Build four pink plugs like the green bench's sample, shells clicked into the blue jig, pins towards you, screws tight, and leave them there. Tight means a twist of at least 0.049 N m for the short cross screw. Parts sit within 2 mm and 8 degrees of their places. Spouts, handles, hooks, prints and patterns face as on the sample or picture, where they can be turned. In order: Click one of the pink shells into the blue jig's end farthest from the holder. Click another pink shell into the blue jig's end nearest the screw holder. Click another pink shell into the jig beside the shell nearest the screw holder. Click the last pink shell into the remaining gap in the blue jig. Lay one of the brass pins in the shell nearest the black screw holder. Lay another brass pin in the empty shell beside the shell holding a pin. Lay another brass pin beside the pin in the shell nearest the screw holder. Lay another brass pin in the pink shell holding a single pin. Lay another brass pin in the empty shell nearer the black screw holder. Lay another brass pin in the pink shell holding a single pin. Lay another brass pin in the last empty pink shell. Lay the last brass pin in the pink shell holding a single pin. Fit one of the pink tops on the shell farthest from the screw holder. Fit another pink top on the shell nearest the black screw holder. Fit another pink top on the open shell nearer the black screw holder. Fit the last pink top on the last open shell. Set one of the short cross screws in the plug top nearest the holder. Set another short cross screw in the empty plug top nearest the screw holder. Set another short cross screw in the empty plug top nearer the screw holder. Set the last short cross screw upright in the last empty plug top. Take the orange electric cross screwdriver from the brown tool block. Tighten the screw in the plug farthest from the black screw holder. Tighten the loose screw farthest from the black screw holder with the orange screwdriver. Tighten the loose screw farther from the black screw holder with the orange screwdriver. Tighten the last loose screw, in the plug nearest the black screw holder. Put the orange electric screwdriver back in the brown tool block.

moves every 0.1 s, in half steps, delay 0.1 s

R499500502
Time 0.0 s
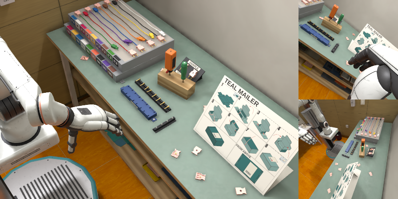C547 R442736429499600500580500560136t521485675i530648677m506649678r482650673l460647646e351659482

Ri499500500m500498500
Ri497500500m500473498r500485502l500497502
Ri494500500m501437479r501441491l502469509
R500498500i493500499m502423446r502417458l509424494
Rm503446439r503431425l510415454
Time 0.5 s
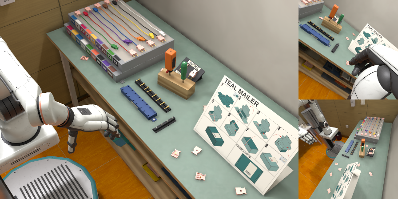C547 R442736429499600500580500560118t521485675i525648677m506599666r483606670l462625654e351659482

Rm502478458r502469435l506447436
R499500502m501496484l501487452
Rm500499491r501500492l500501479
Rr501500497l501501493
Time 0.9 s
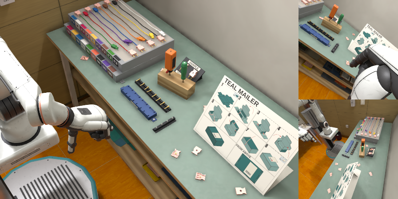C547 R442736429499600500580500560097t521484675i522643678m509562611r485557596l469555591e351659482

B501496500
Rl501501498 B504485500
Rm500500499 B508470500
Rl500500499 B512457500
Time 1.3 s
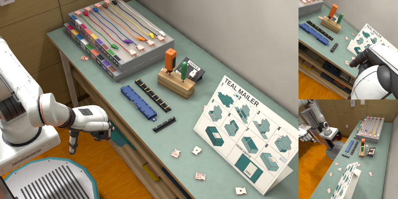C547 R444735427500600500580500560097t521484675i522643678m508562606r486557594l470556586e353659481

B514449500
B515445500
B515444500
B515448500
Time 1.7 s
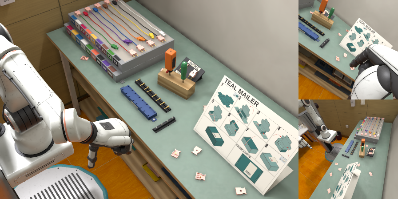C547 R463736412499600500580500560097t521484675i522643678m509562605r486557594l470555585e370659467

B512456500
B509468500
B504483500
hold
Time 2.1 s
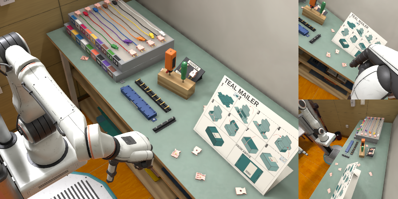C547 R478736401499600501580501560097t521484675i522643678m509562605r486557594l470555585e386659455

hold
hold
hold
hold
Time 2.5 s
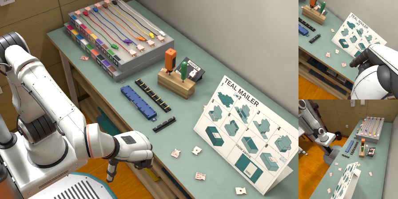C547 R477736401499600500580500560097t521484675i522643678m509562605r486557594l470555585e386659454

hold
hold
R509496513500502500500t500502501i500499500
R519492528500508500500t500508501i500493500
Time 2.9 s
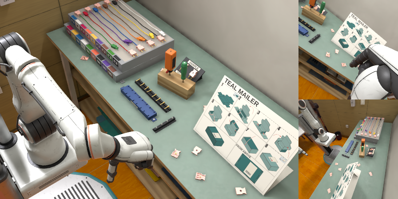C547 R477736401499600500580500560097t521484675i522643678m509562605r486557594l470555585e386659454

R538496555500514500500t500511502i500491500
R553504578501522498500t500513501i500492499
R563522591499530498500i500492499
R566536596499534498500i500490499
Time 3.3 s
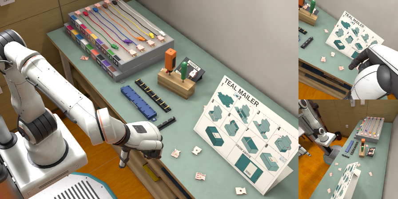C547 R487736414498600501587501549077t522498679i522631678m509562605r486557594l470555585e383659457

R565548594501538496500t500504499i500488500
R561556586502540494500t500509499i500487500
R551558575500538494500t500510500i500487493
R544558565499534496500t500510500i500488487
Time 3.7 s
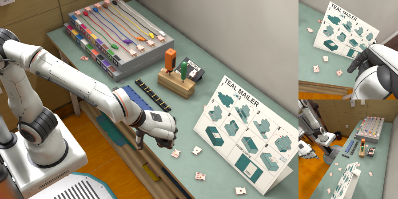C547 R500748433498600501597502522061t522506677i522615678m509562605r486557594l470555585e378660459

R540556557499532496500t499511500i501488480
R536552550502528494500t500510499i502489486
R529548544501526496500t500509495i502491493
R526548539499524496500t501509489i501498499
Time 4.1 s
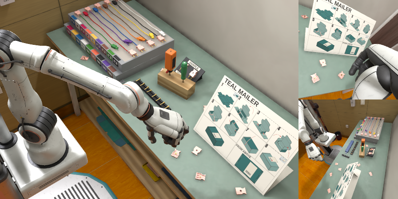C547 R508759444499600501600501500040t521519676i524599657m509562605r486557594l470555585e380660456

R526548539499522496500t501511480i500497499
R525550536501522498500t501511483
R524550534501522498500t501510490i500498500
R522550531501522498500t499501503i501495499m500500499r500501499l501500499
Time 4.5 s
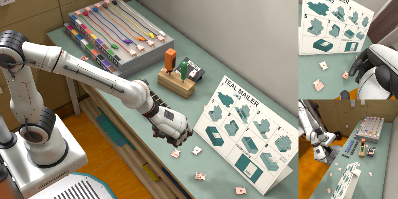C547 R514770452499600500598501482024t523533656i524595656m509561605r486557594l470555585e387659455

R520552531501522498500t499495504i500499500m500501500r500501500
R520558531501522498500t501499498
R520560531501520498500m500500501
R522566531500522500500t501503496i500501500
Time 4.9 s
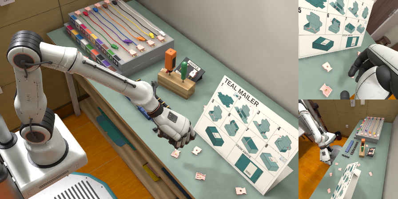C547 R519782458500600500594500467024t523533657i524594656m509562605r486557593l470555584e398660456

R523578529498524499500t500503499i500499500
R521590529499526498500t500504500i500501500
R513578520501520498500t500503500
R505554510501512498500
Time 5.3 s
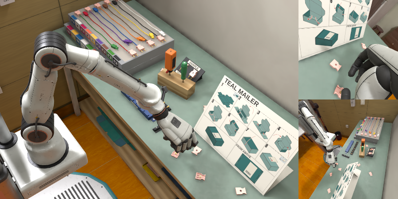C547 R523800465500600500587500451019t524538655i524595656m509562605r486557593l470555584e415665461

R500524500501506498500
Ri500499500
hold
R498498499
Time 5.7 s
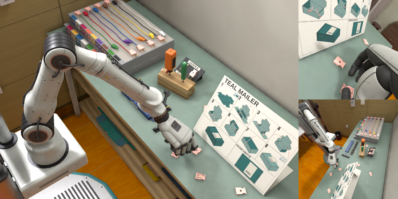C547 R524805465500600500585500448019t524539655i524595656m509562605r486557593l470555584e421667463

R498498499
R492490491
R486482483
R481492478500502500500
R481510478
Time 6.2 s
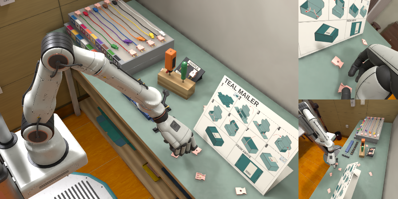C547 R523803463500600500585500448018t524539655i524595656m509561605r486557593l470555584e419666462

R487512486
hold
hold
hold
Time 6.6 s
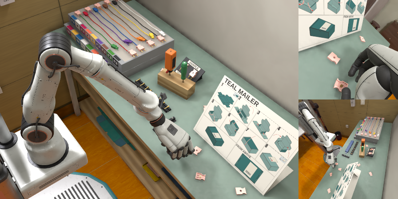C547 R520805461500600500585500447018t524539655i524595656m509561605r486557593l470555584e418666461

hold
hold
hold
R498498499
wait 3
R499502502500496500500
R501502504500492500500
R499504504500492500500
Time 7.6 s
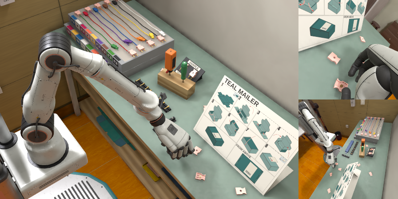C547 R520805461500600500585500448018t524539655i524595656m509561605r486557593l470555584e418666461

R499504502500494500500
R499506502
R500506500
R498506499
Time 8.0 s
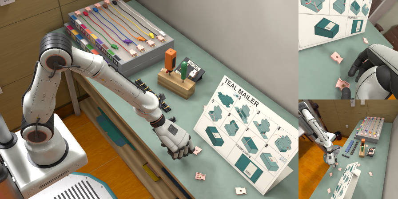C547 R520806461500600500588500452018t524539655i524595656m509561605r486557593l470555584e419666461

R498506499
R498508499
R500508500
R498506499
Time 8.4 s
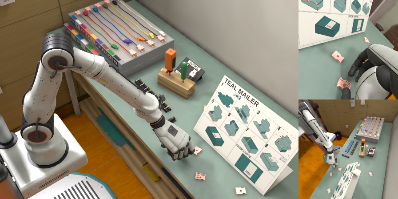C547 R520808461500600500588500452018t524539655i524595656m509561605r486557593l470555584e420667461

R498506499
R498506499
R500508500
R500506500
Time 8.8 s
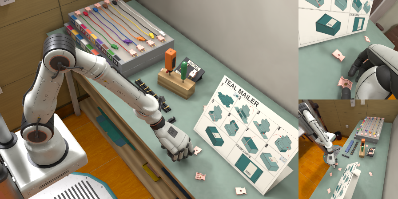C547 R520810461500600500588500452018t524539655i524595656m509561605r486557593l470555584e421667462

R498506499
R498506499
R498508499
R500508500
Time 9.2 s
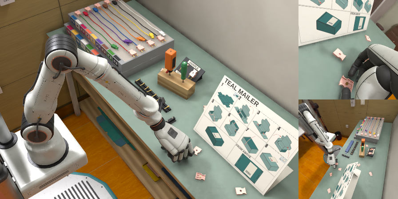C547 R520811461500600500588500452018t524539655i524595656m509561605r486557593l470555584e423668462

R498506499
R498506499
R498508499
R498498499
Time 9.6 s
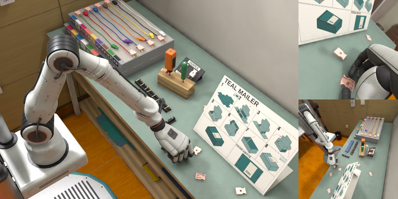C547 R520813461500600500588500452018t524539655i524594656m509561605r486557593l470555584e424668462

Ri499501501
hold
hold
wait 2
R497496503
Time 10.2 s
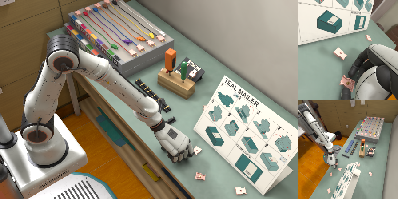C547 R520812461500600500588500452018t524539655i524595656m509561605r486557593l470555584e424668462

R496494505500502500500t500503499i500498499m500500499r499500500
Rt501506498i501494498m500500496r499500496l500501497
Rt501509497i502492497m500500495r500500496l501500496
Rt500498501i500501501m500500502r500500501l500500501
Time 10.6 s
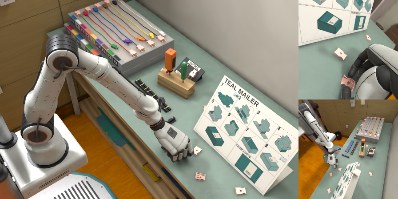C547 R520812462500600500587500451013t524543653i525591655m509561603r486557591l470556582e423668462

Rm500500503
Ri499501501m500501504
Rt500502499i500497499m500501499r500500499l500500499
Rt500504500i500498500m500500501r500500501l501500500
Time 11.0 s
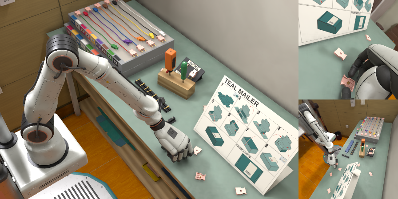C547 R520812462500600500587500451016t524540655i524593656m509562605r486557593l470556584e423668462

Rt500507500i500496500m500500501r500500501
Rt500504501i500496501
Ri500496500
Rt500498499i500499499
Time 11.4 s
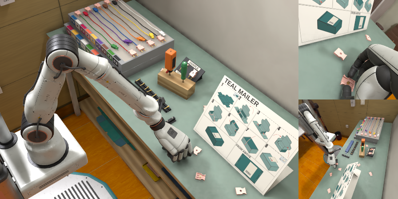C547 R520812462500600500587500451010t524545655i525590657m509561605r486557594l470556584e423668462

Rt501501498i501497498m500500496r500500497l500500497
Rt501502498r500500496l501500496
Rt500504499i500497499m500500495r500500496
Rt500504499i500496499m500500495r500500496l501501496
Rr500500496
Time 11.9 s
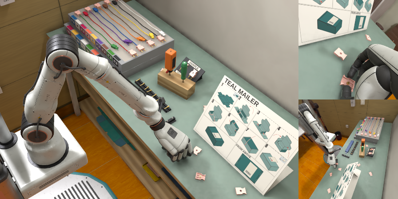C547 R520812462500600500587500451011t524544654i525589656m509562601r486557590l470556581e423668462

Rm500500496r500501496l500501497
R498496499t501505499m500500496r500501496l500501497
R498486501m500500496r500501496l500501497
R494472505500502500500m500500496r500501496l500501497
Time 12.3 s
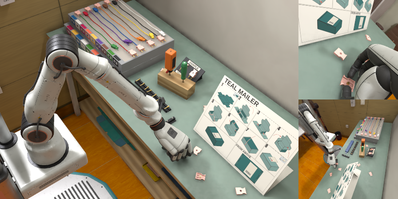C547 R520812462500600500587500451011t524544655i525589656m509562595r486557585l470557577e423668462

R485458523500504500500i501495498m500501496l500501497
R473448544500506500500r499502498
R456454573500508500500
R445464597502510501500t500505498m500501499r499502498l500501499
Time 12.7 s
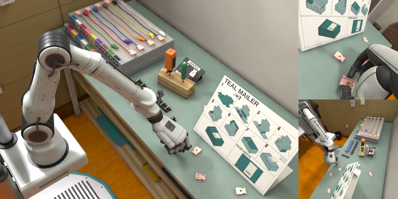C547 R517804467501600500586499449011t525544655i525589656m509563590r486559581l469559573e416665463

R440476608501512502500
R435484608501514504500
R435490610501514504500
R437492611501514502500
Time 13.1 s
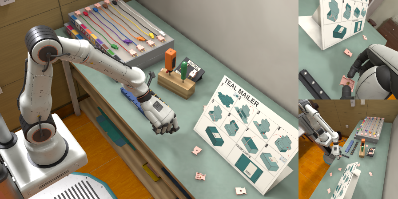C547 R505797488501600499581499441011t524544655i525589656m509564589r486560579l469560572e408663468

R437494611503514503500
R435498608503514505500
R435500608503514505500
R437500609503514503500
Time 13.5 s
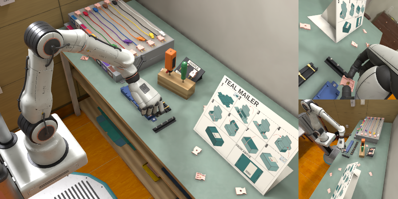C547 R492796512501600499573498432011t524544655i525589656m509564589r486560579l469560572e407665476

R437500609501514502500
R435502610501514504500
R435504610503514503500
R438508607503512503500
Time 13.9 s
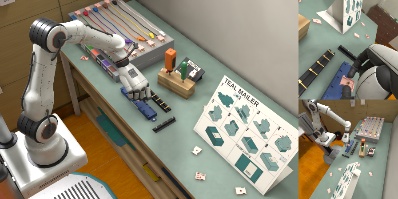C547 R478796535501600499565498424011t524544655i525589656m509564589r486560579l469560572e407669489

R443514598503510503500
R450520586501508502500
R467528555
R485530525
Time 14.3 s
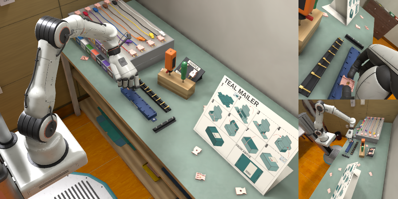C547 R466799556501600499559498419011t524544655i525589656m509564589r486560579l469560572e407676503

R496520505
R498506499504500501500
hold
hold
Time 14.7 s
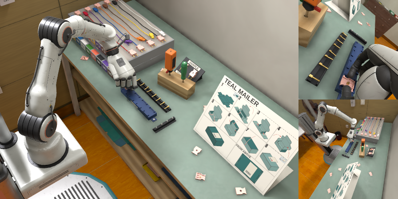C547 R464804560500600499558499419011t524544655i525589656m509564589r486560579l469560572e407679507

hold
hold
R501496498
R501496496
hold
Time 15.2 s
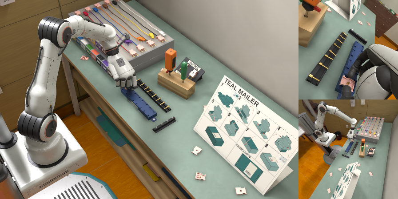C547 R464803560500600500558500419011t524544655i525589656m509564589r486560579l469560572e407679506

hold
hold
R496504486500502500500t501510496i501492497m500500502r500500501l501499502
R494508477t502516493i502486494r500500502
R495504482500502500500t502519491i503483492m500500501r500500501l501499501
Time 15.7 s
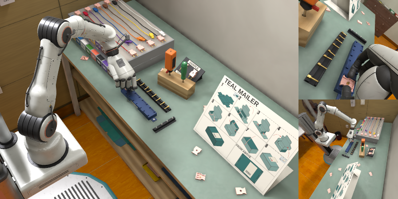C547 R464804558500600500557500418011t524544655i525589657m509564590r486560580l469559573e407679506

Ri503482491m500500499r500501499
R499504498t502520491l500501499
R501510498
R501512498m500500499
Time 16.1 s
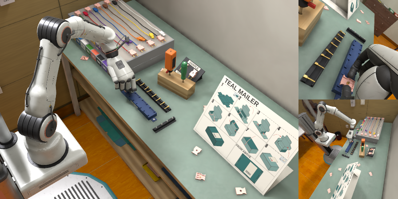C547 R463805557500600500557500418011t525545655i525589657m509564590r486561580l469559573e407678505

R498514499
R498520499
R498522499
R498522499
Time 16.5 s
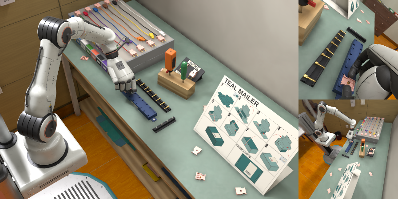C547 R464806557501600500557500418011t524545654i525590656m509564589r486561580l469560573e407679506

R499522498
Rt503518493i504480492r500501499
hold
hold
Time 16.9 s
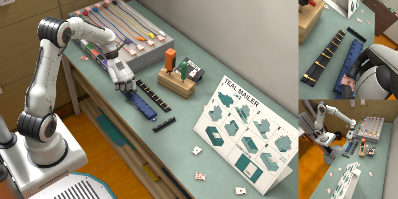C547 R464806557501600500557500418011t524545654i526590656m509563589r486561580l469560573e407679506

R500510500
R500504500
R500502500
hold
hold
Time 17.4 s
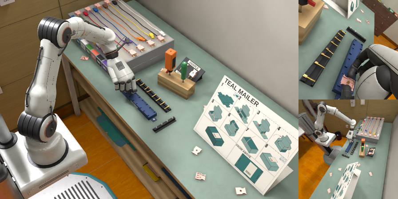C547 R463806557500600500557499418010t525545655i526590657m509563589r486562580l469560573e407679506

R501498498500500500500
hold
hold
hold
R501498498
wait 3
Rt501513494i501486493
Rt500504498i500496498
Rt500499500i500501500
Rt501498500i501502500
Rt500497500i500503500
Rt500498500i500502500
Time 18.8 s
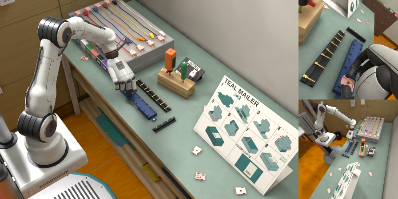C547 R464806557500600500557499418012t525544655i526591657m509563589r486562580l469560573e407679506

R499496498m500499505r500499502l500499502
R499488498i499499500m500499508r500497508l501497507
R493480502502498501500m500499508r500498505l501498505
R474474509505492497500m500500509r500498508l501498507
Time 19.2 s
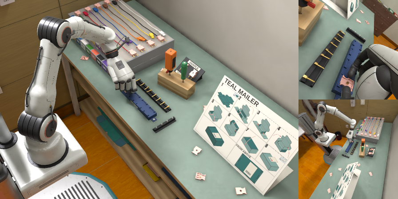C547 R463804557500600500557500418014t525542655i525592657m509562595r486559585l469557577e407678506

R451470517507484490500m500500508r500498507l500500504
R422474532513474483500m500500506l500500502
R401482546518466480500r500500503l501500502
R396490557525460478500r500500502l501499503
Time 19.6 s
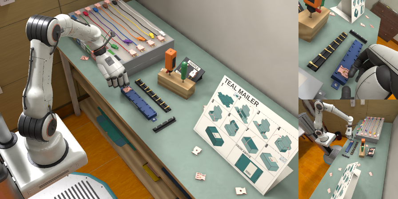C547 R451799563509599508569500427013t525542655i525591657m509562604r486557592l469557582e399673501

R398494564529456479500
R403496568530456482500m500500501
R408496573529458486500
R412498581524466490500
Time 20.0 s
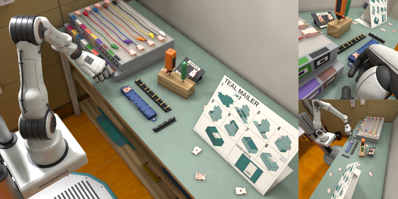C547 R430798579518593532588499453013t525542655i525591657m509562605r486557594l470556584e387669495

R417500586518476495500
R421502594
R426500599504496501500
R433502603
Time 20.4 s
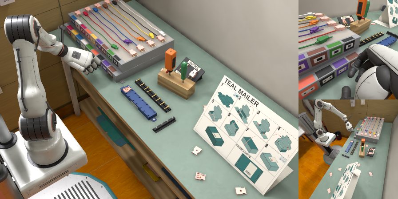C547 R412798600516588544594499466013t525542655i525591657m509562605r486557594l470556584e380672501

R439506603
R448512600
R459514590
R476518562
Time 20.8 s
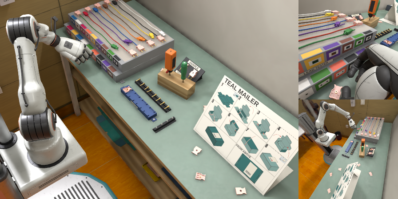C547 R399800622516589543594499466013t525542655i525591657m509562605r486557594l470556584e373684516

R490518535
R501512513
R501502502502498501500
hold
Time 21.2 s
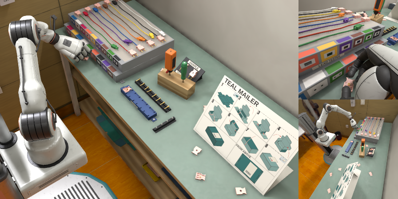C547 R397803629516588544594500466013t525542655i525591657m509562605r486557594l470556584e371692523

hold
R508516494500506500500
R513534491500510500500
R509538492500508500500
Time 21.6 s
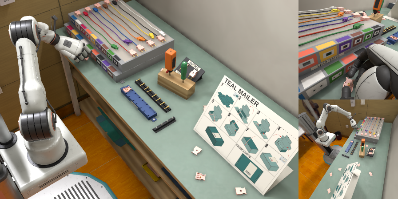C547 R398806628517589543593500464013t525542655i525591657m509562605r486557594l470556584e371692523

R503526497
R501516498
R501510498
R501504498
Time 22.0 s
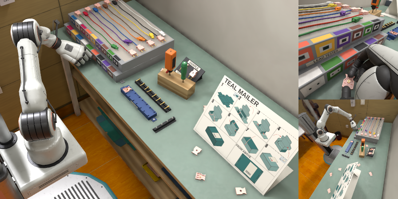C547 R398811628518588543592500462013t525542655i525591657m509562605r486557594l470556584e371696526

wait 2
Rt500505500i501495500
hold
Ri500495500
Rt500498500i500494500
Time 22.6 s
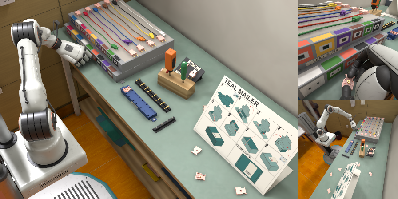C547 R398812628518588543593500462009t525545655i525588657m509562605r486557594l470556584e371696526

hold
Ri501494499
Ri501494499
hold
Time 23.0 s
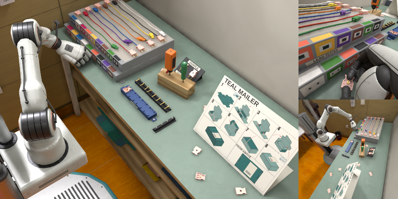C547 R398812628518588543593500462009t525542655i526583657m509562605r486557594l470556584e371696526

Rt500503499i500500499
Rt500507498i500498499m500500498r500500498l500500498
Rt500508498i500497498m500499495r500500496l501500496
Rr500500496l501501496
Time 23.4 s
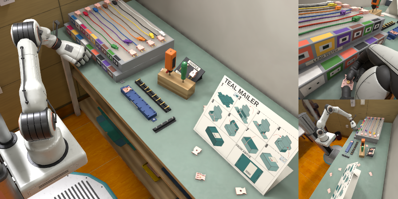C547 R398812628518588543593500462007t525543655i526581656m509562605r486557594l470556584e371696526

Rt500506498m500500495r500500496l501501496
Ri501495498m500500495r500500496l501501497
Rr500500496l501501497
Rm500500496r500501496l500501497
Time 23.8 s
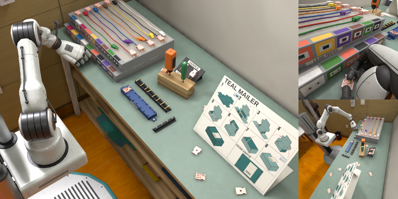C547 R398812628518588543593500462007t525544655i526582657m509561598r486557588l470557579e371696526

Rm500500496r499501496l500501497
R501492498
R501480496500498500500m500501496r499501496l500501497
R504458487502492501500
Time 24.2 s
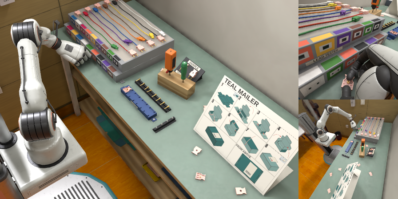C547 R398811628518588543592500462006t524544655i526582657m509561593r486558584l470558575e371696526

R510438474502488501500
R520424458500484500500m500502498r500502498l500500499
R529416444500478500500
R536414433500474500500
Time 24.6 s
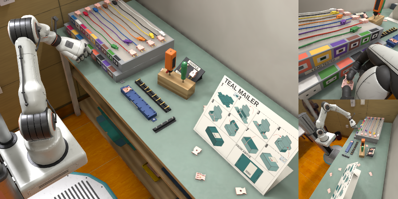C547 R400800623514588545595500470007t524544655i526582657m509563590r486559580l469559573e374685516

R542416427498472499500r500502499
R545422423498470499500
R549426423501470498500
R552430421501468498500
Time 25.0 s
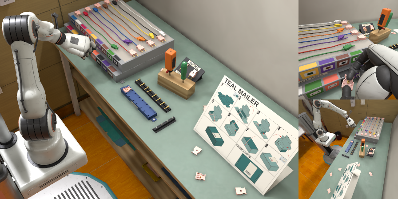C547 R408782608503588547600500492008t524544655i526582657m509564589r486561579l469559572e381667492

R557434419498468499500
R559434417498468499500
R555444426501470498500
R549456437501476498500
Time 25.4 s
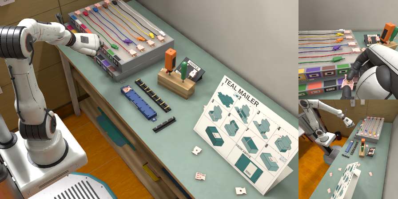C547 R419768591492588546599500517008t524544655i526582657m509564589r486561579l469559572e386660463

R546464442498478499500
R542468450498482499500
R534474460501486498500
R529480465501488498500
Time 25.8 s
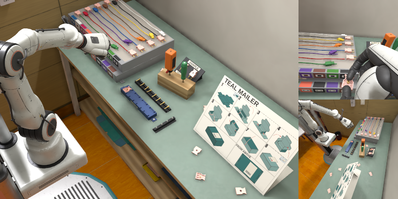C547 R429760578484588544594500534008t524544655i526582657m509564589r486561579l469559572e382660445

R528482467498490499500
R528482467498490499500
R528482467498488499500
R531484465500488500500
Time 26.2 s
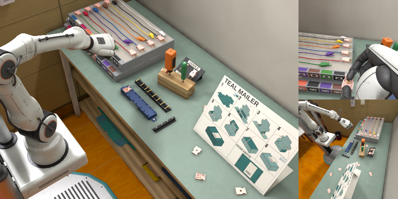C547 R434756571480588543591500542008t524544655i526582657m509564589r486561579l469559572e378661440

R533484464500490500500
R533486464498490499500
R533486464499490498500
R536486461501490498500
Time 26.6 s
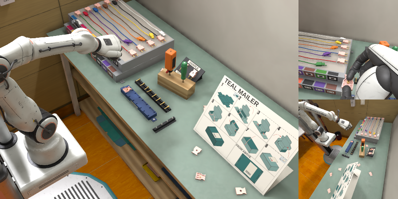C547 R441753564477588541587501549008t524544655i526582657m509564589r486561579l469559572e373662438

R551484444500490500500
R568484430500492500500
R581490419
R586500417
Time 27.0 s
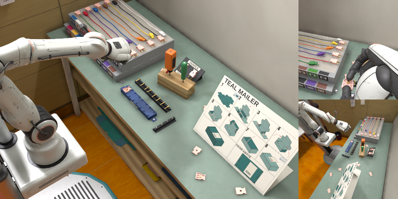C547 R452749552474588540584500555008t524544655i526582657m509564589r486561579l469559572e368662441

R589516415
R590532418496500499500
R588554427
R580572438
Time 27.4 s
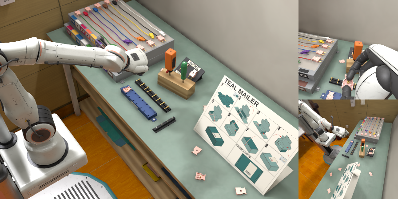C547 R471752535474588540584500555008t524544655i526582657m509564589r486561579l469559572e373660450

R569592449
R556606458
R542616470
R529622479
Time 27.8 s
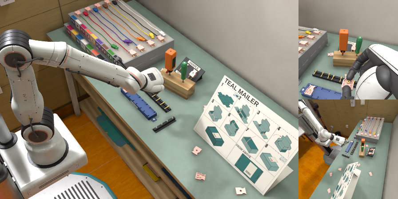C547 R486770523473588540583500555008t524544655i526582657m509564589r486561579l469559572e392660457

R517620486
R509612492
R501590496
R496562499
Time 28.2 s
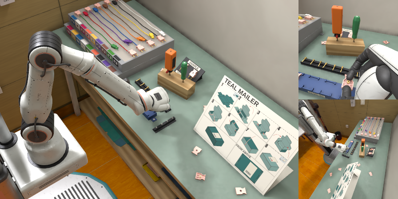C547 R491794520473588540583500555008t524544655i526582657m509564589r486561579l469559572e414664460

R496532501t502505498i501495497
hold
hold
R498500499
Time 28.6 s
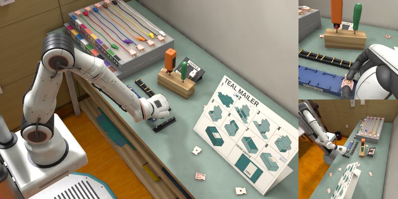C547 R491803520474588540583500555008t525544655i526581657m509564589r486561579l469559572e420667461

R498500499t500504498i500496498m500499502r499499501l501500501
R494504498500498500500t501507497i501494497m500499503r500499503l501499502
R490508497500496500500t501510496i502492495m500499502r500499502
R493512496i502491495m500500499r500501500l501500500
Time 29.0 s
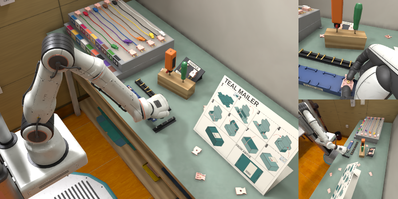C547 R490803520474588539583500556008t525544655i526581657m509563591r486560580l469559573e420667461

R497512497t501511496r499501498l500501499
R498512499i501491496m500501498
R498512499i502490495l500501499
R498518501t501512495i502488494
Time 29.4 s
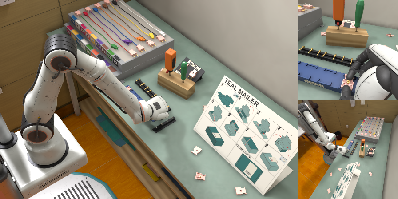C547 R490806519473588539583500556008t525544655i526582657m509564590r485561580l469559573e422668462

R498524501t501514495i503486493
R495526503t500517494i502485493
R495524503t499520494i502484492
R495516503t499522493i502482491
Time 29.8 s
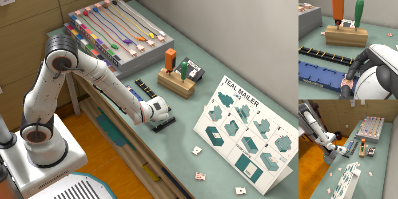C547 R490806519473588539583500556009t527543654i527581656m509564589r485561580l468560573e423668462

R496508501
R496506499
R498506499t501521491
hold
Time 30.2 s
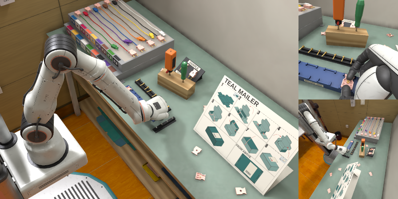C547 R490806519473588539583500556008t526544655i526582657m509564589r485561580l468560573e422668462

hold
R498514501
R498520501
R497528503
R495534503
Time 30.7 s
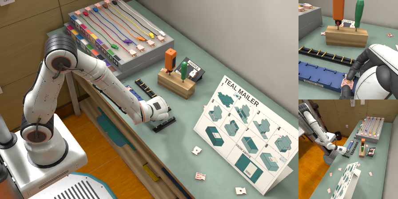C547 R490806519473588539583500556008t526544654i526582657m509564589r485561580l468560573e423668462

R495534503
hold
hold
R496518501
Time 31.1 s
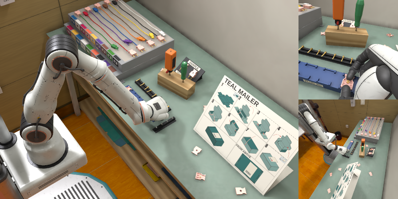C547 R490806520474588539583500556009t527543653i526581656m509564589r485561580l468560573e423668462

R496506499
R496504499
hold
hold
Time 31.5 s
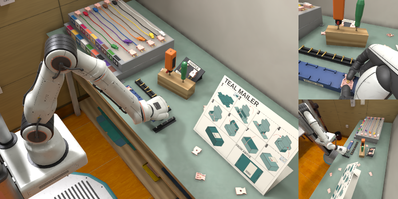C547 R490806519473588538582500557008t527544654i526582657m509564589r485561580l468560573e422668462

R500500500
hold
R500500500
hold
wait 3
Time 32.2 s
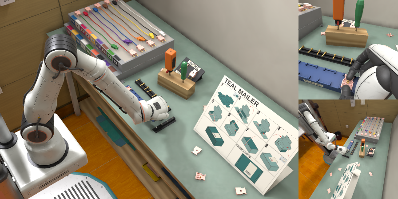C547 R490806519473588539583500556008t526544655i526582657m509564589r485561580l468560573e422668462

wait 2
Rt500510496i502491495
Rt500499500i500500501
Ri500501500r501500500l499500500
R498498499t500498500i500502500
Rt500497500i499503500
Rt500496500i499505500m500500501r499500501l501500501
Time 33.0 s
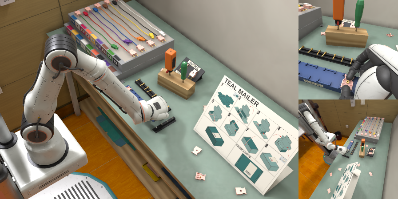C547 R490806519473588539583500556009t526543655i526582657m509564589r486561580l467560573e422668462

R500500500t499499500i499506499m500498507r499498506l502498504
Rt499501500i499506499l502498504
Rt499503500i499505500r500498503l501498503
Ri499504501r500500501
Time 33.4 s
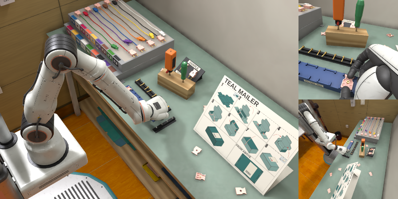C547 R490806519473588539583500556013t526541655i525588656m509562595r485559585l469558576e422668462

R498496499i500503501
R498492499
R498484501i500501500m500500501r500500501l501500501
R498478499i500498500m500500505r500500503l501499503
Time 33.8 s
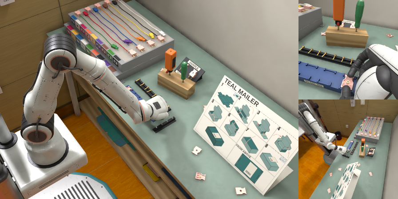C547 R490805519473588539583500556013t525543655i525592657m509562596r485559585l469557577e421667462

R498480499t499501500m500500507l501499505
Ri500498500m500500506r500500503l501499505
Rr500500503l501500502
Rm499500502r500500503l501500502
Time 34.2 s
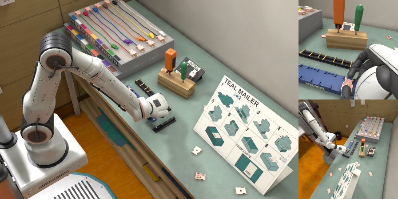C547 R489802520473588539583500556011t525544655i525590657m509562603r486559589l469556582e419666461

Rl500500502
Rm500500502r500499502l500500502
Rm500500501
Rr500499501
Rr500499501
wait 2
R498490499
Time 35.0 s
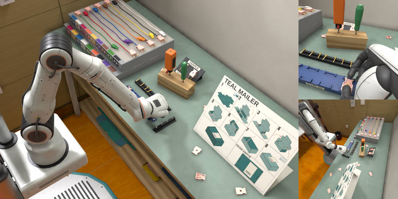C547 R489802520473588539583500556010t525544655i525590657m509561605r486557593l469556585e419666461

R498482499
R498476499
R498476499
R500484500
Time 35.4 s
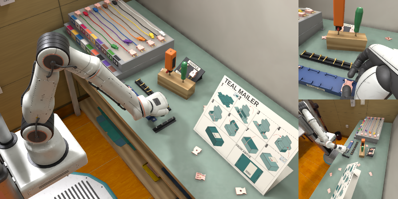C547 R489799520473588539583500556010t524544655i525590657m509561605r486557594l469556585e416665461

R500494500
hold
hold
B500499500
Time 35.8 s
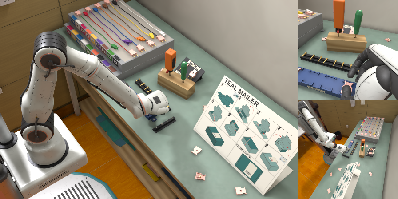C547 R489797520473588539583500556010t524544655i525590657m509561605r486557594l469556585e415665460

B502493500
B504481500
B507466500
B510454500
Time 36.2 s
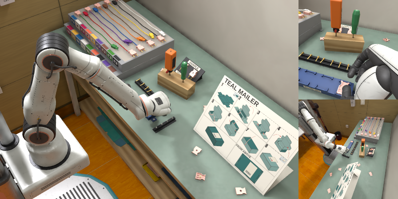C547 R493797517474588538583500556010t524544655i525590657m509561605r486557594l469556585e417665458

B513446500
B513442500
B513441500
B513443500
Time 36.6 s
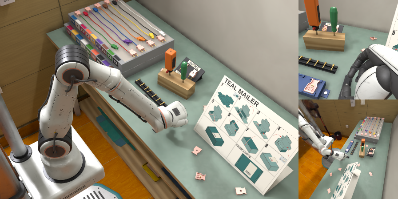C547 R512797500473588539583500556010t524544655i525590657m509561605r486557594l469556585e435665443

B512450500
B509460500
B506472500
B503485500
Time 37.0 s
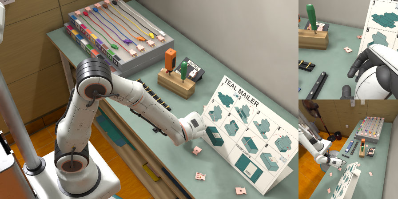C547 R528797487473588539582500557010t524544655i525590657m509561605r486557594l469556585e452665429

hold
hold
hold
hold
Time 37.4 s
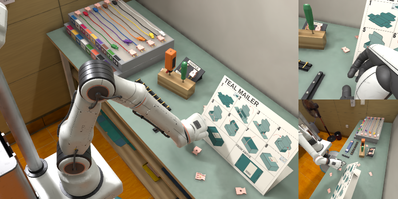C547 R529797485473588539582500557010t524544655i525590657m509561605r486557594l469556585e455665426

R501496498t500499500
R498478499500502500500t500498500i500501500
R498452499498504499500
R499420502497506497500
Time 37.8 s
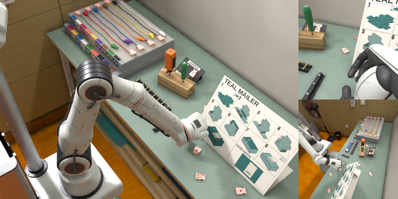C547 R529794485474588539583500556012t524543655i525590657m509562605r486557594l469556585e453664426

R503398505497508497500
R506384508497510497500
R509378513494510498500
R516376517494512498500
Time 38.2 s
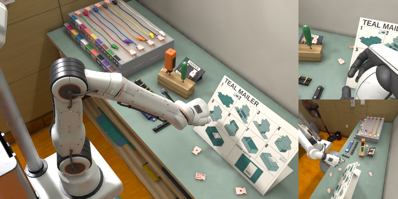C547 R531772487479590538587500550013t524542655i525591657m509562605r486557594l469556585e436660423

R524378524494514498500
R533382530494514498500
R541388539493514496500
R551400548493514496500
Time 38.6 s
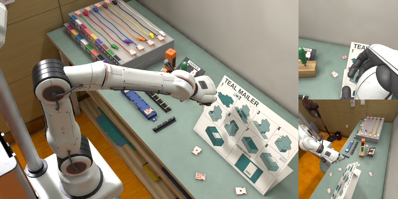C547 R537747492484592536592500540013t524542655i525591657m509562605r486557594l469556585e425659421

R559410555492516498500
R572428562492516498500
R580444569495516496500
R587466575495518496500
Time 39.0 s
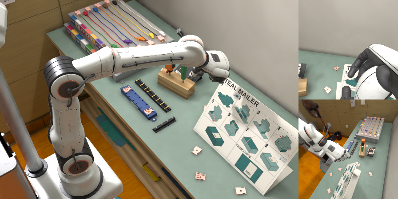C547 R552729504490595531596501529013t524542655i525591657m509562605r486557594l469556585e433660424

R588484577493518496500
R589508580493518496500
R588530577493518496500
R583552572493518496500
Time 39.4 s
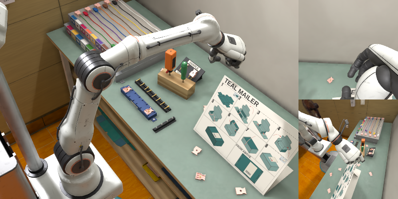C547 R572728521495596526599501516013t524542655i525591657m509562605r486557594l469556585e452665437

R575566565495516496500
R566582559494516498500
R560594553492518498500
R552606544493516496500
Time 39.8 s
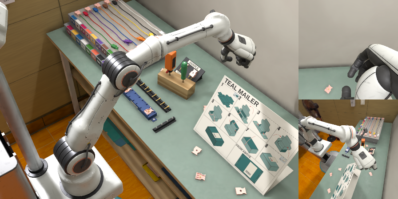C547 R588743534498598520600502504013t524542655i525591657m509562605r486557594l469556585e470678453

R543610537495516496500
R533614528494516498500
R527622522494514498500
R520624516494512498500
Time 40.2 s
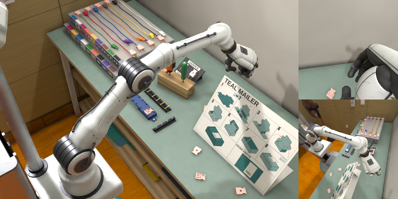C547 R597766542501599515600501492013t524542655i525591657m509562605r486557594l469556585e481695465

R515624513494512500500
R510622509494512500500
R505614504496510499500
R502588501498508499500
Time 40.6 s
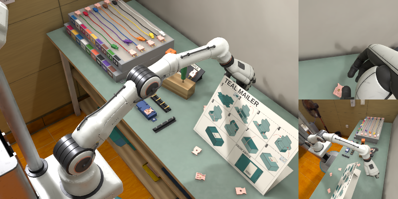C547 R600792545501600510599500483013t524542655i525591657m509562605r486557594l469556585e487710472

R501558498498504499500
R498526499
hold
hold
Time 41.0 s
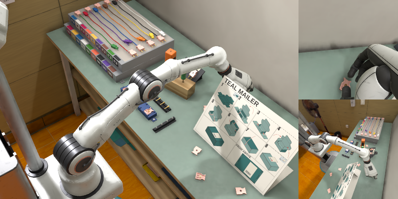C547 R600803545502600509598500480013t524542655i525591657m509562605r486557594l469556585e488717475

hold
hold
hold
R499498496
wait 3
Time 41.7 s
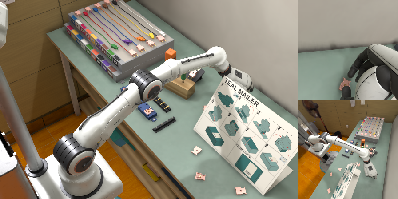C547 R600803545502600509598500480013t524542655i525591657m509562605r486557594l469556585e488717475

R499500498
R497504495
R498506491
R498506491500498500500
R498506491
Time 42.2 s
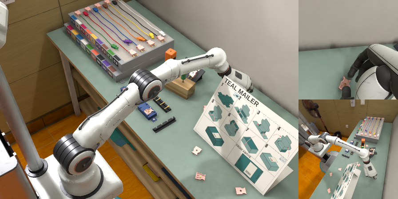C547 R600804544502600509598500481013t524542655i525591657m509562605r486557594l469556585e488716475

R498508491
R498508493
R499506496500498500500
R499506498
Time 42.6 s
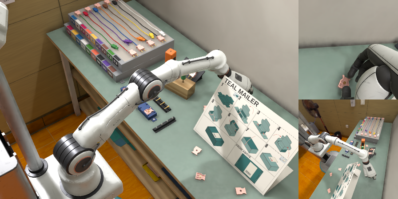C547 R600806543502600509598500481013t524542655i525591657m509562605r486557594l469556585e488715474

R499506498
R498508499
R498506499
R498506499
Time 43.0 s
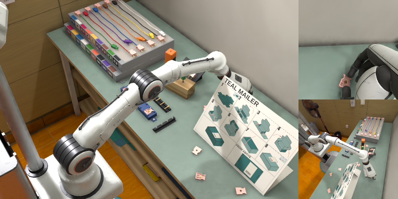C547 R600808543501600508598500482013t524542655i525591657m509562605r486557594l469556585e489716474

R499506498
R499506498
R499506498
R499506498
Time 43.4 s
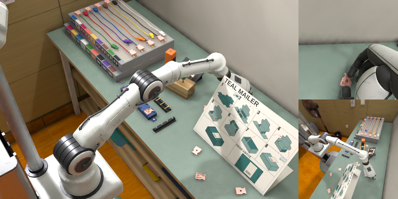C547 R600810543501600508598500482013t524542655i525591657m509562605r486557594l469556585e489717474

R499506498
R500506500
R500506500
R499506498
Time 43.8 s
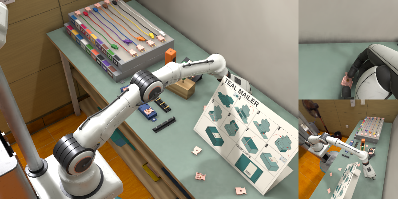C547 R600812543501600508598500482013t524542655i525591657m509562605r486557594l469556585e489717474

R499504498
R499506498
R499510498
R499498498i499501500
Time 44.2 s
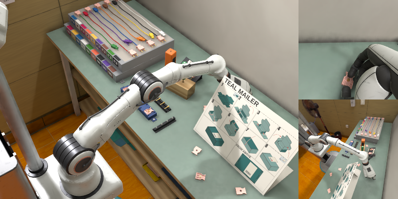C547 R600813543502600509598500482012t524542655i525590656m509562605r486557594l469556585e489718475

R496496499
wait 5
R498500499i500500501
hold
R499502498
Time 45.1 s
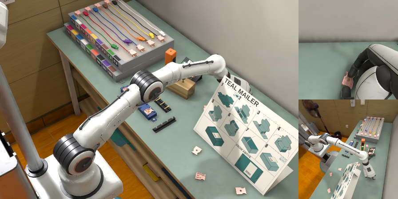C547 R600813543502600509598500482013t524542655i525591656m509562605r486557594l469556585e489718475

R499502498
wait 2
R499498498500498500500i499501501
R499496498500496500500
R499496498
hold
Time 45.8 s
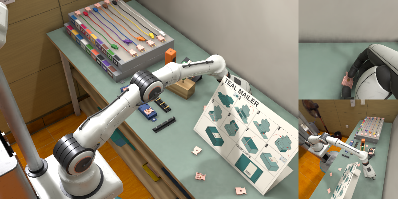C547 R600812543502600509599500484013t524542655i524591657m509562605r486557594l469556585e489717474

hold
Ri500501500
Rt500505500i501494500
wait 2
Rt500502500i501494499
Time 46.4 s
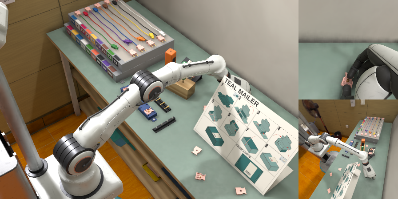C547 R600812543502600509599500484007t524546655i525586657m509562605r486557594l469556585e489717474

Rt500497500i501494500
Rt500498499i500498499
Rt501502498i500498498m500500497r500500498l501500498
Rt501504498m500500495r500500496l501501496
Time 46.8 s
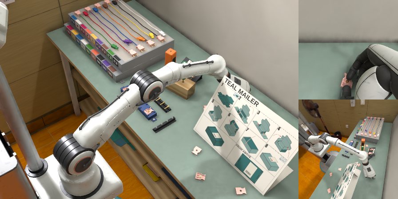C547 R600812543501600509599500484007t524544655i526583657m509562605r486557594l469556585e489717474

Rt500505499i500496499r500500496
Rt500505499i500495499m500500495r500500496l501501496
Rm500500496r500500496l501501497
Rt501506498m500500496r500501496l501501497
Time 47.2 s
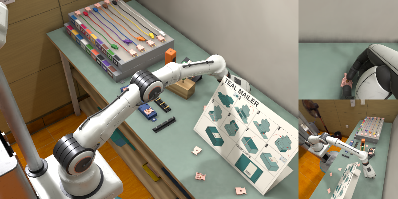C547 R600812543502600509599500484006t524545655i526582657m509562599r486557588l470557580e489717474

Ri501496498m500500496r500501496l500501497
R499490498m500500496r500501496l500501497
R498476499m500500496r500501496l500501497
R494452505m500501496r500501496l500501497
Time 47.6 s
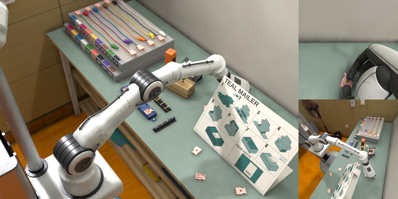C547 R600811543501600508599500484006t524545655i526582657m509562593r486558583l470558576e489717474

R487428511
R474408519m500502498r499502498l500501498
R459394528
R444388534
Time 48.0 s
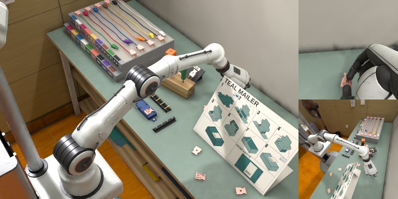C547 R596795546502600509599500484006t524545655i526583657m509564590r486560580l469560573e486711474

R432392534
R420396531
R412404525
R403408518
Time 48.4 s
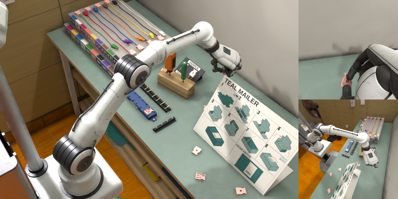C547 R581773554503600509599499484007t524545655i526583657m509564589r486560580l469560572e476698474

R397416510
R392424500
R386430492
R382438483499496504500
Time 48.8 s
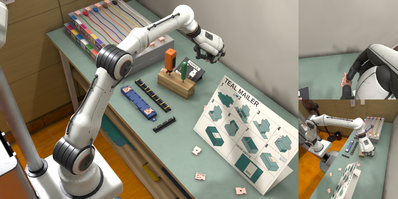C547 R559755556503600509599499484007t524545655i526583657m509564589r486560580l469560572e463684469

R380448476499492504500
R380460468499488504500
R378470461497482503500
R378482454497478503500
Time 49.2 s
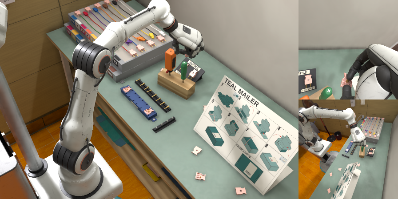C547 R534745551502600510600499491007t524545655i526583657m509564589r486560580l469560572e447670456

R376496452499476504500
R380516449499474504500
R386534448499472502500
R393556453499472502500
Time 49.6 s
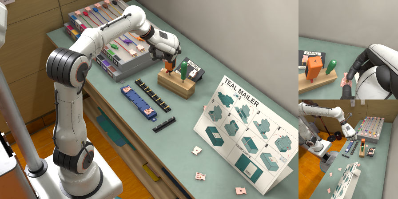C547 R508745541501600509600499509007t524546655i526583657m509564589r486560580l469560572e433661437

R404576458499472504500
R418596466497472503500
R435612473499472504500
R450622479499472504500
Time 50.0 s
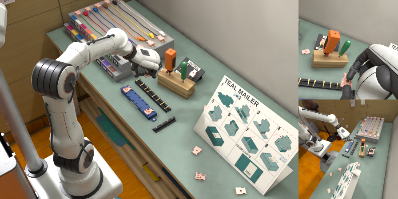C547 R488763533499600508595499530007t524546655i526583657m509564589r486560580l469560572e426659424

R467624486499474502500
R477626491500478500500
R487622496502482501500
R492598498501488502500
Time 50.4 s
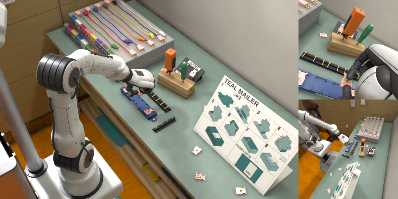C547 R481789531497600507589499546007t524546655i526583657m509564589r486560580l469560572e428660429

R495572496501492502500
R499540496
R499516496
hold
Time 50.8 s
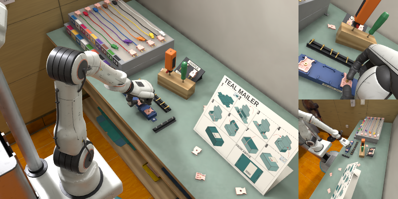C547 R480803531495600507586500551007t524546655i526583657m509564589r486560580l469560572e432662440

hold
hold
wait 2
R504498499
hold
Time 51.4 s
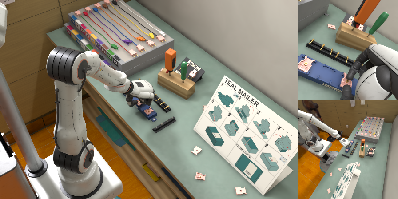C547 R480803531496600508586500551007t524546655i526583657m509564589r486560580l469560572e432662440

hold
hold
R504504495500498500500t502510496i501492496m500499502r500500501l501499501
R506510493t502516493i502486493r500500502l501499502
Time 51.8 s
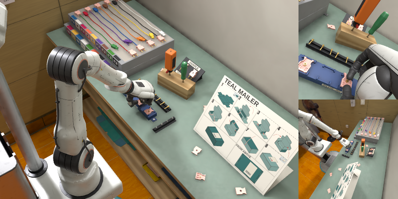C547 R481803531496600508586500551007t524546655i526583657m509564590r486560580l469560572e433662440

R504512495500498500500t503520491i503483491m500500501r500501501l501499501
R501512496i504483490m500501499r500501499l500500499
R501512498t503521490i504481489
R501512498m500500499
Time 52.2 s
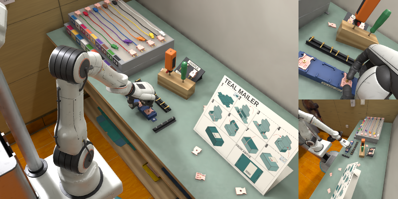C547 R482806530495600507585500552006t525546655i527583657m509564590r486561580l469559573e434662442

R498516499i502481490m500500499
R499522498
R499524498
R498526499
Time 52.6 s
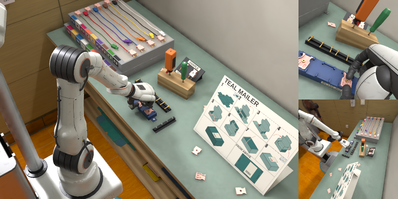C547 R482806530496600509586499552007t525545654i528583656m509564589r486561580l469559573e434663443

R498526499
R498524499
R498512499
R496502499
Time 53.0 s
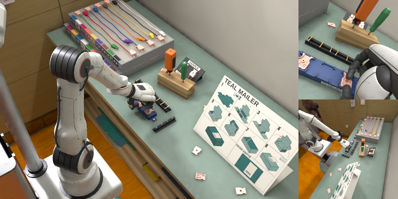C547 R482806530496600509586499552007t525545654i528582656m509564589r486561580l469559573e434663443

R496500499
R498502499
hold
hold
R501500498500500500500
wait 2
R500500500
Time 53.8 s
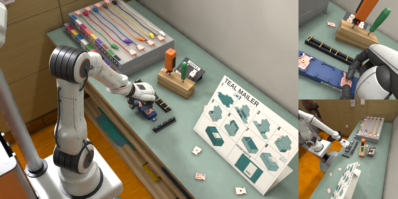C547 R482806530496600508586500551006t525546655i528583657m509564589r486561580l469559573e434662442

R501498498500500500500
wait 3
Rt501515493i501486492
Rt500504498i500496498
Rt500499500i500501500
Rt500498500i500502500
Rt500497500i500503500
Rt500496500i499506500m500499503r500499502l500499502
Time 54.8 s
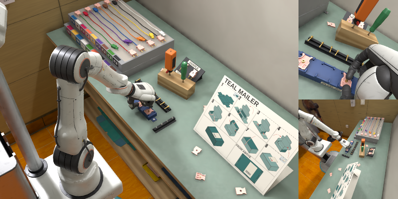C547 R482806530496600508586500551007t525545655i528583657m509564589r486561580l469559573e434662442

Rt500498500i499506500m500499508l501497504
Rt499500499i498506499m500499508r500498508l502496505
Rm500500509r500498506l501500505
Rt500502500i498504500m500499508r500499504l501499505
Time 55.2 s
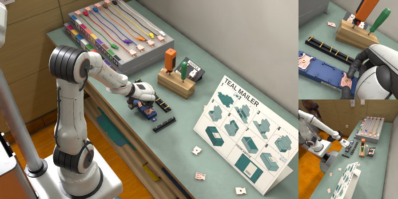C547 R482806530496600508586500552012t525542655i527588656m509563596r486559584l469556576e434662442

R503496497i497503501m500499506r500500503l501499504
R503490497t500501500i497503501r500500503l501498504
R503484497500500500500i497503501m500500502r500500503l500500503
R503476497i499501500r500500503
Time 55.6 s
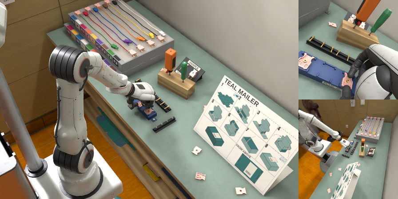C547 R481806530496600507585500552011t525544655i525590656m509562604r486558590l470555582e434662442

R499476498i500498500r500500503l500501502
Rr500499502
hold
R500500500
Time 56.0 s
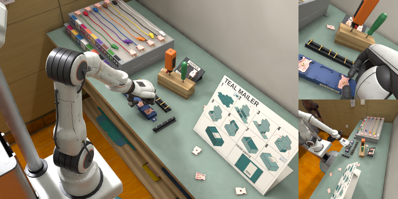C547 R482801530496600508585500552011t524544655i524590657m509562605r486557593l469555585e432661438

hold
hold
R504482495t500496500i500503500
R507462490
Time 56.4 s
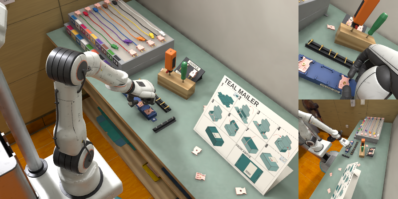C547 R482801530495600507585500552011t524544655i525590657m509562605r486557593l469556585e432661439

R518436472
R530424453
R542426435
R549436425
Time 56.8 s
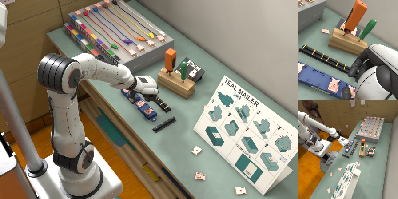C547 R485790525496600508585500552016t524540655i525593657m509562606r486557593l469556585e428660427

R551448423
R552458421
R552466419
R555472418499500498500
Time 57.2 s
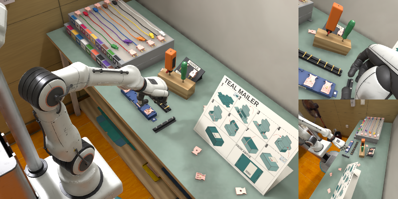C547 R496778509495600508585500552016t524540655i525593657m509562606r486557593l469556585e419660413

R555478416
R552486421496498499500
R548492426496496499500
R547496432496494499500
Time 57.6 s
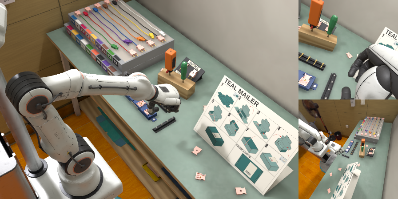C547 R507773492495600509585500553016t524540655i525593657m509562606r486557593l469556585e411661410

R544500436496490499500
R541504439497486497500
R539506443497482497500
R537506442495482496500
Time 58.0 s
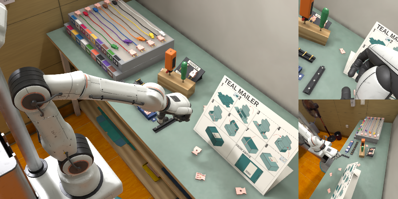C547 R516773478495600507581500559016t524540655i525593657m509562606r486557593l469556585e411661415

R541512437495478496500
R547518430497474497500
R551524423496470499500
R555532416495466496500
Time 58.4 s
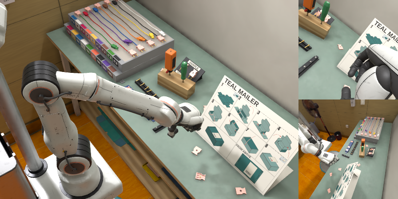C547 R525775465496600505570499571016t524540655i525593657m509562606r486557593l469556585e420660420

R560544409495460494500
R560558409495460496500
R556568414495462496500
R546576428495466494500
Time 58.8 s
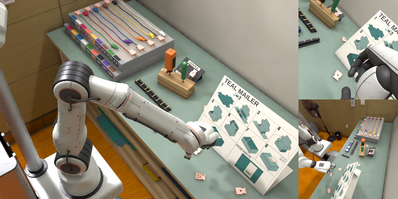C547 R537784446497600502547499588016t524540655i525593657m509562606r486557593l469556585e443661420

R534578445497474495500
R520566468497482497500
R508546486497490497500
R501522496
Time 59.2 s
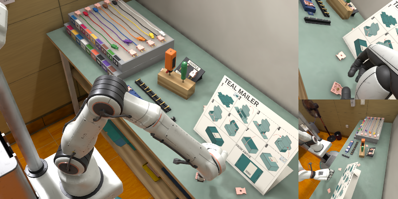C547 R545800434499600501528499596016t524540655i525593657m509562606r486557593l469556585e464669414

hold
hold
R498498501500500500500
hold
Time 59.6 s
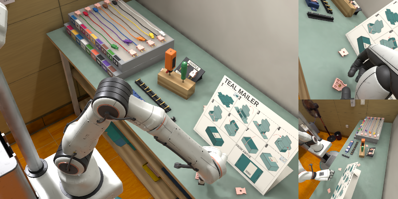C547 R546803433500600500526500596016t524540655i525593657m509562606r486557593l469556585e466670413

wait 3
R498498501
hold
R498498501
hold
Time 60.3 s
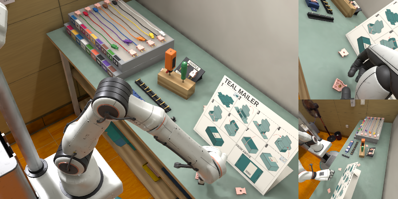C547 R546803434500600500526500596016t524540655i525593657m509562606r486557593l469556585e466670414

hold
R494516498
R492532498
R494534498
R498526499
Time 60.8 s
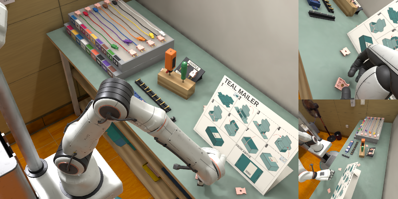C547 R545807433500600500526500597016t524540655i525593657m509562606r486557593l469556585e468671413

R498518499
R498512501
hold
hold
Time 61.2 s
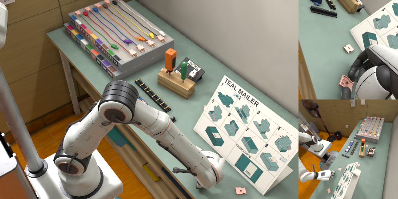C547 R545812433500600500526500596016t524540655i525593657m509562606r486557593l469556585e471672413

hold
Rt500507500i500494500
hold
Ri501494500
Rt500499499i500498499
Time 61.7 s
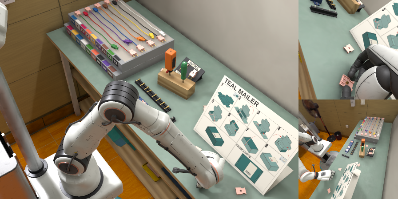C547 R545812434500600500526500596010t524544655i525590657m509562606r486557593l469556585e471672413

Rt501501498i501496497m500500498r500500498l501500498
Rt501502498m500499495r500500496l501500496
Rt501504498i501496498r500500496
Rt500505498m500500495r500500496l501501496
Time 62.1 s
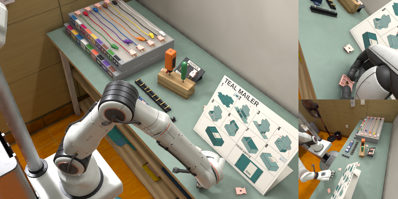C547 R545812434500600500526500596010t525543654i525588656m509561603r486557591l470556583e471672413

Rm500500495r500500496l501501496
Ri500496499r500500496
Rm500500496r500501496l500501497
R498492501m500500496r499501496l500501497
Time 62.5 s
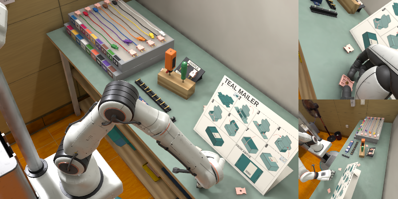C547 R545812434500600500526500596010t524543654i525588656m509561597r486557586l470557578e471672413

R497478503500498500500
R489462516500496500500m500501496r499501497l500501497
R475452536500492500500
R457454563498486499500
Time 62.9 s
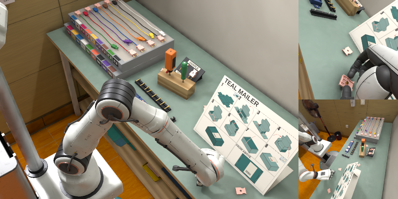C547 R544807435500600500525500597010t524543654i525588656m509561592r486558582l469558575e468671414

R441462589500482500500m500502498r500502499l500501498
R431470603499478502500
R429478609501476502500
R429486609502476501500r499502499
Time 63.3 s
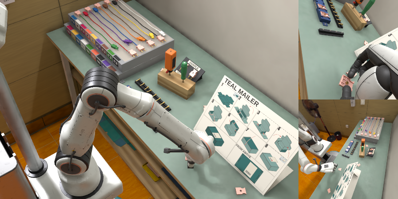C547 R533799452501600499512501599011t524543654i525588656m509564589r486559580l469559572e456665420

R429490609502474501500
R427492608503472503500
R427494608503472503500
R427496610504472501500
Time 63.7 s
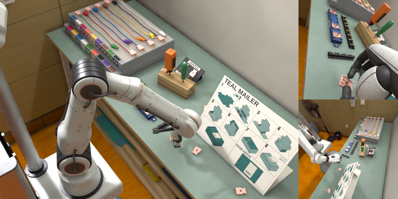C547 R518796475501600498493502600011t524544654i525588657m509564589r485561579l469560572e449663426

R429496609504472501500
R429496609504472501500
R429498609503472503500
R429500609503474503500
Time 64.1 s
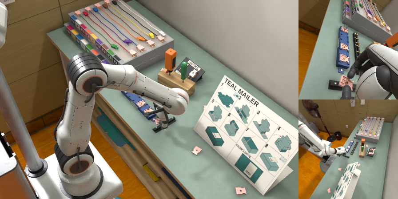C547 R502796499501600498472502596011t524544654i525588657m509564589r485561579l469560572e447663433

R429500611504474501500
R427502610504476501500
R429504609504478501500
R433508603506480502500
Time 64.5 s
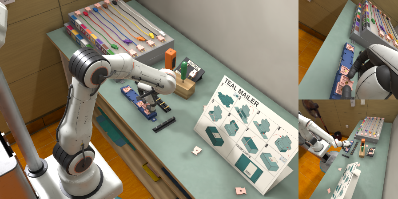C547 R487796523501600498454502589011t524544654i525588657m509564589r485561579l469560572e448665442

R437514596505482504500
R450522573503488503500
R474530540504494501500
R492526514
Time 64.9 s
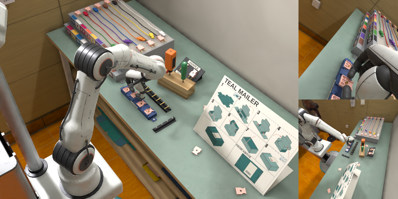C547 R474799543500600498442502582011t524544654i525588657m509564589r485561579l469560572e450670454

hold
Rt501504499
Rt501503499i500498499m500499502r500500501l501499502
Rm500499504r500499503l501498503
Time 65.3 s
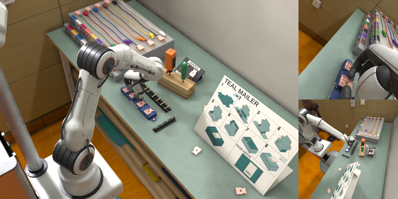C547 R473803545500600500442500581011t524544654i525588657m509564589r485561579l469560572e451671457

Rm500499505r500498504l501498504
Rm500499504r500499504l501499503
R501498496
hold
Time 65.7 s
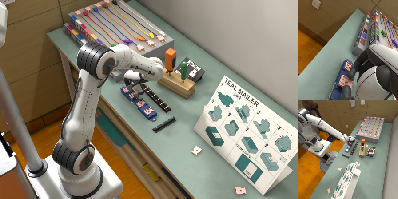C547 R473803545500600500442500581010t525544654i525588657m509563594r485559584l469557576e451671457

Rm500500502r500499501l501500501
R499498498
hold
Ri500497499l501500501
R500504500500502500500t501506498i501494498m500500499r500500499l501500500
R502508501500504500500t501509497i502492497m500501497r500501497l500501498
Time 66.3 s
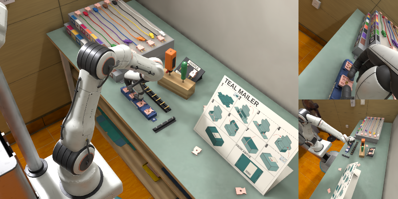C547 R473803545500600500442500581010t525544654i525588657m509562597r486558586l470557577e451671457

R502510501m500500496r500501496l500501497
R501510498m500500496r500501496l500501497
R501512498i501491496m500501496r500501497l500501497
R499514498t501510496i501491496r500502498
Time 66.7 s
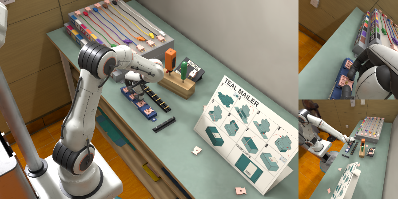C547 R473805545500600500443500582010t525544655i526588657m509562593r486559582l469558575e452672458

R499516498t501513495i501489496m500501498r500502498
R499522498t502515494i502488495
R499526498t501516494i502485494
R499526498t502519493i503484493
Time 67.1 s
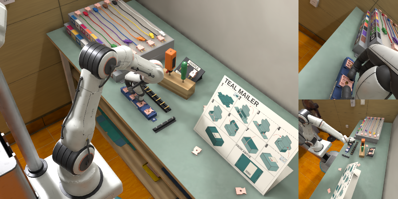C547 R473806545500600500443500582012t525543654i525587655m509564589r486561580l469559572e452672459

Rt502521493i503483493
hold
R499512496
R499502496
R499502496
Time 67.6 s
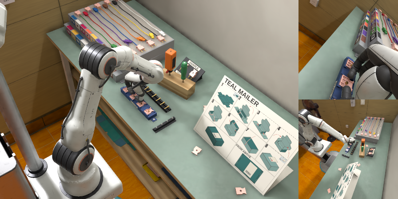C547 R473806545500600500444500583012t525543654i525587655m509564589r486561580l469559572e452672459

R499502498
hold
hold
R501498498
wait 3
Rt501512495i502489495
Rt500502499i500498499
Rt500499500i500501500
Rt500498500i500502500
Rt500497500i500503500
Rt500496500i500504500m500500502r500499501l500499501
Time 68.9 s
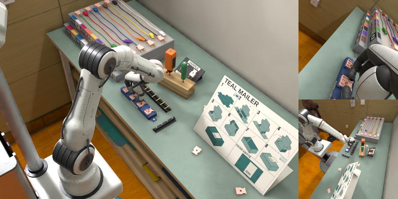C547 R473806545500600500443500582012t524543655i525588656m509564589r486561580l469559572e452672458

Ri499504500m500499508r500497504l501497504
R499498498t500499500m500499508r500495506l501497508
Rm500500509r500498509l501498506
Rm500499508l501500503
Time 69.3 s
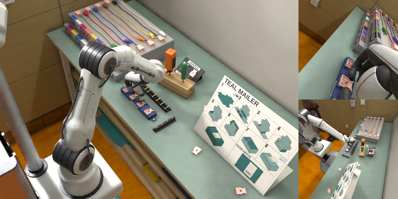C547 R473806545500600500443500582017t524539655i524593657m509563596r486558584l469556577e452672458

R499496498m500499507r500499504l501500502
R499490498m500500503r500500503l501500502
R499482498m500500502r500500503l500500502
R499476498l500500503
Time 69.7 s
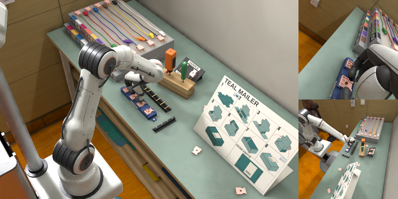C547 R473805545500600500443500582017t524540655i524593657m509562604r486557591l470556581e451672458

R499478498r500500502
Rl501500502
R501496498
hold
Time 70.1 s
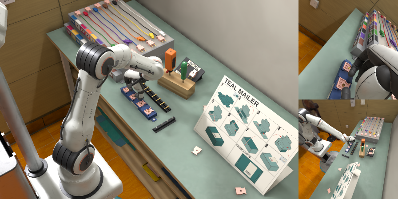C547 R473802545500600500443500582017t524540655i524593657m509562605r486557594l470556584e450671456

hold
R498490493504502493500t500505499i501495500
R496484491510506488500t500510499i501490500
R495494490511506484500t500511500i501488500
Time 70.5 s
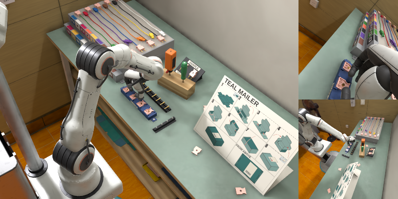C547 R473801545502600501444500583015t524540655i524592657m509562605r486557594l470556584e449670455

R496510491510504486500t500508500i501495500
R500510494507502491500t500495500
Rt500499498i501495498m500500498r500500498l500500499
R500498500501500498500t500498500i500497500m499500500r499500500l500500501
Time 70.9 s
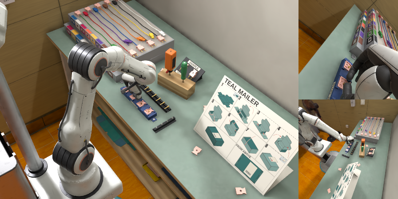C547 R473802544511599507447500585001t524550655i526583657m509562605r486557594l470556584e445667451

Rt500505500
R499498498t500502500i500499500m500500501r500500501l500500501
Rt501508497i501493496m500500497r500501497l500500497
Rt500499500i500499500m500500501r501500500l501500500
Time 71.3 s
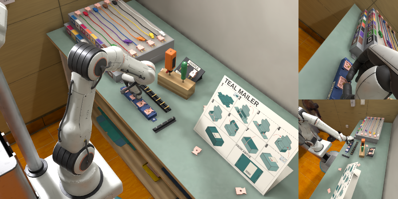C547 R473802544512599507447500585000t525550654i526580657m509561605r486557594l470556585e445667451

Rt500504499i500497499m500500499r500500498l501500499
Rt499499502i499504502m500501502r500500502l500500501
Rl500500501
hold
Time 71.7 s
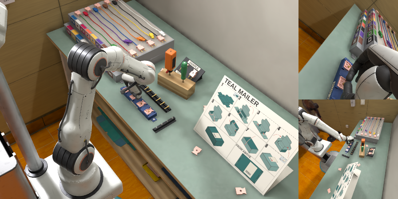C547 R473802544512599507447500585000t525554653i526578656m509561604r486557593l470556584e445667451

hold
R501500498
R501504498
R499506498
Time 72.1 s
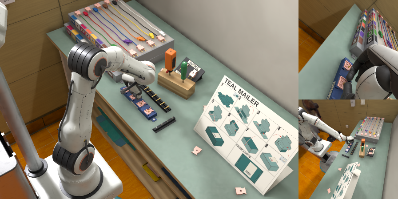C547 R473802544512599507447500585000t524553655i526580657m509562605r486557594l470555585e445667451

R499506498m499500500
R499506498
R501506498i501500500
R501506498
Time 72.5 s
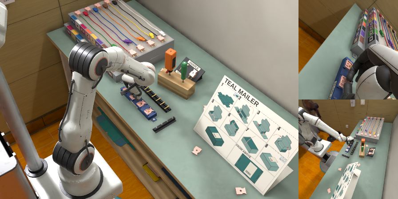C547 R473804544512599507447500585000t524552655i526580657m508562605r486557594l470555585e446668452

R501506498
R499506498
R499506498
R499506496
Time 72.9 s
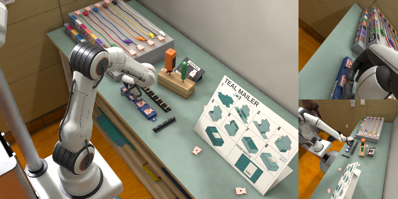C547 R473805544512599508447500585000t524552655i527580656m508562605r486557594l470555585e446668453

R499498496i498501501m501500500
hold
R501498498i498501501
hold
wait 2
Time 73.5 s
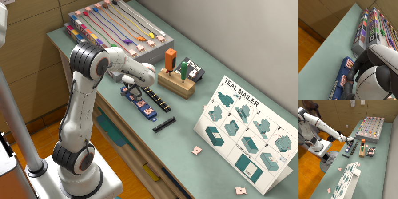C547 R473805544512599507447500585000t524552655i526581657m509562605r486557594l470555585e446668453

R501486498
R501472504500498500500
R510466532503492503500i500499500
R517472563505484504500
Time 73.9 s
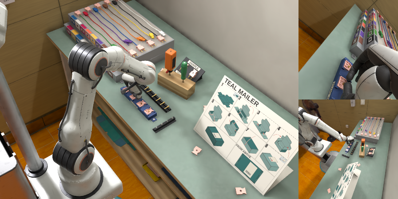C547 R473801545512599508445500584000t524552655i526581657m509562605r486557594l470555585e446667452

R525486588507478506500
R528496600509476507500m499500501
R527506593509478507500
R523512578507480506500
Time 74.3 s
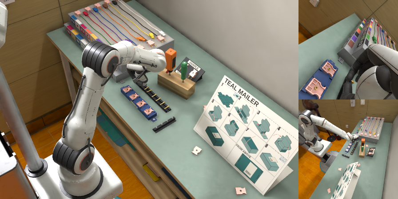C547 R479799565506599514433494574000t524552655i526581657m509562605r486557594l470555585e453675463

R514518552505486504500i501500500
R507518525506494502500
R502510507
hold
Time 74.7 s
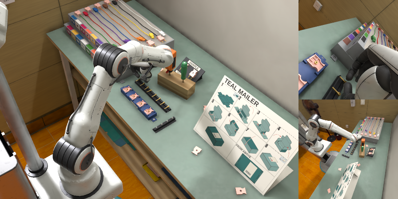C547 R481803575502599516427490567000t524552655i527581657m508562606r486557594l470555585e460685473

hold
Ri499500500
R500500500500498500500
R495506509500490500500
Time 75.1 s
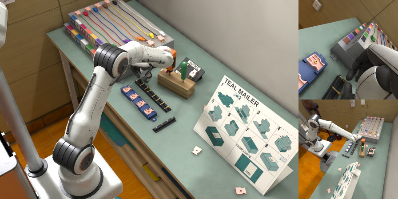C547 R481803575502599517427490568000t524552655i526581657m508562606r486557594l470555585e460686473

R489512516502484499500
R489516516502488499500
R493516509500494500500
R498514501
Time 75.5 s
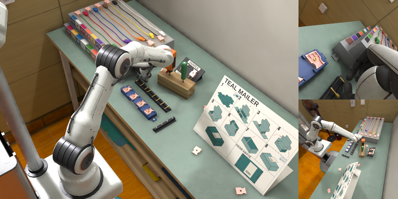C547 R479807579501598518421490561000t524552655i526581657m508562606r486557594l470555585e461689477

R499512498i500500499
R499506498
hold
hold
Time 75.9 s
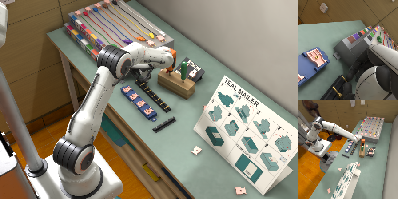C547 R479809579500598517421490561000t524552655i526581656m508562606r486557594l470555585e462691478

hold
Rt500505500i501496500m499500500
hold
Rt500505500i501496500
Rt501500500
Rt501501499i500498499m500500499r500500499l500500499
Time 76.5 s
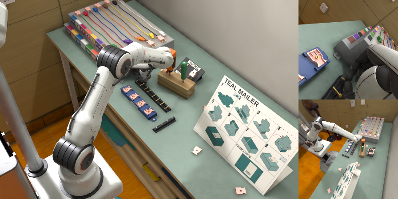C547 R479809579500598517421490561000t524557655i527578657m508562606r486557594l470555585e462691478

Rt501503497i500496497m501500496r500500496l501500496
Rt501505497i500495497m501500495
Rm501500495r500500496l501501496
Rt501506497m501500495r500500496l501501496
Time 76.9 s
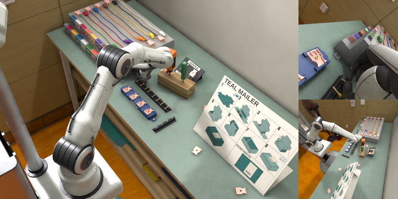C547 R479809579500598517421490561000t524556655i527577656m508562602r486557591l470556582e462691478

Rm500500496r500500496
Rm500500496r500501496l500501497
Rm500500496r500501496l500501497
hold
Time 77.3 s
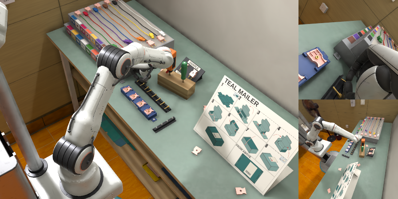C547 R479809579500598517421490561000t524556655i527577656m509562596r486557586l470557578e462691478

R501490496m500500496r499501496l500501497
R501476496
R506466479m500501497r499501497l500501498
R514464450
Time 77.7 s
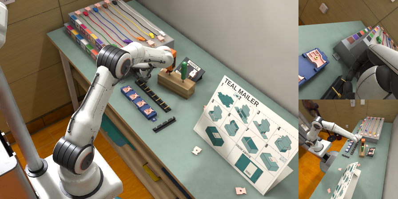C547 R479807579500598518421490561000t524556655i527577656m509562592r486558581l469558574e461690478

R523468419m500502498r500502498l500501499
R529474398
R536482383496504501500
R537488379491510502500
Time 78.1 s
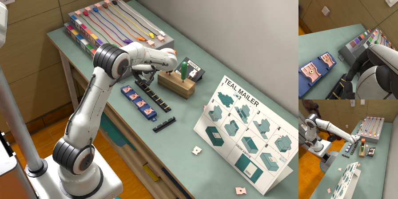C547 R484801563501598518421489561000t524556655i527577656m509564589r486560580l469560572e461681467

R536490381484520504500
R536494383476530505500
R534500389473534507500
R534508397474532509500
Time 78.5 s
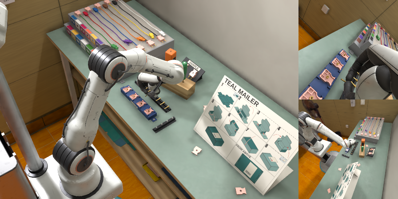C547 R491798538500600509431493572000t524556655i527577656m509564589r486560579l469560572e459673454

R528514418479524507500
R516522451486514504500
R507518475491508502500
R503510490
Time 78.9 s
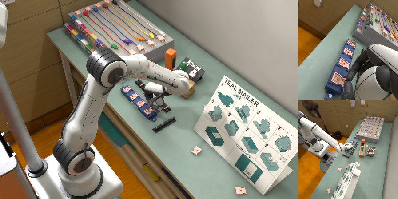C547 R497802520496600497446500584000t524556655i527577656m509564589r486560579l469560572e460671448

hold
hold
hold
R472500488
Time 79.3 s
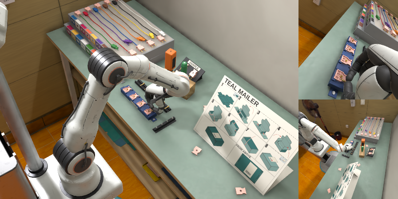C547 R497803519495600494447502585000t524556655i527577656m509564589r486560579l469560572e460671449

R450502479500498500500
R457504482
R481504488
R493504494
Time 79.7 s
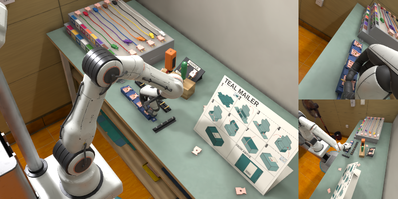C547 R490804517496600494446503584000t524556655i527577656m509564589r486560579l469560572e456669446

R499504498
R501504498
R503502497
R503502497
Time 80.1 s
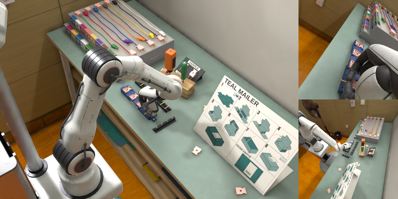C547 R490805516496600494446502584000t524556655i527577656m509564589r486560579l469560572e456669447

R504502499
R502500501
hold
hold
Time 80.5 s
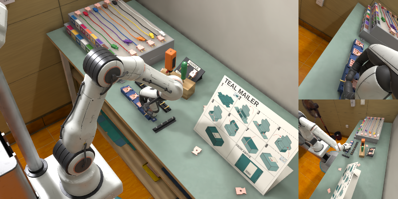C547 R490805516495600494446502584000t524556654i527577656m509564589r486560579l469560572e457670447

Rt500503499i500497499
Rt500499500i500499500
Ri500501500
Rt500498500i500502500
hold
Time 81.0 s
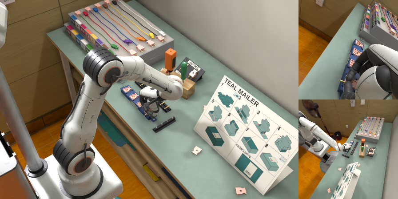C547 R490805516496600494446502584000t524555655i526577657m509564589r486560579l469560572e457669447

Ri500502500
R498492499
R498482499
R498470508501500498500m500499505r500498503l500499502
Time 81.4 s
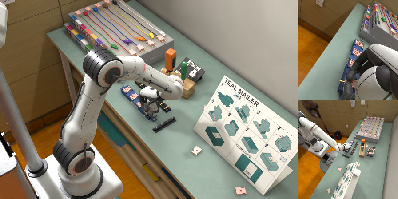C547 R490805516496600494446502584000t524554655i526580656m509564589r486560579l469560572e457669447

R495464524500500494500m500499508r500497509l501497507
R489466551500500485500t500499500i499501500m500499508r500500507l501498505
R485474581500500479500m500499505r500499504l501498507
R483482603501502475500m500500503r500500503l501499506
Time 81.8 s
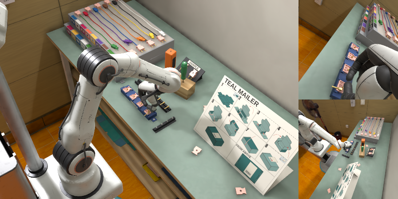C547 R490798522501600494446505584000t524554655i526580656m509563596r486558587l469557578e452667446

R482488613501502473500m500500503l501498504
R483494618502500478500m500500503r500500503l500500502
R485498616m500500503r500500503l500500502
R487504611m500500503r500500503
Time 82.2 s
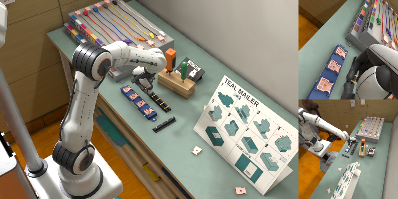C547 R487796546518598492449516584000t524553655i526581657m509562600r486558590l470555583e448669454

R490512601m500500503r500500503l501500501
R492518577m499500503
R496522544505500497500m499500503
R499518518
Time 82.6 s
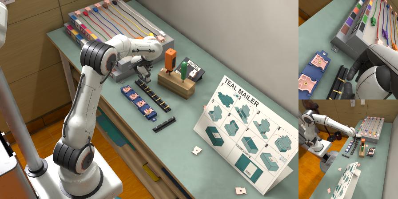C547 R485799567519598492449517584000t524553655i526581657m509562604r486558593l470556585e451678468

R499510504m500500501
Ri500499500
hold
hold
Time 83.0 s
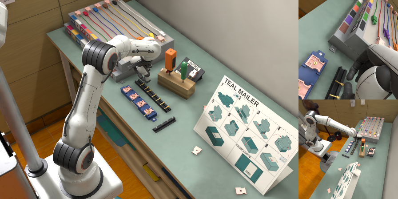C547 R485802570521598494449516585000t524553655i526581657m509562605r486558594l470556585e451679470

R501512498
R502524499499502502500i501499500
R503528497m499500500
R501524496
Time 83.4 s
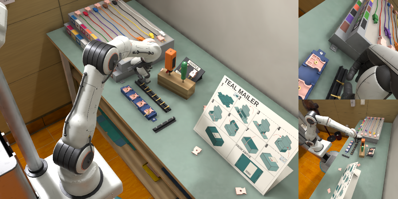C547 R485804570520598494450516585000t524553655i526581657m509562605r486558594l470556585e452680471

R499516498
R499510498i499500500m501500500
R499504498
hold
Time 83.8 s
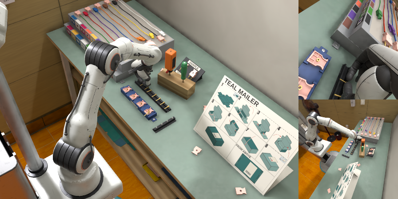C547 R485809570520598493450516585000t524553655i527581657m508561605r486558594l470556585e453682473

hold
Rt500503500i500497500
Rt500505500i500495500
R499498498i501495500
Rt501504500i501495500
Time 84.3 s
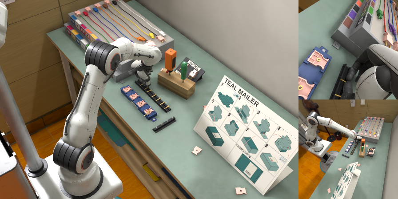C547 R485809570520598494450516585000t524555655i526579657m509561605r486558594l470556585e453682473

Rt501501499i501498498l500500499
Rt501503498i500496497m500500497r500500497l500500497
Rt501505496i501494495m500500495r500500496l501500496
Ri501494497r500500496l501501496
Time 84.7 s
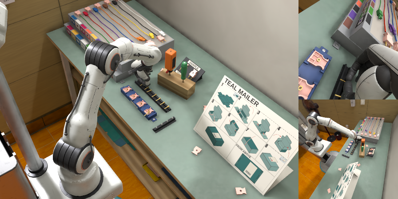C547 R485809570520598494450516585000t524556655i526577657m509561604r486557593l470556584e453682473

Rt501507497m500500495r500500496l501501496
R501496496m500500496r500500496l501501496
R499484496m500500496r500501496
R501470490m500500496r499501496l500501497
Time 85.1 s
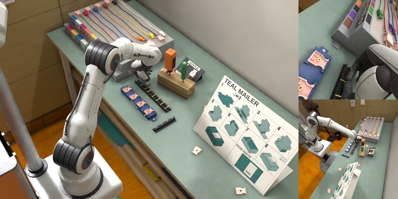C547 R485809570520598494450516585000t524556655i526577657m509562598r486557587l470557578e453682473

R503462468m500500496r499501496l500501497
R509462438m500500496r499501496l500501497
R516468409m500501496r500501497l500501497
R519476389
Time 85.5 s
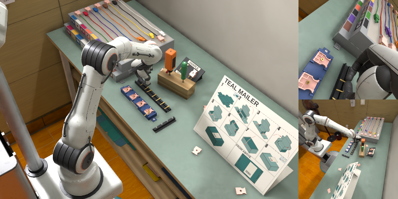C547 R486802563520598494450515585000t524556655i526577657m509562593r486558582l470558575e451676466

R522486379495502511500m500502498r500502498
R524492380492504521500
R524500388490504526500
R519508404489502524500
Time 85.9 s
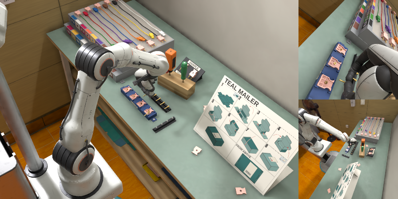C547 R490799539513599493450513586000t524556655i526577657m509564589r486560580l469559573e450669452

R515518434491500516500
R508524465493500510500
R503516484
hold
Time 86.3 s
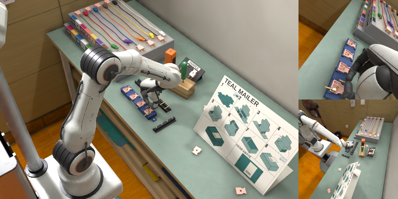C547 R492802524500599489449510586000t524556655i526577657m509564589r486560580l469559573e455670450

hold
hold
R500486500499502504500
R496474505497502512500
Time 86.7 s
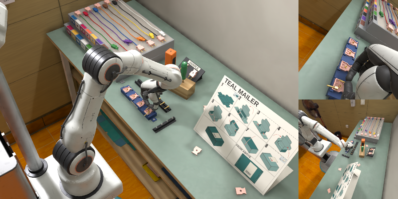C547 R492802524499599487449510586000t524556655i526577657m509564589r486560580l469559573e456670450

R485480523495500524500
R474500540496500530500
R477518535495500526500
R486524519497502518500
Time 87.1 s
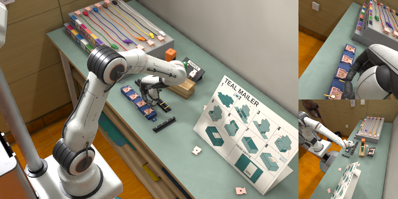C547 R489799528485598485449505586000t524556655i526577657m509564589r486560580l469559573e460674455

R496514505500502508500
hold
R499498498
hold
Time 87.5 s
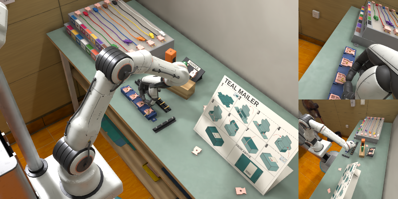C547 R487803531477596483449503586000t524556655i526577657m509564589r486560580l469559573e464678459

hold
hold
R481500488
R464502481502502501500
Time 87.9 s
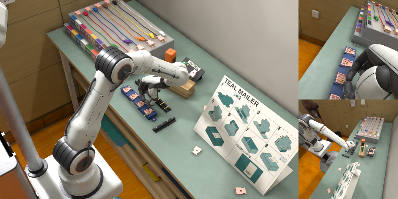C547 R486803531477596483449503586000t524556655i526577657m509564589r486560580l469559573e464678459

R468502482
R484504489
R495504494
R499504498
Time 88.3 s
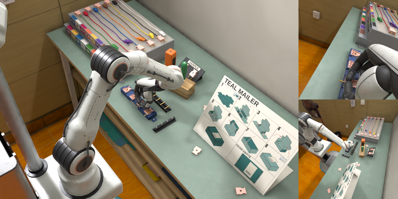C547 R481804528477596484450502586000t524556655i526577657m509564589r486560580l469559573e461675457

R501502496
R504502495
R505502497
R504502501
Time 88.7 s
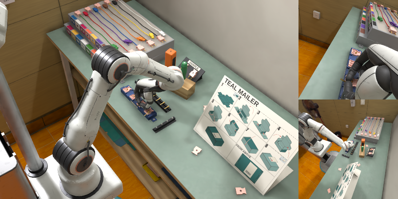C547 R481805528476596484450502586000t524556655i526577657m509564589r486560580l469559573e462676457

hold
hold
hold
R497498497510500488500
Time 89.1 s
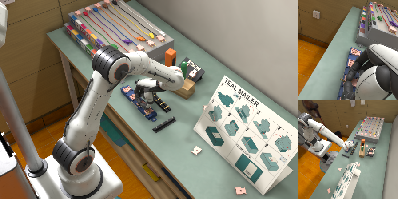C547 R482805528477596484450502586000t524556655i526577657m509564589r486560580l469559573e462676457

R495498496517500476500
R493498494523500469500
R493498494523500471500
R495498494513500483500
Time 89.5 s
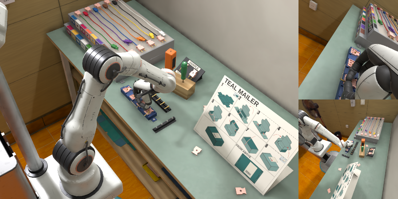C547 R482805529493600497450499586000t524556655i526577657m509564589r486560580l469559573e456671452

hold
hold
R501500498500500500500t501505497i500496498
Rt500502499i500498499
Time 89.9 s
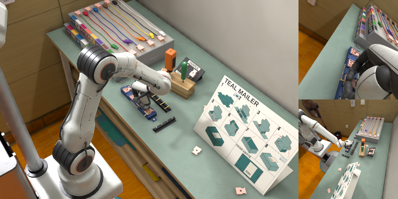C547 R481805529498600500450499586000t524556655i526577657m509564589r486560580l469559573e452669449

Rt500499500i500501500
Rt500499500i500502500
R501500498t500498500i500503500
Rt500497500i500503501
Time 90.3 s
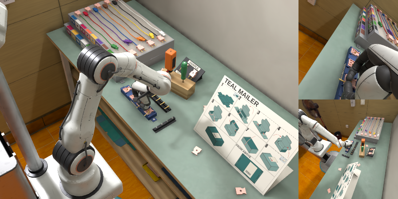C547 R482805528498600500450499586000t524555655i526578656m509564589r486560580l469559573e452669449

Ri500504501
hold
Rt500499500i499503501
R499488498i499503501
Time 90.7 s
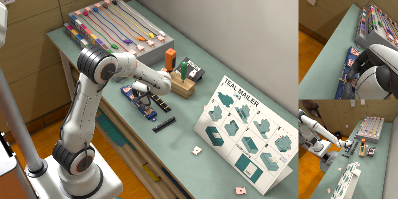C547 R482805528498600500450499586000t524553655i527581657m509564589r486560580l469559573e453669449

R501476496501500498500
R512468487504498493500i500501500m500499505r500499502l500499502
R528470475508494488500i500499500m500499508r500499505l500499505
R547480459512490481500i500498499m500499508r500496507l500498504
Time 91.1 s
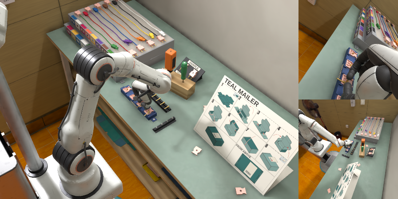C547 R484800527502600503449499586000t524552655i526583657m509563592r486559581l469558574e450667446

R556496450513488477500m499500508r500498509l501498507
R543510460510492480500m499499507l501498506
R523518478506496487500m500499505r500501505l500500504
R509514490m500500503r500500503l501500503
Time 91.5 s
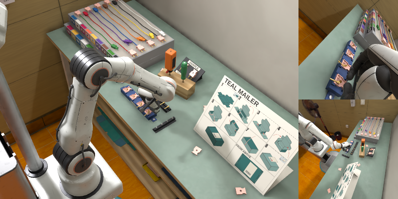C547 R494800519516598512443499582000t524552655i526582657m509562602r486557591l469556582e449665440

R503504497m500501502
hold
Rr500500501l500500501
R497498497m500500501
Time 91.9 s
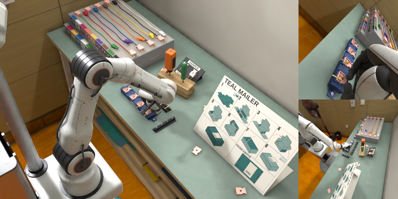C547 R495801519517598512442500582000t524552655i526582657m509562604r486557593l470556584e450665441

R487500494
R478504490
R477508487
R482512489
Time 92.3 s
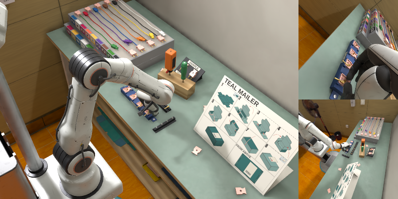C547 R492802517517598512443500582000t524552655i526582657m509562605r486557594l470556584e448665440

R491512493
R497510497
hold
hold
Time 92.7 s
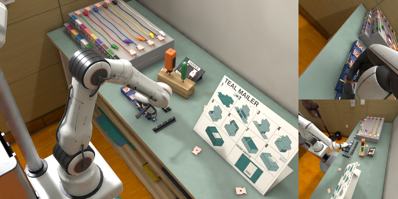C547 R490805517517598512443500582000t524552655i526582656m509562605r486557594l470556584e448665440

hold
Rt500505499i500495500
hold
Rt500505500
Rt501503500i501495500
Rt500499500i500499500
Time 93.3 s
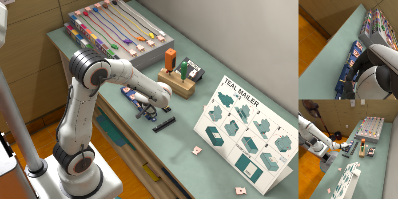C547 R490804517517598512443500582000t524556654i526578657m509562605r486557594l470556584e448665440

Rt501502498i501497498m500500498r500500498l501500498
R501502498m500500496r500500496l501500496
Rt501505498i501496498m500500495r500500496
Rt501503499i500498500m500500495r500500496l501500496
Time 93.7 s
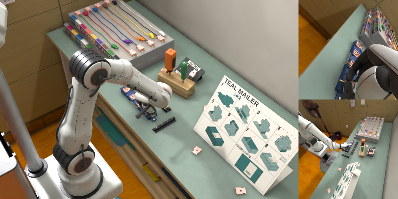C547 R490805517517598512442500582000t524555655i527577656m509562603r486557592l470556582e448665440

Rm500500496r500500496l500501497
Rt501504498i500497499m500500496r500500496l500501497
Rm500500496r500501496l500501497
Rt501506497i501496498m500500496r500501496l500501497
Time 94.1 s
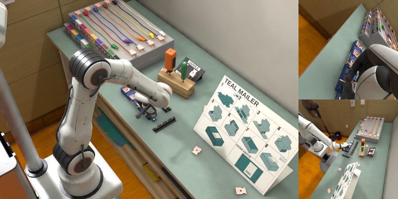C547 R490805516517598512443500582000t524555655i527577656m509562597r486557587l470557578e448665440

Rt501505498i501497499m500500496r499501496l500501497
Rt501504498i500498499m500501497r499502498l500501498
Rm500501499
R500496500499500502500
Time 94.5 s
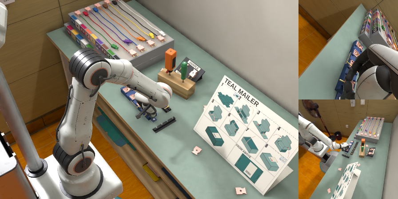C547 R490805516517598512443500582000t524555655i527577657m509562592r486558582l469558574e448665440

R502490501497500503500m500500501l501500501
R510486503490502512500
R519488507481504524500m500500501r500501501
R526494510476506533500
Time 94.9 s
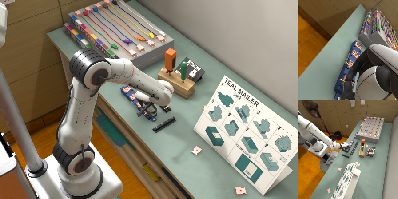C547 R491803517513599509443500582000t524555655i526577657m509563592r486559583l470558575e449665441

R528498510473506536500t501505498i501497499r500501499
R525498507477504531500t501505497i501496498m500501498r500501498l500500499
R519498506484504520500t501506497i501495498r500501497l500501498
R510498501493502510500i501494497m500501497l500501498
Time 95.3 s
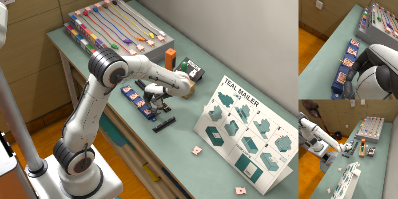C547 R495802518489599490446502584000t525556655i527577657m509563592r486560582l469558575e462673450

R504498499497500503500i500495497r499501498
R501498498t500503498i500497498
Rm500499501r500500501l501499501
Rm500499503r500499502l501499502
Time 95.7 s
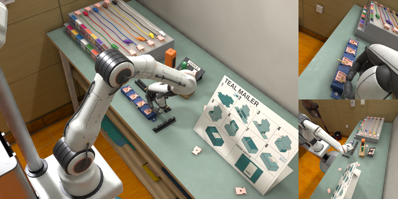C547 R497802518484598486446503584000t524556655i526577657m509564590r485561580l469559573e465675452

R487500494500502500500r500499502
R464504488500506500500
R458504486502506501500
R474504490m500500501r500500501
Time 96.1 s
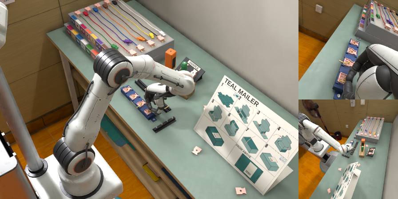C547 R493803517483598486448503585000t524556654i526577657m509563592r486560582l469558575e463674451

R490504493t501504498i501496498r500500499
R497504497500500500500t501503499i501497499r500500499
R499504496r499500500
R501502496i500497499r500500501
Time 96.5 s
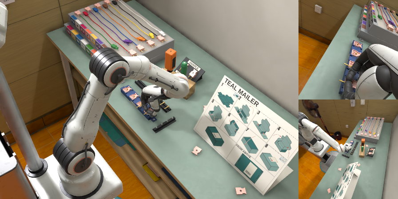C547 R490804516483598488449502586000t524556654i526577657m509563593r486560582l469558575e461672450

R503502497l501500501
R504500499
R502500501
Rt500503498
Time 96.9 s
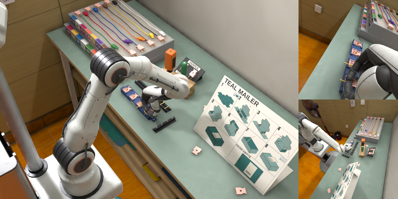C547 R490805516483598487449502586000t525556655i526578657m509563593r486560583l469558576e462673450

hold
hold
Rt500501499i500498499
Rt500500501i500500501l500500501
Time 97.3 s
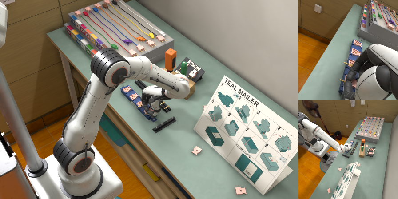C547 R490805516483598487449502586000t525556654i526577657m509563593r486560583l470558576e462673450

Rt500499500i500501500l500500501
Rt500498500i500502500l501500500
Rt500497500i500503500l500500499
Rt500498500i500503499m500500503r500499503l500499502
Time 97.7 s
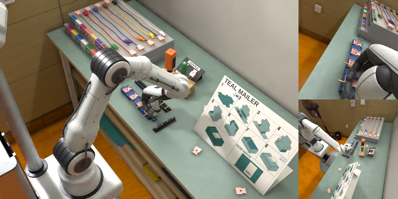C547 R490805516483598487449502586000t524555655i526578657m509563593r486560583l469558576e462673450

Ri500501499
Rm500497507l502497505
R498492499m500498506r500500503l501498504
R498482499m499498506l501499506
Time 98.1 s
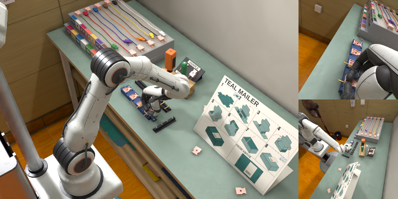C547 R490805516483598487449502586000t524553654i526581657m509562597r486559586l469557579e462673450

R493472504501500498500m499500503r500500503l500500503
R483466516502500494500m500501503r500500503l500500502
R468468539501498488500m500501502r500500503l500500501
R456474566503498482500m500501502
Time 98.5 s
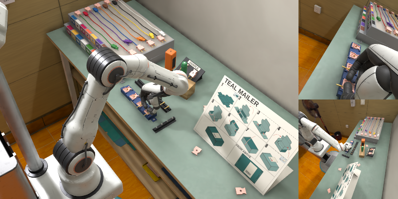C547 R489800518485598488449503586000t524553655i526581657m509560603r486559590l469555584e458671449

R455482591505498476500m500501502r500499502l501500501
R468488603506498473500
R487492611507496469500
R506498610507496469500r500499501
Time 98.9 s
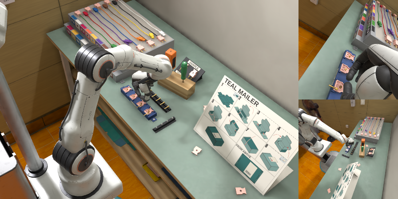C547 R482796536502599489449510585000t524553655i526581657m509562605r486558593l470555585e450669452

R521506600508498473500
R536514585509498477500
R536520562507498481500
R527522535506498487500
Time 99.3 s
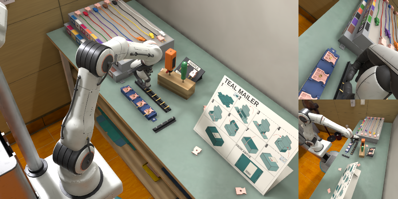C547 R487798558522597492450518584000t524553655i526581657m509562605r486557594l470555585e449673462

R515516513
R508506502
hold
R499500496502500499500
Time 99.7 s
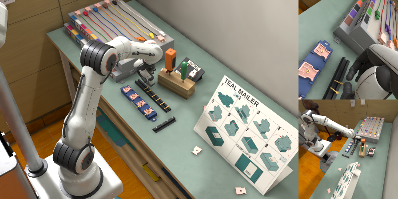C547 R491801563527596494450519584000t524553655i526581657m509562605r486557594l470555585e451676466

hold
hold
R501510498500488500500
R499524496500478500500
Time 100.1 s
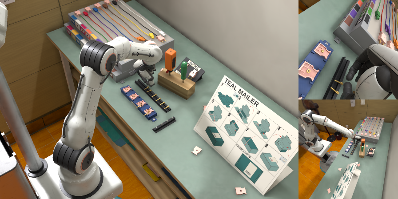C547 R491802563527596495450519585000t524553655i526581657m509562605r486557594l470555585e451676466

R499530496500484500500
R499524498
R499516496
R499510496
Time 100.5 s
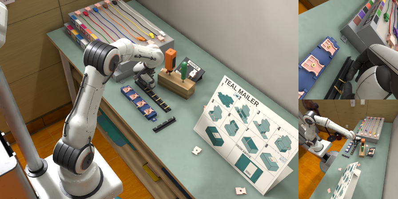C547 R491807563528596498441519579000t524553655i526581657m509562605r486557594l470555585e453679469

R501504498
hold
hold
Rt500503500i500498500
Rt500505500i500496500
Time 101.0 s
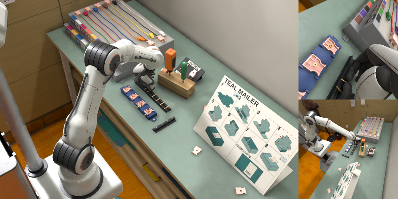C547 R491809563528596498441519579000t524553655i526580656m509562605r486557594l470555585e453679469

hold
Rt500504500i500496500
Rt500501499i500499499l500500499
Rt501503497i501497498m500500497r500501497l500501497
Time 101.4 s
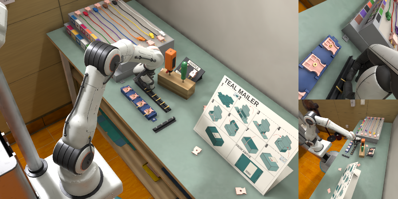C547 R491809563528596498441519579000t524556655i526578657m509562605r486557594l470555585e453679469

Rt501505496i501495497m500499495r500500496l501500496
Rr500500496l501501496
Rm500500495r500500496l501501496
Rm500500495r500500496l501501496
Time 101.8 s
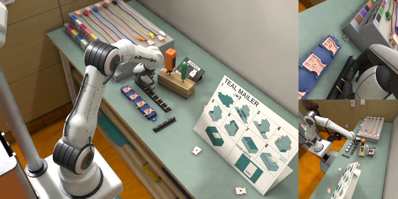C547 R491809563528596498441519579000t524556654i526578656m509561601r486557590l470556581e454679469

Rr500501496
Rm500500496r499501496l500501497
Rm500500496r499501496l500501497
R499496498
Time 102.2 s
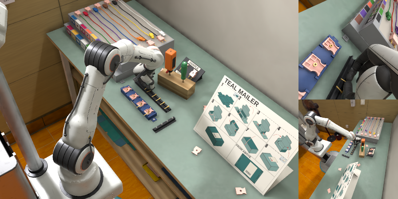C547 R491809563528596498441519579000t524556654i526578656m509561596r486558585l470557577e453679469

R499482496m500501496r500501497l500501497
R499466487
R502458457
R506462423m500502498r499502498l500501499
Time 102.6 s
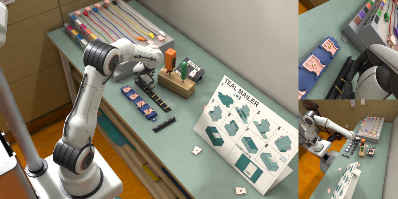C547 R491806562528596498441519579000t524556654i526578656m510562591r486558581l469559573e452678467

R508470392498504506500
R511480376497508516500
R513494377495514526500
R514504387495518532500
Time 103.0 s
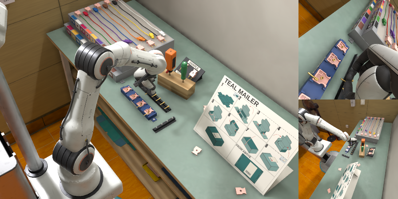C547 R492799542523597498443516581000t524556654i526578656m509564589r485560579l469560572e449669453

R511514420494516527500
R508522452495510517500
R502518480
hold
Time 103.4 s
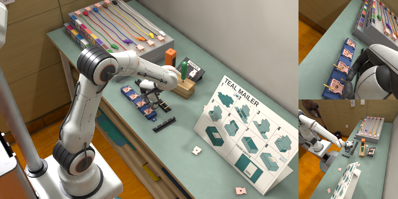C547 R493802524505600495450507586000t524556654i526578656m509564589r485560579l469560572e453668447

hold
R480502484498496499500
R465506471500494500500
R470504475500494500500
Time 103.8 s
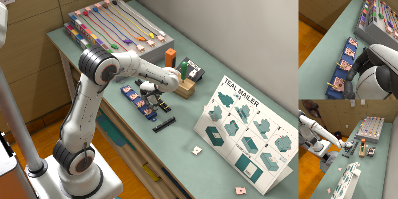C547 R491803522504600493449508585000t524556654i526578656m509564589r485560579l469560572e453668447

R485504487
R495504496
R499504498
R500504500
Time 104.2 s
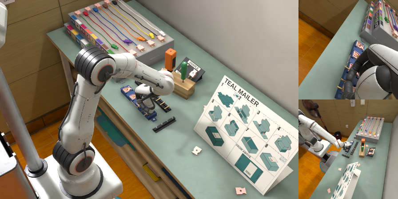C547 R487804519505600493447508584000t524556654i526578656m509564589r485560579l469560572e451667446

R499502502
R499502502
R502502501
hold
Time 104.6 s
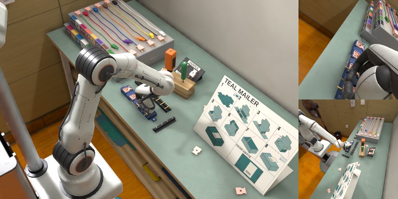C547 R487805520504600493447508584000t524556654i526578656m509564589r485560579l469560572e452667447

R502502499
hold
hold
hold
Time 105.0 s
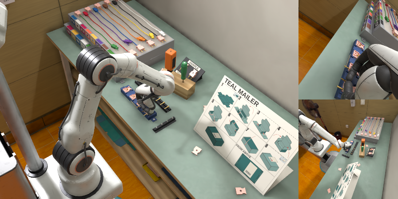C547 R488805520504600493446508584000t524556654i526578656m509564589r485560579l469560572e452668447

hold
R502500499
hold
hold
hold
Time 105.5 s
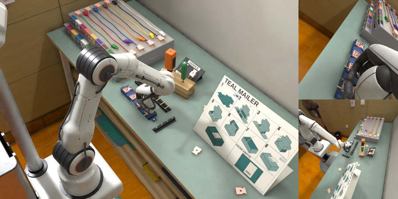C547 R488805520504600493447508584000t524556654i526578656m509564589r485560579l469560572e452668447

Rt500503499i500497498
Rt500499500i500499500
Ri500501500
Rt500498500i500502500
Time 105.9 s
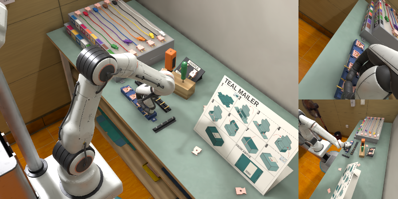C547 R488805520504600493447508584000t524556654i526578656m509564589r485560579l469560572e452668447

R501494498
R499484498
R500472506502500499500i500501500m500499503r500499502l500499502
R500464521503500497500m500499508r501496504l500500504
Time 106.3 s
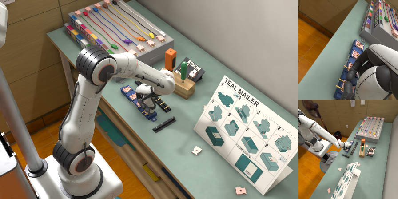C547 R488804520505600493447508584000t524554654i526579656m509564589r485560579l469560572e452667446

R503466547503500490500m500499508r500498508l500498505
R508476575504500485500m500499506r500499506l501497508
R510486595507500481500t500499501m499500503r500500504l501498505
R511494605510500478500m499500503r500500503
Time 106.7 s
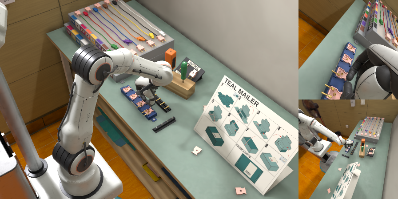C547 R489798530511599495447510584000t524554654i526580656m510562597r486557587l469557578e449667447

R512500603510500478500m500500503r500500503l501500502
R510508595510500480500m500500503r500500503l501500502
R508516573509500484500m500500503r500500503l500500502
R505522541507500490500m500500503r500500503l500499502
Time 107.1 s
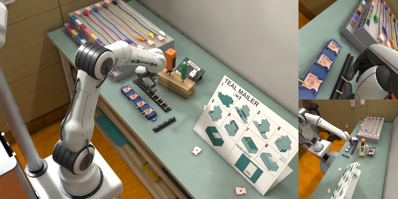C547 R493798552526597500449514585000t524553655i526580656m509562601r486557591l469556582e450671457

R502516515m500500503
R501506502m500500503l501499501
R501500498502500499500
hold
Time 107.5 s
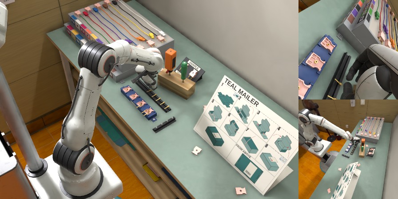C547 R494802558530595502450514585000t524553655i526580656m509562604r486557593l469555584e450673461

R499498498
R499504498502508499500
R501516496502522501500
R502524494500524500500
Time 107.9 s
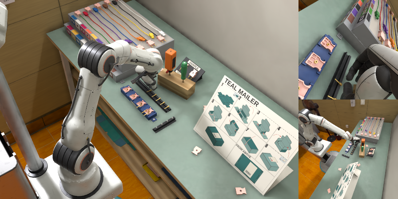C547 R494802558531595502452514586000t524553655i526580656m509562605r486557593l470555585e450673461

R501526496500514500500
R499520498
R499514498
R499506498
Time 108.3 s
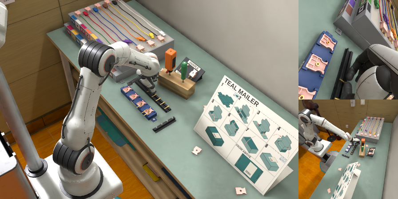C547 R494808558530595498462514591000t524553655i526580656m509562605r486557593l470555585e450674463

hold
Ri499500501
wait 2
Rt500505499i500495500
Rt500505500i501495500
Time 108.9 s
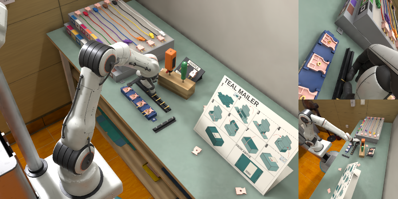C547 R494809558530595499462514591000t524553655i526580657m509562605r486557593l470555585e451674463

Rt500505500i501495500
Rt500500499i500499499
R499500496t500502498i500497498m500500499r500500499l500500499
Rt501504497i501495497m500499495r500500496l501500496
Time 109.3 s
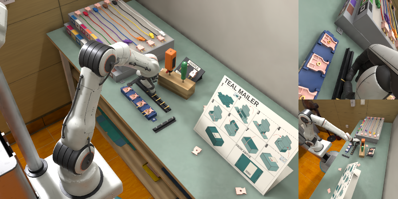C547 R494809558530595499462514591000t524556655i526577657m509562605r486557593l470555585e451674463

Rt501506497i501494497
Rm500500495r500500496l501501496
Rm500500495r500500496l501501496
Rt501504498i501496498r500501496
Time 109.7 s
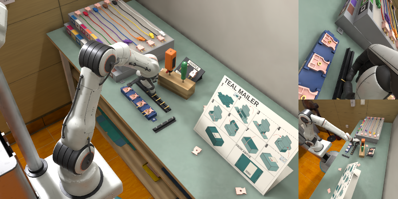C547 R494809557530595499462514591000t524555655i526577657m509561600r486557589l470556580e451674463

Rt501503498i501498499m500500496r500501496l500501497
Rm500501497l500501498
Ri500498499r499502498
R499492498
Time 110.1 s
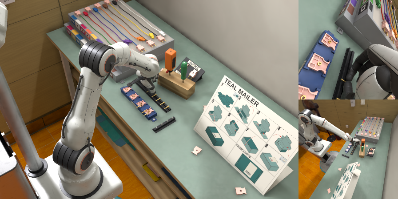C547 R494809558531595499462514591000t524555654i527577657m509562595r486557585l470557576e451674463

R499480498
R495466488499498502500
R489458472498496508500
R480456448496494515500i500497499m500500501r500501500
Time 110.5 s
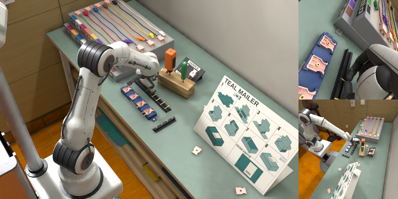C547 R493805557530595499461514591000t524555654i526577657m509562594r486559584l470558576e450673461

R469456429491490523500t501504499m500501500
R465472419490490526500i501496498m500501499r500501498l500501499
R467498426489490524500t501505498i501495497m500501497r500501497l500501498
R476522445491492518500i501494497m500501497l500501497
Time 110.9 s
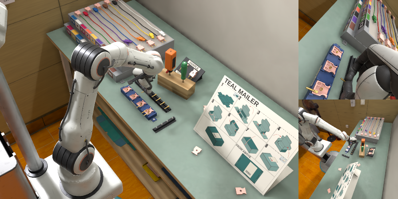C547 R487797543517599496454511588000t525556655i526577657m509563594r486559583l470558576e447668452

R489530472492496512500t501506497m500500497r499501497
R496526491m500500498
R501512498497500503500t500505498i501495497r500501499
R499500498499500502500t500503499i501496498r500501500
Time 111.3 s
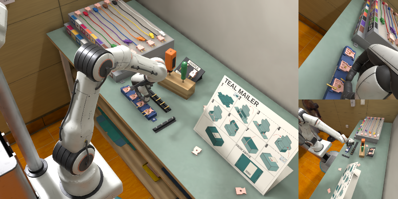C547 R483802536508599492450511586000t525556655i526577657m510564590r485560580l469559573e450669452

Rt500502499i500497498m500500502r500500502l501500501
Rm500499503r500499503l501499502
R493502490499500502500m500499504l501499503
R478504475499502504500r500499502
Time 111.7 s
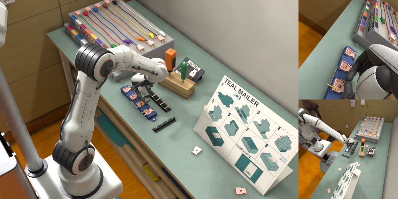C547 R483803536507599492449510586000t524555655i526577657m510563591r486560582l469559574e450669453

R473504471499502504500
R480502482
R492504491t501503498i501497498
R497506497i501498499
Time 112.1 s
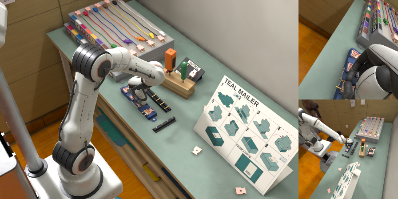C547 R478804532505600491450510586000t524555655i526577657m510562594r486559584l469558576e448668451

R498504499m499500501
R498502501
R499502502m500500501
R501502502i500497498
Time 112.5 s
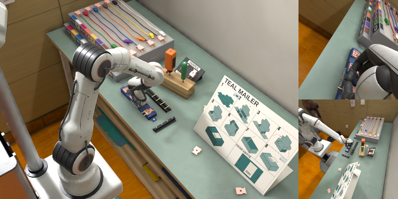C547 R478805532505599491450510586000t524555654i527577657m509562594r486559584l469558576e449668451

R504502501t501504499i500496498m500500499r500501499l501500499
Rt501505498m500501497r500501498l500501498
Rt501506498m500501496r500501497
Ri501495498r499501497l500501498
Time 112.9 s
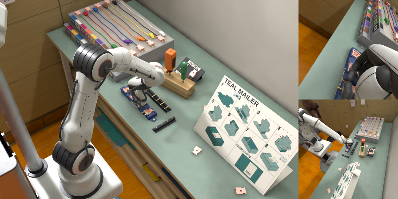C547 R478805532504599491450510586000t525555654i526577657m509563593r486560583l469558575e449668452

Rt501507497m500501498
hold
Rm500500499r500501499l500500499
Rt500503499i500497499
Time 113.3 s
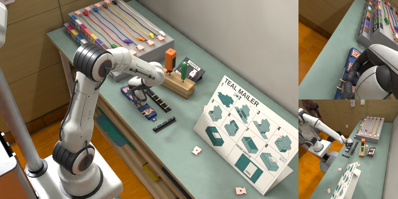C547 R478805532505599491450510586000t525555655i527577657m509564590r485561580l469559573e449668452

Rt500499500i500499500m500500501r500500501l500500501
Ri500501500m500500501r500499501l500500501
Rt500498500i500502500
Rt500498500i500503500l501500500
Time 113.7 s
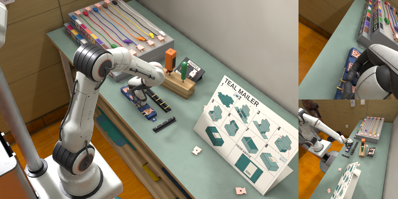C547 R478805533505599491450510586000t525554655i527576657m509564590r486561581l468559573e449668452

hold
R501492498t500497501
R499482498
R506472502501500498500t500499500i500501500m500499503r500499502l500499502
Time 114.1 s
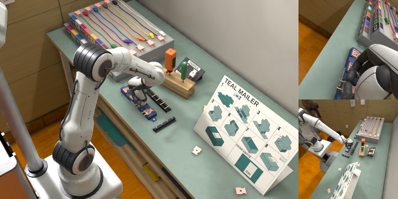C547 R479805532505599491450510586000t525553654i527579657m509564591r486560581l468559573e449668452

R518466511502500494500t500501500m500499508r500497504l501498505
R539470530503498488500m500500508r500498509l500499505
R561480549507496483500i499501500m500500508l501498506
R573492558508496479500m500500503r500500506l501499505
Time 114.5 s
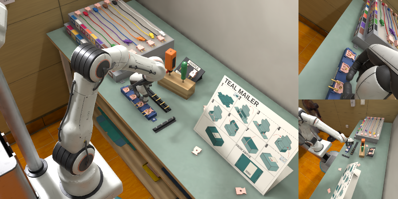C547 R483799536509599492450511586000t525552655i527580657m509563598r486558586l469557578e448668450

R573502556508496479500m499500503l502498504
R558512544507498483500m499500503r500500503l501500502
R535520525505498489500l501500502
R516516511504498493500i500499500m500500503r500500502
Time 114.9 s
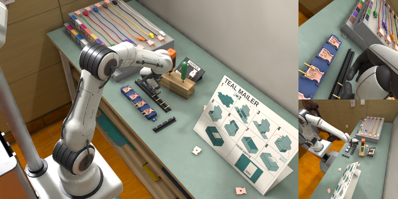C547 R498799548522598497449514585000t525553655i526581657m509563602r486558592l470555583e453672457

R504506501m500500502
R501500498
Rm500500501
hold
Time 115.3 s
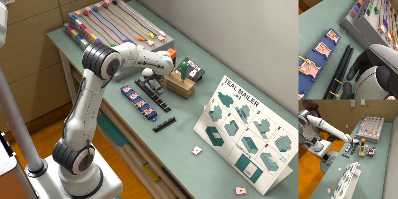C547 R501802550525597499449514585000t525553655i526581657m509562605r486558594l470556584e454673459

R497506497i501499500
R494516498m499500501
R494526498
R499526498i499500500m500500501
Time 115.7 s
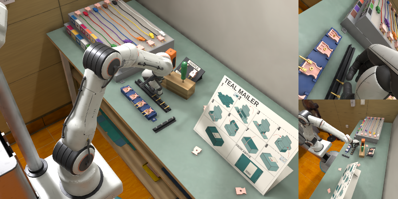C547 R500804550525597499449514585000t525553655i527581657m508562605r486558594l470556584e455674459

R501520498m501500500
R501514498
R499506498
R499500498
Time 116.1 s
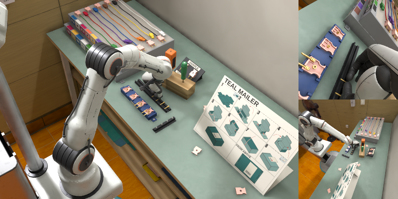C547 R500809550525597499449514585000t525553655i526581657m509562605r486558594l470556584e456675461

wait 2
Rt500505500i501495500
hold
Rt500505500i501495500
Rt500500499i500499499
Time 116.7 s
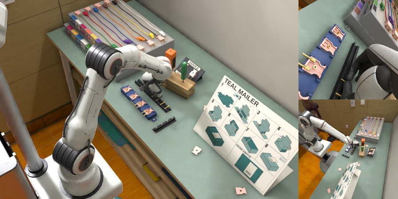C547 R500809550525597499449514585000t525556655i527577657m509562605r486558594l470556584e456675461

Rt500502498i500497498m500500498r500500498l500500499
Rt500505497i500495497m500499495r500500496l500500496
Ri501494497r500500496l501500496
Rt501506497m500500495r500500496l501501496
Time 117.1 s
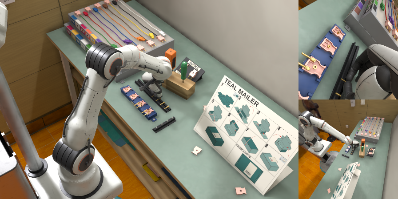C547 R500809550525597499449514585000t525555655i526577657m509561603r486558592l470556583e456675461

Rm500500495r500500496l501501496
Rr500500496
Rm500500496r500501496l500501497
R499490498m500500496r500501496l500501497
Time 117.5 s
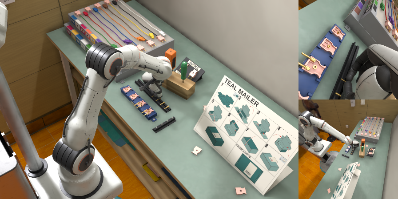C547 R500809550525597499449514585000t525555655i526577657m509561597r486557587l470557578e456675461

R499476498501500502500
R481464493500502506500m500501496r499501496l500501497
R455462483500504515500
R429468473500504523500
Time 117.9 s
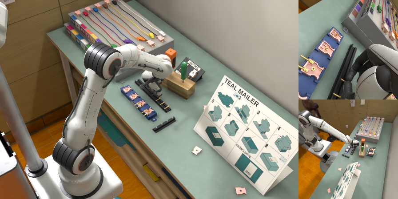C547 R499805549523597499449513585000t525555655i526577657m510561592r486558582l470558574e455674459

R415480469498506529500m500502498r500502498l500501499
R424496474499506527500
R449512481499504518500
R474516488499502510500
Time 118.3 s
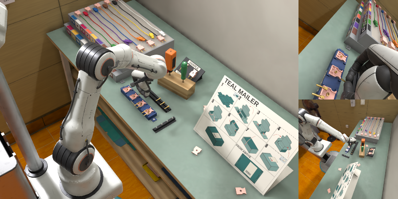C547 R482801544506600498451504587000t525555655i526577657m510564589r486560580l469560572e450670454

hold
hold
hold
R477502491499496502500
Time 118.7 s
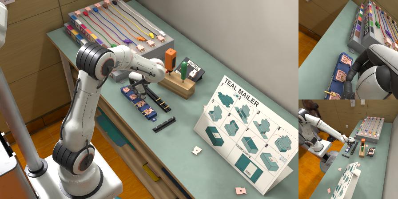C547 R478803543502600498452503588000t525555655i526577657m510564589r486560580l469560572e451670455

R458506486499494502500
R465506486500496500500
R484502491
R495502494
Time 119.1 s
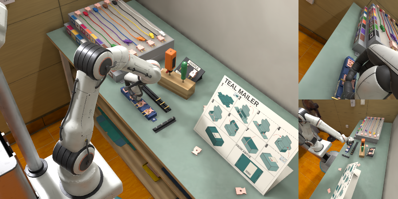C547 R472804541501600498449503586000t525555655i526577657m510564589r486560580l469560572e449669454

R499504496
R501504496
R502502494
R503502497
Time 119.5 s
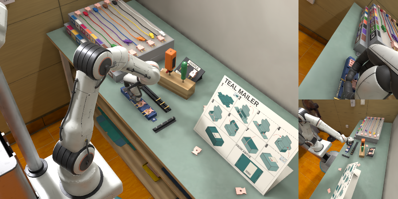C547 R472805541501600498449503586000t525555655i526577657m510564589r486560580l469560572e449669454

R504502499
hold
R502502499
hold
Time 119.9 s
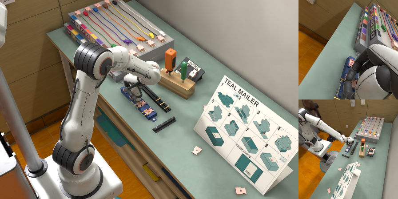C547 R472805541501600498449503586000t525555655i526577657m510564589r486560580l469560572e449670455

hold
R502500499
hold
hold
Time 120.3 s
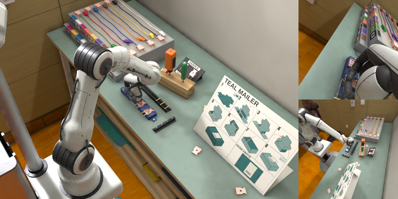C547 R472805541501600498449502586000t525555655i527577656m510564589r486560580l469560572e449670455

hold
R502498499
hold
hold
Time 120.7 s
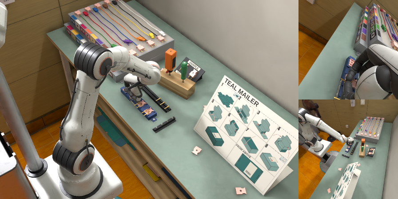C547 R472805541501600497449503586000t525555655i526577656m510564589r486560580l469560572e449670455

Rt500503499i500497499
Rt500501500i500499500
Rt500499500i500501500
Rt500498500i500502500
Rt500497500i500503500
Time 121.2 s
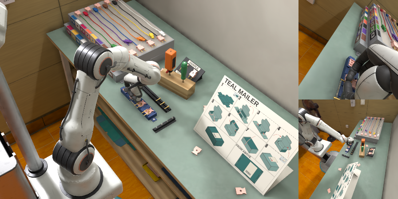C547 R472805541501600498449503586000t525555655i526577657m510564589r486560580l469560572e449670455

Rt500498500
R501492498
R499480498
R511468499501500498500m500499505r500499502l501498503
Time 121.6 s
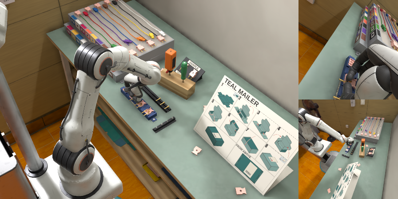C547 R473805541501600498449503586000t525553655i526580656m510564589r486560580l469560572e449669454

R532464499500498494500m500499508r500499505l500498505
R562470501497498489500m499499508r500496507l501497508
R591482503496498484500m499500509r500498508
R609494504497498482500i499500500m500500503r500500506l500500504
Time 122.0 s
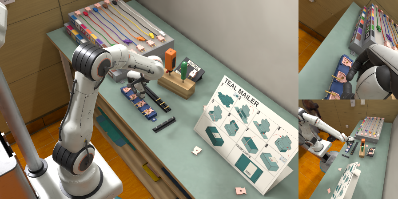C547 R480798541506600497449505586000t525553655i526580656m509563596r486558585l469557577e449668452

R607504504497498482500m500500503r500501505l500500502
R587514502496498484500m500500503r500500503l501499503
R552522500497500489500r500500503l501499503
R521518500m500500503r500500502
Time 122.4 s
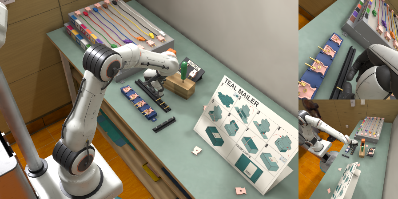C547 R502799542517598494448514585000t525552655i526580657m509562602r486558592l469556582e456673456

R507508498501500496500m500500502r500500501
Rm500500502
hold
hold
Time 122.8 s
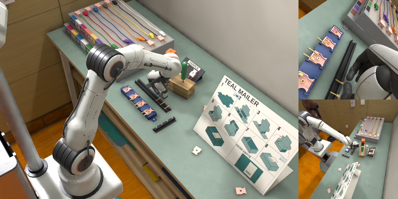C547 R505802542519598494449515585000t525552655i526580657m509562604r486558594l470556584e458674457

R496510499
R496522499501502498500
R498528499
R498524499500500500500
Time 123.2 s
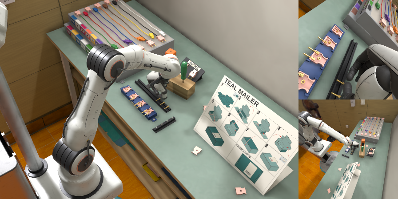C547 R505804543520598494449516585000t525552655i526580657m509562605r486558594l470556584e458674458

R499518498
R499510498
R499504498
hold
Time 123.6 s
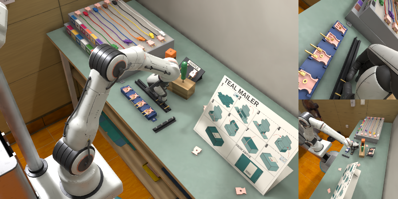C547 R505809543520598494449516585000t525552655i526580657m509562605r486557594l470556584e459676460

hold
Rt499503500i500497500
Rt500505500i501495500
Rt500505500
Rt500505500i500495500
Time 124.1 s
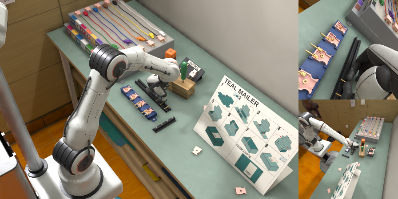C547 R505809543520598494449516585000t524555655i526578657m509562605r486557594l470556584e459676460

Rt500501499i500498499
Rt501503497i501496497m500500497r500500497l501500498
Rt501505496i501494496m500499495r500500496l501501496
Rr500500496
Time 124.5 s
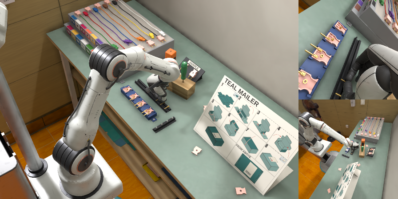C547 R505809543520598494449516585000t524556655i526577657m509562604r486557593l470556584e459676460

Rt501507497m500500495r500500496l501501496
R501496498m500500495r500500496l501501497
R499484498r500500496l501501497
R495472494m500500496r500501496l500501497
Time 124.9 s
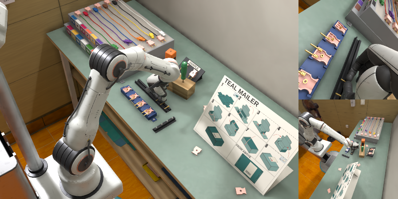C547 R505809543520598494449516585000t524555655i526577657m509562598r486557587l470557579e459676460

R482464482499500504500m500500496r499501496l500501497
R463462471498500508500
R437462467497500512500m500501496r499501496l500501497
R415462478496500513500
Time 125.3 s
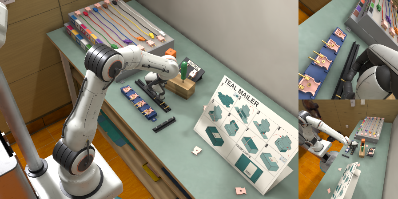C547 R501802539517598493449515585000t524556655i526577657m510562593r486558583l470558575e456672455

R403468503493502517500
R406480531493502519500m500502499r500502499l500500499
R427504552493500517500
R449524554496500513500
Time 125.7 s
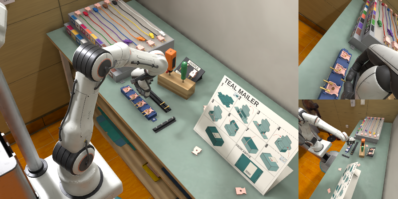C547 R481796540507599490448512585000t524556655i526577657m510563590r486559580l469559573e448669453

R474536538499500510500
R491532516500500506500
R499518502
hold
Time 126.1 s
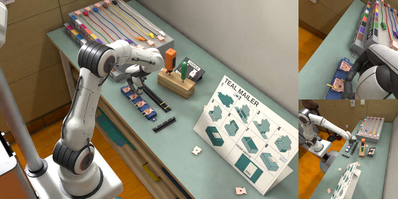C547 R474802548500599487447511584000t524556655i526577657m510564589r486560580l469559572e451673461

hold
R484502485502496501500
R468504472502492501500
R472504475
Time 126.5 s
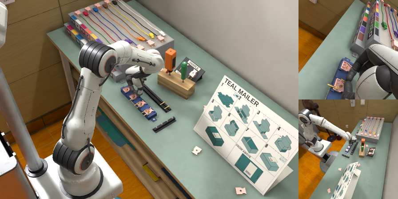C547 R473803547500599487446510584000t524556655i526577657m510564589r486560580l469559572e451673461

R485502485
R493504494
R497506497
R500504500
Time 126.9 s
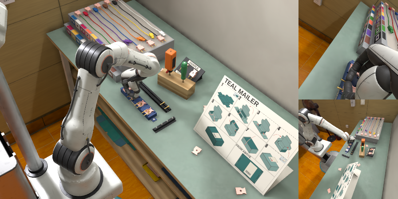C547 R469804544500599488445510583000t524556655i526577657m510564589r486560580l469559572e449672459

R499502502
hold
R502502501
hold
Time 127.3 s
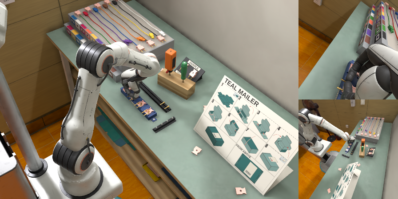C547 R469805544500599488445510583000t524555655i526577657m510564589r486560580l469559572e449672460

R502502501
hold
hold
R501498498
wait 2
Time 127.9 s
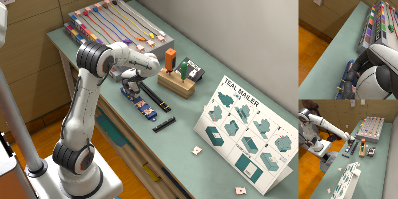C547 R469805545500599488445510583000t525555655i526577657m510564589r486560580l469559572e450672460

hold
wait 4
Rt500505498i501496498
Rt500501499i500499499
Rt500499500i500501500
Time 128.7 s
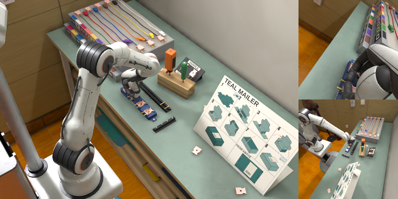C547 R469805545500599488445510583000t525555655i526577657m510564589r486560580l469559572e450672460

Rt500498500i500502500
Rt500497500i500503500
hold
hold
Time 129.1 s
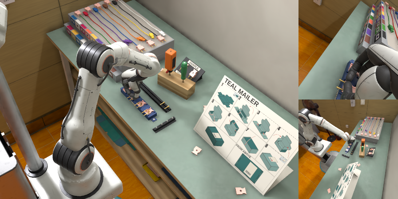C547 R469805545500599488445510583000t525554655i526579657m510564589r486560580l469559572e450672460

Rt500498500r501500500l499500500
R499496498t500498501
R499486498
R503474497m500500501r499500501l501500501
R519466493501500496500t500501500m500498507r499497504l502498504
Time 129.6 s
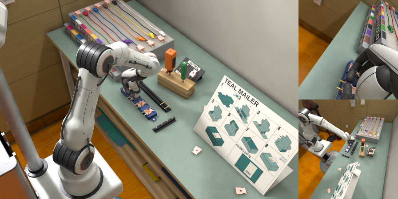C547 R469804545500599488445510583000t525551655i526580657m510564589r487560580l468559572e449672460

R539466488502500494500m499499508r499497509l502496505
R570472483505502491500m499500508r500499506l501499506
R595482475506502487500m499502505r500500503l501499504
R608492471506502485500m500500503r500500503
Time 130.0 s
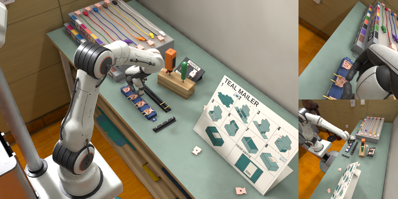C547 R478798543504599490445511583000t525552655i526580657m509563597r486558587l469556578e449670456

R611498469505502483500m500500503l500500502
R601508473504502485500m500500503r500500503l500500502
R588514477504502487500m500500503r500500503l500500502
R559522484503500490500r500500503l501500502
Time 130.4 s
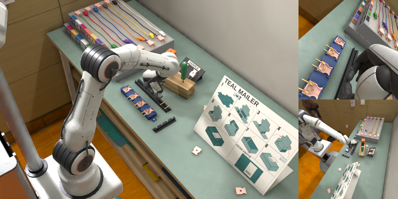C547 R501797538514599494448512584000t525552655i526580657m509563601r486558590l469556581e455671453

R527522491502500492500m500499502l501500503
R507514496m500499502r500500502
hold
hold
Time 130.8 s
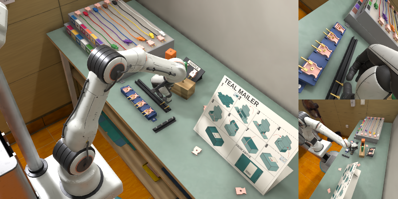C547 R510802536519598496449513585000t525552655i526580657m509562604r486558593l470556584e459673454

R499500498m500500501
R501510498
R502522501500502500500
R502526501
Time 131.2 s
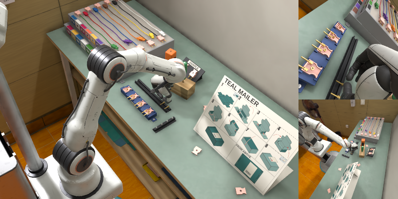C547 R510803536519598496449514585000t525552655i526580657m509562605r486558594l470556584e459673454

R501522498
R499516498
R499512498
hold
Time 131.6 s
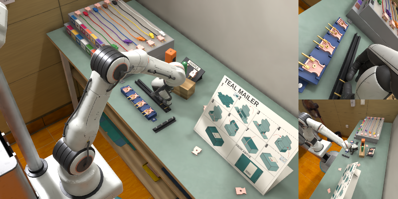C547 R510808536519598495450514585000t525552655i526580657m509562605r486558594l470556585e461675456

hold
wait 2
Rt500503500i500497500
Rt500505499i500495500
Rt500505500i500495500
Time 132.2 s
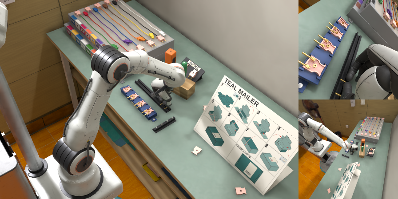C547 R510809536519598496449514585000t525553655i526580657m509562605r486558594l470556585e461675457

Rt500505500i501496500
Rt500500499i500498499
R499500498t501502497i501496497m500500498r500500498l500500498
Rt501505496i501494496m500499495r500500496l501500496
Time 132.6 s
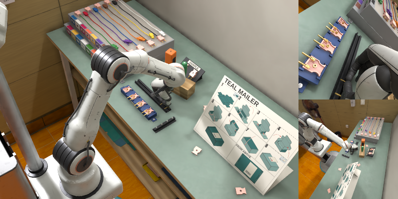C547 R510809536519598496449514585000t524556656i526577658m509562605r486558594l470556585e461675457

Rr500500496
Rm500500495r500500496l501501496
R501496498m500500495r500500496l501501496
R499482498r500500496
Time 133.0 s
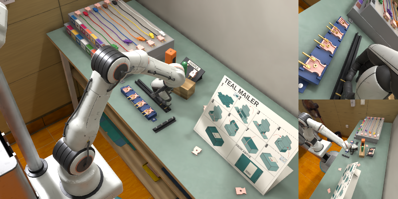C547 R510809536519598496449514585000t525555655i527577657m509561600r486557590l470556580e461675457

R493468496499500502500m500500496r500501496l500501497
R465462490499500504500m500500496r500501496l500501497
R435466487500502508500
R405470498500502515500m500501496r499501496l500501497
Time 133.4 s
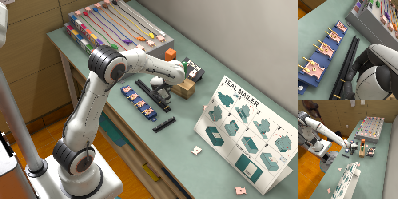C547 R507804535518598495449513585000t525555655i527577657m509562594r486558584l470558576e458673454

R388478513499502516500
R388486536499502518500
R394492557498502520500m500502498r500502498l500501499
R416500574499502518500
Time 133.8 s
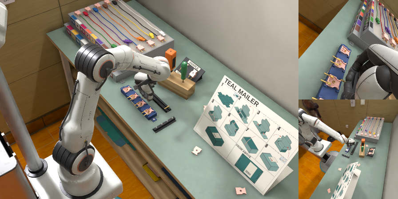C547 R484799538507600495450508586000t525555655i527577657m509563590r486559581l469559573e450669452

R436508577499502516500
R463518558503502511500
R484522533502502507500
R496514513
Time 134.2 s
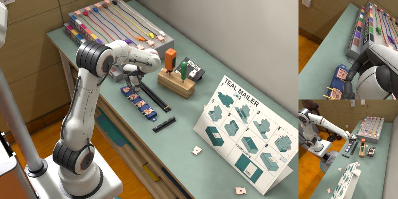C547 R470801553497600493450504587000t525555655i527577657m509564589r486560580l469560572e450673461

R499504502
hold
hold
R479500494502502501500
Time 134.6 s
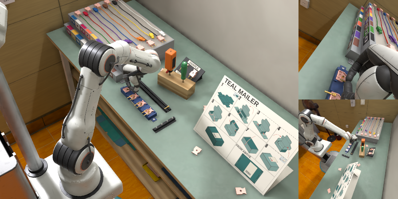C547 R469803555495600494451503587000t525555655i527577657m509564589r486560580l469560572e450674463

R460504488502504501500
R464504488
R482504491
R495504494
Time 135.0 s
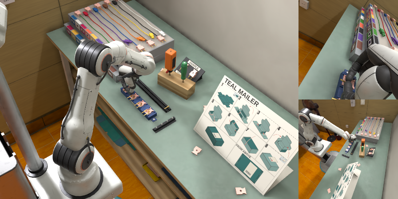C547 R463804554495600494453503588000t525555655i527577657m509564589r486560580l469560572e448672461

R499504496
R501502496
R504502495
hold
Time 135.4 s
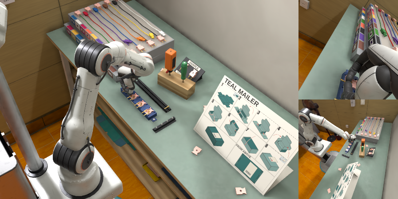C547 R463805553495600495452503588000t525555655i527577657m509564589r486560580l469560572e448672461

R504502499
hold
hold
R501498498
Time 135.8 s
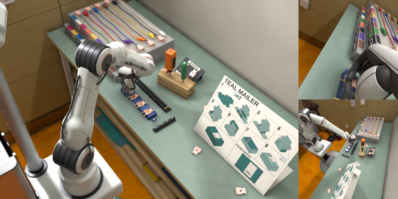C547 R463805553495600494452503588000t525555654i527577657m509564589r486560580l469560572e448673462

hold
hold
Rt500503499i500497499
Rt500499500i500499500
Ri500501500
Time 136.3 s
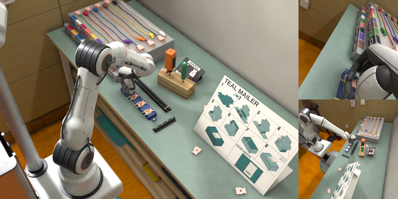C547 R463805553495600494452503588000t525555655i526577657m509564589r486560580l469560572e448673462

Rt500498500i500502500
Rt500498500i500503500
Rt500499500
hold
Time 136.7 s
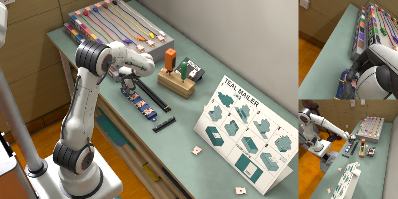C547 R463805553495600494452503588000t524553655i526579657m509564589r486560580l469560572e448673462

Ri500501500
R499492498
R499480498
R508468494501500498500i499501500m500498505r500498503l500499502
R527462487501498496500m500499508r500497509l501497507
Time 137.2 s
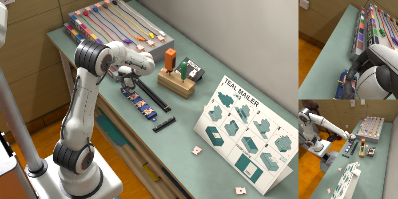C547 R463803553495600495453503588000t524553655i526580657m509564589r486560580l469560572e448672461

R553466474500498494500m500499508r500500507l500498505
R580476461499498489500m500497507r500499504l501497505
R597486451498496487500m500498506r500500503l501498504
R606492449498496485500m500499505l501498504
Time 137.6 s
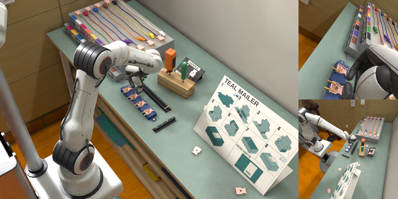C547 R477797547501600495451505587000t524553655i526581657m509561599r486558587l469556579e448670456

R611496449499496483500r500500503
R609500448499496483500m499501503r500500503l501500502
R604506451499496483500r500500503l501501502
R599512454498496485500m500501502r500500503l500501502
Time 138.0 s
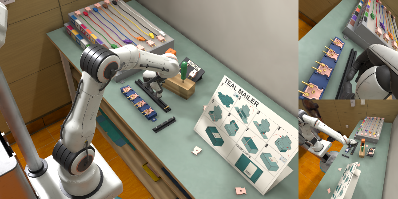C547 R501796537513599495450511586000t524553655i526581657m509561603r486558592l470555583e454670452

R576520461497498489500m500501502
R546524478498498491500
R520522489
hold
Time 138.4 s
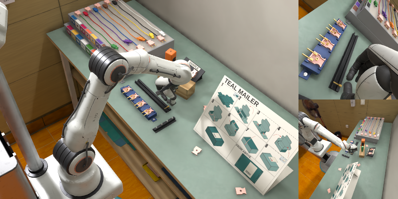C547 R515801530519598495449515585000t524553655i526581657m509561605r486558594l470555584e460673452

hold
hold
Ri501499500m499500500
R499502498
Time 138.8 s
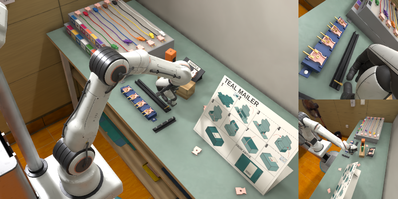C547 R516802530520598495449515584000t524553655i526581657m509561605r486558594l470555584e461673452

R497512495
R496522493
R497526495
R499522498i499500500m501500500
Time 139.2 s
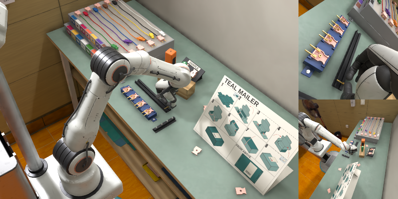C547 R515805529520598494449515585000t524553655i527581657m508561605r486558594l470555584e461674453

R499516498
R499512498
hold
hold
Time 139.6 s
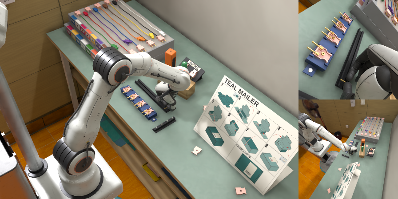C547 R515809529520598494449515585000t524553655i526580657m509561605r486558594l470555584e463675454

hold
Rt500505500i501495500
hold
Ri500495500
Rt500500499i500499499
Rt500502498i500497498m500500499r500500498l501500499
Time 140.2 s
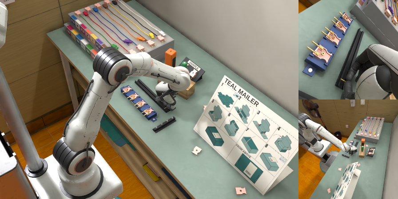C547 R515809529520598495449515584000t524556655i526577657m509561605r486558594l470555584e463675454

Rt501505497i501495497m500500495r500500496l501501496
Rt501506497i501494497
Rm500500495r499500496l501501496
Rm500500495r499500496l501501497
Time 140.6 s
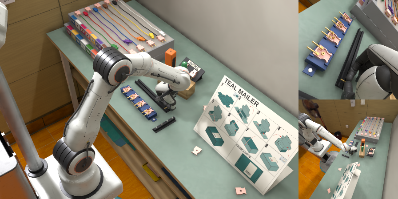C547 R515809529520598494449515584000t524555655i526577657m509561601r486558590l470556581e463675454

Rr500500496l501501497
Rm500500496r500501496l500501497
R499490498m500500496r500501496l500500497
R496476499m500500496r500501496l500501497
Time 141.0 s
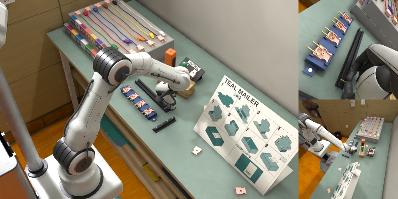C547 R515809529520598494449515584000t524555655i526577657m509562596r486558586l470558577e463675454

R483462508m500501496r500501496l500501497
R460456524
R432456541m500502498r499502498l500501498
R410460553
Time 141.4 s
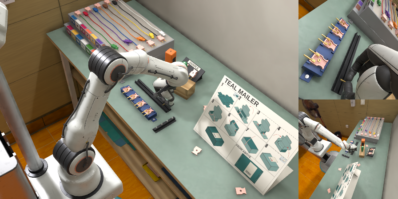C547 R511802532520598495449515585000t524555655i526577657m509562591r486559581l469559573e459672453

R397466560499500502500
R393470567498502506500
R396478566496502513500
R395486568496502520500
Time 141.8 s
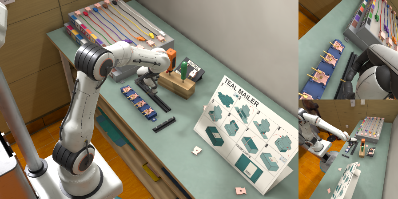C547 R491795545519598493449516585000t524555655i526577657m509564590r486560580l469559572e449669454

R405504562496504522500
R418526553496504522500
R441542537497502518500
R472544519501502513500
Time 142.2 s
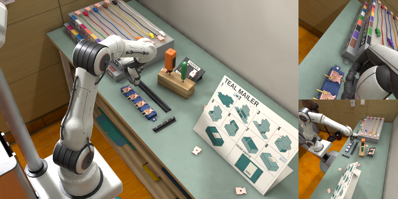C547 R469796558506599488449513585000t524556655i526577657m509564590r486560580l469559572e447673462

R493532504502502509500
hold
hold
R501498496
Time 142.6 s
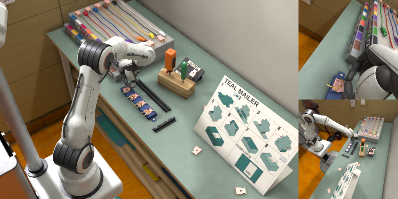C547 R465803561499599487450511586000t524556655i526577657m509564590r486560580l469559572e449676468

hold
hold
R484502483500498500500
R469504470500496500500
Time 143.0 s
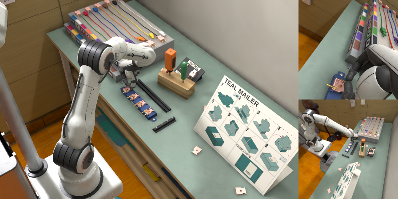C547 R465803561499599487449510586000t524556655i526577657m509564590r486560580l469559572e449676468

R472504473502496499500
R485502485
R495504494
R499504498
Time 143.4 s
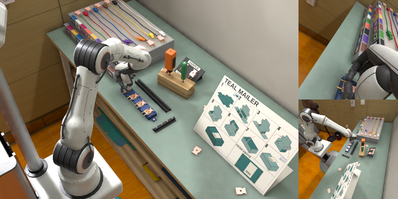C547 R460804557500599488448510585000t524556655i526577657m509564590r486560580l469559572e446674465

R500502500
R499502502
hold
R502502501
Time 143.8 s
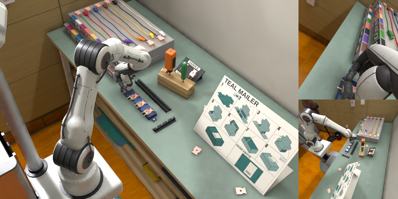C547 R460805557500599488448510585000t524555654i526577657m509564590r486560580l469559572e446674465

hold
R502500499500500500500
hold
hold
hold
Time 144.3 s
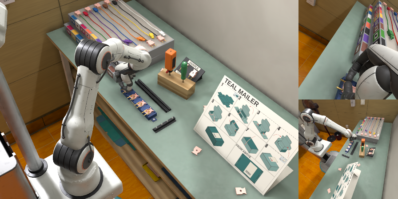C547 R460805557500599488448510585000t524555655i526577657m509564590r486560580l469559572e447675466

Rt501503499i501497499
Rt500501500i500499500
Rt500499500i500501500
Rt500498500i500502500
Rt500497500i500503500
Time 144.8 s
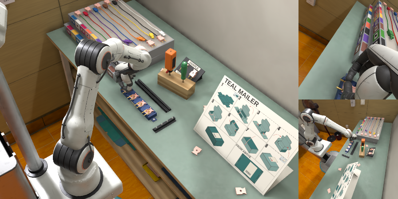C547 R460805557500599488448510585000t525555655i527577657m509564590r486560580l469559572e447675466

hold
R501498496
hold
R501494496t499497501
R501486498
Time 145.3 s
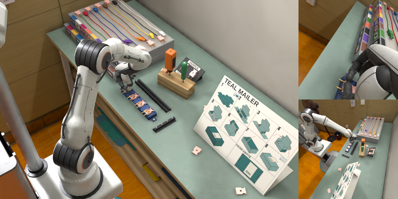C547 R460805557500599488448510585000t525553654i527579657m509564590r486560580l469559572e447675466

R502474501r501500500l499500500
R509464505t500501500i499501500m500499505r501498503l499499502
R514464508t500502500m500499508r501499505l501497507
R519478512m499500508r500499505l501498505
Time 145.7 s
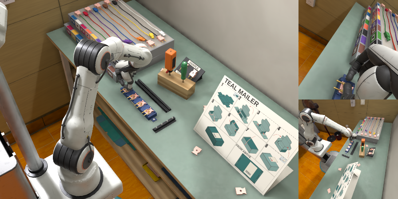C547 R461801558500599488448510585000t524551655i526580657m509563591r486560581l468559573e446674464

R516490511m499501506r499498509l502498507
Rm499501505l501499506
Rm500500503r500499506l501499505
Rm500500503r500500503
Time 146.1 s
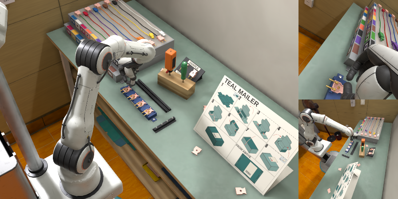C547 R465798560500599488448510585000t524553655i526581657m509563600r486557591l470556582e447674465

Rm500500503
R500488500500502500500t500494500i499505500l500500501
R499470502502506499500t500489500i499510500m500500502
R504442514506512495500t500488500i499511499m500499502
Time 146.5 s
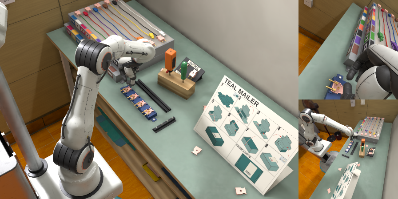C547 R465797561499599488449510585003t524550655i525584657m509563604r486557593l469555584e447674465

R513418533506522493500
R528412556507532490500
R545420575510538488500
R562440587510542486500
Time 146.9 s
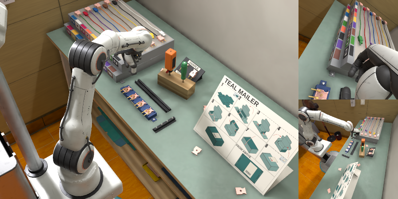C547 R469780570504600492466509594017t524540655i525593656m509562605r486557594l469555585e443671460

R577470587509546484500
R586500579509546482500
R589524567508542479500
R586542554506540479500
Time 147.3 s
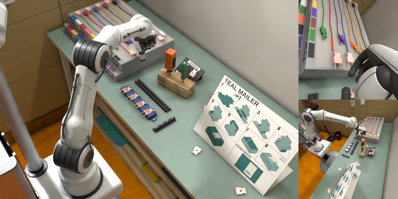C547 R487776588512599494500506600017t524540655i525593656m509562605r486557594l469555585e445675467

R583558543506540481500
R582570534506538481500
R579582523503534482500
R569586514501530484500
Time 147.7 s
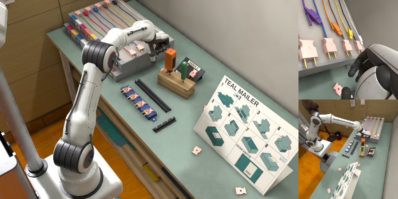C547 R505789597522597491529502596017t524540655i525593656m509562605r486557594l469555585e449685479

R546572505500520485500
R525550499501512490500
R509522496
hold
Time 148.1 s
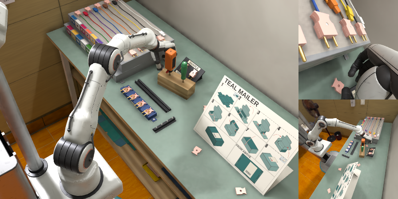C547 R514803599527596487542501591017t524540655i525593656m509562605r486557594l469555585e452695487

hold
hold
hold
R503518497
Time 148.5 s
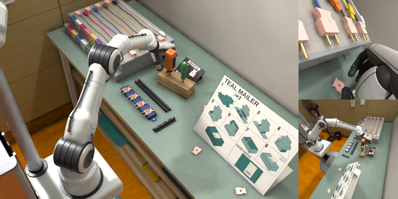C547 R514803598528595487542500591017t524540655i525593656m509562605r486557594l469555585e452695487

R506534495
R504538495
R501526496
R501516496
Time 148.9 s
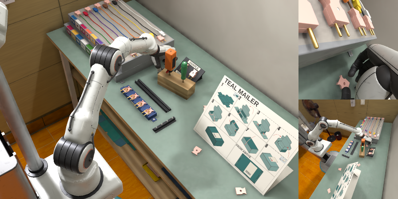C547 R515809598528595487542500591017t524540655i525593656m509562605r486557594l469555585e453698489

R501512496
hold
hold
hold
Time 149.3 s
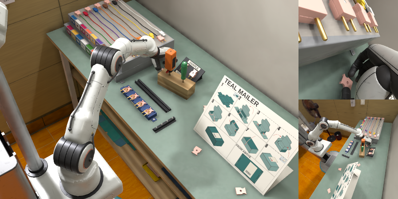C547 R515812598528595487542500591017t524540655i525593656m509562605r486557594l469555585e453699489

hold
Rt500505499i500498500
Rt500508500i500495501
Rt500506500i500495500
Rt500502500i500495500
Rt500498499i500498499
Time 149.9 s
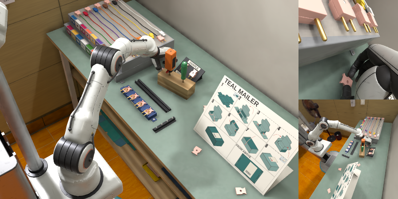C547 R515812598528595487542500591010t524545655i524591657m509562605r486557594l469555585e453699489

Rt501501498i501496498m500500497r500501497l501500497
Rt501502498m500500495r500500496l501501496
Rt501505498i501495498r500500496
Rm500500495r500500496l501501496
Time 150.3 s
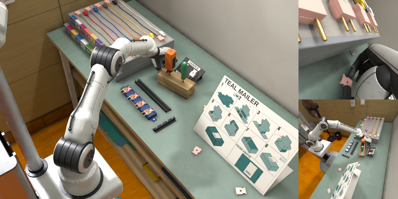C547 R515812598528595487542500591011t524544654i525589656m509562602r486557591l470556582e453699489

Rm500500496r500500496
Rm500500496r500501496l501501497
R499496498m500500496r500501496l500501497
R497484497500502500500m500500496r500501496l500501497
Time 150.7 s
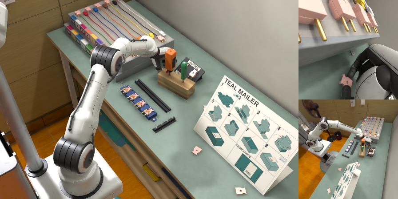C547 R515812598528595487542500591011t524544654i525589656m509562596r486557586l470557578e453699489

R493468496500508500500m500500496r500501496l500501497
R481444493500518500500m500501496r499501497l500501497
R466428488500530500500
R446412486500544500500m500502498r499502498l500501498
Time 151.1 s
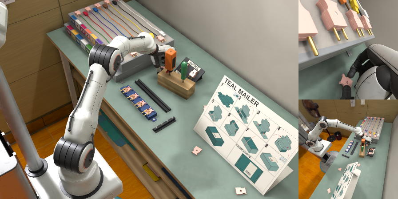C547 R513806597527595486548500588011t524544654i525589656m509562591r486559582l469559574e451696488

R430404484498556499500
R423408486496562499500
R421418486496564501500
R420432481496562501500
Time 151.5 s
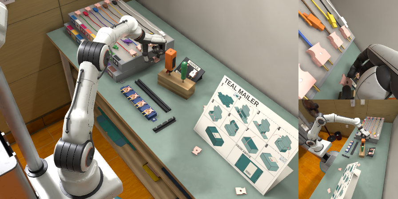C547 R500787594520596478577499563012t524544654i525589656m509564589r485560580l469560572e441692487

R421438477496562501500
R422448473496560501500
R424458468495558503500
R423466457495560503500
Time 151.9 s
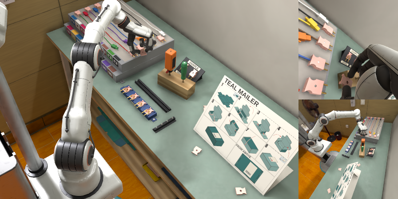C547 R483773590508596472597499523012t524544654i525589656m509564589r485560580l469560572e434697493

R423480440495564503500
R428500425495566503500
R446526407495568503500
R467552399495568503500
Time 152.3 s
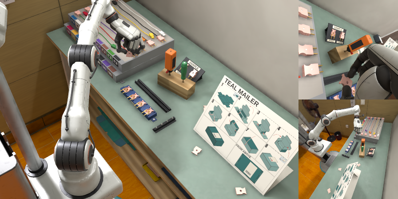C547 R466769579494596472597500476012t524544654i525589656m509564589r485560580l469560572e430701496

R488580403494568505500
R503594416494564505500
R510600436495554503500
R510594457498542501500
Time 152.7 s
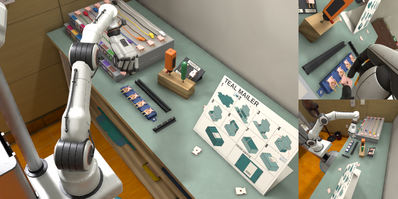C547 R461784560480596479574501433012t524544654i525589656m509564589r485560580l469560572e434696493

R505574476498526501500
R501548490499514502500
R501520496
R501504496
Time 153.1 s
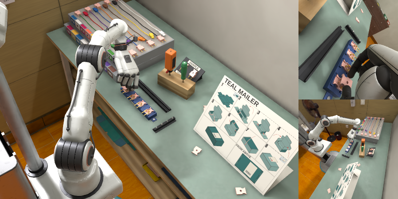C547 R462801555475595482557500418012t524544654i525589656m509564589r485560580l469560572e438701495

hold
hold
R500502500500504500500
R502506501500508500500
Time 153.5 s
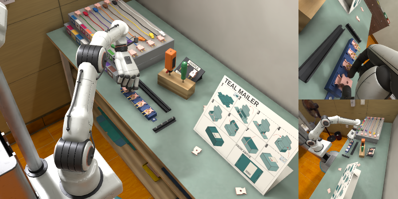C547 R462801555475595483557500418012t524544654i525589656m509564589r485560580l469560572e438701495

R502506501500506500500
R501504498
R499506498
R499506496
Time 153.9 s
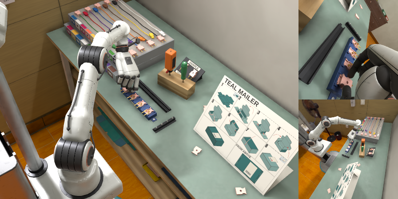C547 R463803556474595483554500416012t524544654i525589656m509564589r485560580l469560572e439703496

hold
hold
hold
R501500496
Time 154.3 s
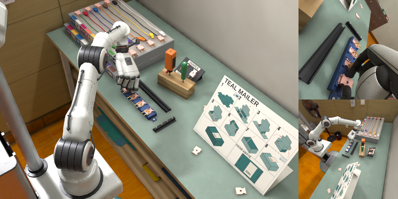C547 R463804556474595484554500416012t524544654i525589656m509564589r485560580l469560572e439703496

hold
hold
R499500498
R498500499
hold
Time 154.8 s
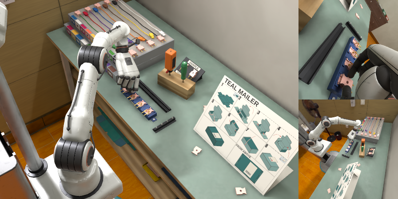C547 R463804556474595484554500416012t524544654i525589656m509564589r485560580l469560572e439703496

R498500499
hold
hold
hold
R501500496
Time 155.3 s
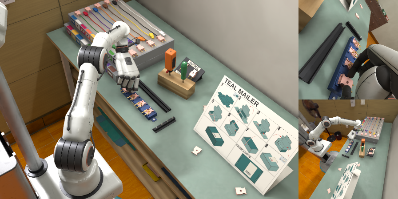C547 R463804556474595484554500416012t524544654i525589656m509564589r485560580l469560572e439703496

hold
hold
R501498498500494500500
R501496498500490500500
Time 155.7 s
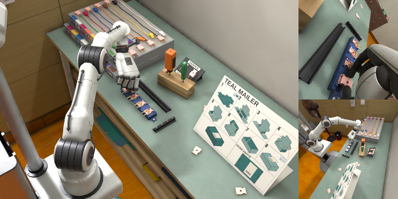C547 R463804556474595483554500416012t524543654i525589656m509564589r485560580l469560572e439703496

R501498498500492500500
R501500498
R501502498
R501502498
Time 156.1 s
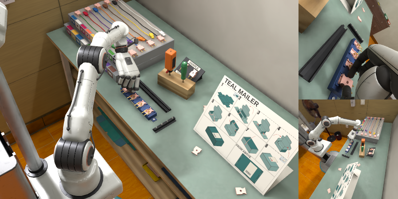C547 R463804556475595482558500419012t524544654i525589656m509564589r485560580l469560572e438703496

hold
R499500498
hold
hold
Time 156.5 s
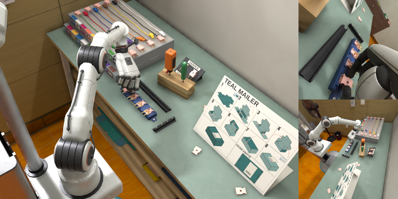C547 R463804556475595482558500418012t524544654i525589656m509564589r485560580l469560572e438703496

hold
hold
R499500498
hold
hold
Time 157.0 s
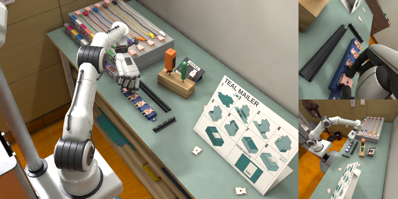C547 R463804556475595482558500418012t525544654i525589656m509564589r485560580l469560572e438703496

hold
Rt500502499i500498499
Rt500500501i500499500
Rt500499500i500501500
Rt500498500i500502500
Rt500497500i500503500
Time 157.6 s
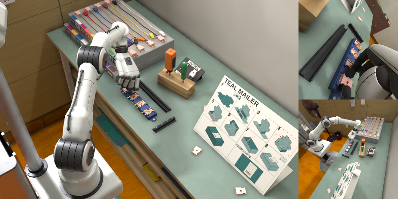C547 R463804556475595482558500418013t524543654i525589656m509564589r485560580l469560572e438703496

Rt500497500i500503500
Rm500499502r500499502l500499502
Rm500499508r501496504
R501490498m500497511r500498508l501497507
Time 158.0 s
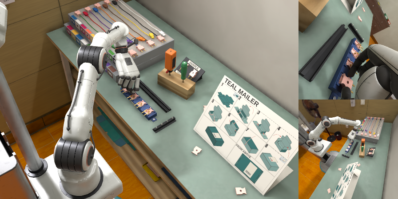C547 R463804556475595482558500418017t524540654i525592656m509563590r486559581l469559573e438703497

R501478498i499501500m500498510r500499506l502496506
R510468486502498499500m500500507r500500504l501498507
R526468466504496495500m500501505r500500503l501499505
R548472441504494493500r500500503l500501504
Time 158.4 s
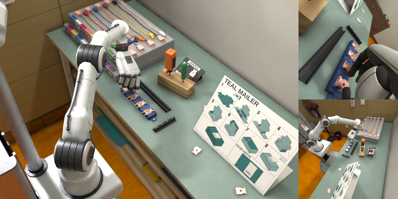C547 R465800554476595483559500419017t524539654i524593656m509561603r486557588l470555581e438701495

R567478419507490490500r500500503l500500503
R581484407510486486500r500500503
R585488400513484485500r500500503
R585494400511484482500l501500500
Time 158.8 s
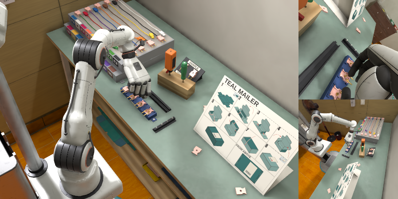C547 R480797537484598488565501424017t524539654i524594656m509562605r486557592l469555585e440685481

R588496398511486482500
R585496400511486482500
R588496398511486484500
R587498400508490488500
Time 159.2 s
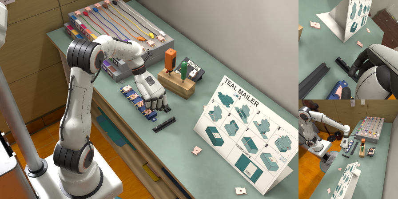C547 R499796516495600497574501433017t524539654i524594656m509562605r486557594l470555585e441671462

R589500401504494493500
R591502401502498494500
R591502399
R590502403
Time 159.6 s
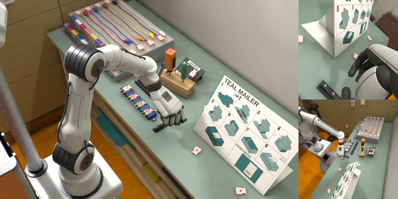C547 R518797496499600501577502436017t524539654i524594656m509562605r486557594l470555585e443666449

R590504403
R588508405
R584512410
R567518428
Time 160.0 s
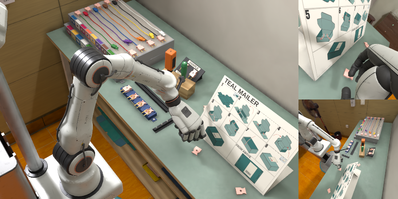C547 R537799475498600501577502436017t524539654i524594656m509562605r486557594l470555585e449665442

R543522452
R522518475
R509506490
hold
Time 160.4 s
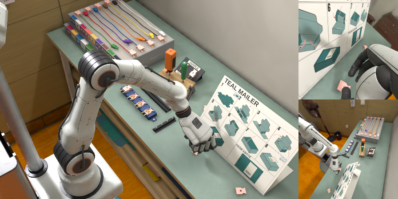C547 R545803467499600501577502436017t524540654i524594656m509562605r486557594l470555585e454667441

R500498500
hold
hold
R499518498498496499500
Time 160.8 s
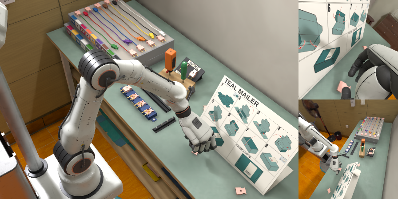C547 R545803467500600500576501436017t524540654i524594656m509562605r486557594l470555585e454667441

R497534495500492500500
R499538498500492500500
R501526498
R499518498
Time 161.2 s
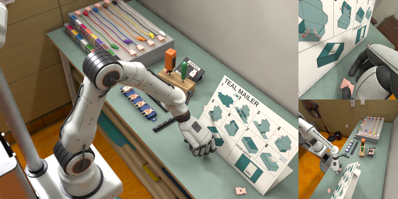C547 R545809466499600500579500439017t524540654i524594656m509562605r486557594l470555585e457668443

R498510499
R498504499
hold
hold
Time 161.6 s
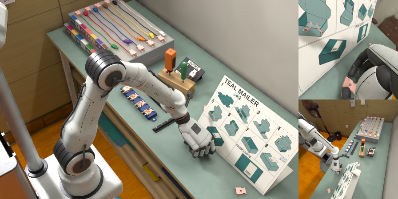C547 R545812466500600500579500439017t524540654i524594656m509562605r486557594l470555585e459669444

Rt500505500i501495500
hold
Ri501495500
Ri500495500
Rt500498500i500499500
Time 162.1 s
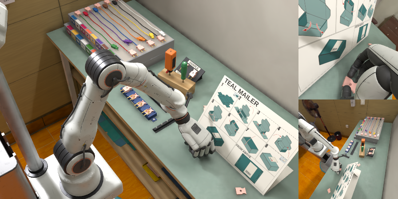C547 R545811466500600500579500439011t524544654i525589657m509562605r486557594l470555585e459669444

Rt500500499i500498499m500500498r500500498l500500498
Rt501503498i501497498m500500495r500500496l501500496
Rt501505499i501495498r500500496
Rm500500495r500500496l501501496
Rm500500496r500500496l501501496
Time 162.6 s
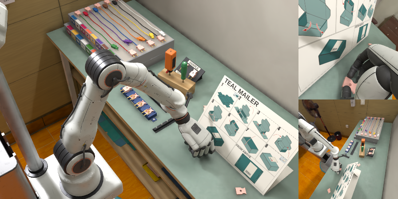C547 R545811466500600500579500439011t525543654i525588656m509562601r486557590l470556581e459669444

Rm500500496r500500496
Rm500500496r500501496l500501497
Rm500500496r500501496l500501497
Rm500500496r499501496l500501497
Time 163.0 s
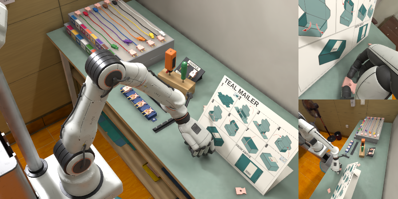C547 R545811466500600500579500439011t525543655i525588656m509562595r486557585l470557577e459669444

Rm500501496r499501497l500501497
R498502499
Rm500502498r500502498l500501498
hold
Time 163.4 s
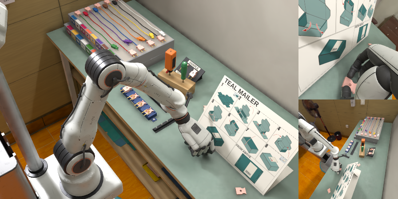C547 R545811466500600500579500439011t525543655i525588656m509563590r486558581l469558573e459669444

hold
R499486498500496500500t500505498r499502499
R498468499500492500500
R496444501501482498500
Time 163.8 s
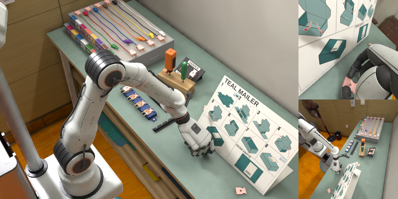C547 R545811466500600500580500440012t525543655i525588656m509564589r486560580l469559572e458669443

R492424506501470498500
R481406515500454500500
R472392525500444500500
R461398533500440500500
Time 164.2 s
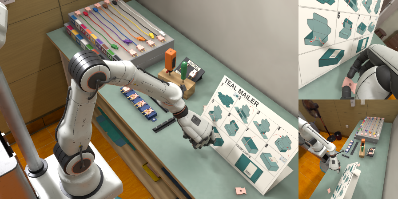C547 R543796468500600500591500460012t524543655i525588656m509564589r485561580l469559572e445663434

R455410539500438500500
R455430541502444501500
R459444540501450502500
R460452538501452502500
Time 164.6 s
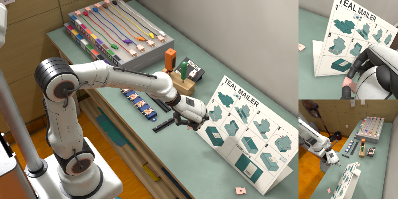C547 R534776476501600499600499502012t524543655i525588656m509564589r485561580l469559572e426659422

R460456538501454502500
R460462536501454502500
R460464536501456502500
R459466540503454503500
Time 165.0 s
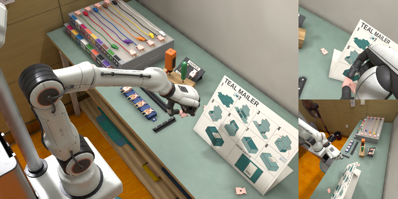C547 R526767484501600499593499537012t524543655i525588656m509564589r485561580l469559572e418660416

R457468542503452503500
R454470543501452502500
R448470550501448502500
R445474555503444503500
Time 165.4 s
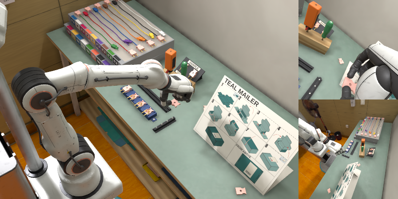C547 R517760493502600499574500567012t524543655i525588656m509564589r485561580l469559572e414660413

R439484561503440505500
R434494564501436504500
R434518564501434504500
R439544559503434505500
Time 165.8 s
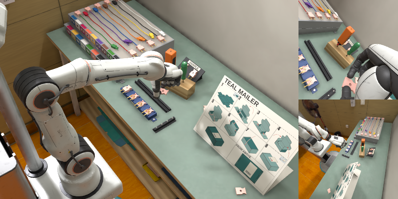C547 R504756506502600498538501593012t524543655i525588656m509564589r485561580l469559572e416660414

R450574550503432505500
R463594535503434503500
R474612524503436505500
R485618516501438504500
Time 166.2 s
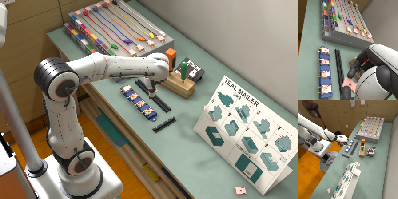C547 R493770516502600499488501599012t524543655i525588656m509564589r485561580l469559572e430660425

R491618510501444502500
R494606505501454502500
R496580499501470502500
R499552498501484502500
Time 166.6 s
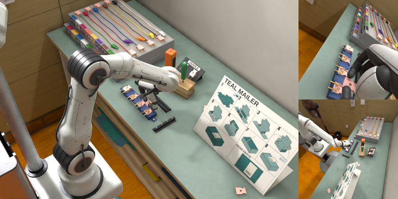C547 R491794519501600499449501586012t524543655i525588656m509564589r485561580l469559572e449665441

R501524498
hold
hold
hold
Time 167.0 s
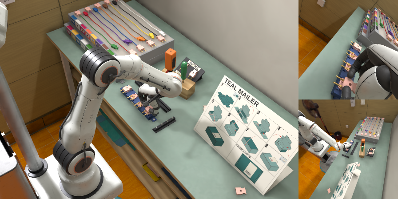C547 R490802519500600500443500582012t524543655i525588656m509564589r485561580l469559572e455668446

hold
R495506496
R491510493
R493510496
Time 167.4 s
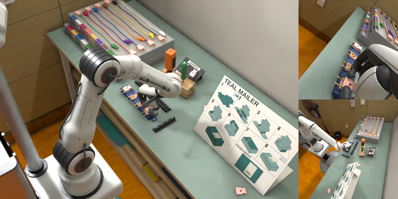C547 R490802519500600500443500582012t524543655i525588656m509564589r485561580l469559572e455668446

R499506498
R499506498
R499504498
R499502498i500496499
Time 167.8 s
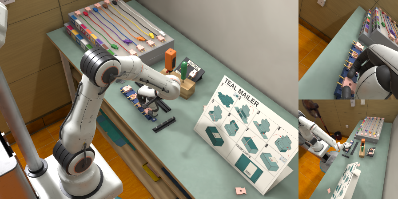C547 R489804519500600500443500582012t524543655i525588656m509564589r485561580l469559572e455669446

hold
hold
Rt500503499i500498499
Rt500499500i501500500
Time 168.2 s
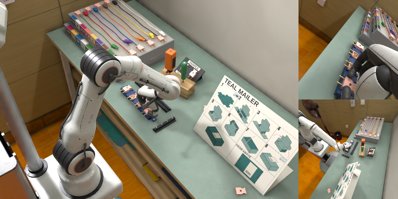C547 R489804519500600500443500582012t524543655i525588657m509564589r485561580l469559572e455669446

Ri500501500
Rt500498500i500502500
Rt500497500i500503500
Rt500496500i500503500
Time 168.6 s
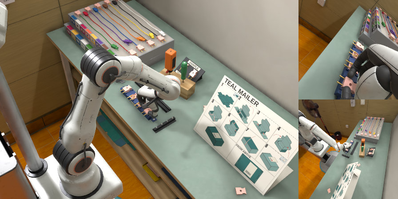C547 R489805518500600500443500582014t524541655i525589657m509564589r485561580l469559572e455669446

Rt500499500i499503500m500498506r500500504l500499502
Rm500497510r500499506l501497508
Rm500498511r500497510l501498506
Rm500500509l502497505
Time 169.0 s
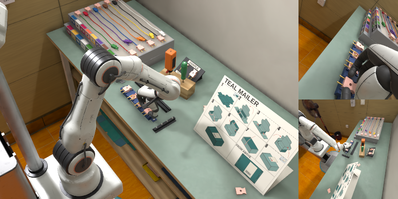C547 R489805518500600500443500582016t524540655i524593657m509561597r486560585l469557577e455669446

R500492500r500500503l501498504
R500480500m500500503r500500503
R507470490m500500502r500500503l500500503
R523468471500502500500
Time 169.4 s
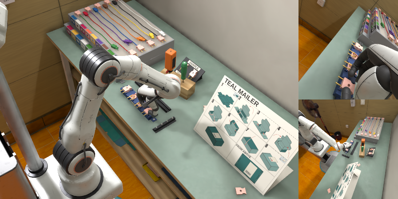C547 R489802519500600500443500582016t524540655i524593657m509561604r486558591l470554582e455668446

R544472450500506500500r500499502l501501502
R562476428500510500500
R575480413500512500500
R581486407498514499500
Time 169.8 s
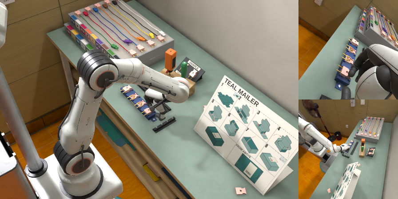C547 R500796507500600501448499585016t524540655i524593657m509562605r486557594l470555584e454666440

R583488405498514499500
R583490407498514499500
R583492407496516499500
R583494405496518499500
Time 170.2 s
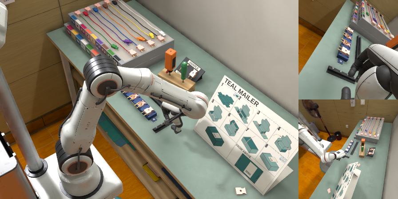C547 R518794487500600502457498590016t524540655i524593657m509562605r486557594l470555584e458667433

R583494405498518499500
R583494405498518499500
R583496407496516499500
R583496407496516499500
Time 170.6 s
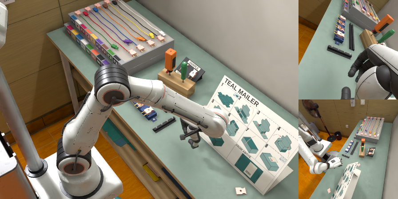C547 R536792467500600502470498595016t524540655i524593657m509562605r486557594l470555584e465669427

R583498407496518499500
R583500407498518499500
R585500406498516499500
R583502405498516499500
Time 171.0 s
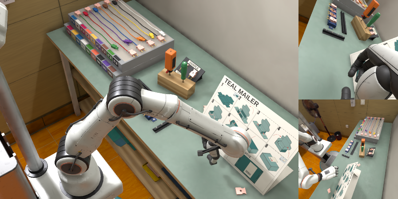C547 R554792447499600501482499598016t524540655i524593657m509562605r486557594l470555584e475675420

R583506407497516497500
R580512409497514497500
R577522414499512498500
R570534422499512498500
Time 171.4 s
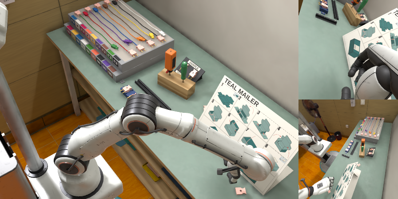C547 R572794427499600501493499600016t524540655i524593657m509562605r486557594l470555584e486684411

R552542442499510498500
R528542468499506498500
R510530488
R501512498
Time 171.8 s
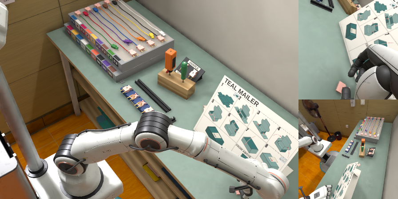C547 R581803416499600501499499600016t524540655i524593657m509562605r486557594l470555584e495696405

hold
hold
hold
hold
R497498503
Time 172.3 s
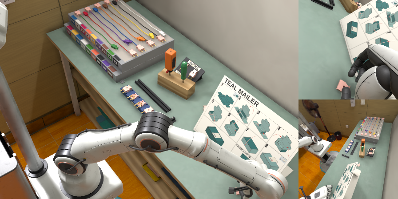C547 R581804416500600500499500600016t524540655i524593657m509562605r486557594l470555584e495696404

R497496503
hold
hold
hold
R498516501
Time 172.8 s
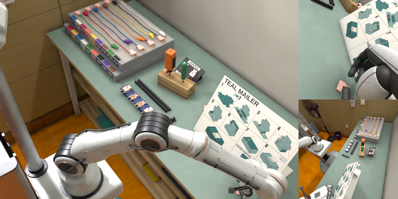C547 R581803417500600500499500600016t524540655i524593657m509562605r486557594l470555584e495696405

R497532503
R497536503
R498524501
R496516499
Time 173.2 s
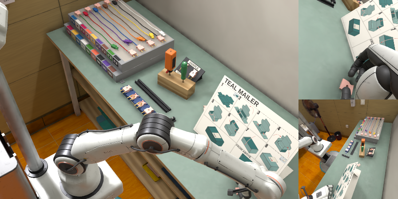C547 R581809417500600500499500600016t524540655i524593657m509562605r486557594l470555584e497698404

R498510499
R498504499
hold
hold
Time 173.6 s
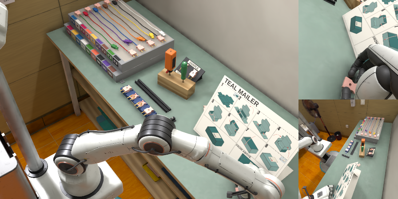C547 R581812417500600501499499600016t524540655i524593657m509562605r486557594l470555584e498700404

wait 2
Rt500505500i501495500
hold
Ri500495500
Rt500499500i500498500
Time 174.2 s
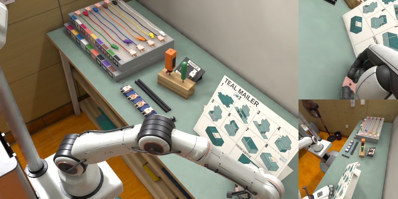C547 R581812417500600500499500600011t524543655i525590657m509562605r486557594l470555584e497699404

Rt500500499i500498499m500500499r500500499
Rt501502498i501496498m500500496r500500496l500501497
Rt501503498m500499495l501500496
Rt501505499i501495499m500500495r500500496l501501496
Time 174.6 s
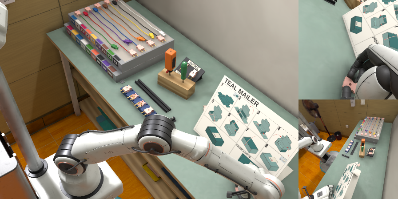C547 R581812417500600500499500600011t524543654i525588656m509562604r486557592l470556584e497699404

Rm500500495r500500496l501501496
Rm500500496r500500496
Rt500505498m500500496r500501496l500501497
R496492501i500496498m500500496r500501496l500501497
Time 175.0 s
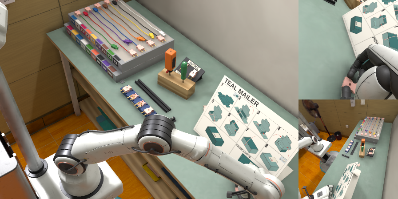C547 R581812417500600501499499600011t525543655i525588657m509561597r486557587l470557578e497699404

R492480500m500500496r500501496l500501497
R476464504498496499500m500500496r500501496l500501497
R450456506500494500500
R424456518500492500500m500502498r499502498l500501498
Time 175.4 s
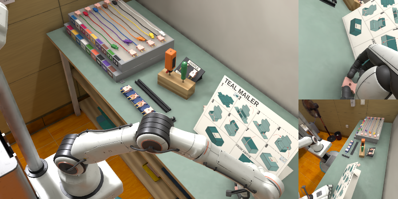C547 R579808417500600500498500600011t524543655i525588657m509561592r486558582l469558574e495696405

R401462532499492502500
R390468549499490502500
R389474562499486502500m500501499r500502499
R394480573501484502500
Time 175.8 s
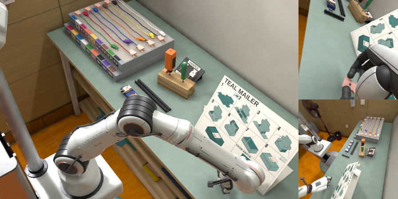C547 R560800423501600500492500600012t524543655i525588657m509563590r486560580l469559573e481681409

R400486581501486504500
R404488587501486504500
R408490594501484502500
R414492598501484502500
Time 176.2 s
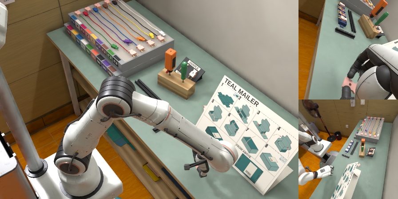C547 R539797440501600499481501598012t524543655i525588657m509564589r486561580l469559572e467670417

R419494601501484502500
R422494605501484502500
R425494608503484503500
R429494611503484503500
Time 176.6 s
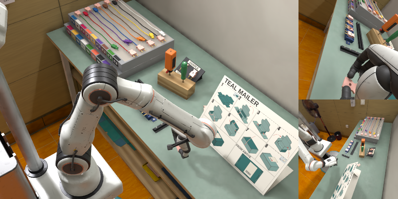C547 R521795461501600499469502595012t524543655i525588657m509564589r486561580l469559572e456665424

R433496610504484501500
R434496614504484501500
R434496612504484501500
R436498613504486501500
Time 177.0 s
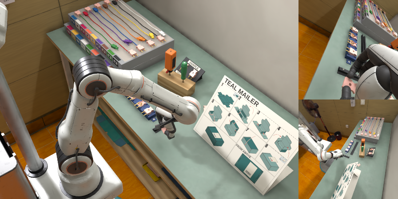C547 R507795485500600499458501591012t524543655i525588657m509564589r486561580l469559572e451664430

R438500613504486501500
R440500614504486501500
R440502614504488501500
R440506608506490502500
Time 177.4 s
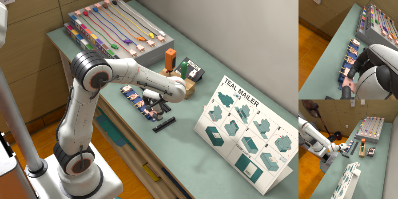C547 R494795509501600498448502586012t524543655i525588657m509564589r486561580l469559572e450665438

R440512601506492502500
R453518576504494501500
R474526540504496501500
R489522516
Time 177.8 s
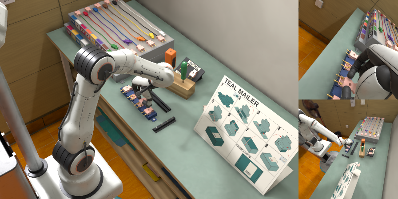C547 R482798530500600498443502582012t524543655i525588657m509564589r486561580l469559572e451668448

R495512503
hold
hold
hold
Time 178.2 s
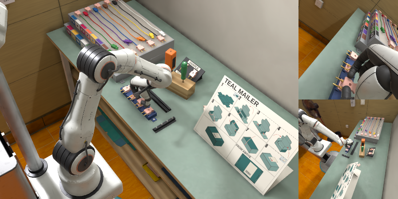C547 R481801532500600499442500582012t524543655i525588657m509564589r486561580l469559572e452669450

R501498498
hold
R501498496
hold
R501498496
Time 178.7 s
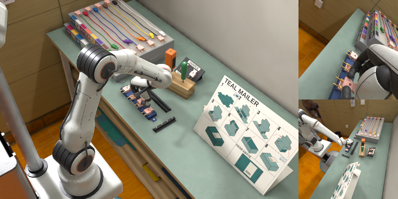C547 R481801532500600500442500582012t524543655i525588657m509564589r486561580l469559572e452669450

hold
hold
R495506496
R491512493500498500500
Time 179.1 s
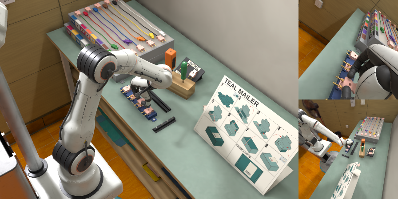C547 R481801532500600500442500582012t524543655i525588657m509564589r486561580l469559572e452669450

R493510496
R499506498
R501506498
R501506498
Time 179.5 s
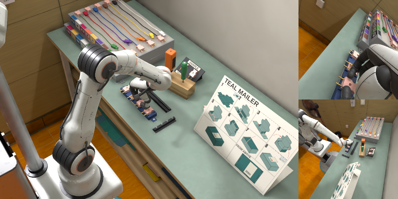C547 R480804531500600500441500581012t524543655i525588657m509564589r486561580l469559572e453669451

R499502498
hold
hold
hold
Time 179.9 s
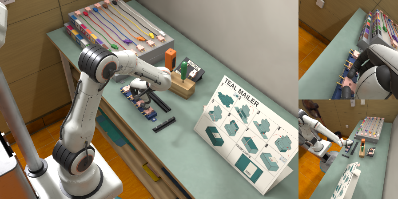C547 R480804531500600500442500581012t524543655i525588657m509564589r486561580l469559572e453670451

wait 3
Rt500502499i501498499
Rt501500500i500499500
Rt500499500i500501500
Rt500498500i500502500
Rt499497500i499503500
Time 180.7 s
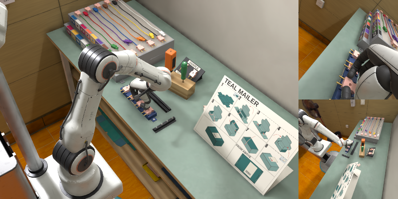C547 R480804531500600500442500581013t525542655i525588656m509564589r486561580l469559572e453670451

Rt499497500i499504500
Rt499493500i499509500m500498507r500497504l501498505
Rt499495500m500499508r500498504l500498504
Rt500497500m500500508r500497509l501497508
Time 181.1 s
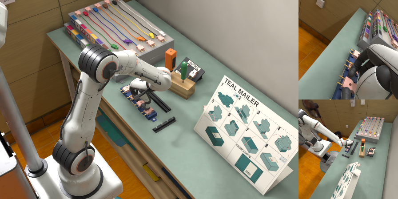C547 R480805531500600500442500581019t524538655i524593657m509563591r486560581l469559573e453670451

Rm500500509r500499506
Rl501500504
Rm499499506r500500503l501500503
R499492498r500500503
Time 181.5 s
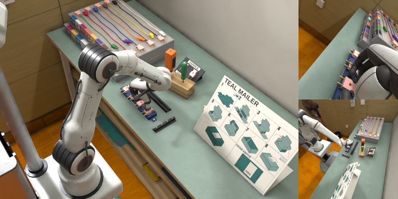C547 R480805531500600500442500581024t524535655i524598657m509562603r486558589l470556581e453670451

R499480498r500500503l500500502
R501462498501502498500r500500502l500500502
R501444496503506497500r500499502
R514426496504510495500
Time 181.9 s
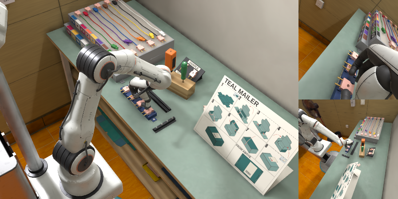C547 R480801531500600500442500581024t524535655i524598657m508562605r486558592l469556584e451668449

R535410493507516491500
R564418494508520488500
R593442494506524485500
R610478492506526485500
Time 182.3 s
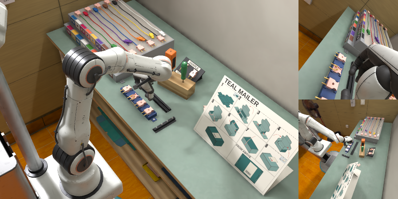C547 R489783531507600505452500588024t524535655i524599657m508562605r486557594l470555585e443663439

R621502493507528483500
R621516491506528481500
R619524493506528479500
R616532494506528479500
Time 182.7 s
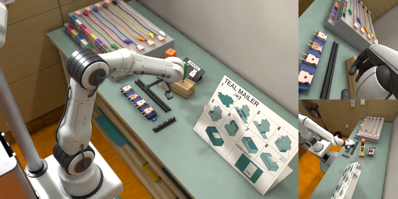C547 R514782530519598506470500595024t524535655i524599657m508562605r486557594l470555585e448664439

R616536496504528478500
R616540494502528478500
R614542495502526478500
R606546495501522482500
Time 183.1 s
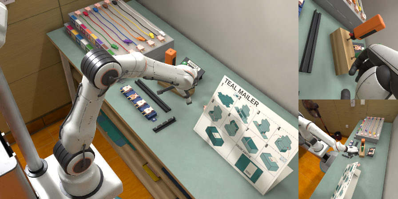C547 R540790529533594503491500600024t524535655i524599657m508562605r486557594l470555585e457669444

R599548495501520484500
R576544497500516485500
R545536496499510489500
R521524498
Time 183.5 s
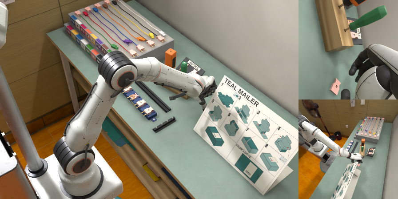C547 R561800528542591497505500600024t524535655i524599657m508562605r486557594l470555585e468676450

hold
R502500501501500496500
hold
hold
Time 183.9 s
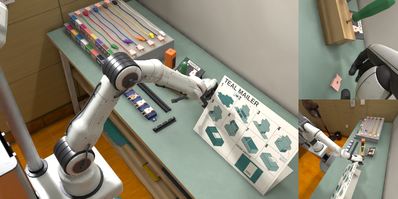C547 R564803527545589496507500600024t524535655i524599657m508562605r486557594l470555585e470678451

hold
hold
hold
R496500499
hold
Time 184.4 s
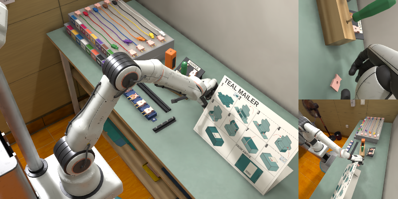C547 R564803528545589496507500600024t524535655i524599657m508562605r486557594l470555585e470678451

hold
hold
R500514500500498500500
R502530501
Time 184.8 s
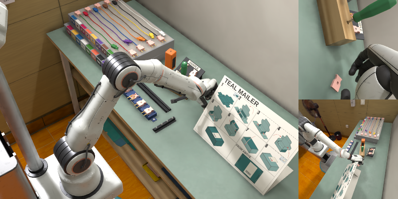C547 R564803528546589497507500600024t524535655i524599657m508562605r486557594l470555585e470678451

R502534499500498500500
R502522499
R501516498
R498510499
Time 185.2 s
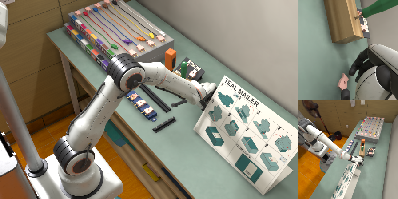C547 R564810528545589497506500600024t524535655i524599657m508562605r486557594l470555585e473681453

R498504499
hold
hold
Rt500506500i500495500
hold
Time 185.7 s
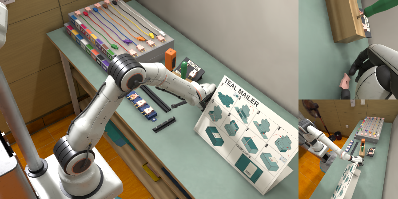C547 R564811528545589497506500600024t524535655i524598657m508562605r486557594l470555585e474682454

Ri500495500
Ri501495500
Ri501495500
Rt500498499i500499499
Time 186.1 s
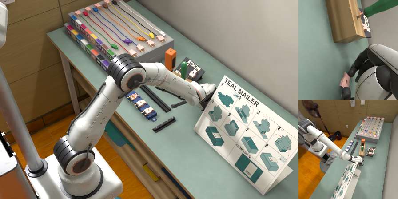C547 R564811528545589497506500600016t524540655i524593657m508561605r486557594l470555585e474682454

Rt500501498i500497498m500500498r500500498l501500498
Rt500503498i500497498m501500495r500500496l501501496
Rt501505499i501494498r500500496
Rm500500495r500500496l501501496
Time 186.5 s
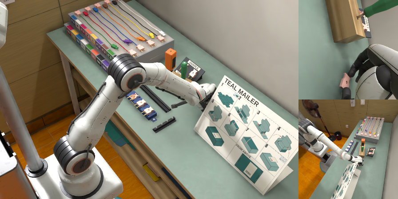C547 R564811528545589497506500600017t524539654i524592656m509561602r486557591l470556582e474682454

Rm500500495r500500496l501501496
Rr500500496
Rm500500496r500501496l500501497
Rt500503499i500498499m500500499r500500499l500500499
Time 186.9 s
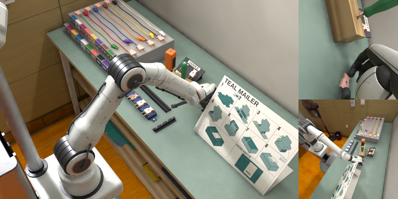C547 R564811528545589497506500600017t524539655i525592656m509562596r486557586l470557578e474682454

Rt500500499i500499500m500500502r500500502l500499502
Rt500499500i500501500l500500502
Rt500498500i500502500l501500502
Rt500497500i500503500
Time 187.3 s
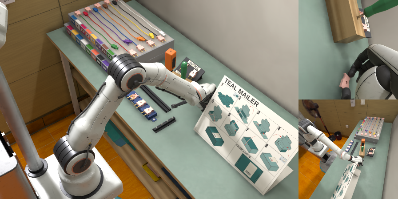C547 R564811528545589497506500600018t524538654i524592656m509561597r487557587l470557579e474682454

Rt500499500i500503500m500500504r500500503l500499502
Rm500500506l500498503
Rm500500506r499500503l500498504
R501500498r499500503l500500503
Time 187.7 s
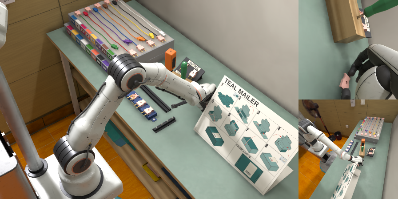C547 R564811528545589497506500600021t524537654i524595656m509561602r487557590l470556581e474682454

Rm500500502r500500503l500500502
R501500498
hold
Rl501500501
R501498498
hold
Rt500505500i500495500
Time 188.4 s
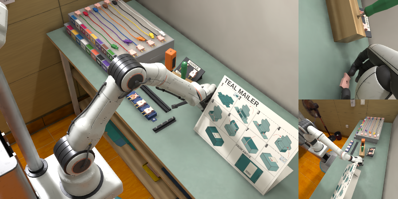C547 R565812528545589497506500600021t524537654i524596656m509561605r486557593l470555585e474682454

hold
Ri500495500
Rt500500499i500499499
Rt501502499i501496498m500500497r499501497l500501497
Rm500500495r500500496l501500496
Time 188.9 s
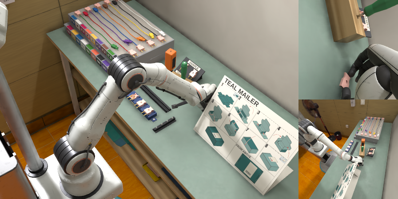C547 R565811528545589497506500600017t524539654i524593657m509561605r486557593l470555585e474682454

Rt501504499r500500496l501500496
Rt500505499i500495499m500500495r500500496l501501496
Rm500500496r500500496l501501496
Ri501495498m500500496r500501496
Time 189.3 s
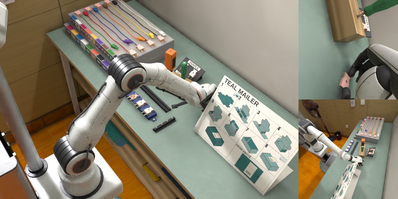C547 R565811528545589497506500600017t524539655i524592657m509561598r486557588l470556579e474682454

Rm500500496r500501496l500501497
R496494499m500500496r499501496l500501497
R494482498m500500496r499501496l500501497
R482464497t501506498m500501496l500501497
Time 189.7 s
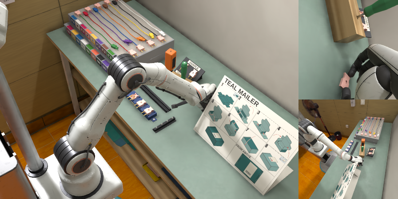C547 R564811528545589497506500600016t524539655i525592656m509562593r486558583l470558575e474682454

R462450495
R439438489i500498500m500502498r500502498l500501498
R423432484t500498502i500500502m500499515r500499513l501497512
R446454486t500501502i500498502
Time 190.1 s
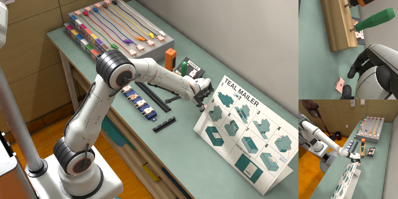C547 R555799527546589497506500600009t525545653i525587655m509563590r486559580l469559573e466675450

R479486494t500503501i500497501
Rt500505500i500495500l500500502
Rt500505500i501495500
Ri501495500
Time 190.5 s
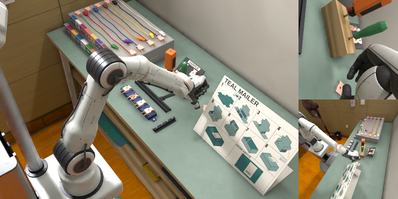C547 R551796526546589497506500600004t525548655i525584657m509561605r486557594l470555585e459670446

R499498498t500503500i501495500
Rt500503500i500495500
Rt500504500i500495500
Rt500504500i500495500
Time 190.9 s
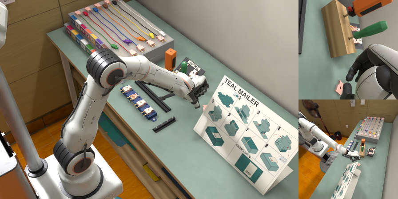C547 R550796526545589497506500600000t525552655i526578657m509561605r486557594l470555585e459670446

R498490499500504500500t500502500i500502500
R498472499501510502500
R499460502501516502500
R501462502501516502500
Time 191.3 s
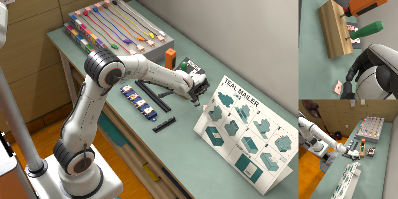C547 R550792526544590495511500599000t525554655i526578657m509561605r486557594l470555585e458670446

R501472504501514502500
R500474506501514504500
R500472506501516502500
R500472506501516502500
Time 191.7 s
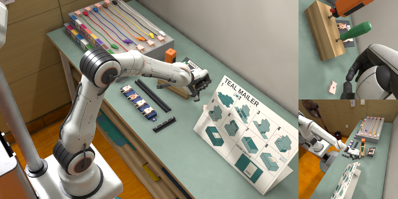C547 R551786527541591491522500598000t525554655i526579657m509561605r486557594l470555585e455668445

R500474506501514502500
R502474507501514502500
R501474504501514504500
R502480507501516504500
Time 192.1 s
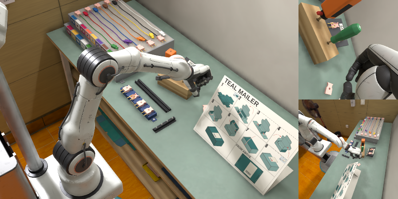C547 R551781528538591487533500595000t525554655i526579657m509561605r486557594l470555585e453667445

R509490513501522502500
R513502518501524504500
R517506521503526505500
R515506521503526503500
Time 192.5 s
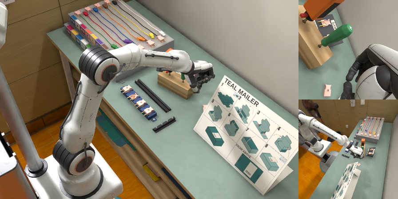C547 R553780532532593482547501588000t525554655i526579657m509561605r486557594l470555585e454669448

R515506521503526503500
R520526510505534506500
R525550499507544506500
R526566489507550506500
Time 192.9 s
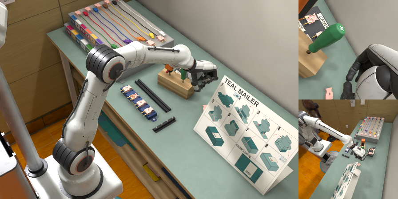C547 R557785535523595478567501574000t525554655i526579657m509561605r486557594l470555585e458673454

R529574471509554505500
R529578456510554503500
R520564460506540502500
R508540473504524501500
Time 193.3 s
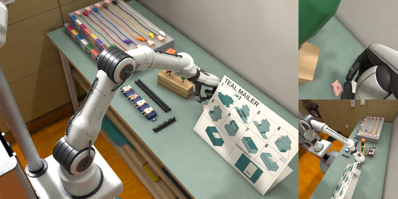C547 R562801528511597477590500543000t525554655i526579657m509561605r486557594l470555585e465680462

R503518484
hold
R499498498
hold
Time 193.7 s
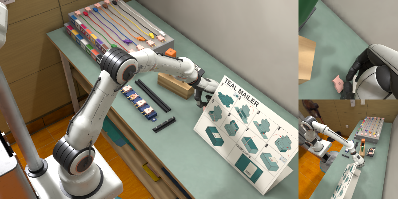C547 R563804526509597478593500537000t525554655i526579657m509561605r486557594l470555585e467682463

hold
hold
R499502498502502501500t500494500i499506500
R499504498502504501500t499489500i498512500
R499506498502506501500t499484501i498516500
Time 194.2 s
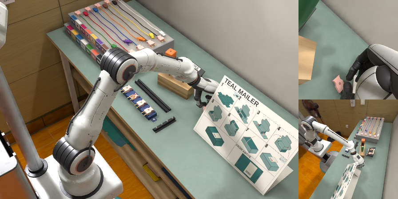C547 R563805526508597478593500536000t525551655i526582657m509561605r486557594l470555585e467682463

R498504499504506501500
R498504499504504501500
R499504498502504501500t500498499
R499506498502504501500
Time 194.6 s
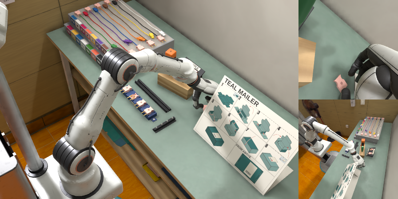C547 R562806526507598480595500533020t524537656i524596657m509561605r486557594l470555585e468683463

R501504498504504501500
R501504498504504501500
R499504498504504501500
R499506498504506501500
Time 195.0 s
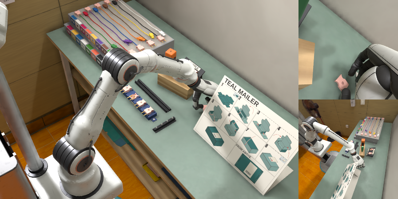C547 R562808526506598482596500529021t524537655i524596657m509561605r486557594l470555585e468683464

R499506498
R499508498
R498510499
R498512499
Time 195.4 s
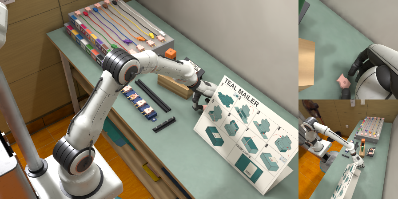C547 R562810526505598483596500527021t524537655i524596657m509561605r486557594l470555585e469684464

R501510498
R501506498
hold
hold
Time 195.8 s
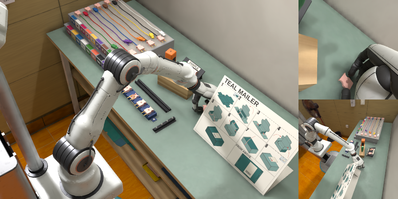C547 R562812526505598483596500527021t524537655i524596657m509561605r486557594l470555585e470685465

hold
Rt501507500i501494500
R499498498
Ri500494500
Rt500501500i500494500
Rt500496499i500499499
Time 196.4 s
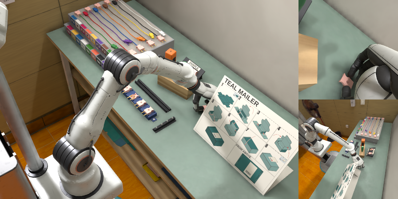C547 R562812526505598483596500527012t525543655i525591657m509561605r486557594l470555585e469685465

Rt500499499i501498498m500500499r500500499l500500499
Rt500502499i501497498m500499495r500500496l501500496
Rt500505499i500494499r500500496l501501496
Rt500501501i499501501m500501502r500500502l500500501
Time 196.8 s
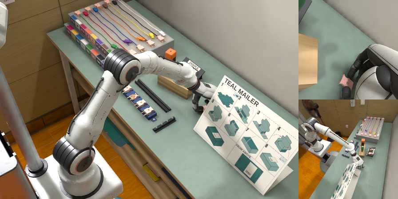C547 R562812526505598483596500527012t524542654i525588656m509561603r486557592l470555583e469685465

Rt500503500i500499500m500501504r500500503
Rt501505498i501498498m500501499r500501499l500500499
Ri501496498m500500495r500500496l501501496
Rt501505498r500500496
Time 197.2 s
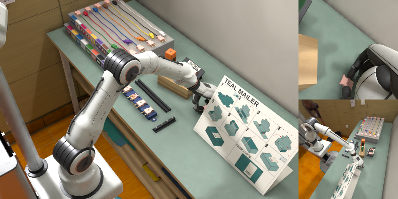C547 R562812526505598483596500527011t524543655i525588656m509562603r486557592l469556583e469685465

Rm500500496r500500496l501501496
Rm500500496r500501496
Rm500500496r500501496l501501497
Rm500500496r500501496l500501497
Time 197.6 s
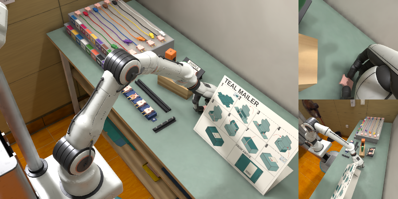C547 R562812526505598483596500527011t525543655i525588656m509562597r486558586l470557578e469685465

R496492499m500500496r499501496l500501497
R490480499m500500496r499501496l500501497
R472468502
R445462509m500502498r500502498l500501498
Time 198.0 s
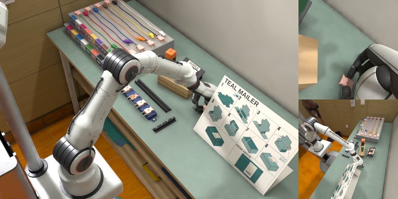C547 R561810526505598483596500527011t525543655i525588656m509562592r486559582l470558574e469684464

R416460515
R393460517
R380462520
R376466520499502502500
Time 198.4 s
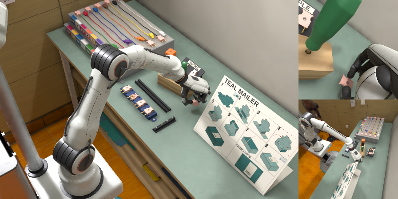C547 R545802530506598483596499527012t525543655i525588656m509564590r486560580l469559572e458676461

R374470520499510504500
R376474520499524504500
R379476521499542504500
R386480519499558504500
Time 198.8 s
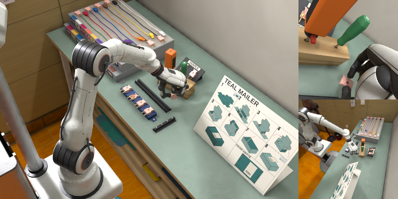C547 R519795534505599484598498519012t525543655i525588656m509564590r486560580l469559572e445670459

R397484516498566506500
R404488516498570506500
R404492514498570506500
R402496515498570506500
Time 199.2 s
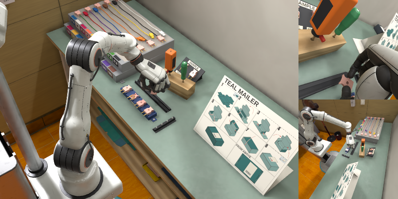C547 R496791538497599484596499473012t525543655i525588656m509564590r486560580l469559572e439674467

R406510515498566506500
R413532512498562506500
R435546508499548504500
R466548503499528504500
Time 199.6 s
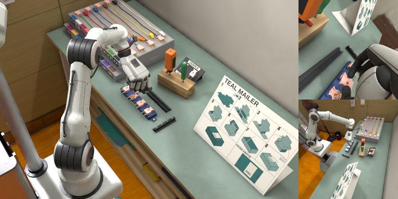C547 R476794542489599488572500431012t525543655i525588656m509564590r486560580l469559572e437682479

R490534499499512504500
R501514498
R501502498
hold
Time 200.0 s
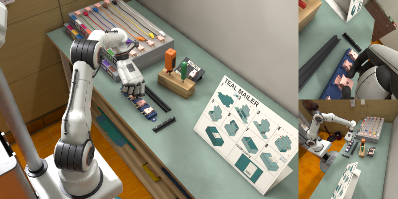C547 R471801543487598489562499422012t525543655i525588656m509564590r486560580l469559572e437686484

hold
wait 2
R501498496
hold
hold
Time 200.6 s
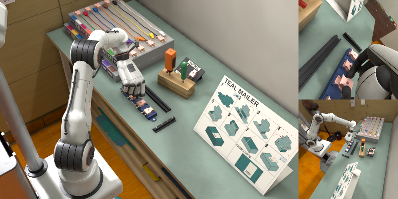C547 R472801543486598489562500422012t525543655i525588656m509564590r486560580l469559572e438686484

hold
R504504499500502500500
R508510502
R506510502
R502506499
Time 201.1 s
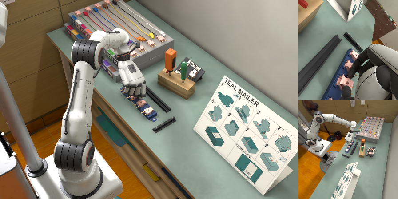C547 R473803543486598489561500421012t525543655i525588656m509564590r486560580l469559572e438687484

R499506496
R499506498
hold
Rt499505499m500501499r499501499
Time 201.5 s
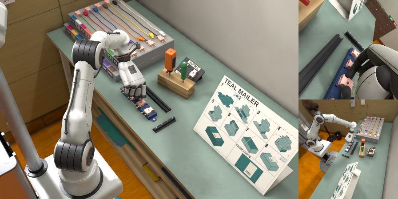C547 R473804543486598489561500421012t525543655i525588656m509564590r486560580l469559572e438688485

hold
hold
Rt500503499i500498499
Rt501500500i500499500m500499501r501500500
Rt501499500i500501500
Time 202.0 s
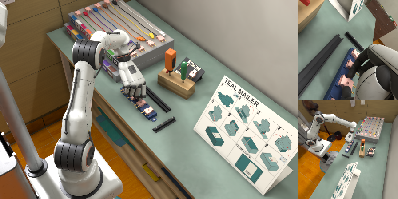C547 R473804543486598489561500421012t524543655i525588656m509565589r485561579l469559572e438688485

Rt501498500i500502500
Rt500497500i500503500
Rt500497500i500503500r499500500
Rt500499500i500503500m500499506r499498505l501498505
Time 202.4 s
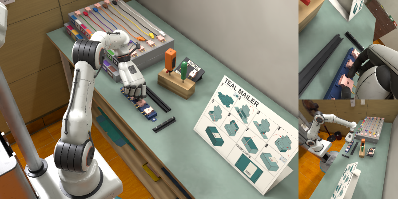C547 R473804543486598489562500421015t524540655i525590656m509564590r486561580l469559572e438688485

Rm500499508l500498504
Ri499501501m500500509r500496506l501497508
Rm499500508r500498507l500499505
R501490498m499499507r500499506l500500505
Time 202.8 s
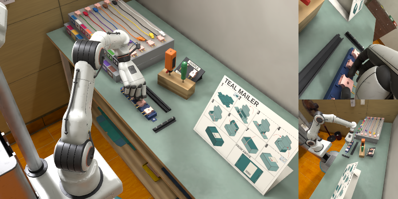C547 R473804543486598489562500421017t524540655i525593656m509563599r486557586l469556579e438688485

R501478496r500501505l501500502
R499468496r500500503l501500502
R499464498m500500501r500500503l501500502
R499468498l500500502
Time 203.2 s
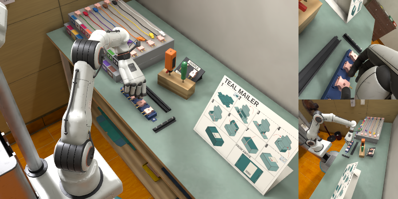C547 R473800543486598489562500421016t524540655i524593657m508561604r486557592l470556582e438687484

Rl500499502
Rm500501501
R501500498
Rl501500500
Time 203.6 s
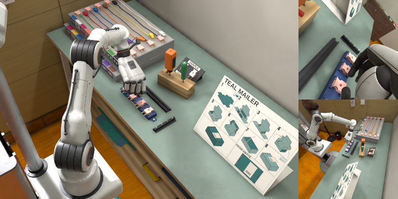C547 R473797543486598489562500421016t524540655i524593657m509561605r486557594l469555585e438685482

R499488498500496500500t500506500i501494500
R499468498501488498500t500511500i501488500
R500438494502476499500t500511500
R503408490502460499500
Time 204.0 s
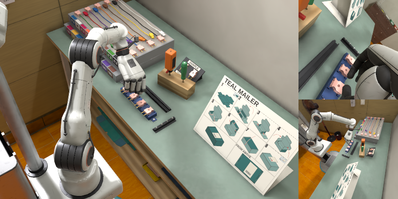C547 R473792543487599488566500425005t524548655i525585657m509562605r486557594l470555585e437684481

R507390483503446497500t500496499i500498498
R509386477503438497500t500498498i501495497m500500497r500500496l500500497
R513390470503434497500t499500500i500499500m500500501r500500499l501500500
R516396465503432497500t500500501i500501501m500500501r500500501l500500501
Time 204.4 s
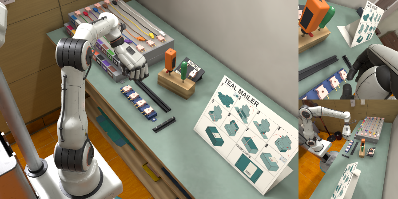C547 R475770540493599487591501459001t524548654i526580655m509562603r486557592l470556583e432671464

R520404460503432497500t501503500i501499500m499500500r500500501l501500500
R523410455503434497500t500503500i501500500m499500501r500500501l500500501
R528420448504434499500t500502499i500498499m499500500l501500500
R533428443504434499500t500503499i500497499m500500497r500501497l500501498
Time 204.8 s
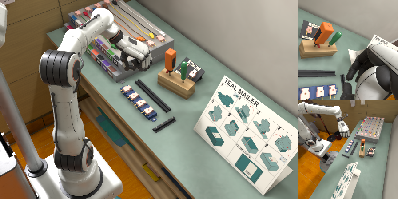C547 R480750531501599488600500509000t525552654i527581656m508561605r486557594l470555584e428661436

R536444440504438499500t500501500i499500500m501501501r499500500l500500501
R537460438504442499500t500501500i500499500m500500501r499500500l500500501
R536476440504448501500t500500501i500502501m500500503r500500502
R532492447504454501500
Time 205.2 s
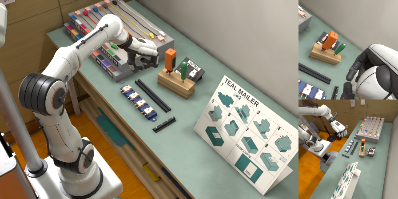C547 R488739519505600491585500553000t525553654i526580656m508561605r485557593l470556584e421660410

R528508454504460501500
R527516458502464501500i499500500
R525522464502464501500
R521530469502466501500
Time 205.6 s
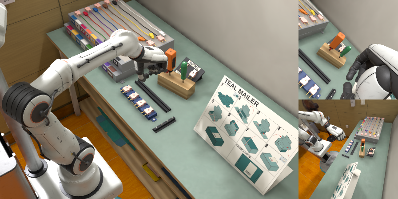C547 R493741509505600495564501576000t525553655i526581657m508561606r486557594l470556585e412662402

R517536471502466501500
R516540473500464500500
R515542477500464500500i501500500
R514548481501462502500
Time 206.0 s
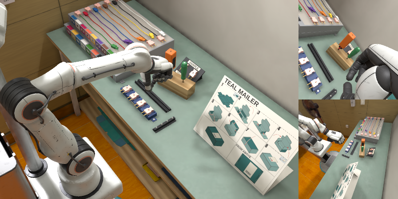C547 R497749504506600497542500591000t525553655i526581657m509561606r486557594l470556585e408662406

R514554481501460502500
R513558483499458502500
R511566484499454502500i499500500
R510574486501450502500
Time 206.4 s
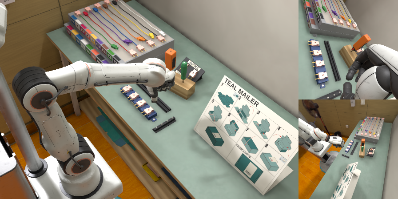C547 R499761500504600499512500599000t525553655i527581657m508561606r486557594l470556585e415660414

R510586486499446502500
R510600486497440503500
R507610490499438504500
R506614493499442504500
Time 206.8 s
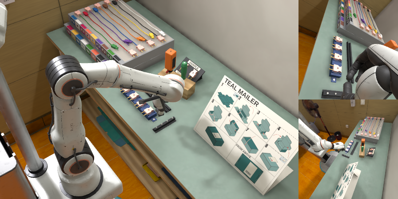C547 R501781498502600500470500595000t525553655i526581657m509561606r486557594l470556585e434660426

R503600497498452501500
R501574498500466500500
R501544498500480500500
R501516498
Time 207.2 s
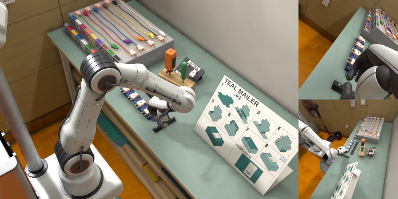C547 R502801497500600500441500581000t525553655i526581657m509561606r486557594l470556585e456667437

hold
hold
hold
R495508496
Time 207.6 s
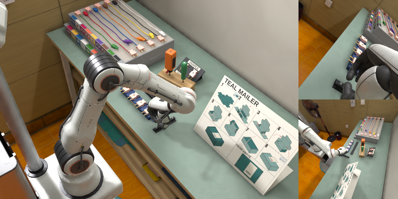C547 R502802497500600500440500580000t525553655i526581657m509561606r486557594l470556585e458668438

R489518495
R489522495
R495518496
R499514498i501500500
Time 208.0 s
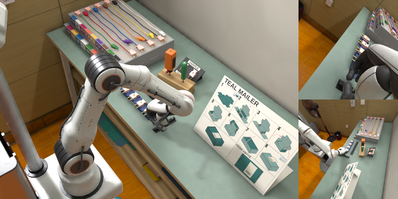C547 R500805497500600500440500580000t525553655i526581657m509561606r486557594l470556585e459668439

R499510498
hold
hold
Ri499500500
hold
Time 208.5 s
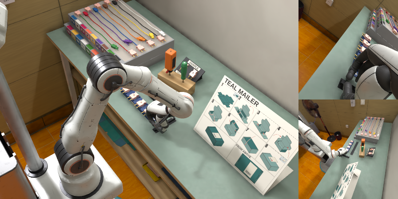C547 R500807496500600500440500580000t525553655i527581657m508561606r486557594l470556585e460669439

Rt500503500i499497500
Rt500505500i500495500
Ri500495500
Rt500504500i501495500
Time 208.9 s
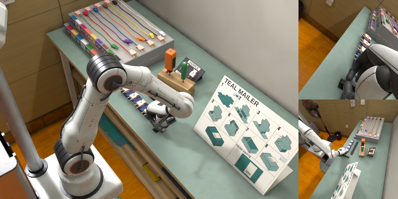C547 R500807496500600500440500580000t525556655i526578657m509561606r486557594l470556585e460669439

Rt500500499i500498499m500501499r500500499
Rt500502498i500497497m500500496r500500496l500500497
Rm500500495l501500496
Rt501504498i501496498m500500495r500500496
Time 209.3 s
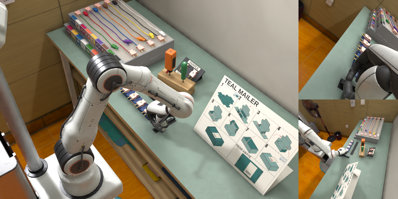C547 R500807496500600500440500580000t524556655i526577657m509562603r486557591l470556583e460669439

Rm500500495r500500496l501501496
Rm500500496r500500496
R500496500t500504499m500500496r500501496l500501497
R500492500
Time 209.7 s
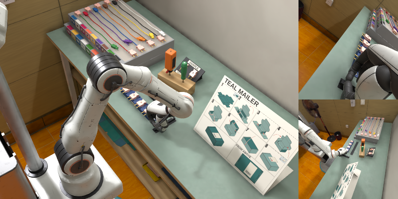C547 R500807496500600500440500580000t525556655i527577657m509562597r486557587l470557578e460669439

R499486498
R499480498m500501499r499502498l500501499
R498472501
R495466509
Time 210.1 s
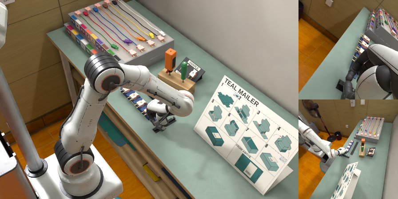C547 R500804496500600500440500580000t524556655i527577657m509562595r486559584l469558577e459668439

R487462538
R478464569
R472472592
R470484597
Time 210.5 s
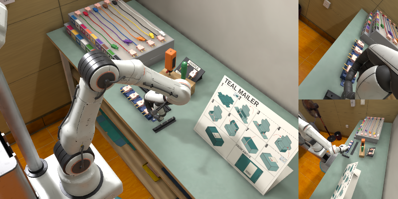C547 R497797507500600500440501580000t524556655i527577657m509563594r486559584l469558576e454666439

R477502572502502501500
R486514540
R496512515
hold
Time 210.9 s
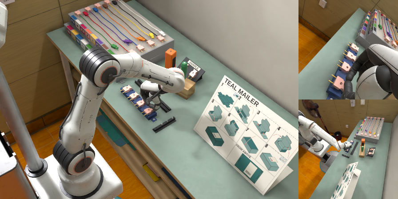C547 R493798520500600499441501580000t524556655i527577657m509563594r486559584l469558576e455668445

hold
hold
R493506494t501504498i500497499
R490512493
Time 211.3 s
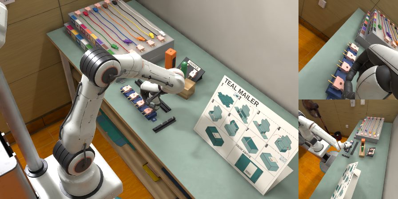C547 R493798521500600500441500581000t524556655i527577657m509563594r486559584l469558576e455668446

R491512493
R495510496
R499508498
R501506498
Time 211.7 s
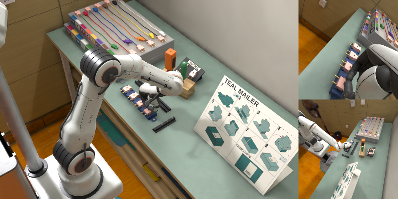C547 R491801520500600500441500581000t524557655i526577657m509563594r486559584l469558576e455669446

R501504498
R499504498
hold
hold
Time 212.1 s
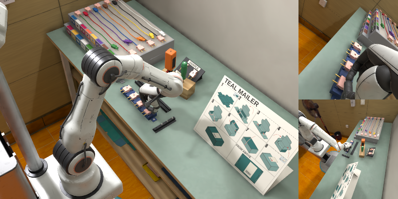C547 R491802520500600500441500581000t524557655i526577657m509563594r486559584l469558576e456669447

hold
Rt500502499i500498499
Rt500499500i500499500
Ri500501500
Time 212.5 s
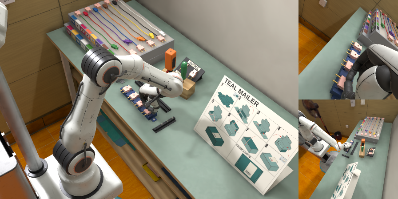C547 R491802520500600500441500581000t524557655i526577657m509563594r486559584l469558576e456669447

Rt500498500i500502500
Rt500496500i499505500m500500503r500499503l500499502
Rt500497500i499503500m500501505r500500504
Rm500502505r500501505l500499502
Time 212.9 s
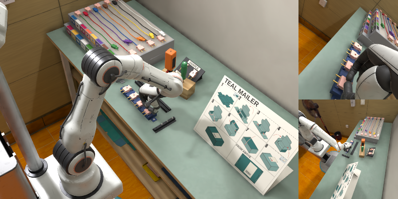C547 R491802520500600500441500581000t524554655i526580657m509563596r486559585l469558577e456669447

Ri500500499m500500503r500501504l501500502
R500494500m500500503r500500503l501500502
R500484500m500500503r500500502l501500502
R504474493m500500503r500499502l500500502
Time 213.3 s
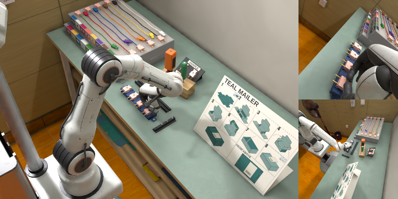C547 R492802520500600500441500581000t524553655i526581657m509563601r486559590l469557580e456669447

R513470483m500500503l500500502
R531476465r500499502l500500502
R551490446m499499502r500499502
R560502436l501499501
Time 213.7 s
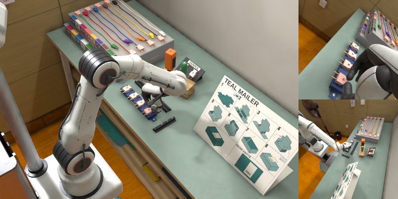C547 R496796515500600500441500581000t524553655i526581657m509563604r486558592l469557583e454667443

R560514436r500499501l501499501
R548520449498498499500m500500501l501499501
R527524470l501499501
R510518488
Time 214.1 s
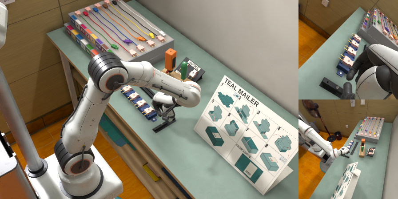C547 R508800503500600501440499580000t524553655i526581657m509562605r486557594l470556584e461669441

hold
R499500498
hold
Ri501500500m499500500
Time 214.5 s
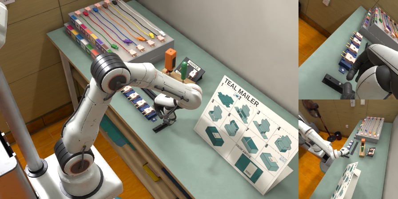C547 R508802502500600500440500580000t524553655i526581657m509562605r486557594l470555584e463670441

hold
R499500498
R495510496
R491520493
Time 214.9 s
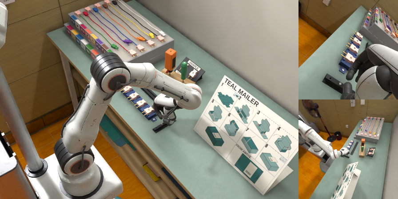C547 R508802502500600500440500580000t524553655i527581657m508562605r486557594l470555584e463670441

R491522493
R493516494i499500500m501500500
R497512497
R499510498
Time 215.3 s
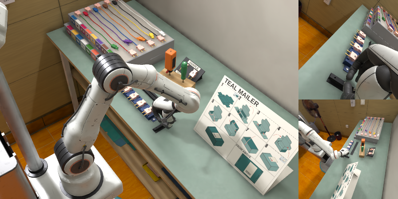C547 R507806501500600500440500580000t524553655i526581657m509562605r486557594l470555584e464671442

hold
hold
hold
Rt500505500i500495500
hold
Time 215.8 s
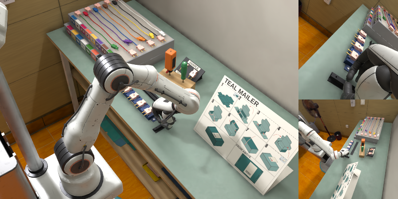C547 R507807501500600500440500580000t524553655i526581657m509562605r486557594l470555584e465672442

Rt500505500i500495500
Rt500500499i500499499
Rt501502498i501497498m500500498r500500497l500501498
Rm500500495r500500496l501500496
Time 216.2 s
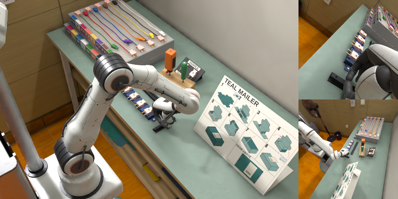C547 R507807501500600500440500580000t524557655i526578657m509562605r486557594l470555584e465672442

Rr500500496l501500496
Rt500502499i500498499m500500495r500500496l500501496
Rm500500496r500501496
hold
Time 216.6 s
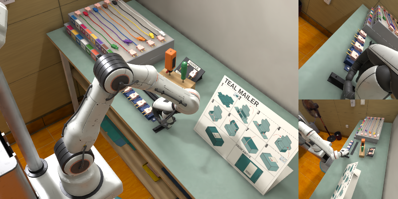C547 R507807501500600500440500580000t524556654i526577657m509562600r486557589l470556580e465672442

Rr500501498
R498500499
hold
hold
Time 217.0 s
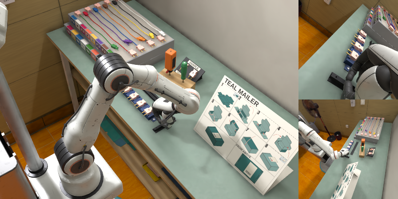C547 R507808501500600500440500580000t524556654i526577657m509562597r486558586l469557578e465672442

R498496499
R499490498
R499484498
R498480499
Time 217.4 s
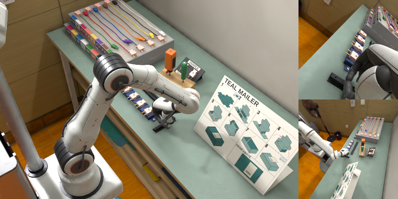C547 R507807501500600500440500580000t524557654i526577657m509562597r486558586l469557578e464671442

R498472501
R494466507
R477462531
R456462560
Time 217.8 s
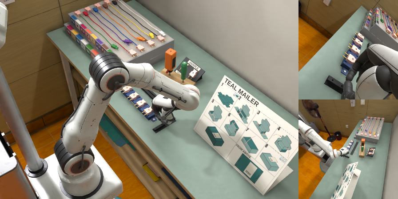C547 R506801502500600500440500580000t524557654i526577657m509562597r486558586l469557578e461669441

R434470585
R427478595
R426488597502502501500
R433498589
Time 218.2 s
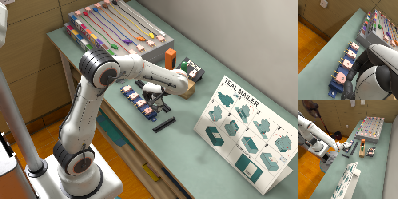C547 R494795519501600499440501580000t524557654i526577657m509562597r486558586l469557578e454668444

R454512560
R474520532m500501499l501500499
R490516512t501503499r500501499
Rm500501498r500501498l500501499
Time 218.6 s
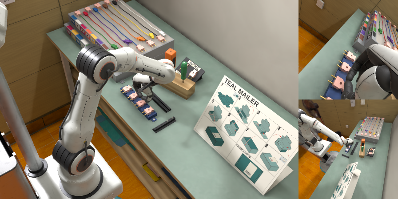C547 R484797533501600499441502580000t524557654i526577657m509562597r486558586l470557578e452669450

Rt500502499
Rm500499500r499500500
R499500496
R496506493l501499501
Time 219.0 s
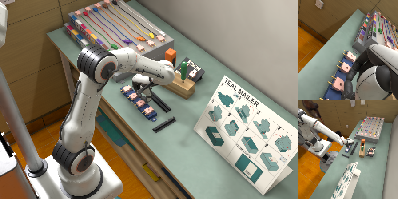C547 R483798533500600500441500581000t524557654i526577657m509563595r486559585l469558577e452669450

R495512490m500500501
R496512493
R497508497
R498506499
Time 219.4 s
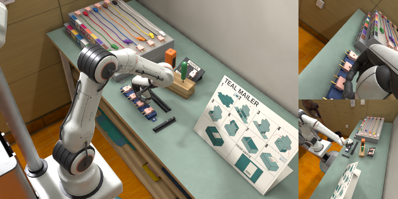C547 R483800532500600500441500581000t524557654i526577657m509562596r486559585l469557578e453669451

R499506498
R501506498
R501504498
hold
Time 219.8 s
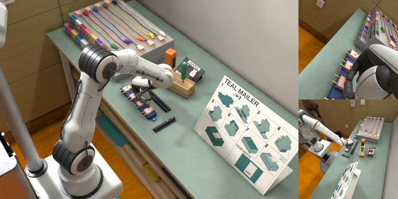C547 R482802532500600500441500581000t524557654i526577657m509562596r486559585l469557578e453670451

hold
hold
Rt500501500i500499500
Rt500499500i500501500
Rt500498500i500502500
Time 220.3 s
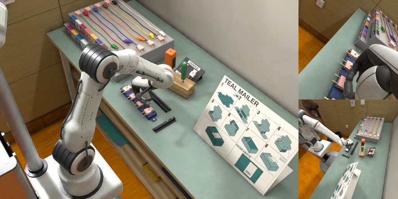C547 R483802532500600500441500581000t524557654i526577657m509562596r486559585l469557578e453670452

Rt500497500i500503500
Rt500497500m500500503r500500503l500500502
Rm500498505r500499506l501498504
Rm499500507r500499506l501498504
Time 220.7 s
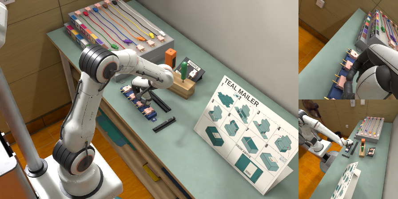C547 R483802532500600500441500581000t524554654i526580657m509562598r486558587l469557579e453670452

Rm499500503r500499504l501499503
R499488498m500501503r500500503l500500502
R501476496m500501502l500500502
R512466487
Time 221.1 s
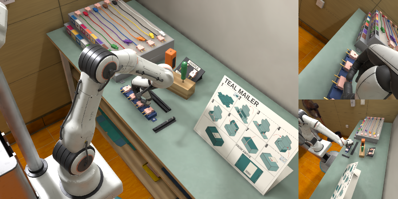C547 R483801532500600500441500581000t524553654i526581657m509561603r486557593l469555583e453669451

R531466473m500500502
R556476456m500500501
R576490439
R588502427
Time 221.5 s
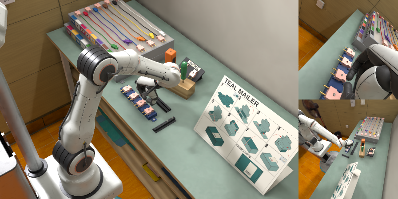C547 R491795526501600501441500581000t524553654i526581657m509562605r486557594l469555584e453668447

R592506427
R586514431498498499500
R575522441
R549528460
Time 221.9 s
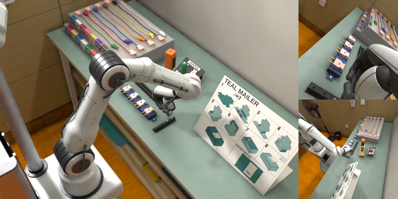C547 R510797511500600501440499580000t524553654i526581657m509562605r486557594l469555584e462671444

R525526478
R507516491
hold
hold
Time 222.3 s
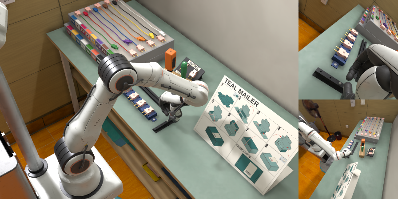C547 R515802507500600501440499580000t524553654i526581657m509562605r486557594l469555584e468674444

hold
R495510496
R489520495
R489522495
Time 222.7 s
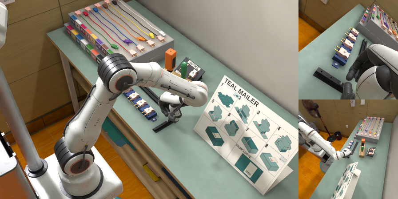C547 R514803507500600500440500580000t524553654i526581657m509562605r486557594l469555584e468674444

R493516496
R497514497
R499510498
R499504498
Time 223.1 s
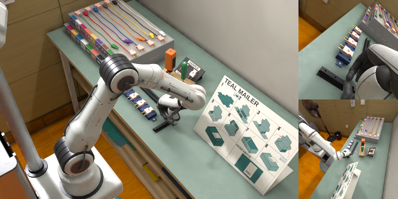C547 R513807506500600500440500580000t524553654i526581657m509562605r486557594l469555584e469675445

R499500498
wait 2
Rt500505500i500495500
hold
Ri500495500
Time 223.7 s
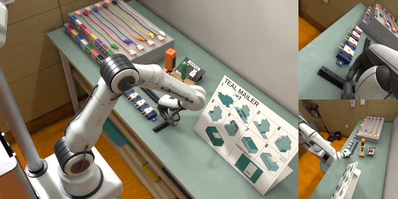C547 R513808506500600500440500580000t524554654i526580657m509562605r486557594l469555584e469675445

Rt500499500i500499499
Rt501502498i501497498m500500498r500500498l501501499
Rm500499495r500500496l501501496
Rr500500496
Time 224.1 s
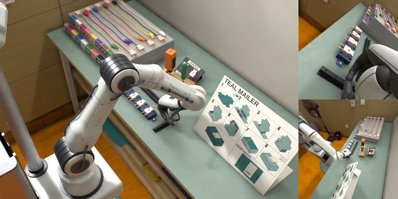C547 R513808506500600500440500580000t524556655i526577657m509562605r486557593l470555584e469675445

Ri500497499m500500495r500500496l501501496
Rm500500496r500500496l501501497
Rm500500496r500501496l500501497
Rm500501496r500501497l500501497
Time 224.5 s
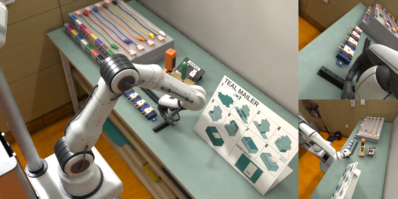C547 R513808506500600500440500580000t524556654i526577657m509561598r486557588l470557579e469675445

hold
Rr500501498
R498500499
hold
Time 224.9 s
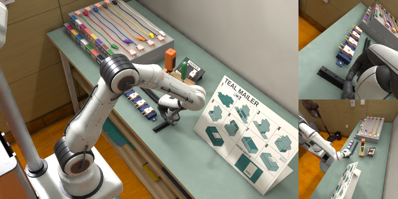C547 R513808506500600500440500580000t524556654i526577657m509562594r486558585l469558576e469675445

hold
hold
R499494498
R499490498
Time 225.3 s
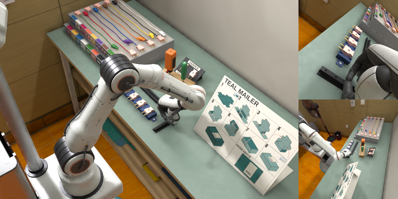C547 R513808506500600500440500580000t524556654i526576657m509562594r486559584l470558576e469675445

R499486498
R498480499
R498474499
R495468503
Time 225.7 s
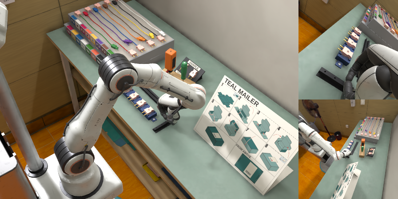C547 R513805506500600500440500580000t524556654i526576657m509562594r486559584l470558576e468674444

R480466517
R462466537
R442470558
R428476571
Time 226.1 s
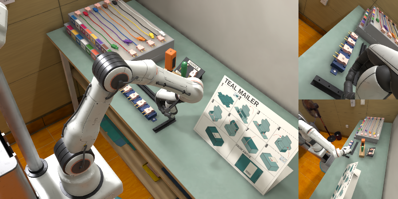C547 R509798510500600500440500580000t524556654i526576657m509562594r486559584l470558576e463671444

R419480579
R417486580
R417490580
R419494579503502503500
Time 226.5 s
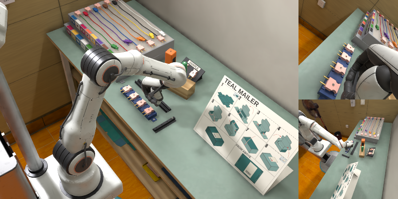C547 R493795527501600499440501580000t524556654i526576657m509562594r486559584l470558576e454669448

R428500571
R439508561
R459516540
R480520519
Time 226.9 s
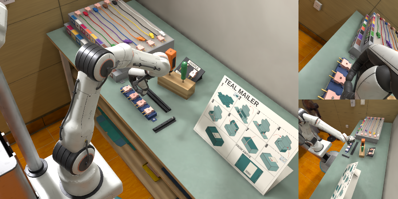C547 R477795543500600499441501580000t524556654i526576657m509562594r486559584l470558576e450669453

R494514505
hold
hold
hold
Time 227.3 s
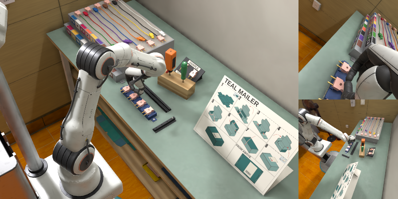C547 R474798546500600500441500580000t524556654i526576657m509562594r486559584l470558576e450670456

R499498498
R499500498
R495506494t500502500i501497498
R493514490
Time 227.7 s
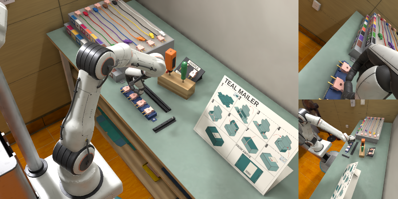C547 R474798546500600500441500580000t524556654i526576657m509562594r486559584l470558576e450670456

R494514492
R499508498
R501506498
R499504498
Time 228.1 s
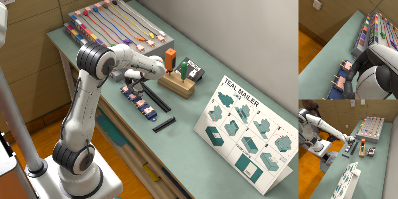C547 R473801545500600500441500580000t524556655i527576656m509562594r486559584l470558576e451671456

R499504498
R499504498
R501502498
hold
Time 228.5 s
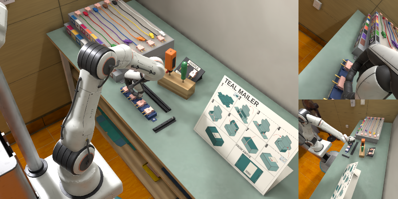C547 R473803545500600500441500580000t524556655i527576656m509562594r486559584l470558576e451671457

hold
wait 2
Ri500498499
Rt500501500i500499500
Rt500499500i500501500
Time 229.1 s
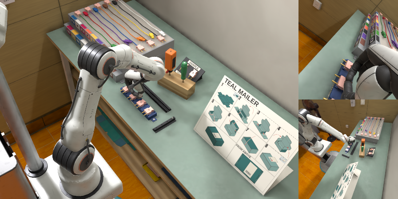C547 R473803545500600500441500580000t524556655i527576656m509562594r486559584l470558576e451671457

Rt500498500i500502500
Rt500497500i500503500m500500501r500500501
Ri499504500m500499504r500498504l500499502
Rm500499508r500497505
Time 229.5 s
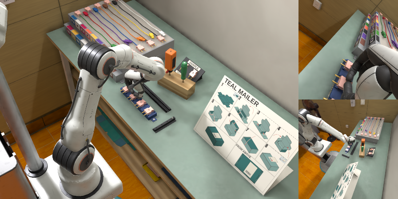C547 R473803545500600500441500580000t524553655i527578656m509562595r486559584l470558576e451671457

Rt500499499m500500507r500498505l500499502
R499496498m500500506l500500502
R499486498r500500503l500500502
R502474494r500500503l500500502
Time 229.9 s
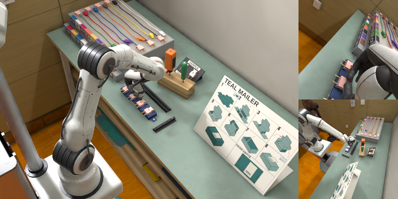C547 R473802545500600500441500580000t524552654i526581656m509561604r486556590l469556579e451671457

R517466486m499501501l501500502
R537466473r500501502l501500502
R565474454l500500502
R589484438m500500501l500500503
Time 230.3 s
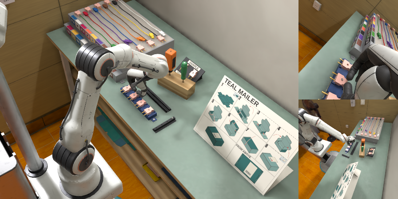C547 R479796541500600501441499580000t524552654i526581657m509562605r486557593l470556582e450669453

R600494429
R602502427498498499500l501499502
R602506429
R602510429
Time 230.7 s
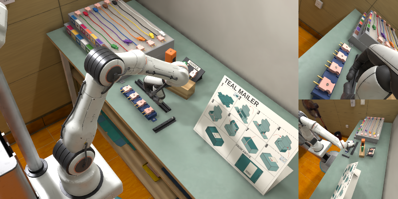C547 R500795527500600501440499580000t524552654i526581657m509561605r486557594l470556585e458670449

R596516434
R586522441
R555528460
R529528477
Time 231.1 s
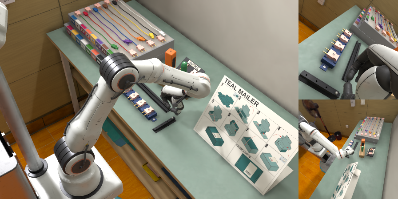C547 R519799514499600501440498580000t524552654i526581657m509561605r486557594l470555585e469675447

R509516490m499500500
Ri501500500
hold
hold
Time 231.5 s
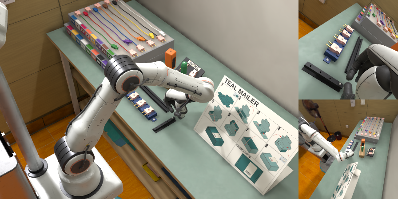C547 R521802512500600501440499580000t524552654i527581657m508561605r486557594l470555585e472677447

R495510496
R491520493
R492522491
R495518494i499500500m501500500
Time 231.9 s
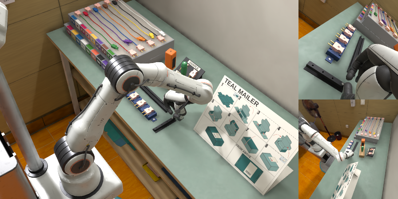C547 R520805511500600500440500580000t524552654i527581657m508561605r486557594l470555585e472678447

R495514496
R497510497
R499506498
hold
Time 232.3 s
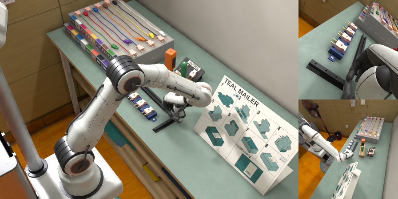C547 R520808511500600500440500580000t524552654i526581657m509561605r486557594l470555585e473679448

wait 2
Rt500505500i500495500
hold
Ri500495500
Rt500499500i500498500
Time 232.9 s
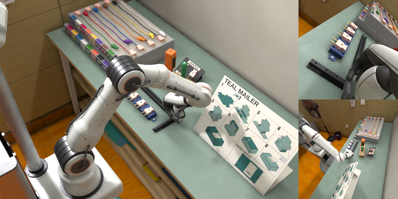C547 R520808511500600500440500580000t524556654i526578657m509561605r486557594l470555585e473679448

Rt501501499i501498498m500501499r500500499l500500499
Rt501502499i501497498m500500496r500500496l500500496
Rt501503499m500500495l501500496
Rm500500495r500500496l501501496
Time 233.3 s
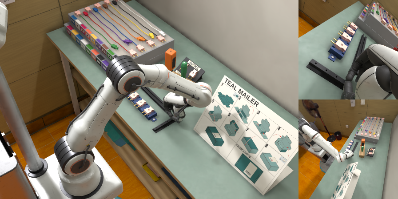C547 R520808511500600500440500580000t524555654i527577656m509562603r486557592l470555583e473679448

Rm500500495r500500496l501501496
R499496498m500500496r499500496
R499492498m500501496r499501497l500501497
R500488500
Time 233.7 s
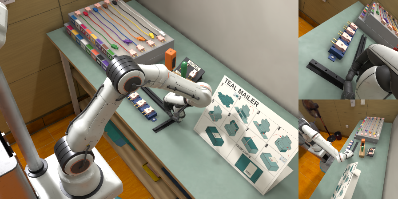C547 R520808511500600500440500580000t524556655i527577656m509562597r486557587l470556578e473679448

R500484500r500502498
R498478499
R496472499
R485468510
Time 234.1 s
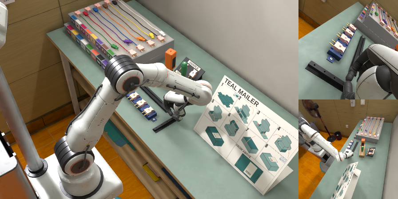C547 R520805511500600500440500580000t524556655i527577656m509563594r486558584l470557576e472677447

R465466527
R442470548
R423474565
R412480575
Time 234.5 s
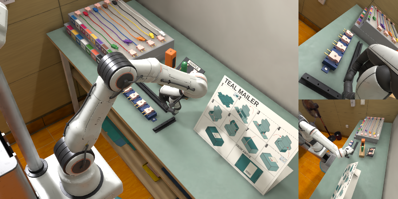C547 R513798517500600500440500580000t525556655i527577656m509563594r486558584l470557576e466674447

R409484576
R408488575
R407490577
R407492577
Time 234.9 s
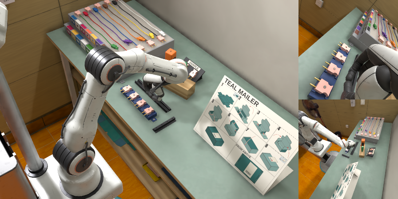C547 R494795533500600499440501580000t525556655i527577656m509563594r486558584l470557576e457671451

R408494575
R413500571504502501500
R421506565
R438514549
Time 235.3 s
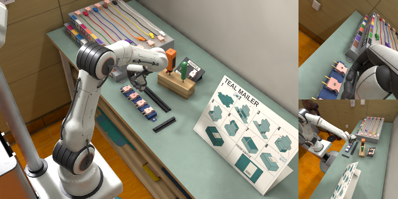C547 R475794550501600499440501580000t525556655i527577656m509563594r486558584l470557576e450671457

R462518531
R483516514
R497508503
hold
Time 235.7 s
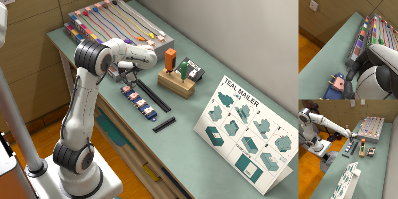C547 R465798558501600499440501580000t525556655i527577656m509563594r486558584l470557576e448672461

hold
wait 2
R501498496
hold
hold
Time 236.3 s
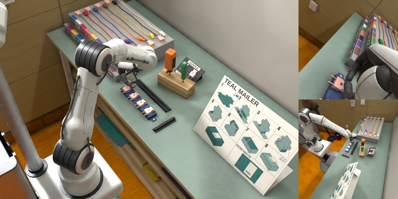C547 R465798558500600500441500580000t525556655i527577656m509563594r486558584l470557576e448673462

hold
R495504494
R492510491t501503498i500498500r499501499
R493512494
R499508498
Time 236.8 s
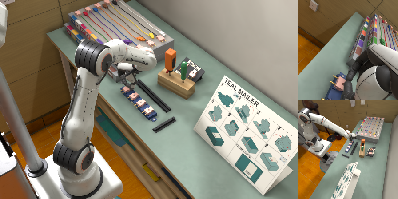C547 R464800557500600500441500580000t525556654i526577657m509563594r486559584l470557576e448673462

R501506498
R501506498i500497498
R499506496
R499504496t500502499
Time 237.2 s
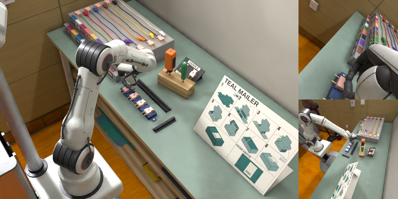C547 R464802558500600500441500580000t525557653i526577657m509563594r486559584l470557576e448673463

hold
hold
hold
R501496498
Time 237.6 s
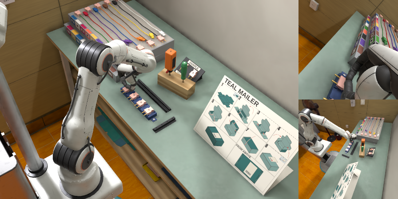C547 R464802557500600500441500580000t525557653i526577657m509563594r486559584l470557576e448673463

R501494498
R500494500
hold
R501500498
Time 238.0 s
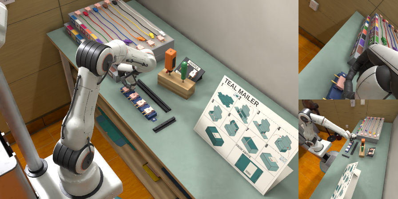C547 R464802558500600500441500580000t525557653i526577657m509563594r486559584l470557576e448673463

R501504496t500501500
hold
hold
hold
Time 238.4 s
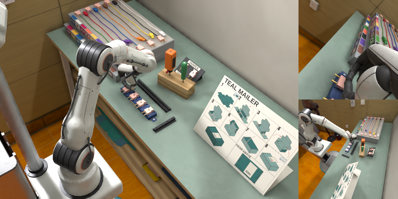C547 R465803558500600500441500580000t525557653i526577657m509563594r486559584l470557576e449674463

Rt500501500i501498499
Rt500500499i500500501l500500501
R499498498t500499500i500501500l500500501
Rt500498500i499502500l501500500
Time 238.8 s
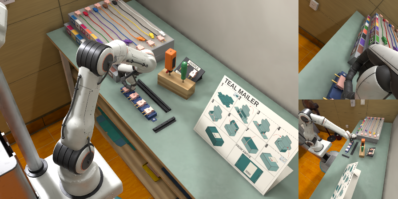C547 R465803558500600500441500580000t525557653i526577658m509563594r485559584l469557576e449674463

Rt500497501i499504499m500499504r500498504l500500502
Rt500497501m500498506r500498507l500500504
Rm500498506
Rm500499505r500500505
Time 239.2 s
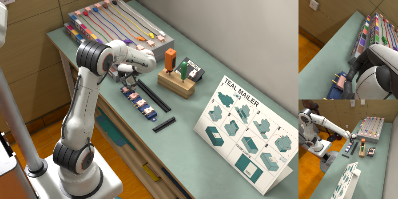C547 R464803558500600500441500580000t525554654i526581657m509561599r486557589l469557580e449674463

R501490498l501500502
R501478498m500501503r500500503
R508464494l501500502
R521454485m499501502l500499502
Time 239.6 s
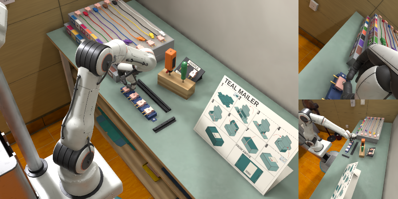C547 R465800558500600500441500580000t525553654i526581657m509561603r486557593l469557582e448673462

R538446476m499501502
R555442468l501499501
R557448469l501499501
R545464475
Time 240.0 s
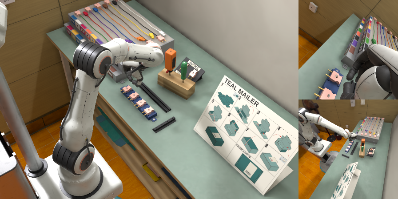C547 R474789553500600501441499581000t525553654i526582657m509561605r486557594l469556584e448670456

R523482486
R509494492
R501496496
Ri501499500
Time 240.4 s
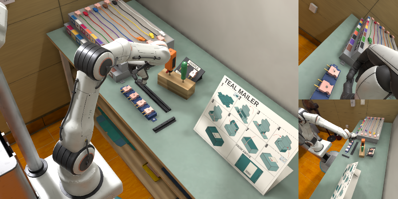C547 R479785550500600501441500580000t525553654i526582657m509561605r486557594l470556584e449669454

hold
hold
R493488502501504498500t500498500i500501499
R484474506503512497500
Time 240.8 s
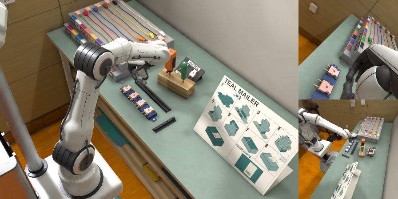C547 R478785550500600500441500581000t525553654i527581657m509562605r486557594l470556584e449669454

R466452511506526493500i499501500
R452444515508538488500
R451482517507546483500
R458534515506550481500
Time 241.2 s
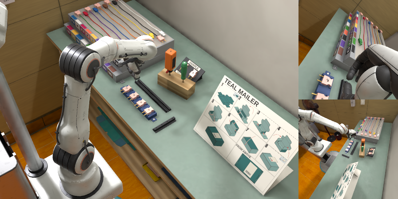C547 R471776554507600503460500592000t525551654i526582657m509562605r486557594l470556584e440664446

R473550509506540485500
R486532504505524491500
R498518499504514495500
R499518498502510494500
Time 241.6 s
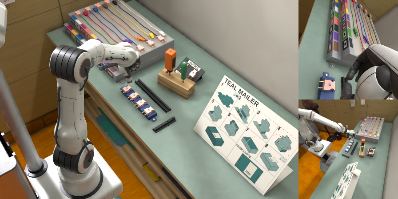C547 R467785556517599502485501599000t525551654i526582657m509562605r486557594l470556584e434663443

R499518498502510494500
R496518499501510496500
R499518498501510496500i501500500
R499518498500510494500
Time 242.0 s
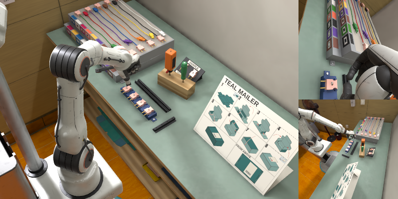C547 R467789556520598501493500600000t525551654i526582657m509562605r486557594l470556584e433663444

R499520498499510496500
R498518499501508496500
R498516499501508496500i499500500
R498512499501506496500
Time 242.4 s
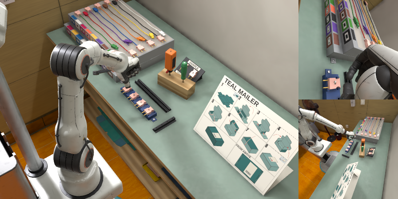C547 R467793556524597500499501600000t525551654i527582657m509562605r486557594l470556584e433663446

R501510498501506498500
R501510498501506498500
R499512498501506498500
R499512498
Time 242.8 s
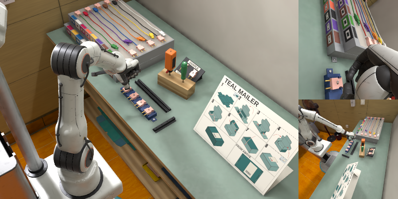C547 R467796556525597499504501600000t525551654i526582657m509562605r486557594l470556584e433664448

R500508500501504498500
hold
hold
hold
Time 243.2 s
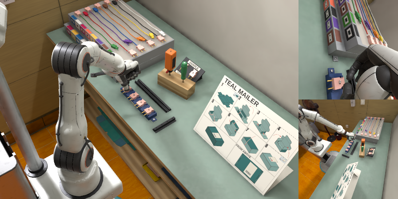C547 R467798556525597498506501600000t525551654i526582657m509562605r486557594l470556584e433665450

R497500497497502495500t500501500i500499499
R497502497496502491500t500503499i500497498m500500497r500500497l501500498
R496500499498502487500t500501500i500499500m501500500r500500499l501500500
R494500498499504483500t500502499i500498499m500500498r500501497l500500498
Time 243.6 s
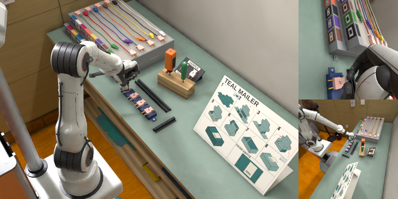C547 R466798556530595496507502600000t525553654i526581656m509562604r486557593l470556583e432665451

R494502498500506479500i500498500m500500496r500500496l500501497
R492504498498506477500t500499501i500500501m500500501r500500502l500500501
R492504498498506477500m500500503r500500503
R494502498499504483500r500500503
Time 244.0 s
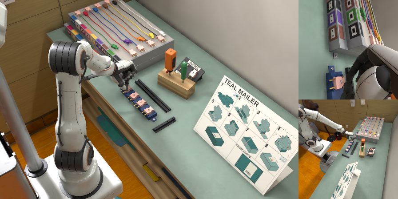C547 R466799556544590494511502599000t525553654i526580657m509561603r486557592l470556583e430665453

Rr500500501
hold
R501498498501500498500
hold
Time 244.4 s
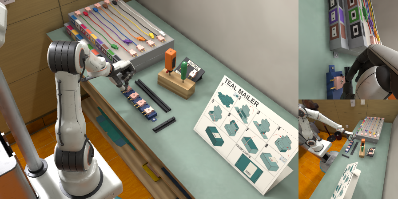C547 R466799556549587493513501599000t525552655i526581657m509562605r486557594l470556584e428666454

hold
R501498498500502500500
R498500499500512500500t500499500i500502500
R496502501500524500500
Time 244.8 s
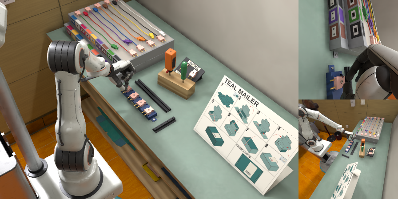C547 R466799556549587492514501599000t525552655i526581657m509562605r486557594l470556584e428666455

R494504500500530500500
R494504498500528500500
R496502499500516500500
hold
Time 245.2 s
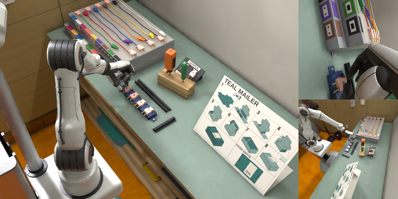C547 R464800556546587482534501594000t525551655i526583657m509562605r486557594l470556584e426668460

R501502498
R501506498500500500500
R501506498
hold
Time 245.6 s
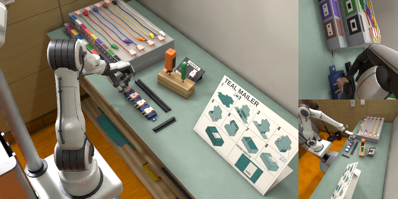C547 R464801556546587482534501594000t525551655i526583657m509562605r486557594l470556584e426669461

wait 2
R501502498
R501506498
R501506498
R501504498
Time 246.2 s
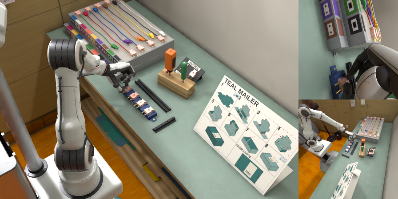C547 R464802556546587482534501594000t525551655i526583657m509562605r486557594l470556584e426669462

R501498498i499500500
hold
hold
hold
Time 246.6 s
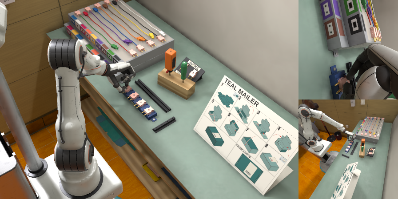C547 R465802556546587482534501594000t525551655i525583657m509562605r486557594l470556584e426669462

hold
R499498498
hold
hold
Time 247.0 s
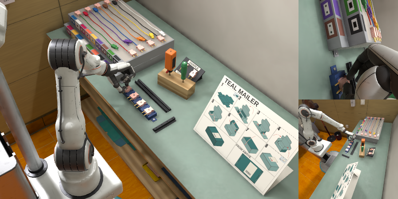C547 R464802556546587482534501594000t525551655i525583657m509562605r486557594l470556584e426669462

hold
R501500498
hold
R501500498
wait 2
R501498498502500507500
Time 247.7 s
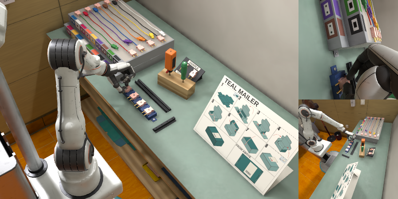C547 R464802556546587482534501594000t525551655i526582656m509562605r486557594l470556584e426669462

R501496498506500516500
R503496497507500521500
R505496497507502519500
R503496497505500512500i501500500m499500500
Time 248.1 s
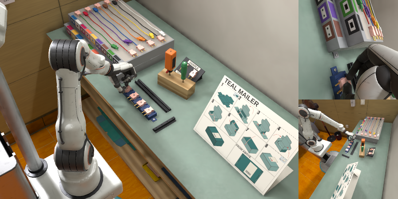C547 R464802556536592485534502594000t525551655i525583657m509562605r486557594l470556584e428668459

R501498496503500505500
hold
Ri499500500
Rt500503500i499497500m501500500
R500498500t500505500i500495500
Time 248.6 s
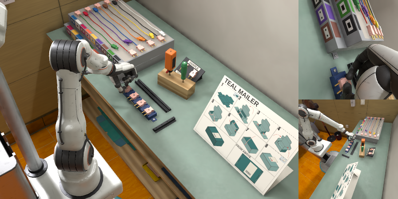C547 R464802556533594487535501594000t525551655i526583657m508562605r486557594l470556584e429667458

Rt500505500
Rt500504500i501495500
Rt500504500i501495500
Rt500499500i500499500
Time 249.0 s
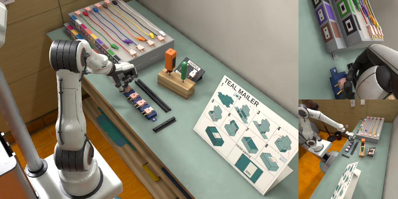C547 R464802556533594487535501594000t525556655i526578657m509562605r486557594l470556584e429667458

Rt500501498i500498498m500500499r500500498l501500499
Rt500502497i500498497m500500495r500500496l501501496
R498496499t500504498i500497498r500500496
R498494499m500500495r500500496l501501496
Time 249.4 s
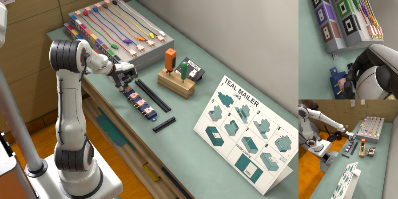C547 R464802556533594487535501594000t524555654i526577657m509562603r486557592l470556583e429667458

R498490499t501504499m500500496r500500496l500501497
R496490499m500500496r500501496l500501497
Rm500500496r500501497l500501497
hold
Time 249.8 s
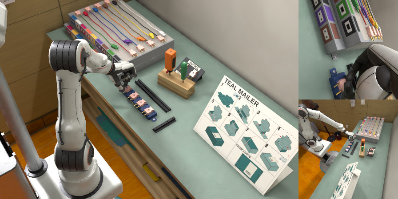C547 R463801557533594487535501594000t524556655i526577657m509562597r486557587l470557578e428667457

Rm500501498r500502498
hold
R501498496502502501500
R503496497507512506500
R506492495511522513500
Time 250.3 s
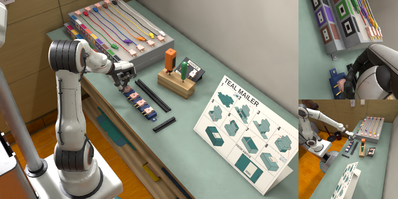C547 R463801556533594487535501594000t524556655i526577657m510563594r486559584l469558576e428667457

R506492493514526517500
R506492493516528517500
R506494493516528515500
R506494493515528515500
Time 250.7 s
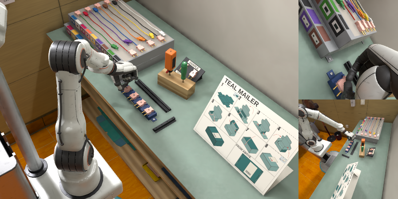C547 R464800556520598491552497585000t524556655i526577657m510563594r486559584l470558576e429666455

R506496493514528517500
R506498493514528517500
R507498491515528515500
R505498491515526515500
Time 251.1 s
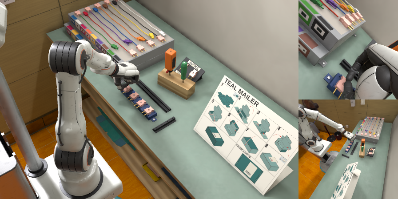C547 R464799555507600500570495572000t524556655i526577657m510563594r486559584l470558576e430665453

R504498493514526517500
R504498493514528517500
R505500491515528515500
R505500491515526515500
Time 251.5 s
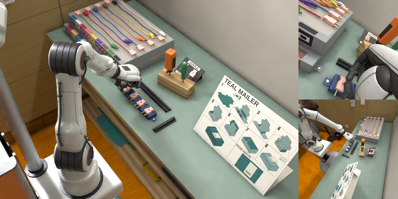C547 R465799555496599511583498555000t524556655i526577657m510563594r486559584l470558576e430665451

R504498495508516509500
hold
R498500499500500500500
R499500498
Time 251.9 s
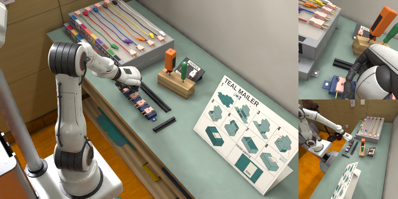C547 R465799554491598518590500544000t524556655i526577657m510563594r486559584l470558576e430665450

hold
R501498498
R499504504
R495508509
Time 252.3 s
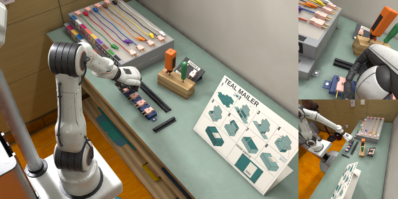C547 R465799554491598518590500544000t524556655i526577657m510563594r486559584l470558576e430665450

R496508507
R499504502
R501502498502500501500
R501504498
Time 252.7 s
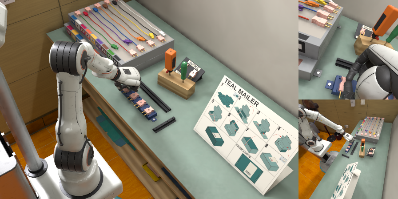C547 R464801556491598518590500544000t524556655i526577657m510563594r486559584l470558576e430666453

hold
hold
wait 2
R501500498
R501502498
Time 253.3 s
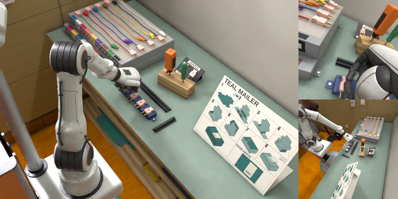C547 R464802556491598519590500544000t524556655i526577657m510563594r486559584l470558576e430666453

R501504498
hold
hold
hold
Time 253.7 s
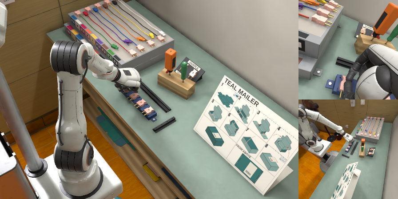C547 R464803556491598518590500544000t524556655i526577657m510563594r486559584l470558576e431666454

Rt500502499i500498499
Rt500501500i500499500
Rt500499500i500501500
Rt500498500i500502500
Rt500497500i500503500
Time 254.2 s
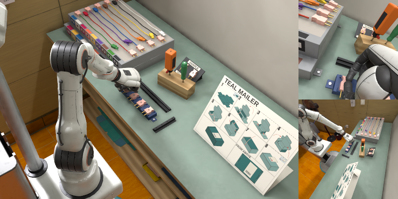C547 R464803556491598519590500544000t524556655i526578657m510563594r486559584l470558576e431666454

Rm500500503r500499503l500499502
Rm499499507r500497505l500498506
Ri500501500m499499507r500497505
R499492498m499500507r500498504l501499505
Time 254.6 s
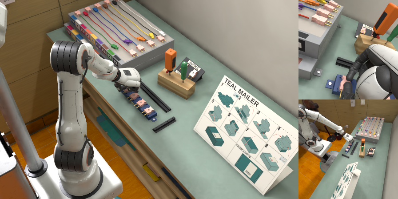C547 R464803556491598519590500544000t524553655i526580657m509562599r486557588l469556580e431666454

R499482498m500500503r500500503
R505468497496498499500m500500503r500500503l501500502
R511454497491492495500m500500502
R520444497484488491500r499501502l500500501
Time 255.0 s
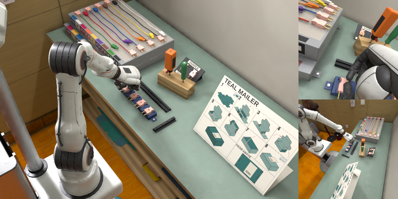C547 R465798556491598517589500545000t524553655i526581657m509561604r486556592l470556584e430665452

R526438495479484488500
R528440496479484488500
R523456494486488492500m500500501
R514474496493492496500
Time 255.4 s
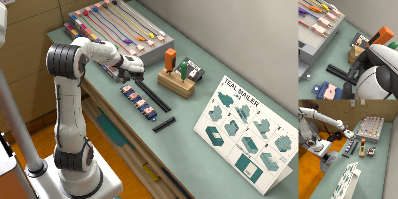C547 R470786555499600502584500555000t524553655i526581657m509562605r486557593l469556585e430663447

R507488496497496497500
hold
hold
hold
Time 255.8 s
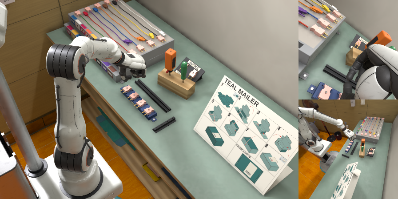C547 R472784554500600500582500557000t524553655i526581657m509561605r486557593l469556585e430663445

Rt500499501i499501502
Rt500490509i498514513m499502509
Rt499469521i498537521m498514542
Rt499450521i503554517m497553567
Rt500449510i507545506m500574558
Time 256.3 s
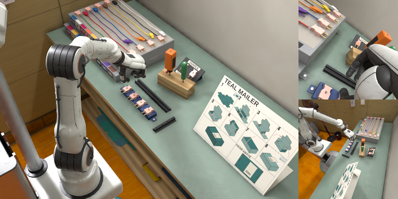C547 R472784554500600500582500557035t524532672i524609677m507567635r486557593l469556585e430663446

Rt498465500i508524499m502564526
Rt498482497i506512498m503538504
Rt498492498m502517499
hold
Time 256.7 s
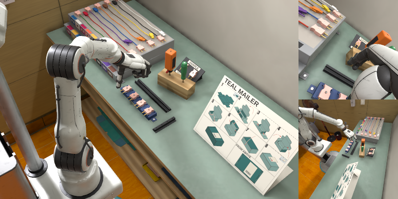C547 R472784554500600500582500557136t522486676i533646678m509644678r486557593l469556585e430663446

Rm500503500
hold
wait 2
R502482499t500509501i500497500m500495500
R506462500500496500500t500515501i500491500m500489500
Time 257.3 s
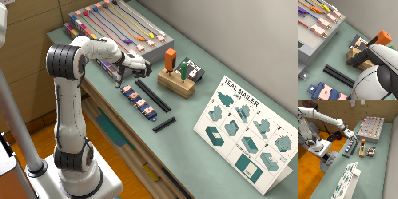C547 R472784554500600500582500557136t521485675i533645678m509649678r486557593l469556585e430663445

R519430506500492500500t500515501i500492500m500488500
R531406509500490500500t500512500i501495498m500488500
R542390514500486500500t500512500i501493499m500488500
R551390517500484500500t500513500i500490500m500488500
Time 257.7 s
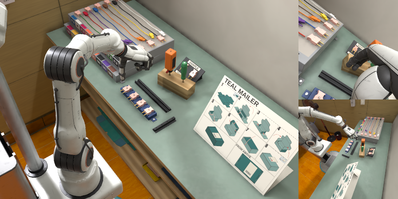C547 R476770556500600500579500561113t522502677i533635679m509636678r486557594l469556585e430662440

R560390522500482500500t500513500i500489500m500488500
R566394523500480500500t500511500i500489500m500488500
R574402525501480498500t500509500i500489500m500488500
R583412528501480498500t500502500i500489500m500495500
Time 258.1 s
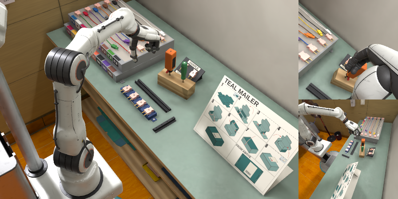C547 R488747561499600500571501571082t522517677i534622678m509620678r486557594l469556585e432661439

R596434534501482498500t500501500i500495500m500495500
R602462536502484499500t500497500i500500499m500499500
R591514532502484499500t500503500i500499500m500497500r500500499l501500499
R571556522502488499500t500501500i500497500r500500501l501500500
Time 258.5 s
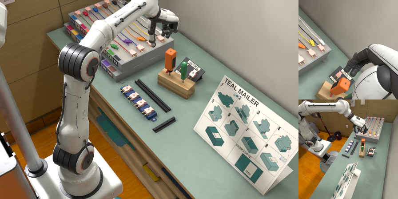C547 R508733568500600499560501580071t522520677i534613678m509612678r486557594l469556585e441665449

R540566512502492499500t500502500i500498500r501500500
R514548502502496499500t500505500i500497500m500497500r500501497l500500497
R501524496t500501500i500499500m500499500r500501500l500499500
Rr500500501l500500501
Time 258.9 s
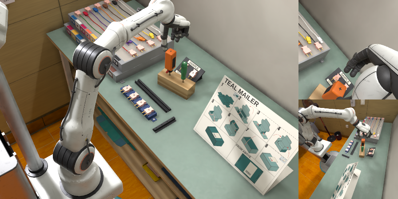C547 R518744572499600500554501584067t522523677i534611678m509610678r486557593l470556584e448669455

R499500498501500498500m500501500
hold
R499502498t500503500i500497500m500497500
R501514496500502500500t500505500i500495500m500495500
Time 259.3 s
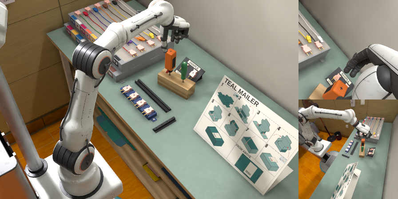C547 R518745572500600500554500584066t522523677i534610678m509610678r486557594l470556585e447669455

R501530496500506500500m500495500
R501558496500514500500t500504500i500499500m500498500r500500499l501500499
R501580496500520500500t500501500i500499500m500499500r499500500l501500500
R501586498500520500500t500502500i500498500m500498500l500500499
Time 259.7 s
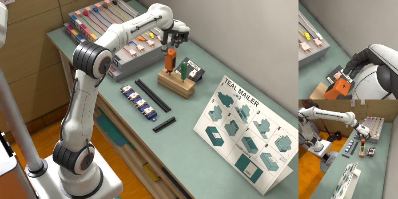C547 R518752572500600500558500581056t522528677i534605678m509605678r486557594l470556585e448670456

R499580498501520498500t499500500i500499500m500499500r500500501l500500501
R497562497501514498500
R499536498502508499500m500501500
R501516496
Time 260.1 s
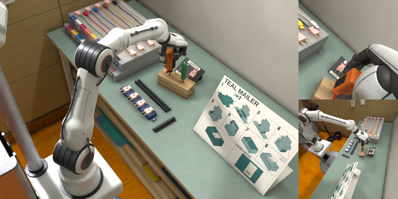C547 R518770572500600500569500572054t521529677i534604678m509604678r486557594l470556585e448672460

Rl500500499
R499498498
hold
hold
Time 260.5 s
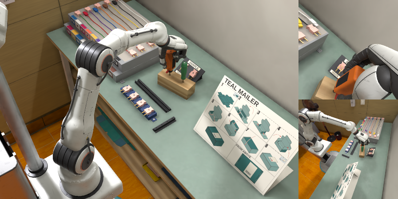C547 R518772572500600500570500571055t521528677i534604678m509605678r486557594l469556585e448672460

Rl501500500
Rt500505500i500495500m500495500
hold
Rt500505500i500495500m500495500
Rt500505500i500495500m500495500
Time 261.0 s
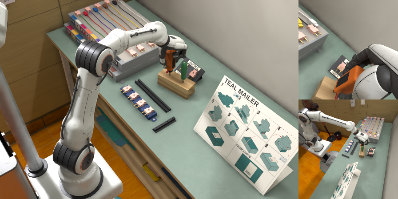C547 R518772572500600500570500571046t521533677i534600678m509600678r486557594l470556584e448672460

Rt500504500i500495500m500495500
Rt500505500i500495500m500500499
Rt500501500i500499500m500499500
Rt501515496i499494498m500492497r500500498l500500498
Rt503530491i498486496m500484495r500500496l500500496
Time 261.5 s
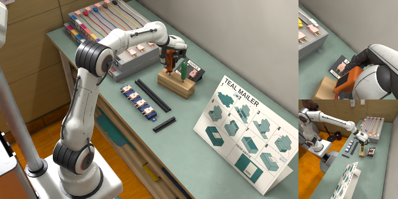C547 R518772572500600500570500571040t521536677i534595678m509598678r486557594l470556584e448672460

Rt504541485i497480494m499479492r500500496l501500496
Rt504539486r500500496l501501496
Rt503539486i498480494r500500496l501501496
Rr500500496
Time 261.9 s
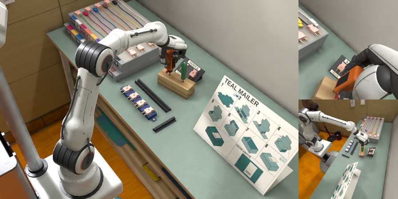C547 R518772572500600500570500571036t522539676i533595678m509596678r486557590l470556580e448672460

Rr500501496l500501497
Rr500501496l500501497
R499490498
R499476498r499501496l500501497
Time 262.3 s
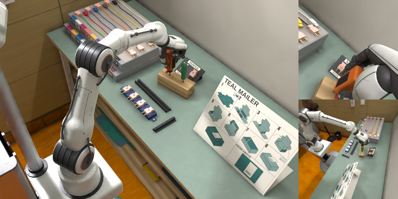C547 R518772572500600500570500571036t522539676i534595678m509596678r486558584l470557576e448672460

R499452498500500500500
R499428496
R501412496r500502499l500501499
R501408496
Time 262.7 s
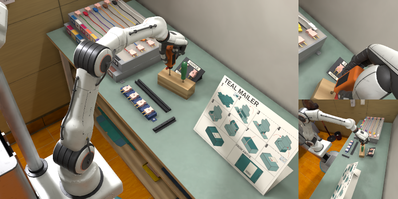C547 R518764572500600500570500571036t522539676i534595678m509596678r486558581l469559573e447671458

R499424498
R499446498r499502499
R499468498
hold
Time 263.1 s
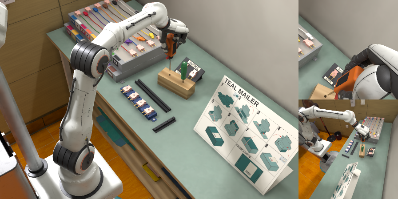C547 R518748572500600500570500571036t522539676i534595678m509596678r486560580l469559572e446669456

R501494498
hold
hold
R484498491
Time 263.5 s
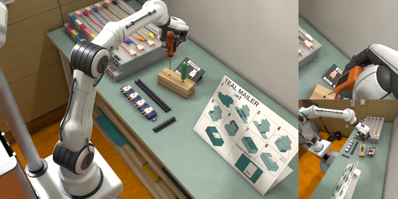C547 R518747572500600500570500571036t522539676i534595678m509596678r485561580l469559572e446669456

R464500488500502500500
R433504481500504500500
R406510473500506500500
R387514465500508500500
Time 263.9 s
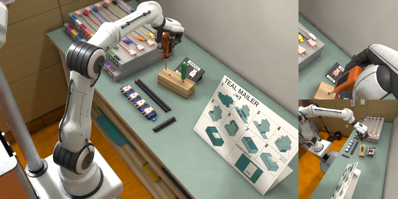C547 R511748570500600500571500570036t522539676i534595678m509596678r485561580l469560572e442667452

R379516463500510500500
R377518465498512501500
R377522465497510503500
R387526467497508503500
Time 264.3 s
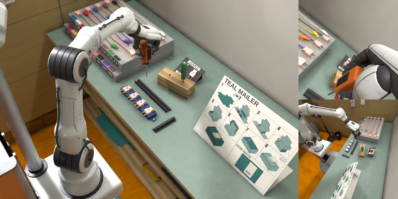C547 R485752563501600501576499564036t522539676i534595678m509596678r485561580l469560572e432662441

R401530469498508501500
R433532479
R466528488497502503500
R489516495
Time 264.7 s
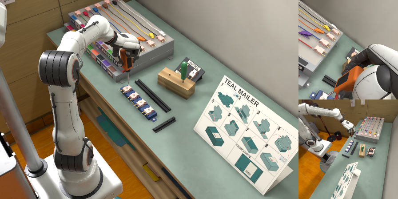C547 R465759557502600501580498560036t522539676i534595678m509596678r485561580l469559572e427661436

R497504497
hold
R501496498
hold
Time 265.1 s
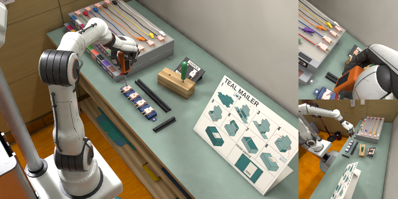C547 R463761557500600500580500560036t522539676i534595678m509596678r485561580l469559572e427661436

R504502499
R506506500
R504504499502502501500
hold
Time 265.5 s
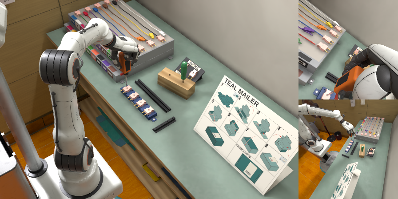C547 R464762557500600499580500560036t522539676i534595678m509596678r485561580l469559572e427661437

R501496498
hold
hold
R501502498
R501506498
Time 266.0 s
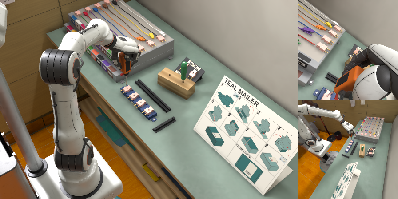C547 R464763557500600500581500559036t522539676i534595678m509596678r485561580l469559572e427661437

R501510496t502539486i497479494
R501508496
R499508498
R499510498
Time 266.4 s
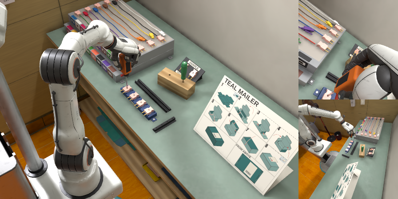C547 R464764557500600500580500559036t521539676i533595678m509596678r485561580l469559572e427661438

hold
hold
hold
hold
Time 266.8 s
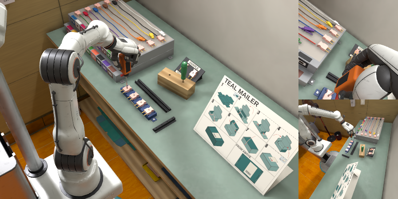C547 R464764558500600501580500559036t521539676i533594678m509596678r485561580l469559572e427661438

hold
hold
hold
hold
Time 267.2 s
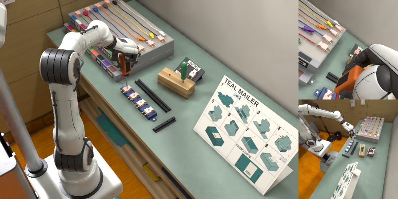C547 R464764558500600501580500559036t521539676i533594678m509596678r485561580l469559572e427661438

hold
hold
R501510496
hold
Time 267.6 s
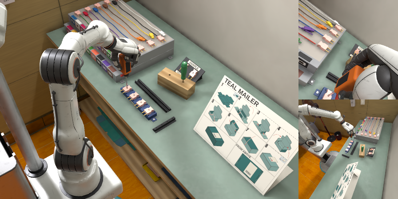C547 R464765558500600500580500559036t521539676i533594678m509596678r485561580l469559572e427661438

hold
R502508494
hold
hold
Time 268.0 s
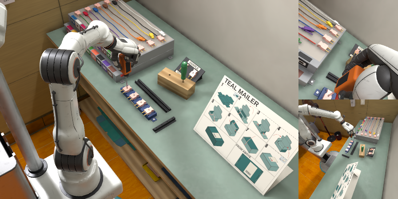C547 R464765558500600500580500559036t521539676i533594678m509596678r485561580l469559572e427661438

R501510496
hold
R501508496
hold
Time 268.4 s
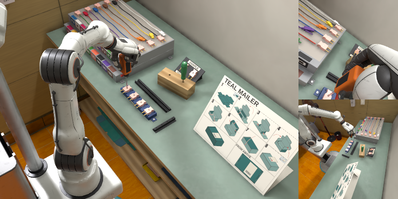C547 R464765558500600501580500559036t521539676i533594678m509596678r485561580l469559572e427661438

hold
hold
R501510496
hold
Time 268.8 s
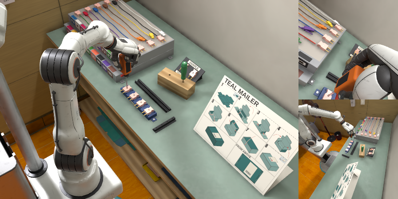C547 R464765558500600500580500559036t521539676i533594678m509596678r485561580l469559572e427661438

hold
hold
hold
hold
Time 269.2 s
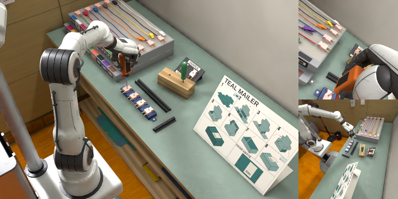C547 R464765558500600500580500559036t521539676i533594678m509596678r485561580l469559572e427661438

hold
hold
hold
hold
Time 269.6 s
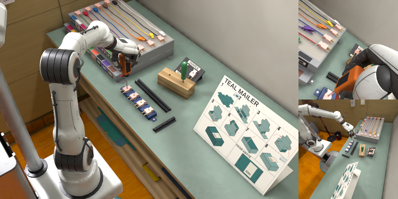C547 R464765558500600500580500559036t520539676i533594678m509597678r485561580l469559572e427661438

hold
hold
hold
hold
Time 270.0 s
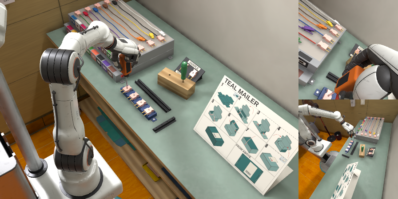C547 R464765558500600500580500560036t519539676i533594678m509597678r485561580l469559572e427661438

Rt506539487
hold
hold
hold
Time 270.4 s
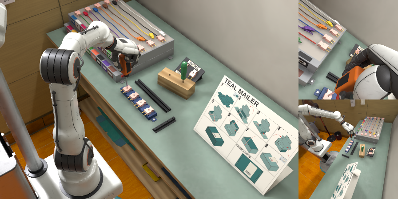C547 R464765558500600501580500560036t517538676i533593678m509597678r485561580l469559572e427661438

Rt511540486i497483494
R502510494
hold
Rt513541486
hold
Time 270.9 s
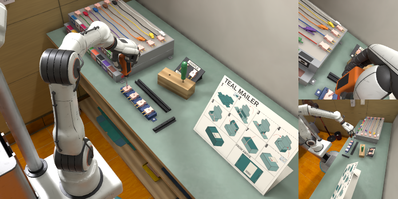C547 R463765558499600501579500561036t516538676i533592678m509597678r485562579l469559572e427661438

hold
R502506494497482497500
R502504492497460497500t514541486
R500502492499454498500
R500500492501456498500
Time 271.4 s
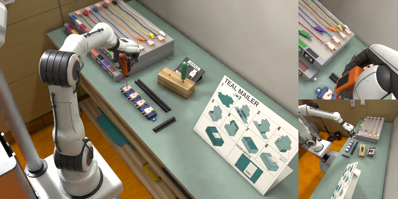C547 R463765557500600499565501576036t519538676i533593678m509597678r485561580l469559572e428661436

R502500494501458498500
R502500494502462501500i498479493m499481493
R501500496502466501500
R503500497502480501500t503540485m499483494
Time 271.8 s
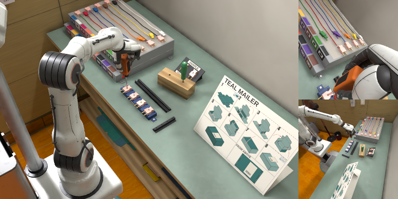C547 R463765557500600500539500592036t526538677i533594678m508594677r485561580l469559572e428660433

hold
hold
R499500498500500500500t501540486m500484494
hold
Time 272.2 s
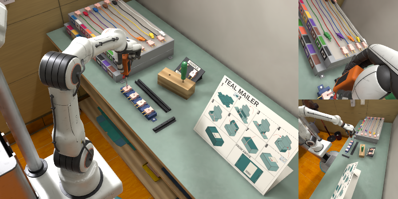C547 R464765557500600500533500594035t526538677i533595678m508594678r485561580l469559572e429660433

hold
R501496498t500540486
R501492498
R501486498
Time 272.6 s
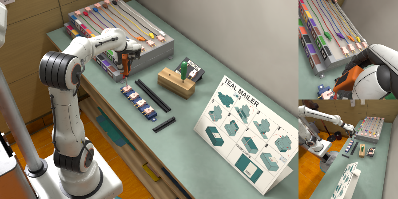C547 R463765557500600499533500594036t525538677i534594678m509595678r485561580l469559572e429660433

R501480498
R501482498
hold
Rt500540486i497479493m499482493
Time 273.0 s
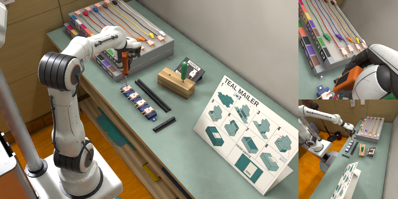C547 R463763557500600500533500594036t524538677i534594678m509595678r485561580l469559572e428660432

hold
R501496496
R502482494502508501500
R505466491502518501500
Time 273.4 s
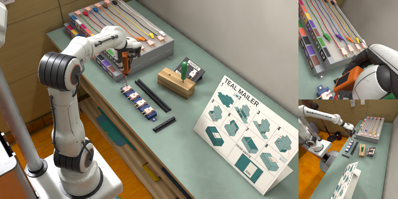C547 R464762557500600500534500594036t523538677i533594678m508595678r485561580l469559572e428660432

R515458477500532500500
R530460461498546499500
R540480449500556500500
R542506448500558500500t500540486
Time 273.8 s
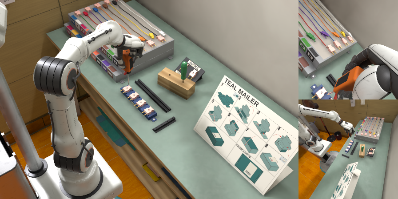C547 R468755551500600500558500581036t523538677i533594678m508595678r485561579l469559572e427660426

R531528463498546499500
R516536482496530499500
R504526493496516499500
hold
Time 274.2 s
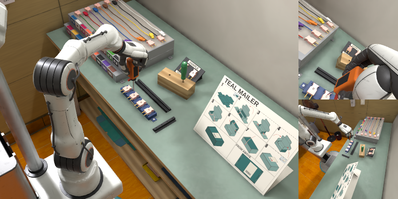C547 R473761545499600500580500560036t521538677i533594678m508595678r485561580l469559572e426660426

hold
hold
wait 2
R501498498
R501504498
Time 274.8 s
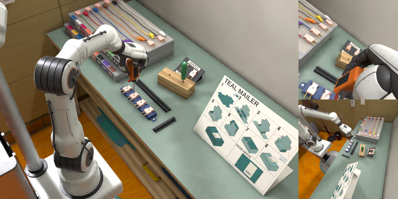C547 R473761545500600500580500560036t521538677i533594678m508595678r485561580l469559572e426660427

R500508500
R499510498
R499508498
R501508496
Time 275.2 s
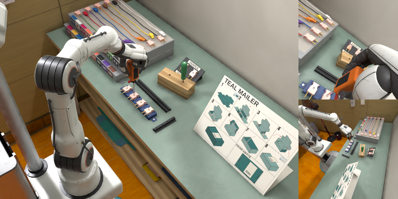C547 R473763545500600499580500560036t521538677i533594678m508595678r485561580l469559572e427660428

R501508498
R501512498
hold
R501510496
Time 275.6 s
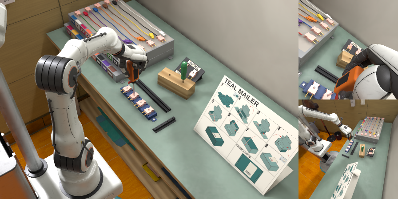C547 R473764545500600500580500560036t521538676i533594678m508596678r485561580l469559572e427660428

hold
R501508496
hold
hold
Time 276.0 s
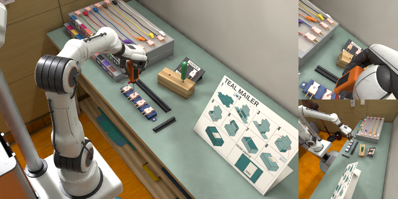C547 R473764545500600500580500560036t521538676i533594678m508596678r485561580l469559572e427660428

R501510496
hold
hold
hold
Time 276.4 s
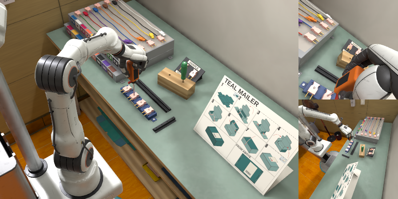C547 R473764545500600500580500560036t521538676i533594678m508596678r485561580l469559572e427660428

hold
hold
hold
hold
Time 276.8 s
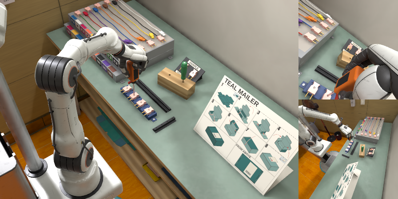C547 R473765545500600500580500560036t521538676i533594678m508596678r485561580l469559572e427660428

hold
hold
R501510496
hold
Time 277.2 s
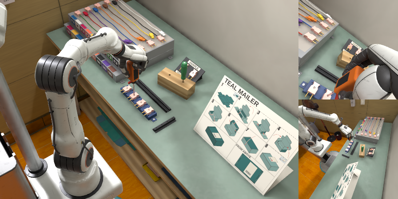C547 R473765545500600500580500560036t521538676i533594678m508596678r485561580l469559572e427660428

hold
hold
hold
hold
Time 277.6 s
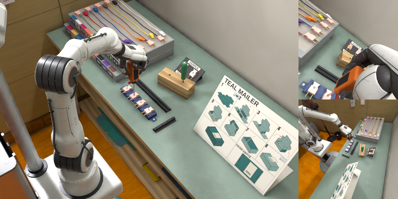C547 R473765545500600500580500560036t521538676i533594678m508596678r485561580l469559572e427660429

hold
hold
hold
R501510496
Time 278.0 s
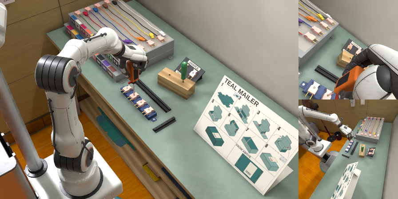C547 R473765545500600500580500560036t521538676i533594678m508596678r485561580l469559572e427660429

hold
hold
hold
hold
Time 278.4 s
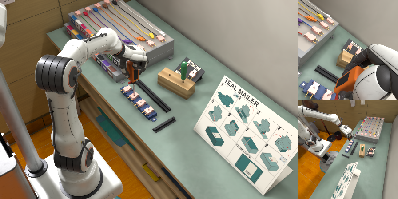C547 R473765545500600500580500560036t521538676i533594678m508596678r485561580l469559572e427660429

hold
hold
hold
hold
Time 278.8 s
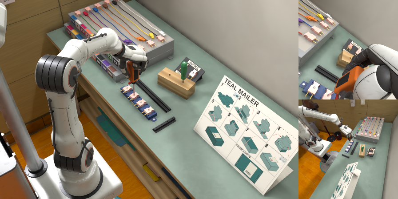C547 R473765545500600500580500560036t520538676i533594678m508596678r485561579l469559572e427660429

hold
hold
R501510496
hold
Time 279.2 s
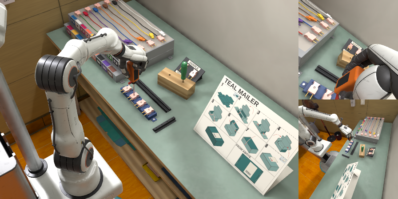C547 R473765545500600500580500560036t519538676i533594678m508596678r485561579l469559572e427660429

hold
R501508496t504539486i498481494m500480492
hold
Rt508540486i498484495
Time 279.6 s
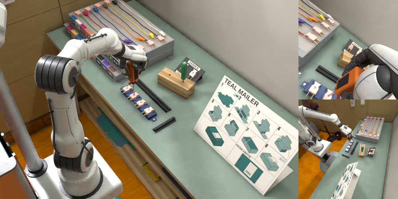C547 R473765545499600500579501561036t516537676i534592677m510596678r485562579l469559572e427660428

hold
Rt510540486
hold
hold
R502508494499484498500
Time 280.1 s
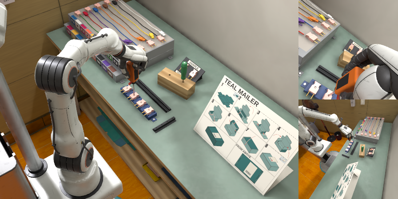C547 R473765545499600500579501561036t516537676i534591677m510596678r485562579l469559572e427660428

R500504494499462498500t511541486m497479492
R502502492499456498500
R502502494501460498500
R502502494501466498500
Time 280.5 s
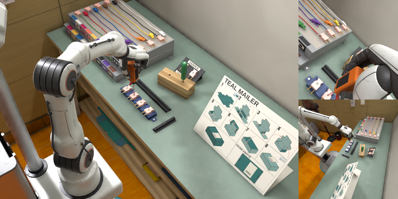C547 R473765545500600499559501581036t520538676i534593677m509596678r485561579l469559572e427660425

R502500494500468500500t508540486i497481494m499480493
R504500495500472500500
R503500497502482501500
R501500498502494501500
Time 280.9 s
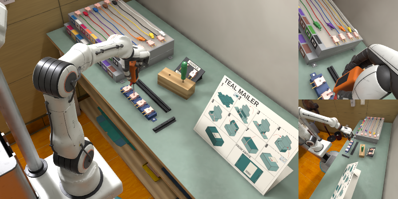C547 R473765544500600499540501592036t524537677i533593678m508594678r485562579l469559572e427659425

hold
Rt503541485m500483493
R501498496
R501496496
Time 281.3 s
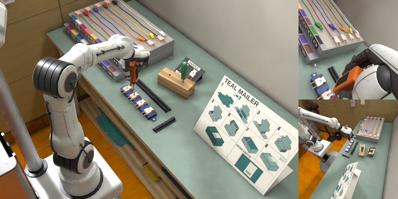C547 R473765544500600500538500592036t524537677i533594678m508594678r485561579l469559572e427659425

R501490498
R501484498t502541486
R501480498
R501486498
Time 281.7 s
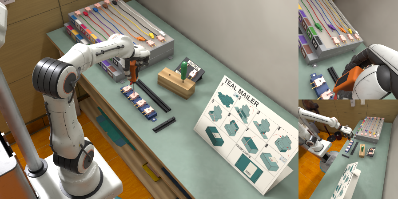C547 R473764544500600500539500592036t524537677i533594678m509594678r485561579l469559572e426659424

hold
hold
R501494498500502500500t501541485i498481494
R501482496500508500500
R505470491500516500500
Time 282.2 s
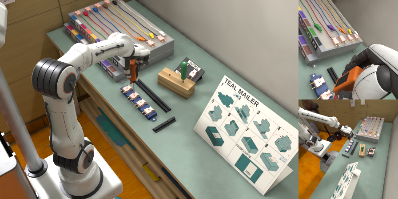C547 R473763544500600500539500592036t523537677i533593678m509594678r485562579l469559572e426659424

R515466477500532500500
R528474462500546500500
R537492452500552500500
R541508451500550500500
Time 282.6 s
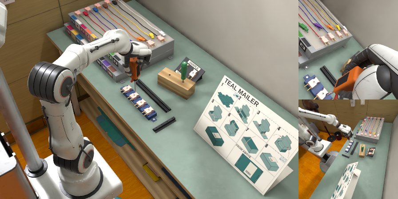C547 R476757540500600500559500581036t522537676i534593678m509595678r485561579l469559572e424659419

R529520463498538499500
R517522478499524498500
R507514490499512498500
hold
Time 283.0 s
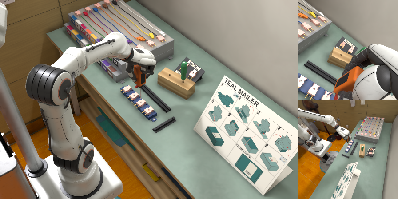C547 R482760533500600501580500561036t522537676i534593678m509595678r485561579l469559572e424659417

hold
hold
R497504495
R495508494
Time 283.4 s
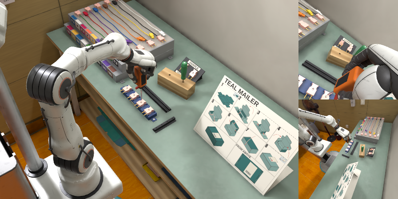C547 R483761532500600500580500559036t522537676i534593678m509595678r485561579l469559572e424659418

hold
Rt501540486
hold
hold
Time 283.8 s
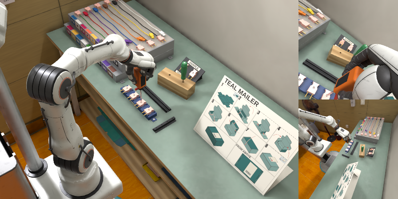C547 R482763532500600500580500560036t522537676i534593678m509595678r485561579l469559572e424659418

R501500498
R501506498
R501510498
R501510498
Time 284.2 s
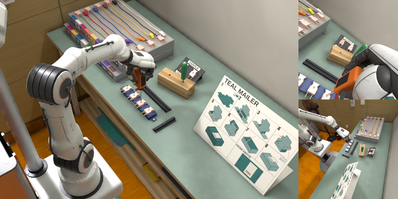C547 R482763532500600500580500560036t521537676i534593678m509595678r485561579l469559572e424659418

R501510498
R499510496
R499510496
hold
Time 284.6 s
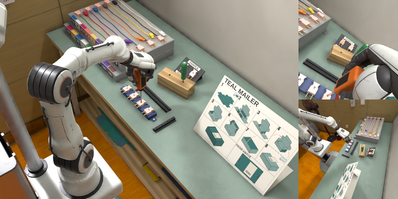C547 R482765532500600500580499560036t520538676i534593678m509596678r485561579l469559572e424659419

hold
hold
hold
hold
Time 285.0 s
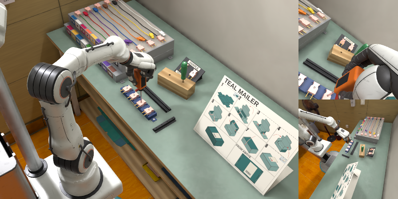C547 R482765532500600501580499560036t520538676i534593678m509596678r485561579l469559572e424659419

Rt504540486
hold
R501510496
hold
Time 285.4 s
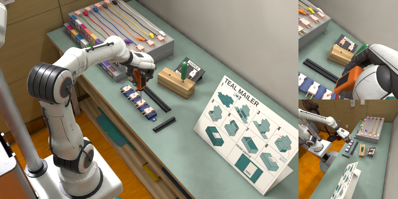C547 R482765532500600500580499560036t520538676i534593678m509596678r485561579l469559572e424659419

hold
hold
hold
hold
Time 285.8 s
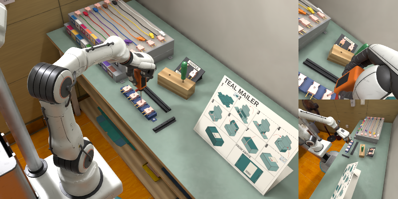C547 R482765532500600500580499560036t520538676i534593678m509596678r485561579l469559572e424659419

hold
hold
hold
hold
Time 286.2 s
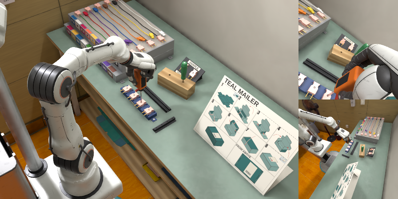C547 R482765532500600500580499560036t520538676i534593678m509596678r485561579l469559572e424659419

R499510496
hold
Rt505540486
hold
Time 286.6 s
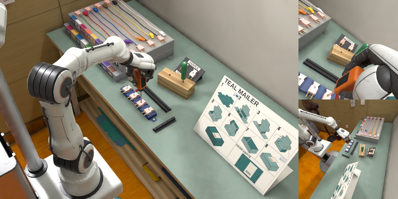C547 R482765532500600500580499560036t520538676i534593678m509596678r485561579l469559572e424659419

hold
hold
hold
R501510496
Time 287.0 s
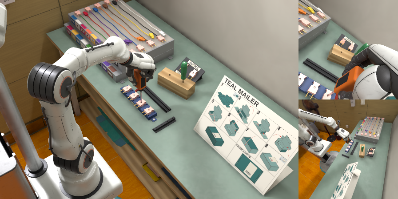C547 R482765532500600500580499560036t521538676i534593678m509595678r485561579l469559572e424659419

hold
hold
hold
hold
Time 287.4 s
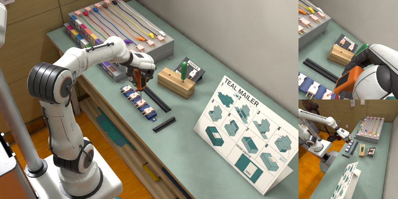C547 R482765532500600500580499560036t521538676i534593678m509595678r485561579l469559572e424659419

hold
hold
hold
hold
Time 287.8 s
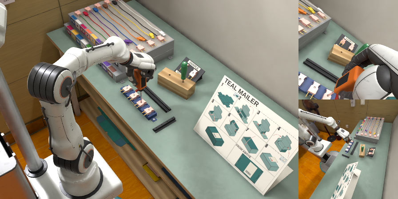C547 R482765532500600500580499560036t521538676i534593678m509596678r485561579l469559572e424659419

hold
Rt509540486m498479492
hold
R502508494498504499500t511540486
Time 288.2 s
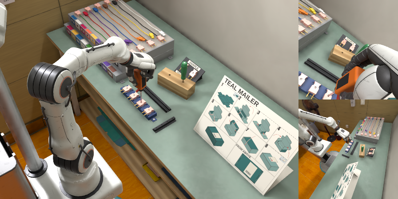C547 R482765532500600501579500561036t517538676i534592677m510597678r485562579l469559572e424659419

R502510494
Rt512540486
hold
hold
Rt513541486
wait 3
R500508492498488499500t514541486
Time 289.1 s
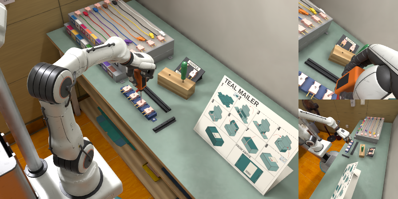C547 R482765532500600501579500561036t517537676i534592677m509597678r485562579l469559572e424659419

R500506492498468499500
R500504492498462499500
R502502494498466499500
R502502494500470500500
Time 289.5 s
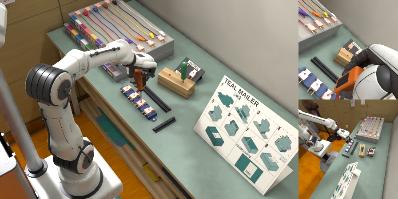C547 R482765532500600500565500576036t520538676i534593677m509596678r485562579l469559572e423659417

R500500494500470500500
R500500494500468500500
R501500496500468500500
R502500494499468502500t505541485i497479493m499483493
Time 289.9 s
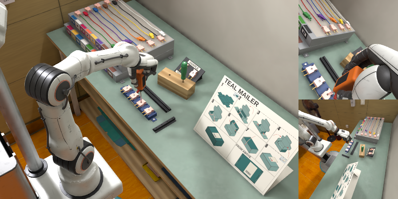C547 R481765532501600499544500590036t526537677i534594678m508594678r485562579l469559572e423659418

R501500496501472502500
Rt501541486
R499500498500496500500
hold
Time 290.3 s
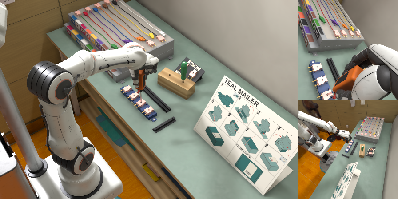C547 R482765531500600500526500596035t528537677i533594678m508593677r485562579l469559572e424659420

hold
R501496496t500541486i498479494m500484494
R501492496
R501486498
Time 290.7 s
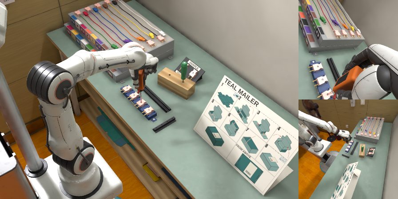C547 R481765531500600500526500597035t526537677i533594678m508593677r485562579l469559572e424659419

R501480498t500540485
hold
hold
hold
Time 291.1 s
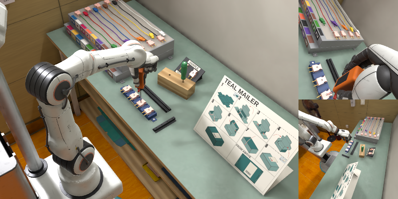C547 R482763531500600500526500597036t525538677i534594678m508594678r485562579l469559572e423659418

hold
R501482498500506500500t500540486
R501464498500514500500
R502444494500526500500
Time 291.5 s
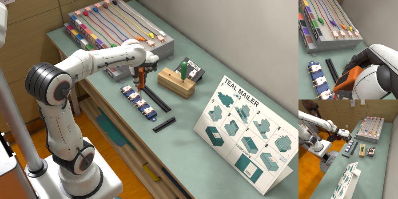C547 R482761531500600500529500596036t524538677i534594678m509595678r485562579l469559572e423659418

R506436487499536502500
R523452471500548500500
R540482453500554500500
R542520450500552500500t500539486i497480494
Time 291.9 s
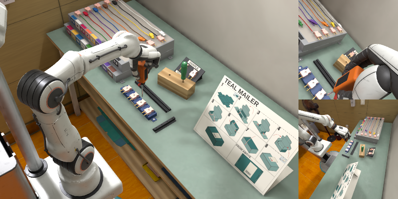C547 R485751527500600500556500583036t523538677i534594678m509595678r485562579l469559572e419660412

R534544460498548499500
R519548476498534499500
R507540490499520498500
R502522494499510498500
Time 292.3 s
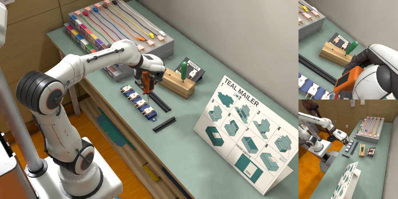C547 R491759520499600501579500562036t522538676i533594678m508596678r485562579l469559572e419660411

hold
hold
hold
R501502498
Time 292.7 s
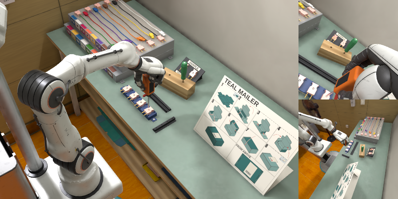C547 R491761520500600500580500560036t522538676i533594678m508596678r485562579l469559572e420660411

R501506496m500481492
R501510496
R501510496
R499510496
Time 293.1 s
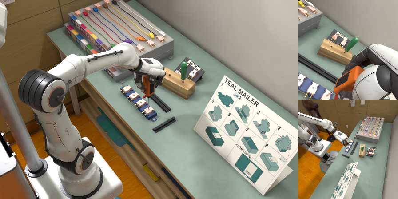C547 R491763520500600500580500560036t521538676i533594678m509596678r485562579l469559572e420660412

R499510498
R501510498
R501512498
hold
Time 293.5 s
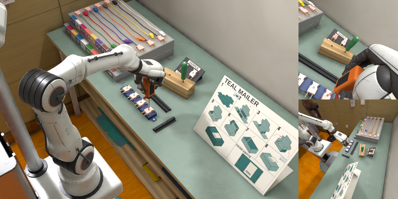C547 R491765520500600500580500560036t521538676i533594678m509596678r485562579l469559572e420660413

hold
R499510496
hold
hold
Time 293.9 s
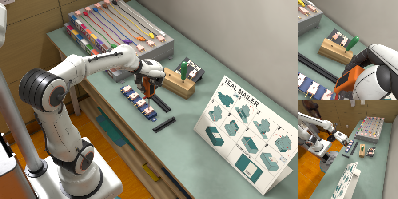C547 R491765520500600500580500560036t521539676i533594678m509596678r485562579l469559572e420660413

hold
hold
hold
hold
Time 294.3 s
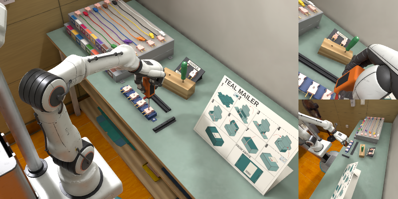C547 R491765520500600500580500560036t521539676i533594678m509596678r485562579l469559572e420660413

hold
hold
hold
hold
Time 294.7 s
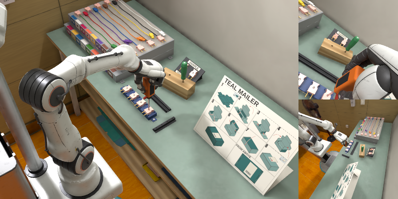C547 R491765520500600500580500560036t521539676i533594678m509596678r485562579l469559572e420660413

hold
R499510498
hold
hold
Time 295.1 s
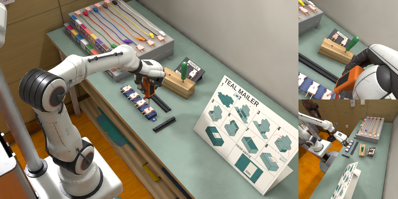C547 R491765520500600500580500560036t521539676i533594678m509596678r485562579l469559572e420660413

hold
hold
hold
R501510496
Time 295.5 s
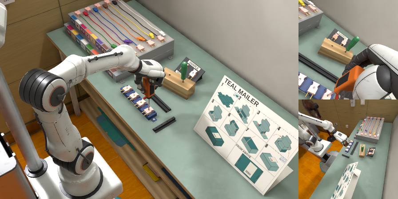C547 R491765520500600500580500560036t521539676i533594678m509596678r485562579l469559572e420660413

hold
hold
Rt504538487i498480494m498479492
hold
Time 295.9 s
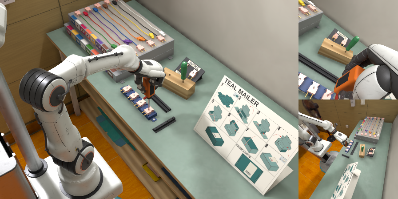C547 R491765520500600500580500560036t521539676i533594678m509596678r485562579l469559572e420660413

hold
R499510496
hold
hold
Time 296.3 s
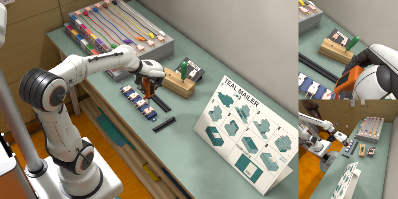C547 R491765520500600500580500560036t521538676i534594678m508596678r485562579l469559572e420660413

hold
hold
hold
hold
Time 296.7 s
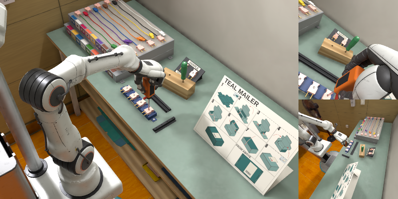C547 R491765520500600500580500560036t521538676i534594678m508596678r485562579l469559572e420660413

hold
hold
hold
Rt509540486i497484495
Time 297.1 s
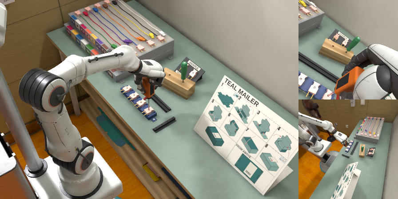C547 R491765520500600501579500561036t517537676i534591677m509596678r485562579l469559572e420660413

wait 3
Rt511541486
R502508494
hold
hold
R502508494496490499500
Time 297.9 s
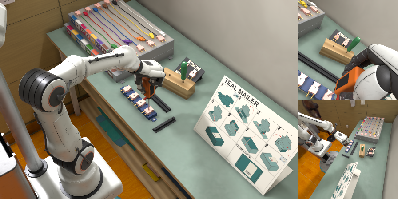C547 R491765520499600501579500561036t517537676i534592677m509596678r485562579l469559572e420660413

R500506494496474499500t512541486
R500504492498468499500
R502502492498468499500i497482494
R502502492498470499500
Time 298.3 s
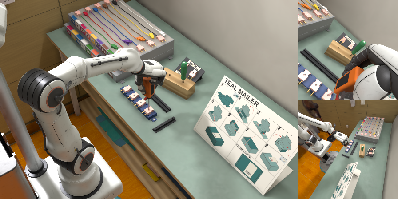C547 R491765520500600500567500574036t519537676i534593678m509596678r485561579l469559572e419660413

R502500494500470500500
R500500494500468500500
R502500494500466500500
R501500496500466500500t504541486m500482493
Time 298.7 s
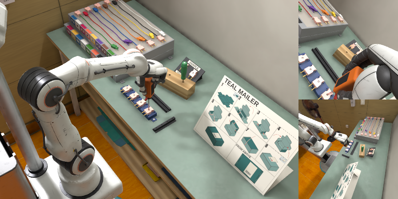C547 R491765519500600499547500588036t524537677i533594678m508594678r485561579l469559572e419660414

R501500498499478502500
hold
Rt501541486m499483493
hold
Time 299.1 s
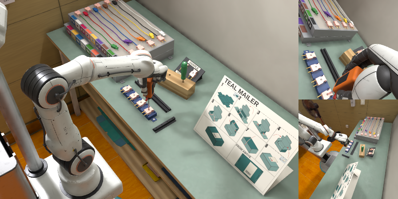C547 R491765519500600500532500595035t526537677i533594678m508594678r485561579l469559572e421660416

hold
R501496498
R501492498t501540486
R501486498
R499480498
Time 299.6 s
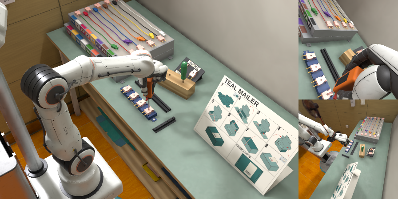C547 R491765519500600500532500595036t524537677i533594678m508594678r485561579l469559572e421660416

Rt500540486m500483493
hold
R501498498
hold
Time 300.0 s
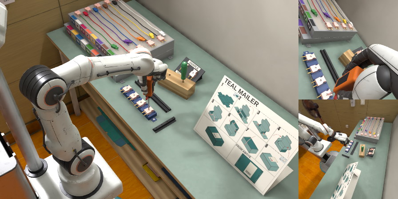C547 R491763519500600499532501595036t523537677i533594678m508594678r485561579l469559572e420660415

R501494498
R503484505500502500500
R508472515500504500500t500540486i499481494
R520458539500508500500
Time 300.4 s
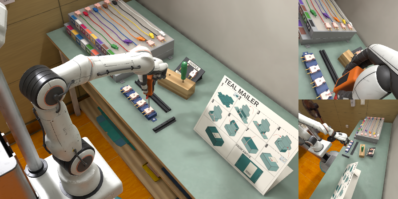C547 R491761520500600499533501594036t523537677i533594678m508594678r485561579l469559572e420660415

R534450564500514500500
R544448586500520500500
R550450595502524499500
R552454600502524499500
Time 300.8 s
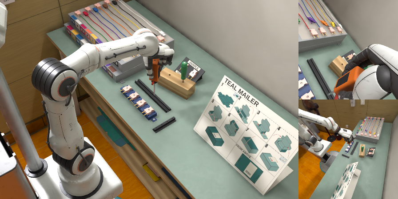C547 R499751535499600498544502590036t521538677i534593678m508595678r485561579l469559572e426659423

R552458600502526499500
R553466605502526499500
R552474602502524499500
R550498594503522497500
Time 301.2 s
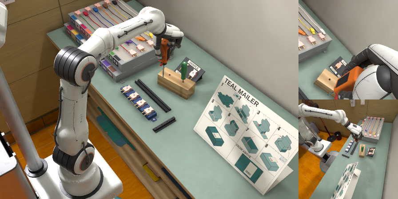C547 R511744557499600498560502580036t521538677i534593678m508595678r485561579l469559572e438662440

R542522579503518497500
R525534549503512497500
R510532517503508497500
R502518499
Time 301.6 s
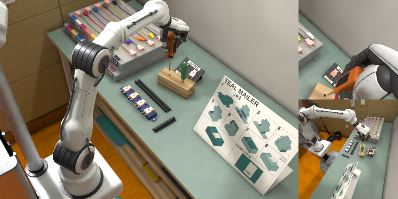C547 R519749572499600498570502572036t521538677i534593678m508595678r485561579l469559572e446670456

R499506496
hold
hold
hold
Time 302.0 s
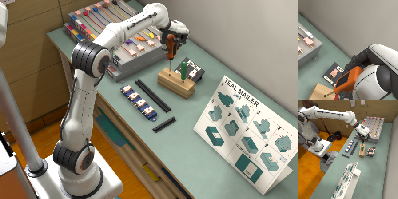C547 R519751572500600499570500571036t521538677i534593678m508595678r485561579l469559572e446670457

hold
R499508498
R499520498
R499524498502500501500
R499522496
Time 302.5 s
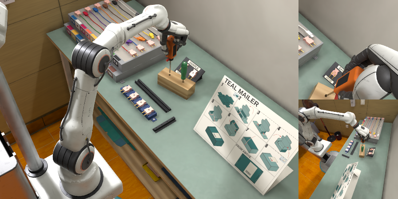C547 R519754572500600499570500571036t521538677i534593678m508595678r485561579l469559572e447670457

R499530496
R499542496
R501548498
R501546498
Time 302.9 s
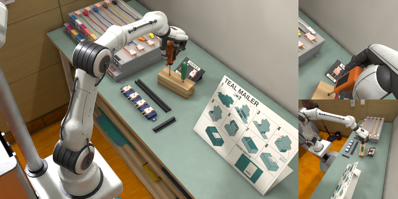C547 R518761572500600500570500571036t521538677i534593678m508595678r485561579l469559572e447671458

R499536498
R499526496
R499516496
R501508498
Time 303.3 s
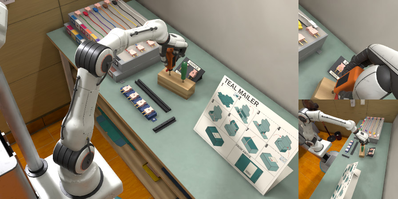C547 R518770572500600500570500571036t521538677i534593678m508595678r485561579l469559572e448672460

hold
R499498498
hold
hold
Rt502530491i498486496m500485495
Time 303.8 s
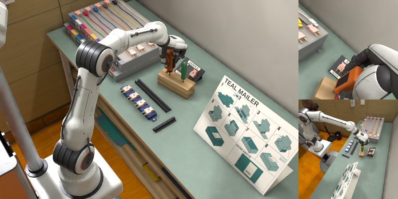C547 R518772572500600500570500571036t521537677i534594678m509596678r485561579l469559572e449672461

Rt500511498i499495499m500495499
Rt500499500i500501500m500501500l500500501
Rt500499500i500501500l500500501
Rt500499500i500502500m500502500l501500500
Rt500499500i500502500m500502500l501500500
Rt500495500i500506500m500505500r500499502l501499501
Rt500493499i500507500m500506499r500500505l500500504
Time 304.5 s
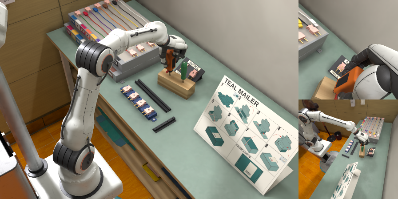C547 R518772572500600500570500571042t521534677i534596678m509598679r485562580l468559572e449672461

Rt501496499i500505500m500504499r500499506l501499505
Rt501499500r501495506l502496506
Rr501496506l501497507
R501486496r500500505l501499505
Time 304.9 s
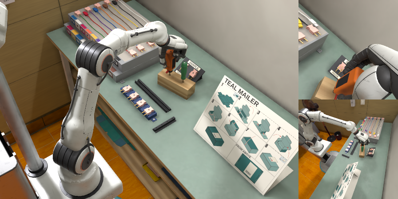C547 R518772572500600500570500571053t521529676i534603678m509604678r486559586l469557578e449672461

R499468496r500501505l500501504
R499442498r500500503l501500502
R499426498
R499408498r500499501l501499501
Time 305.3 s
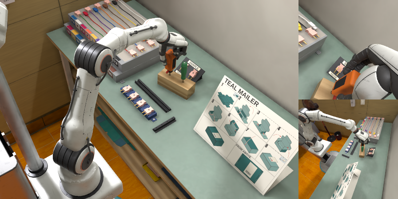C547 R518766572500600500570500571053t521529677i534603678m509604678r486558593l469556584e448671459

R499404498
R499420498
R501450496
R501478496
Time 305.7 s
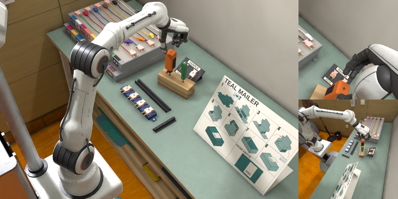C547 R518747572500600501570499571053t521529677i534603678m509604678r486557593l470555585e446669456

hold
R499498498
hold
hold
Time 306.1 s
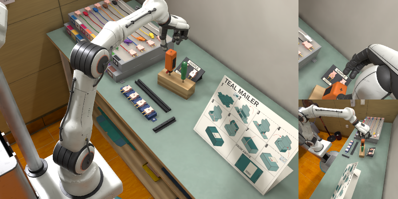C547 R518745572500600500570500571053t521529677i534603678m509604678r486557594l470555585e446669456

hold
hold
hold
hold
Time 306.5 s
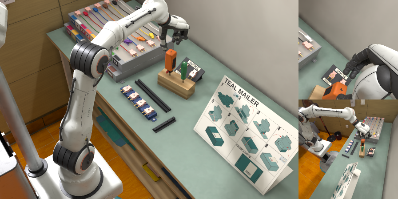C547 R518745572500600500570500571053t521529677i534603678m509604678r486557594l470555585e446669456

hold
hold
hold
hold
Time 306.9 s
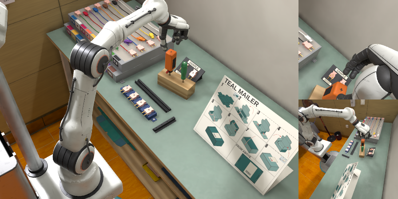C547 R518745572500600500570500571053t521529677i534603678m509604678r486557594l470555585e446669456

done
